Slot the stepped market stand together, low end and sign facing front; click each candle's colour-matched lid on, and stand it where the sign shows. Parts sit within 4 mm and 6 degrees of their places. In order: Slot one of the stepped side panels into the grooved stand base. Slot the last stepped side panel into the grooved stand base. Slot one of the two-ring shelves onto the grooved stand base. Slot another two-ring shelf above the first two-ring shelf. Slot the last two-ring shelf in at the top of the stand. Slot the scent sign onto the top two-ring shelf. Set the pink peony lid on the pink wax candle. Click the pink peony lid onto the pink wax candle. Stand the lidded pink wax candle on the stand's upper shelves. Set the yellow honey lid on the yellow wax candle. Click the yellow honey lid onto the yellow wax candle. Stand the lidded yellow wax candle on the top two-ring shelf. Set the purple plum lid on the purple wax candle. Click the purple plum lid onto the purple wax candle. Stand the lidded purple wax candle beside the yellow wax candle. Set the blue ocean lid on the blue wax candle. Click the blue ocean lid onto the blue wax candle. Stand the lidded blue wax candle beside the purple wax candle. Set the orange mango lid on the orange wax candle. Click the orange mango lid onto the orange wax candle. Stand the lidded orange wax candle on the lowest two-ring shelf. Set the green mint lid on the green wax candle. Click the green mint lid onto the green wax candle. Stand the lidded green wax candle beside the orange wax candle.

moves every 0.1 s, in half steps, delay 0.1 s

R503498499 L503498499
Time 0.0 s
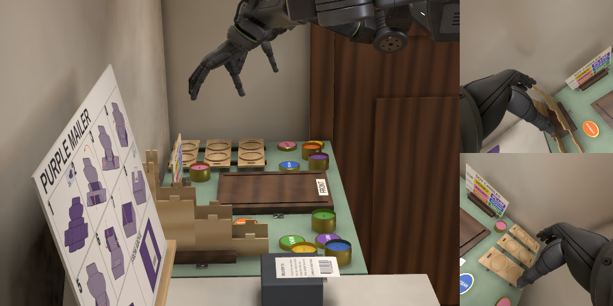C521 R517633739500600500400500501081t513490603i518589604m503590605r489590602l476588586e609614758 L493617634500600500600500499081t513510603i518411604m503410605r489410602l476412586e549557566

hold
Ri501500500r500491501l500498501
Rm501500500r500464495l502480506
Ri502500500m502500500r502446473l505455497
Rr502456456l506448473
Rl503468461
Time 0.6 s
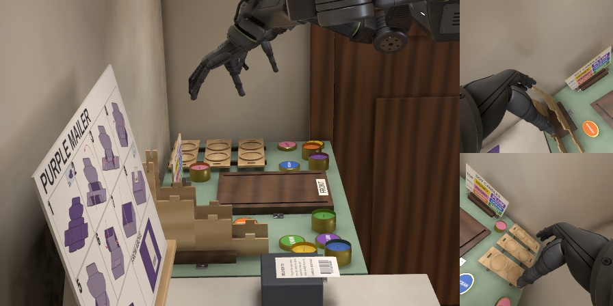C521 R517633739500600500400500501081t513490603i519589604m505590605r490543588l479554589e609614758 L493617634500600500600500499081t513510603i518411604m503410605r489410602l476412586e549557566

Rl502489470
Rl500500486
Ri500499500r500501495l501500495
Rt500506501i500491501m500494500r500501496 L510486489500502500500
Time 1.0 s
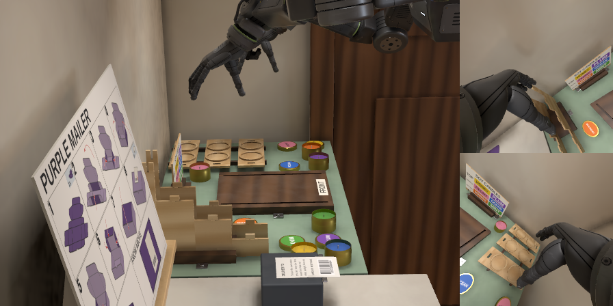C521 R517633739500600500400500501081t513489603i520589604m505590605r491533559l482532552e609614758 L493617634500600500600500499081t513510603i518411604m503410605r489410602l476412586e549557566

Rt500511501i500486501m500488500 L520462476500508500500
Rt500511501i500486501m500488500 L533436458500514500500
Rt500512500i500488500m500488500 L545416448500518500500
Rt500512500i500489500m500488500 L551406440500520500500
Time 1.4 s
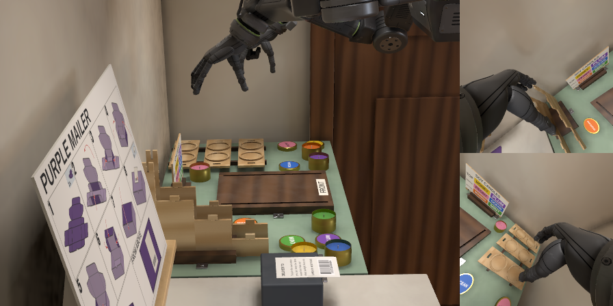C521 R517633739500600500400500501066t513499605i520576606m505579605r491534556l482533550e609614758 L496612631500600500600500496081t513510603i518411604m503410605r489410602l476412586e552554562

Rt500512500i500490500m500488500 L552402438500520500500e563456430
Rt500513500i500490500m500488500 L553400437501520498500e571454432
Rt500511500i500494500m500493500 L552400438501520498500
Rt500503500i500496500m500495500 L553402441501520498500
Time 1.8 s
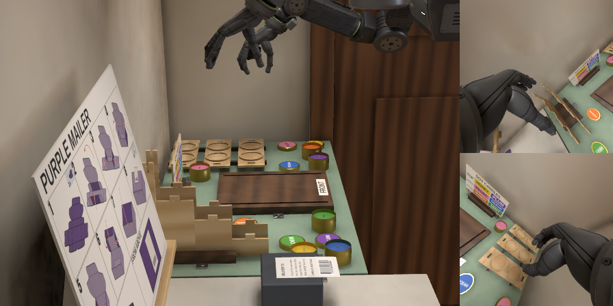C521 R518633739500600500400500501035t513515605i520561606m505563605r491534556l482533550e609614758 L505594619500600500598500483081t513510603i518411604m503410605r489410602l476412586e566546547

Rt500503500m500496500 L549408444500520500500
Rt500502499i500497499m500497499 L543422452498516499500
Rt501510498i500494499m500495499r500500498l500500498 L534438463498514499500
Rt500502500i500499500m500499500r500501500l500500499 L523458476
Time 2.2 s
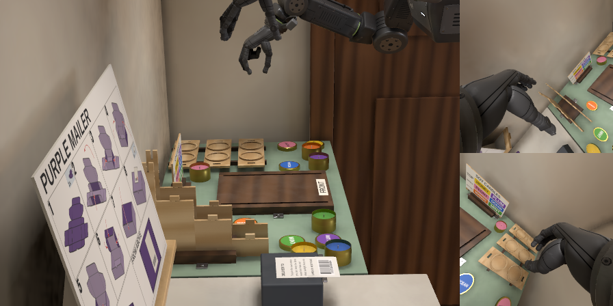C521 R518633739500600500400500501026t513520604i520558605m505558605r491534556l482533550e609614758 L513579611499600500596501472081t513510603i518411604m503410605r489410602l476412586e577543540

Rt500499501i500502501m500501501r500501500
Rr500500501l500500501
Ri500502500m500501500
hold
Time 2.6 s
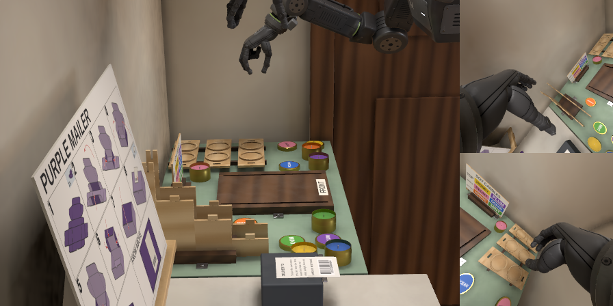C521 R517633739500600500400500501025t513521605i520558606m505559606r492534555l482533550e609614758 L515576608500600500595500470081t513510603i518411604m503410605r489410602l476412586e579543539

L503498499
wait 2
L503498499
R504498500 L504498500
hold
L504498500
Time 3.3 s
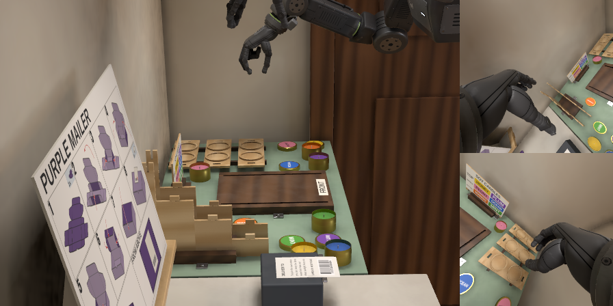C521 R518633739500600500400500501026t513520605i520559605m505558605r492534556l482533550e609614758 L515575608500600500595500470081t513510603i518411604m503410605r489410602l476412586e579542538

hold
L503498499
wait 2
R497498492499496502500
R484496474498490504500
R467492449496478505500e462494495
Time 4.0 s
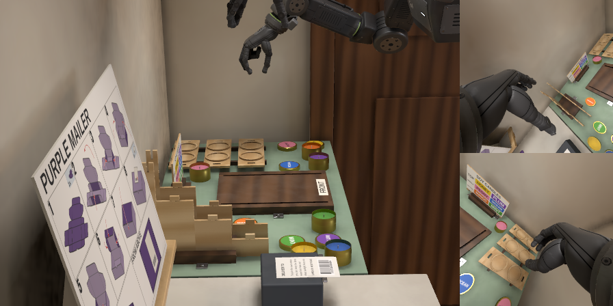C521 R517632738499600500400499499026t513520605i520559605m505558605r492534556l482533550e608614758 L515575608500600500595500470081t513510603i518411604m503410605r489410602l476412586e579542538

R450484420494466508500e440490495
R436476393493454510500e420482495
R427468371493444514500e404478491
R422460353495436515500e390466489
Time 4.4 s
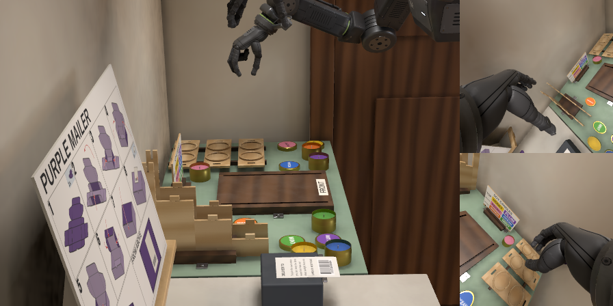C521 R507629721495600496403494475026t513520605i520559605m505558605r492534556l482533550e596612757 L515575608500600500595500470081t513510603i518411604m503410605r489410602l476412586e579542538

R423452347498432519500e381450489
R429446348504430520500e376434489
R435444360507432521500e378418490
R441444378514436522500e385406489
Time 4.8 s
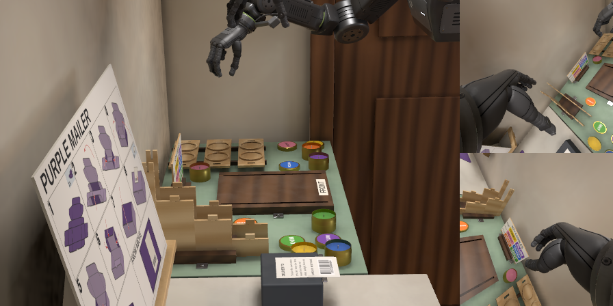C521 R494621696487599494422486439026t513520605i520559605m505558605r492534556l482533550e576602754 L515575608500600500595500470081t513510603i518411604m503410605r489410602l476412586e579542538

R442446403517442524500e396394490
R444448433520450523500e409384491
R443450461523460522500e424382492
R442450487523470522500e439384493
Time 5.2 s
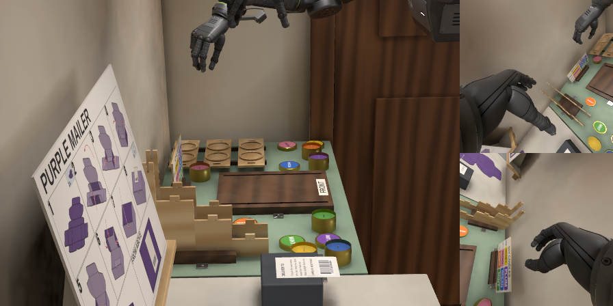C521 R484613682476597500446486417026t513520605i520559605m505558605r492534556l482533550e559584753 L515575608500600500595500470081t513510603i518411604m503410605r489410602l476412586e579542538

R443450508524478520500e454392493
R447450521522486519500e467402495
R456454527518492518500e476418495
R465462527515496514500e485438495
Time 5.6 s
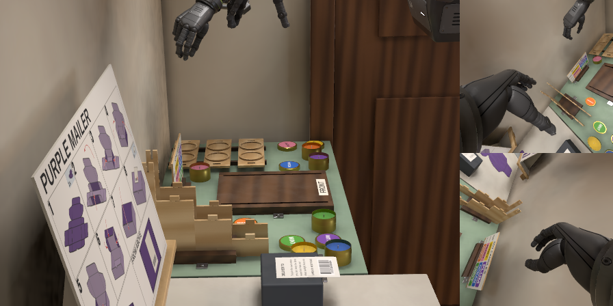C521 R474605684465593509456492411026t513520605i520559605m505558605r492534556l482533550e553567752 L515575608500600500595500470081t513510603i518411604m503410605r489410602l476412586e579542538

R476472522511498510500e491458496
R489484514e494480495
Re495494496
hold
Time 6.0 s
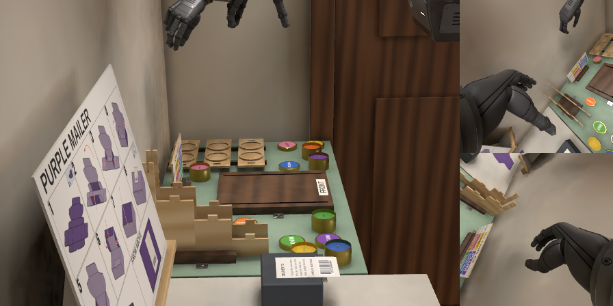C521 R470601687461591513457494410026t513520605i520559605m505558605r492534556l482533550e552561752 L515575608500600500595500470081t513510603i518411604m503410605r489410602l476412586e579542538

hold
hold
hold
B497505503
B491516509
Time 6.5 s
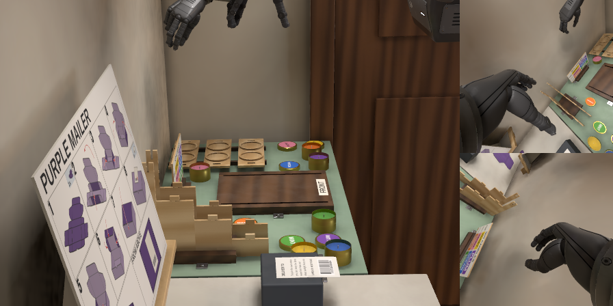C521 R470602686461591513457494410026t513520605i520559605m505558605r492534556l482533550e552561751 L515575608500600500595500470081t513510603i518411604m503410605r489410602l476412586e580542538

B482529517
B475540524
B471547529
B470550530
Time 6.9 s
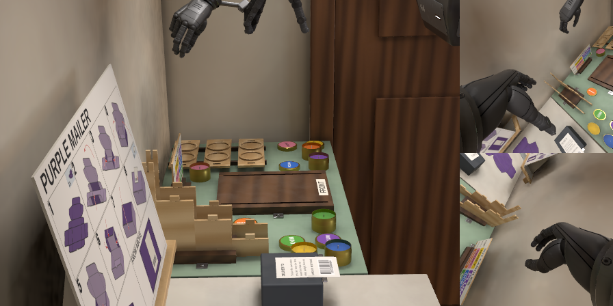C521 R476602666460591511462494408026t513520605i520559605m505558605r492534556l482533550e555561738 L526575590500600499597500475081t513510603i518411604m503410605r489410602l476412586e592542525

B472546527
B478537522
B485524515
R494504517 B494510507
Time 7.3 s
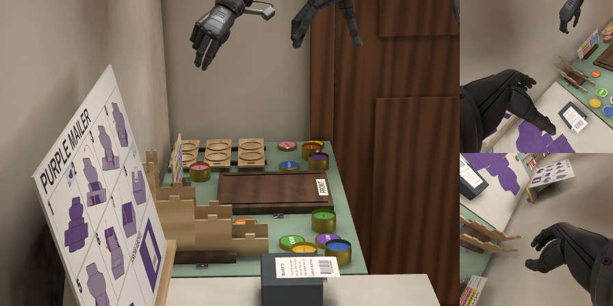C521 R489601633459591508469495405026t513520605i520559605m505558605r492534556l482533550e561561709 L544575560500600500598500483081t513510603i518411604m503410605r489410602l476412586e615542502

hold
hold
hold
L508498493502500501500
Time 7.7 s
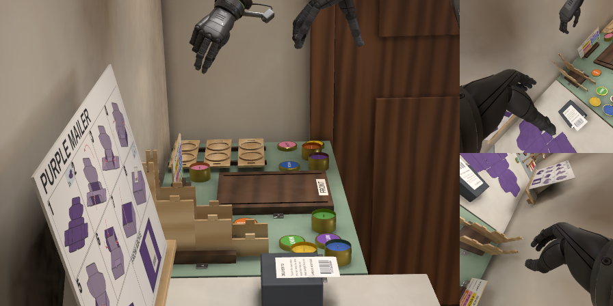C521 R487602635460591507469494405026t513520605i520559605m505558605r492534556l482533550e561561709 L542575563500600499598499483081t513510603i518411604m503410605r489410602l476412586e616542501

hold
hold
hold
hold
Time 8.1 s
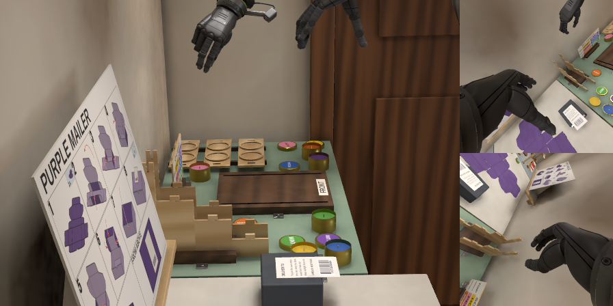C521 R489601633459591508470495405026t513520605i520559605m505558605r492534556l482533550e561561709 L544575561500600500599500483081t513510603i518411604m503410605r489410602l476412586e616542501

hold
hold
hold
hold
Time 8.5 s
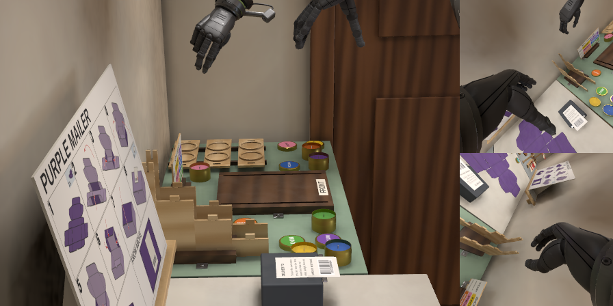C521 R488602634459591508470494405026t513520605i520559605m505558605r492534556l482533550e561561709 L543575562500600500599500483081t513510603i518411604m503410605r489410602l476412586e616542501

R504500500 L504502500
R502510501e497512496 L502508501e497510501
R502522501e497524496 L501520503e495522502
R502534501e497536496 L501534503e496536503
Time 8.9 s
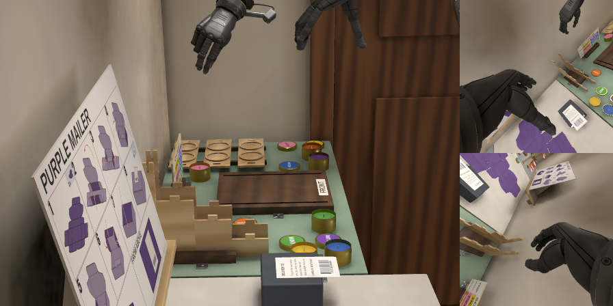C521 R488603634459591508470494405026t513520605i520559605m505558605r492534556l482533550e561563709 L543577562500600500599500483081t513510603i518411604m503410605r489410602l476412586e616544501

R502544501e499548497 L502546501e497548501
R504556502e499558497 L502558501e497556501
R504566502e499564497 L504566502e497562501
R504566502e499564497 L504566502e497562501
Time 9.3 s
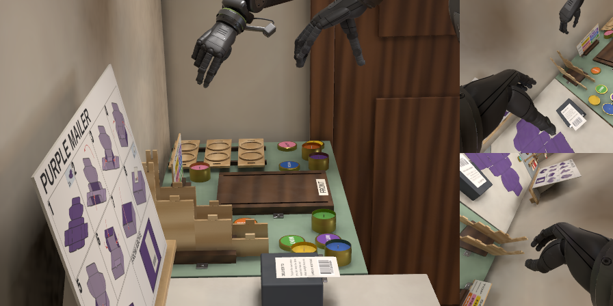C521 R488612634459591508470494405026t513520605i520559605m505558605r492534556l482533550e561572709 L543586562500600500599500483081t513510603i518411604m503410605r489410602l476412586e616553501

R502564501e499562497 L504562502e497560501
R502558501e497560496 L502556501e497558501
R502556501e499558497 L502554501e497558501
R504556502e499560497 L502558501e497560501
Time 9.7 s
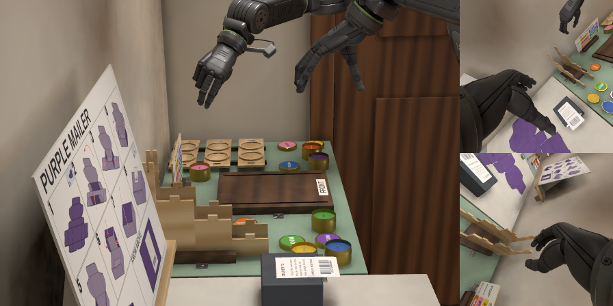C521 R488623634459591508470494405026t513520605i520559605m505558605r492534556l482533550e561582709 L543597562500600500599500483081t513510603i518411604m503410605r489410602l476412586e616563501

R504556502e499560497 L504558502e497560501
R504556502e499560497 L504556502e497558501
R502554501e499558497 L504554502e497556501
R502552501e497556496 L502552501e497554501
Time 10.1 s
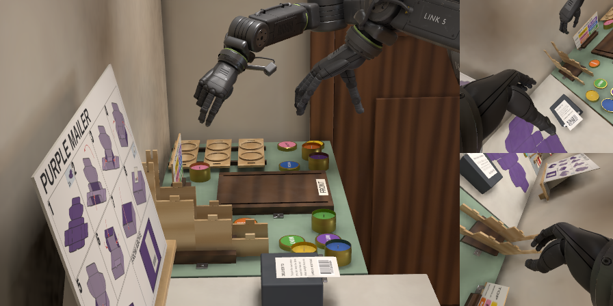C521 R488633634459591508470494405026t513520605i520559605m505558605r492534556l482533550e561592709 L543607562500600500599500483081t513510603i518411604m503410605r489410602l476412586e616573501

R502554501e497556496 L502554501e497556501
R502554501e499558497 L502554501e497558501
R502556501e499560497 L502556501e497558501
R502558501e499560497 L502558501e497558501
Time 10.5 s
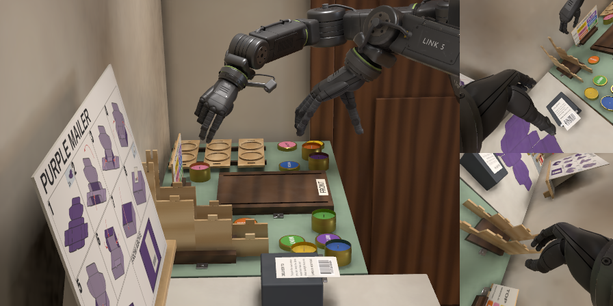C521 R488642634459591508470494405026t513520605i520559605m505558605r492534556l482533550e561602709 L543616562500600500599500483081t513510603i518411604m503410605r489410602l476412586e616582501

R504556502e499558497 L502556501e497558501
R504552502e499554497 L504550502e497556501
R504540502e499548497 L504540502e496550503
R502528501e499538497 L504528502e496536503
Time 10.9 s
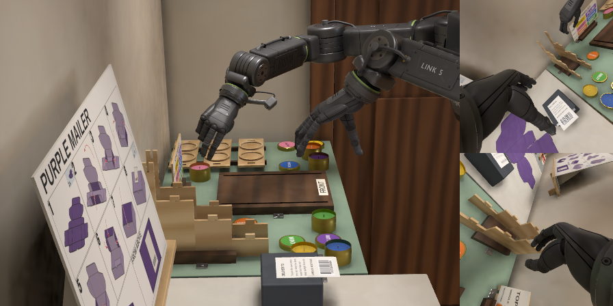C521 R488652634459591508470494405026t513520605i520559605m505558605r492534556l482533550e561611709 L543625562500600500599500483081t513510603i518411604m503410605r489410602l476412586e616592501

R502514501 L502516501
hold
hold
hold
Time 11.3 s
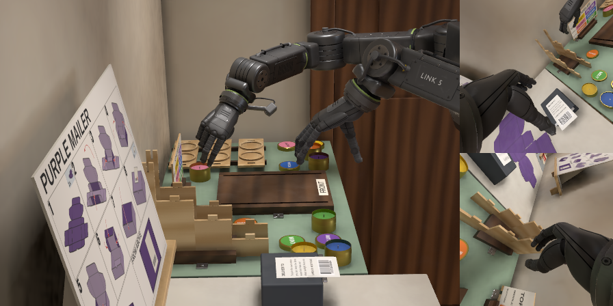C521 R488653634459591508470494405026t513520605i520559605m505558605r492534556l482533550e561613709 L543627562500600500599500483081t513510603i518411604m503410605r489410602l476412586e616594501

R492502485503492504500
R479502470504482506500
R467504453507474508500
R461504443508468511500
R461510443508468511500
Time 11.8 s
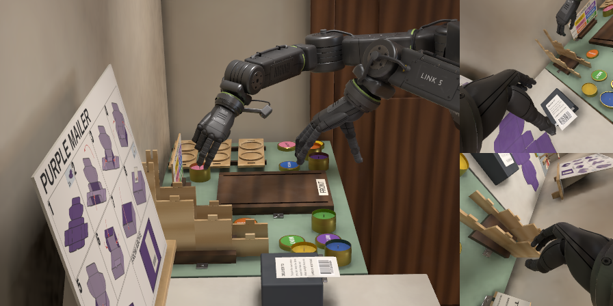C521 R484654628456590506480496402026t513520605i520559605m505558605r492534556l482533550e557614700 L543627562500600500599500483081t513510603i518411604m503410605r489410602l476412586e616594501

R464518449508470511500
R475528465505480507500
R487532480504488506500
R496526494
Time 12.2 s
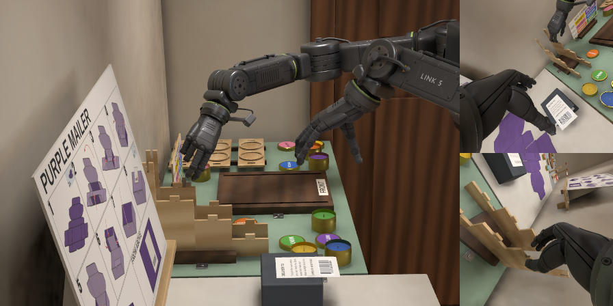C521 R478657620451587502496500400026t513520605i520559605m505558605r492534556l482533550e555617690 L543627562500600500599500483081t513510603i518411604m503410605r489410602l476412586e616594501

hold
hold
hold
hold
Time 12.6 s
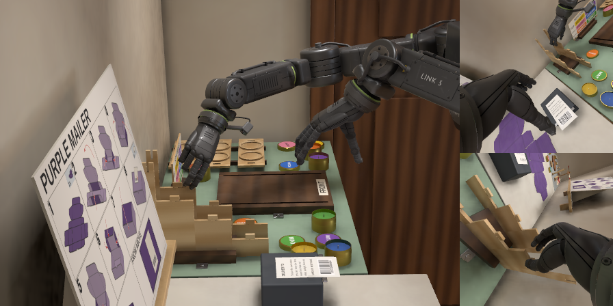C521 R478660619450586502497500400026t513520605i520559605m505558605r492534556l482533550e555618689 L543627562500600500599500483081t513510603i518411604m503410605r489410602l476412586e616594501

R502524501t500506500i500495500m500495500
R504546502
R504560502i500495500m500495500
R504552502t500508498i500496499m500497499r500500499
R504534502t500501500i500499500m500499500r500500499
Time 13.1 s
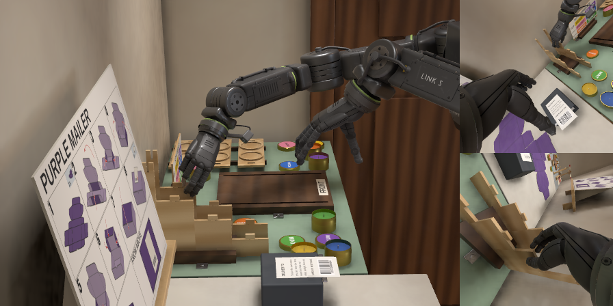C521 R478666619450586502497500400016t513525605i520554605m505554605r492534556l482533550e556622688 L543627562500600500599500483081t513510603i518411604m503410605r489410602l476412586e616594501

Rr501500500
R504504502r500500501
hold
Rt500499500
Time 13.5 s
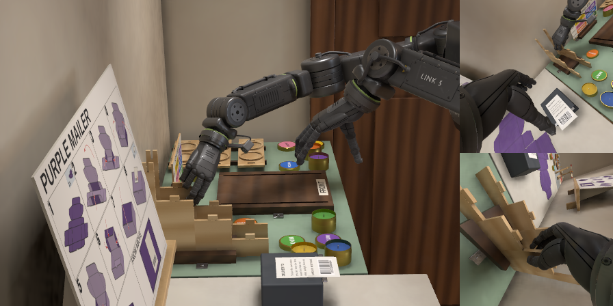C521 R478671619450586502497500400014t513527605i520553605m505553605r492534556l482533550e556624688 L543627562500600500599500483081t513510603i518411604m503410605r489410602l476412586e616594501

hold
Rt500506500i500495500m500495500
Rt500506500
Rt500506500i500494500m500495500
Rt500506500i500494500m500495500
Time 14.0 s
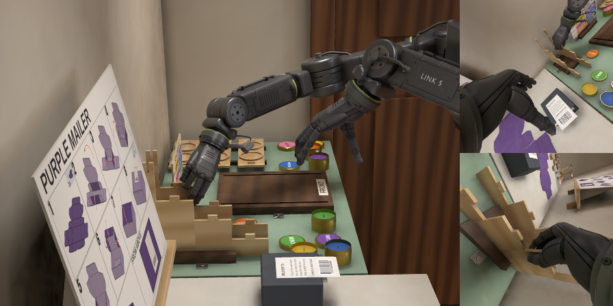C521 R478671619450586502497500400005t513531605i520548606m505549605r492534556l482533550e556624688 L543627562500600500599500483081t513510603i518411604m503410605r489410602l476412586e616594501

R502498501t500501500i500494500m500495500
Rt500505498i499498499m500498499r500500499
Rt501512495i499496497m500497497r500500498l500500498
Rt502518493i498495497m500496497r500500497l501500498
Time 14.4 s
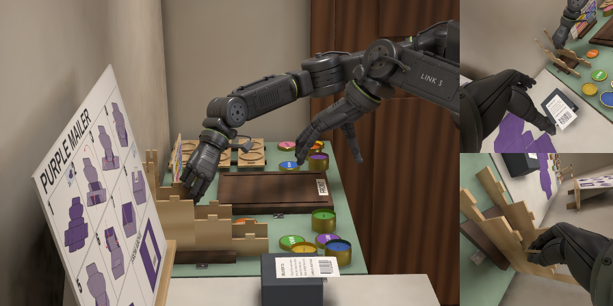C521 R478671619450586502497500400003t513532605i520547606m505547605r492534555l482533550e556624688 L543627562500600500599500483081t513510603i518411604m503410605r489410602l476412586e616594501

R504496502i498493497m499494497
R504490502i498492497m499493497r500500498l501501498
R504470502r500500498
R502438501r500500498l500500498e495464506
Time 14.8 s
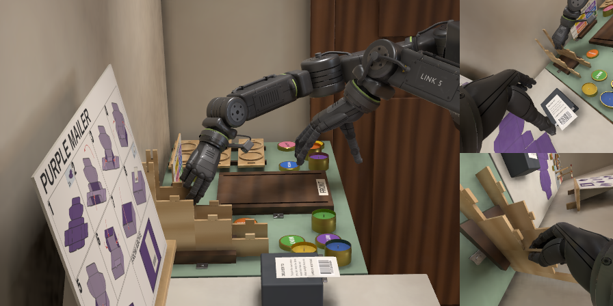C521 R478669619450586502497500400001t513533604i520547606m505547605r492534552l483533547e556623688 L543627562500600500599500483081t513510603i518411604m503410605r489410602l476412586e616594501

R511412510r500500498l500500498
R525398526499500497500
R549414550r500500498l500500498
R573444575500500496500
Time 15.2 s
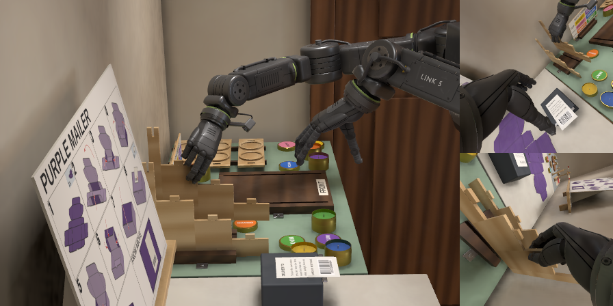C521 R481654622450587502497500400001t513533604i520547606m505547605r492533550l482533545e556615695 L543627561500600500599500483081t513510603i518411604m503410605r489410602l476412586e616595501

R590476595500500496500r500501498l500501498
R599492603498500495500e558494624
R602498605499500493500e569492620
R603500603
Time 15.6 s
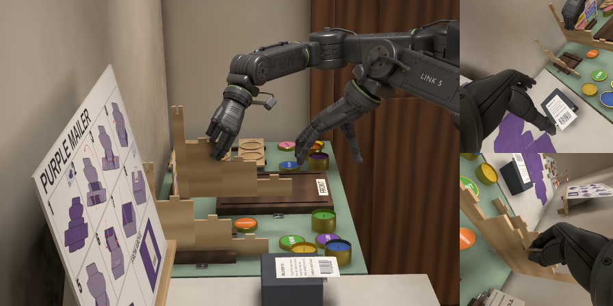C521 R496651639452588501497500400001t513533604i520547606m505547605r492534548l482534543e565614717 L543627562500600500598500483081t513510603i518411604m503410605r489410602l476412586e616595501

R601504600501500494500r500501499l500501499
R594512594501498494500
R575526574
R548544548500500496500
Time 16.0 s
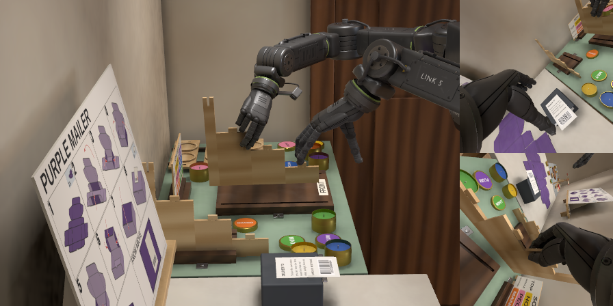C521 R511653655454589501497500400001t513533604i520547606m505547605r492535547l482535542e579613733 L544627562500600500599500483081t513510603i518411604m503410605r489410602l476412586e616595501

R523544522
R508530506
hold
hold
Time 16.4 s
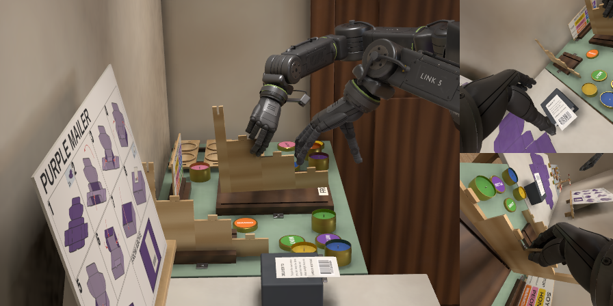C521 R514659658455589501497500400001t513533604i520547606m505547605r492535547l482535542e581615735 L543627562500600500599500483081t513510603i518411604m503410605r489410602l476412586e616595501

hold
R504510502498496499500
R503522504496494498500
R503530504494494499500
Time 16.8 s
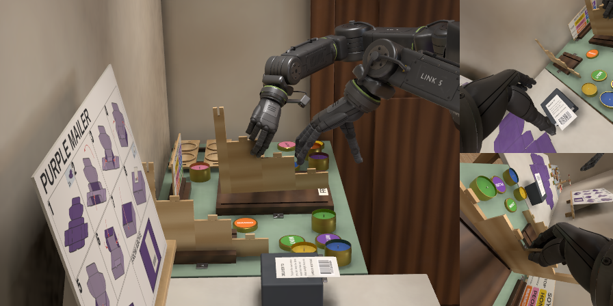C521 R514661658456590500498499400001t513533604i520547606m505547605r492535547l482535542e582616735 L543627562500600500599500483081t513510603i518411604m503410605r489410602l476412586e616595501

R503528504494494499500
hold
R502508501t501514495r499501499
hold
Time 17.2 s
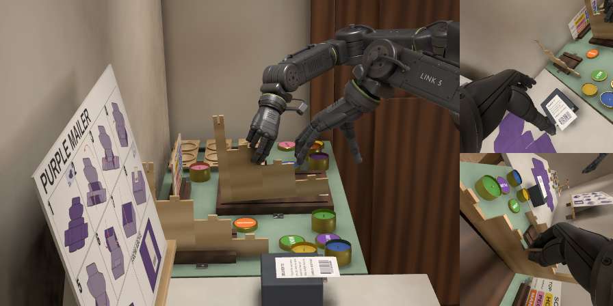C521 R514664658456590496501496400001t513533604i520547606m505547605r492535547l482535542e582618736 L543627562500600500599500483081t513510603i518411604m503410605r489410602l476412586e616595501

hold
hold
hold
hold
R502500501
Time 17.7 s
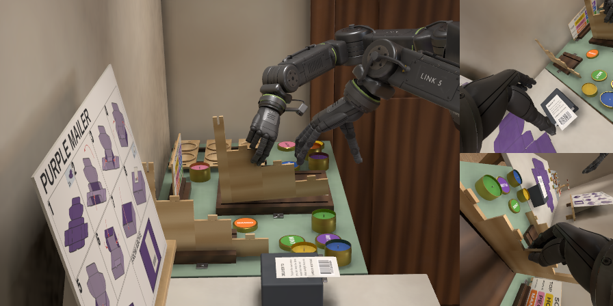C521 R514665658456590496501496400001t513533605i520547606m505547605r491536547l482535542e582618736 L543627562500600500599500483081t513510603i518411604m503410605r489410602l476412586e616595501

R502502501
R503504499
R503506499
R503506499
R503508499499500502500
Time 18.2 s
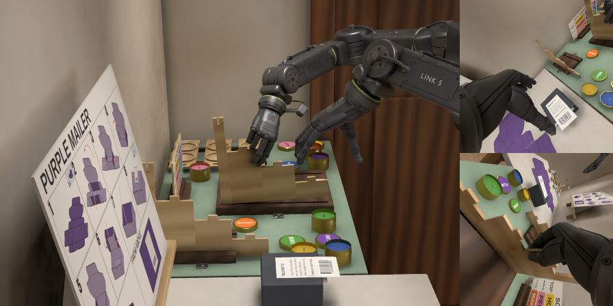C521 R514666658456590496501496400001t513533605i520547606m505547605r491536547l482535542e582618735 L543627562500600500599500483081t513510603i518411604m503410605r489410602l476412586e616595501

R503508499500502504500
R505510498499502506500
R507510499501502507500
R509510500501500507500
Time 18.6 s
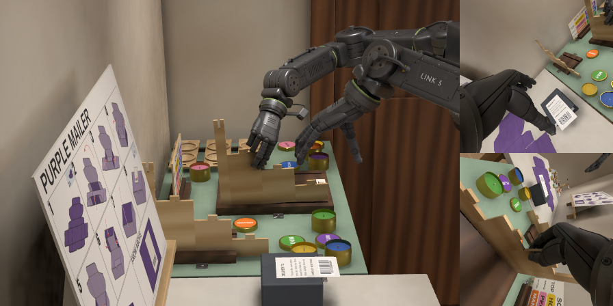C521 R514667658454589497500496400001t513533605i520547606m505547605r491536547l482535542e583619736 L543627562500600500599500483081t513510603i518411604m503410605r489410602l476412586e616595501

R507512499
R506512501500500504500
R504512500
R504510500
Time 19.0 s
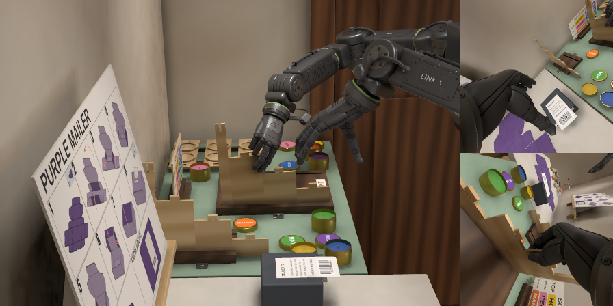C521 R515669658452587497500497400001t512533604i520547605m505547605r491536547l482535542e583619736 L543627562500600500599500483081t513510603i518411604m503410605r489410602l476412586e616595501

R502498501
hold
hold
hold
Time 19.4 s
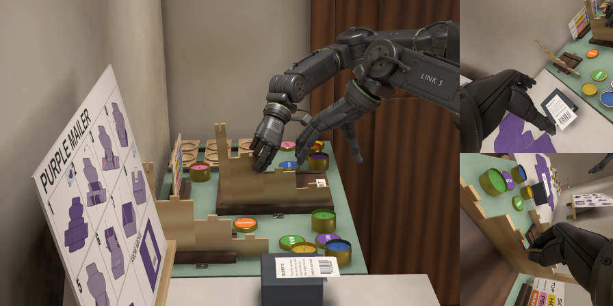C521 R515669658451587497500496400001t512533604i520547605m505547605r491536547l482535542e584619736 L543627562500600500599500483081t513510603i518411604m503410605r489410602l476412586e616595501

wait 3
R500496500
R497492501
R496488500499500502500
R496488500
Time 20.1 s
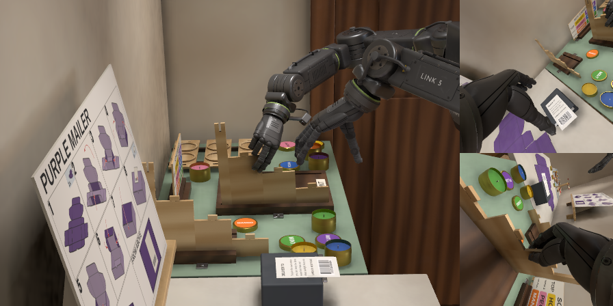C521 R514669658451587497500497400001t512533604i520547605m505547605r491536547l482535542e583619736 L543627562500600500599500483081t513510603i518411604m503410605r489410602l476412586e616595501

R498492499500500504500
R502498501500500504500
R507504499499500506500
R511508501499500506500
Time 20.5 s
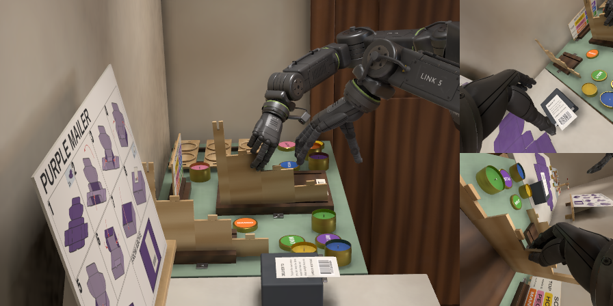C521 R514668658449586497500496400001t512533604i520547605m505547605r491536547l482535542e584619736 L543627562500600500599500483081t513510603i518411604m503410605r489410602l476412586e616595501

R511510501500500504500
R507512499t502514495m500492496
R507512499501500503500
R505510498
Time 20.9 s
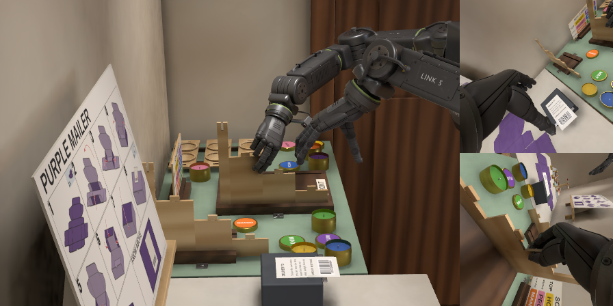C521 R515670658447585497500496400001t512533605i520547605m505547605r491536547l482535542e585620737 L543627562500600500599500483081t513510603i518411604m503410605r489410602l476412586e616595501

hold
hold
R502502501
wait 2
R502504501t502509497i499495498m499495498
R502506501t500502499i500499499m500499499
Rt500499500i500501500m500501500
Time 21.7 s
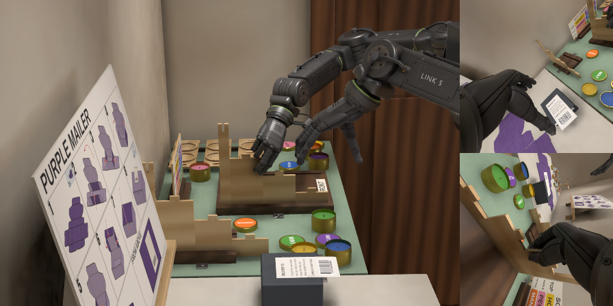C521 R515671658446584497500496400001t512533605i520547605m506547605r491536547l482535542e585620737 L543627562500600500599500483081t513510603i518411604m503410605r489410602l476412586e616595501

Rt500499500i500502500m500502500
Rt500499500i500502500m500502500
R502494501t500498500i500503500m500503500
R503466499t501493500i500506500m500506500r500500501l500500501
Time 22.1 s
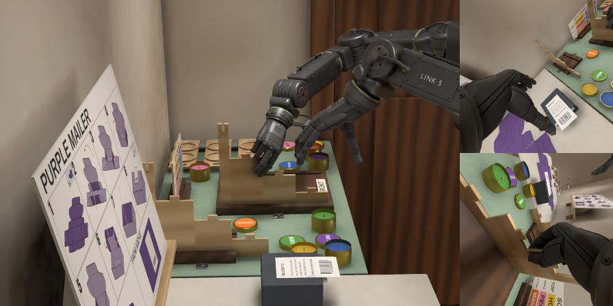C521 R515672658447585497500496400006t512531605i520549605m506549605r491536547l482535542e585620737 L543627562500600500599500483081t513510603i518411604m503410605r489410602l476412586e616595501

R502432496t501489500i500509500m500509500r501497503l500498504
R500400487r500498505l500499503
R493384472501500498500r500499503l501498505
R477398442t500498500r500500502l500500503
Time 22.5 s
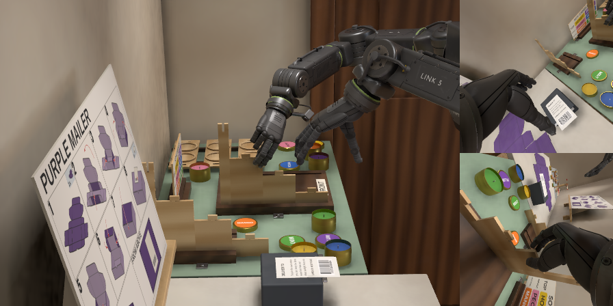C521 R515660657447584497500497400024t513521605i520558605m506558605r492534550l481534545e584617737 L543627562500600500599500483081t513510603i518411604m503410605r489410602l476412586e616595501

R459422416502502496500r500501503e422478436
R443448393l500500501e409482414
R436464385504502497500r500501503l501500501
R435474382503502499500r500500502
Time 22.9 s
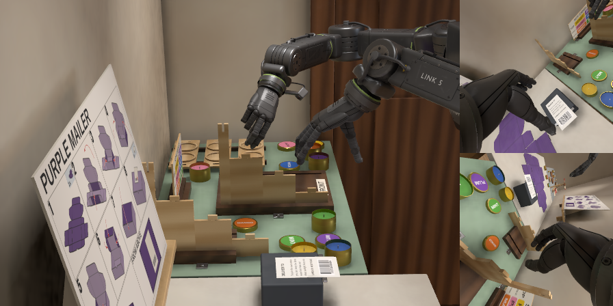C521 R508647643448586498500497400026t512520605i520559605m506559605r491535553l481533548e570613724 L543627562500600500599500483081t513510603i518411604m503410605r489410602l476412586e616594501

R433482381503502499500l500500501
R430490384r500499501
R426500386500502500500
R420518395500502500500
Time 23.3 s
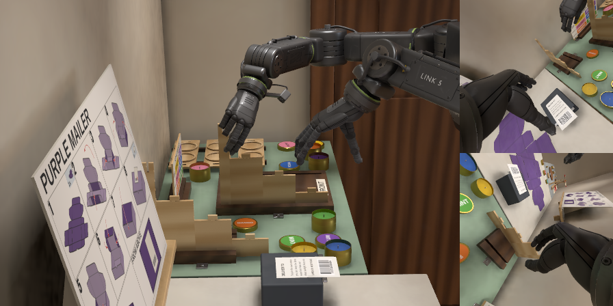C521 R496645623450587500499499400026t512520605i520559605m506559605r492534555l482533549e558612703 L543627562500600500599500483081t513510603i518411604m503410605r489410602l476412586e616594501

R418536403l501499501
R420554417502502501500
R429564435
R451566459
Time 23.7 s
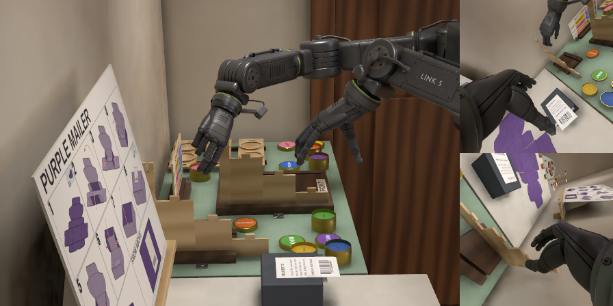C521 R482651606451587501498500400026t512520605i520559605m506559605r492534556l482533550e554615679 L543627562500600500599500483081t513510603i518411604m503410605r489410602l476412586e616594501

R473558478
R490540493
R497520501
hold
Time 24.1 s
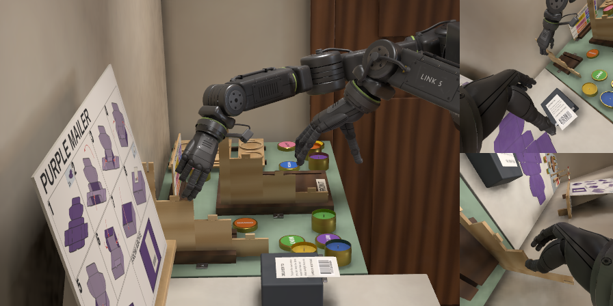C521 R477659601451587501498500400026t512520605i520559605m506559605r492534556l482532550e554619672 L543627562500600500599500483081t513510603i518411604m503410605r489410602l476412586e616594501

hold
hold
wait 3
R504498506
hold
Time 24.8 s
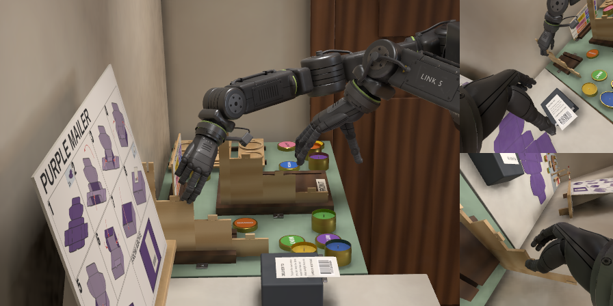C521 R477660601450587501497500400026t512520605i520559605m506559605r492534556l482532550e554619672 L543627562500600500599500483081t513510603i518411604m503410605r489410602l476412586e616595501

hold
hold
hold
R504522502t500506500i500495500m500495500
R504546502
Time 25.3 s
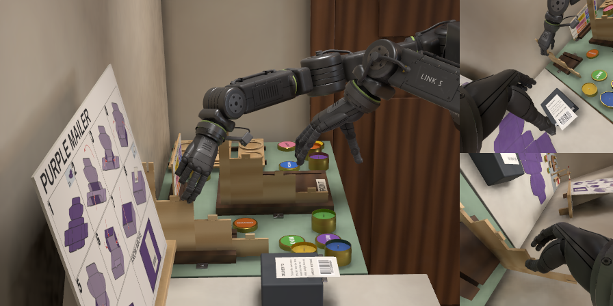C521 R477660602450587501497500400026t512520605i520558605m506558605r492534556l482532550e554619672 L543627562500600500599500483081t513510603i518411604m503410605r489410602l476412586e616594501

R504560502i500495500m500495500
R504552502t500504499i500498500
R504534502t501509498i500496499m499496499r500500498l500500498
Rt500501500i500499500m500499500r500500499l500501500
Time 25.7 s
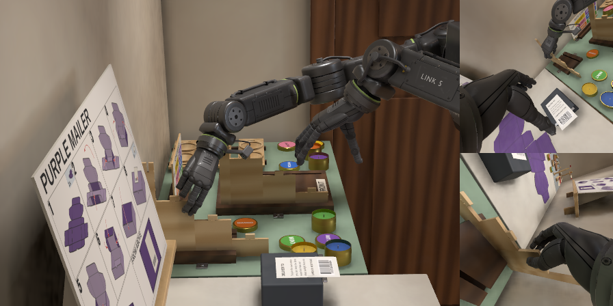C521 R477669602450587501497500400014t513527604i520553605m506553605r492534556l482532550e555624670 L543627561500600500599500483081t513510603i518411604m503410605r489410602l476412586e616594501

Rt500498500r500500501
R503498504r500500501l500500501
Rm500501500
hold
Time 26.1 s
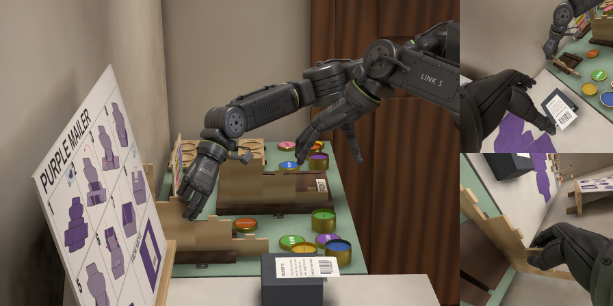C521 R477671602450587501497500400013t513527604i520552605m506552605r492534556l482533550e556625670 L543627562500600500599500483081t513510603i518411604m503410605r489410602l476412586e616594501

hold
hold
hold
hold
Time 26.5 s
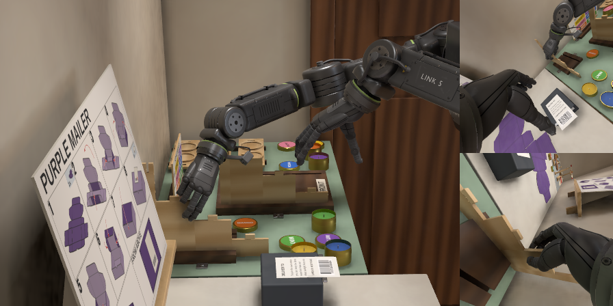C521 R477671602450587501497500400014t513526604i520552605m505553605r492534556l482533550e556625670 L543627562500600500599500483081t513510603i518411604m503410605r489410602l476412586e616595501

hold
Rt500504500i500495500m500495500
hold
Ri500495500m500495500
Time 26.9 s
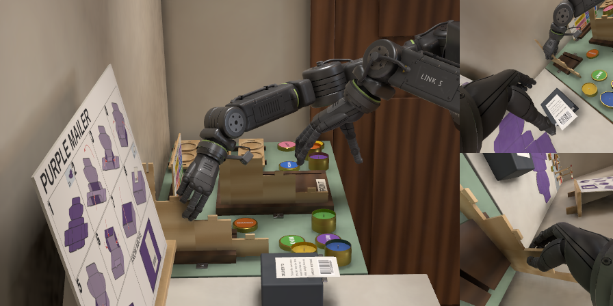C521 R477671602450587501497500400012t513527604i520551605m505552605r492534556l482533550e556625670 L543627562500600500599500483081t513510603i518411604m503410605r489410602l476412586e616594501

Rt500503500i500495500m500495500
Rt500503500i500495500m500495500
Rt500499500i500495500m500495500
Rt500505499i499497499m500499499
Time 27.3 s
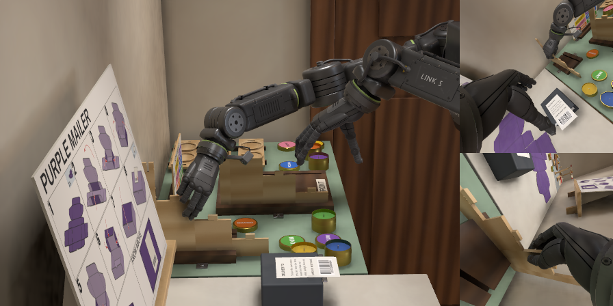C521 R477671602450587501497500400004t513529605i520545606m506545606r492534556l482533550e556625670 L543627562500600500599500483081t513510603i518411604m503410605r489410602l476412586e616594501

Rt501511496i498496497m499497497r500500498l500500498
Rt502517494i498494497m499496497l501500498
Rr500500497
R504494502i499492497m500493497l501500498
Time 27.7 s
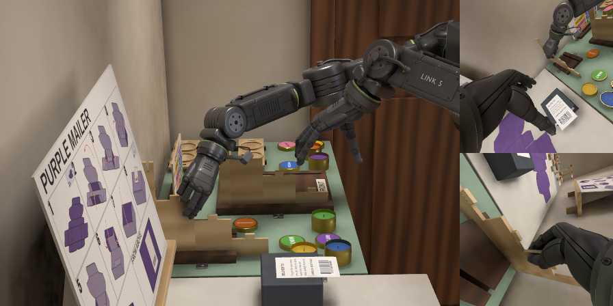C521 R477671602450587501497500400002t513531604i520545606m505545605r492534554l482533549e556625670 L543627562500600500599500483081t513510603i518411604m503410605r489410602l476412586e616595501

R504490502r500500498
R504470502r500500498l500500498e495480502
R503440504e490464506
R509410509r500500498l500500498
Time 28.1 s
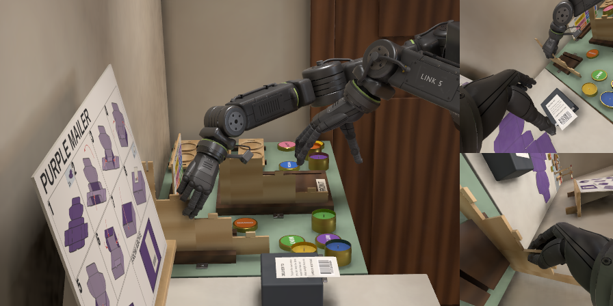C521 R477668602450587501497500400001t513531604i521545606m506545605r492533551l482533547e555622671 L543627562500600500599500483081t513510603i518411604m503410605r489410602l476412586e616595501

R521388517
R542388533r500500498l500501498
R565402554499500497500
R586420570
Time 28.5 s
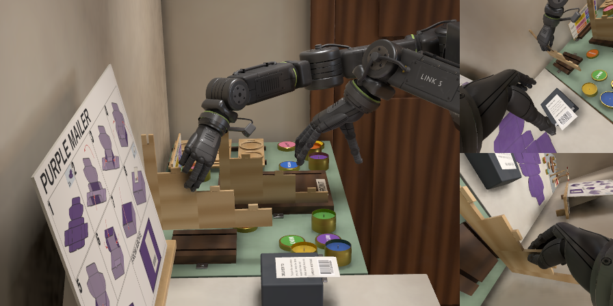C521 R480653604450587502497500400001t513531604i521545606m506545605r492533550l482533545e554615678 L543627561500600500599500483081t513510603i518411604m503410605r489410602l476412586e616594501

R597432580r500501499l500501499e524470625
R600436582e534468623
R601438580e538470610
R601438580e542474601
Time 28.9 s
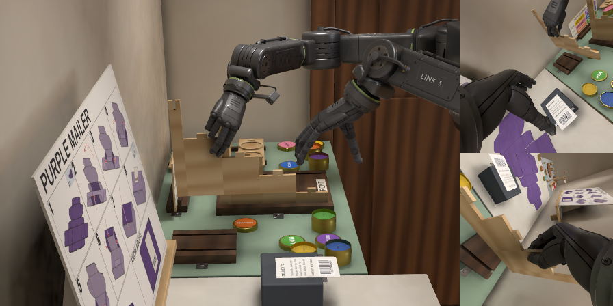C521 R496639618450587501497500400001t513531604i521545606m506545605r492534548l482535543e558608704 L543627562500600500599500483081t513510603i518411604m503410605r489410602l476412586e616595501

R599436579500500496500r500501499e550470595
R600438582
R600438582
R597440585
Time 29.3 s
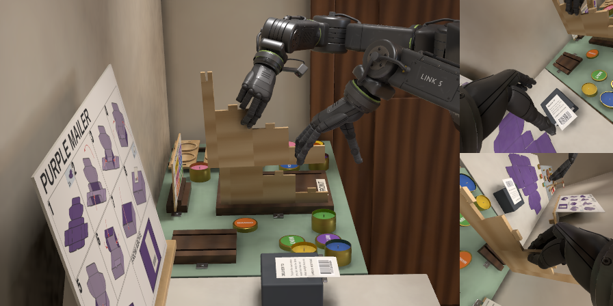C521 R513629632451587501497499400001t513531604i521545606m506545605r492535547l482535543e567604721 L543627562500600500599500483081t513510603i518411604m503410605r489410602l476412586e616595501

R593446592502498496500r499501499
R581462604
R566480616500498496500
R545504624500500496500
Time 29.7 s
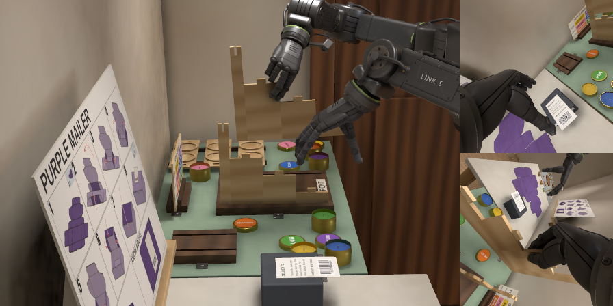C521 R527620648452588501498500400001t513531604i521545606m506545605r491536547l482535543e581602735 L543627562500600500599500483081t513510603i518411604m503410605r489410602l476412586e616595501

R520528628
R497548625502500496500
R476564617502500496500
R465574610
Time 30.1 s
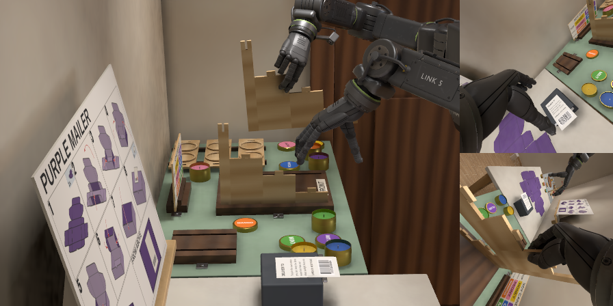C521 R530625669453589501498500400001t513531604i521545606m506545605r491536547l482535543e597606746 L544627562500600500599500483081t513510603i518411604m503410605r489410602l476412586e616595501

R458578604e540510519
R457580603501500498500e528506511
R455580603
R457582597501502498500
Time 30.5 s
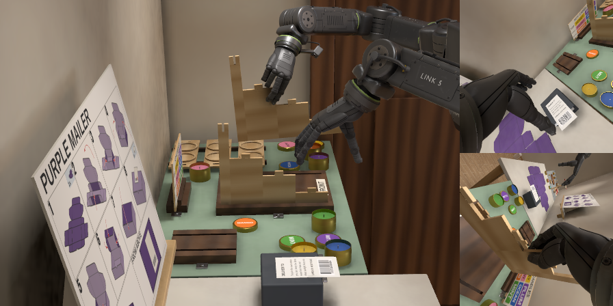C521 R522639687455589500498500400001t513531604i521545606m506545605r491536547l482535543e603607748 L543627562500600500599500483081t513510603i518411604m503410605r489410602l476412586e616594501

R462584588i497491496m499494497
R471580568
R484572539
R494554517
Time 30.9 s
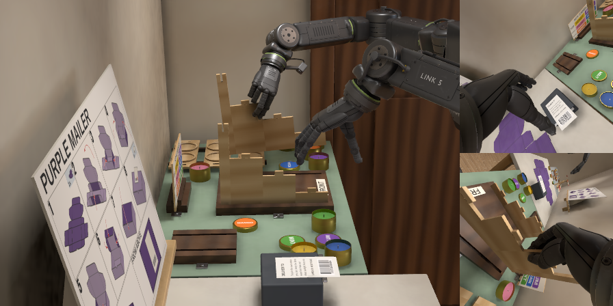C521 R515653701456590501497500400001t513531604i520544605m506545605r491536547l482535543e602610748 L543627562500600500599500483081t513510603i518411604m503410605r489410602l476412586e616594501

R501530503
hold
hold
hold
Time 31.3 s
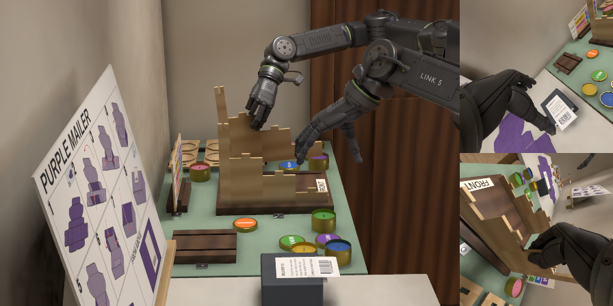C521 R515659702456590501497500400001t513531604i520544605m506545605r491536547l482535543e602611748 L543627562500600500599500483081t513510603i518411604m503410605r489410602l476412586e616594501

hold
hold
R502496496
R501496494
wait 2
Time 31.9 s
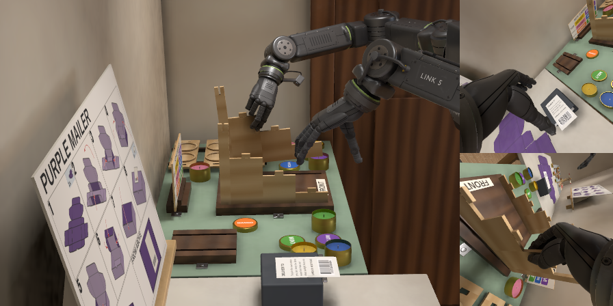C521 R515659702456590501497500400001t513531604i520544605m506545605r491536547l482535543e602611748 L543627562500600500599500483081t513510603i518411604m503410605r489410602l476412586e616594501

hold
R503510499497500501500
R504522500494500504500
R504530500493500505500
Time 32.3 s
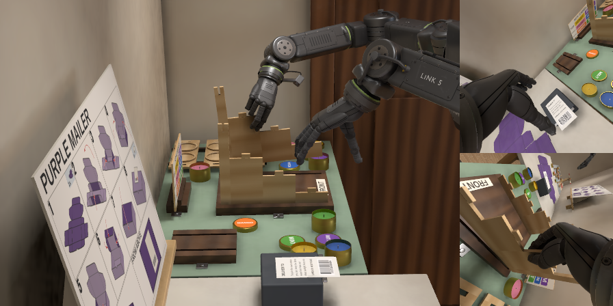C521 R515660701455589501497499400001t513531604i520544605m506545605r491536547l482535543e602611748 L543627562500600500599500483081t513510603i518411604m503410605r489410602l476412586e616594501

R504528502493500505500
R504518502
hold
hold
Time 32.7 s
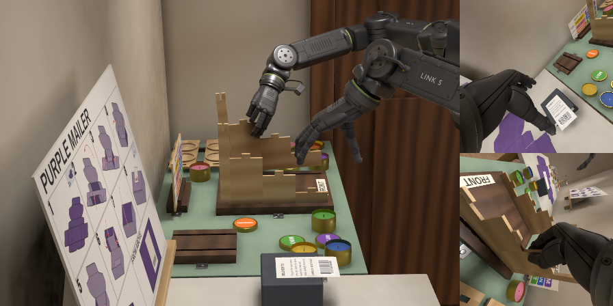C521 R515664701453588497497495400001t513531604i520544605m506545605r491536547l482535543e603612748 L543627562500600500599500483081t513510603i518411604m503410605r489410602l476412586e616594501

hold
hold
R502500496
R502502496
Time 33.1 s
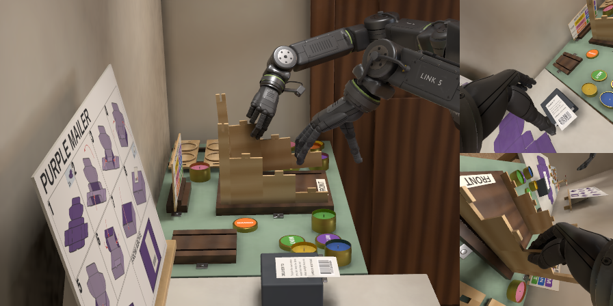C521 R515664701453588497497495400001t513531604i520544605m506545605r491536547l482535543e603612748 L543627562500600500599500483081t513510603i518411604m503410605r489410602l476412586e616594501

R502504496
R501504498
R503504499
R503506499
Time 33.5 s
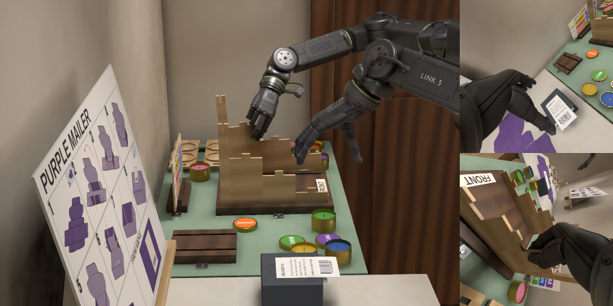C521 R515665701453588497497495400001t513531604i520544605m506545605r491536547l482535543e603612748 L543627562500600500599500483081t513510603i518411604m503410605r489410602l476412586e616594501

R503508499501500503500
R504510500499500506500
R507510499500500509500
R509510500500500509500
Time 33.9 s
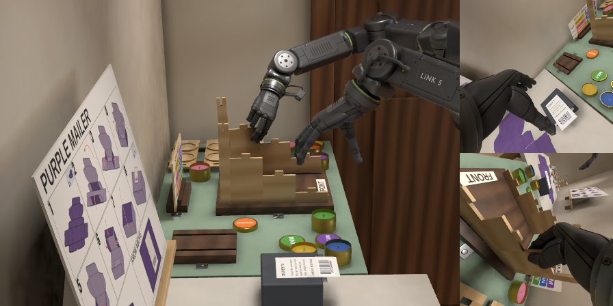C521 R515667701451587497497495400001t513531604i520544605m506545605r491536547l482535543e603613748 L543627562500600500599500483081t513510603i518411604m503410605r489410602l476412586e616594501

R510510498501500507500
R507512499
R505512498
R504512500499500502500
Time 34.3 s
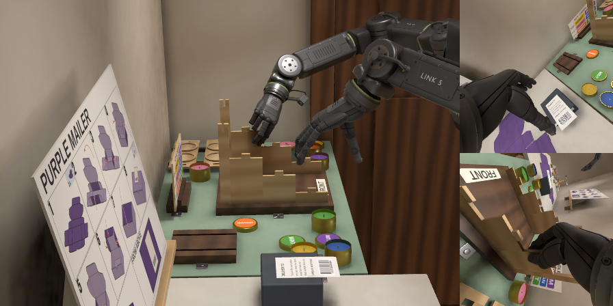C521 R516669701448585497498495400001t513531604i520544605m506545605r491536547l482535543e604613749 L543627562500600500599500483081t513510603i518411604m503410605r489410602l476412586e616594501

R504508500
hold
hold
hold
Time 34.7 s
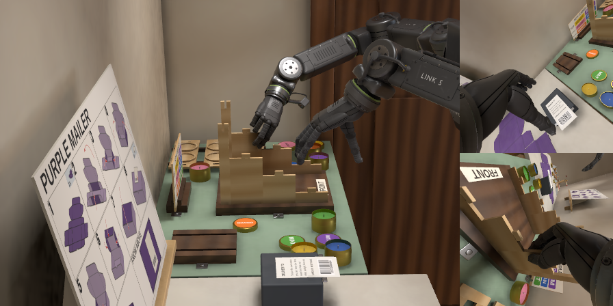C521 R516670701447585497498495400001t512531604i520544605m506545605r491536547l482535543e605613749 L543627562500600500599500483081t513510603i518411604m503410605r489410602l476412586e616594501

Rt503514495i498493497
R501502498t502507498i499497499m499497499
R501504498t500499500i501500500m500501500
Ri500501500
Rt500498500i500502500m500502500
Rt500498500i500502500m500502500
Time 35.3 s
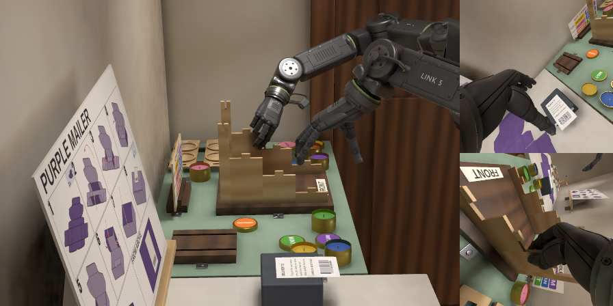C521 R516671701448585497498495400005t512529604i520546606m506546605r491536547l482535543e604613749 L543627562500600500599500483081t513510603i518411604m503410605r489410602l476412586e616594501

R502494501t500497500i500503500m500503500
R502466501t500492500i500511500m500510500r500500501l500499503
R500434504500504500500t500487500i500516500m500515500r500498505
R496410518497514496500t500483500i500518500m500518500r500499504
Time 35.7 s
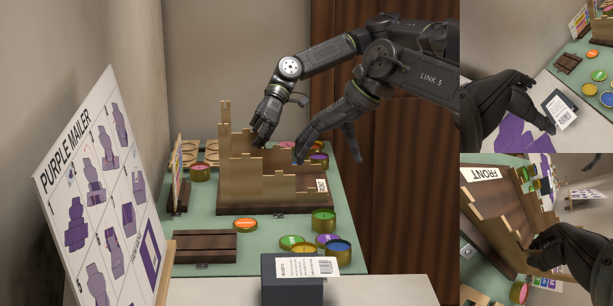C521 R516667701448585497497495400022t512521604i520556606m506556605r491535549l481534545e605612749 L543627562500600500599500483081t513510603i518411604m503410605r489410602l476412586e616594501

R491406533495524493500t500481500i500518500m500518500r501498504l501498503
R489424546489534490500t500481500i499518500m500518500r500498503l501499503
R491448547488540488500t501483500i499518500m500518500r500499503
R494472544488544488500t501487499i500513499m500514500
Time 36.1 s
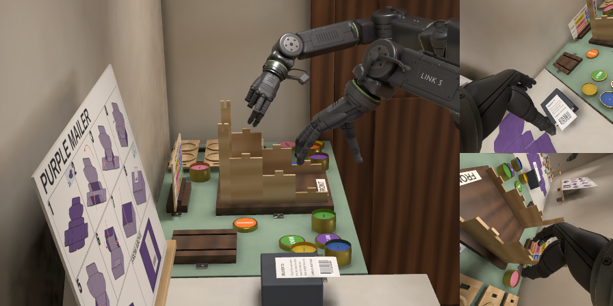C521 R514654707451587501483492402062t512501605i520576606m506576606r492533553l482532548e608609750 L543627562500600500599500483081t513510603i518411604m503410605r489410602l476412586e616594501

R496486540488544488500t500494499i500507499l500500501
R500496536488544488500r500500501l500500501
R503504535488542488500
R504508533490542489500r500501501
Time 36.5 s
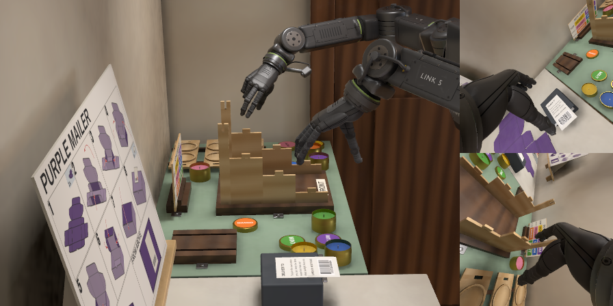C521 R514652715461592507454487412081t512492604i520585606m506587606r492533555l482533550e611608751 L543627562500600500599500483081t513510603i518411604m503410605r489410602l476412586e616594501

R505512531490542489500
R505512531488544488500
R505514531488544488500
R505516531488544488500
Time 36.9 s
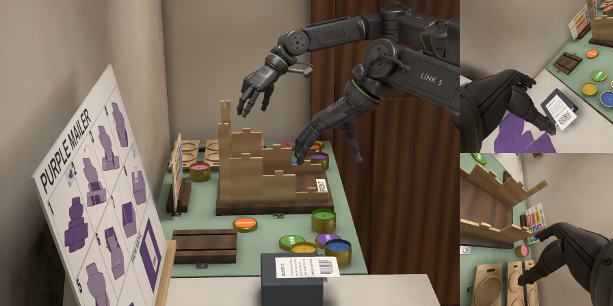C521 R514655720469594509435486425081t512492604i520585606m506587606r492534555l482533550e613607751 L543627562500600500599500483081t513510603i518411604m503410605r489410602l476412586e616594501

R505520531489544486500
R504524533489544486500
R502528537488542488500
R501532538490542489500
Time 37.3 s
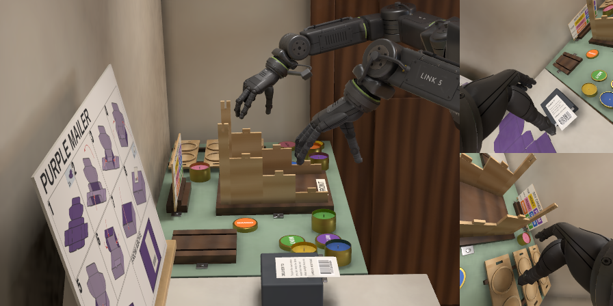C521 R515659726480598509416488448081t512492604i520585606m506587606r492534555l482533550e614607752 L543627562500600500599500483081t513510603i518411604m503410605r489410602l476412586e616594501

R500536542490544489500
R499544544488544488500
R496550549488544488500
R494560553488542488500
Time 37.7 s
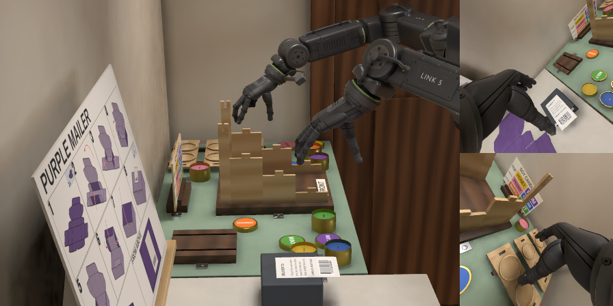C521 R515667734490599506404492472081t512492604i520585606m506587606r492534555l482533550e612608751 L543627562500600500599500483081t513510603i518411604m503410605r489410602l476412586e616594501

R493568556491542487500
R491576556490540489500
R491578551492536489500
R494570535495526493500e469522490
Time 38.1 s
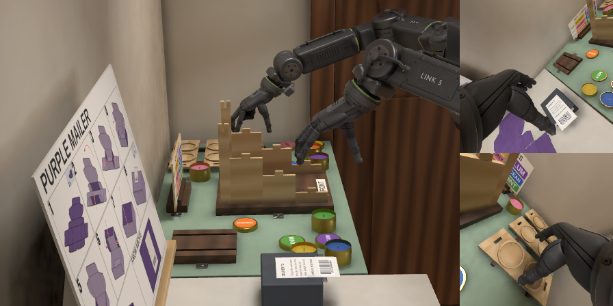C521 R513679743498600501400498495081t512492604i520585606m506587606r492534555l482533550e608612750 L543627562500600500599500483081t513510603i518411604m503410605r489410602l476412586e616594501

R499558520497516496500e473514491
R500536509
hold
hold
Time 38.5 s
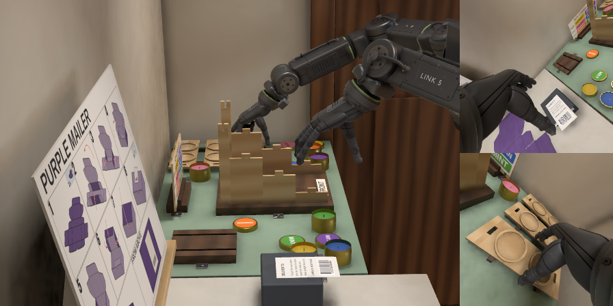C521 R512687746500600500400500502081t512492604i520585606m506587606r492534555l482533550e604614748 L543627562500600500599500483081t513510603i518411604m503410605r489410602l476412586e616595501

R503498499
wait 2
R503510499
R503522499
R504530500
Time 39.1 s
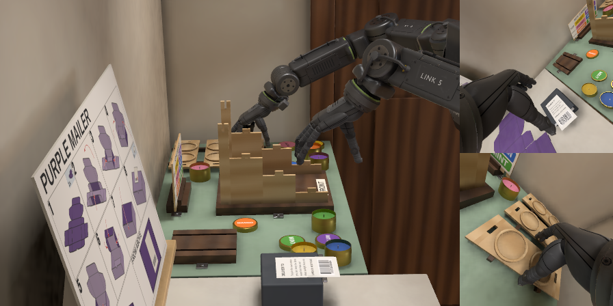C521 R513688746500600500400500502081t512492604i520585606m506587606r492534555l482533550e604615748 L543627562500600500599500483081t513510603i518411604m503410605r489410602l476412586e616595501

R504528500
R504518500
hold
hold
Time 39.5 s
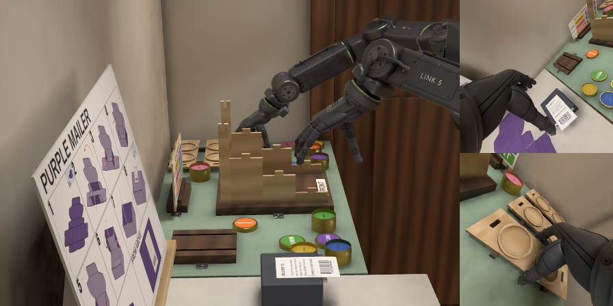C521 R513693746500600500400500502081t512492604i520585606m506587606r492534555l482533550e603616748 L543627562500600500599500483081t513510603i518411604m503410605r489410602l476412586e616595501

hold
Rt500505501i500500499m500498500
Rt500507501i500498500m500496500
R501498498i500498500m500496500
Rt500505500i500504499m500496500
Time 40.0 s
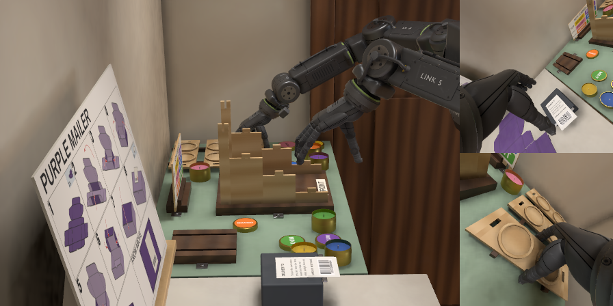C521 R513693746500600500400500502073t512497605i520582607m506584605r492534555l482533550e603616748 L543627562500600500599500483081t513510603i518411604m503410605r489410602l476412586e616595501

Rt500499500m500496500
Rm500495500
Rt500504501i500501500m500499500
R503498499t501514501i500496501m500496500r500500499l500500499
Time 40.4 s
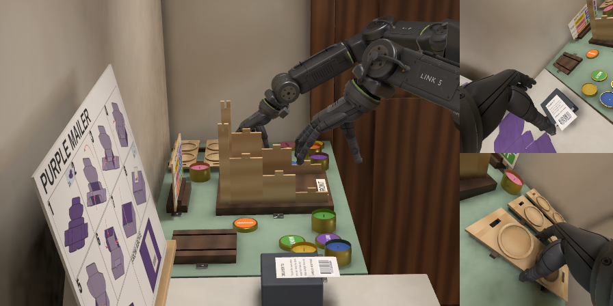C521 R513693746500600500400500502074t512496604i520586605m506580605r492534555l482533550e603616748 L543627562500600500599500483081t513510603i518411604m503410605r489410602l476412586e616595501

Rt501522500i500491502m500492500r500500497l501500498
Rt501522499i500491502m499488499
Ri500492502m499485499l501501498
R503494499t500519499i499491502r500500498l501500498
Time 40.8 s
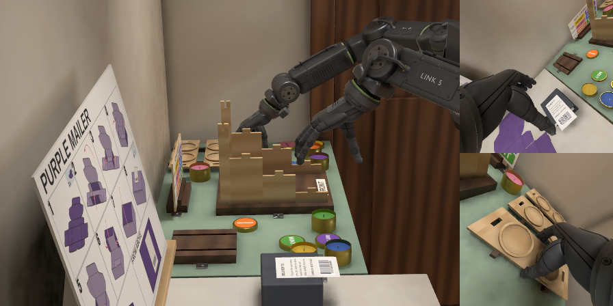C521 R513693746500600500400500502068t513502605i520583606m505582605r492534553l482533548e603616748 L543627562500600500599500483081t513510603i518411604m503410605r489410602l476412586e616595501

R503484499r500500498
R504458497m500486499r500500498l500500498
R506426496t500521499i500493501r500500498l500500498
R513396491
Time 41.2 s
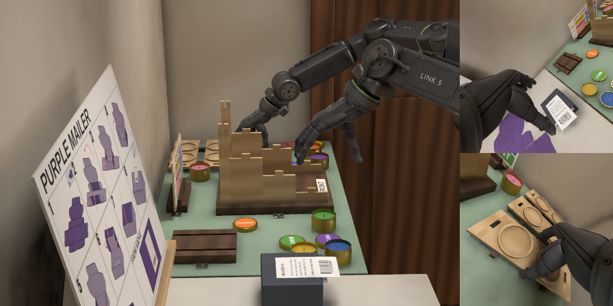C521 R513689746500600500400500502067t513501605i519582607m505580605r492534551l483533546e605614749 L543627562500600500599500483081t513510603i518411604m503410605r489410602l476412586e616595501

R523378484i500494501m500488499r500500498l500501498
R529370472
R532374458
R530388434
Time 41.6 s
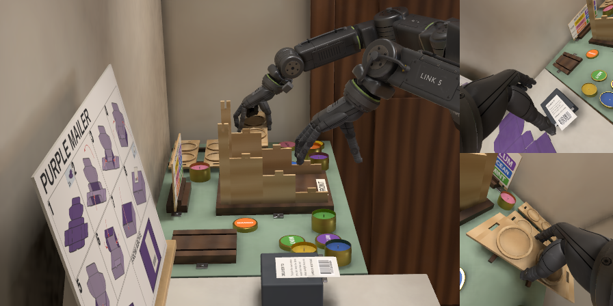C521 R517669743500600500400500503068t512500604i519581607m505579605r492534548l482534544e613608751 L543627562500600500599500483081t513510603i518411604m503410605r489410602l476412586e616595501

R526404410t500523500i500495501r500501499l500501499
R522424391
R520440376
R517454368
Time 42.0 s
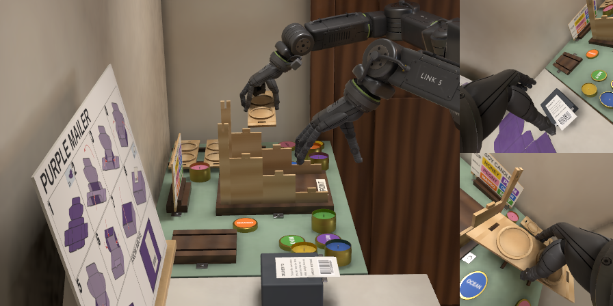C521 R521654729500600501400500503067t512500605i520581607m505579605r492535547l482535543e615606752 L543627562500600500599500483081t513510603i518411604m503410605r489410602l476412586e616595501

R516464366t501523499r499501499
R519474365498500499500
R523484365
R533500367e436514480
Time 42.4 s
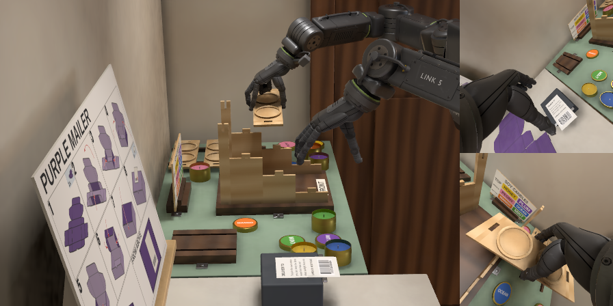C521 R524648706500600500400500503067t512500605i520581607m505579605r491535547l482535543e607608750 L543627562500600500599500483081t513510603i518411604m503410605r489410602l476412586e616595501

R543518374e443512481
R560542394
R571564417
R581584443
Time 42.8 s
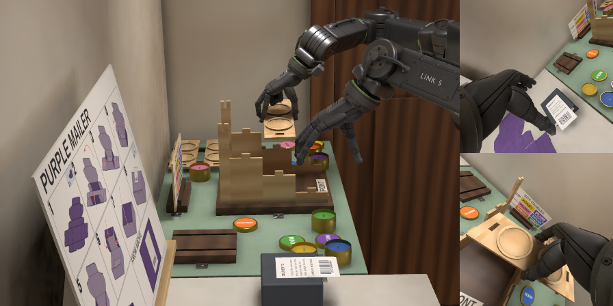C521 R532652686500600500400500503067t512500605i520581607m505580605r491535547l482535543e600610747 L543627562500600500599500483081t513510603i518411604m503410605r489410602l476412586e616595501

R584596465
R578602478
R565598485
R538584490
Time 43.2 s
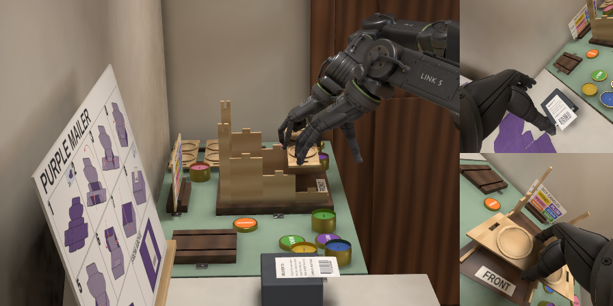C521 R545669680500600500400500503067t512501605i520581607m505580605r491535547l482535543e602615747 L544627562500600500599500483081t513510603i518411604m503410605r489410602l476412586e616595501

R515566496
R501540498
hold
hold
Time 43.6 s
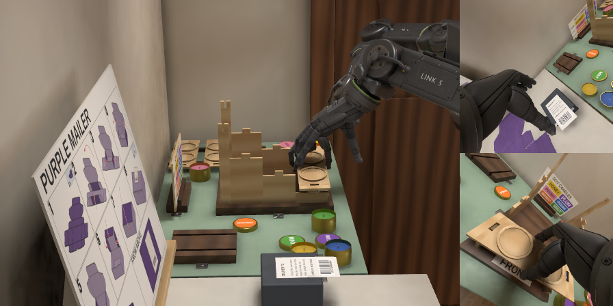C521 R548679679500600500400500503067t512501605i520581607m505580605r491535547l482535543e601618747 L543627562500600500599500483081t513510603i518411604m503410605r489410602l476412586e616595501

hold
hold
Rt502522500i499495501m501488500r500501500
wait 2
R501498503
hold
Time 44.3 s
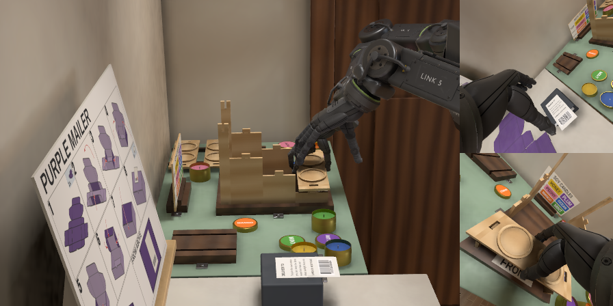C521 R548680679500600500400500503067t512501605i519581607m506580606r491536547l482535543e601618747 L543627562500600500599500483081t513510603i518411604m503410605r489410602l476412586e616595501

hold
R500500500
hold
hold
R503498499
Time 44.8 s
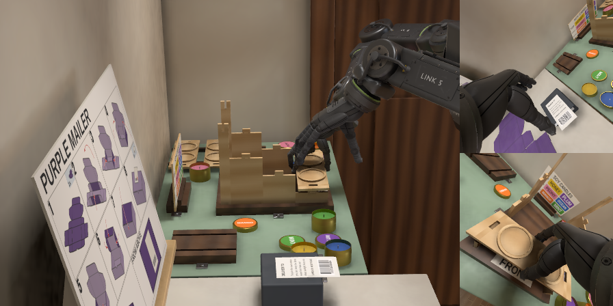C521 R547680679500600500400500503067t512501605i519581607m506580606r491536547l482535543e601618747 L543627562500600500599500483081t513510603i518411604m503410605r489410602l476412586e616595501

R502500501496500500500
R499504502488500503500
R496506503484500506500
hold
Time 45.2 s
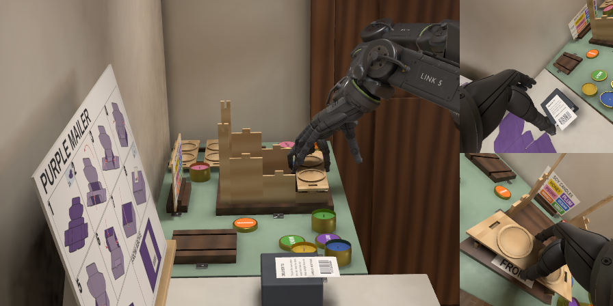C521 R547680679499600495400499503067t512501605i519581607m506580606r491536547l482535543e603617747 L543627562500600500599500483081t513510603i518411604m503410605r489410602l476412586e616595501

hold
hold
hold
R503498499500498500500
R503498499497498501500
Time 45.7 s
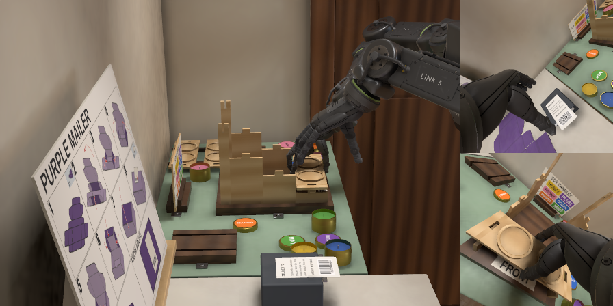C521 R547681679498600492400498502067t512501605i519581607m506580606r491536547l482535543e604617748 L543627562500600500599500483081t513510603i518411604m503410605r489410602l476412586e616595501

hold
hold
hold
R500500500
hold
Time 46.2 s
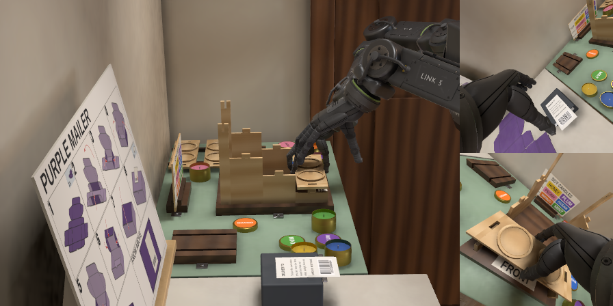C521 R547681679498600491400498502067t512501605i519581607m506580606r491536547l482535543e604617748 L543627562500600500599500483081t513510603i518411604m503410605r489410602l476412586e616595501

R500502500
R500504500
R500506500
R502506501
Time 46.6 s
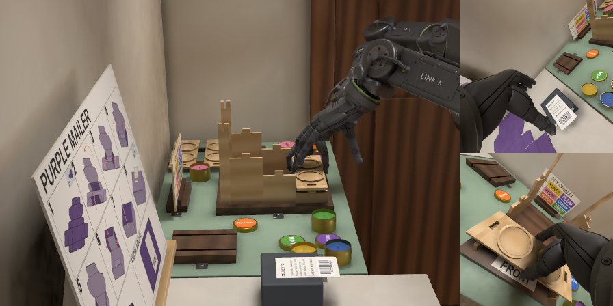C521 R546681679498600491400498502067t512501605i519581607m506580606r491536547l482535543e604617748 L543627562500600500599500483081t513510603i518411604m503410605r489410602l476412586e616595501

R502508501
R503510499
R503512499
R503512499
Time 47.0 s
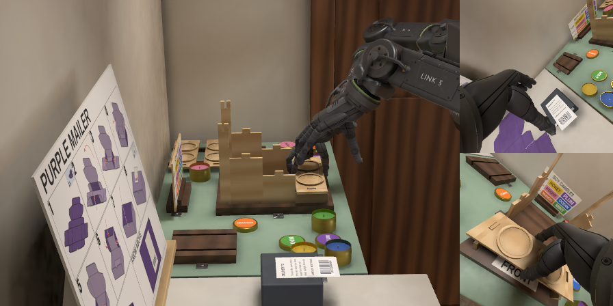C521 R546683679498600491400498502067t512501605i519582607m506580606r491536547l482535543e604618748 L543627562500600500599500483081t513510603i518411604m503410605r489410602l476412586e616595501

hold
hold
hold
R502502501t500516500i500497501m499490500
R502504501t500506500i500499500m500497500
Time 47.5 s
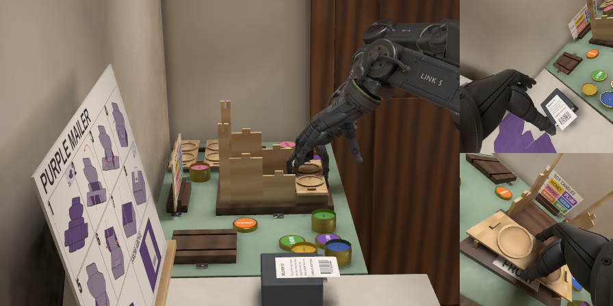C521 R547684679498600491400498502068t512501605i519582607m506580606r491536547l482535543e603618748 L543627562500600500599500483081t513510603i518411604m503410605r489410602l476412586e616595501

Rt500499500i500501500m500501500
R502498501t500499500i500501500
R499468506t500498500m500501500
R496436518t500498500m500502500
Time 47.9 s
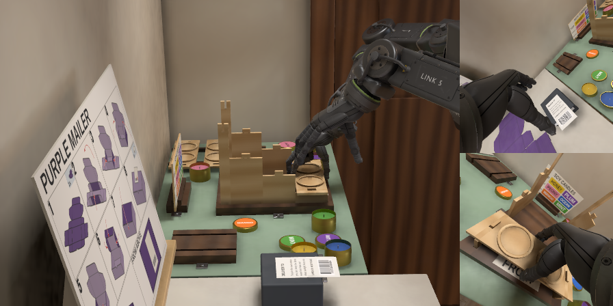C521 R547684679498600491400498502072t512499605i520584606m506582606r491536547l482535543e603618748 L543627562500600500599500483081t513510603i518411604m503410605r489410602l476412586e616595501

R488412548503500499500t500498500m500503500
R481408575504500500500t500496500i500503499m500504500r500499503l500499503
R474416601505500498500t500496500
R467432613r500498506l500499505
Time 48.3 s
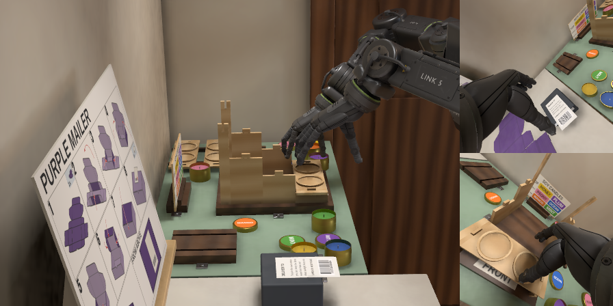C521 R543669690499600493400499502078t512494605i519584606m506586606r491535549l482534545e613609751 L544627562500600500599500483081t513510603i518411604m503410605r489410602l476412586e616595501

R453464620505500498500t500498499r500500503
R443498619t500499500r500500503
R428524612507502499500r500500502l500500501
R416536604l500500501
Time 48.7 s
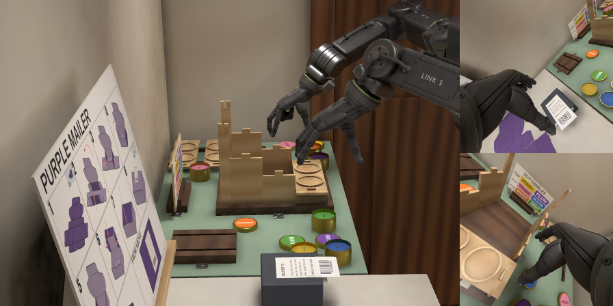C521 R534666710500600495400500502080t512492604i519584606m506586606r491535553l481534548e619606752 L543627562500600500599500483081t513510603i518411604m503410605r489410602l476412586e616595501

R407540595r500500502
R401538590504500500500r500500501l501500501
R397538588
R395536585r500499501e419534474
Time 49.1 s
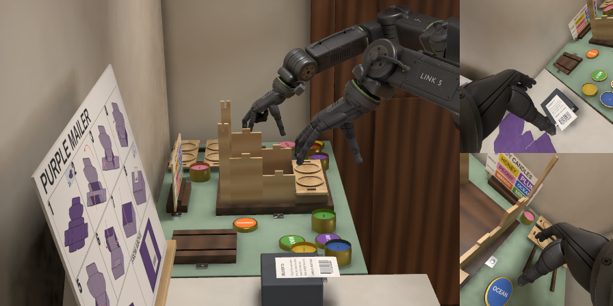C521 R519672724501600497400501502081t512492604i519584606m506586606r491534555l482534549e612609751 L543627562500600500599500483081t513510603i518411604m503410605r489410602l476412586e616595501

R393536584504502502500l500499501
R394534582505502503500
R398538577
R408542571504500500500
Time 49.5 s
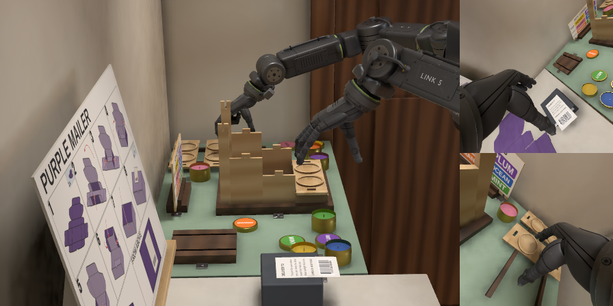C521 R498679740501600498400501502081t512492604i519585606m506586606r491534556l482533550e594617744 L543627562500600500599500483081t513510603i518411604m503410605r489410602l476412586e616595501

R434548548
R465550527
R487536509504500502500
hold
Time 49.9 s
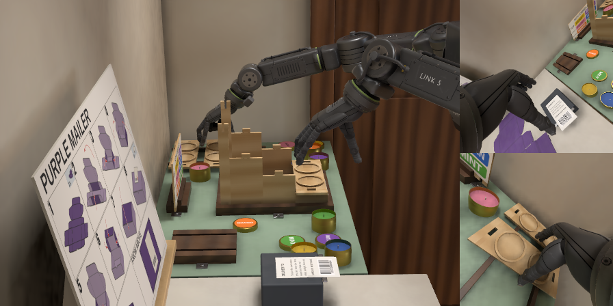C521 R490686747501600499400501502081t512492604i519585606m506586606r491534556l482533550e584622736 L543627562500600500599500483081t513510603i518411604m503410605r489410602l476412586e616595501

hold
hold
R502500496
hold
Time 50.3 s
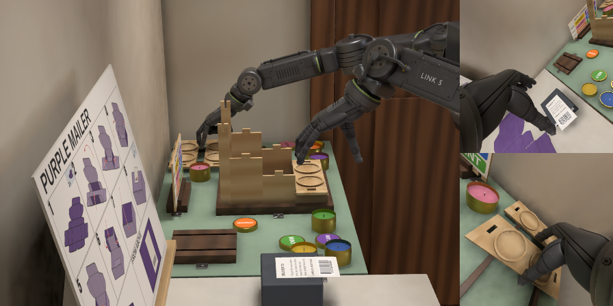C521 R489687747500600500400500502081t512492604i519585606m506586606r491533556l482533550e583624735 L543627562500600500599500483081t513510603i518411604m503410605r489410602l476412586e616595501

hold
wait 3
R504510497
R504522497
R504528497
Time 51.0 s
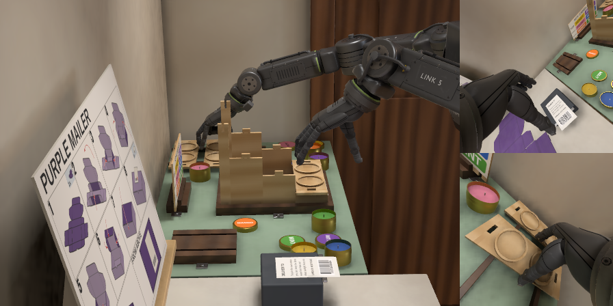C521 R489688747500600500400500502081t512492604i519585606m506586606r491533556l482533550e583624734 L543627562500600500599500483081t513510603i518411604m503410605r489410602l476412586e616595501

R504526500
R504516500
hold
hold
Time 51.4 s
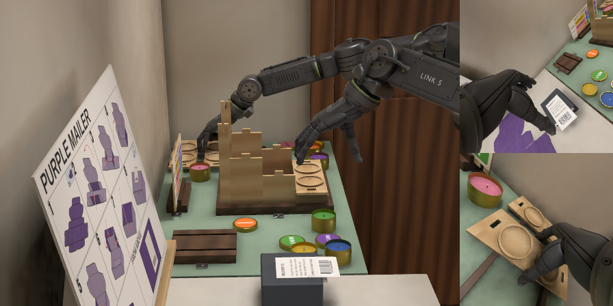C521 R490693747500600500400500502081t512492604i519585606m506586606r491534556l482533550e582626733 L543627562500600500599500483081t513510603i518411604m503410605r489410602l476412586e616595501

hold
Rt500504500i500500499m500499499
Rt500506500i500498499m500496499
R503498499t500506500i500498499
Rt500505500i501503499m500495500
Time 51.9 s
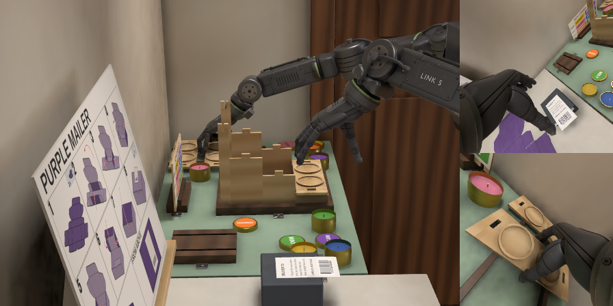C521 R490693746500600500400500502073t512497604i519581607m506583605r491534556l482533550e582626733 L543627562500600500599500483081t513510603i518411604m503410605r489410602l476412586e616595501

Rt500500501i501506498m500494500
Rm500494500
Rt500502500m500499500
Rt501513500i499500500m500498500r500500499l501500499
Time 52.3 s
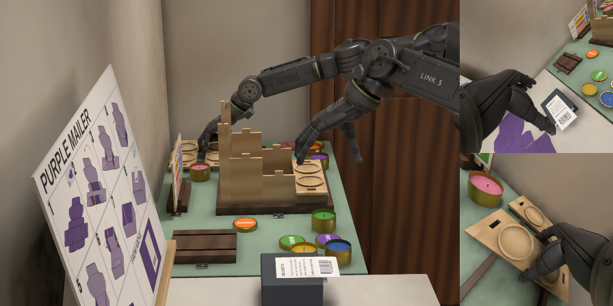C521 R490693747500600500400500502073t512496605i520583606m506579605r491533556l482533550e582626733 L543627562500600500599500483081t513510603i518411604m503410605r489410602l476412586e616595501

Rt501521500i500495501m500494500r500500497l501500498
Rt501524500i500492502m499488500
Rt500521500m499487500l501500498
R503494499t500522499m500486499r500500498l501500498
R503484499r500500498
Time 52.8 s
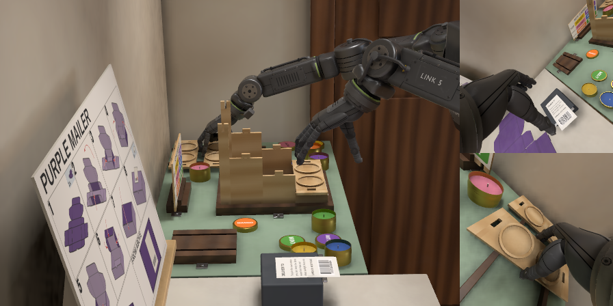C521 R490693746500600500400500502068t513501605i520582607m505580605r492533553l482533548e582626733 L543627562500600500599500483081t513510603i518411604m503410605r489410602l476412586e616595501

R506458496r500500498l500500498
R514428494
R536404486r500500498l500500498
R556394476
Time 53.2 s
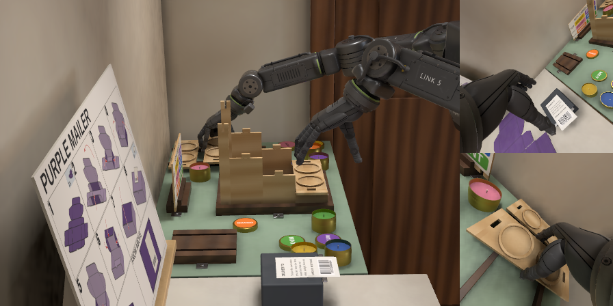C521 R491686746500600500400500502068t513501605i520582607m506580605r492533551l482533546e587621738 L543627562500600500599500483081t513510603i518411604m503410605r489410602l476412586e616595501

R573390469
R580392463r500501498l500501499
R583396458
R583402447
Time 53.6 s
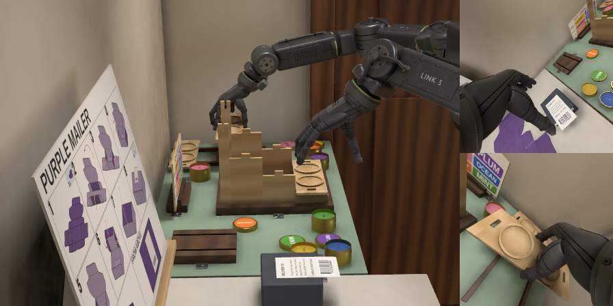C521 R500670742500600500400500503068t513501605i520582607m506580605r492533549l482533544e598614746 L543627562500600500599500483081t513510603i518411604m503410605r489410602l476412586e616595501

R585414434
R585426421
R581444406
R577458395
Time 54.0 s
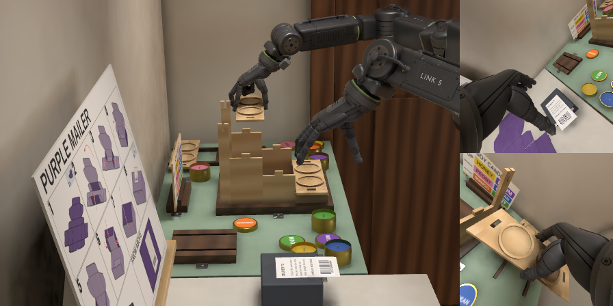C521 R516654730500600501400500503068t513501605i520582607m506580605r492534548l482534544e613607751 L543627562500600500599500483081t513510603i518411604m503410605r489410602l476412586e616595501

R569476385
R563492379
R550508373
R538524372
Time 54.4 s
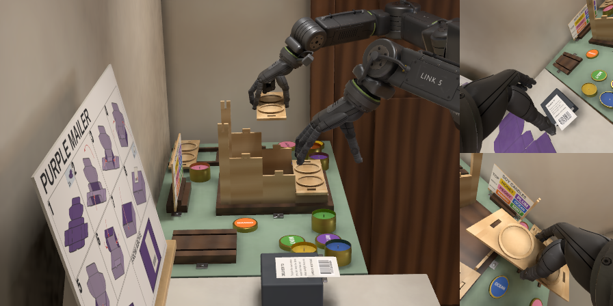C521 R528650712500600501400500503068t513501605i520582607m506580605r492534548l482534544e615606752 L543627562500600500599500483081t513510603i518411604m503410605r489410602l476412586e616595501

R522540373e425524481
R508552377e411528473
R497558387
R490562402
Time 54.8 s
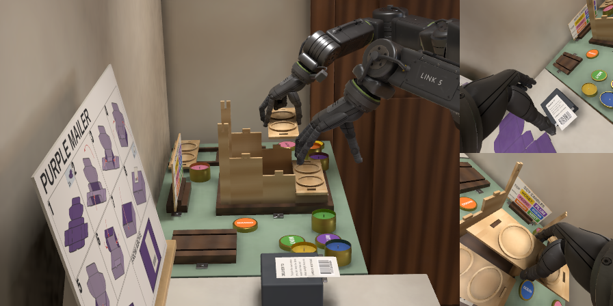C521 R531657691500600500400500503068t513501605i520582607m506580605r492534548l482534544e602611748 L543627562500600500599500483081t513510603i518411604m503410605r489410602l476412586e616594501

R487558431
R485550462
R492534485
hold
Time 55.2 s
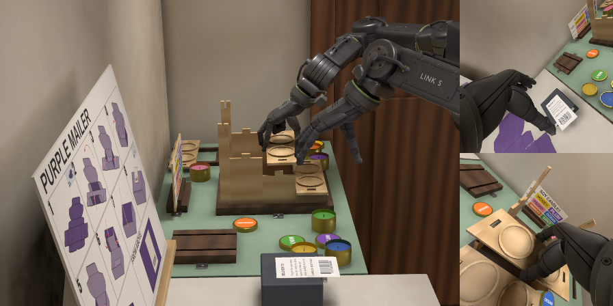C521 R529667679501600500400501502068t513501605i520582607m506580605r492534548l482534544e593615743 L543627562500600500599500483081t513510603i518411604m503410605r489410602l476412586e616595501

hold
hold
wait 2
R502498501
R501498503
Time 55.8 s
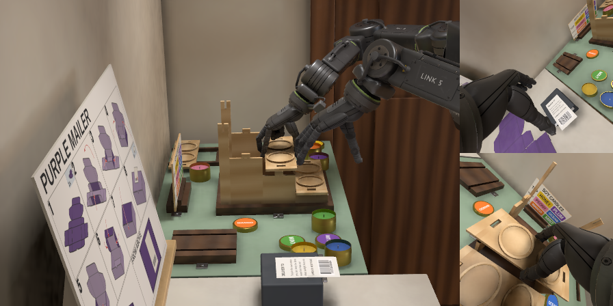C521 R529668679500600500400500502068t513501605i520582607m506580605r492534548l482534544e593616743 L543627562500600500599500483081t513510603i518411604m503410605r489410602l476412586e616595501

hold
hold
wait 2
R498502499
R496506500
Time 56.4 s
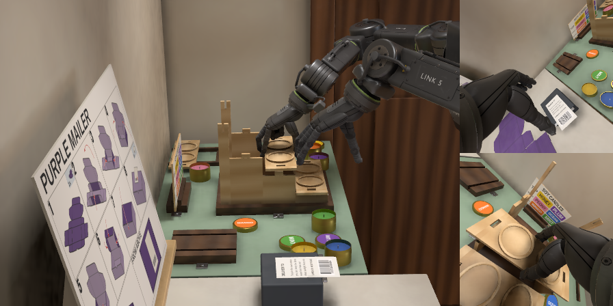C521 R528668679500600500400500502068t513501605i520582607m506580605r492534548l482534544e593616743 L543627562500600500599500483081t513510603i518411604m503410605r489410602l476412586e616595501

R494508499
R496508500
R500508500
R502510501
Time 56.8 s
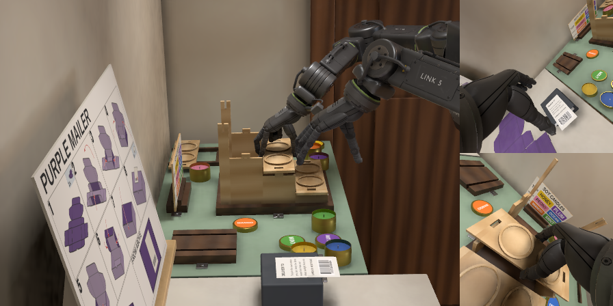C521 R527670679501600500400501502068t513501605i520582607m506580605r492534548l482534544e592616742 L543627562500600500599500483081t513510603i518411604m503410605r489410602l476412586e616595501

R502512501
R502512501
R503512499
R503510499
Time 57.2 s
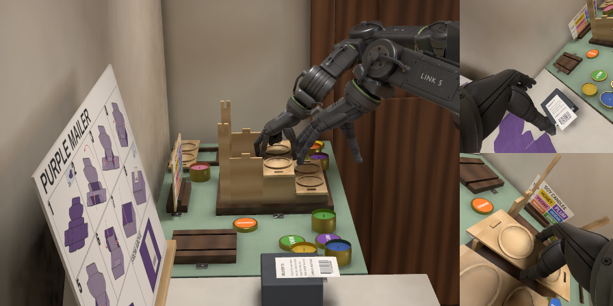C521 R527672679500600500400500502068t513501605i520582607m506580605r492534548l482534544e592617742 L543627562500600500599500483081t513510603i518411604m503410605r489410602l476412586e616595501

hold
hold
Rt500521499m499488499r500501499l500501499
R502502501t500510501i500497501m500494500
R502504501t500499500i500501500m501500500r500499500l500500501
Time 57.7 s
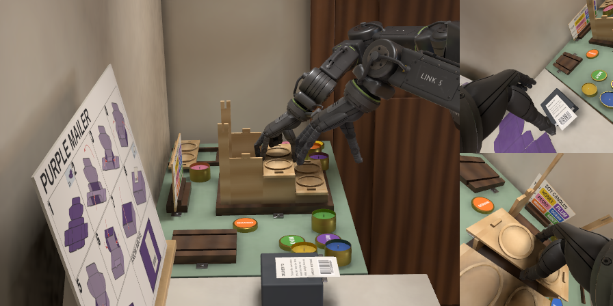C521 R527673679500600500400500502068t513500604i520582607m506580605r492535548l482535543e592618742 L543627562500600500599500483081t513510603i518411604m503410605r489410602l476412586e616595501

Rm500501500r500499501l500499501
R502498501t500499500i500501500m500502500
R502476501t500499500i500501500m500502500
R502448501t500497500m500503500
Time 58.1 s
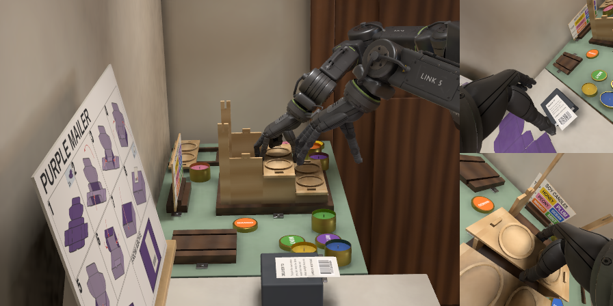C521 R527673679500600500400500502072t512498604i520583606m506582605r492534548l482534544e592618742 L543627562500600500599500483081t513510603i518411604m503410605r489410602l476412586e616595501

R503426499t500493499i500503499m500506500r500500503l500500501
R503416499i500504498l500500503
R501424498i500505498m499503500r500499503
R500440500t500499500r500501503l501498503
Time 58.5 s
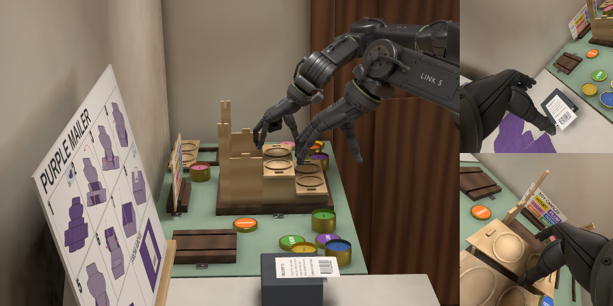C521 R527662679500600500400500502081t512492604i520584606m506587605r492534551l481533546e592615743 L543627562500600500599500483081t513510603i518411604m503410605r489410602l476412586e616595501

R502464501i500504499r500500504l501499503
Ri500503499r500500502l500500501
Rr500500502l500500501
Rl500500501
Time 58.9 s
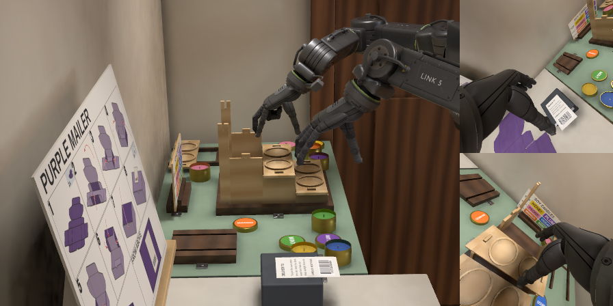C521 R527656679500600500400500502081t512491604i520587605m505587605r492533555l482532549e592613743 L543627562500600500599500483081t513510603i518411604m503410605r489410602l476412586e616595501

hold
hold
B502496505
B506487519
R500500500 B512476537
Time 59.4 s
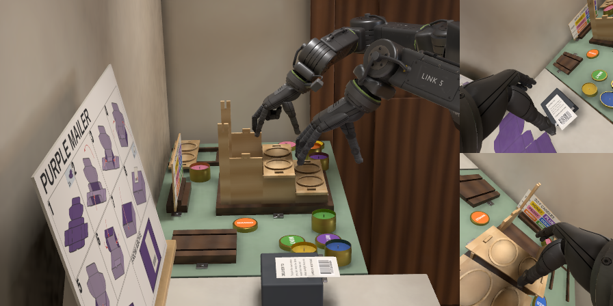C521 R526655678500600500400500500081t512491604i520587605m505587605r492534555l482532550e589613744 L544627561500600500599500485081t513510603i518411604m503410605r489410602l476412586e617595502

B515469547
B515470544
B510480529
hold
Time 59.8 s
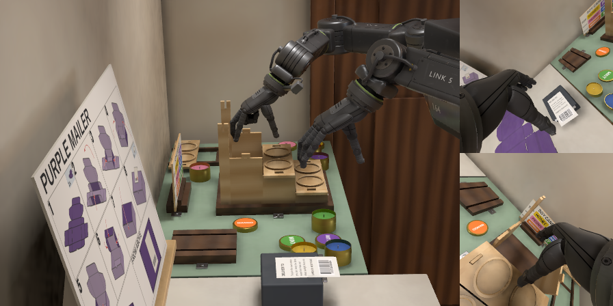C521 R512656674501600500401501488081t512491604i520587605m505587605r492534555l482532550e568613745 L544627561500600500600500497081t513510603i518411604m503410605r489410602l476412586e625595509

hold
hold
hold
hold
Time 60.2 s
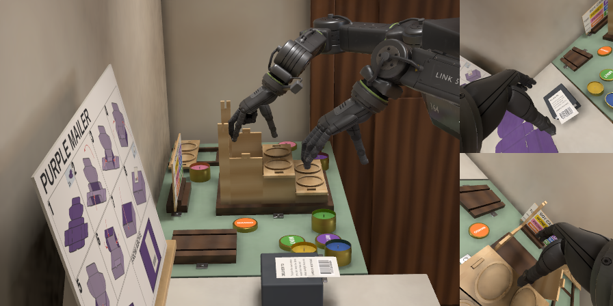C521 R513655672500600500401500488081t512491604i520587605m505587605r492534555l482532550e568613745 L546627558500600500600500497081t513510603i518411604m503410605r489410602l476412586e625595509

hold
hold
hold
hold
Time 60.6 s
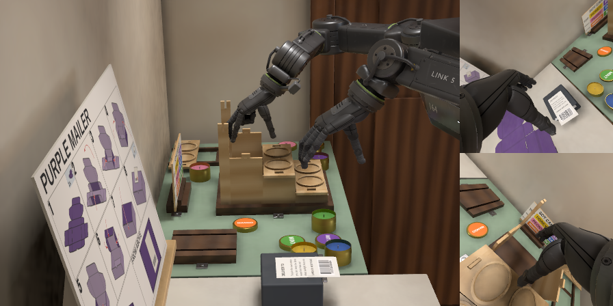C521 R512656673500600500401500488081t512491604i520587605m505587605r492534555l482532550e568613745 L545627559500600500600500497081t513510603i518411604m503410605r489410602l476412586e625595509

hold
hold
R480476513t500501500i500499500m500499500
R461452526500502500500
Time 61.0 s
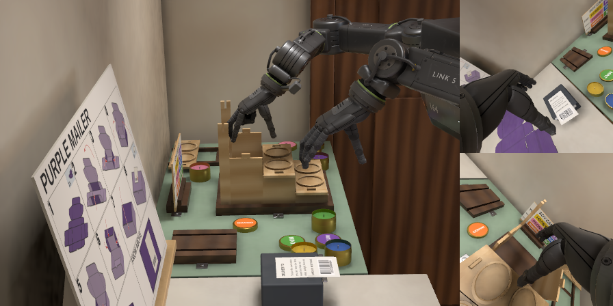C521 R512655673501600500401501488081t512491604i520587605m505587605r492534555l482532550e568613745 L545627559500600500600500497081t513510603i518411604m503410605r489410602l476412586e625595509

R442430545500504500500
R438426563500506500500
R440436587499506502500
R449454606499508502500
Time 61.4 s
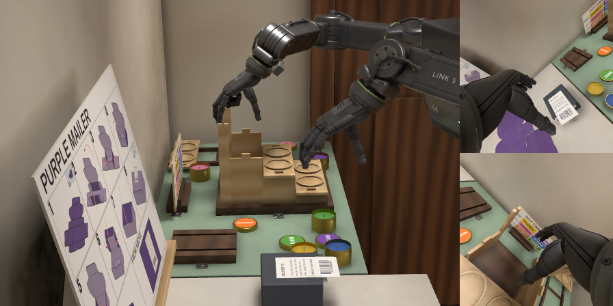C521 R501644683501600500400501491081t512492604i520586605m505587605r492534555l482532550e569609746 L545627559500600500600500497081t513510603i518411604m503410605r489410602l476412586e625595509

R464482620499508502500
R475506626502508501500
R476530624502508501500
R470546617502508501500
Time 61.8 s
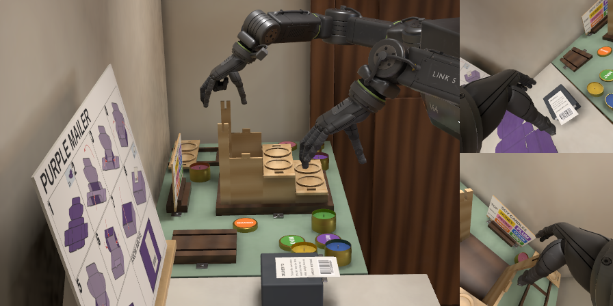C521 R495643703501600500400500495081t512492604i520586605m505587605r492534555l482532550e577608752 L545627559500600500600500497081t513510603i518411604m503410605r489410602l476412586e625595509

R461560608
R453568602502506501500
R448576595
R444580588501504503500
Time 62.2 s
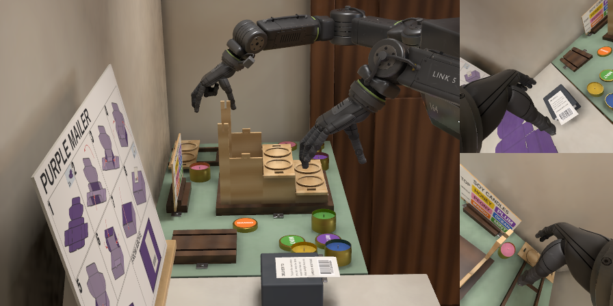C521 R487654721501600500400501499081t512492604i520586605m505587605r492534555l482532550e579610753 L545627559500600500600500497081t513510603i518411604m503410605r489410602l476412586e625595509

R442582583501504503500
R441584580e453524473
R439584580502504501500
R440584578502504501500
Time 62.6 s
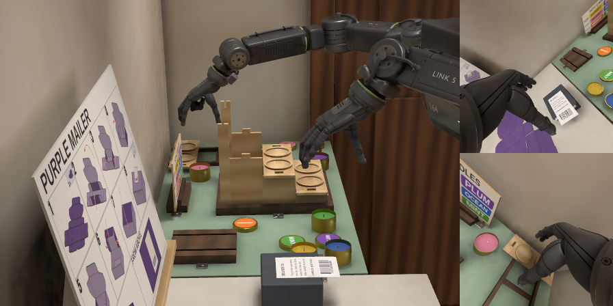C521 R476669736501600500400501500081t512492604i520586605m505587605r492534555l482532550e573614749 L545627559500600500600500497081t513510603i518411604m503410605r489410602l476412586e625595509

R444584571
R451582561501504503500
R467574540
R483560521
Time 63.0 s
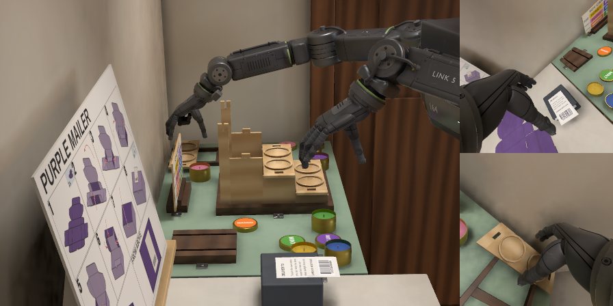C521 R467683747501600499400501503081t512492604i520586605m505587605r492534555l482532550e563621739 L545627559500600500600500497081t513510603i518411604m503410605r489410602l476412586e625595509

R495536506
R500516500
hold
hold
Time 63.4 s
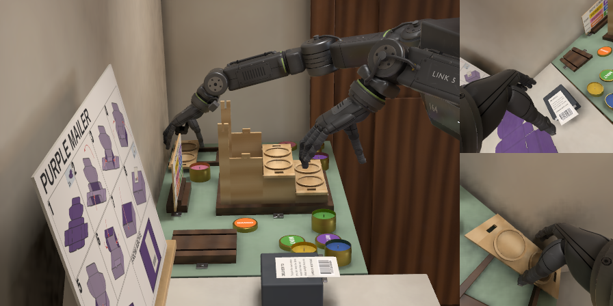C521 R466687748500600500400500503081t512492604i520586605m505587605r492534555l482532550e561624736 L545627559500600500600500497081t513510603i518411604m503410605r489410602l476412586e625595509

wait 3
R502496496
hold
hold
R504498497
hold
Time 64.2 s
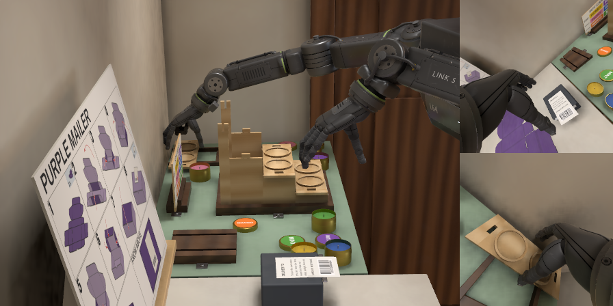C521 R466687747500600500400500503081t512492604i520586605m505587605r492534555l482532550e561624736 L545627559500600500600500497081t513510603i518411604m503410605r489410602l476412586e625595509

hold
hold
R503510499
R503522499
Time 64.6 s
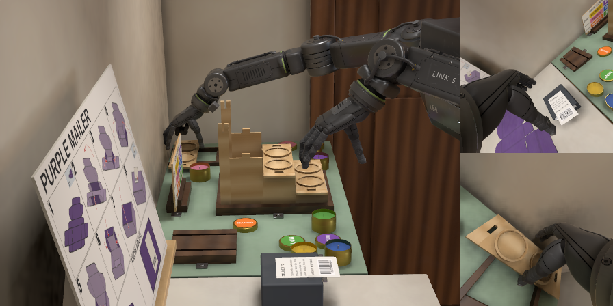C521 R466688747500600500400500503081t512492604i520586605m505587605r492534555l482532550e561624736 L545627559500600500600500497081t513510603i518411604m503410605r489410602l476412586e625595509

R503530499
R503528499
hold
R503508499
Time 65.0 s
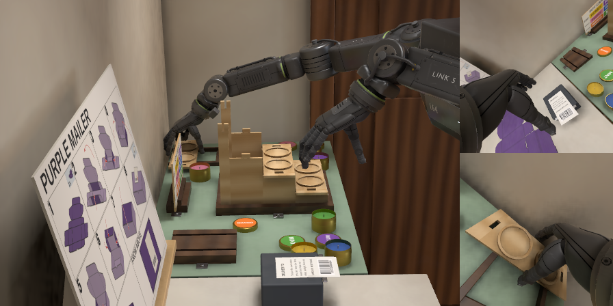C521 R466693747500600500400500503081t512492604i520586605m505587605r492534555l482532550e559627734 L545627559500600500600500497081t513510603i518411604m503410605r489410602l476412586e625595509

R503500499
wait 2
Rt500506501i500495501m500497500
Rt500508501i500493501m500495500
Ri500494500m500495500
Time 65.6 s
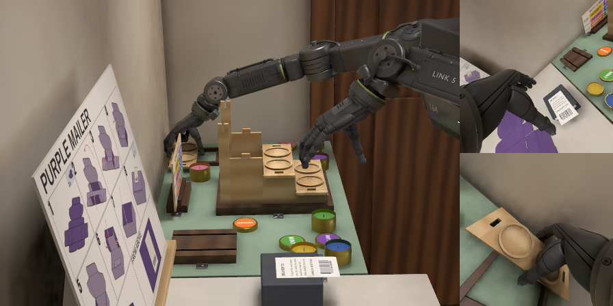C521 R466693747500600500400500503077t513495604i520584605m505585605r492534555l482532550e559627734 L545627559500600500600500497081t513510603i518411604m503410605r489410602l476412586e625595509

Rt500505500i500496500m500495500
Rt500499500i500502500m500495500
Ri500502500m500499500
Rt500509501i500495500m500497500
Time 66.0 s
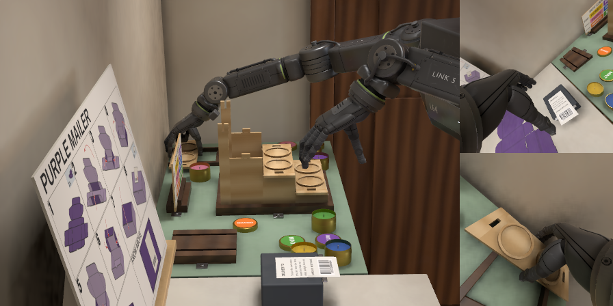C521 R466693747500600500400500503072t513497604i520582605m505580605r492534555l482532550e559627734 L545627559500600500600500497081t513510603i518411604m503410605r489410602l476412586e625595509

Rt500520501i500489501m500494500r500500498l501501498
Rt501525500i499487501m500490500
R503492499m500489500r500500497
R503482499l500500498
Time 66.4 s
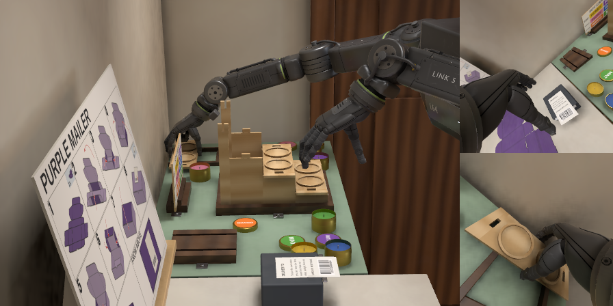C521 R466693747500600500400500503067t512500605i520580605m505580605r492534553l483533548e559627734 L545627559500600500600500497081t513510603i518411604m503410605r489410602l476412586e625595509

R512456499r500500498
R526432501r500500498l500500498
R560418505
R595418506r500500498l500500498
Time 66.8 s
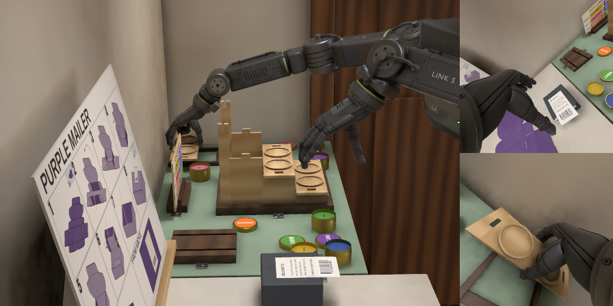C521 R470684748500600500400500503067t512500605i520580605m505580605r492534551l482533546e565621742 L545627559500600500600500497081t513510603i518411604m503410605r489410602l476412586e625595509

R620424505
R630430503r500500498l500501498
R630432494
R628432484
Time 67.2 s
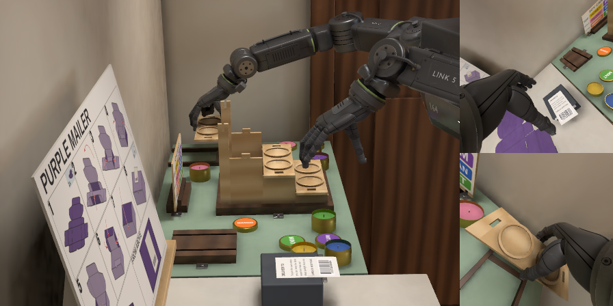C521 R487673749499600500400499503067t513500605i520580605m505580605r492534549l482534544e581613753 L545627559500600500600500497081t513510603i518411604m503410605r489410602l476412586e625595509

R624432469r499501499l500501499e613442533
R620432454
R612434434
R604438419
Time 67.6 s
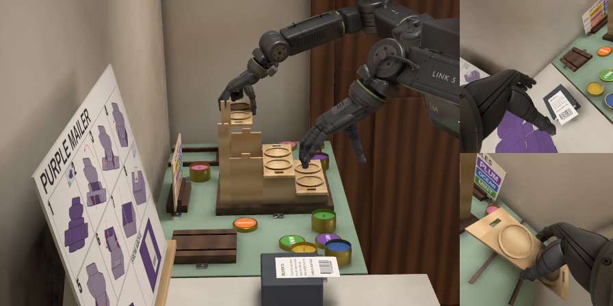C521 R510661743499600500400499503067t513500605i520580606m505580605r491534548l482535543e605600761 L545627559500600500600500497081t513510603i518411604m503410605r489410602l476412586e625595509

R585444401r500501499
R567450388
R543462374
R521472366
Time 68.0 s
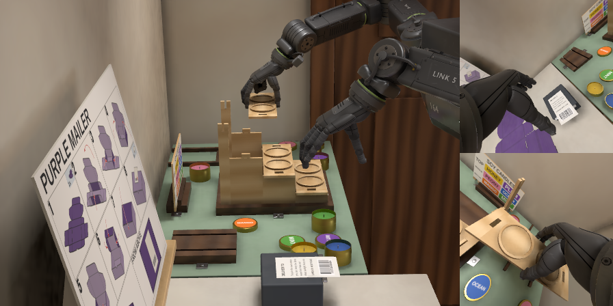C521 R522652725499600500400499503067t513500605i520580605m505580605r492535547l482535543e611597761 L545627559500600500600500497081t513510603i518411604m503410605r489410602l476412586e625595509

R495484360
R476492362
R462500364
R455506367
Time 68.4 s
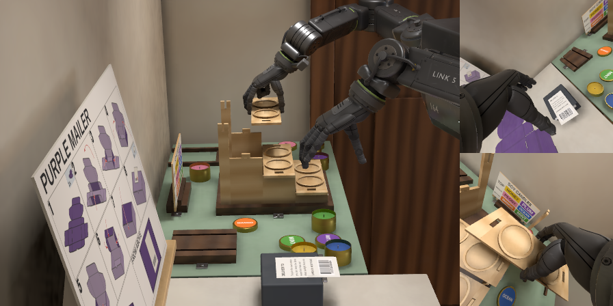C521 R520650702500600500400500503067t513500605i520580605m505580605r492535547l482535543e593604758 L545627559500600500600500497081t513510603i518411604m503410605r489410602l476412586e625595509

R453512373
R453516386e376550435
R460526418
R469534454
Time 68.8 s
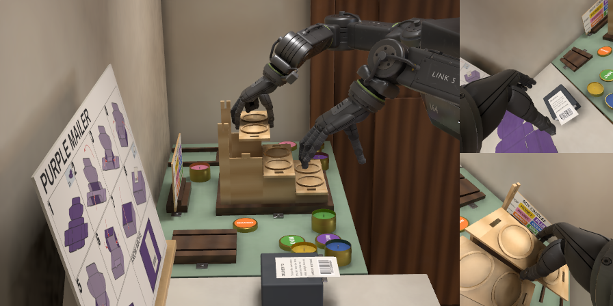C521 R512653682500600500400500503067t513500605i520580605m505580605r492535547l482535543e572613748 L545627559500600500600500497081t513510603i518411604m503410605r489410602l476412586e625595509

R484530483
hold
R500504500
hold
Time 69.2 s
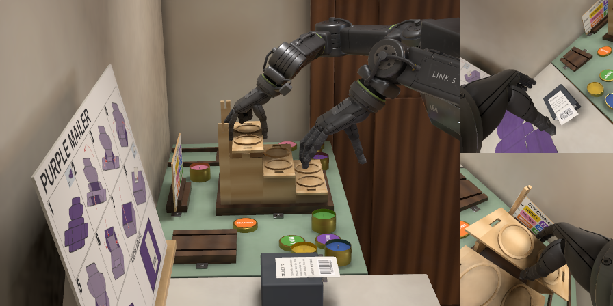C521 R510657680500600500400500503067t513500605i520580605m505580605r492535547l482535543e570615746 L545627559500600500600500497081t513510603i518411604m503410605r489410602l476412586e625595509

hold
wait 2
R503498504
hold
hold
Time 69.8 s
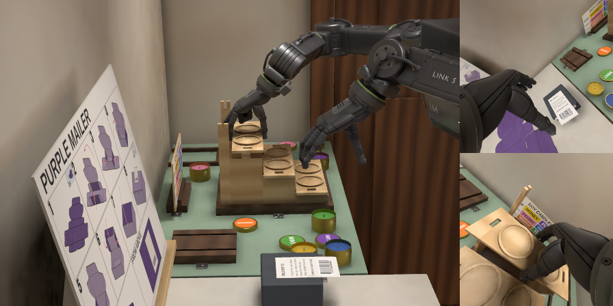C521 R509657680500600500400500503067t513500605i520580605m505580605r492535547l482535543e570615747 L545627559500600500600500497081t513510603i518411604m503410605r489410602l476412586e625595509

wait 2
R498502499
R496506500
R495510502
R497508501
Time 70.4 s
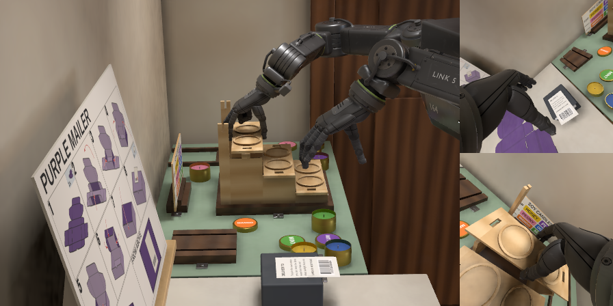C521 R509658680500600500400500503067t513500605i520580605m505580605r492535547l482535543e570615746 L545627559500600500600500497081t513510603i518411604m503410605r489410602l476412586e625595509

R499506502
R500506500
R502508501
R503510499
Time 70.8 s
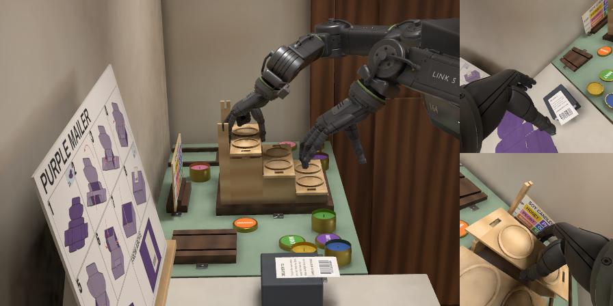C521 R508659680500600500400500503067t513500605i520580605m505580605r492535547l482535543e570616746 L545627559500600500600500497081t513510603i518411604m503410605r489410602l476412586e625595509

R503512499
R503512499
R502508501
hold
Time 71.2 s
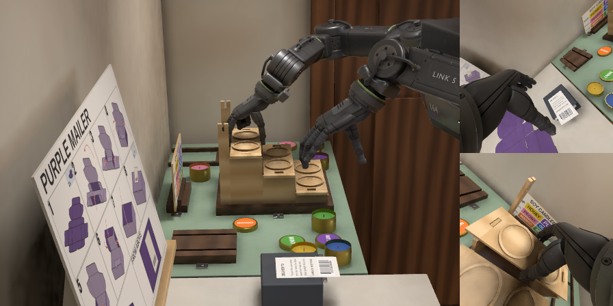C521 R508662680500600500400500503067t513500605i520580606m505580605r492535547l482535543e570616746 L545627559500600500600500497081t513510603i518411604m503410605r489410602l476412586e625595509

hold
R502502501t500517500i500491501m500492500r500501500
R502504501t500506500i500497500m500497500
Rt500499500i500501500m500501500r500499500
R503500499t500499500i500501500m500501500r500499500
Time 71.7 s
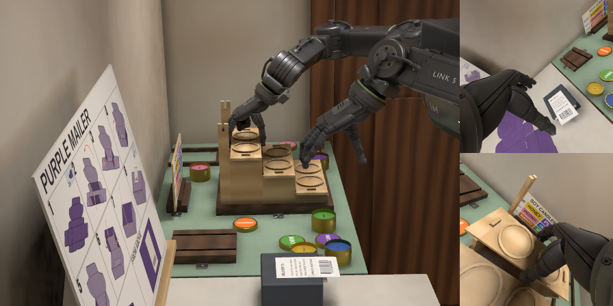C521 R508662680500600500400500503069t512499604i520580605m505581605r492536547l482535543e570616746 L545627559500600500600500497081t513510603i518411604m503410605r489410602l476412586e625595509

R503486499t500498500i500502500m500502500
R503470499t500498500i500502500m500502500
R502456501t500495500i500505500m500506500r500500501l500499501
R502454501t500495500
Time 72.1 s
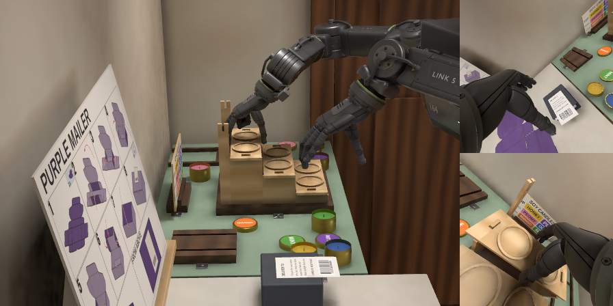C521 R508659680500600500400500503076t512495605i520584605m505584605r492535547l482535543e570616746 L545627559500600500600500497081t513510603i518411604m503410605r489410602l476412586e625595509

R502468501i500503500r500499505l500498504
R502482501t500498500r500499504
Rl501498503
Rr500500502l501500504
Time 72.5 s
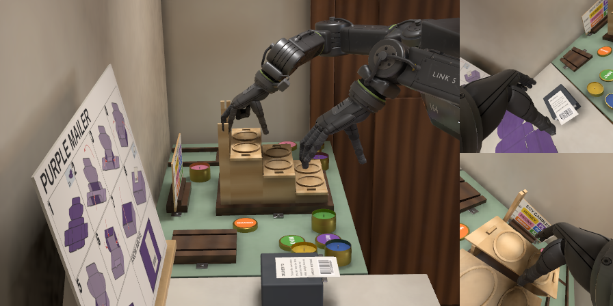C521 R508655680500600500400500503081t512492604i520586605m505587605r492534552l482533547e569615746 L545627559500600500600500497081t513510603i518411604m503410605r489410602l476412586e625595509

Rl500501503
Rr500500502l500501502
R485496499498500499500t500507501i500496500m500495500r500500503l500500501
R453490502496500500500t500513501i500490500m500489500r500500502
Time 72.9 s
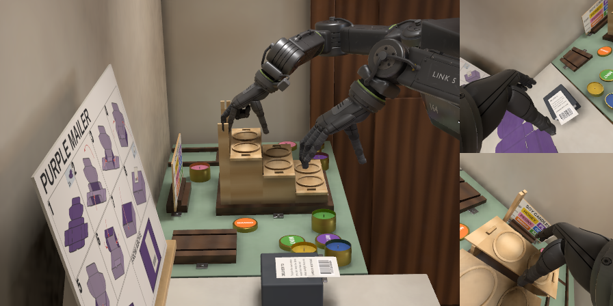C521 R508655680500600500400500503080t512493604i520585606m505586605r492534554l482533550e569615746 L545627559500600500600500497081t513510603i518411604m503410605r489410602l476412586e625595509

R416486499494500499500t500513501m500488500
R387484499493500501500t500510500m500488500
R371488495493500501500t500509499i500494499m500488500e438508444
R364490492494500504500t500509500i500490500m500488500
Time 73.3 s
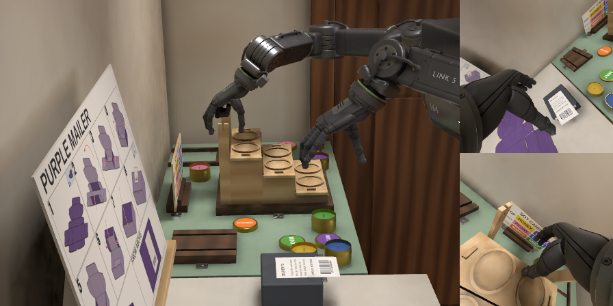C521 R491653679501600496400501503053t512508605i520575605m505571605r492534555l482533550e562616740 L545627559500600500600500497081t513510603i518411604m503410605r489410602l476412586e625595509

R368498487494500504500t500510500i500489500m500490500
R376508485492500503500t500504500i500490500m500495500
R404522487492500503500t500503500i500495500m500497500
R440536491494500504500t500499500i500499500
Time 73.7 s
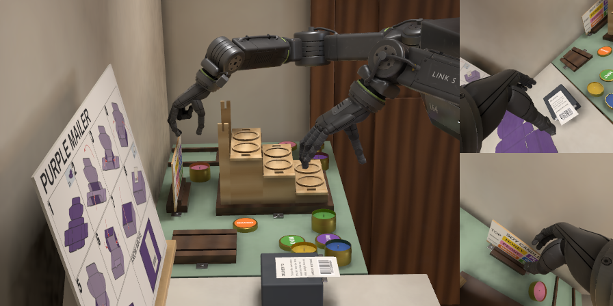C521 R470654677501600491400502502034t512515605i520562606m505562605r492534555l482533550e552618727 L545627559500600500600500497081t513510603i518411604m503410605r489410602l476412586e625595509

R474538499t500506499i500498499m500496499
R493524501t500502500i500498500m500499500
Rt500505499i500496499m500498499
Rt500499500i500500501m500501500
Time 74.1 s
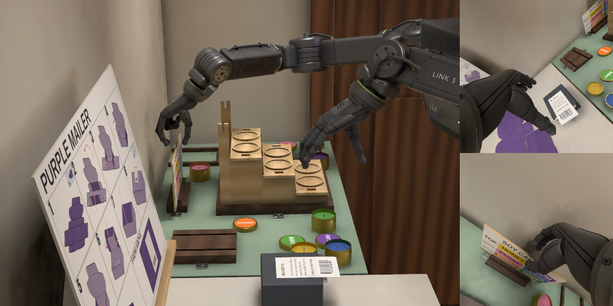C521 R466659676500599490400500502029t513518604i520560605m505559605r492534555l482533550e551620725 L545627559500600500600500497081t513510603i518411604m503410605r489410602l476412586e625595509

Ri500501500
Rt500499500
R503502499t500502500i500496499m500498500
R503520499t500505500i500495500m500496500
R503540499m500496500
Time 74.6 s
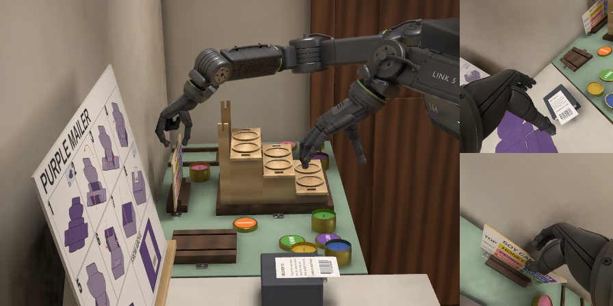C521 R466660676500599490400500502025t513520604i520558605m505558605r492534555l482533550e551621725 L545627559500600500600500497081t513510603i518411604m503410605r489410602l476412586e625595509

R502548501t500504500i500496500m500496500
R502544501t500504500i500495500m500496500
R504528502m500496500
R504514500t500503500i500496500m500496500
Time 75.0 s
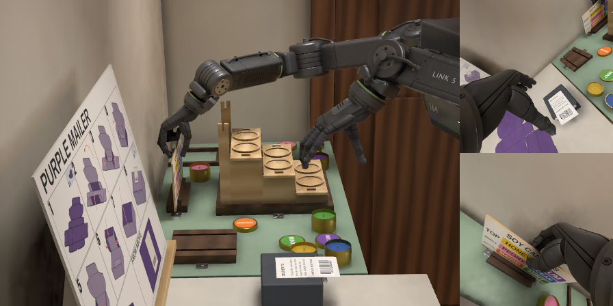C521 R466667676500599490400500502015t513525604i520552605m505553605r492534555l482533550e551624725 L545627559500600500600500497081t513510603i518411604m503410605r489410602l476412586e625595509

Rt500504500i500495500m500496500
Rt500504500i500495500m500496500
Rt500504500i500495500m500496500
Rt500504500i500495500m500496500
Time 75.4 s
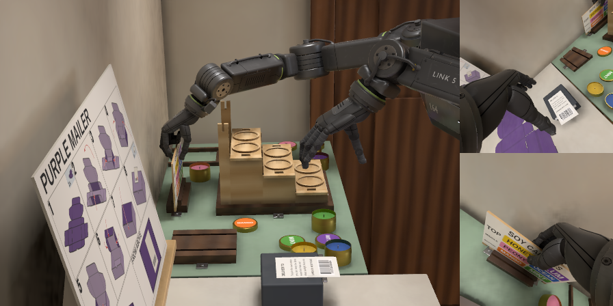C521 R466668676500600490400500502006t513529604i520547605m505548605r492534555l482533550e552624725 L545627559500600500600500497081t513510603i518411604m503410605r489410602l476412586e625595509

Rt500504500i500495500m500496500
Rt500504500m500495500
R502498501t500501500i500498499m500499500
Rt501511496i498494497m500497498r500500499l500500499
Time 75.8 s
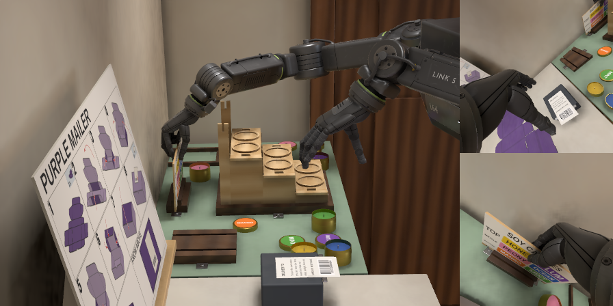C521 R466668676500599490400500502002t513530605i520544606m505545606r492534555l482533550e552624725 L545627559500600500600500497081t513510603i518411604m503410605r489410602l476412586e625595509

Rt502521491i497490495m499493495r500500497l500500498
Rt503527487i496487494m499489494l501500498
Rt503525488m499490494l501500498
Ri497485494m500489494r500500498l501501498
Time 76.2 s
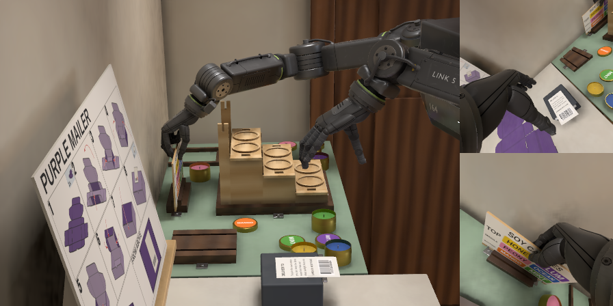C521 R466668676500599490400500502000t511533604i516544605m503544605r492534553l482533548e552624725 L545627559500600500600500497081t513510603i518411604m503410605r489410602l476412586e625595509

Rr500500498
Ri499485493r500500498l500500498
Rl501498499
Ri495489495
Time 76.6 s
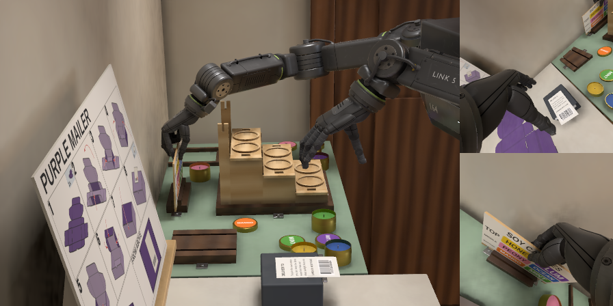C521 R466668676500600490400500503000t513532604i522543605m503543604r492533550l483532546e552624725 L545627559500600500600500497081t513510603i518411604m503410605r489410602l476412586e625595509

Ri495489495m501491495l501499500
hold
Rt502525487i495488494
hold
hold
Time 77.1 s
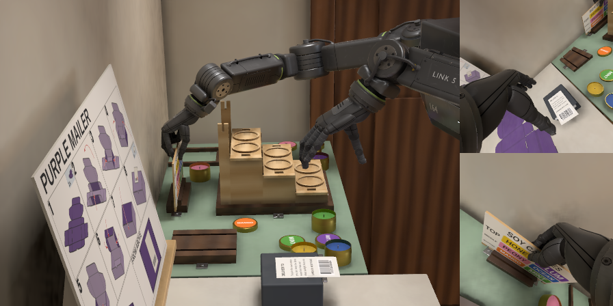C521 R466668676500600490400500503000t514532604i523543605m505543604r492533550l483532546e552624725 L545627559500600500600500497081t513510603i518411604m503410605r489410602l476412586e625595509

hold
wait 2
R503468499e496482500
R504438500
R517406502499500506500
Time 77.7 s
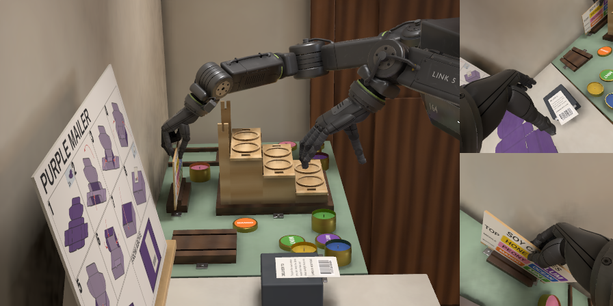C521 R466664676500600490400500503000t514532604i523542605m505544604r492533550l483532546e551622725 L545627559500600500600500497081t513510603i518411604m503410605r489410602l476412586e625594509

R536392504498500513500
R556390505499500520500
R572394508500500527500
R581398508501500530500
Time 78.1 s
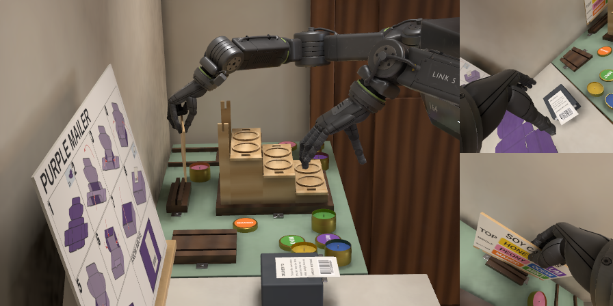C521 R473646677489599490401490503000t513532604i523542605m505545605r492533550l483532546e556617733 L545627559500600500600500497081t513510603i518411604m503410605r489410602l476412586e625594509

R585400508502500532500
R588402507502500532500
R590406508501500534500
R594410508500500533500
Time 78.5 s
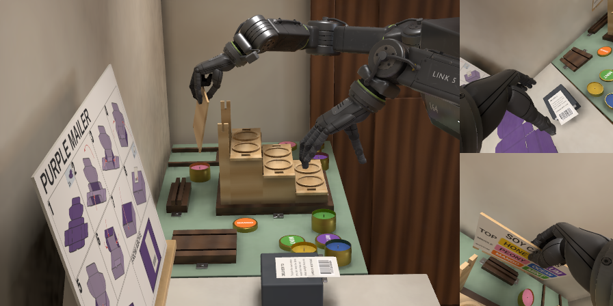C521 R487630679470595491405470503000t513532604i523542605m505545605r492533550l483532546e565612743 L545627559500600500600500497081t513510603i518411604m503410605r489410602l476412586e625594509

R598416508501498534500
R598428508501498534500
R592442507500500531500
R571474505499500524500
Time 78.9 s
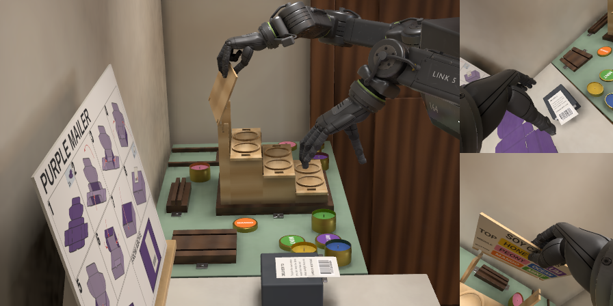C521 R502616680452587491412452503000t513533604i523542605m505545605r492533550l483532546e576608751 L545627559500600500600500497081t513510603i518411604m503410605r489410602l476412586e625594509

R547504503499500515500
R524516501
hold
hold
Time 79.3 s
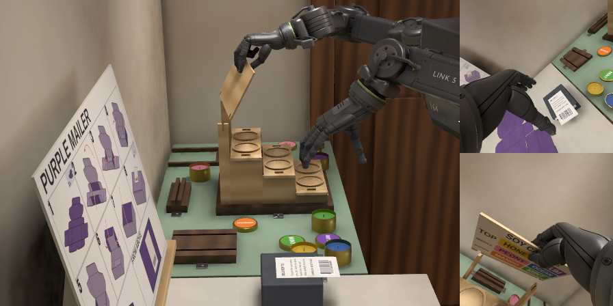C521 R508617681446584490416446503000t513533604i523542605m505545605r492533550l483532546e580607753 L545627559500600500600500497081t513510603i518411604m503410605r489410602l476412586e625594509

hold
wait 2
R502498501e500490500 Le500500500
Re502484501 Le500500500
hold
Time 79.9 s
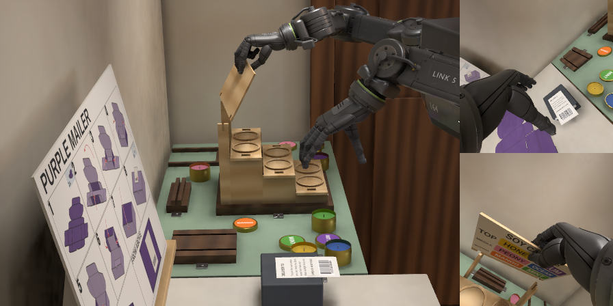C521 R508617681446584490416446503000t513533604i523542605m505545605r492533550l483532546e581606754 L545627559500600500600500497081t513510603i518411604m503410605r489410602l476412586e625594509

Re502484501 Le502500501
hold
Re502482501 Le499500502
hold
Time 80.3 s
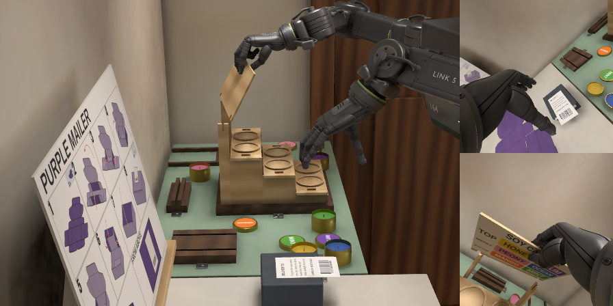C521 R508617681446584490416446503000t513533604i523542605m505545605r492533550l483532546e581604754 L545627559500600500600500497081t513510603i518411604m503410605r489410602l476412586e625594509

Re502482501 Le496500503
hold
Re503480499 Le497502501
R502500501502504501500
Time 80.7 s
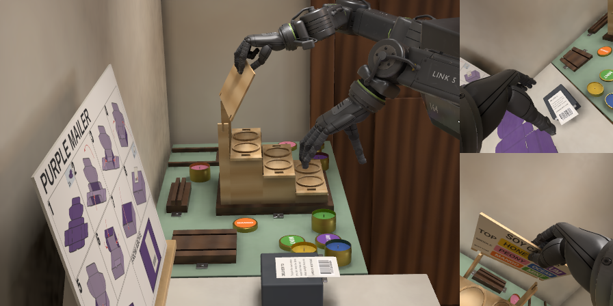C521 R508617681446584490416446503000t513533604i523542605m505545605r492533550l483532546e582601754 L545627559500600500600500497081t513510603i518411604m503410605r489410602l476412586e625594509

R502504501501510503500
R500510500500518504500
R500512500497522505500e470470479
R499512497498524504500e468450478
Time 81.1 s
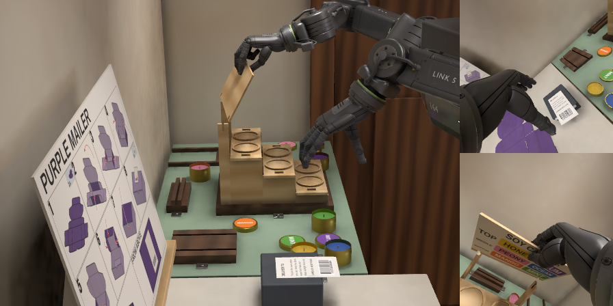C521 R508618681445583493417445507000t513533604i523542605m505545605r492533550l483532546e580599753 L545627559500600500600500497081t513510603i518411604m503410605r489410602l476412586e625595509

R502508501498518504500e480450481
R504506502e490466489
R508504502500504500500e496482494
R511504501502502496500e498490499
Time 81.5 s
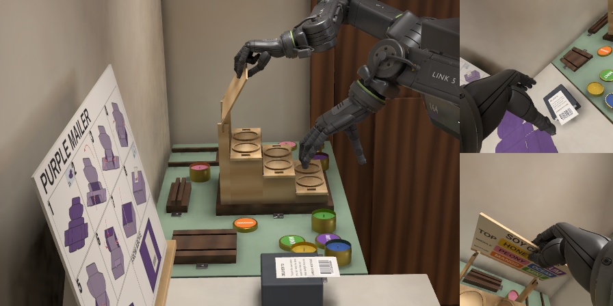C521 R507620681442582498419443517000t513533604i523542605m505545605r492533550l483532546e577592750 L545627559500600500600500497081t513510603i518411604m503410605r489410602l476412586e625595509

R504502500502500492500
R496498500500500487500
R488494501499500484500
R487492500500500482500e493494497
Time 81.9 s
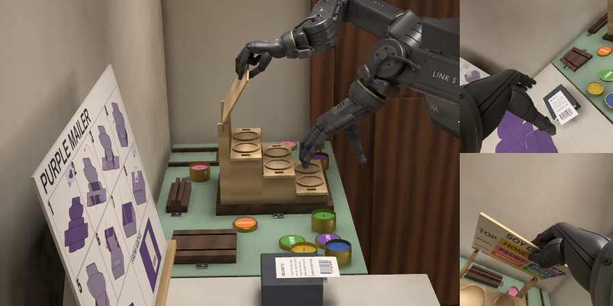C521 R507621681447585499416448517000t513533604i523542605m505545605r492533550l483532546e576590749 L545627559500600500600500497081t513510603i518411604m503410605r489410602l476412586e625595509

R488492501500500482500e492492494
R487492500500500482500
R487492500497500483500
R487494500499500484500
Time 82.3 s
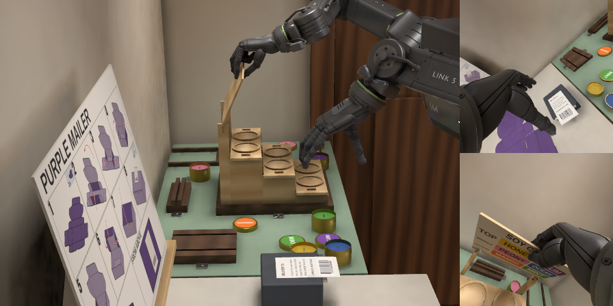C521 R505620681455589499412456517000t513533604i523542605m505545605r492533550l483532546e575589748 L545627559500600500600500497081t513510603i518411604m503410605r489410602l476412586e625595509

R487494500499500484500
R486496502499500484500
R486496502499500484500
R486496502499500484500
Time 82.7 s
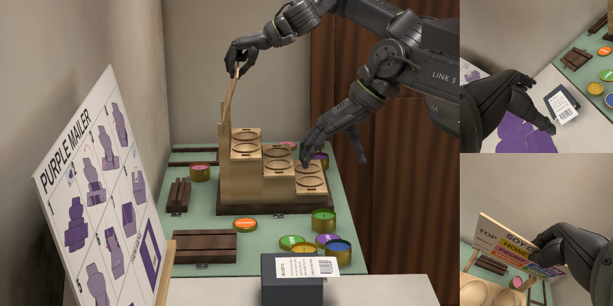C521 R502620681465594498408466517000t513533604i523542605m505545605r492533550l483532546e574586746 L545627559500600500600500497081t513510603i518411604m503410605r489410602l476412586e625595509

R487496500499500484500
R487496500499500484500
R487496500499500484500
R486498502499500484500
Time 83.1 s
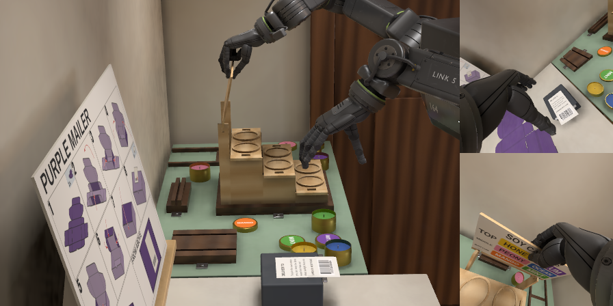C521 R500619681475597498405475517000t513533604i523542605m505545605r492533550l483532546e572584744 L545627559500600500600500497081t513510603i518411604m503410605r489410602l476412586e625595509

R486498502501500485500
R486500502501500485500
R487500500501500485500
R487500500498500486500
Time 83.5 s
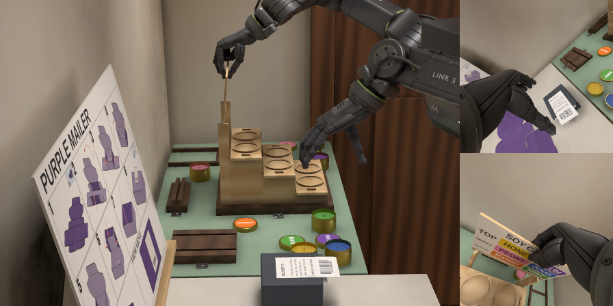C521 R497620681484599498403485517000t513533604i523542605m505545605r492533550l483532546e570582742 L545627559500600500600500497081t513510603i518411604m503410605r489410602l476412586e625595509

R488500501499500488500e489486486
R494502499e494488490
R498506499
R502510496
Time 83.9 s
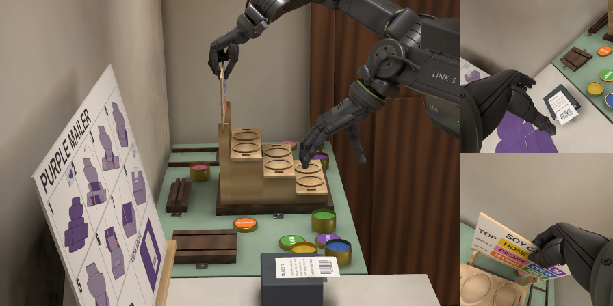C521 R495620681490600498402491517000t513533604i523542605m505545605r492533550l483532546e568580740 L545627559500600500600500497081t513510603i518411604m503410605r489410602l476412586e625595509

R503508495
hold
hold
hold
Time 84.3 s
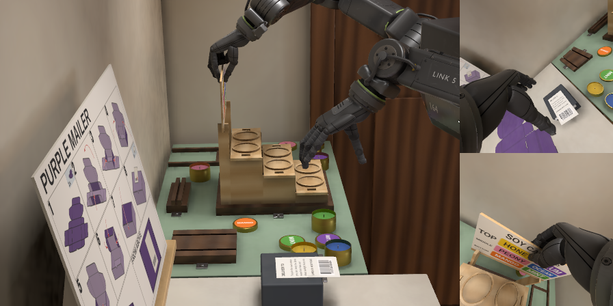C521 R495622681490600498402491517000t513533604i523542605m505545605r492533550l483532546e568580740 L545627559500600500600500497081t513510603i518411604m503410605r489410602l476412586e625595509

R502500501498500499500
hold
hold
hold
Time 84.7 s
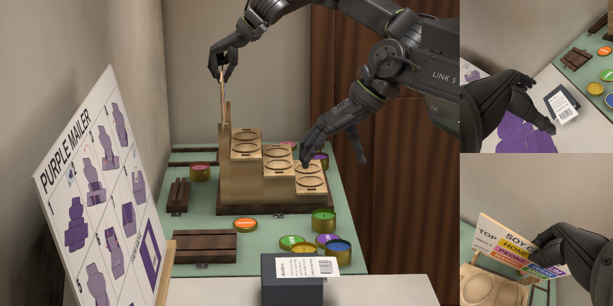C521 R495622681491600497402492517000t513533604i523542605m505545605r492533550l483532546e568580740 L545627559500600500600500497081t513510603i518411604m503410605r489410602l476412586e625595509

R503498499
R503500499
R503504499
R503510499
R503512499
R503514499
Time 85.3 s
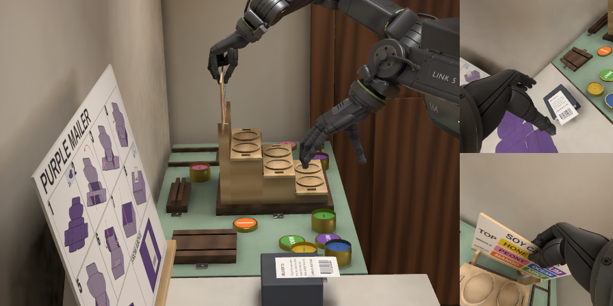C521 R495623680491600497402492517000t513533604i523542605m505545605r492533550l483532546e568581740 L545627559500600500600500497081t513510603i518411604m503410605r489410602l476412586e625595509

R503512499
R502510501
hold
hold
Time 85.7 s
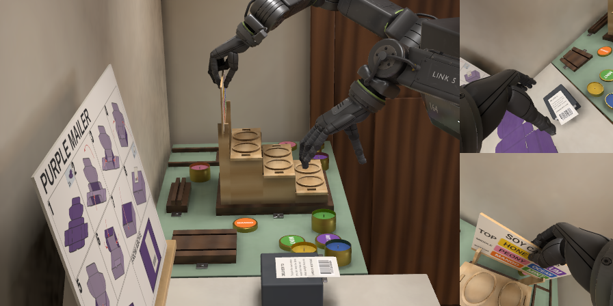C521 R495625680491600497402491517000t513533604i523542605m505545605r492533550l483532546e567581740 L545627559500600500600500497081t513510603i518411604m503410605r489410602l476412586e625595509

hold
R503502499t501513495i497494498m500494497
R503504499t500499500i500499500m500499500
Ri500501500m500501500
R502504501t500499500i500502500m500502500
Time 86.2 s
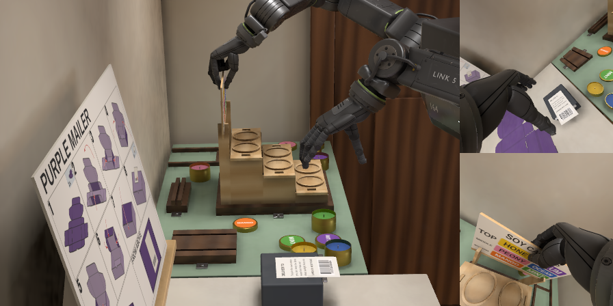C521 R496626680491600497402491517001t513530604i524543605m505546605r492533550l483532546e567581740 L545627559500600500600500497081t513510603i518411604m503410605r489410602l476412586e625595509

Rt500499500i501504500m500503500
R503494504t500498500m500503500
R504466506t500491500i501511500m500508500r500500502l500500501
R506440516t500487500i498514500m500513500l500500502
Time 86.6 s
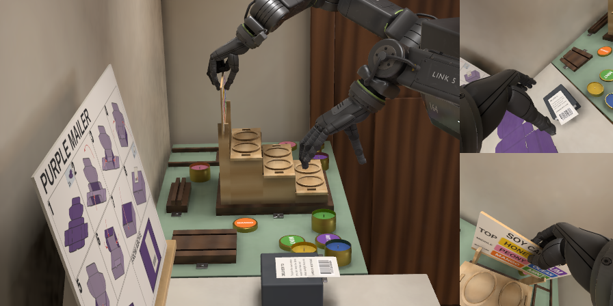C521 R495625681491600497402492517009t513527604i524548605m505550605r492533551l483532546e568581740 L545627559500600500600500497081t513510603i518411604m503410605r489410602l476412586e625595509

R511446552501500498500t500483500i497516500m500517500
R518472591501502498500t500482500i498518500m500518500r500500502e549530546
R521504621502504496500t500481500i499519500m500518500l500500501
R523520631502506496500t500483500i498518500m500517500r500500502
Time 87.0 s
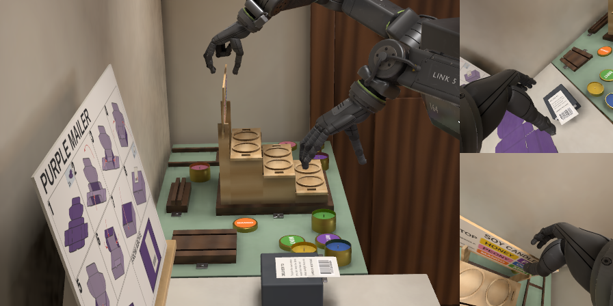C521 R497618693492600497402492518052t512507605i522570606m505571605r492533553l483532548e575585747 L545627559500600500600500497081t513510603i518411604m503410605r489410602l476412586e625595509

R524530634t500489500i498513500l500500501
R523532631502504496500t500495500
R525532632502504496500r499500501
R526534630502506496500l500501501
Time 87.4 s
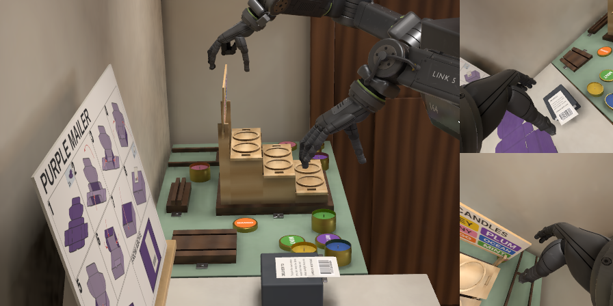C521 R500624716494600498402494520075t512496605i520583606m505583605r492533554l482532549e586601756 L545627559500600500600500497081t513510603i518411604m503410605r489410602l476412586e625595509

R531542628502506496500e560574522
R536550624502506496500e566558519
R544560617502506496500e571546514
R551570607502504496500e582534513
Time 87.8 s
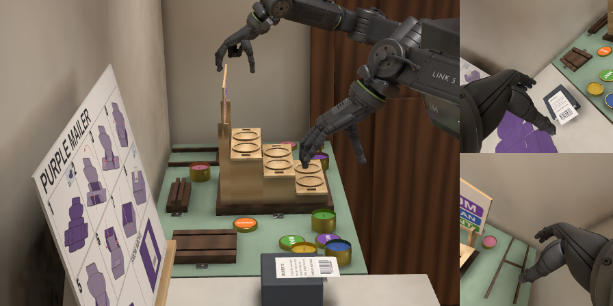C521 R506632737496600498403496524075t512496605i520583606m505583605r491533555l482533550e597613759 L545627559500600500600500497081t513510603i518411604m503410605r489410602l476412586e625595509

R558580590502504496500e582530509
R565592578502504496500
R568600562504504497500
R571606550
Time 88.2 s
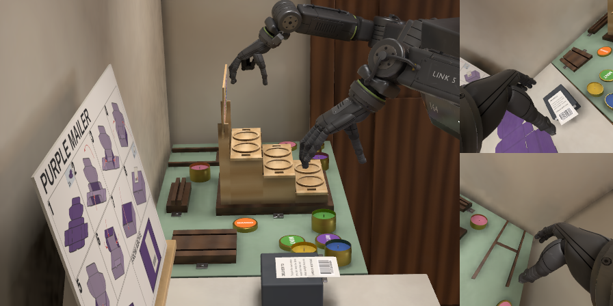C521 R515647752498600499403498526075t512496605i520583606m505583605r491533555l482533550e612618761 L545627559500600500600500497081t513510603i518411604m503410605r489410602l476412586e625595509

R573610538501504498500e580536490
R574612531e578532486
R574612527499502497500e570532483
R573612524501502498500e567528481
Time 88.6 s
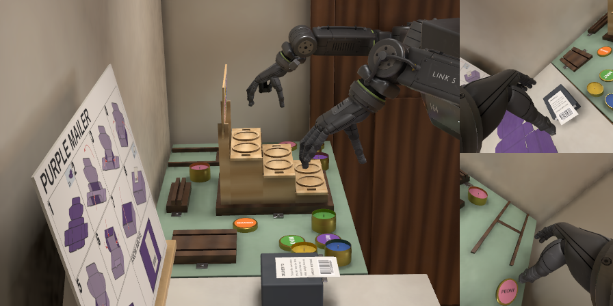C521 R527666758499600499404499527075t512496605i520583606m505583605r491533555l482533550e626624759 L545627559500600500600500497081t513510603i518411604m503410605r489410602l476412586e625595509

R568608524501502498500e558524481
R561602521501502498500e546524482
R542586514e527520486
R525568508
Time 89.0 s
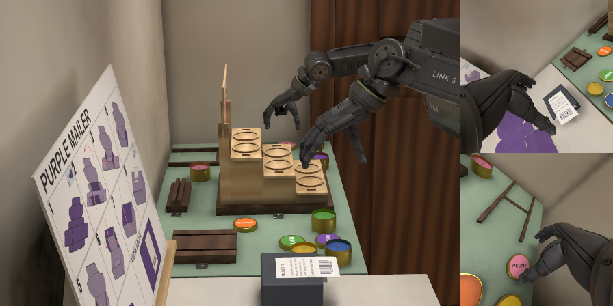C521 R538684762500600500404500528075t512496605i520583606m505583605r491533555l482533550e634628756 L545627559500600500600500497081t513510603i518411604m503410605r489410602l476412586e625595509

R512540503
hold
R503504499
hold
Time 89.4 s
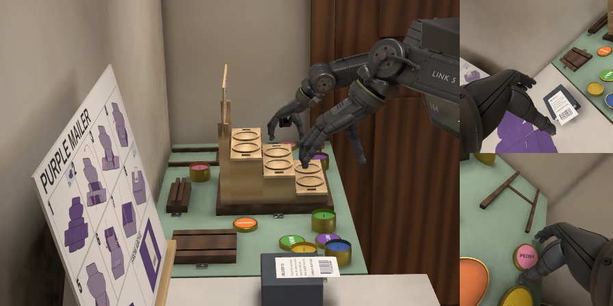C521 R539690762500600500404500528075t512496605i520583606m505583605r491533555l482533550e634629755 L545627559500600500600500497081t513510603i518411604m503410605r489410602l476412586e625595509

hold
R500512500t500502500i500498500m500498500
R500524500t500504500i500496500m500495500
R500530500t500504500i500496500
R503526499t500504500i500496500m500495500
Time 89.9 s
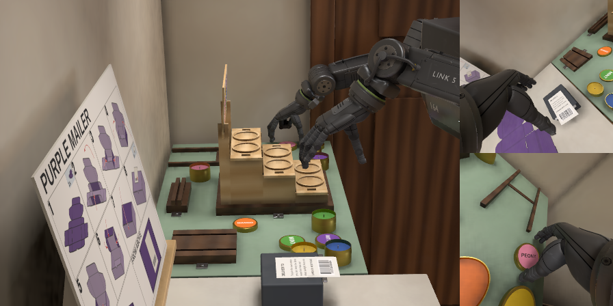C521 R539692762500600500404500528069t513499605i520580606m505580605r491533555l482533550e633630755 L545627559500600500600500497081t513510603i518411604m503410605r489410602l476412586e625595509

R503516499t500504500i500496500m500495500
Rt500504500i500496500m500495500
Rt500504500i500496500m500495500
Rt500504500i500496500
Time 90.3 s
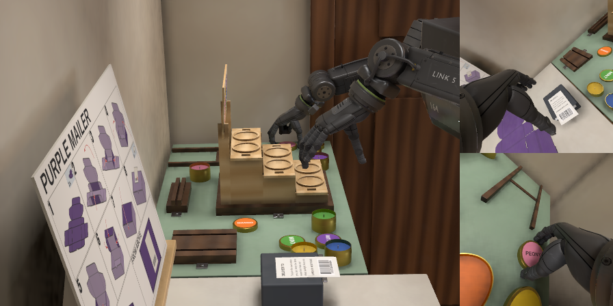C521 R538695762500600500404500528060t513503605i520575606m505576605r491533555l482533550e633630755 L545627559500600500600500497081t513510603i518411604m503410605r489410602l476412586e625594509

Rt500504500i500496500m501495500
Rt500504500i500496500m501495500
R502496501t500499500i500501500
R501486498t500502500i500499500m500499500
R495460493500496500500t500509500i499497500m500497500r500501499l500500499e500488504
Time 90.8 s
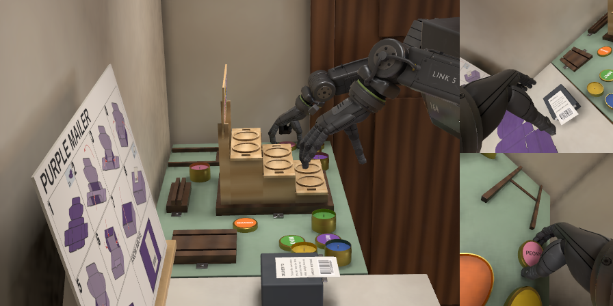C521 R539695762500600500404500528056t513504605i520573606m506572605r491533555l482533550e633630755 L545627559500600500600500497081t513510603i518411604m503410605r489410602l476412586e625595509

R485436486500488500500t501516499i499493499m499495499r500500497l500500498e494482508
R466432470500476500500t501517499i499493500m500493499l501500498
R448440455500464500500i500491500m500492499r500500498l501501498
R434452444500458500500t501516499m500491499r500500498l501501498
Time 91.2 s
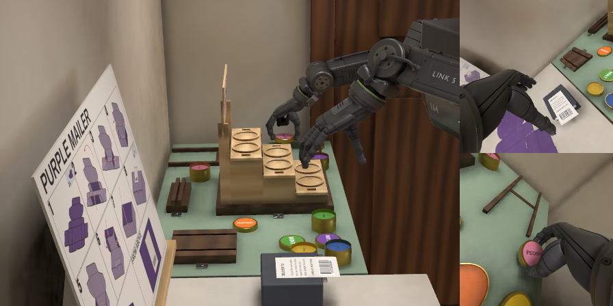C521 R536687760500600500403500523053t513506605i520572605m505572605r491533553l482533548e632628757 L545627559500600500600500497081t513510603i518411604m503410605r489410602l476412586e625595509

R430460442500454500500r500500498e427472518
R430466442500454500500r500500498l500500498e424474514
R432468443500454500500e420476510
R432470443499454502500r500500498l500500498e419472507
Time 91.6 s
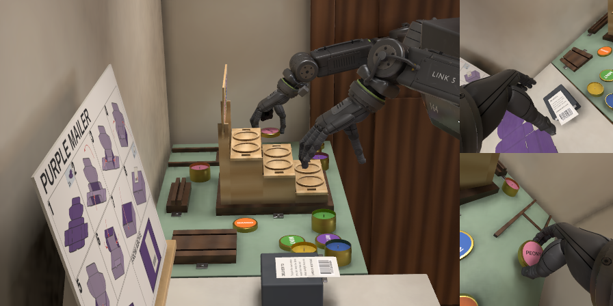C521 R523679749500600500400500493053t513506605i520571606m505572605r492534550l482534545e617621760 L545627559500600500600500497081t513510603i518411604m503410605r489410602l476412586e625595509

R432472443499454502500e411466504
R433476445499454502500e409454500
R433482445500454500500m500492499r500501499l500501499e407450495
R435486446500454500500e403452489
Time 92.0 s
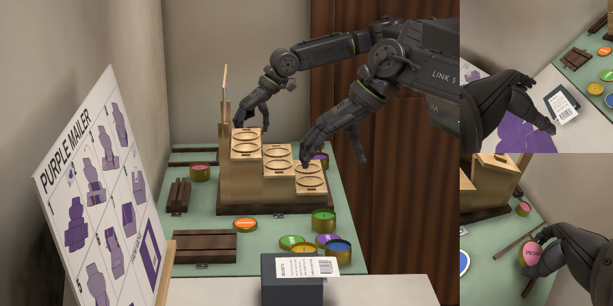C521 R511675740500600500406500467053t513506605i520571606m505572605r492534549l482534544e602614760 L545627559500600500600500497081t513510603i518411604m503410605r489410602l476412586e625595509

R436488444499454502500
R438490445499454502500
R438492445499452502500r500501499
R440496449500452500500
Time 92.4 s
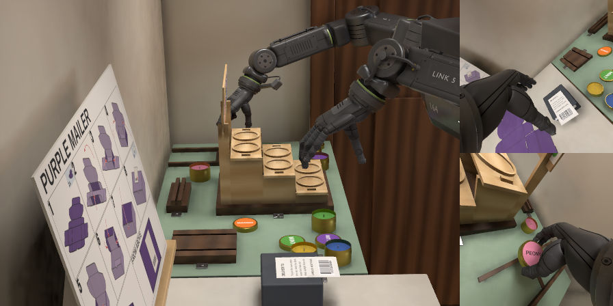C521 R500673731500600500418500442053t513506605i520571606m505572605r492534548l482535543e586608756 L545627559500600500600500497081t513510603i518411604m503410605r489410602l476412586e625595509

R442498450502454501500
R445498449502454501500
R447500450499454502500
R448502451499454502500
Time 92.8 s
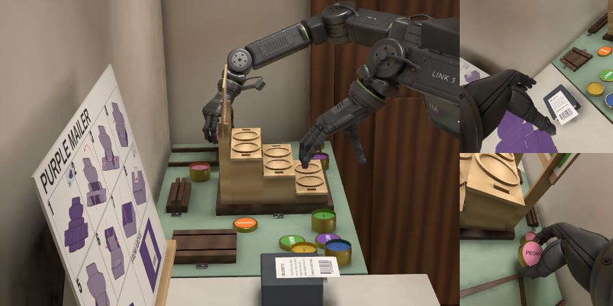C521 R490673722501600501437501422053t513506605i520571606m505572605r492535547l482535543e570605747 L545627559500600500600500497081t513510603i518411604m503410605r489410602l476412586e625595509

R450506451499454502500
R454510453501456503500e419532428
R458518458502460501500
R471530468500470500500
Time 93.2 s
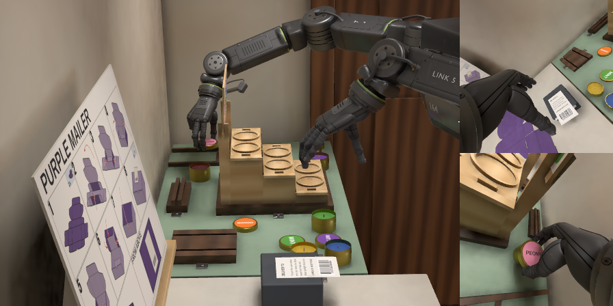C521 R481675714500600500461500408053t513506605i520571606m505572605r492535547l482535543e557609735 L545627559500600500600500497081t513510603i518411604m503410605r489410602l476412586e625595509

R482536478500480500500
R494528488
R500514496
hold
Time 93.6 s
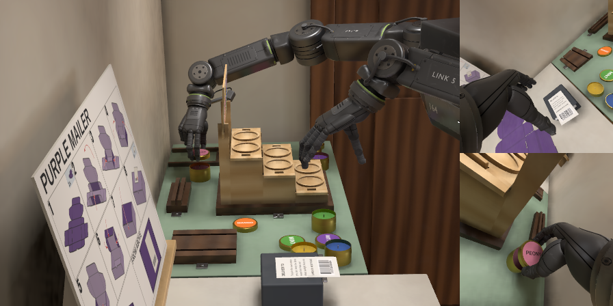C521 R478680710500600500471500404053t513506605i520571606m505572605r492535547l482535543e552614729 L545627559500600500600500497081t513510603i518411604m503410605r489410602l476412586e625595509

hold
hold
R502514501
R502528501e495530487
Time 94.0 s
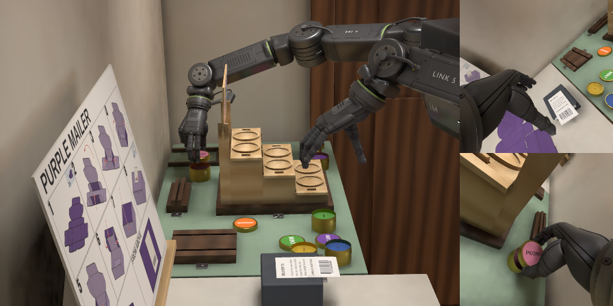C521 R478681710500600500471500404053t513506605i520571606m505572605r492535547l482535543e552614728 L545627559500600500600500497081t513510603i518411604m503410605r489410602l476412586e625595509

R502534501e494536484
R503530499
R503522499
R503514499
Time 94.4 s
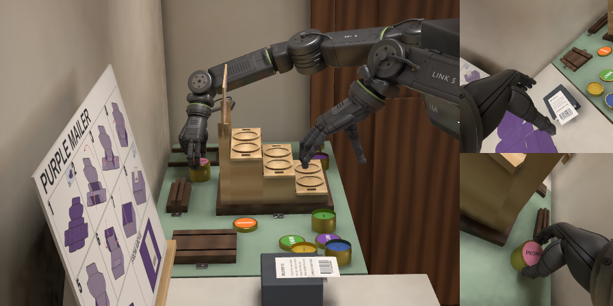C521 R478686710500600500472500404053t513506605i520571606m505572605r492535547l482535543e551619726 L545627559500600500600500497081t513510603i518411604m503410605r489410602l476412586e625595509

hold
hold
hold
R503500499t500512499i499494499m500494499r500501499
R503502499t500504500i500498500m500498500r500501500
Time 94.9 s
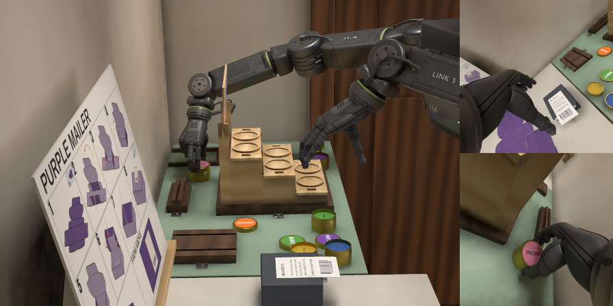C521 R478687710500600500471500404053t513506605i520571606m505572605r492535547l482535543e551620726 L545627559500600500600500497081t513510603i518411604m503410605r489410602l476412586e625595509

Rt500499500i500501500m500501500r500499500
R503498499t500499500i500501500r500499500
R504480500t500499500i500502500m500502500
R502462496497500501500t500498500i500503500m500503500
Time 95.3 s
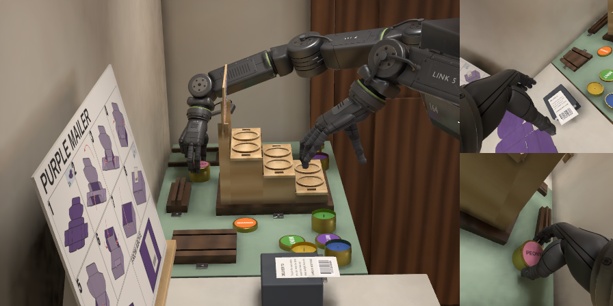C521 R478688710500600500471500404057t513504604i520573605m505573605r492535547l482535543e551620726 L545627559500600500600500497081t513510603i518411604m503410605r489410602l476412586e625595509

R494458475489500504500t500496500i500504500m500504500
R487472454481500507500t500497500m500504500r500500501l500500501
R485492448479500506500i500502500
R489508459485500504500i500502500r500499505l500499504
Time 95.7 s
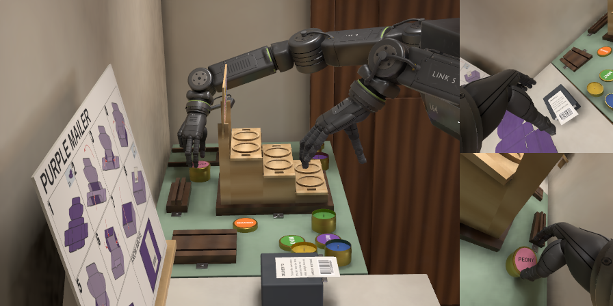C521 R476682706498600494472494404064t513501605i521577605m506577605r492535548l482535544e551619726 L545627559500600500600500497081t513510603i518411604m503410605r489410602l476412586e625595509

R496518476490500502500r500499504l500499503
R501522489i499501500
R504522497r500500502l500500501
R504526502l500500501
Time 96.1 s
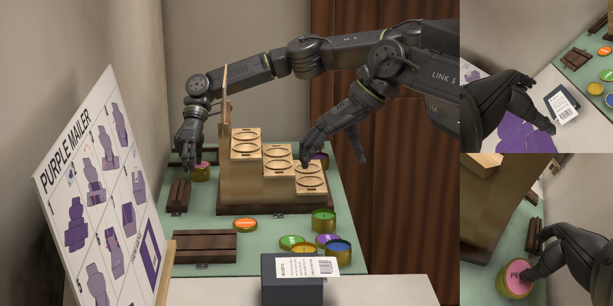C521 R475684701497599488472488405066t512499604i520578605m506578605r492534552l481534547e550622723 L545627559500600500600500497081t513510603i518411604m503410605r489410602l476412586e625595509

R502528501r500500503l501499503
Rt502502501
hold
Rt502504501
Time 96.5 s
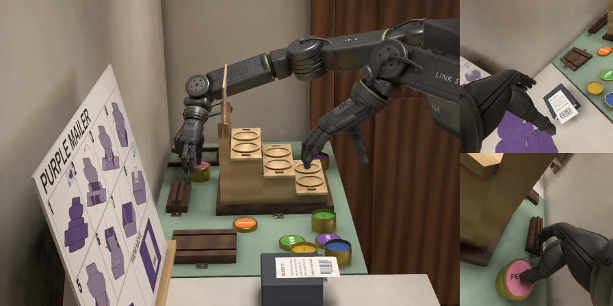C521 R475684701497599490471490405068t512498604i520578605m506578605r492534555l482533550e549622722 L546627558500600500600500497081t513510603i518411604m503410605r489410602l476412586e625595509

hold
Rt501505501
R505512504
R505492504t501505501
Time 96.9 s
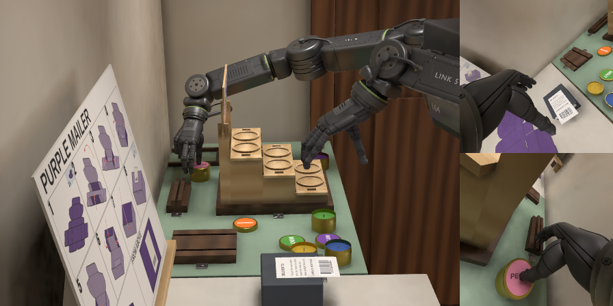C521 R475684701497600491471491405067t512499604i520578605m506578605r492534555l482533550e549622722 L545627559500600500600500497081t513510603i518411604m503410605r489410602l476412586e625595509

R508482511497500505500t502505501
R513484524507500512500
R519490534517502519500t500501500
R525498541523502522500t499498499
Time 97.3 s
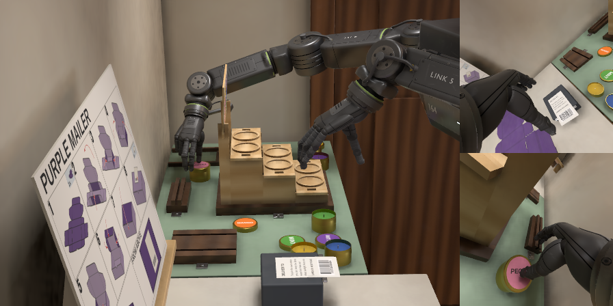C521 R476683704492600495472493404062t514503605i520578605m506578605r492534555l482533550e554619730 L544627559500600500600500497081t513510603i518411604m503410605r489410602l476412586e625595509

R521508535521502521500
R514516527515500514500
R508524515509500509500t500499500
R505526507
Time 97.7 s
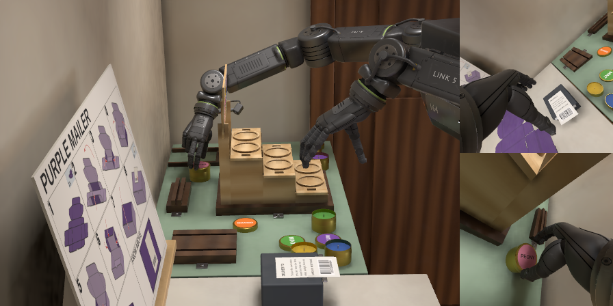C521 R478685710482598505471500404065t513501604i520578605m506578605r492534555l482533550e559617736 L545627559500600500600500497081t513510603i518411604m503410605r489410602l476412586e625595509

R504522502
hold
hold
hold
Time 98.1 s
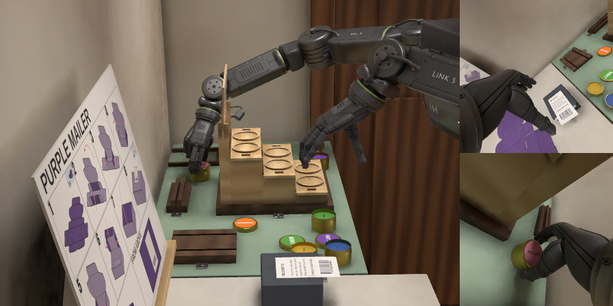C521 R478688710482598505471500404065t513501604i520578605m506578605r492534555l482533550e559619736 L545627559500600500600500497081t513510603i518411604m503410605r489410602l476412586e625595509

hold
Rt500505500i500496500m500495500
hold
Rt500505500i500496500m500495500
Rt500505500i500496500m500495500
Rt499500500i500495500m500498500
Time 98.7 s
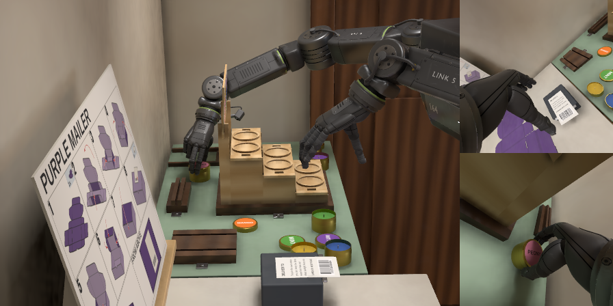C521 R478688710482598505471500404056t513505604i520574605m505573605r492534555l482533550e559619736 L545627559500600500600500497081t513510603i518411604m503410605r489410602l476412586e625595509

Rt500501500i501500500m500499500
Rt500508500i500498500m500497500
R503498499t501517499i500495500m500494499r500500498l500500498
Rt501521499i499491500m500491499
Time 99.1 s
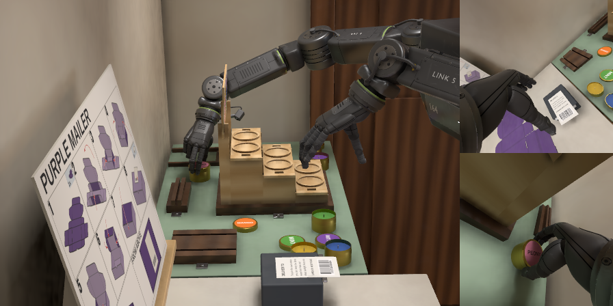C521 R478688710482598505471500404054t513506604i520573605m505573605r492534555l482533549e559619736 L545627559500600500600500497081t513510603i518411604m503410605r489410602l476412586e625595509

Rr500500497l501500498
R503496499t501519498i499490499m500489498l501501498
R503490499r500500498
R503470499r500500498l500500498
R504440502r500500498l500500498
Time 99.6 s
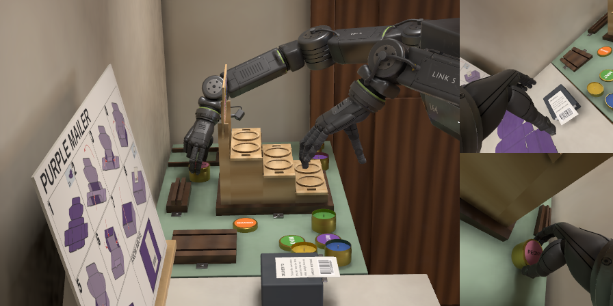C521 R478688710482598506471500404053t513507605i520572605m506572605r492534552l483533546e559618737 L545627559500600500600500497081t513510603i518411604m503410605r489410602l476412586e625595509

R510412511500498500500
R519392529500494500500i499491500r500500498l500500498
R529384545500492500500
R537382558500490500500
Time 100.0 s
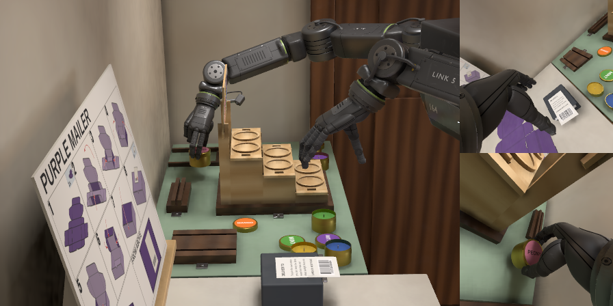C521 R479673713481598505473500404053t513507605i520572605m506572605r492534549l482533544e564612742 L545627559500600500600500497081t513510603i518411604m503410605r489410602l476412586e625595509

R541382562500490500500r499501499l500501499
R546384562498488499500
R556386549499488497500
R571392532501486498500
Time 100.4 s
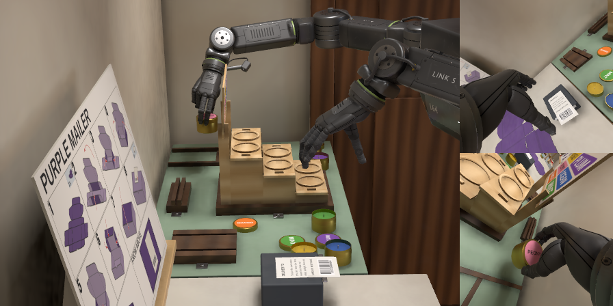C521 R485656722481598504478500402053t513507605i520572605m506572605r491534548l482534543e569608747 L545627559500600500600500497081t513510603i518411604m503410605r489410602l476412586e625595509

R589408503501486498500t500519498r500501499l500501500
R603430475500486500500
R610456447498486499500
R612480425498488499500
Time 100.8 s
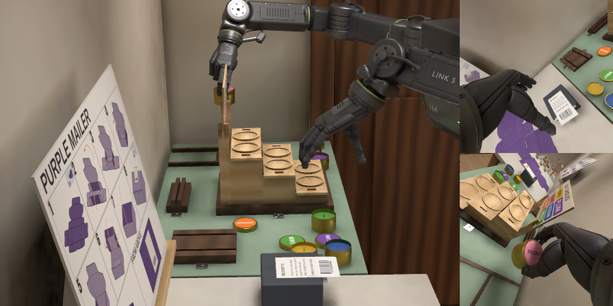C521 R500639724480598503486500401053t513507605i520572605m506572605r491535547l482535543e584605755 L545627559500600500600500497081t513510603i518411604m503410605r489410602l476412586e625595509

R607496412499488497500
R602508405499490497500
R597514400499488497500
R593520396498488499500
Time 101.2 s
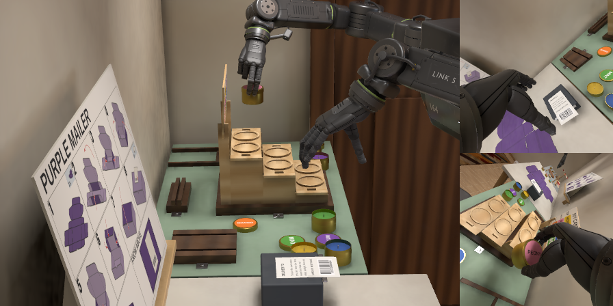C521 R516638712480598502492501400053t513507605i520572605m506572605r491535547l482535543e592606758 L545627559500600500600500497081t513510603i518411604m503410605r489410602l476412586e625595509

R583524389498486499500
R569532385498486499500
R543540379499484497500
R512548379498482499500
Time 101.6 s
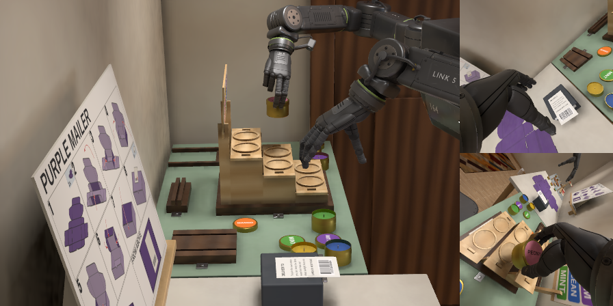C521 R531643692480598501500501400053t513507605i520572605m506572605r491535547l482535543e594606759 L545627559500600500600500497081t513510603i518411604m503410605r489410602l476412586e625595509

R484556386496482498500
R470564397498482499500e397504457 Le500500500
R471566422498486499500
R483562452
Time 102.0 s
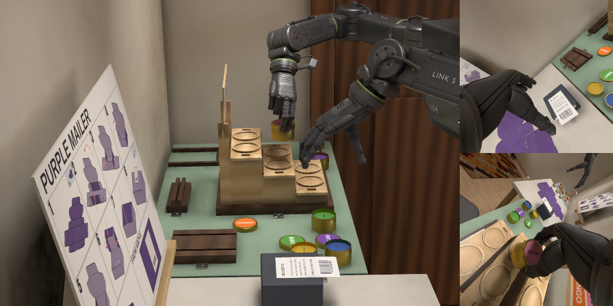C521 R529653673481598498510500401053t513507605i520572605m506572605r491535547l482535543e578607752 L545627559500600500600500497081t513510603i518411604m503410605r489410602l476412586e625595509

R493550477
hold
hold
R503502499
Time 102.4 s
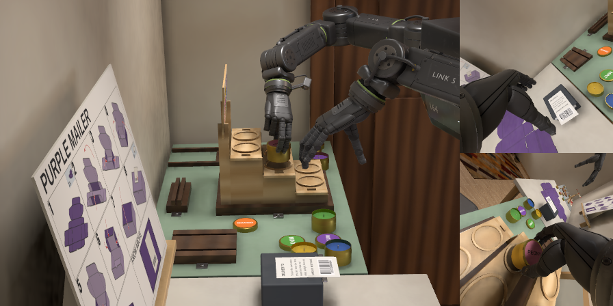C521 R527660669481598498512500401053t513507605i520572605m506572605r491535547l482535543e575608751 L545627559500600500600500497081t513510603i518411604m503410605r489410602l476412586e625595509

hold
hold
hold
R501504503
R500512504
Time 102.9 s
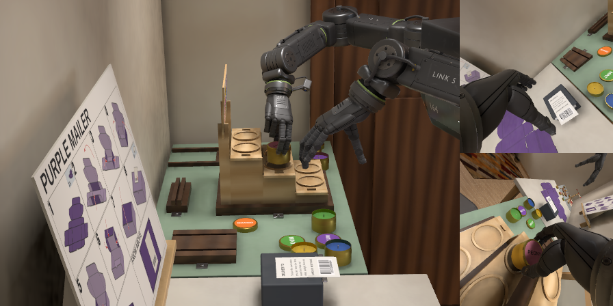C521 R527661669481598498513500401053t513507605i520572605m506572605r491535547l482535543e575608751 L545627559500600500600500497081t513510603i518411604m503410605r489410602l476412586e625595509

R500518504
R501518503
hold
hold
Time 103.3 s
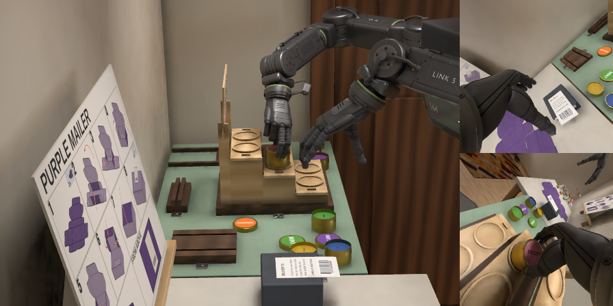C521 R527664669481598498512500401053t513507605i520572605m506572605r491535547l482535543e575609750 L545627559500600500600500497081t513510603i518411604m503410605r489410602l476412586e625595509

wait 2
R503502499t500510499i500495500m500495499
Rt499500500i500499500m500499500
Rt500499500i500501500m500501500
R502496501t500499500i500502500m500502500
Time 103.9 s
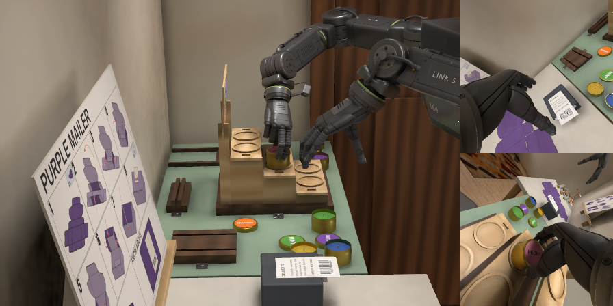C521 R527664669481598498512500401055t512505605i520573605m506573605r491535547l482535543e575609750 L545627559500600500600500497081t513510603i518411604m503410605r489410602l476412586e625595509

R502474501t501499500i500503500m500503500
R502448501t500498500i500503500m500503500
R503424499t500495500i500505500m500505500r500500501l500499502
R504416500r500499505l500498503
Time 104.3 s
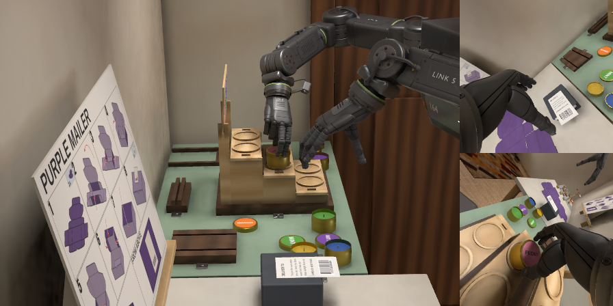C521 R527659669481598498513500401060t513503605i520576605m506576605r491535547l482535543e576607751 L545627559500600500600500497081t513510603i518411604m503410605r489410602l476412586e625595509

R502424501l501498505
R502440501r500499503l500500503
R502464501r500500502l500500503
Rr500500502
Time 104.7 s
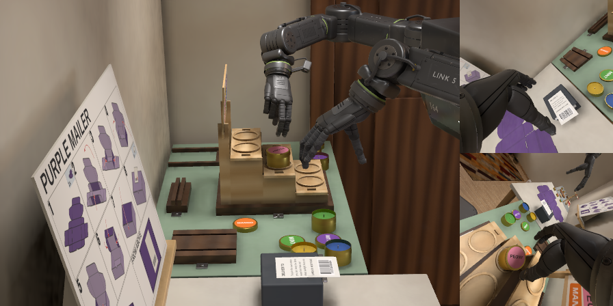C521 R527647669481598498513500401067t513499605i520579605m506579605r492534552l482533548e576606751 L545627559500600500600500497081t513510603i518411604m503410605r489410602l476412586e625595509

hold
Rr500500502l501500501
hold
hold
B497503497
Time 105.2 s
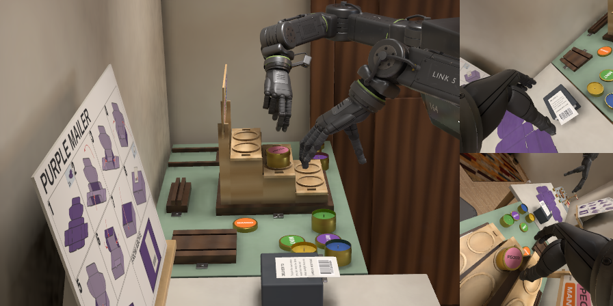C521 R527646669481598498512500401067t513499605i520579605m506579605r492534555l482533550e576605751 L545627559500600500600500497081t513510603i518411604m503410605r489410602l476412586e625595509

B487510488
B475520477
B465529468
B460533463
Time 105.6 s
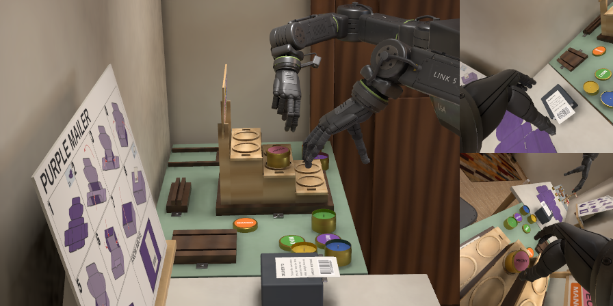C521 R539646672481598498507500400067t513499605i520579605m506579605r492534555l482533550e593605750 L550627561500600500600500491081t513510603i518411604m503410605r489410602l476412586e629595505

B461532464
B467527470
R490504502 B479518480
hold
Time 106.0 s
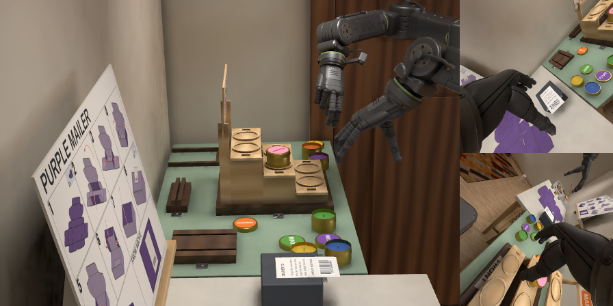C521 R560645672481598501498500400067t513499605i520579605m506579605r492534555l482533550e619606747 L562627561500600500598500482081t513510603i518411604m503410605r489410602l476412586e632595500

hold
hold
hold
hold
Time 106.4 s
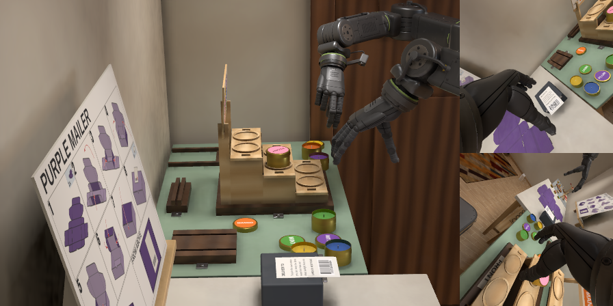C521 R558646673481598500498500400068t513499605i520579605m506579605r492534555l482533550e619605747 L559628562500600500598500482081t513510603i518411604m503410605r489410602l476412586e632595500

hold
hold
hold
hold
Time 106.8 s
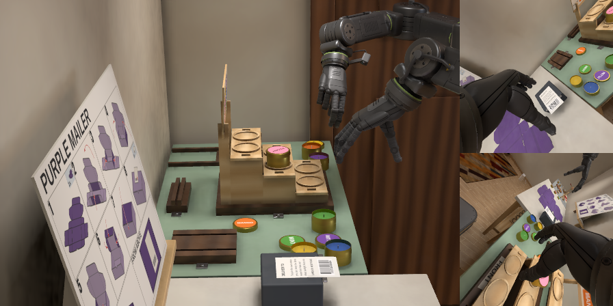C521 R559646673481598500498500400068t513499605i520579605m506579605r492534555l482533550e619605747 L560627561500600500598500482081t513510603i518411604m503410605r489410602l476412586e632595500

hold
hold
hold
hold
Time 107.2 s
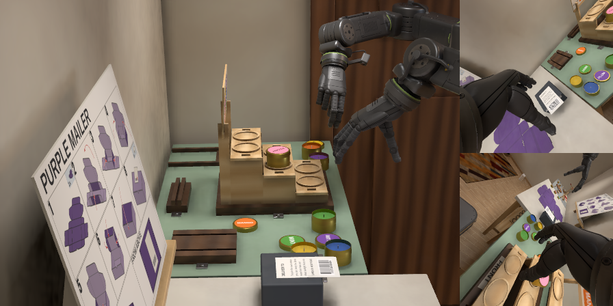C521 R559646673481598500498500400068t513499605i520579605m506579605r492534555l482533550e619605747 L560627561500600500598500482081t513510603i518411604m503410605r489410602l476412586e632595500

R502506501e498508499 L502506501e497508501
R502520501e498522499 L502520501e497522501
R503538499e498538499 L503538499e500538500
R503548499e498550499 L503548499e500550500
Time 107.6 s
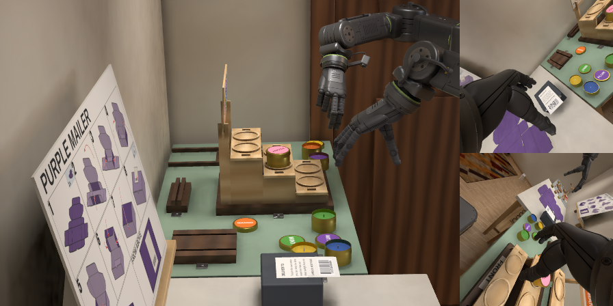C521 R559649673481598500498500400068t513499605i520579605m506579605r492534555l482533550e619608747 L560630562500600500598500482081t513510603i518411604m503410605r489410602l476412586e632598500

R501548498e498552499 L503548499e499550502
R503536499e498540499 L502536501e497540501
hold
L503506499
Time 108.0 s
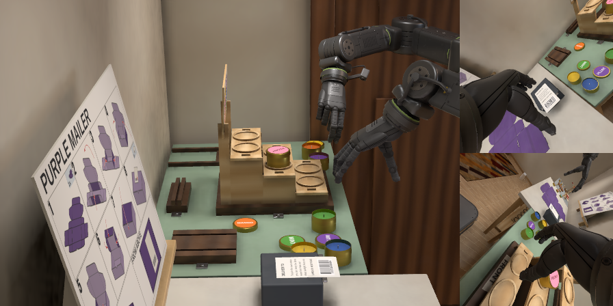C521 R559656673481598500498500400068t513499605i520579605m506579605r492534555l482533550e619616747 L560637562500600500598500482081t513510603i518411604m503410605r489410602l476412586e632605500

hold
R502500501
hold
R500500500
R502500501t500498500i500502500m500502500
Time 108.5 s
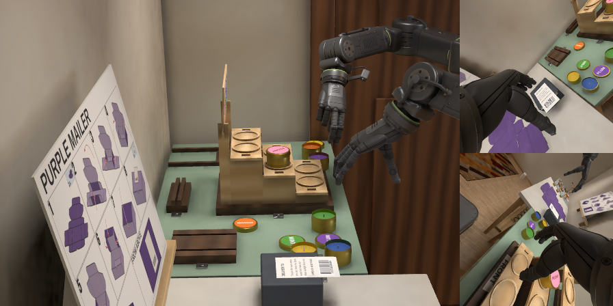C521 R559656673481598500498500400068t513499605i520579605m506579605r492534555l482533550e619616747 L560638561500600500598500482081t513510603i518411604m503410605r489410602l476412586e632605500

R502504514498510499500t500497500i500503500m500503500
R502510537498522499500t500497500
R503518557496534498500
R503522572496542498500
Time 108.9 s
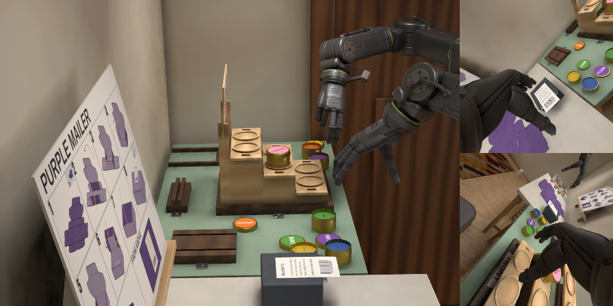C521 R559658678482598501488499401074t513496605i520582605m506582605r492534555l482533550e624616748 L560638561500600500598500482081t513510603i518411604m503410605r489410602l476412586e632605500

R502524579495546497500
R503524581495548496500
R501524580495548496500
R503524581497548496500
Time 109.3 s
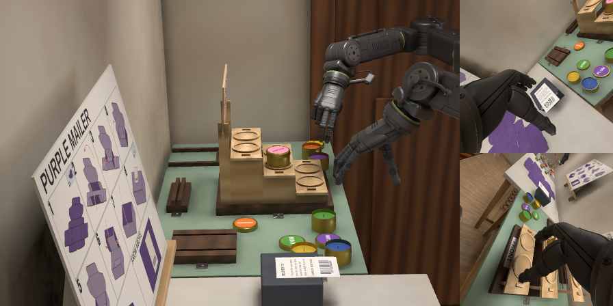C521 R559662692485599503461496408074t513496605i520582605m506582605r492534555l482533550e635616751 L560637561500600500598500482081t513510603i518411604m503410605r489410602l476412586e632605500

R501524580496548498500
R503524581496548498500
R503524581496548498500
R503524581497548496500e541500502
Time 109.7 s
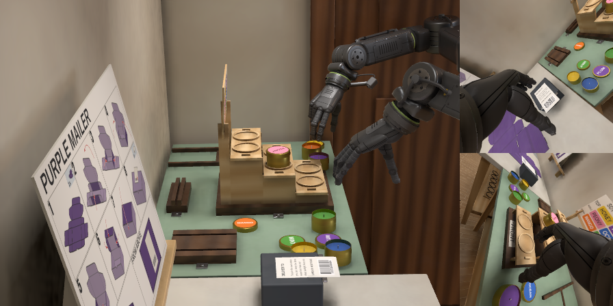C521 R559666706487599504437495423074t513496605i520582605m506582605r492534555l482533550e645616752 L560637561500600500598500482081t513510603i518411604m503410605r489410602l476412586e632605500

R501524580497548496500e537502502
R501524580495548496500e530504501
R501524580495548497500
R503524581495548497500
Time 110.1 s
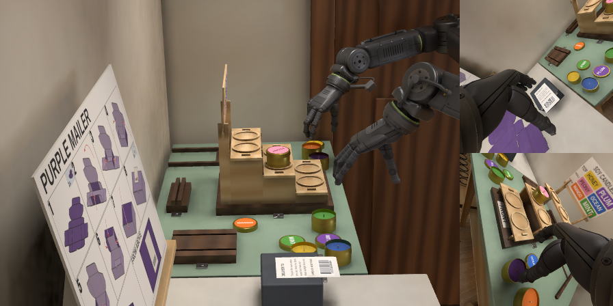C521 R558671719491600504417495444074t513496605i520582605m506582605r492534555l482533550e651616752 L560637561500600500598500482081t513510603i518411604m503410605r489410602l476412586e632605500

R503524581496548498500
R503524581497548496500
R501524580497548496500
R501524580497548496500
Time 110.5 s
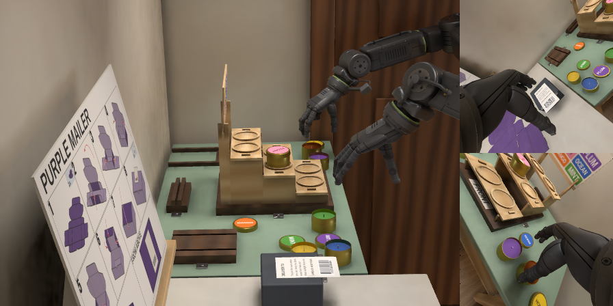C521 R558675733495600504405496470074t513496605i520582605m506582605r492534555l482533550e654615752 L560637561500600500598500482081t513510603i518411604m503410605r489410602l476412586e632605500

R503522581497548496500
R503522581496548498500
R503522581496548498500
R501524580496548498500e493508501
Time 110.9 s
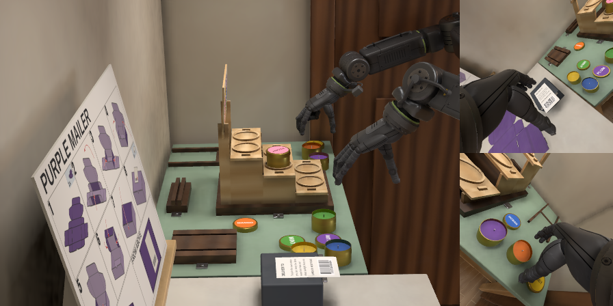C521 R558679747497600502400497498074t513496605i520582605m506582605r492534555l482533550e654615752 L560637561500600500598500482081t513510603i518411604m503410605r489410602l476412586e632605500

R502526579497548496500
R502532574497544496500
R502538556499534497500
R502544537498522499500
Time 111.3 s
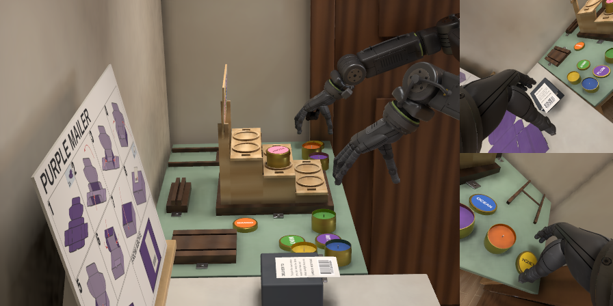C521 R558685760500600500403500523074t513496605i520582605m506582605r492534555l482533550e652616752 L560637561500600500598500482081t513510603i518411604m503410605r489410602l476412586e632606500

R503534517500512500500
R502520505
hold
R503500499
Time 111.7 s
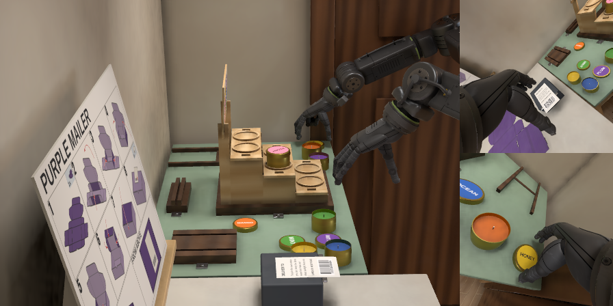C521 R558690762500600500404500529074t513496605i520582605m506582605r492534555l482533550e650617752 L560637562500600500598500482081t513510603i518411604m503410605r489410602l476412586e632606500

hold
hold
R503510499t500504500i500495500m500495500
R503524499t500505500
R503530499i500495500m500495500
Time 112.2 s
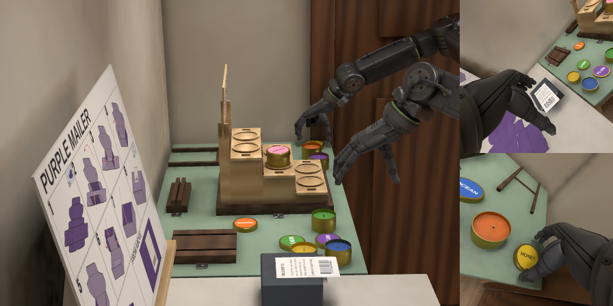C521 R558691763500600500404500529067t513499605i520579605m506579605r492534555l482533550e649617752 L560637561500600500598500482081t513510603i518411604m503410605r489410602l476412586e632606500

R501526498t500504500i500495500m500495500
Rt500504500i500495500m500495500
Rt500504500i500495500m500495500
R503500499t500504500i500495500m500495500
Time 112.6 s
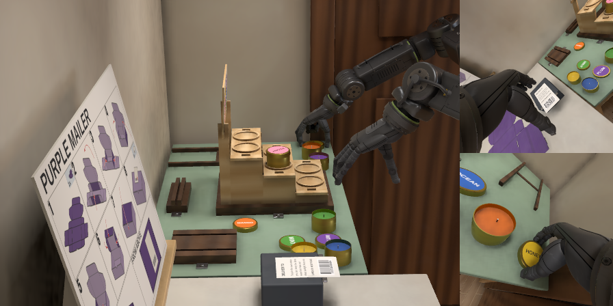C521 R558695762500600500404500528057t513504605i520573605m506574605r492534555l482533550e648617752 L560637561500600500598500482081t513510603i518411604m503410605r489410602l476412586e632606500

Rt500504500i500495500m500495500
Rt500499500i499500500m500495500
Rt500504500i499498500m500499500
R503494499t500510500i499496500m500497500r500500499l500500499
R504484497t501517499i500493500m500494499r500500498l500500498
R503460490500498500500i500492500m500493499
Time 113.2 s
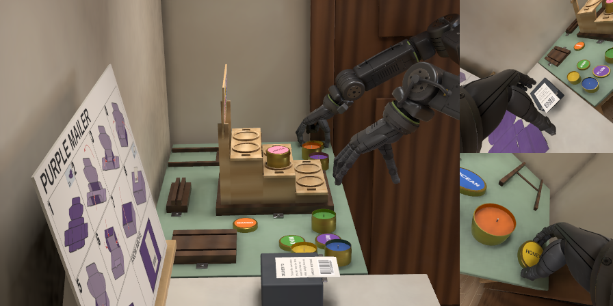C521 R558695762500600500404500528054t512505605i520572605m506572605r492534554l482533549e648617752 L560638561500600500598500482081t513510603i518411604m503410605r489410602l476412586e632606500

R505436476500496500500t501516499i500491500m499491499r500500498l501500498
R511426441500492500500i499490499r500500498l501500498
R518430409500488500500r500500498e539496497 Le498500499
R518440384500484500500m500492499r500500498l500500498e533498496
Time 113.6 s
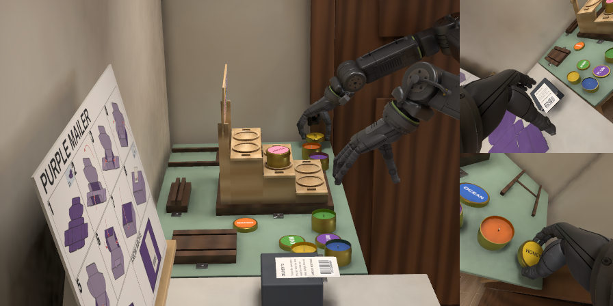C521 R559685757500600500403500526053t513505604i520571605m505571605r492534552l483533547e654615752 L560637562500600500598500482081t513510603i518411604m503410605r489410602l476412586e632606500

R516450375500482500500e519502498
R510460369498482499500r500500498l500500498e500502500
R503464366498482499500e483506503
R495468364498482499500
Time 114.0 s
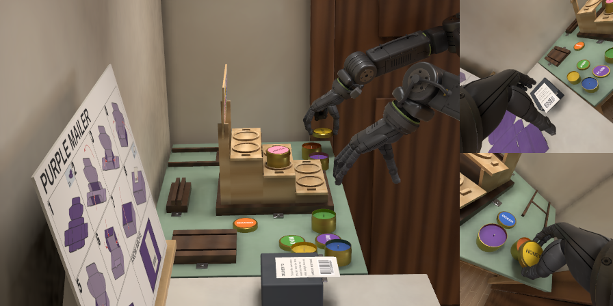C521 R562677736500600501401500516053t513505604i520571605m505571605r492534550l482533545e655616752 L560637561500600500598500482081t513510603i518411604m503410605r489410602l476412586e632606500

R490472364498480499500r500501498l500501499
R488476365498482499500
R486480364500482500500
R483482365500482500500
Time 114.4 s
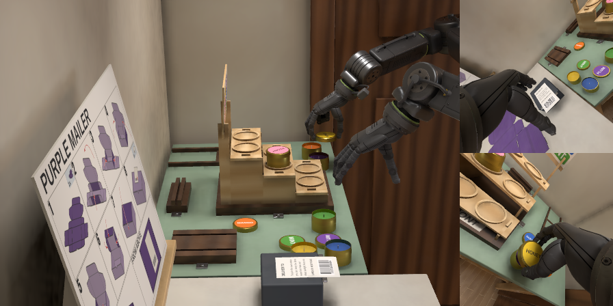C521 R560672713500600500400500506053t513505604i520571605m505571605r492535548l482534544e645616752 L560638561500600500598500482081t513510603i518411604m503410605r489410602l476412586e632606500

R481482364500482500500
R480482366498482499500
R480482366497482501500
R480482366497482501500
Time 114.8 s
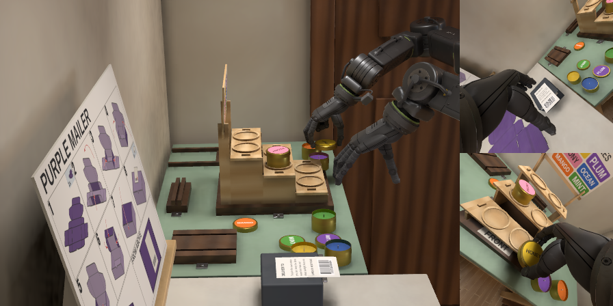C521 R558670693500600501400500497053t513505604i520571605m505571605r492535548l482534543e631617750 L560638561500600500598500482081t513510603i518411604m503410605r489410602l476412586e632606500

R480484366499482502500e373502450
R479486365500484500500e370496437
R476490366500484500500
R474494365500482500500
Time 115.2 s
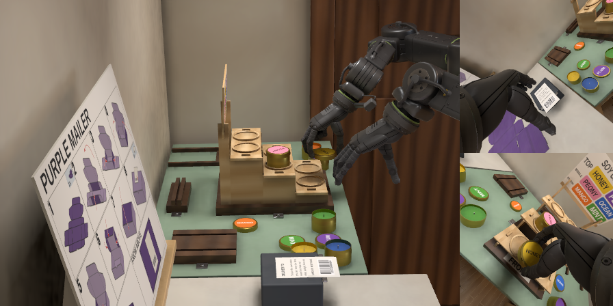C521 R554667670500600500401500486053t513505604i520571605m505571605r492535548l482534543e610618742 L560638561500600500598500482081t513510603i518411604m503410605r489410602l476412586e632606500

R474500365499482502500e389486408
R473504367497482501500e398468399 Le499496502
R471506368499482502500e408466396
R467510371500482500500e419482387
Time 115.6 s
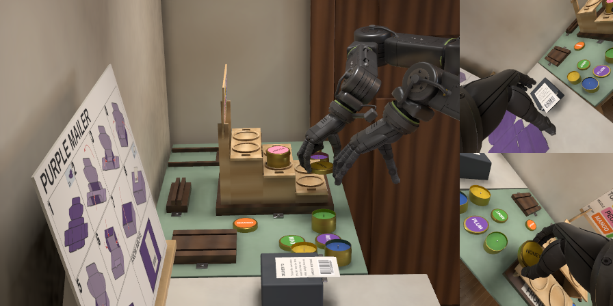C521 R549667644500600500403501475053t513505604i520571605m505571605r492535548l482534543e587614722 L560638561500600500598500482081t513510603i518411604m503410605r489410602l476412586e632605500

R465512370499482502500t500517499r500501499l500501499e430498388 L502498501e499496502
R464518372497482501500e441510387 Le500498500
R464518372497482501500e449516389
R463522373497482501500e457520386
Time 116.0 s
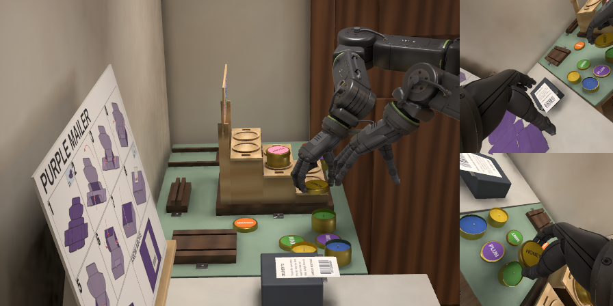C521 R543669622501600501406501465053t512505604i520571605m505571605r492536547l482535543e576615702 L560637561500600500598500482081t513510603i518411604m503410605r489410602l476412586e632605500

R463522375499482502500e467520384
R464526382499484502500
R468530396499486502500
R478538427497490501500
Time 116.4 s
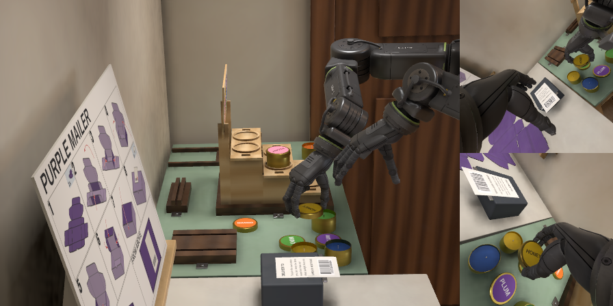C521 R537674600501600501410501456053t512505604i520571605m505571605r492536547l482535543e571618683 L560638561500600500598500482081t513510603i518411604m503410605r489410602l476412586e632604500

R487542458
R494532486
R498516499499498502500
hold
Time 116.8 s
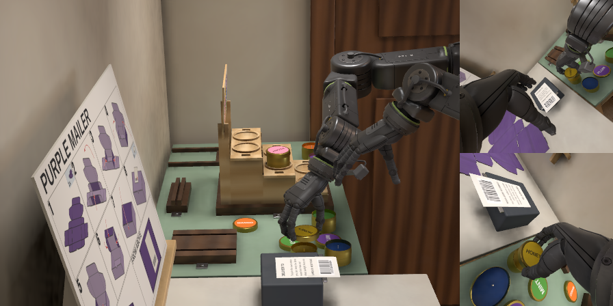C521 R535680592501600500412501453053t512505604i520571605m505571605r492536547l482535543e571622677 L560638561500600500598500482081t513510603i518411604m503410605r489410602l476412586e632604500

hold
hold
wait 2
R502500505
hold
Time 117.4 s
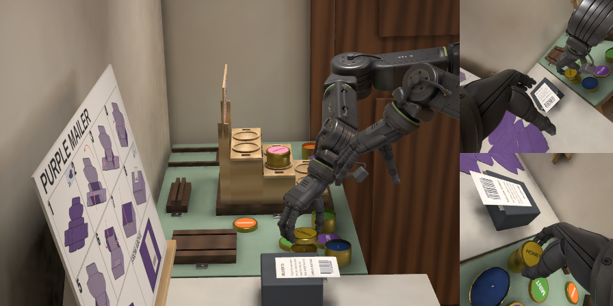C521 R535680592500600500412500452053t512505604i520571605m505571605r492536547l482535543e571622677 L560638561500600500598500482081t513510603i518411604m503410605r489410602l476412586e632605500

hold
hold
R501498503
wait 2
R501514503
R501530503
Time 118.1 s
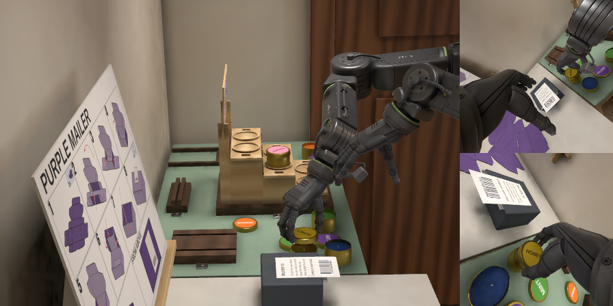C521 R535680593500600500412500452053t512505604i520571605m505571605r492536547l482535543e571623678 L560638561500600500598500482081t513510603i518411604m503410605r489410602l476412586e632605500

R502536501
R500530500
R502520501
R501514503
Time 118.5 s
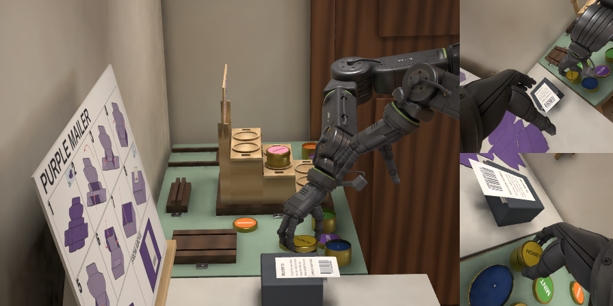C521 R535686593500600501412501452053t512505604i520571605m505571605r492536547l482535543e571626677 L560638561500600500598500482081t513510603i518411604m503410605r489410602l476412586e632605500

hold
hold
Rt502517499
hold
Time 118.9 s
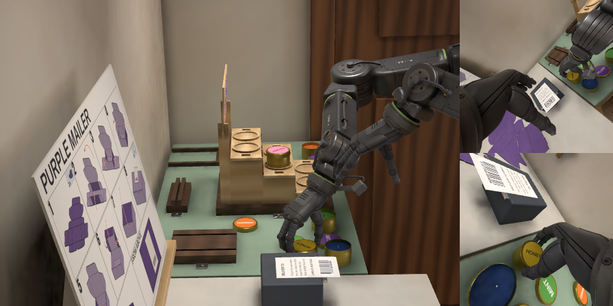C521 R535687593500600500412500452053t512505604i520571605m505571605r492536547l482535543e572627677 L560638561500600500598500482081t513510603i518411604m503410605r489410602l476412586e632605500

hold
R502500501t501508500i500496500m500496499
R502502501t499500500i500499500m500500501
Rt499499500i500501500m500501500
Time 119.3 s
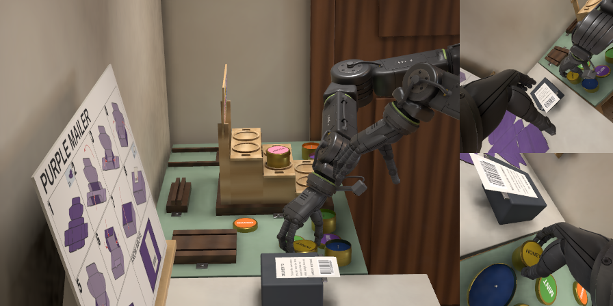C521 R535688593500600500412500452054t513505605i520571605m505571605r492536547l482535543e572627677 L560638561500600500598500482081t513510603i518411604m503410605r489410602l476412586e632605500

R504498502t499499500i500502500m500502500
R504480502t500499500i500503500m500502500
R497462501499500502500t500498500i500503500m500503500
R478460491496500509500t500496500i500505500m500505500r500500502l500499503
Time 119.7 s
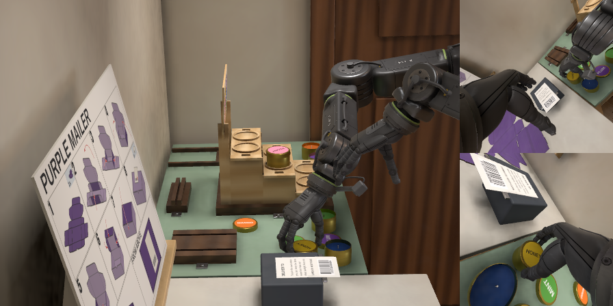C521 R535686593500600501412500452058t512503604i520573605m505573606r492536547l482535543e571626677 L560638561500600500598500482081t513510603i518411604m503410605r489410602l476412586e632605500

R458472482489500517500t500498500r500499503
R455492478489500519500t501499500r500498506l501498505
R466508483490500515500l500500503
R482518491r500500503l500500502
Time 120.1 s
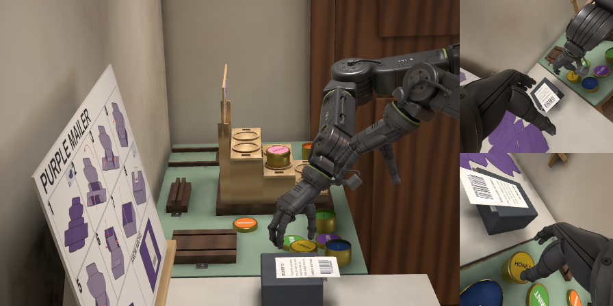C521 R528682590492600496413491452065t512500604i520578605m505578605r492534551l482533547e572626675 L560638561500600500598500482081t513510603i518411604m503410605r489410602l476412586e632605500

R492522498r500500503l500500501
R499522502r500500502l500500501
R501526503t500502500l500500501
R501526503r500500501l501499502
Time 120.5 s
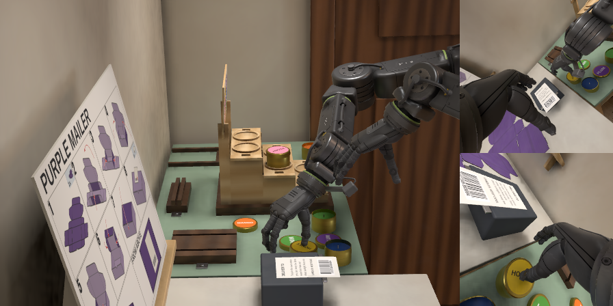C521 R527684589490599494413488452066t512499604i520578605m505578605r492534555l482534548e572628674 L561637561500600500598500482081t513510603i518411604m503410605r489410602l476412586e632604500

hold
Rt501502501
Rt501502501
hold
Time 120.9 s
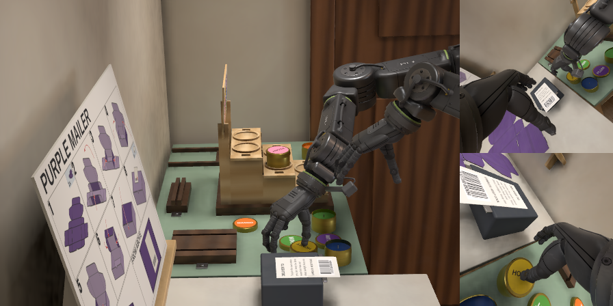C521 R527684589492600495413490452066t512499604i520578605m505578605r492534555l483533550e572628673 L561637561500600500598500482081t513510603i518411604m503410605r489410602l476412586e632605500

hold
R501502503t501503501
R503484504501500507500t502503501e497488505
R514482509508502506500e496478498
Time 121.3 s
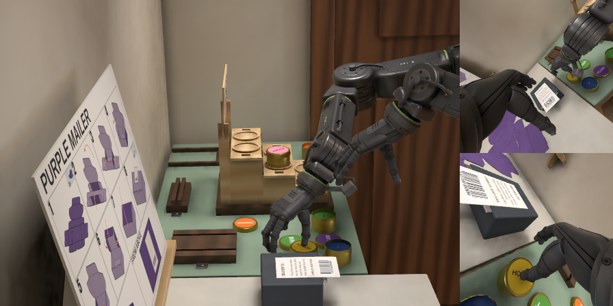C521 R527684589492600495413490452065t513500605i520578605m505578605r492534556l483533550e572628674 L560638561500600500598500482081t513510603i518411604m503410605r489410602l476412586e632605500

R529486514521502503500
R544496519529502501500t500499500
R547504518531502500500t499499500
R535514515525500499500
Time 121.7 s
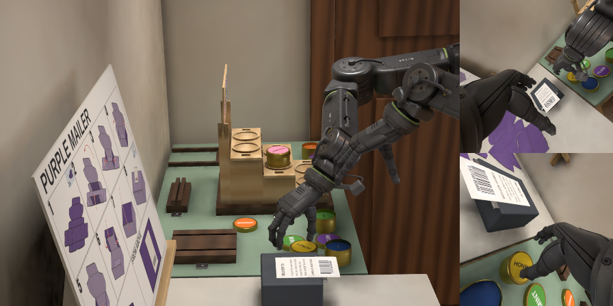C521 R532683591490599509412496452064t513501605i520578605m505578605r492534556l483533550e571624672 L561637561500600500598500482081t513510603i518411604m503410605r489410602l476412586e632604500

R522520510519500498500
R511524505
R507526503
R503518504
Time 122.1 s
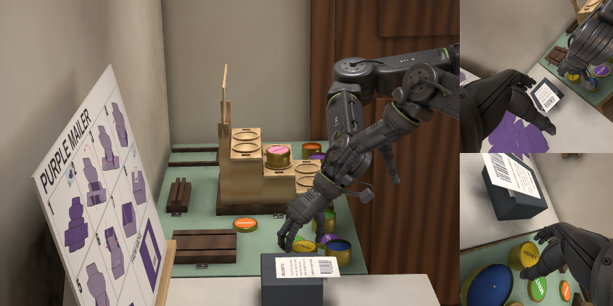C521 R535687593491598517412500452064t513501605i520578605m505578605r492534556l483533550e571624670 L560638561500600500598500482081t513510603i518411604m503410605r489410602l476412586e632604500

hold
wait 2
Ri500497500m500497500
Rt500502499i500494500m500495500
hold
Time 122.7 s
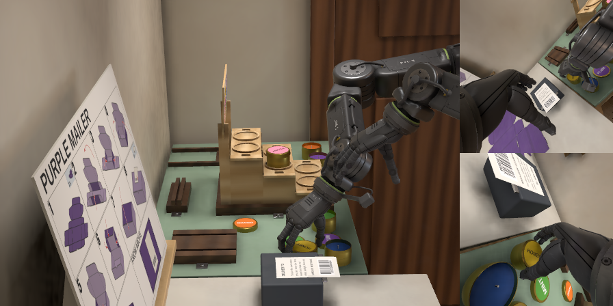C521 R535688593491598517412500452063t513501605i520576605m505576605r492534556l483533550e572625670 L560638561500600500598500482081t513510603i518411604m503410605r489410602l476412586e632604500

Rt500503500i500494500m500495500
Rt500505500i500495500m500495500
Rt500506500i500499500m500495500
Rt500501500m500498500
Rt500507500i499496500m500497499
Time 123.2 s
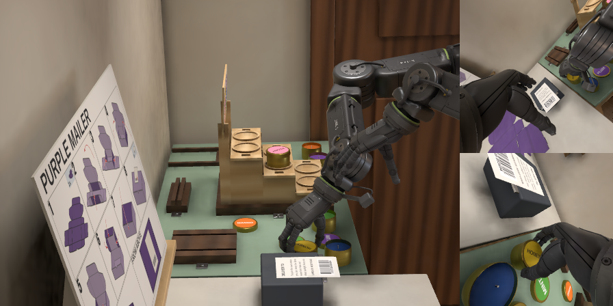C521 R535688593491598517412500452054t513504604i520571605m505570605r492534555l483533550e572625670 L560638561500600500598500482081t513510603i518411604m503410605r489410602l476412586e632604500

Rt500514500i499492500m500494499r500500498l500500498
Rt501520499i499489499m500491498
Ri499490499r500500497
R502494501t501520498i499489499m500490498l501500498
R502484501m500491498r500500498
R502456505r500500498l500500498
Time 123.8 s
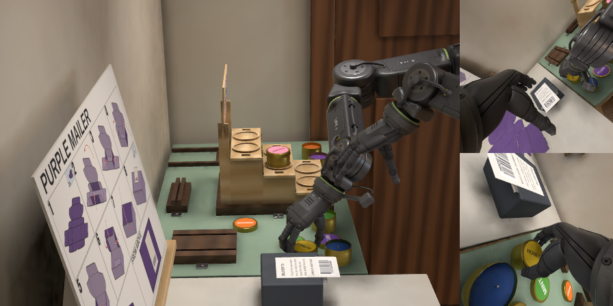C521 R535687593491598517412500452052t513505604i520570605m505569605r492534552l483533547e572625670 L560638561500600500598500482081t513510603i518411604m503410605r489410602l476412586e632604500

R500430513500498500500
R494412539500490500500r499500498l500500498e496446549
R486406566500482500500e499442580 Le499498502
R480410592500476500500r500500498l500501498e508444604
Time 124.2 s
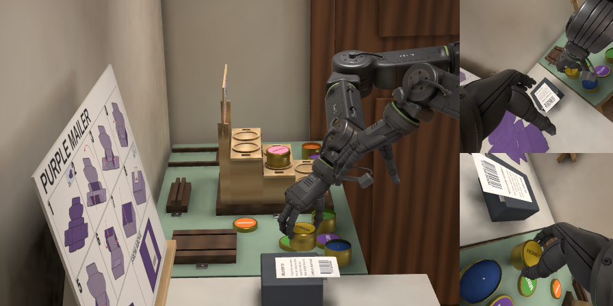C521 R533675598490598517414500448052t513505604i520570605m505569605r492533550l482533545e571617677 L560638561500600500598500482081t513510603i518411604m503410605r489410602l476412586e632604500

R476416604498474499500e516456614
R475420610498472499500e526460617 Le495506502
R475424612500470500500r500501499l500501499e533464611
R474428614500468500500
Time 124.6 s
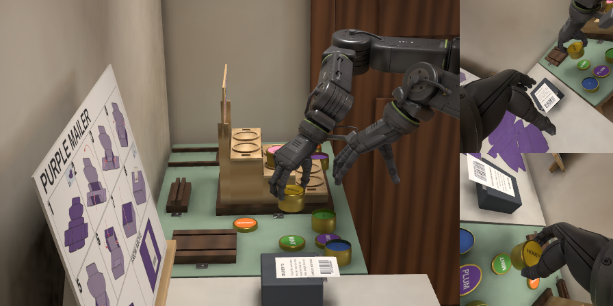C521 R529661615488598514424500435052t513505604i520570605m505569605r492534549l482534544e574610697 L560638561500600500598500482081t513510603i518411604m503410605r489410602l476412586e632605500

R469428614500464500500
R466434617500460500500
R463440618500458500500r499501499
R460450619500456500500
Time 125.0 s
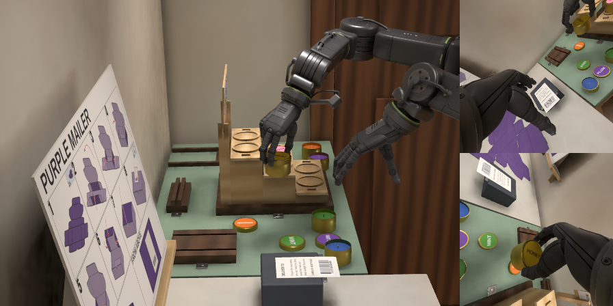C521 R523650635485598511440500420052t513505604i520570605m505569605r492535548l482534543e581608713 L560638561500600500598500482081t513510603i518411604m503410605r489410602l476412586e632605500

R458460620500454500500
R456470623500454500500e521516535
R454478622500454500500e513514520
R456490619500456500500e504514506
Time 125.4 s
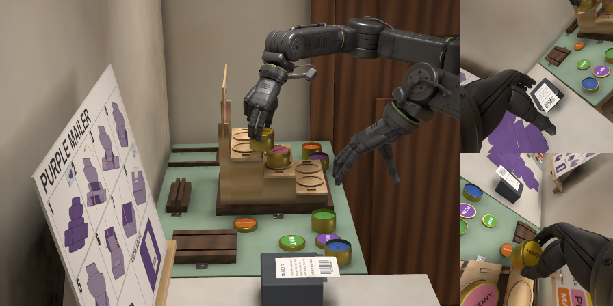C521 R514644655483598506463500407052t513505604i520570605m505569605r491535547l482535543e586610720 L560637561500600500598500482081t513510603i518411604m503410605r489410602l476412586e632605500

R460502605499462502500e498516499
R473520574501472503500
R487536540
R497534516502494501500
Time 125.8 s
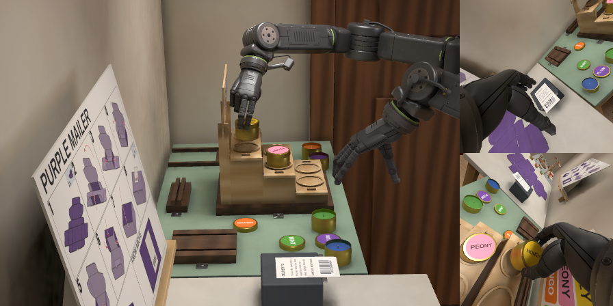C521 R508647669482598503481499402052t513505604i520570605m505569605r491535547l482535543e586613721 L560638561500600500598500482081t513510603i518411604m503410605r489410602l476412586e632604500

hold
hold
hold
hold
hold
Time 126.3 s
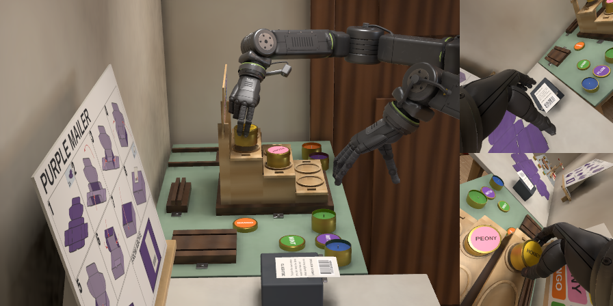C521 R508649670481598503482500402052t513505604i520570605m505569605r491535547l482535543e586614721 L560638561500600500598500482081t513510603i518411604m503410605r489410602l476412586e632604500

R503498499
R504498495
hold
hold
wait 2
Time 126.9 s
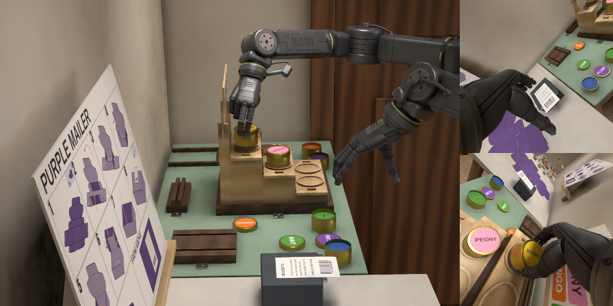C521 R508649669481598503481500402052t513505604i520570605m505569605r491535547l482535543e586614721 L560638561500600500598500482081t513510603i518411604m503410605r489410602l476412586e632604500

R500504500501500498500
R498510499503500495500
R498516499
R501516498
R503512499
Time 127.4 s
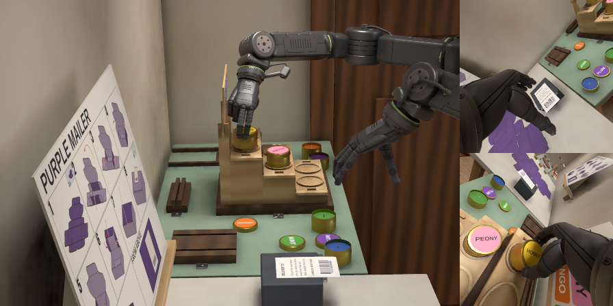C521 R508652669484599504481501402052t513505604i520570605m505569605r491535547l482535543e585615719 L560638561500600500598500482081t513510603i518411604m503410605r489410602l476412586e632604500

hold
hold
hold
R502500501t500510500i500495500m500496500
R502502501t499500500i500499500m500499500
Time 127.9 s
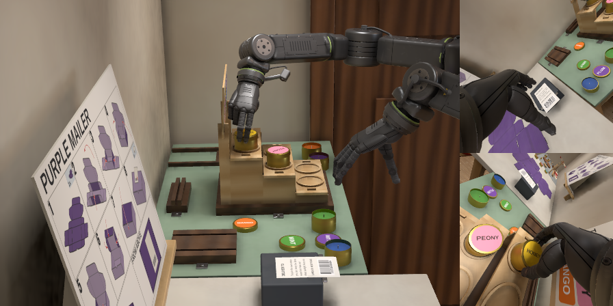C521 R508653669484599504481501402053t513505604i520570605m505569605r491535547l482535543e585615719 L560638561500600500598500482081t513510603i518411604m503410605r489410602l476412586e632604500

Rt500499500i500501500m500501500
R503498499t500499500i500502500m500502500
R509474491498500499500t500499500i500503500m500503500
R519454478498502499500t500498500i500503500m500503500
R542468454497508496500t500493500i500509500m500510500r500499503l500500502
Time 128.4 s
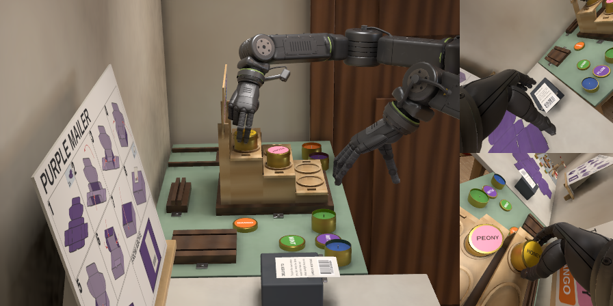C521 R508651668484599504481501402058t512502604i520573605m505572605r491535547l482535543e585614719 L560638561500600500598500482081t513510603i518411604m503410605r489410602l476412586e632604500

R563502430498512495500i500509500m500510500l500499503
R577534415497516492500t500496500r501498504l501498503e515504519
R580548408497516492500r500500505l501499504e508504511
R580552408496516494500r500500504
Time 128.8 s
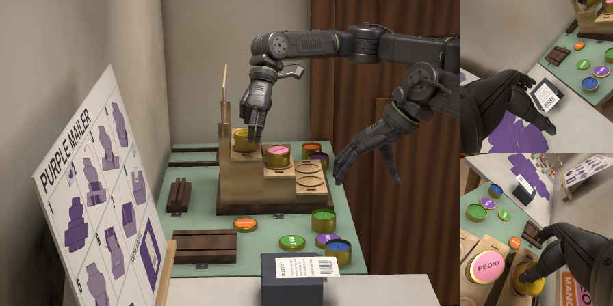C521 R518651657487599504474501403074t512496604i520582605m505582605r492533551l482533546e587614723 L560638561500600500598500482081t513510603i518411604m503410605r489410602l476412586e632604500

R578554407495516493500l500500503
R577558406495518493500r500500502
R575562405495518493500
R570566405495518491500
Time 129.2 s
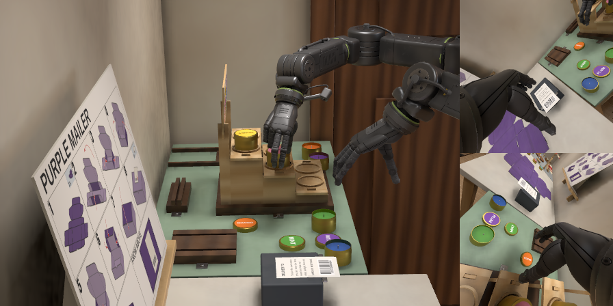C521 R532661641491600503465500407074t512496604i520582605m505582605r492534555l482533549e586616721 L560638561500600500598500482081t513510603i518411604m503410605r489410602l476412586e632604500

R565568407495516491500
R560572409495518491500
R557576410495518493500e468536442
R552578416496516494500e471540441
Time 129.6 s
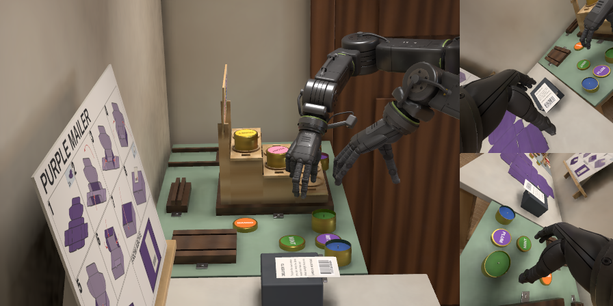C521 R543673625497600502455500411074t512496604i520582605m505582605r492534555l482533550e581621713 L560638561500600500598500482081t513510603i518411604m503410605r489410602l476412586e632604500

R544576428495514496500e476544444
R531570450497510496500
R518558473
R507536490
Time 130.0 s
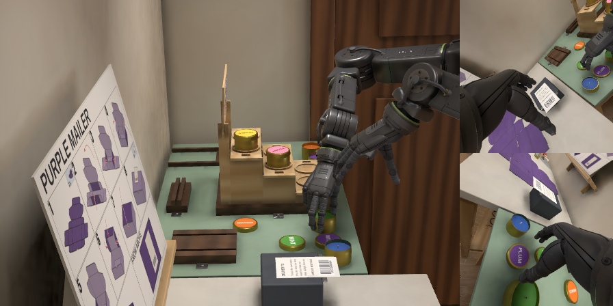C521 R550686614500600500448500414074t512496604i520582605m505582605r492534555l482533550e578628705 L560638561500600500598500482081t513510603i518411604m503410605r489410602l476412586e632604500

R503516499
hold
hold
hold
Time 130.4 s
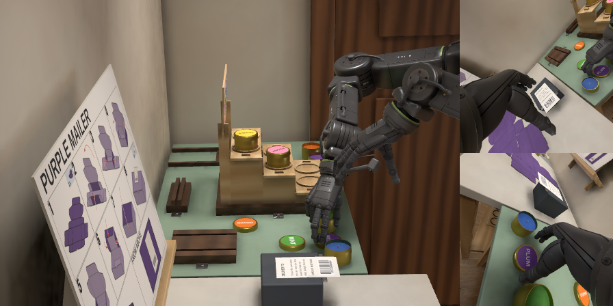C521 R550690613500600500448500415074t512496604i520582605m505582605r492534555l482533550e578629705 L560638561500600500598500482081t513510603i518411604m503410605r489410602l476412586e632604500

hold
hold
R501498503
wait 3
R501514503t500506500i500495500m500495500
R501526503
R503532504i500495500m500495500
R504528502t500505500i500495500m500495500
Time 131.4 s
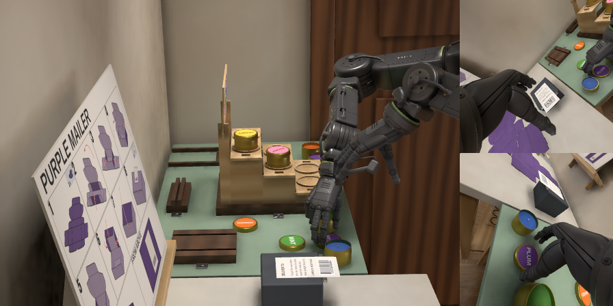C521 R550692613500600500448500415065t512501604i520578605m505578605r492534555l482533550e579631705 L560638561500600500598500482081t513510603i518411604m503410605r489410602l476412586e632604500

R504518502t500505500i500495500m500495500
Rt500505500i500495500m500495500
Rt500505500i500495500m500495500
Rt501500500i499500500
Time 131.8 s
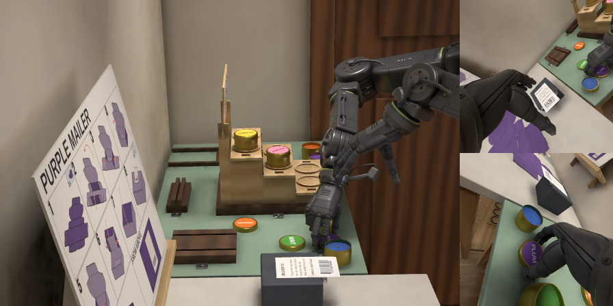C521 R550695613500600500448500415056t512505604i520573605m505574605r492534555l482533550e579633704 L560638561500600500598500482081t513510603i518411604m503410605r489410602l476412586e632604500

Rm500495500
Rt500503500i500498500m500499500
R501496503t500510500i500495500m500497500r500500499l500500499
R502486505t500516499i500492500m500494499r500500497l501500498
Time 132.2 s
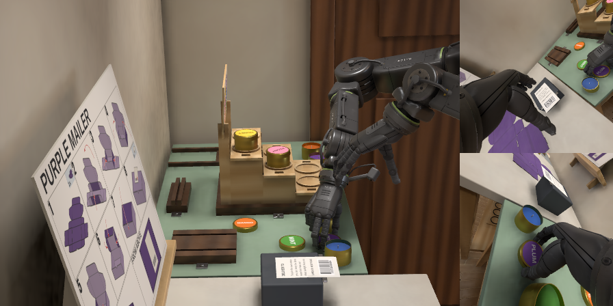C521 R550695613500600500448500415055t513505604i520573605m505573605r492534555l482533550e579633705 L560638561500600500598500482081t513510603i518411604m503410605r489410602l476412586e632604500

R503460512500502500500t500517499i499492500m500493499
R502432528500506500500i499491500m500492499l501500498
R504420560500510500500t501516499r500500498l501500498
R506424594500516500500m500492499r500500498e539452581
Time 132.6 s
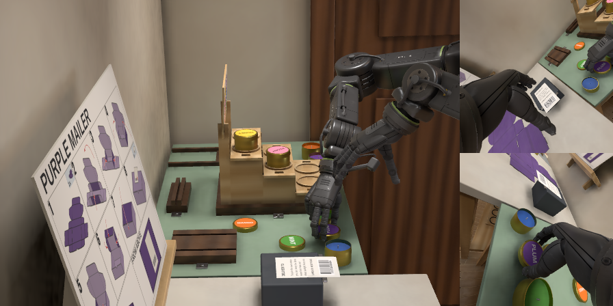C521 R550686618499600500446500416053t512507604i520572605m505573605r492534552l483533547e580628709 L560638561500600500598500482081t513510603i518411604m503410605r489410602l476412586e632604500

R507434619500518500500r500500498l500500498e557452599
R507442632500520500500
R510452636501520498500r500500498l500500498
R511460639501520498500
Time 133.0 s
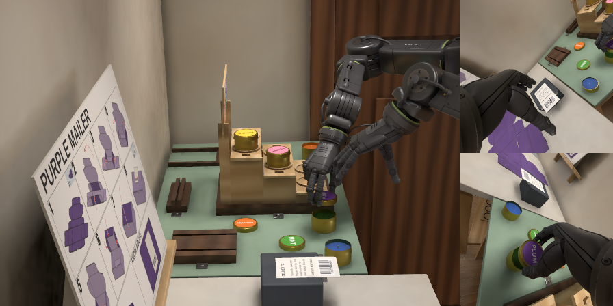C521 R550676638499600500437499423053t512507604i520572605m505572605r492534550l482533545e591621727 L560638561500600500598500482081t513510603i518411604m503410605r489410602l476412586e632604500

R510470640501520498500
R512480641501520498500r500501498l500501499
R513488642500520500500
R513494642500518500500
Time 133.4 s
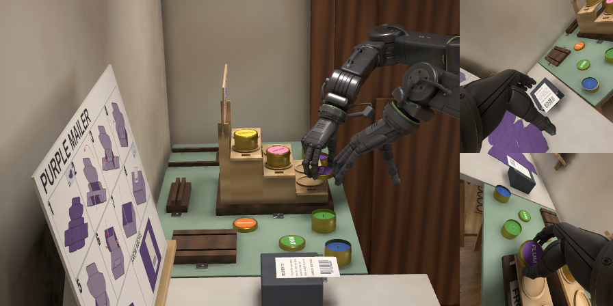C521 R552672662500600500428500431053t512507604i520572605m505572605r492534548l482534544e608618741 L560638561500600500598500482081t513510603i518411604m503410605r489410602l476412586e632604500

R514498645500518500500
R515502643501518498500
R515504643501518498500
R516508641501518498500
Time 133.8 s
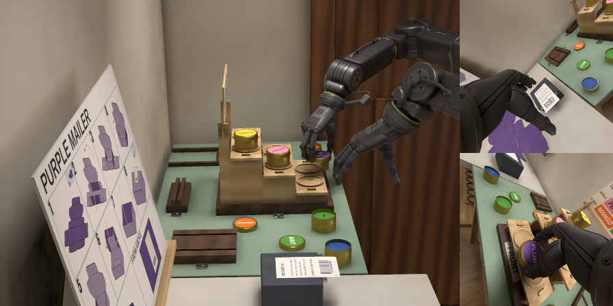C521 R553672686500600499421499439053t512507604i520572605m505572605r492534548l482534543e628617749 L560638561500600500598500482081t513510603i518411604m503410605r489410602l476412586e632604500

R516510641500518500500
R517512639502518501500e580494510
R515514634502518501500e568500506 Le498504499
R515522621503516499500
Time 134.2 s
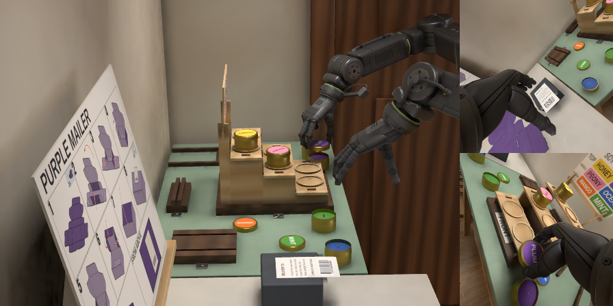C521 R556674710500600499415499447053t512507604i520572605m505572605r492534548l482534543e642616752 L560638561500600500598500482081t513510603i518411604m503410605r489410602l476412586e632604500

R511532588500512500500
R509540551
R505532522500504500500
hold
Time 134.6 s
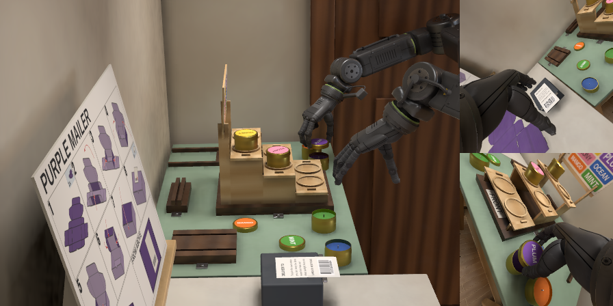C521 R557680722500600499412499452053t512507604i520572605m505572605r492534548l482534543e646616752 L560638562500600500598500482081t513510603i518411604m503410605r489410602l476412586e632604500

hold
hold
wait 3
R502498496
hold
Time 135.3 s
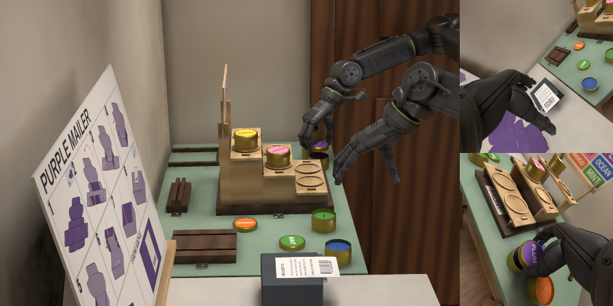C521 R557681722500600499412500452053t512507604i520572605m505572605r492534548l482534543e645616752 L560638562500600500598500482081t513510603i518411604m503410605r489410602l476412586e632604500

hold
hold
R505514498
R507528499
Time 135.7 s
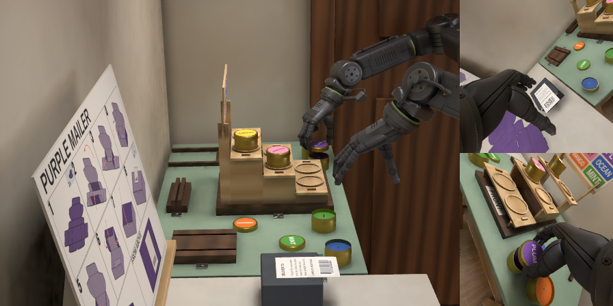C521 R557681722500600499412499452053t512507604i520572605m505572605r492534548l482534543e645616752 L560638561500600500598500482081t513510603i518411604m503410605r489410602l476412586e632604500

R507534499
R503528499
R503520499
R501514498t502517498i499491499r499501499l500501499
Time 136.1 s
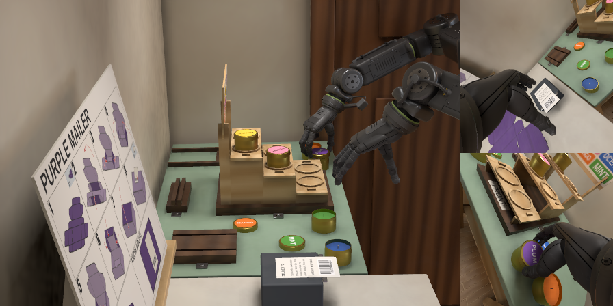C521 R557686722500600499412500452053t512507604i520572605m505572605r492534548l482534543e644616752 L560638562500600500598500482081t513510603i518411604m503410605r489410602l476412586e632604500

hold
hold
hold
hold
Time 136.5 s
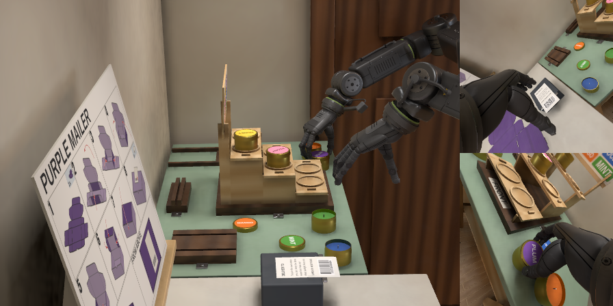C521 R557687722500600499412500452053t513507604i520572605m505572605r491535547l482535542e644616752 L560638561500600500598500482081t513510603i518411604m503410605r489410602l476412586e632604500

R503500499t501508500i499495500m500496500
R503502499t499500500i500499500m500499500
Rt500499500i500501500m500501500
R503498499t500499500i500502500m500502500
R502480501t500499500i500503500m500503500
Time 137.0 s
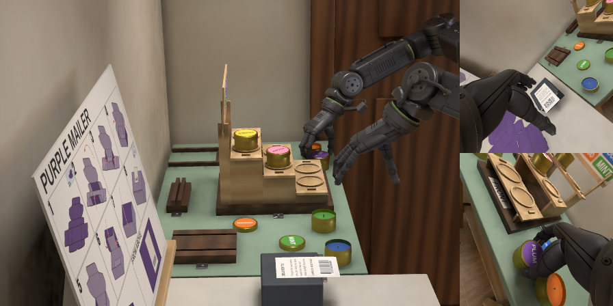C521 R557688722500600499412500452057t513504604i520574605m505574605r491535547l482535542e643616752 L560638561500600500598500482081t513510603i518411604m503410605r489410602l476412586e632604500

R499462497t500498500i500503500m500503500
R477460487496500509500t500495500i500504500m500504500r500500502l500499503
R459472475494500517500t500496500r500499503
R453492473493500519500t500498500r500499506l501499505
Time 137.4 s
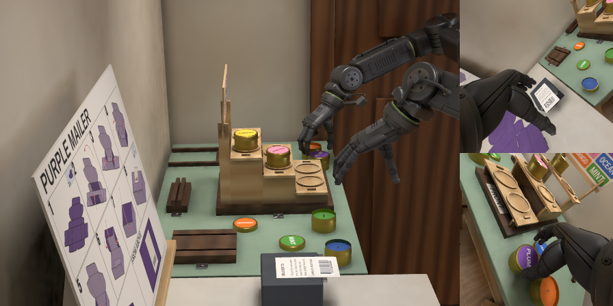C521 R554682720496600497412495452065t513501604i520578605m505578605r491535549l482534545e643616752 L560637561500600500598500482081t513510603i518411604m503410605r489410602l476412586e632604500

R463508480493500514500l500499503
R479518488496500509500
R494522495r500500502l500500501
R501522498l501500501
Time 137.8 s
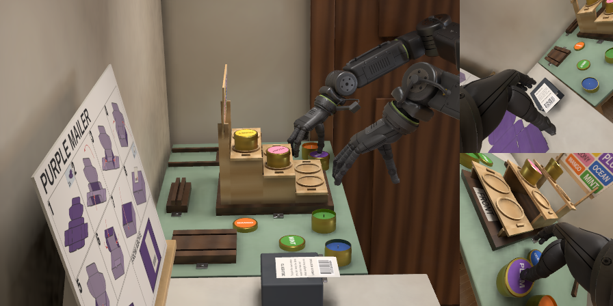C521 R549684717490599494413488453067t513499604i520578605m505578605r491534553l481533548e639617752 L560637561500600500598500482081t513510603i518411604m503410605r489410602l476412586e632604500

R503526499r500500502l501500501
R502526501l500500501
Rt501502501l500500501
Rt502503501l500500501
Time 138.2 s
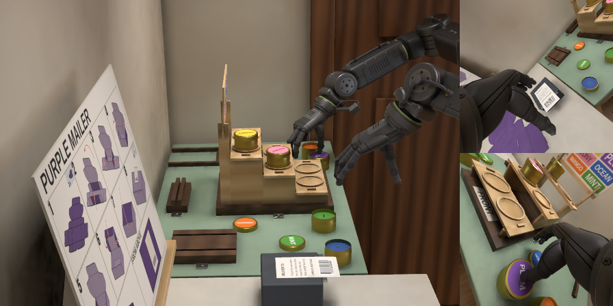C521 R549684717491599496413490453067t511499604i520578605m505578605r491534555l482533549e638617752 L561638561500600500598500482081t513510603i518411604m503410605r489410602l476412586e632604500

hold
hold
R504502502t502504501
R507484503
R517482506507500503500
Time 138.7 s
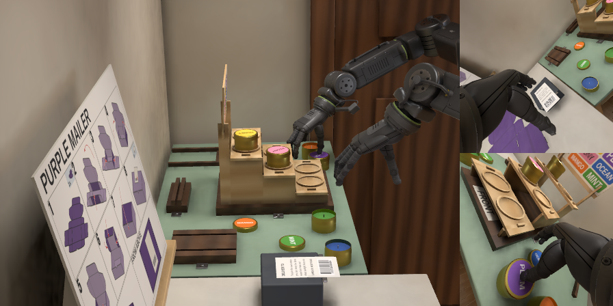C521 R549684717492600496412491453066t512500604i520578605m505578605r491534555l482533550e639617752 L561638561500600500598500482081t513510603i518411604m503410605r489410602l476412586e632605500

R531488510519500502500
R543496512530502501500t500499500
R546504516531502500500
R534512512525502499500
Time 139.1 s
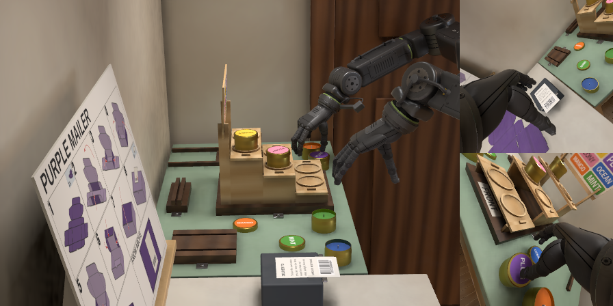C521 R554683719490599507412495452064t513502605i520578605m505578605r491534555l482533550e644615752 L560637561500600500598500482081t513510603i518411604m503410605r489410602l476412586e632604500

R522520509516500499500
R512526503509500500500
R505526503
R503518499
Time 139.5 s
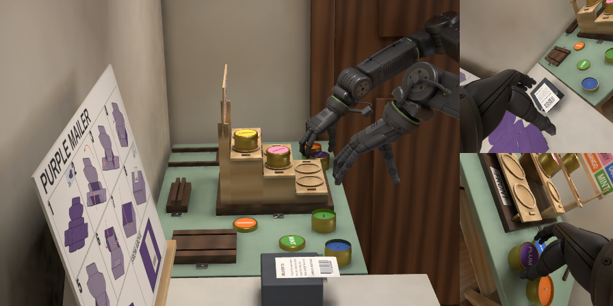C521 R557686721491598516412500452065t513501605i520578605m505578605r491534555l482533550e645615752 L560637561500600500598500482081t513510603i518411604m503410605r489410602l476412586e632604500

hold
hold
hold
Rt499501499i500496500m500497500
Rt499503499i500494500m500495500
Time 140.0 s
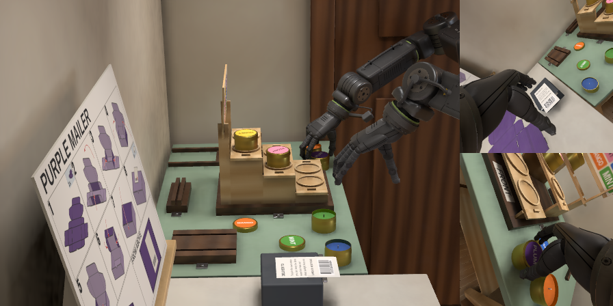C521 R557688721491598517412500452064t513501605i520578605m505578605r491534555l482533550e644615752 L560637561500600500598500482081t513510603i518411604m503410605r489410602l476412586e632604500

Rt499504500i500494500m500495500
Rt500506500i500494500m500495500
Rt500506500i500494500m500495500
Rt500501500i500499500m500495500
Rt500505500i500498500m500498500
Rt501513500i499495500m500496500r500500498l501500499
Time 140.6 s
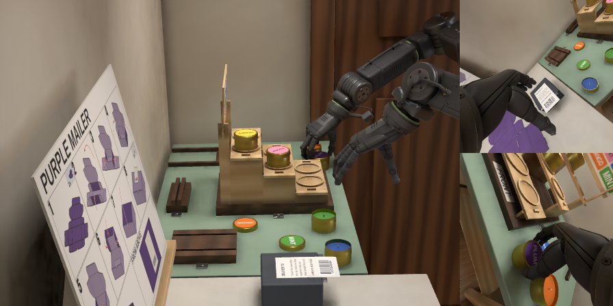C521 R557688721491598517412500452054t513505604i520571605m505572605r491534555l482533549e644615752 L560637561500600500598500482081t513510603i518411604m503410605r489410602l476412586e632604500

Rt501521499i499491500m500493499l501500498
Rm500492499r500500497
Rt501520498i499489499m500490498l501500498
R502494501r500500498l501500498
R502484501r500500498
R501458498r500500498l500500498e512502499
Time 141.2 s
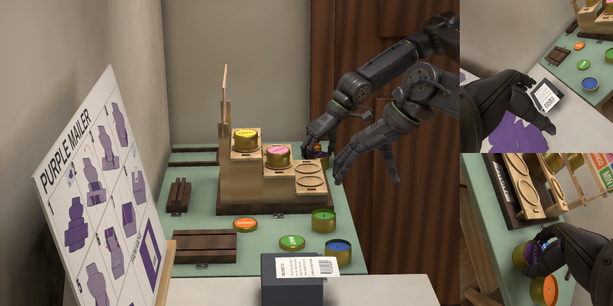C521 R557688721491598517412500452052t513506605i520571605m505571605r491534552l483533546e645615752 L560638561500600500598500482081t513510603i518411604m503410605r489410602l476412586e632604500

R497432492500498500500e516500499
R488410479500490500500t500520498r500500498l500500498e504502500
R474398461500480500500
R459396447500470500500
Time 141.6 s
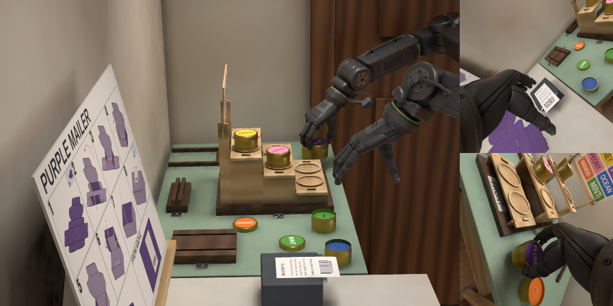C521 R555674719490598516415500448052t512506605i520571605m505571605r492534549l482533544e646615752 L560637562500600500598500482081t513510603i518411604m503410605r489410602l476412586e632605500

R447402439500466500500r500501498l500501499
R434410439500464500500
R424416441500466500500
R415424446500466500500
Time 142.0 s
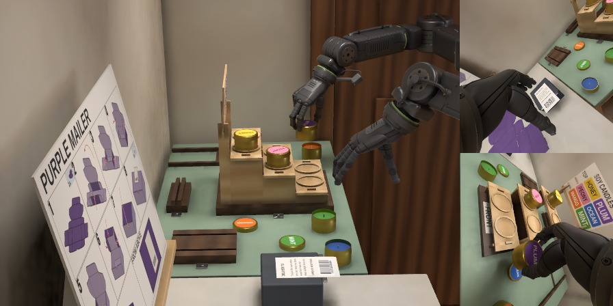C521 R546661710488598515425500434052t512506605i520571605m505571605r492535548l482534543e637615752 L560638561500600500598500482081t513510603i518411604m503410605r489410602l476412586e632605500

R409430449500468500500
R402436450499468502500e385484458
R398440453499468502500e385478449
R397450452501464503500
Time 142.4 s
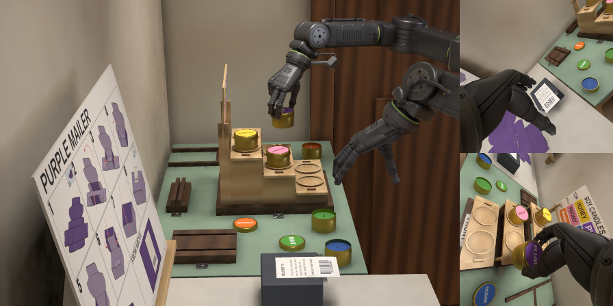C521 R528648700485598511441500419052t512506605i520571605m505571605r492535548l482534543e614613744 L560637561500600500598500482081t513510603i518411604m503410605r489410602l476412586e632604500

R401462452501462503500
R411482455501462503500
R426506460499466502500
R452528475499476502500
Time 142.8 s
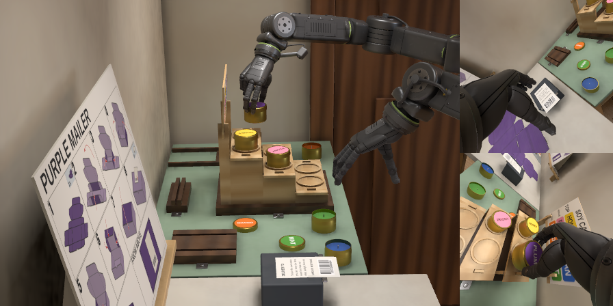C521 R512644692483598507461500408052t512506605i520571605m505571605r492535548l482534543e596611732 L560638561500600500598500482081t513510603i518411604m503410605r489410602l476412586e632605500

R476540486501486503500
R493532497
hold
R502504501500500500500
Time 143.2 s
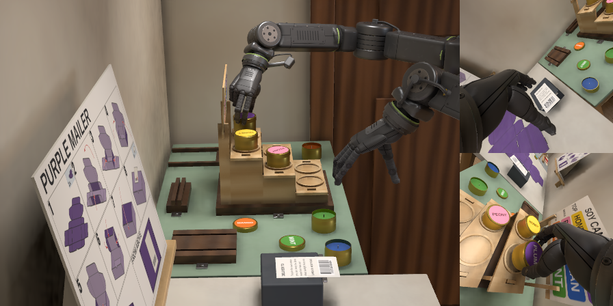C521 R508649690482598506467500406052t512506605i520571605m505571605r492535548l482534543e593614729 L560637561500600500598500482081t513510603i518411604m503410605r489410602l476412586e632605500

hold
R503498499
hold
hold
hold
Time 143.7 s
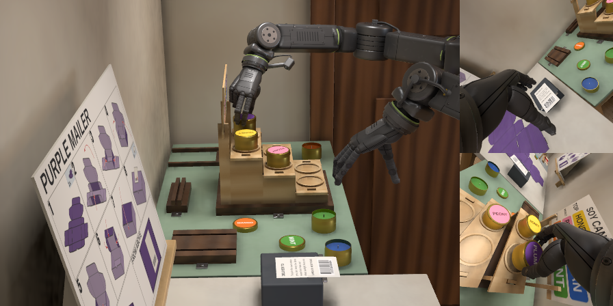C521 R509649690482598506467500406052t512506605i520571605m505571605r492535548l482534543e593614729 L560638561500600500598500482081t513510603i518411604m503410605r489410602l476412586e632605500

R504498502
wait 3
R505504498
R507510499
R507514499
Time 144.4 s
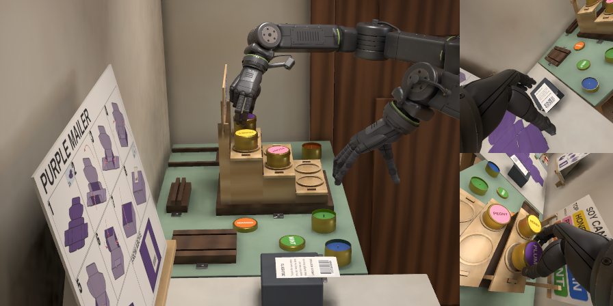C521 R509650690482598506467500406052t512506605i520571605m505571605r492535548l482534543e593614729 L560638561500600500598500482081t513510603i518411604m503410605r489410602l476412586e632605500

R506516501
hold
hold
hold
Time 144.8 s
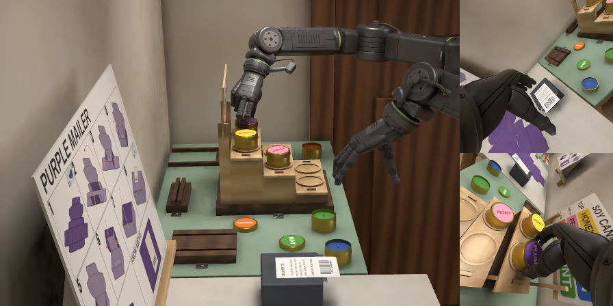C521 R509652690482598506467500406052t512506605i520571605m505571605r492535548l482534543e594615730 L560638561500600500598500482081t513510603i518411604m503410605r489410602l476412586e632605500

hold
R503500499t501510500i500495500m500495500
R503502499t499500500i500499500m500499500
Rt500499500i500501500m500501500
R502496501t500499500i500502500m500502500
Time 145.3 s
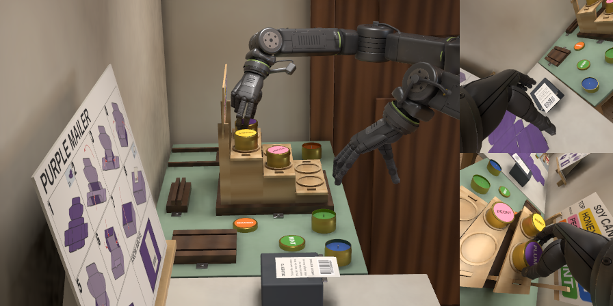C521 R509653690482598506467500406055t512504605i520571605m505572605r492535548l482534543e594615730 L560638561500600500598500482081t513510603i518411604m503410605r489410602l476412586e632605500

R505470507500502500500t500499500i500503500m500502500
R512444521498508499500t500498500i500503500m500503500
R528438553497520496500t500492500i500509500m500508500r500500502l500499503
R543456585495532493500m500508500r500499503e552480543
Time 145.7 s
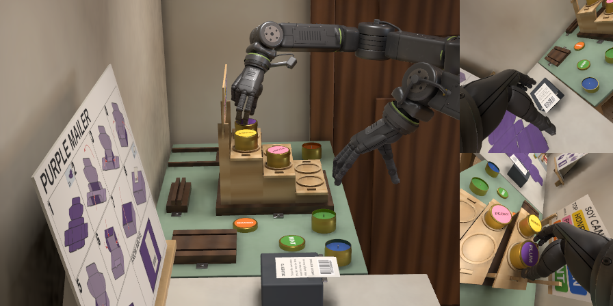C521 R511646693483598506463500407063t512501605i520577605m505577605r492535548l482534544e596613732 L560638561500600500598500482081t513510603i518411604m503410605r489410602l476412586e632605500

R555490607493540492500t501495500i500506500
R561522614491544491500r500499505l501500504
R560552605493542492500r500500504
R558574592494540490500
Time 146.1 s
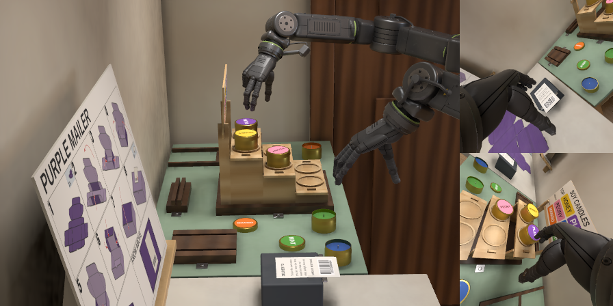C521 R520648712489599505441498419074t513496605i520583605m505582605r492533553l482533548e609613742 L560637562500600500598500482081t513510603i518411604m503410605r489410602l476412586e632605500

R556592574494538490500r500500502
R556606558493538492500l500500501
R555614538493538492500r500500501
R556618518495538493500
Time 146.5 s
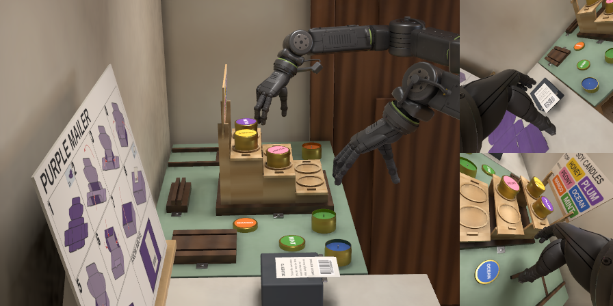C521 R529665723495600503424498435074t513496605i520583605m505582605r492533555l482533550e621617747 L560638561500600500598500482081t513510603i518411604m503410605r489410602l476412586e632605500

R550618502495536493500
R541610493495532493500
R529592492495522496500
R517570493
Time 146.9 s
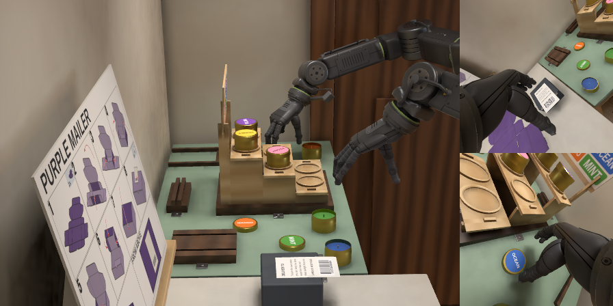C521 R536684723500600500413500451074t513496605i520583605m505582605r492534555l482533550e626619749 L560637561500600500598500482081t513510603i518411604m503410605r489410602l476412586e632605500

R508540497500504500500
R505518498
R503502499
hold
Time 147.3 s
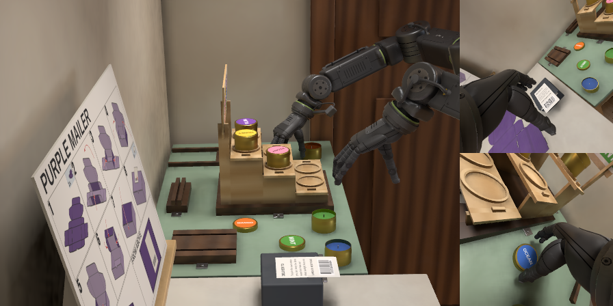C521 R537690723500600500412500452074t513496605i520583605m505582605r492534555l482533550e625620749 L560638562500600500598500482081t513510603i518411604m503410605r489410602l476412586e632605500

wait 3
R501498498
R499498497
hold
hold
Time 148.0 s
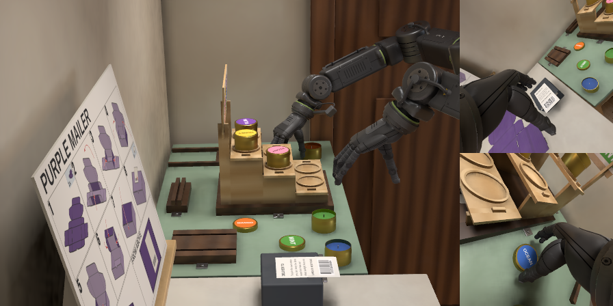C521 R537690723500600500412500452074t513496605i520583605m505582605r492534555l482533550e625620749 L560638561500600500598500482081t513510603i518411604m503410605r489410602l476412586e632605500

hold
hold
R502512501t500504500i500495500m501495500
R504526502
R504532502t500504500i500496500m500495500
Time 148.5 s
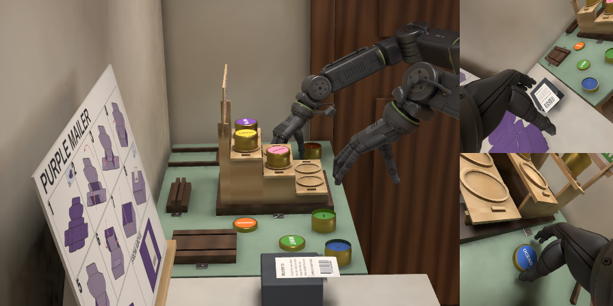C521 R537691723500600500412500452067t513499605i520579605m505579605r492534555l482533550e624620748 L560637561500600500598500482081t513510603i518411604m503410605r489410602l476412586e632605500

R504528500t500504500i500496500m500495500
Ri500495500m500495500
Rt500504500m500495500
R503502499t500503500i500495500m500495500
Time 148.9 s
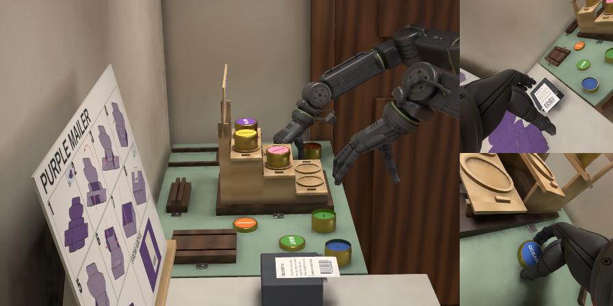C521 R537695723500600500412500452058t513503605i520573605m505574605r492534555l482533550e624621748 L560637561500600500598500482081t513510603i518411604m503410605r489410602l476412586e632604500

Rt500503500i500495500m500495500
Rt500499500i499500500m500495500
R502500501i500501500m500495500
R502496501m500495500
R503484499t500503500i500498500m500499500
R502458496t500510500i500495500m500498500r500500498l500500499
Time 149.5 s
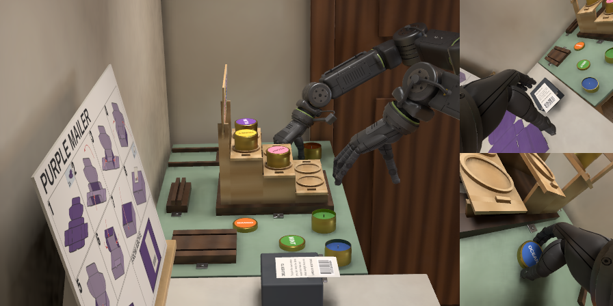C521 R537695723500600500412500452057t513502605i520573605m505570605r492534555l482533550e624621748 L560638561500600500598500482081t513510603i518411604m503410605r489410602l476412586e632605500

R501426494t500517500i499493500m500495499l500500498
R501396485500496500500i499493500m500493499r500500497
R501378474500492500500t501516499i499492499m500491498l501500498
R500370462500490500500t501515499i500491499r500500498l501500498
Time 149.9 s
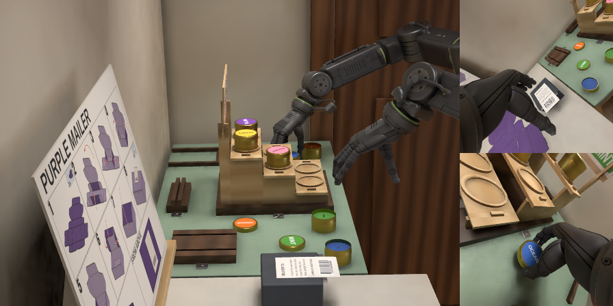C521 R537685722500600500412500452053t513505605i520571606m505571605r492534553l482533548e626619749 L560638562500600500598500482081t513510603i518411604m503410605r489410602l476412586e632605500

R499372451500488500500r500500498
R498384430500488500500m500492499r500500498l500500498
R498400412498486499500e469484491 Le499500502
R497424392498488499500i499493500r500500498l500500498
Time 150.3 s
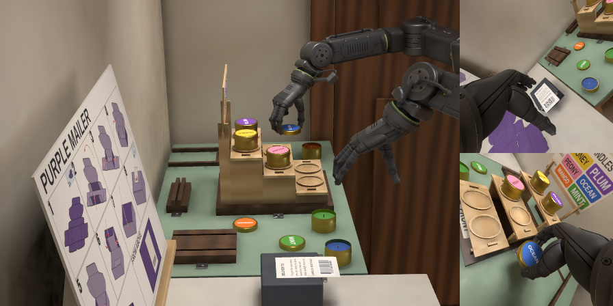C521 R537662712500600500416500445053t513504605i520570605m505570605r492533551l482533546e625616749 L560637562500600500598500482081t513510603i518411604m503410605r489410602l476412586e632604500

R497444378500488500500
R502466368500490500500
R505484365500490500500r500501499l500501499
R511498363498492499500
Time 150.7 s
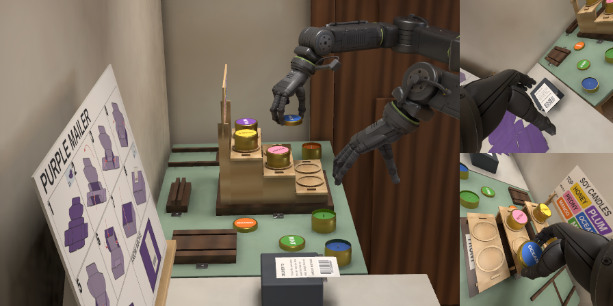C521 R537652692500600501420500440053t513505605i520570605m505570605r492533549l482533544e616614745 L560638561500600500598500482081t513510603i518411604m503410605r489410602l476412586e632604500

R514510365498494499500
R519518365498494499500r499501499l500501499e431500458
R521526366e430500457
R522530366499494502500e425502448
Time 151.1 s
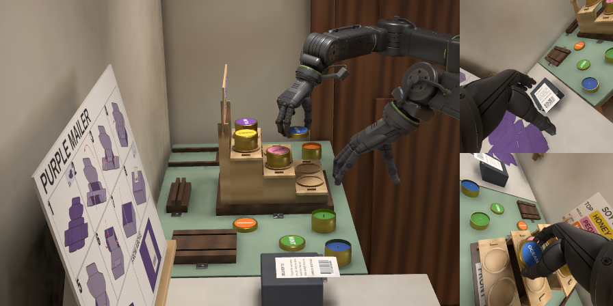C521 R539654669501600500422501437053t513505605i520570605m505570605r492535548l482535543e604614739 L560638561500600500598500482081t513510603i518411604m503410605r489410602l476412586e632604500

R524534367e423506443
R523534369499496502500r500501499
R525534370
R525536370498496499500
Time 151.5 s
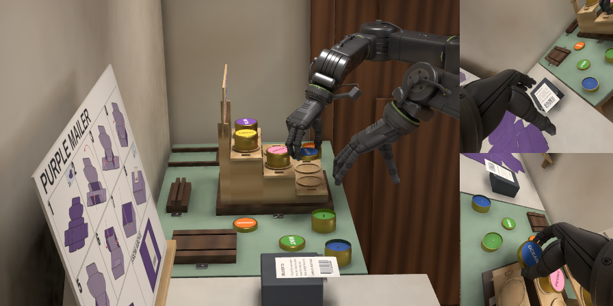C521 R543660646500600500424500435053t513505605i520570605m505570605r491535547l482535543e592616728 L560638561500600500598500482081t513510603i518411604m503410605r489410602l476412586e632604500

R525536370
R524536372500496500500
R524536372499496502500e439522397
R525536370499496502500e445522389
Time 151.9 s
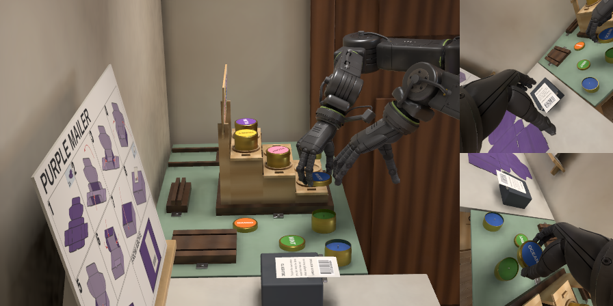C521 R547666624501600501425501434053t513505605i520570605m505570605r491536547l482535543e580620711 L560638561500600500598500482081t513510603i518411604m503410605r489410602l476412586e632605500

R524536372499496502500e454524389
R523538378499496502500e464530387
R521542392e475532397
R514546425497498501500e487530427
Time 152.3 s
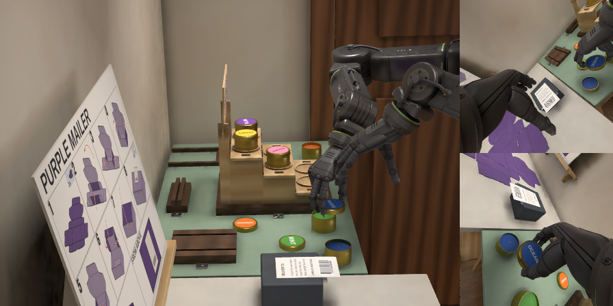C521 R551672605500600501427501432053t513505605i520570605m505570605r491536547l482535543e574623696 L560638561500600500598500482081t513510603i518411604m503410605r489410602l476412586e632604500

R509546458
R504532487
R503516499
R501504503500500500500t502516499r500501500
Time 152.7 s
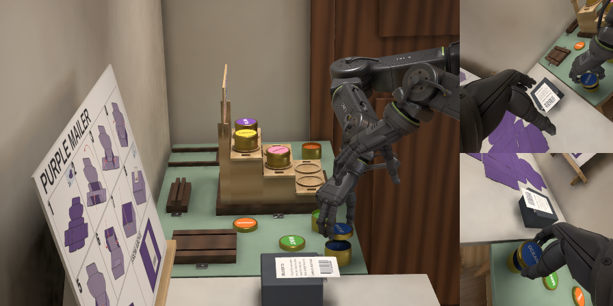C521 R553680594500600500427500431053t513505605i520570605m505570605r491536547l482535543e573628686 L560638561500600500598500482081t513510603i518411604m503410605r489410602l476412586e632604500

hold
hold
hold
hold
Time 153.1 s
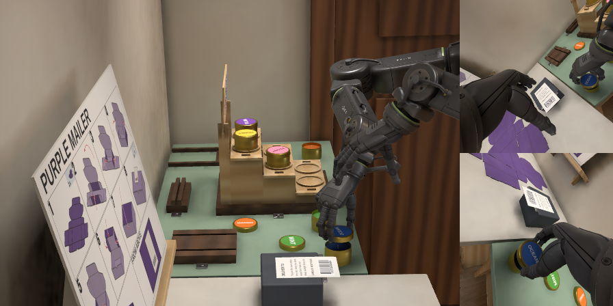C521 R553680595500600500427500431053t514505605i520571605m505570605r492536547l482535543e573628686 L560638561500600500598500482081t513510603i518411604m503410605r489410602l476412586e632604500

hold
R502498505
hold
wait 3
R499514502
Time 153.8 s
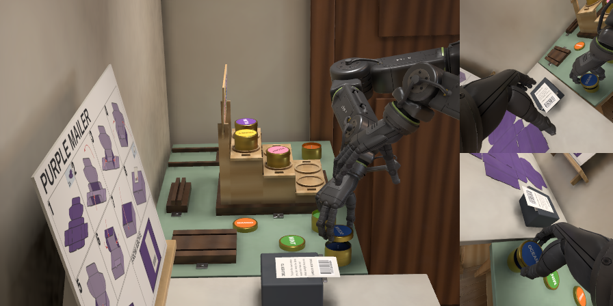C521 R553680595500600500427500431053t514505605i520571605m505570605r492536547l482535543e573628687 L560638561500600500598500482081t513510603i518411604m503410605r489410602l476412586e632604500

R498528504
R498534504t500515499
R501528503
R502520501
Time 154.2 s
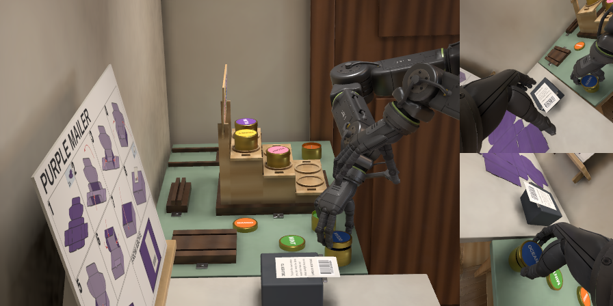C521 R552685595500600500427500431053t514505605i520571605m505570605r492536547l482535543e573631687 L560638561500600500598500482081t513510603i518411604m503410605r489410602l476412586e632604500

R502514501
hold
hold
hold
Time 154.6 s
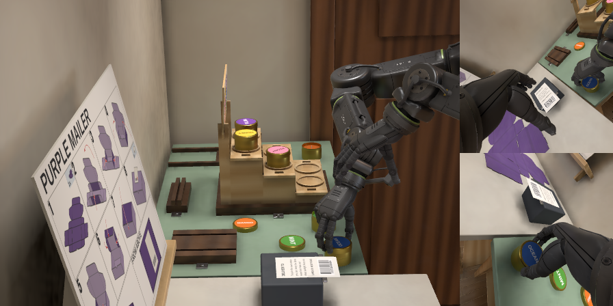C521 R552687595500600500427500431053t513505605i520571605m505570605r492536547l482535543e574632686 L560638561500600500598500482081t513510603i518411604m503410605r489410602l476412586e632604500

hold
R503502504t500508500i500496500m500496500
Rt501500500i500499500m500499500
R501502503t500499500i500501500m500501500
R502498501t500499500i500502500m500502500
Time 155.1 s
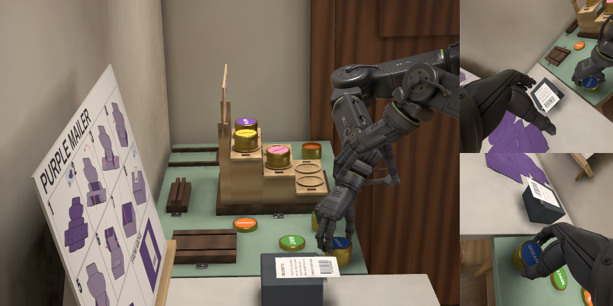C521 R552688595500600500427500431055t514503605i520571605m505571605r492536547l482535543e574632686 L560638561500600500598500482081t513510603i518411604m503410605r489410602l476412586e632604500

R502480501t500498500i500503500m500502500
R498462499499500502500t500498500i500503500m500503500
R483460485494500508500t500496500i500504500m500504500
R466474470487500514500t499498500i500504500m500505500r500500502l500500502
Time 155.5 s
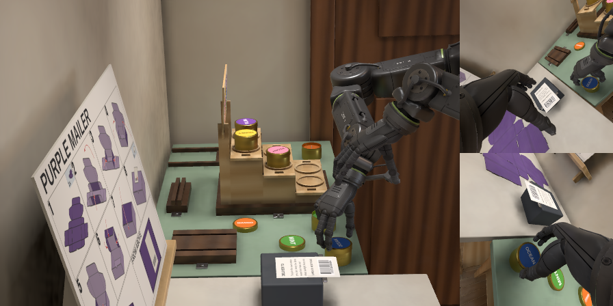C521 R551683594499600499427499431062t514500605i520575605m506574605r492536547l482535543e573630686 L560638561500600500598500482081t513510603i518411604m503410605r489410602l476412586e632604500

R463492466486500515500t499500500m500504500r500498505l500499503
R473508474489500513500r500499503l501498505
R486518487494500508500r500498505l500499503
R495524496r500499504l500500502
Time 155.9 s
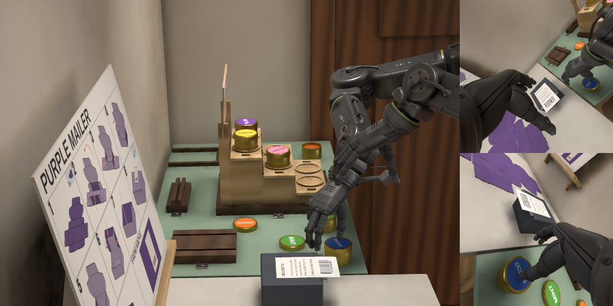C521 R546684589492599493428489432065t513500605i520578606m506578605r492535551l482533547e573633683 L560638561500600500598500482081t513510603i518411604m503410605r489410602l476412586e632604500

R500524500r500499504l500500501e502510496
R502526501r500500502l500500501
R499526502t500502500l500500501
hold
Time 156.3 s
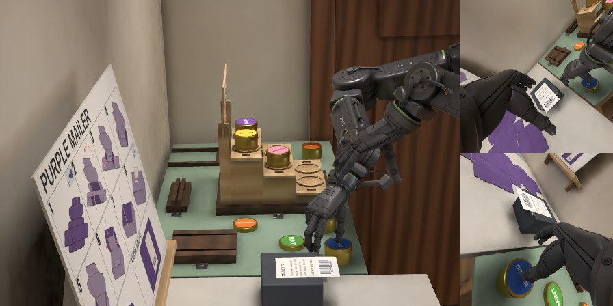C521 R546684588492599493428489432066t511499604i520578606m506578605r492534555l482534549e573632682 L561637561500600500598500482081t513510603i518411604m503410605r489410602l476412586e632604500

Rt502503501
R500524504
Rt502504501
hold
R500512504t502505501
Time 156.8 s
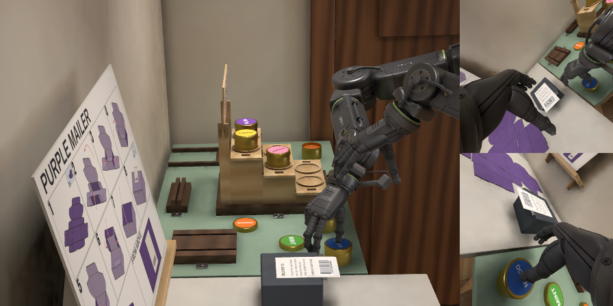C521 R546684588493600494428491431067t512499604i520578606m506578605r492534555l482534549e573632682 L561638561500600500598500482081t513510603i518411604m503410605r489410602l476412586e632605500

R500492504
R507482508501500507500
R519484516512500508500t502505501
R533490525522502509500t500501500
R540500528530502508500t499498500l501500501
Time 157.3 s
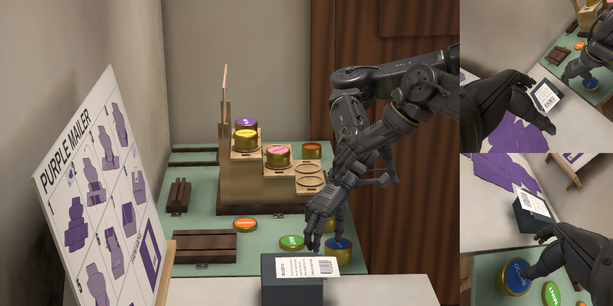C521 R546683590491600496428491431062t514503605i520578606m506578605r492534555l482534549e573631683 L560638561500600500598500482081t513510603i518411604m503410605r489410602l476412586e632605500

R536508526528502507500
R526518519522500504500
R514524511l500499501
R508528506506500501500e500504491
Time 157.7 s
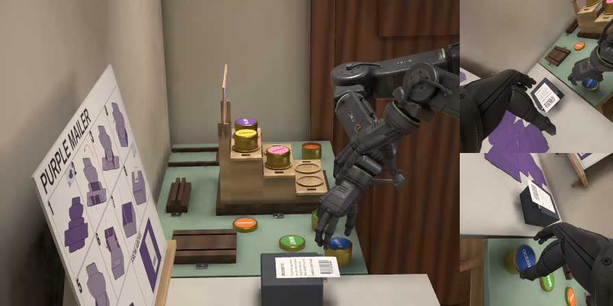C521 R552685594487598512427499431064t513501605i520578606m506578605r492534555l482534550e572629680 L560638561500600500598500482081t513510603i518411604m503410605r489410602l476412586e632604500

R503522504
hold
R502504501
hold
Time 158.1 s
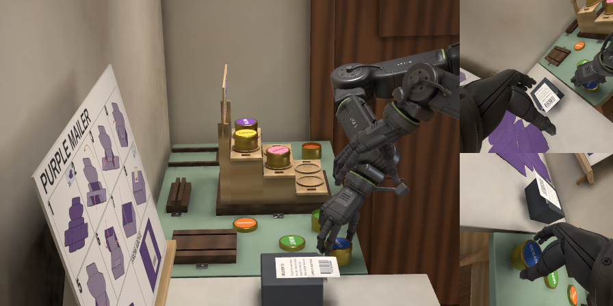C521 R552688595487598514427500431064t513501605i520578606m506578605r492534555l482533551e572630680 L560638561500600500598500482081t513510603i518411604m503410605r489410602l476412586e632605500

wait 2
Rt500503500i500496500m500495500
hold
Ri500496500m500495500
Rt500503500i500496500m500495500
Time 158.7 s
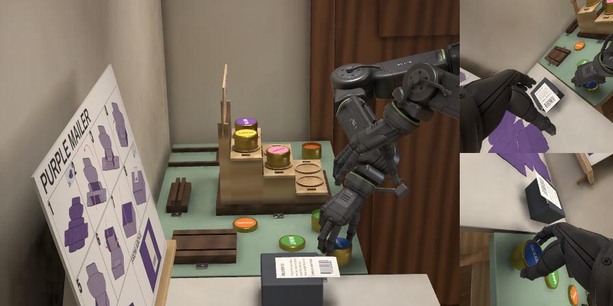C521 R553688595487598514427500431057t513503605i520574605m506573605r492534555l482533551e572630680 L560638561500600500598500482081t513510603i518411604m503410605r489410602l476412586e632605500

Ri500496500m500495500
Rt500498500i500495500m500498500
Rt500502500i499499500
Rt500510500i499497500m500496499r500500499l500500498
Rt501519499i499495499m500492498r500500497l501500498
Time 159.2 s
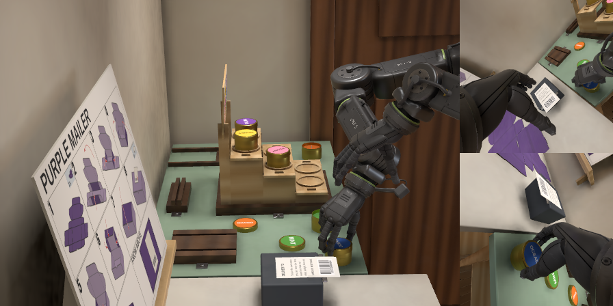C521 R553688595487598514427500431056t513502605i520571605m506571606r492534555l482533550e572630680 L560638561500600500598500482081t513510603i518411604m503410605r489410602l476412586e632605500

Rt501519499i500493500m500491498
R501496503t501519498i500491499m500490498l501500498
R501490503i499490499r500500498
R500470504r500500498l500500498
R500440509r500500498l500500498
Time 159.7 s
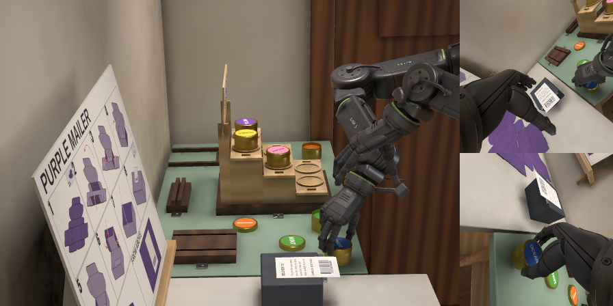C521 R552688595487598514427500431053t513505605i520570605m506570605r492534552l483533547e572629680 L560638561500600500598500482081t513510603i518411604m503410605r489410602l476412586e632605500

R494416530500498500500
R486408562500496500500i499491500r500500498l500501498
R475410592500494500500e512440595
R470418612500494500500
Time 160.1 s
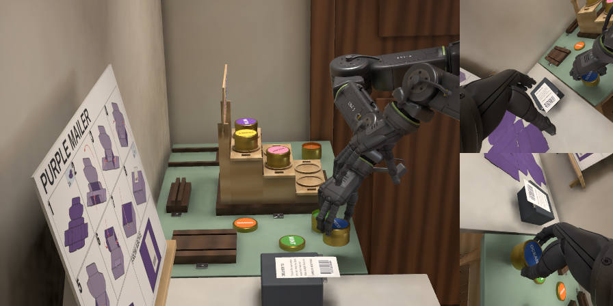C521 R551676599486598514428500431053t513505605i520570605m506570605r492534550l482533545e572624685 L560638561500600500598500482081t513510603i518411604m503410605r489410602l476412586e632605500

R468424620500492500500r500501498l500501498
R468426622501492498500
R468428622501492498500
R469430623501492498500
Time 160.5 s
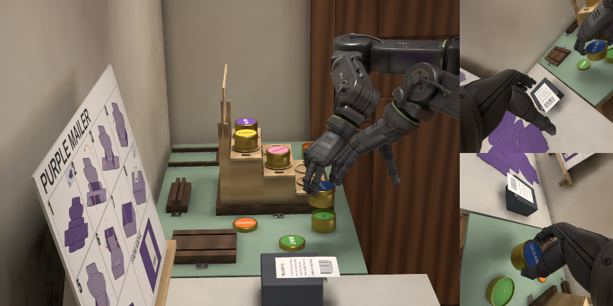C521 R545662620486598513431500427053t513505604i520570606m506570605r492534548l482534543e579614709 L560638561500600500598500482081t513510603i518411604m503410605r489410602l476412586e632605500

R469436627500492500500t500519498r499501499l500501500e564472598
R472440631500492500500e570476594
R476448633500492500500e574484587
R481454635500490500500e577490580
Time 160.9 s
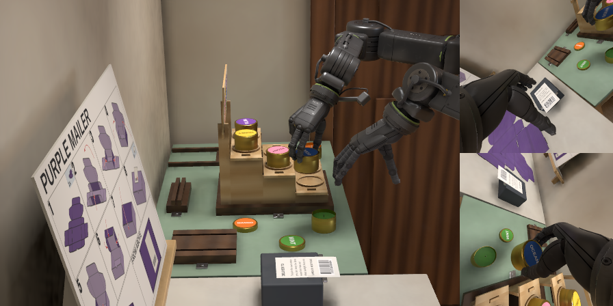C521 R539651642486598512435500424053t513505604i520570606m506570605r491535547l482535543e590610726 L560638561500600500598500482081t513510603i518411604m503410605r489410602l476412586e632604500

R484466639500490500500
R488476641502488501500
R486494640502486501500
R479512639503484499500
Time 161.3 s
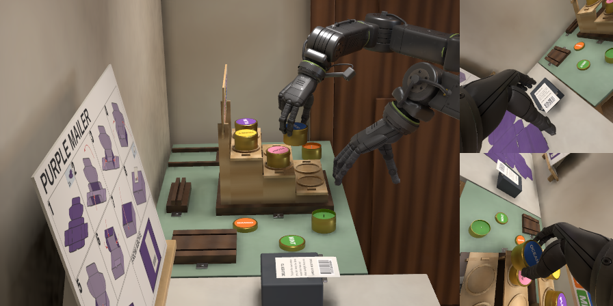C521 R536646662485598511439499420053t513505604i520570606m506570605r491535547l482535543e600610736 L560638561500600500598500482081t513510603i518411604m503410605r489410602l476412586e632605500

R470532626501482498500
R464556607500480500500
R467568577502482501500
R478570545
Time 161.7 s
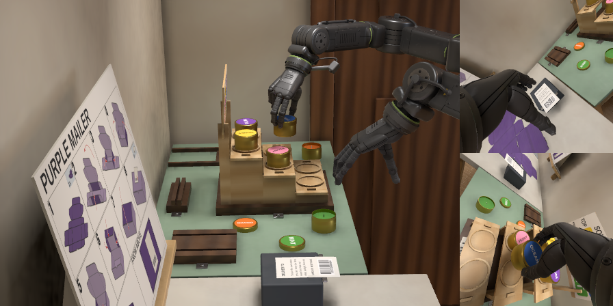C521 R530652686484598509449500414053t512505604i520570606m506570605r491535547l482535543e609614742 L560637561500600500598500482081t513510603i518411604m503410605r489410602l476412586e632605500

R490552520
R497530505
R502510501
hold
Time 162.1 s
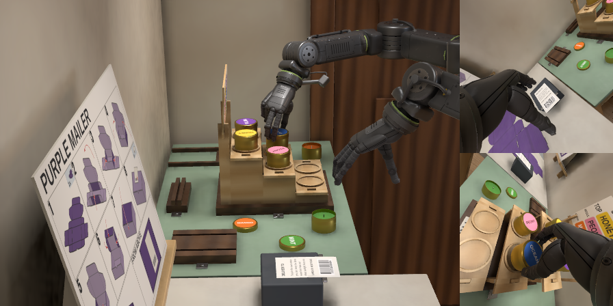C521 R527660690484598509452500412053t512505604i520570606m506570605r491535547l482535543e609616742 L560638561500600500598500482081t513510603i518411604m503410605r489410602l476412586e632605500

hold
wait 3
R502498496
hold
R502498496
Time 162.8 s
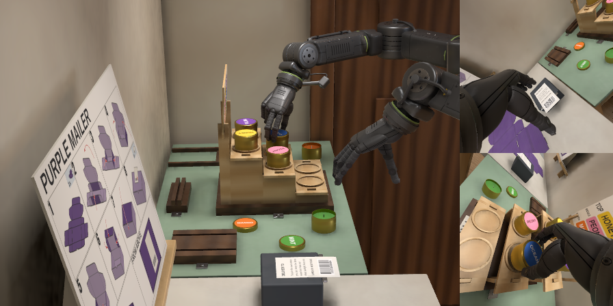C521 R528661690484598510452500412053t512505604i520570606m506570605r491535547l482535543e609616742 L560638561500600500598500482081t513510603i518411604m503410605r489410602l476412586e632605500

hold
hold
R503504499496500498500
R501510498493500497500
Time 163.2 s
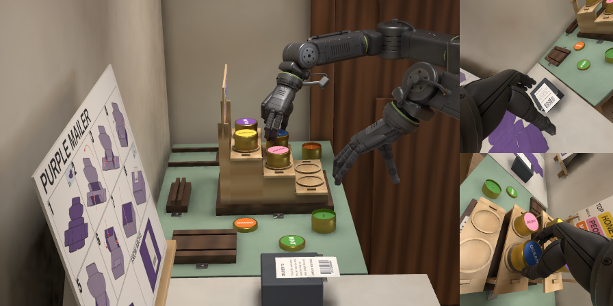C521 R528661689484598509452500412053t512505604i520570606m506570605r491535547l482535543e609616742 L560638561500600500598500482081t513510603i518411604m503410605r489410602l476412586e632605500

R501516498
R501516498
R503510499
hold
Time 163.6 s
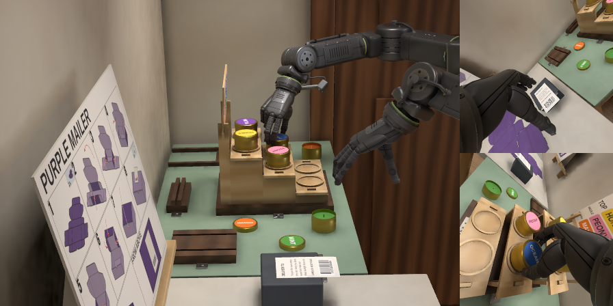C521 R527663689485599506452498412053t512505604i520570606m506570605r491535547l482535543e609617742 L560638561500600500598500482081t513510603i518411604m503410605r489410602l476412586e632605500

hold
R502500501
Rt502519499i500491499m499490499r500501500
hold
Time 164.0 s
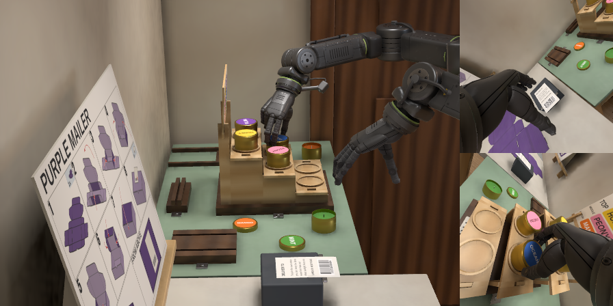C521 R527664689485599506452499412053t512505604i520570606m505570605r491536547l482535543e609618742 L560638561500600500598500482081t513510603i518411604m503410605r489410602l476412586e632605500

R503498499
hold
Rt501514500i500494500m500494499
R503500499t500504500i500498500m500498500
R503502499t500499500i500501500m500501500
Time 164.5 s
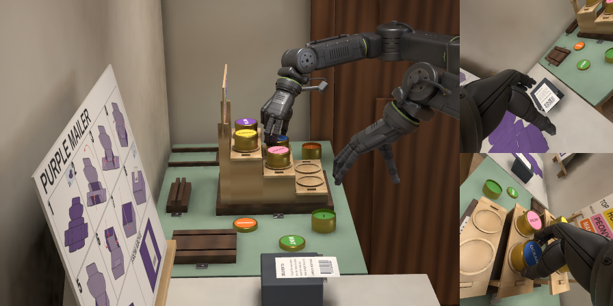C521 R527664689485599506452499412054t513504605i521570605m505570606r491536547l482535543e609618742 L560638561500600500598500482081t513510603i518411604m503410605r489410602l476412586e632605500

Rt500499500i500501500m500501500
R503494499t500499500i500502500m500502500
R503468493501502498500t500498500i500503500m500503500e495486497
R506442478499506497500t500494500i500507500m500508500r500500501l500500501e493478497 Le500496500
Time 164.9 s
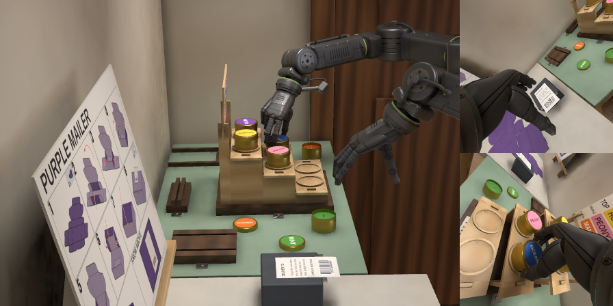C521 R528663689485599507452499412058t513502604i521573605m505572606r491536547l482535543e609617742 L560638561500600500598500482081t513510603i518411604m503410605r489410602l476412586e632604500

R512432443498516499500t500492500i500510500m500511500r500498503l500498502
R519440411496526498500t500495500r500499503l501498505
R524452387496534498500t500499500i499504500r500499505l500499503
R522462377495536497500
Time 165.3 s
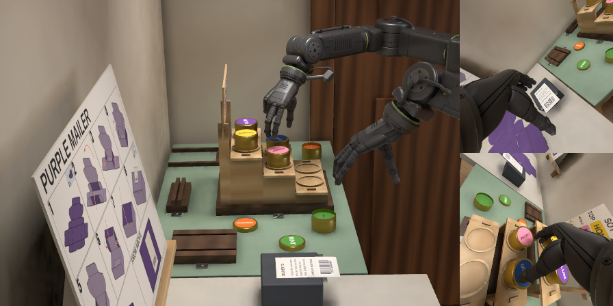C521 R530653677488599507441499419075t513495605i520583605m505583606r491535551l482534547e606613740 L560638561500600500598500482081t513510603i518411604m503410605r489410602l476412586e632604500

R515470376495540497500r500500503l500500501
R507476381493542497500e431480445
R493486390493544497500r500500502l501500501e429478437
R480496404493544497500l500500501
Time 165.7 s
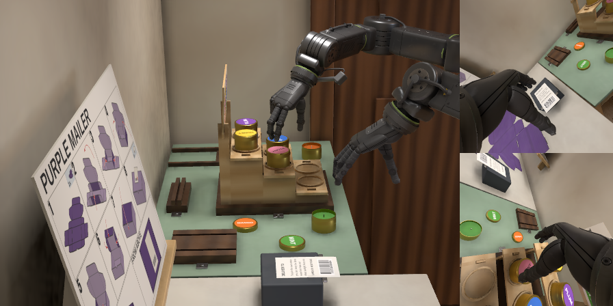C521 R532649656491599507424498436074t513496605i520583606m505583606r491535554l482534548e595610731 L560638561500600500598500482081t513510603i518411604m503410605r489410602l476412586e632604500

R464510418493546497500l500500501
R453524433493546497500r500499501l500500501
R446542447492546498500
R441558456494544499500
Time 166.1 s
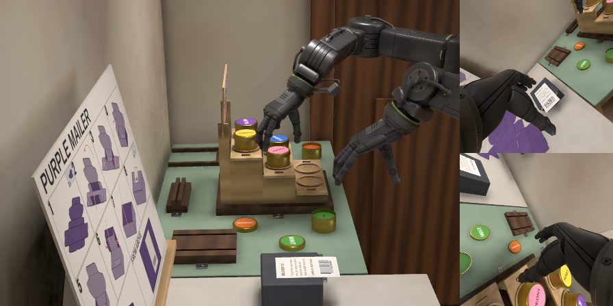C521 R525652644496600505409498458074t513496605i520583606m505583606r491534555l481534549e584610718 L560638561500600500598500482081t513510603i518411604m503410605r489410602l476412586e632604500

R439580466495544497500
R439594475495544497500
R439608484495542497500e468548433
R443612490494540499500
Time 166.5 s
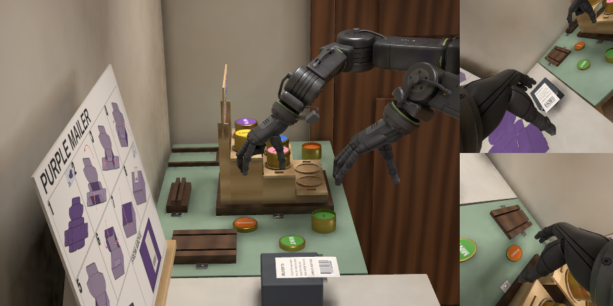C521 R515664638498600503402499480074t513496605i520583606m505583606r491534555l482534549e579615709 L560638561500600500598500482081t513510603i518411604m503410605r489410602l476412586e632604500

R449612495496536500500
R460604496496530500500
R474588499498520499500
R486566502
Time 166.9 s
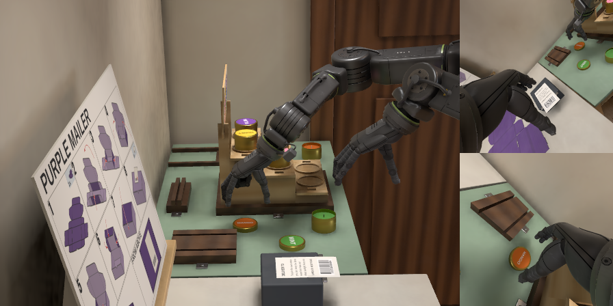C521 R506684636500600500400500501074t513496605i520583606m505583606r491534555l482534549e575626696 L560638561500600500598500482081t513510603i518411604m503410605r489410602l476412586e632604500

R496540503
hold
hold
hold
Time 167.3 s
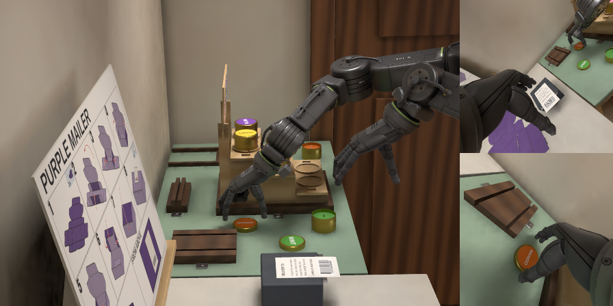C521 R506690636500600500400500502074t513496605i520583606m505583606r491534555l482534549e575629695 L560638561500600500598500482081t513510603i518411604m503410605r489410602l476412586e632604500

R501498503
hold
hold
R500498504
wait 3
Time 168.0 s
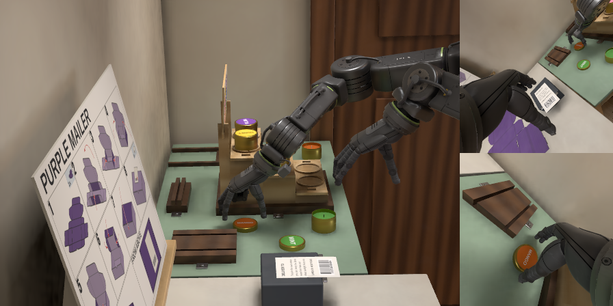C521 R505690637500600500400500502074t513496605i520583606m505583606r491534555l482534549e575629695 L560638561500600500598500482081t513510603i518411604m503410605r489410602l476412586e632604500

R504512502t500503500i500498500m500498500l501499501
R504526502t500505500i500496500m500496500
R504532502i500496500
R504528502t500504500i500496500m500496500e502512492
R504516502t500504500i500496500m500496500e501506494
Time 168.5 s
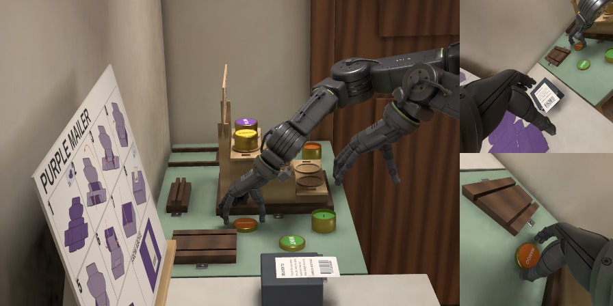C521 R506694637500600500400500502066t513501605i520578606m505579606r491533556l482533550e575631694 L560638561500600500598500482081t513510603i518411604m503410605r489410602l476412586e632604500

Rt500504500i500496500m500495500e500500496
Rt500504500i500496500m500495500
Rt500504500i500496500
Rt500504500i500496500m500495500
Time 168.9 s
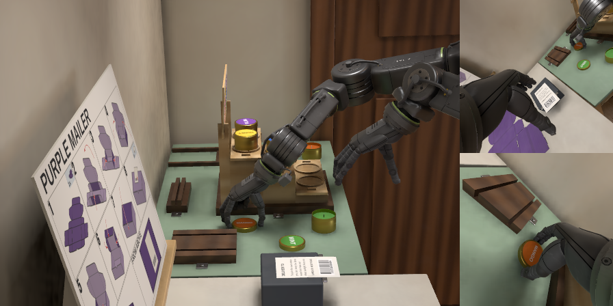C521 R506695637500600500400500502058t513505605i520574606m505576605r491533556l482533550e575631694 L560638561500600500598500482081t513510603i518411604m503410605r489410602l476412586e632604500

Rt500499500i500501500m500495500
R502496501
R504486502m500495500
R513458502m501500500
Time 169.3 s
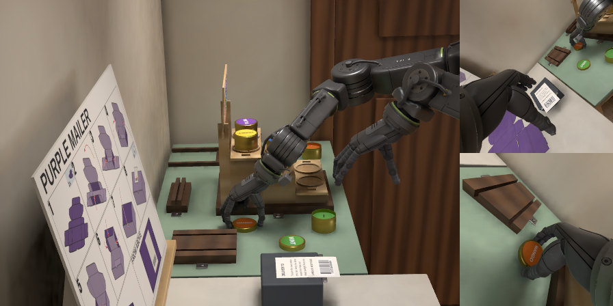C521 R506695637500600500400500502057t513504605i520574606m505573605r491533556l482533550e575630694 L560638561500600500598500482081t513510603i518411604m503410605r489410602l476412586e632604500

R526430501500496500500t500508500i500498500m500499500r500500499
R557416501500488500500t500514500i500495500m500497499r500500498l500500498e511456552
R589416501498482499500t500517499i500493500m500493499r500500497e519454567
R611420500498478499500t500514499m500492499l501500498e526456575
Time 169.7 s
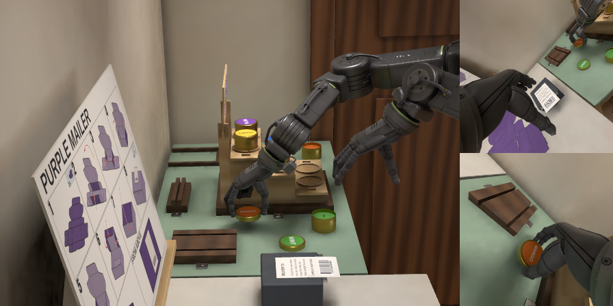C521 R511684637499600500400499499054t513507605i520574606m505573605r492533554l482533549e576624702 L560638561500600500598500482081t513510603i518411604m503410605r489410602l476412586e632604500

R620422505498474499500t501514499i499492500m500490499r500500498l501500498e529460569
R622426515501472498500t501514499r500500498e537460576
R620430532501470498500r500500498l500500498
R613438555501470498500r500500498l500500498
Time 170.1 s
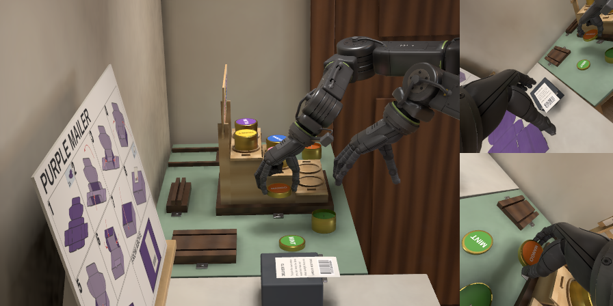C521 R531671638499600500401499484053t513507605i520573606m505572605r492533552l483533547e582617715 L560638561500600500598500482081t513510603i518411604m503410605r489410602l476412586e632604500

R603446576501468498500
R587458600501468498500t500515499r500500498l500501498
R572470617499470497500
R555484629499472497500
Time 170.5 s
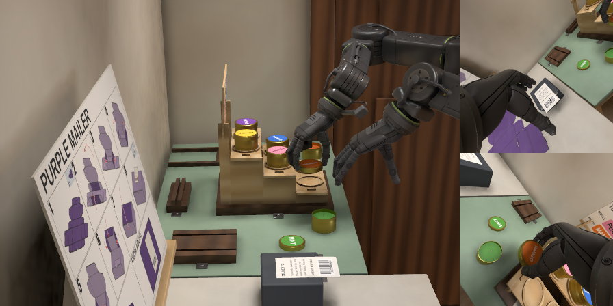C521 R547662652499600500406499466053t513507605i520573606m505572605r492533550l482533544e598615734 L560638561500600500598500482081t513510603i518411604m503410605r489410602l476412586e632604500

R543494636501474498500r500501499l500501499
R532504640501476498500
R523510640501478498500
R517516639501482498500
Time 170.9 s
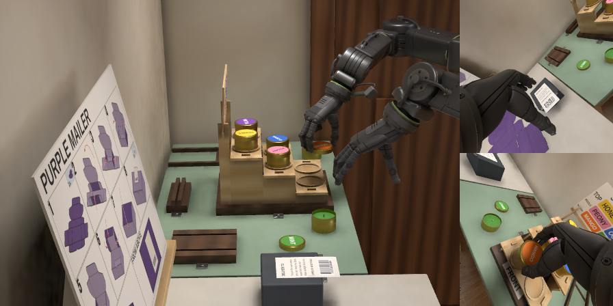C521 R553662675500600500412500452053t513507605i520573606m505572605r492534548l482535543e622615748 L560638561500600500598500482081t513510603i518411604m503410605r489410602l476412586e632604500

R513520639500482500500r500501499
R508524639500484500500
R504526639502484501500
R502528639502486501500
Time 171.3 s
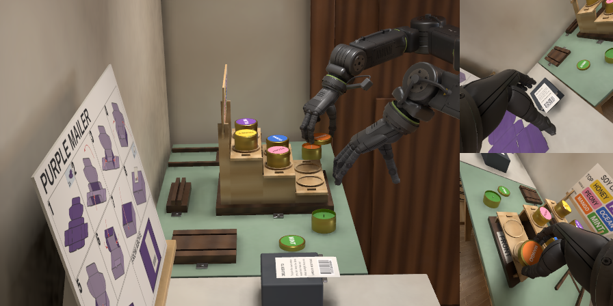C521 R555665698500600499417500444053t513507605i520573606m505572605r492535548l482535543e638616752 L560638561500600500598500482081t513510603i518411604m503410605r489410602l476412586e632604500

R502528639502486501500e537506502 Le497500501
R502530639502486501500e523508502
R501530636502484501500
R503532628502486501500
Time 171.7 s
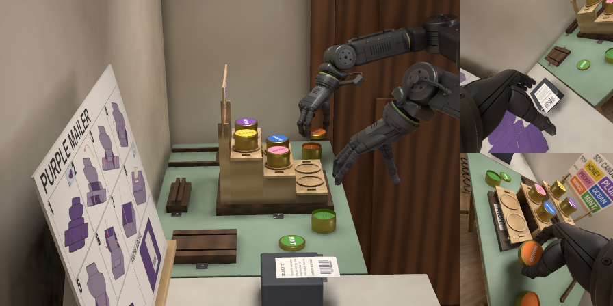C521 R554670719500600499422499438053t513507605i520573606m505572605r492535548l482535543e643616752 L560637561500600500598500482081t513510603i518411604m503410605r489410602l476412586e632604500

R502534614502486501500
R502542583
R502544550503494499500
R501534521
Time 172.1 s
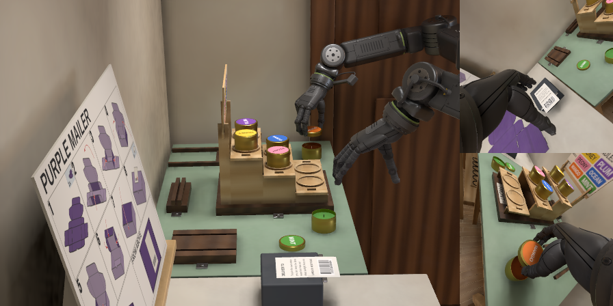C521 R554677741500600499427499432053t513507605i520573606m505572605r492535548l482535543e641617752 L560637562500600500598500482081t513510603i518411604m503410605r489410602l476412586e632604500

R502516505
hold
hold
hold
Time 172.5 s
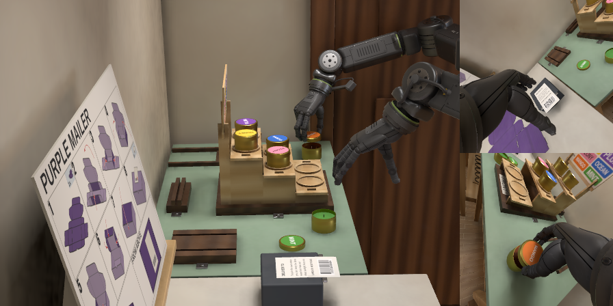C521 R554681742500600500427500431053t513507605i520573606m505572605r492535548l482535543e640617752 L560637562500600500598500482081t513510603i518411604m503410605r489410602l476412586e632604500

hold
hold
R502498496
R503498495
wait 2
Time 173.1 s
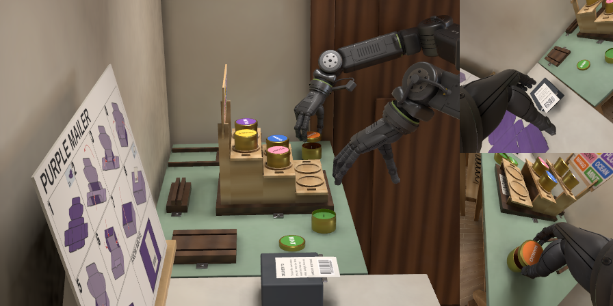C521 R554681742500600500427500431053t513507605i520573606m505572605r492535548l482535543e640617752 L560638562500600500598500482081t513510603i518411604m503410605r489410602l476412586e632604500

hold
R503512499496500498500
R504526500495500497500
R504532502495500497500
R502528501
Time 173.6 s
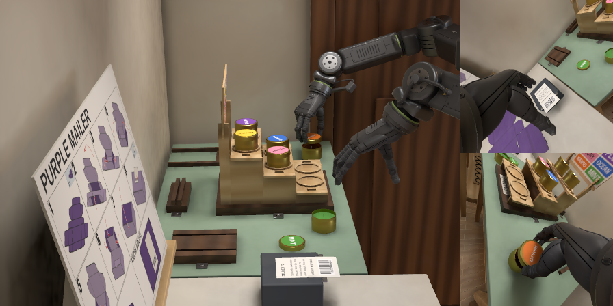C521 R554683742501600498427500431053t513507605i520573606m505572605r492535548l482535543e638617752 L560637562500600500598500482081t513510603i518411604m503410605r489410602l476412586e632604500

R503520499
R503512499
R503506499
R501502498
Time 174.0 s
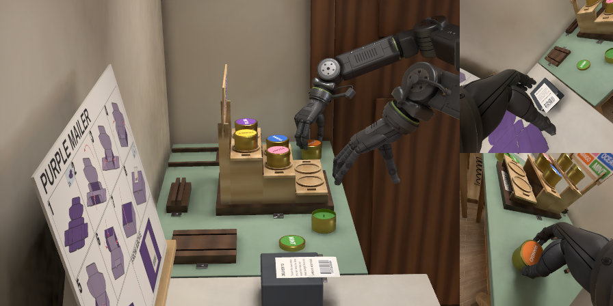C521 R555687742502600497427500431053t513507605i520573606m505572605r492535548l482535543e637617751 L560638562500600500598500482081t513510603i518411604m503410605r489410602l476412586e632604500

hold
hold
hold
R503500499t500508500i500497500m500496500
Rt500501500i500500501m500499500
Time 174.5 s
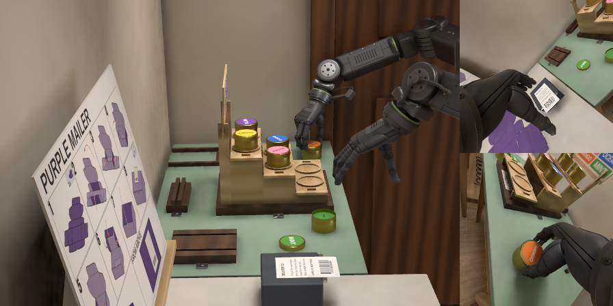C521 R554687742502600497427500431053t513507605i520573606m505572605r492535548l482535543e637617751 L560638562500600500598500482081t513510603i518411604m503410605r489410602l476412586e632604500

R503502499t500499500i500501500m500501500
R501496498t500498500i500501500m500502500
R501480498t500498500i500502500m500502500
R498462495t500498500i500503500m500503500
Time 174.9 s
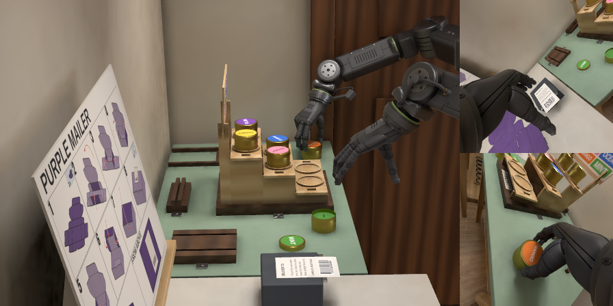C521 R554687742502600497427500431058t513504605i520574606m505574606r492535548l482535543e637617751 L560638562500600500598500482081t513510603i518411604m503410605r489410602l476412586e632604500

R483460481496500509500t500497500m500503500
R466472466491500518500m500503500r500500502l500500501
R463494462490500520500r500500503
R471508468493500514500t500499500i500501500r500499503l500499504
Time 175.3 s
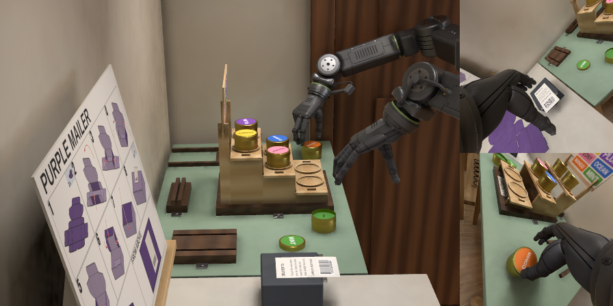C521 R552682739498600495428495431063t513502605i520577606m505577606r492535548l482535543e638617752 L560637562500600500598500482081t513510603i518411604m503410605r489410602l476412586e632604500

R485518481496500509500r500499505l500499503
R494522490
R499522497r500500503l501499503
R503526499r500500502l501499503
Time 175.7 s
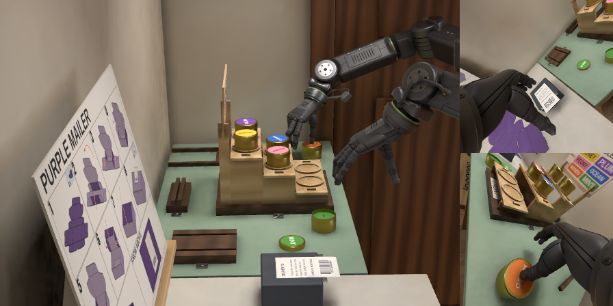C521 R547684735491599492428488432066t513499604i520578606m505578606r492534554l482534547e635617751 L560637561500600500598500482081t513510603i518411604m503410605r489410602l476412586e632604500

R502526501l500500501
Rl500500501
Rt501503500
hold
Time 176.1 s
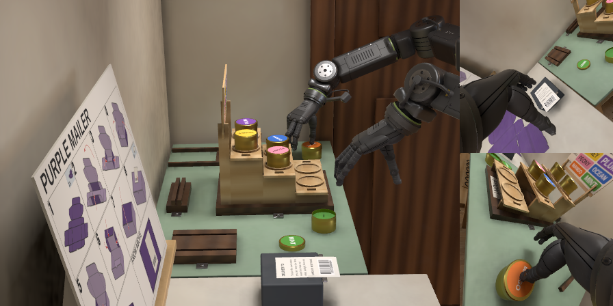C521 R547684734492599494428490432067t512498604i520578606m505578606r492534555l482533549e634618751 L561638561500600500598500482081t513510603i518411604m503410605r489410602l476412586e632604500

Rt500504501
Rt500504501
R504512502t500504501
R504490502
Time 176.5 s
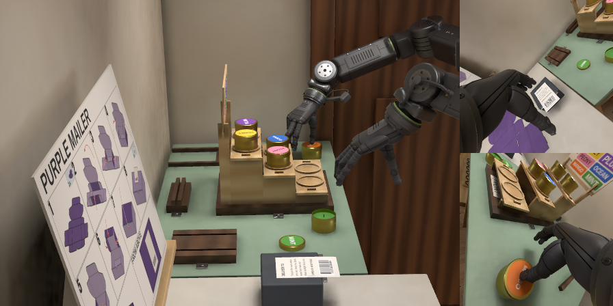C521 R547684735493600494428491432066t512499604i520578606m505578606r492534555l482533550e634618751 L561638561500600500598500482081t513510603i518411604m503410605r489410602l476412586e632604500

R510482507500500504500t500505501
R522484515512500508500
R534490521525502508500t500499500
R541498525531502509500
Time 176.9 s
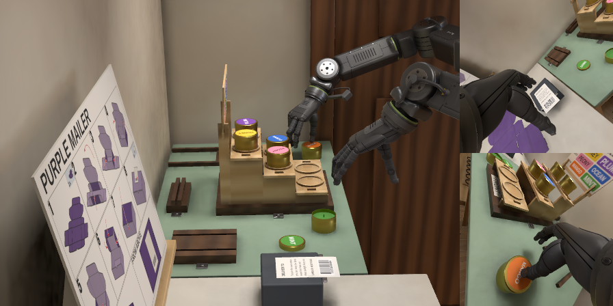C521 R550683737490600500428493431062t513503605i520578606m505578606r492534555l482533550e639617752 L560638562500600500598500482081t513510603i518411604m503410605r489410602l476412586e632604500

R534508521528502507500e541500502
R525516517520500505500
R514524509t500499500
R506526505506500501500
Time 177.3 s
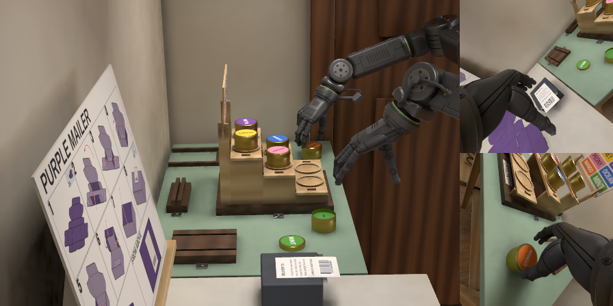C521 R554685741487598512427499431064t513501605i520578606m505578606r492534555l482533550e644617752 L560638561500600500598500482081t513510603i518411604m503410605r489410602l476412586e632605500

R504522500
R503512499
hold
hold
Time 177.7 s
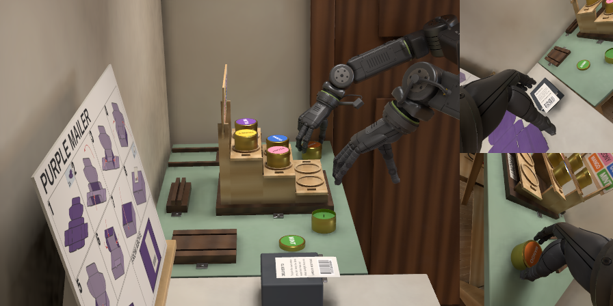C521 R554688741487598514427500431065t512501605i520578606m505578606r492534555l482533550e644617752 L560637562500600500598500482081t513510603i518411604m503410605r489410602l476412586e632605500

hold
Rt500503500i500498500m500495500
hold
Rt500503500
Rt500503500i500498500m500495500
Rt500503500i500498500m500495500
Rt500499500m500495500
Ri500497500m500500499
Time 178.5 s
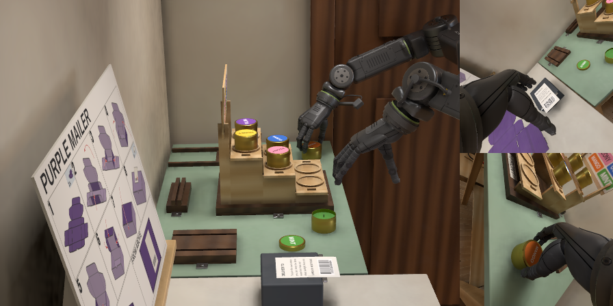C521 R554688741487598514427500431057t513504605i520574606m505572606r492534555l482533550e644617752 L560637562500600500598500482081t513510603i518411604m503410605r489410602l476412586e632605500

hold
Rt500499500
Ri500497499
hold
Rt500499500i500496500
Rt500504500i500499500m500498500
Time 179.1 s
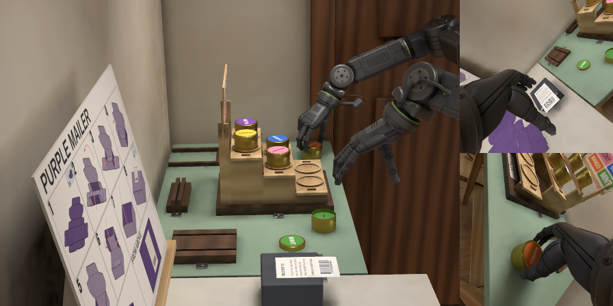C521 R554688741487598514427500431058t512501605i520570605m505572605r492534555l482533550e644617752 L560637562500600500598500482081t513510603i518411604m503410605r489410602l476412586e632605500

Rt501511500i500496500m500495500r500500498l500500499
Rt501518499i499492499m500492499l501500498
Rt501518499i499490499m500492499r500500497
R503496499t500518499i499488499m500490499l501500498
R503490499t500518499r500500498l500500498
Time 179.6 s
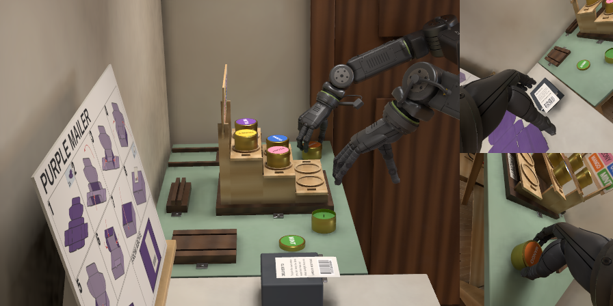C521 R554688741487598514427500431053t513504605i520570605m505570605r492534553l483533548e644617752 L560637562500600500598500482081t513510603i518411604m503410605r489410602l476412586e632605500

R502470496m500490498r500500498l500500498
R500440491500498500500t501519499r500500498l500500498
R500422469500492500500
R498418435500484500500r500500498l500501498
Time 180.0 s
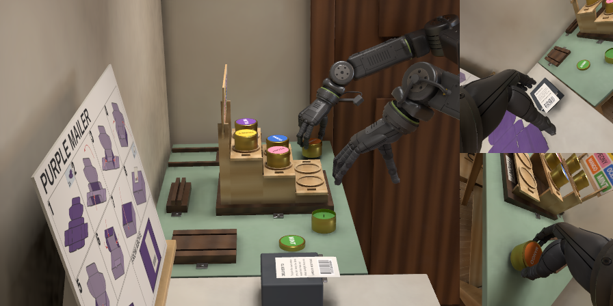C521 R554682740487598514428500431053t512504605i520569605m505569605r492533550l482533545e646616752 L560637562500600500598500482081t513510603i518411604m503410605r489410602l476412586e632605500

R494426402500478500500
R493436381500474500500
R490446373498470499500r499501499l500501499
R492454370498468499500
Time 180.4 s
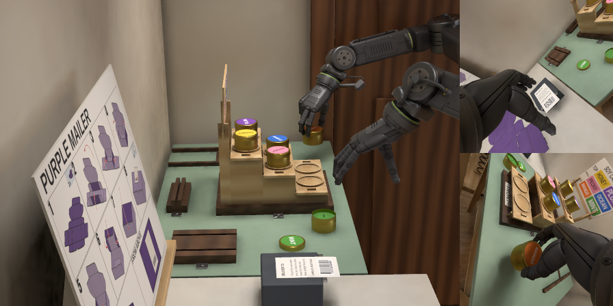C521 R553671727485598513435500424053t512504605i520569605m505569605r492533549l482534544e645616752 L560637562500600500598500482081t513510603i518411604m503410605r489410602l476412586e632605500

R488460368498466499500
R489468366500466500500
R486478364500464500500r500501499e416498486
R484486363499462502500e408492480 Le502494501
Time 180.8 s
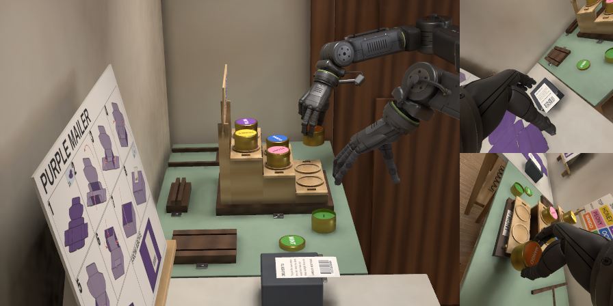C521 R551664702483598510453501411053t512504605i520569605m505569605r491534548l482535543e632616751 L560637562500600500598500482081t513510603i518411604m503410605r489410602l476412586e632605500

R482494367497458501500
R481502378497456501500
R483510394498454499500
R483522412500456500500
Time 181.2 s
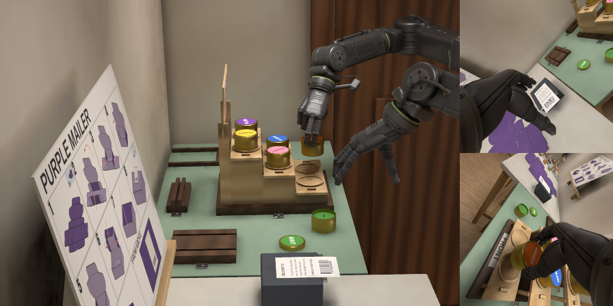C521 R548663680482598505477500403053t512504605i520569605m505569605r491535547l482535543e616615745 L560638561500600500598500482081t513510603i518411604m503410605r489410602l476412586e632604500

R488532434500464500500
R493544459500476500500
R499540479
R501526494499496502500
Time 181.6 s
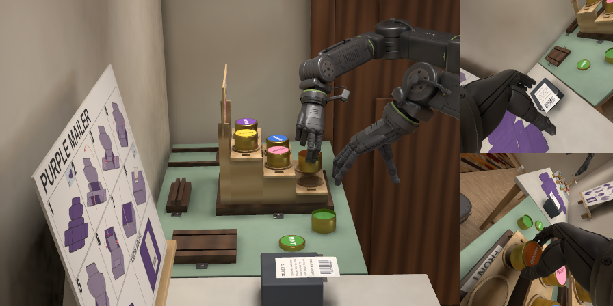C521 R546669669482598501496501400053t512504605i520569605m505569605r491535547l482535543e607617740 L560638561500600500598500482081t513510603i518411604m503410605r489410602l476412586e632604500

hold
R502502501
hold
hold
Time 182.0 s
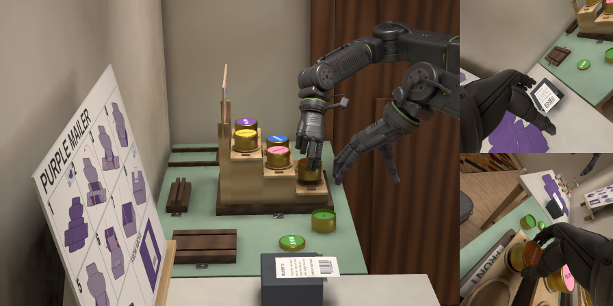C521 R546672668481598501497500400053t512504605i520569605m505569605r491535547l482535543e607617740 L560638561500600500598500482081t513510603i518411604m503410605r489410602l476412586e632604500

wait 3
R502498501
hold
hold
R503504499
R505510498
R506516496
R504516497
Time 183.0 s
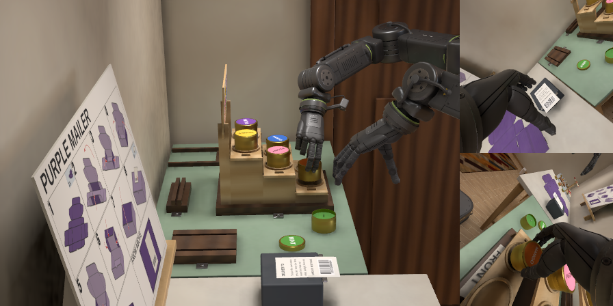C521 R546673668481598501497500400053t512504605i520569605m505569605r491535547l482535543e607618740 L560638561500600500598500482081t513510603i518411604m503410605r489410602l476412586e632604500

R503512499
hold
hold
hold
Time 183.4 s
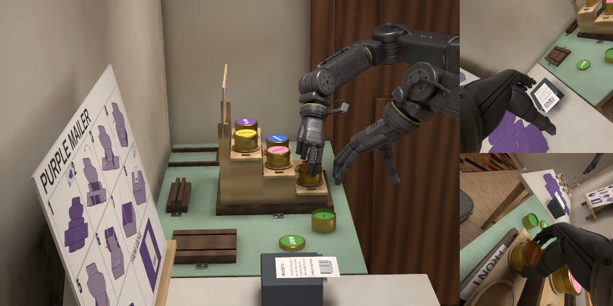C521 R546675668481598501497500400053t512504605i520569605m505569605r491535547l482535543e607618740 L560638561500600500598500482081t513510603i518411604m503410605r489410602l476412586e632604500

R503500499t501515500i499492500m500493499r500501500
R503502499t500505500i500497500m500498500
Rt500499500i500501500m500501500r500499500
R501496498t500499500r500499500
R500470491499502497500t500499500i500502500m500502500
R496444476499504497500t501498500i500503500m500503500
R489446439499510493500t500495500i500507500m500507500r500500501l500500501e456478472
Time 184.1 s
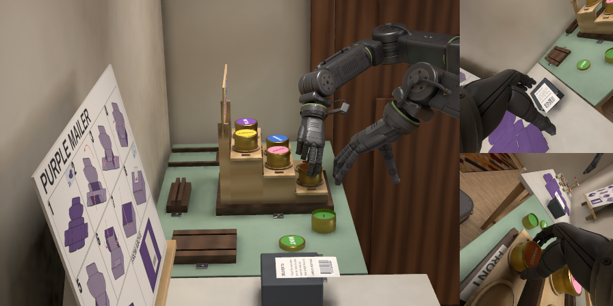C521 R546673667482598500497500400057t512501604i520570605m505571605r492535548l482535543e606618740 L560638561500600500598500482081t513510603i518411604m503410605r489410602l476412586e632604500

R481468402498516490500t500493500i500512500m500511500l500499503
R471500377498518486500t500496500r500499505
R463522371497518488500t501500500r500499504l500499505
R460538372497516488500
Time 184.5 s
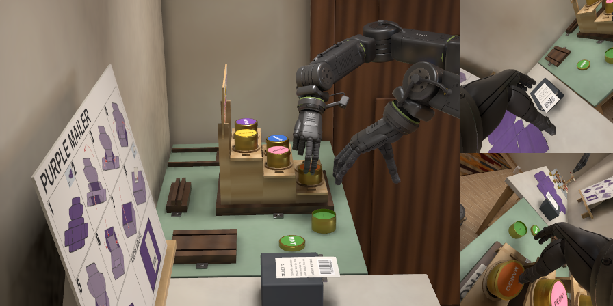C521 R543668651488599501488500401075t512495605i520582606m505581605r492534551l482534546e593616729 L560638561500600500598500482081t513510603i518411604m503410605r489410602l476412586e632604500

R461546374496516489500t500501500r500500502l501499503e416514397
R462550377498516490500r500500502l500500501
R461554379497516492500l500500501
R462556386497514492500r500500502l500500501
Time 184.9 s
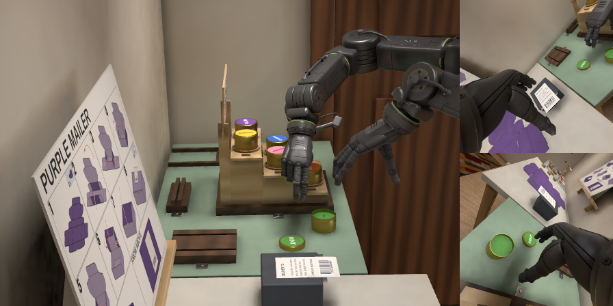C521 R536676630496600501479500402074t513496605i520583606m505582605r492534554l482533549e580619711 L560638561500600500598500482081t513510603i518411604m503410605r489410602l476412586e632604500

R465558398496514494500
R475558428497510496500
R487554458e484528446
R496538485e494516475
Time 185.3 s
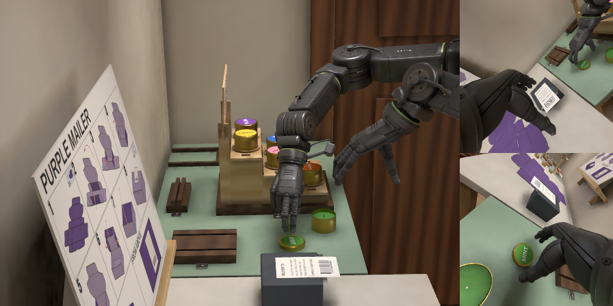C521 R531686614500600500472500404074t512496605i520583606m505582605r492534555l482533550e574625696 L560638561500600500598500482081t513510603i518411604m503410605r489410602l476412586e632604500

Re498508490
hold
R502500501500500500500
hold
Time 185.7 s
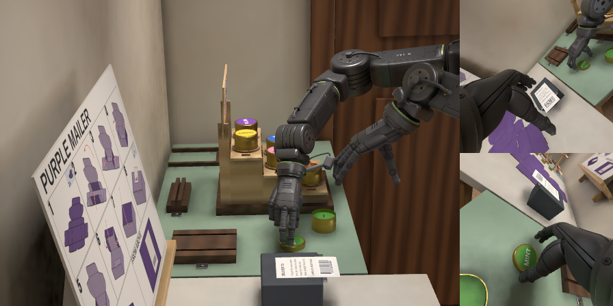C521 R530690613500600500472500404074t512496605i520583606m505582605r492534555l482533550e574625695 L560638561500600500598500482081t513510603i518411604m503410605r489410602l476412586e633604500

hold
hold
R504512502t500505500i500496500m500495500
R504526502
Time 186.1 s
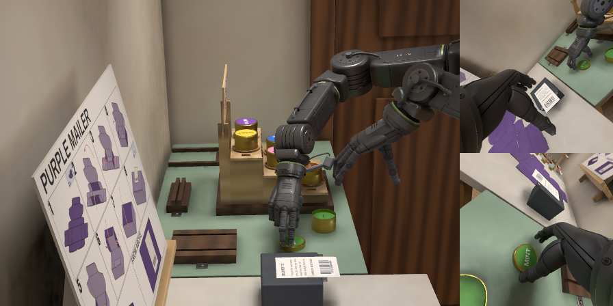C521 R530690613500600500472500404072t513497605i520582606m505581605r492534555l482533550e574626695 L560638561500600500598500482081t513510603i518411604m503410605r489410602l476412586e632604500

R503532504i500496500m500495500
R503526504t500504500i500496500m500495500
R503516504t500504500i500496500m500495500
Rt500504500i500496500m500495500
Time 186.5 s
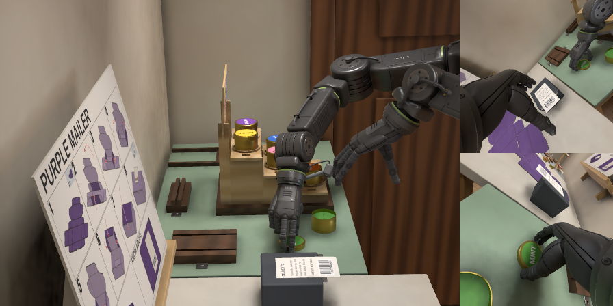C521 R531695613500600500472500404060t513503605i520576606m505575605r492534555l482533550e575628695 L560638561500600500598500482081t513510603i518411604m503410605r489410602l476412586e632604500

Rt500504500i500496500m500495500
Rt500504500i500496500
Rt500499500i500496500m500500501
Rt500499500i500496500
R502496501t500504500i500499500m500498500
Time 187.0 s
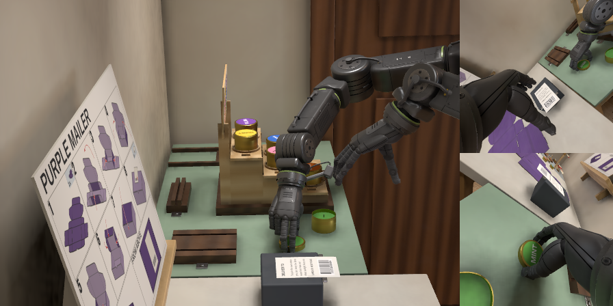C521 R531695613500600500472500404056t513504605i520573605m505573605r492534555l482533550e575629695 L560638561500600500598500482081t513510603i518411604m503410605r489410602l476412586e632604500

R504488502t501512500i499498500m500495500r500500499l501500498
R506466505t501517499i499496500m500492499r500500497
R514444513500496500500t501516499i499493500
R532432531500488500500t500516499i500492500m500491499l501500498
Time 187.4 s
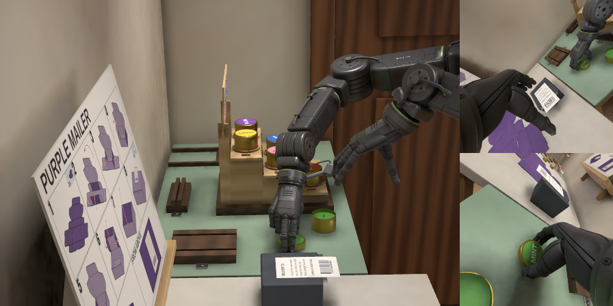C521 R531692613500600500472500404053t513507605i520573605m505572605r492534553l482533549e575626697 L560638561500600500598500482081t513510603i518411604m503410605r489410602l476412586e632604500

R553434550500480500500i500491500r500500498e520464565
R568442566500474500500r500500498l500500498
R575450574499472497500r500500498l500500498
R574462571499472497500
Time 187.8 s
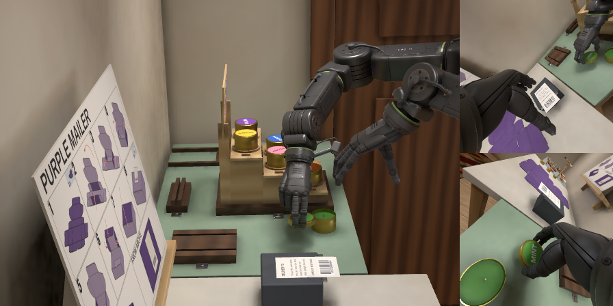C521 R539681621499600500483500401053t512506605i521572606m505572605r492533551l483533546e579621709 L560638561500600500598500482081t513510603i518411604m503410605r489410602l476412586e633604500

R567474564501474498500i499493500r500500498l500500498
R548498543501482498500
R528516525
R513522511
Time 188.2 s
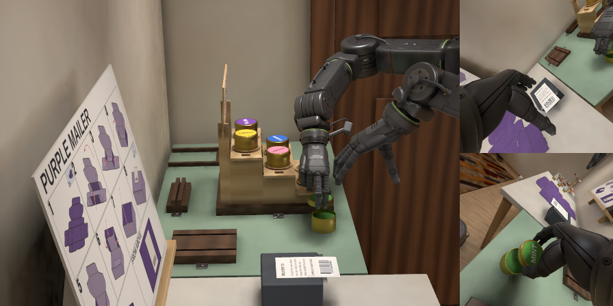C521 R549678631499600500496500400053t512506605i520572606m505572605r492533549l482533544e584621718 L560637561500600500598500482081t513510603i518411604m503410605r489410602l476412586e632604500

R505514504500498500500t501516499r500501499l500501499
R504504502500498500500
hold
R502498501
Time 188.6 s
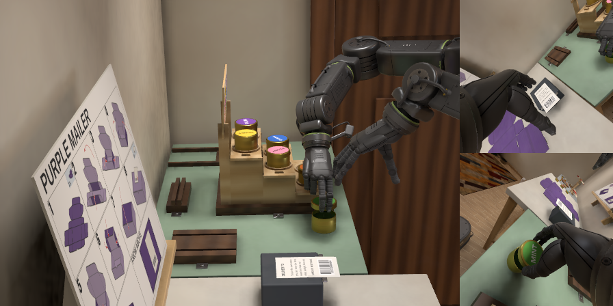C521 R550680632500600500498500400053t512506605i520572606m505572605r492534548l482534544e584622718 L560638561500600500598500482081t513510603i518411604m503410605r489410602l476412586e632604500

Rr499501499l500501499
R502508501
R502522501
R501532503e496508494
R501532503t502516499r500501500e495510491
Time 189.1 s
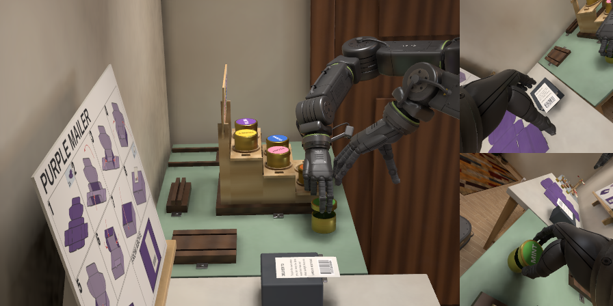C521 R550683632500600500498500400053t512506605i520572606m505572605r491535547l482535543e584623718 L560638561500600500598500482081t513510603i518411604m503410605r489410602l476412586e632604500

R502524501
R502518501
R502512501
hold
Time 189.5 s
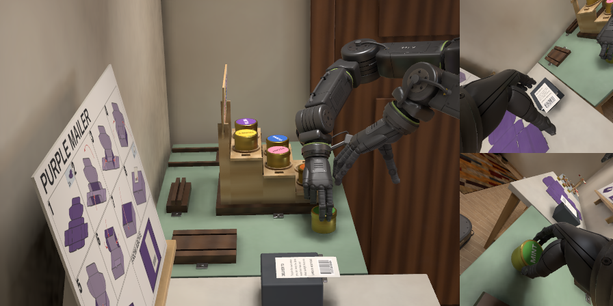C521 R550687632500600500498500400053t514506605i520572606m505572605r491536547l482535543e584624717 L560638561500600500598500482081t513510603i518411604m503410605r489410602l476412586e632604500

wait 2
R503500499t500512499i499494500m500494499
R502502501t500504500i500498500m500498500
Rt500499500i500501500m500501500
R502498501t500499500i500502500
R502482501t500498500i500502500m500502500
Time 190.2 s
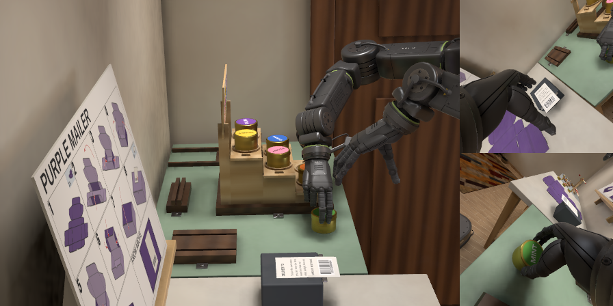C521 R550688632500600500498500400056t513505605i520573606m505573605r491536547l482535543e584624717 L560638561500600500598500482081t513510603i518411604m503410605r489410602l476412586e632604500

R502464496498500499500t500498500i500502500m500503500
R500460473490500502500t500496500i500503500m500504500
R499472451481500502500t500497500m500504500r500500501l500500501
R499492446479500501500i500502500r500497503l500499503
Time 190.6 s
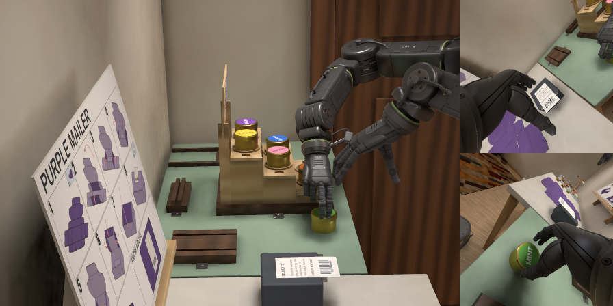C521 R550683630500600497498497400062t513502605i520576606m505576605r491536547l482535543e584624717 L560638561500600500598500482081t513510603i518411604m503410605r489410602l476412586e632604500

R500508458484500501500t499499500r500498505l501498504
R500518478r500499503l501499504
R503522490496500500500r500500502l500500503
R504522497r500500502l500500502
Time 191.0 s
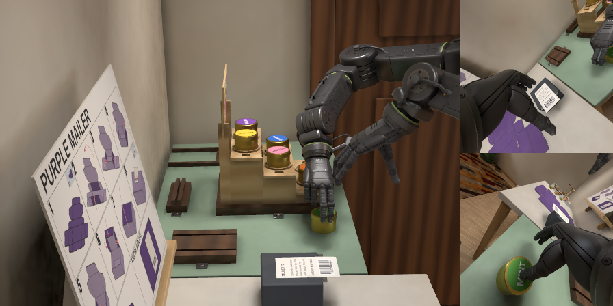C521 R549684623499599489498489401066t513499605i520577606m505578605r492534552l482533547e582627714 L560638561500600500598500482081t513510603i518411604m503410605r489410602l476412586e632604500

R504528502t500502500
Rr500500502l500500501
Rt501504501r500500502l500500501
hold
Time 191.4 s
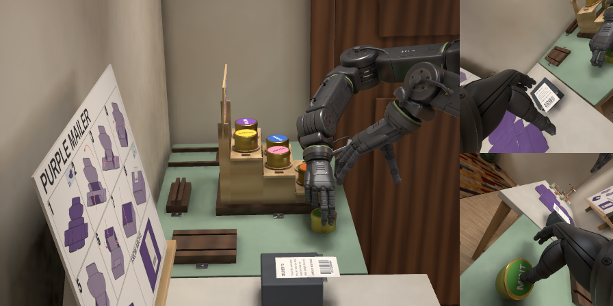C521 R550684622499599490497490401068t512498604i520577606m505578605r492533553l482533549e582627713 L561637561500600500598500482081t513510603i518411604m503410605r489410602l476412586e632604500

Rt501505501
hold
Rt501506501
R503512504e505508507
R503490504t501506501e505496509
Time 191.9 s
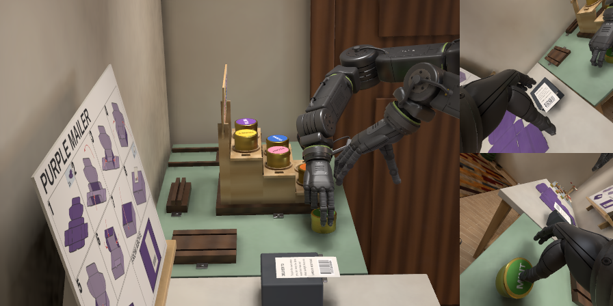C521 R549684622499600491497491400067t512499604i520577606m505578605r492533555l482533549e582626713 L561638561500600500598500482081t513510603i518411604m503410605r489410602l476412586e632604500

R504482511496500505500t501506501
R507484523502500514500t501506501
R510492538511502523500t500499500l501500501
R513502546516502528500
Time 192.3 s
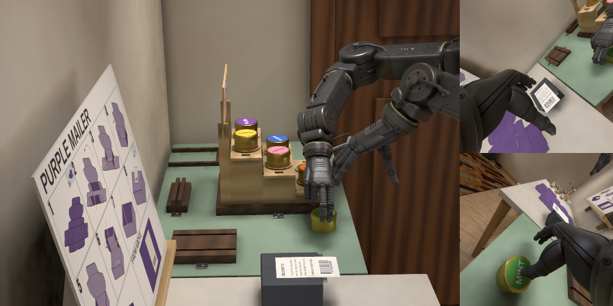C521 R549683626493600493498493400061t513504605i520577606m505578605r492533555l482533550e583623716 L560638561500600500598500482081t513510603i518411604m503410605r489410602l476412586e632604500

R509510542515502525500t499496500
R506516529512500517500
R504522515506500510500t500499500
R503526508505500504500
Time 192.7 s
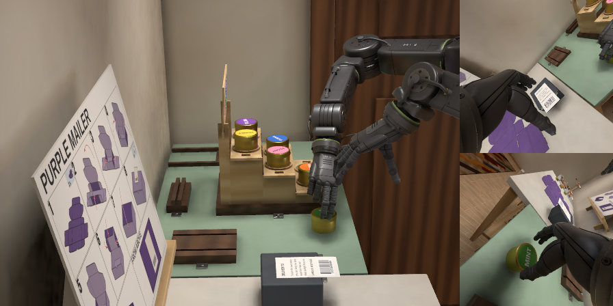C521 R550685631482598499497499400065t513500605i520577606m505578605r492534555l482533550e585622720 L560637561500600500598500482081t513510603i518411604m503410605r489410602l476412586e632604500

R503524504
hold
hold
hold
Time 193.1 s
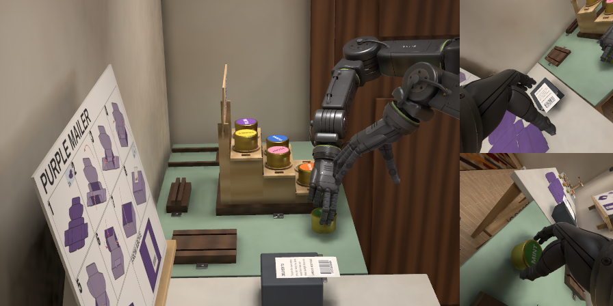C521 R550688632481598501497500400064t513501605i520577606m505578605r492534555l482533550e586623720 L560638561500600500598500482081t513510603i518411604m503410605r489410602l476412586e632604500

hold
Rt500502500i500497500m500495500
hold
Ri500497500m500495500
Rt500502500i500496500m500495500
Rm500495500
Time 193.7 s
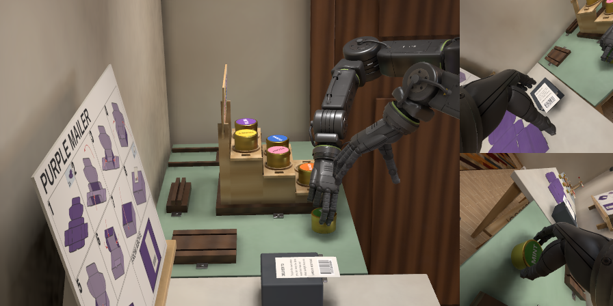C521 R550688632481598501497500400058t513503605i520574606m505573605r492534555l482533550e586623720 L560638561500600500598500482081t513510603i518411604m503410605r489410602l476412586e632604500

Ri500496500m500495500
Rt500497500i500496500m500501500
Ri500496500
Rt500502500i499500500m500498500
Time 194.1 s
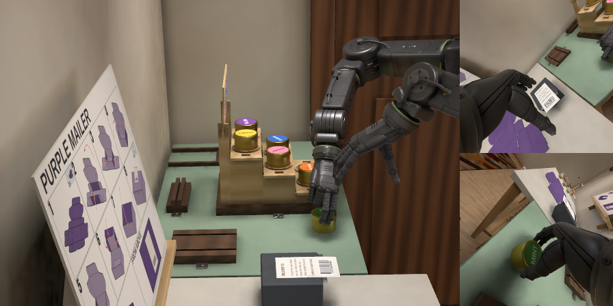C521 R550688632481598501497500400057t513501605i520570606m505571606r492534555l482533550e586623720 L560638561500600500598500482081t513510603i518411604m503410605r489410602l476412586e632604500

Rt500511500i499497500m500494499r500500499l500500499
Rt501518499i499494499m500490498r500500497l500500498
Rt500518499i499491499m500491498
R503496499i499490499m500489498l501500498
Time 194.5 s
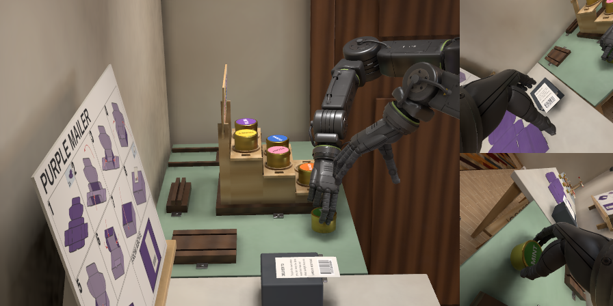C521 R550688632481598501497500400053t513504605i520570605m505569605r492534553l482533549e586623720 L560638561500600500598500482081t513510603i518411604m503410605r489410602l476412586e632604500

R503490499t500518499i500489499r500500498l501500498
R502470501r500500498
R502442505i499490499r500500498l500500498e503468508
R502416523500504500500
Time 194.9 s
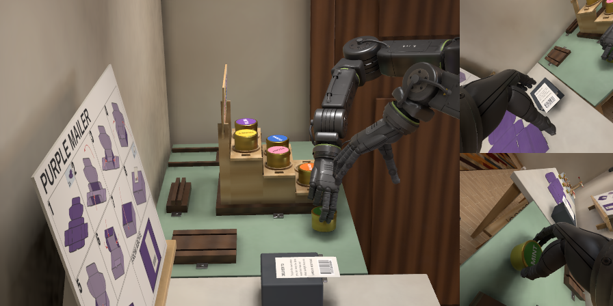C521 R550686632481598501497500400053t513503605i520569605m505568605r492533551l483533547e586621720 L560638561500600500598500482081t513510603i518411604m503410605r489410602l476412586e632604500

R502404550500506500500i499491499r500500498l500500498
R501400576498510499500
R501404594498512499500
R500412606500514500500
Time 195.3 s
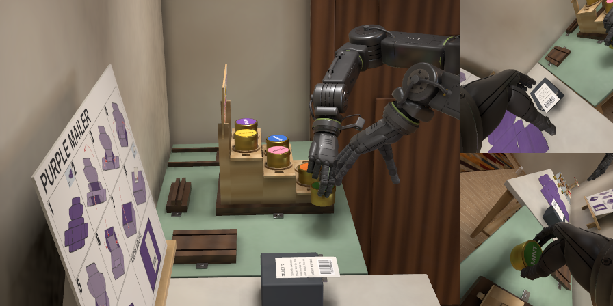C521 R550670640481598501493500400053t513503605i520569605m505568605r492533549l482533545e593614730 L560638561500600500598500482081t513510603i518411604m503410605r489410602l476412586e632604500

R501422614500516500500r500501499l500501499
R502438621501516498500
R503456628501518498500
R501484631501520498500
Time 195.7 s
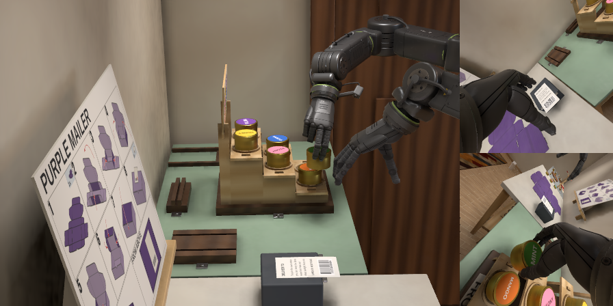C521 R549657659481598502484499401053t513503605i520569605m505568605r492534548l482534544e607612741 L560638561500600500598500482081t513510603i518411604m503410605r489410602l476412586e632604500

R496514632500522500500r500501499l500501499
R493542621500522500500
R490564604500520500500
R490572575503516499500
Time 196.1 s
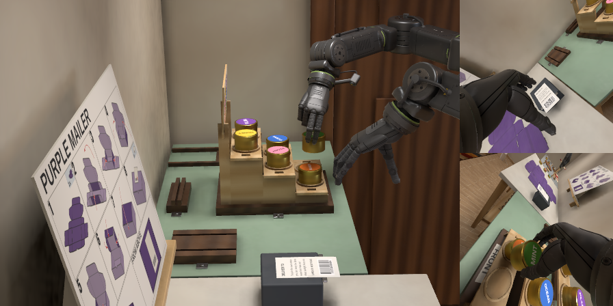C521 R548660681481598504472499404053t513503605i520569605m505568605r492535547l482535543e620615747 L560637561500600500598500482081t513510603i518411604m503410605r489410602l476412586e632604500

R494570544503510499500r499501500
R499552520
hold
R502510501
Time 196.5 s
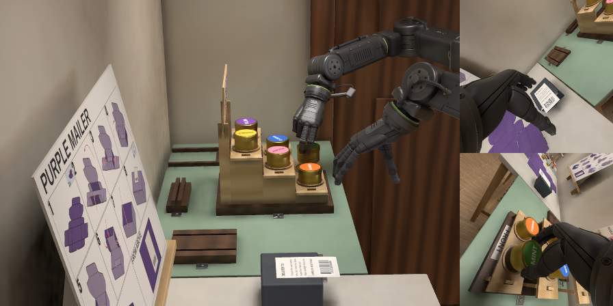C521 R547670689482598506467500406053t513503605i520569605m505568605r491535547l482535543e622616748 L560638561500600500598500482081t513510603i518411604m503410605r489410602l476412586e632604500

hold
hold
hold
R502504496
R500510496
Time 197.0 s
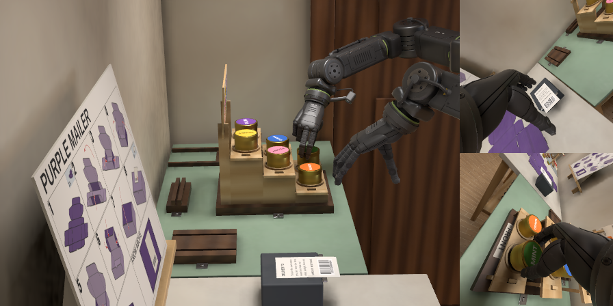C521 R547672689482598506467500406053t513503605i520569605m505568605r491536547l482535543e622617748 L560638561500600500598500482081t513510603i518411604m503410605r489410602l476412586e632604500

R500516496
R499516497
hold
R503504499
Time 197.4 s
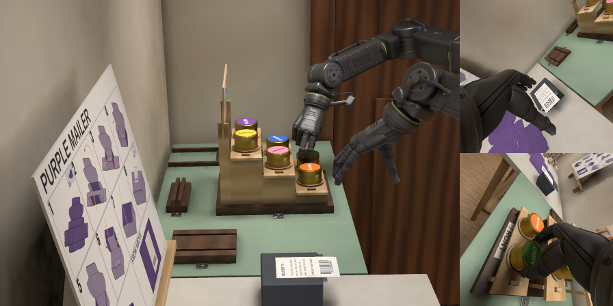C521 R546675688482598506467500406053t513503605i520569605m505568605r491536547l482535543e621617747 L560638561500600500598500482081t513510603i518411604m503410605r489410602l476412586e632604500

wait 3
R502500501t501514500i499493500m500493499
R500502500t500505500i500498500m500498500
Rt500499500i500501500m500501500
R503496499t500499500i500501500m500501500
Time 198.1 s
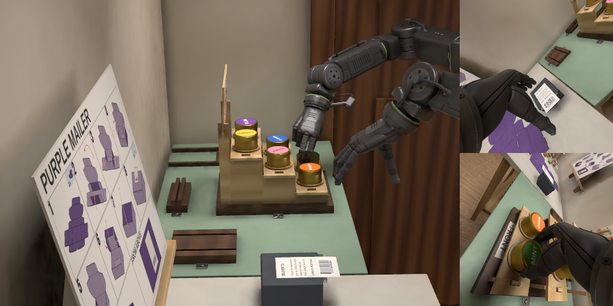C521 R546675688482598506467500406055t513502605i520570605m505569605r491536547l482535543e621617747 L560637561500600500598500482081t513510603i518411604m503410605r489410602l476412586e632604500

R503470499t500499500i500502500m500502500
R503436499t500498500i500502500m500502500
R503402499t500495500i500507500m500507500r500500501l500499501e507478503 Le496500503
R503382499t500496500i500508500m500509500r500499504l500500502e506476501
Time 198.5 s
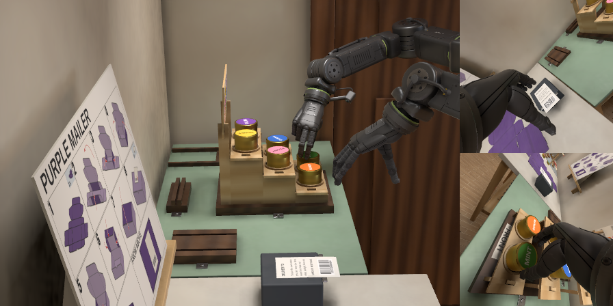C521 R546667688482598506467500406061t513499605i520573606m505572605r491536547l482535543e622616748 L560638561500600500598500482081t513510603i518411604m503410605r489410602l476412586e632604500

R502376501t500499500r500499503l500499503e501474498
R503384499t500502500r500499505l501498503
R503404499r500499504l501498504
R503428499r500499504
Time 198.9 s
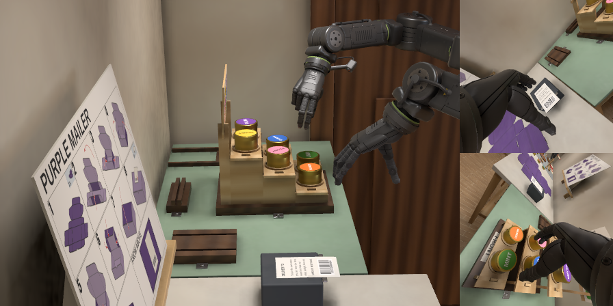C521 R546648688482598506467500406068t513499605i520579606m505579605r491534553l482533547e622612748 L560638561500600500598500482081t513510603i518411604m503410605r489410602l476412586e632604500

R500456500r500500502l500500503
Rr500500502
hold
R503498499
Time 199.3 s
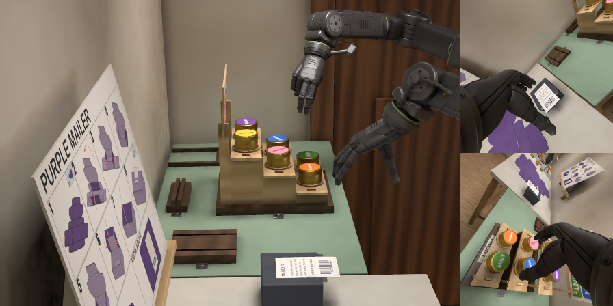C521 R546642688482598506467500406068t513499605i520579606m505580605r491534555l482533550e621611747 L560638561500600500598500482081t513510603i518411604m503410605r489410602l476412586e632604500

hold
hold
hold
hold
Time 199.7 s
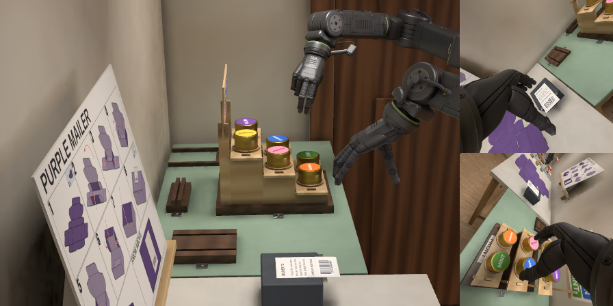C521 R546642688482598506467500406068t513499605i520579606m505580605r491534556l482533550e621611747 L560638561500600500598500482081t513510603i518411604m503410605r489410602l476412586e632604500

hold
hold
hold
hold
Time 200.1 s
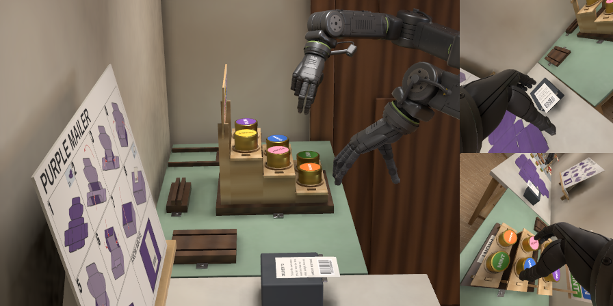C521 R546642688482598506467500406068t513499605i520579606m505580605r491534556l482533550e621611747 L560638561500600500598500482081t513510603i518411604m503410605r489410602l476412586e632604500

done
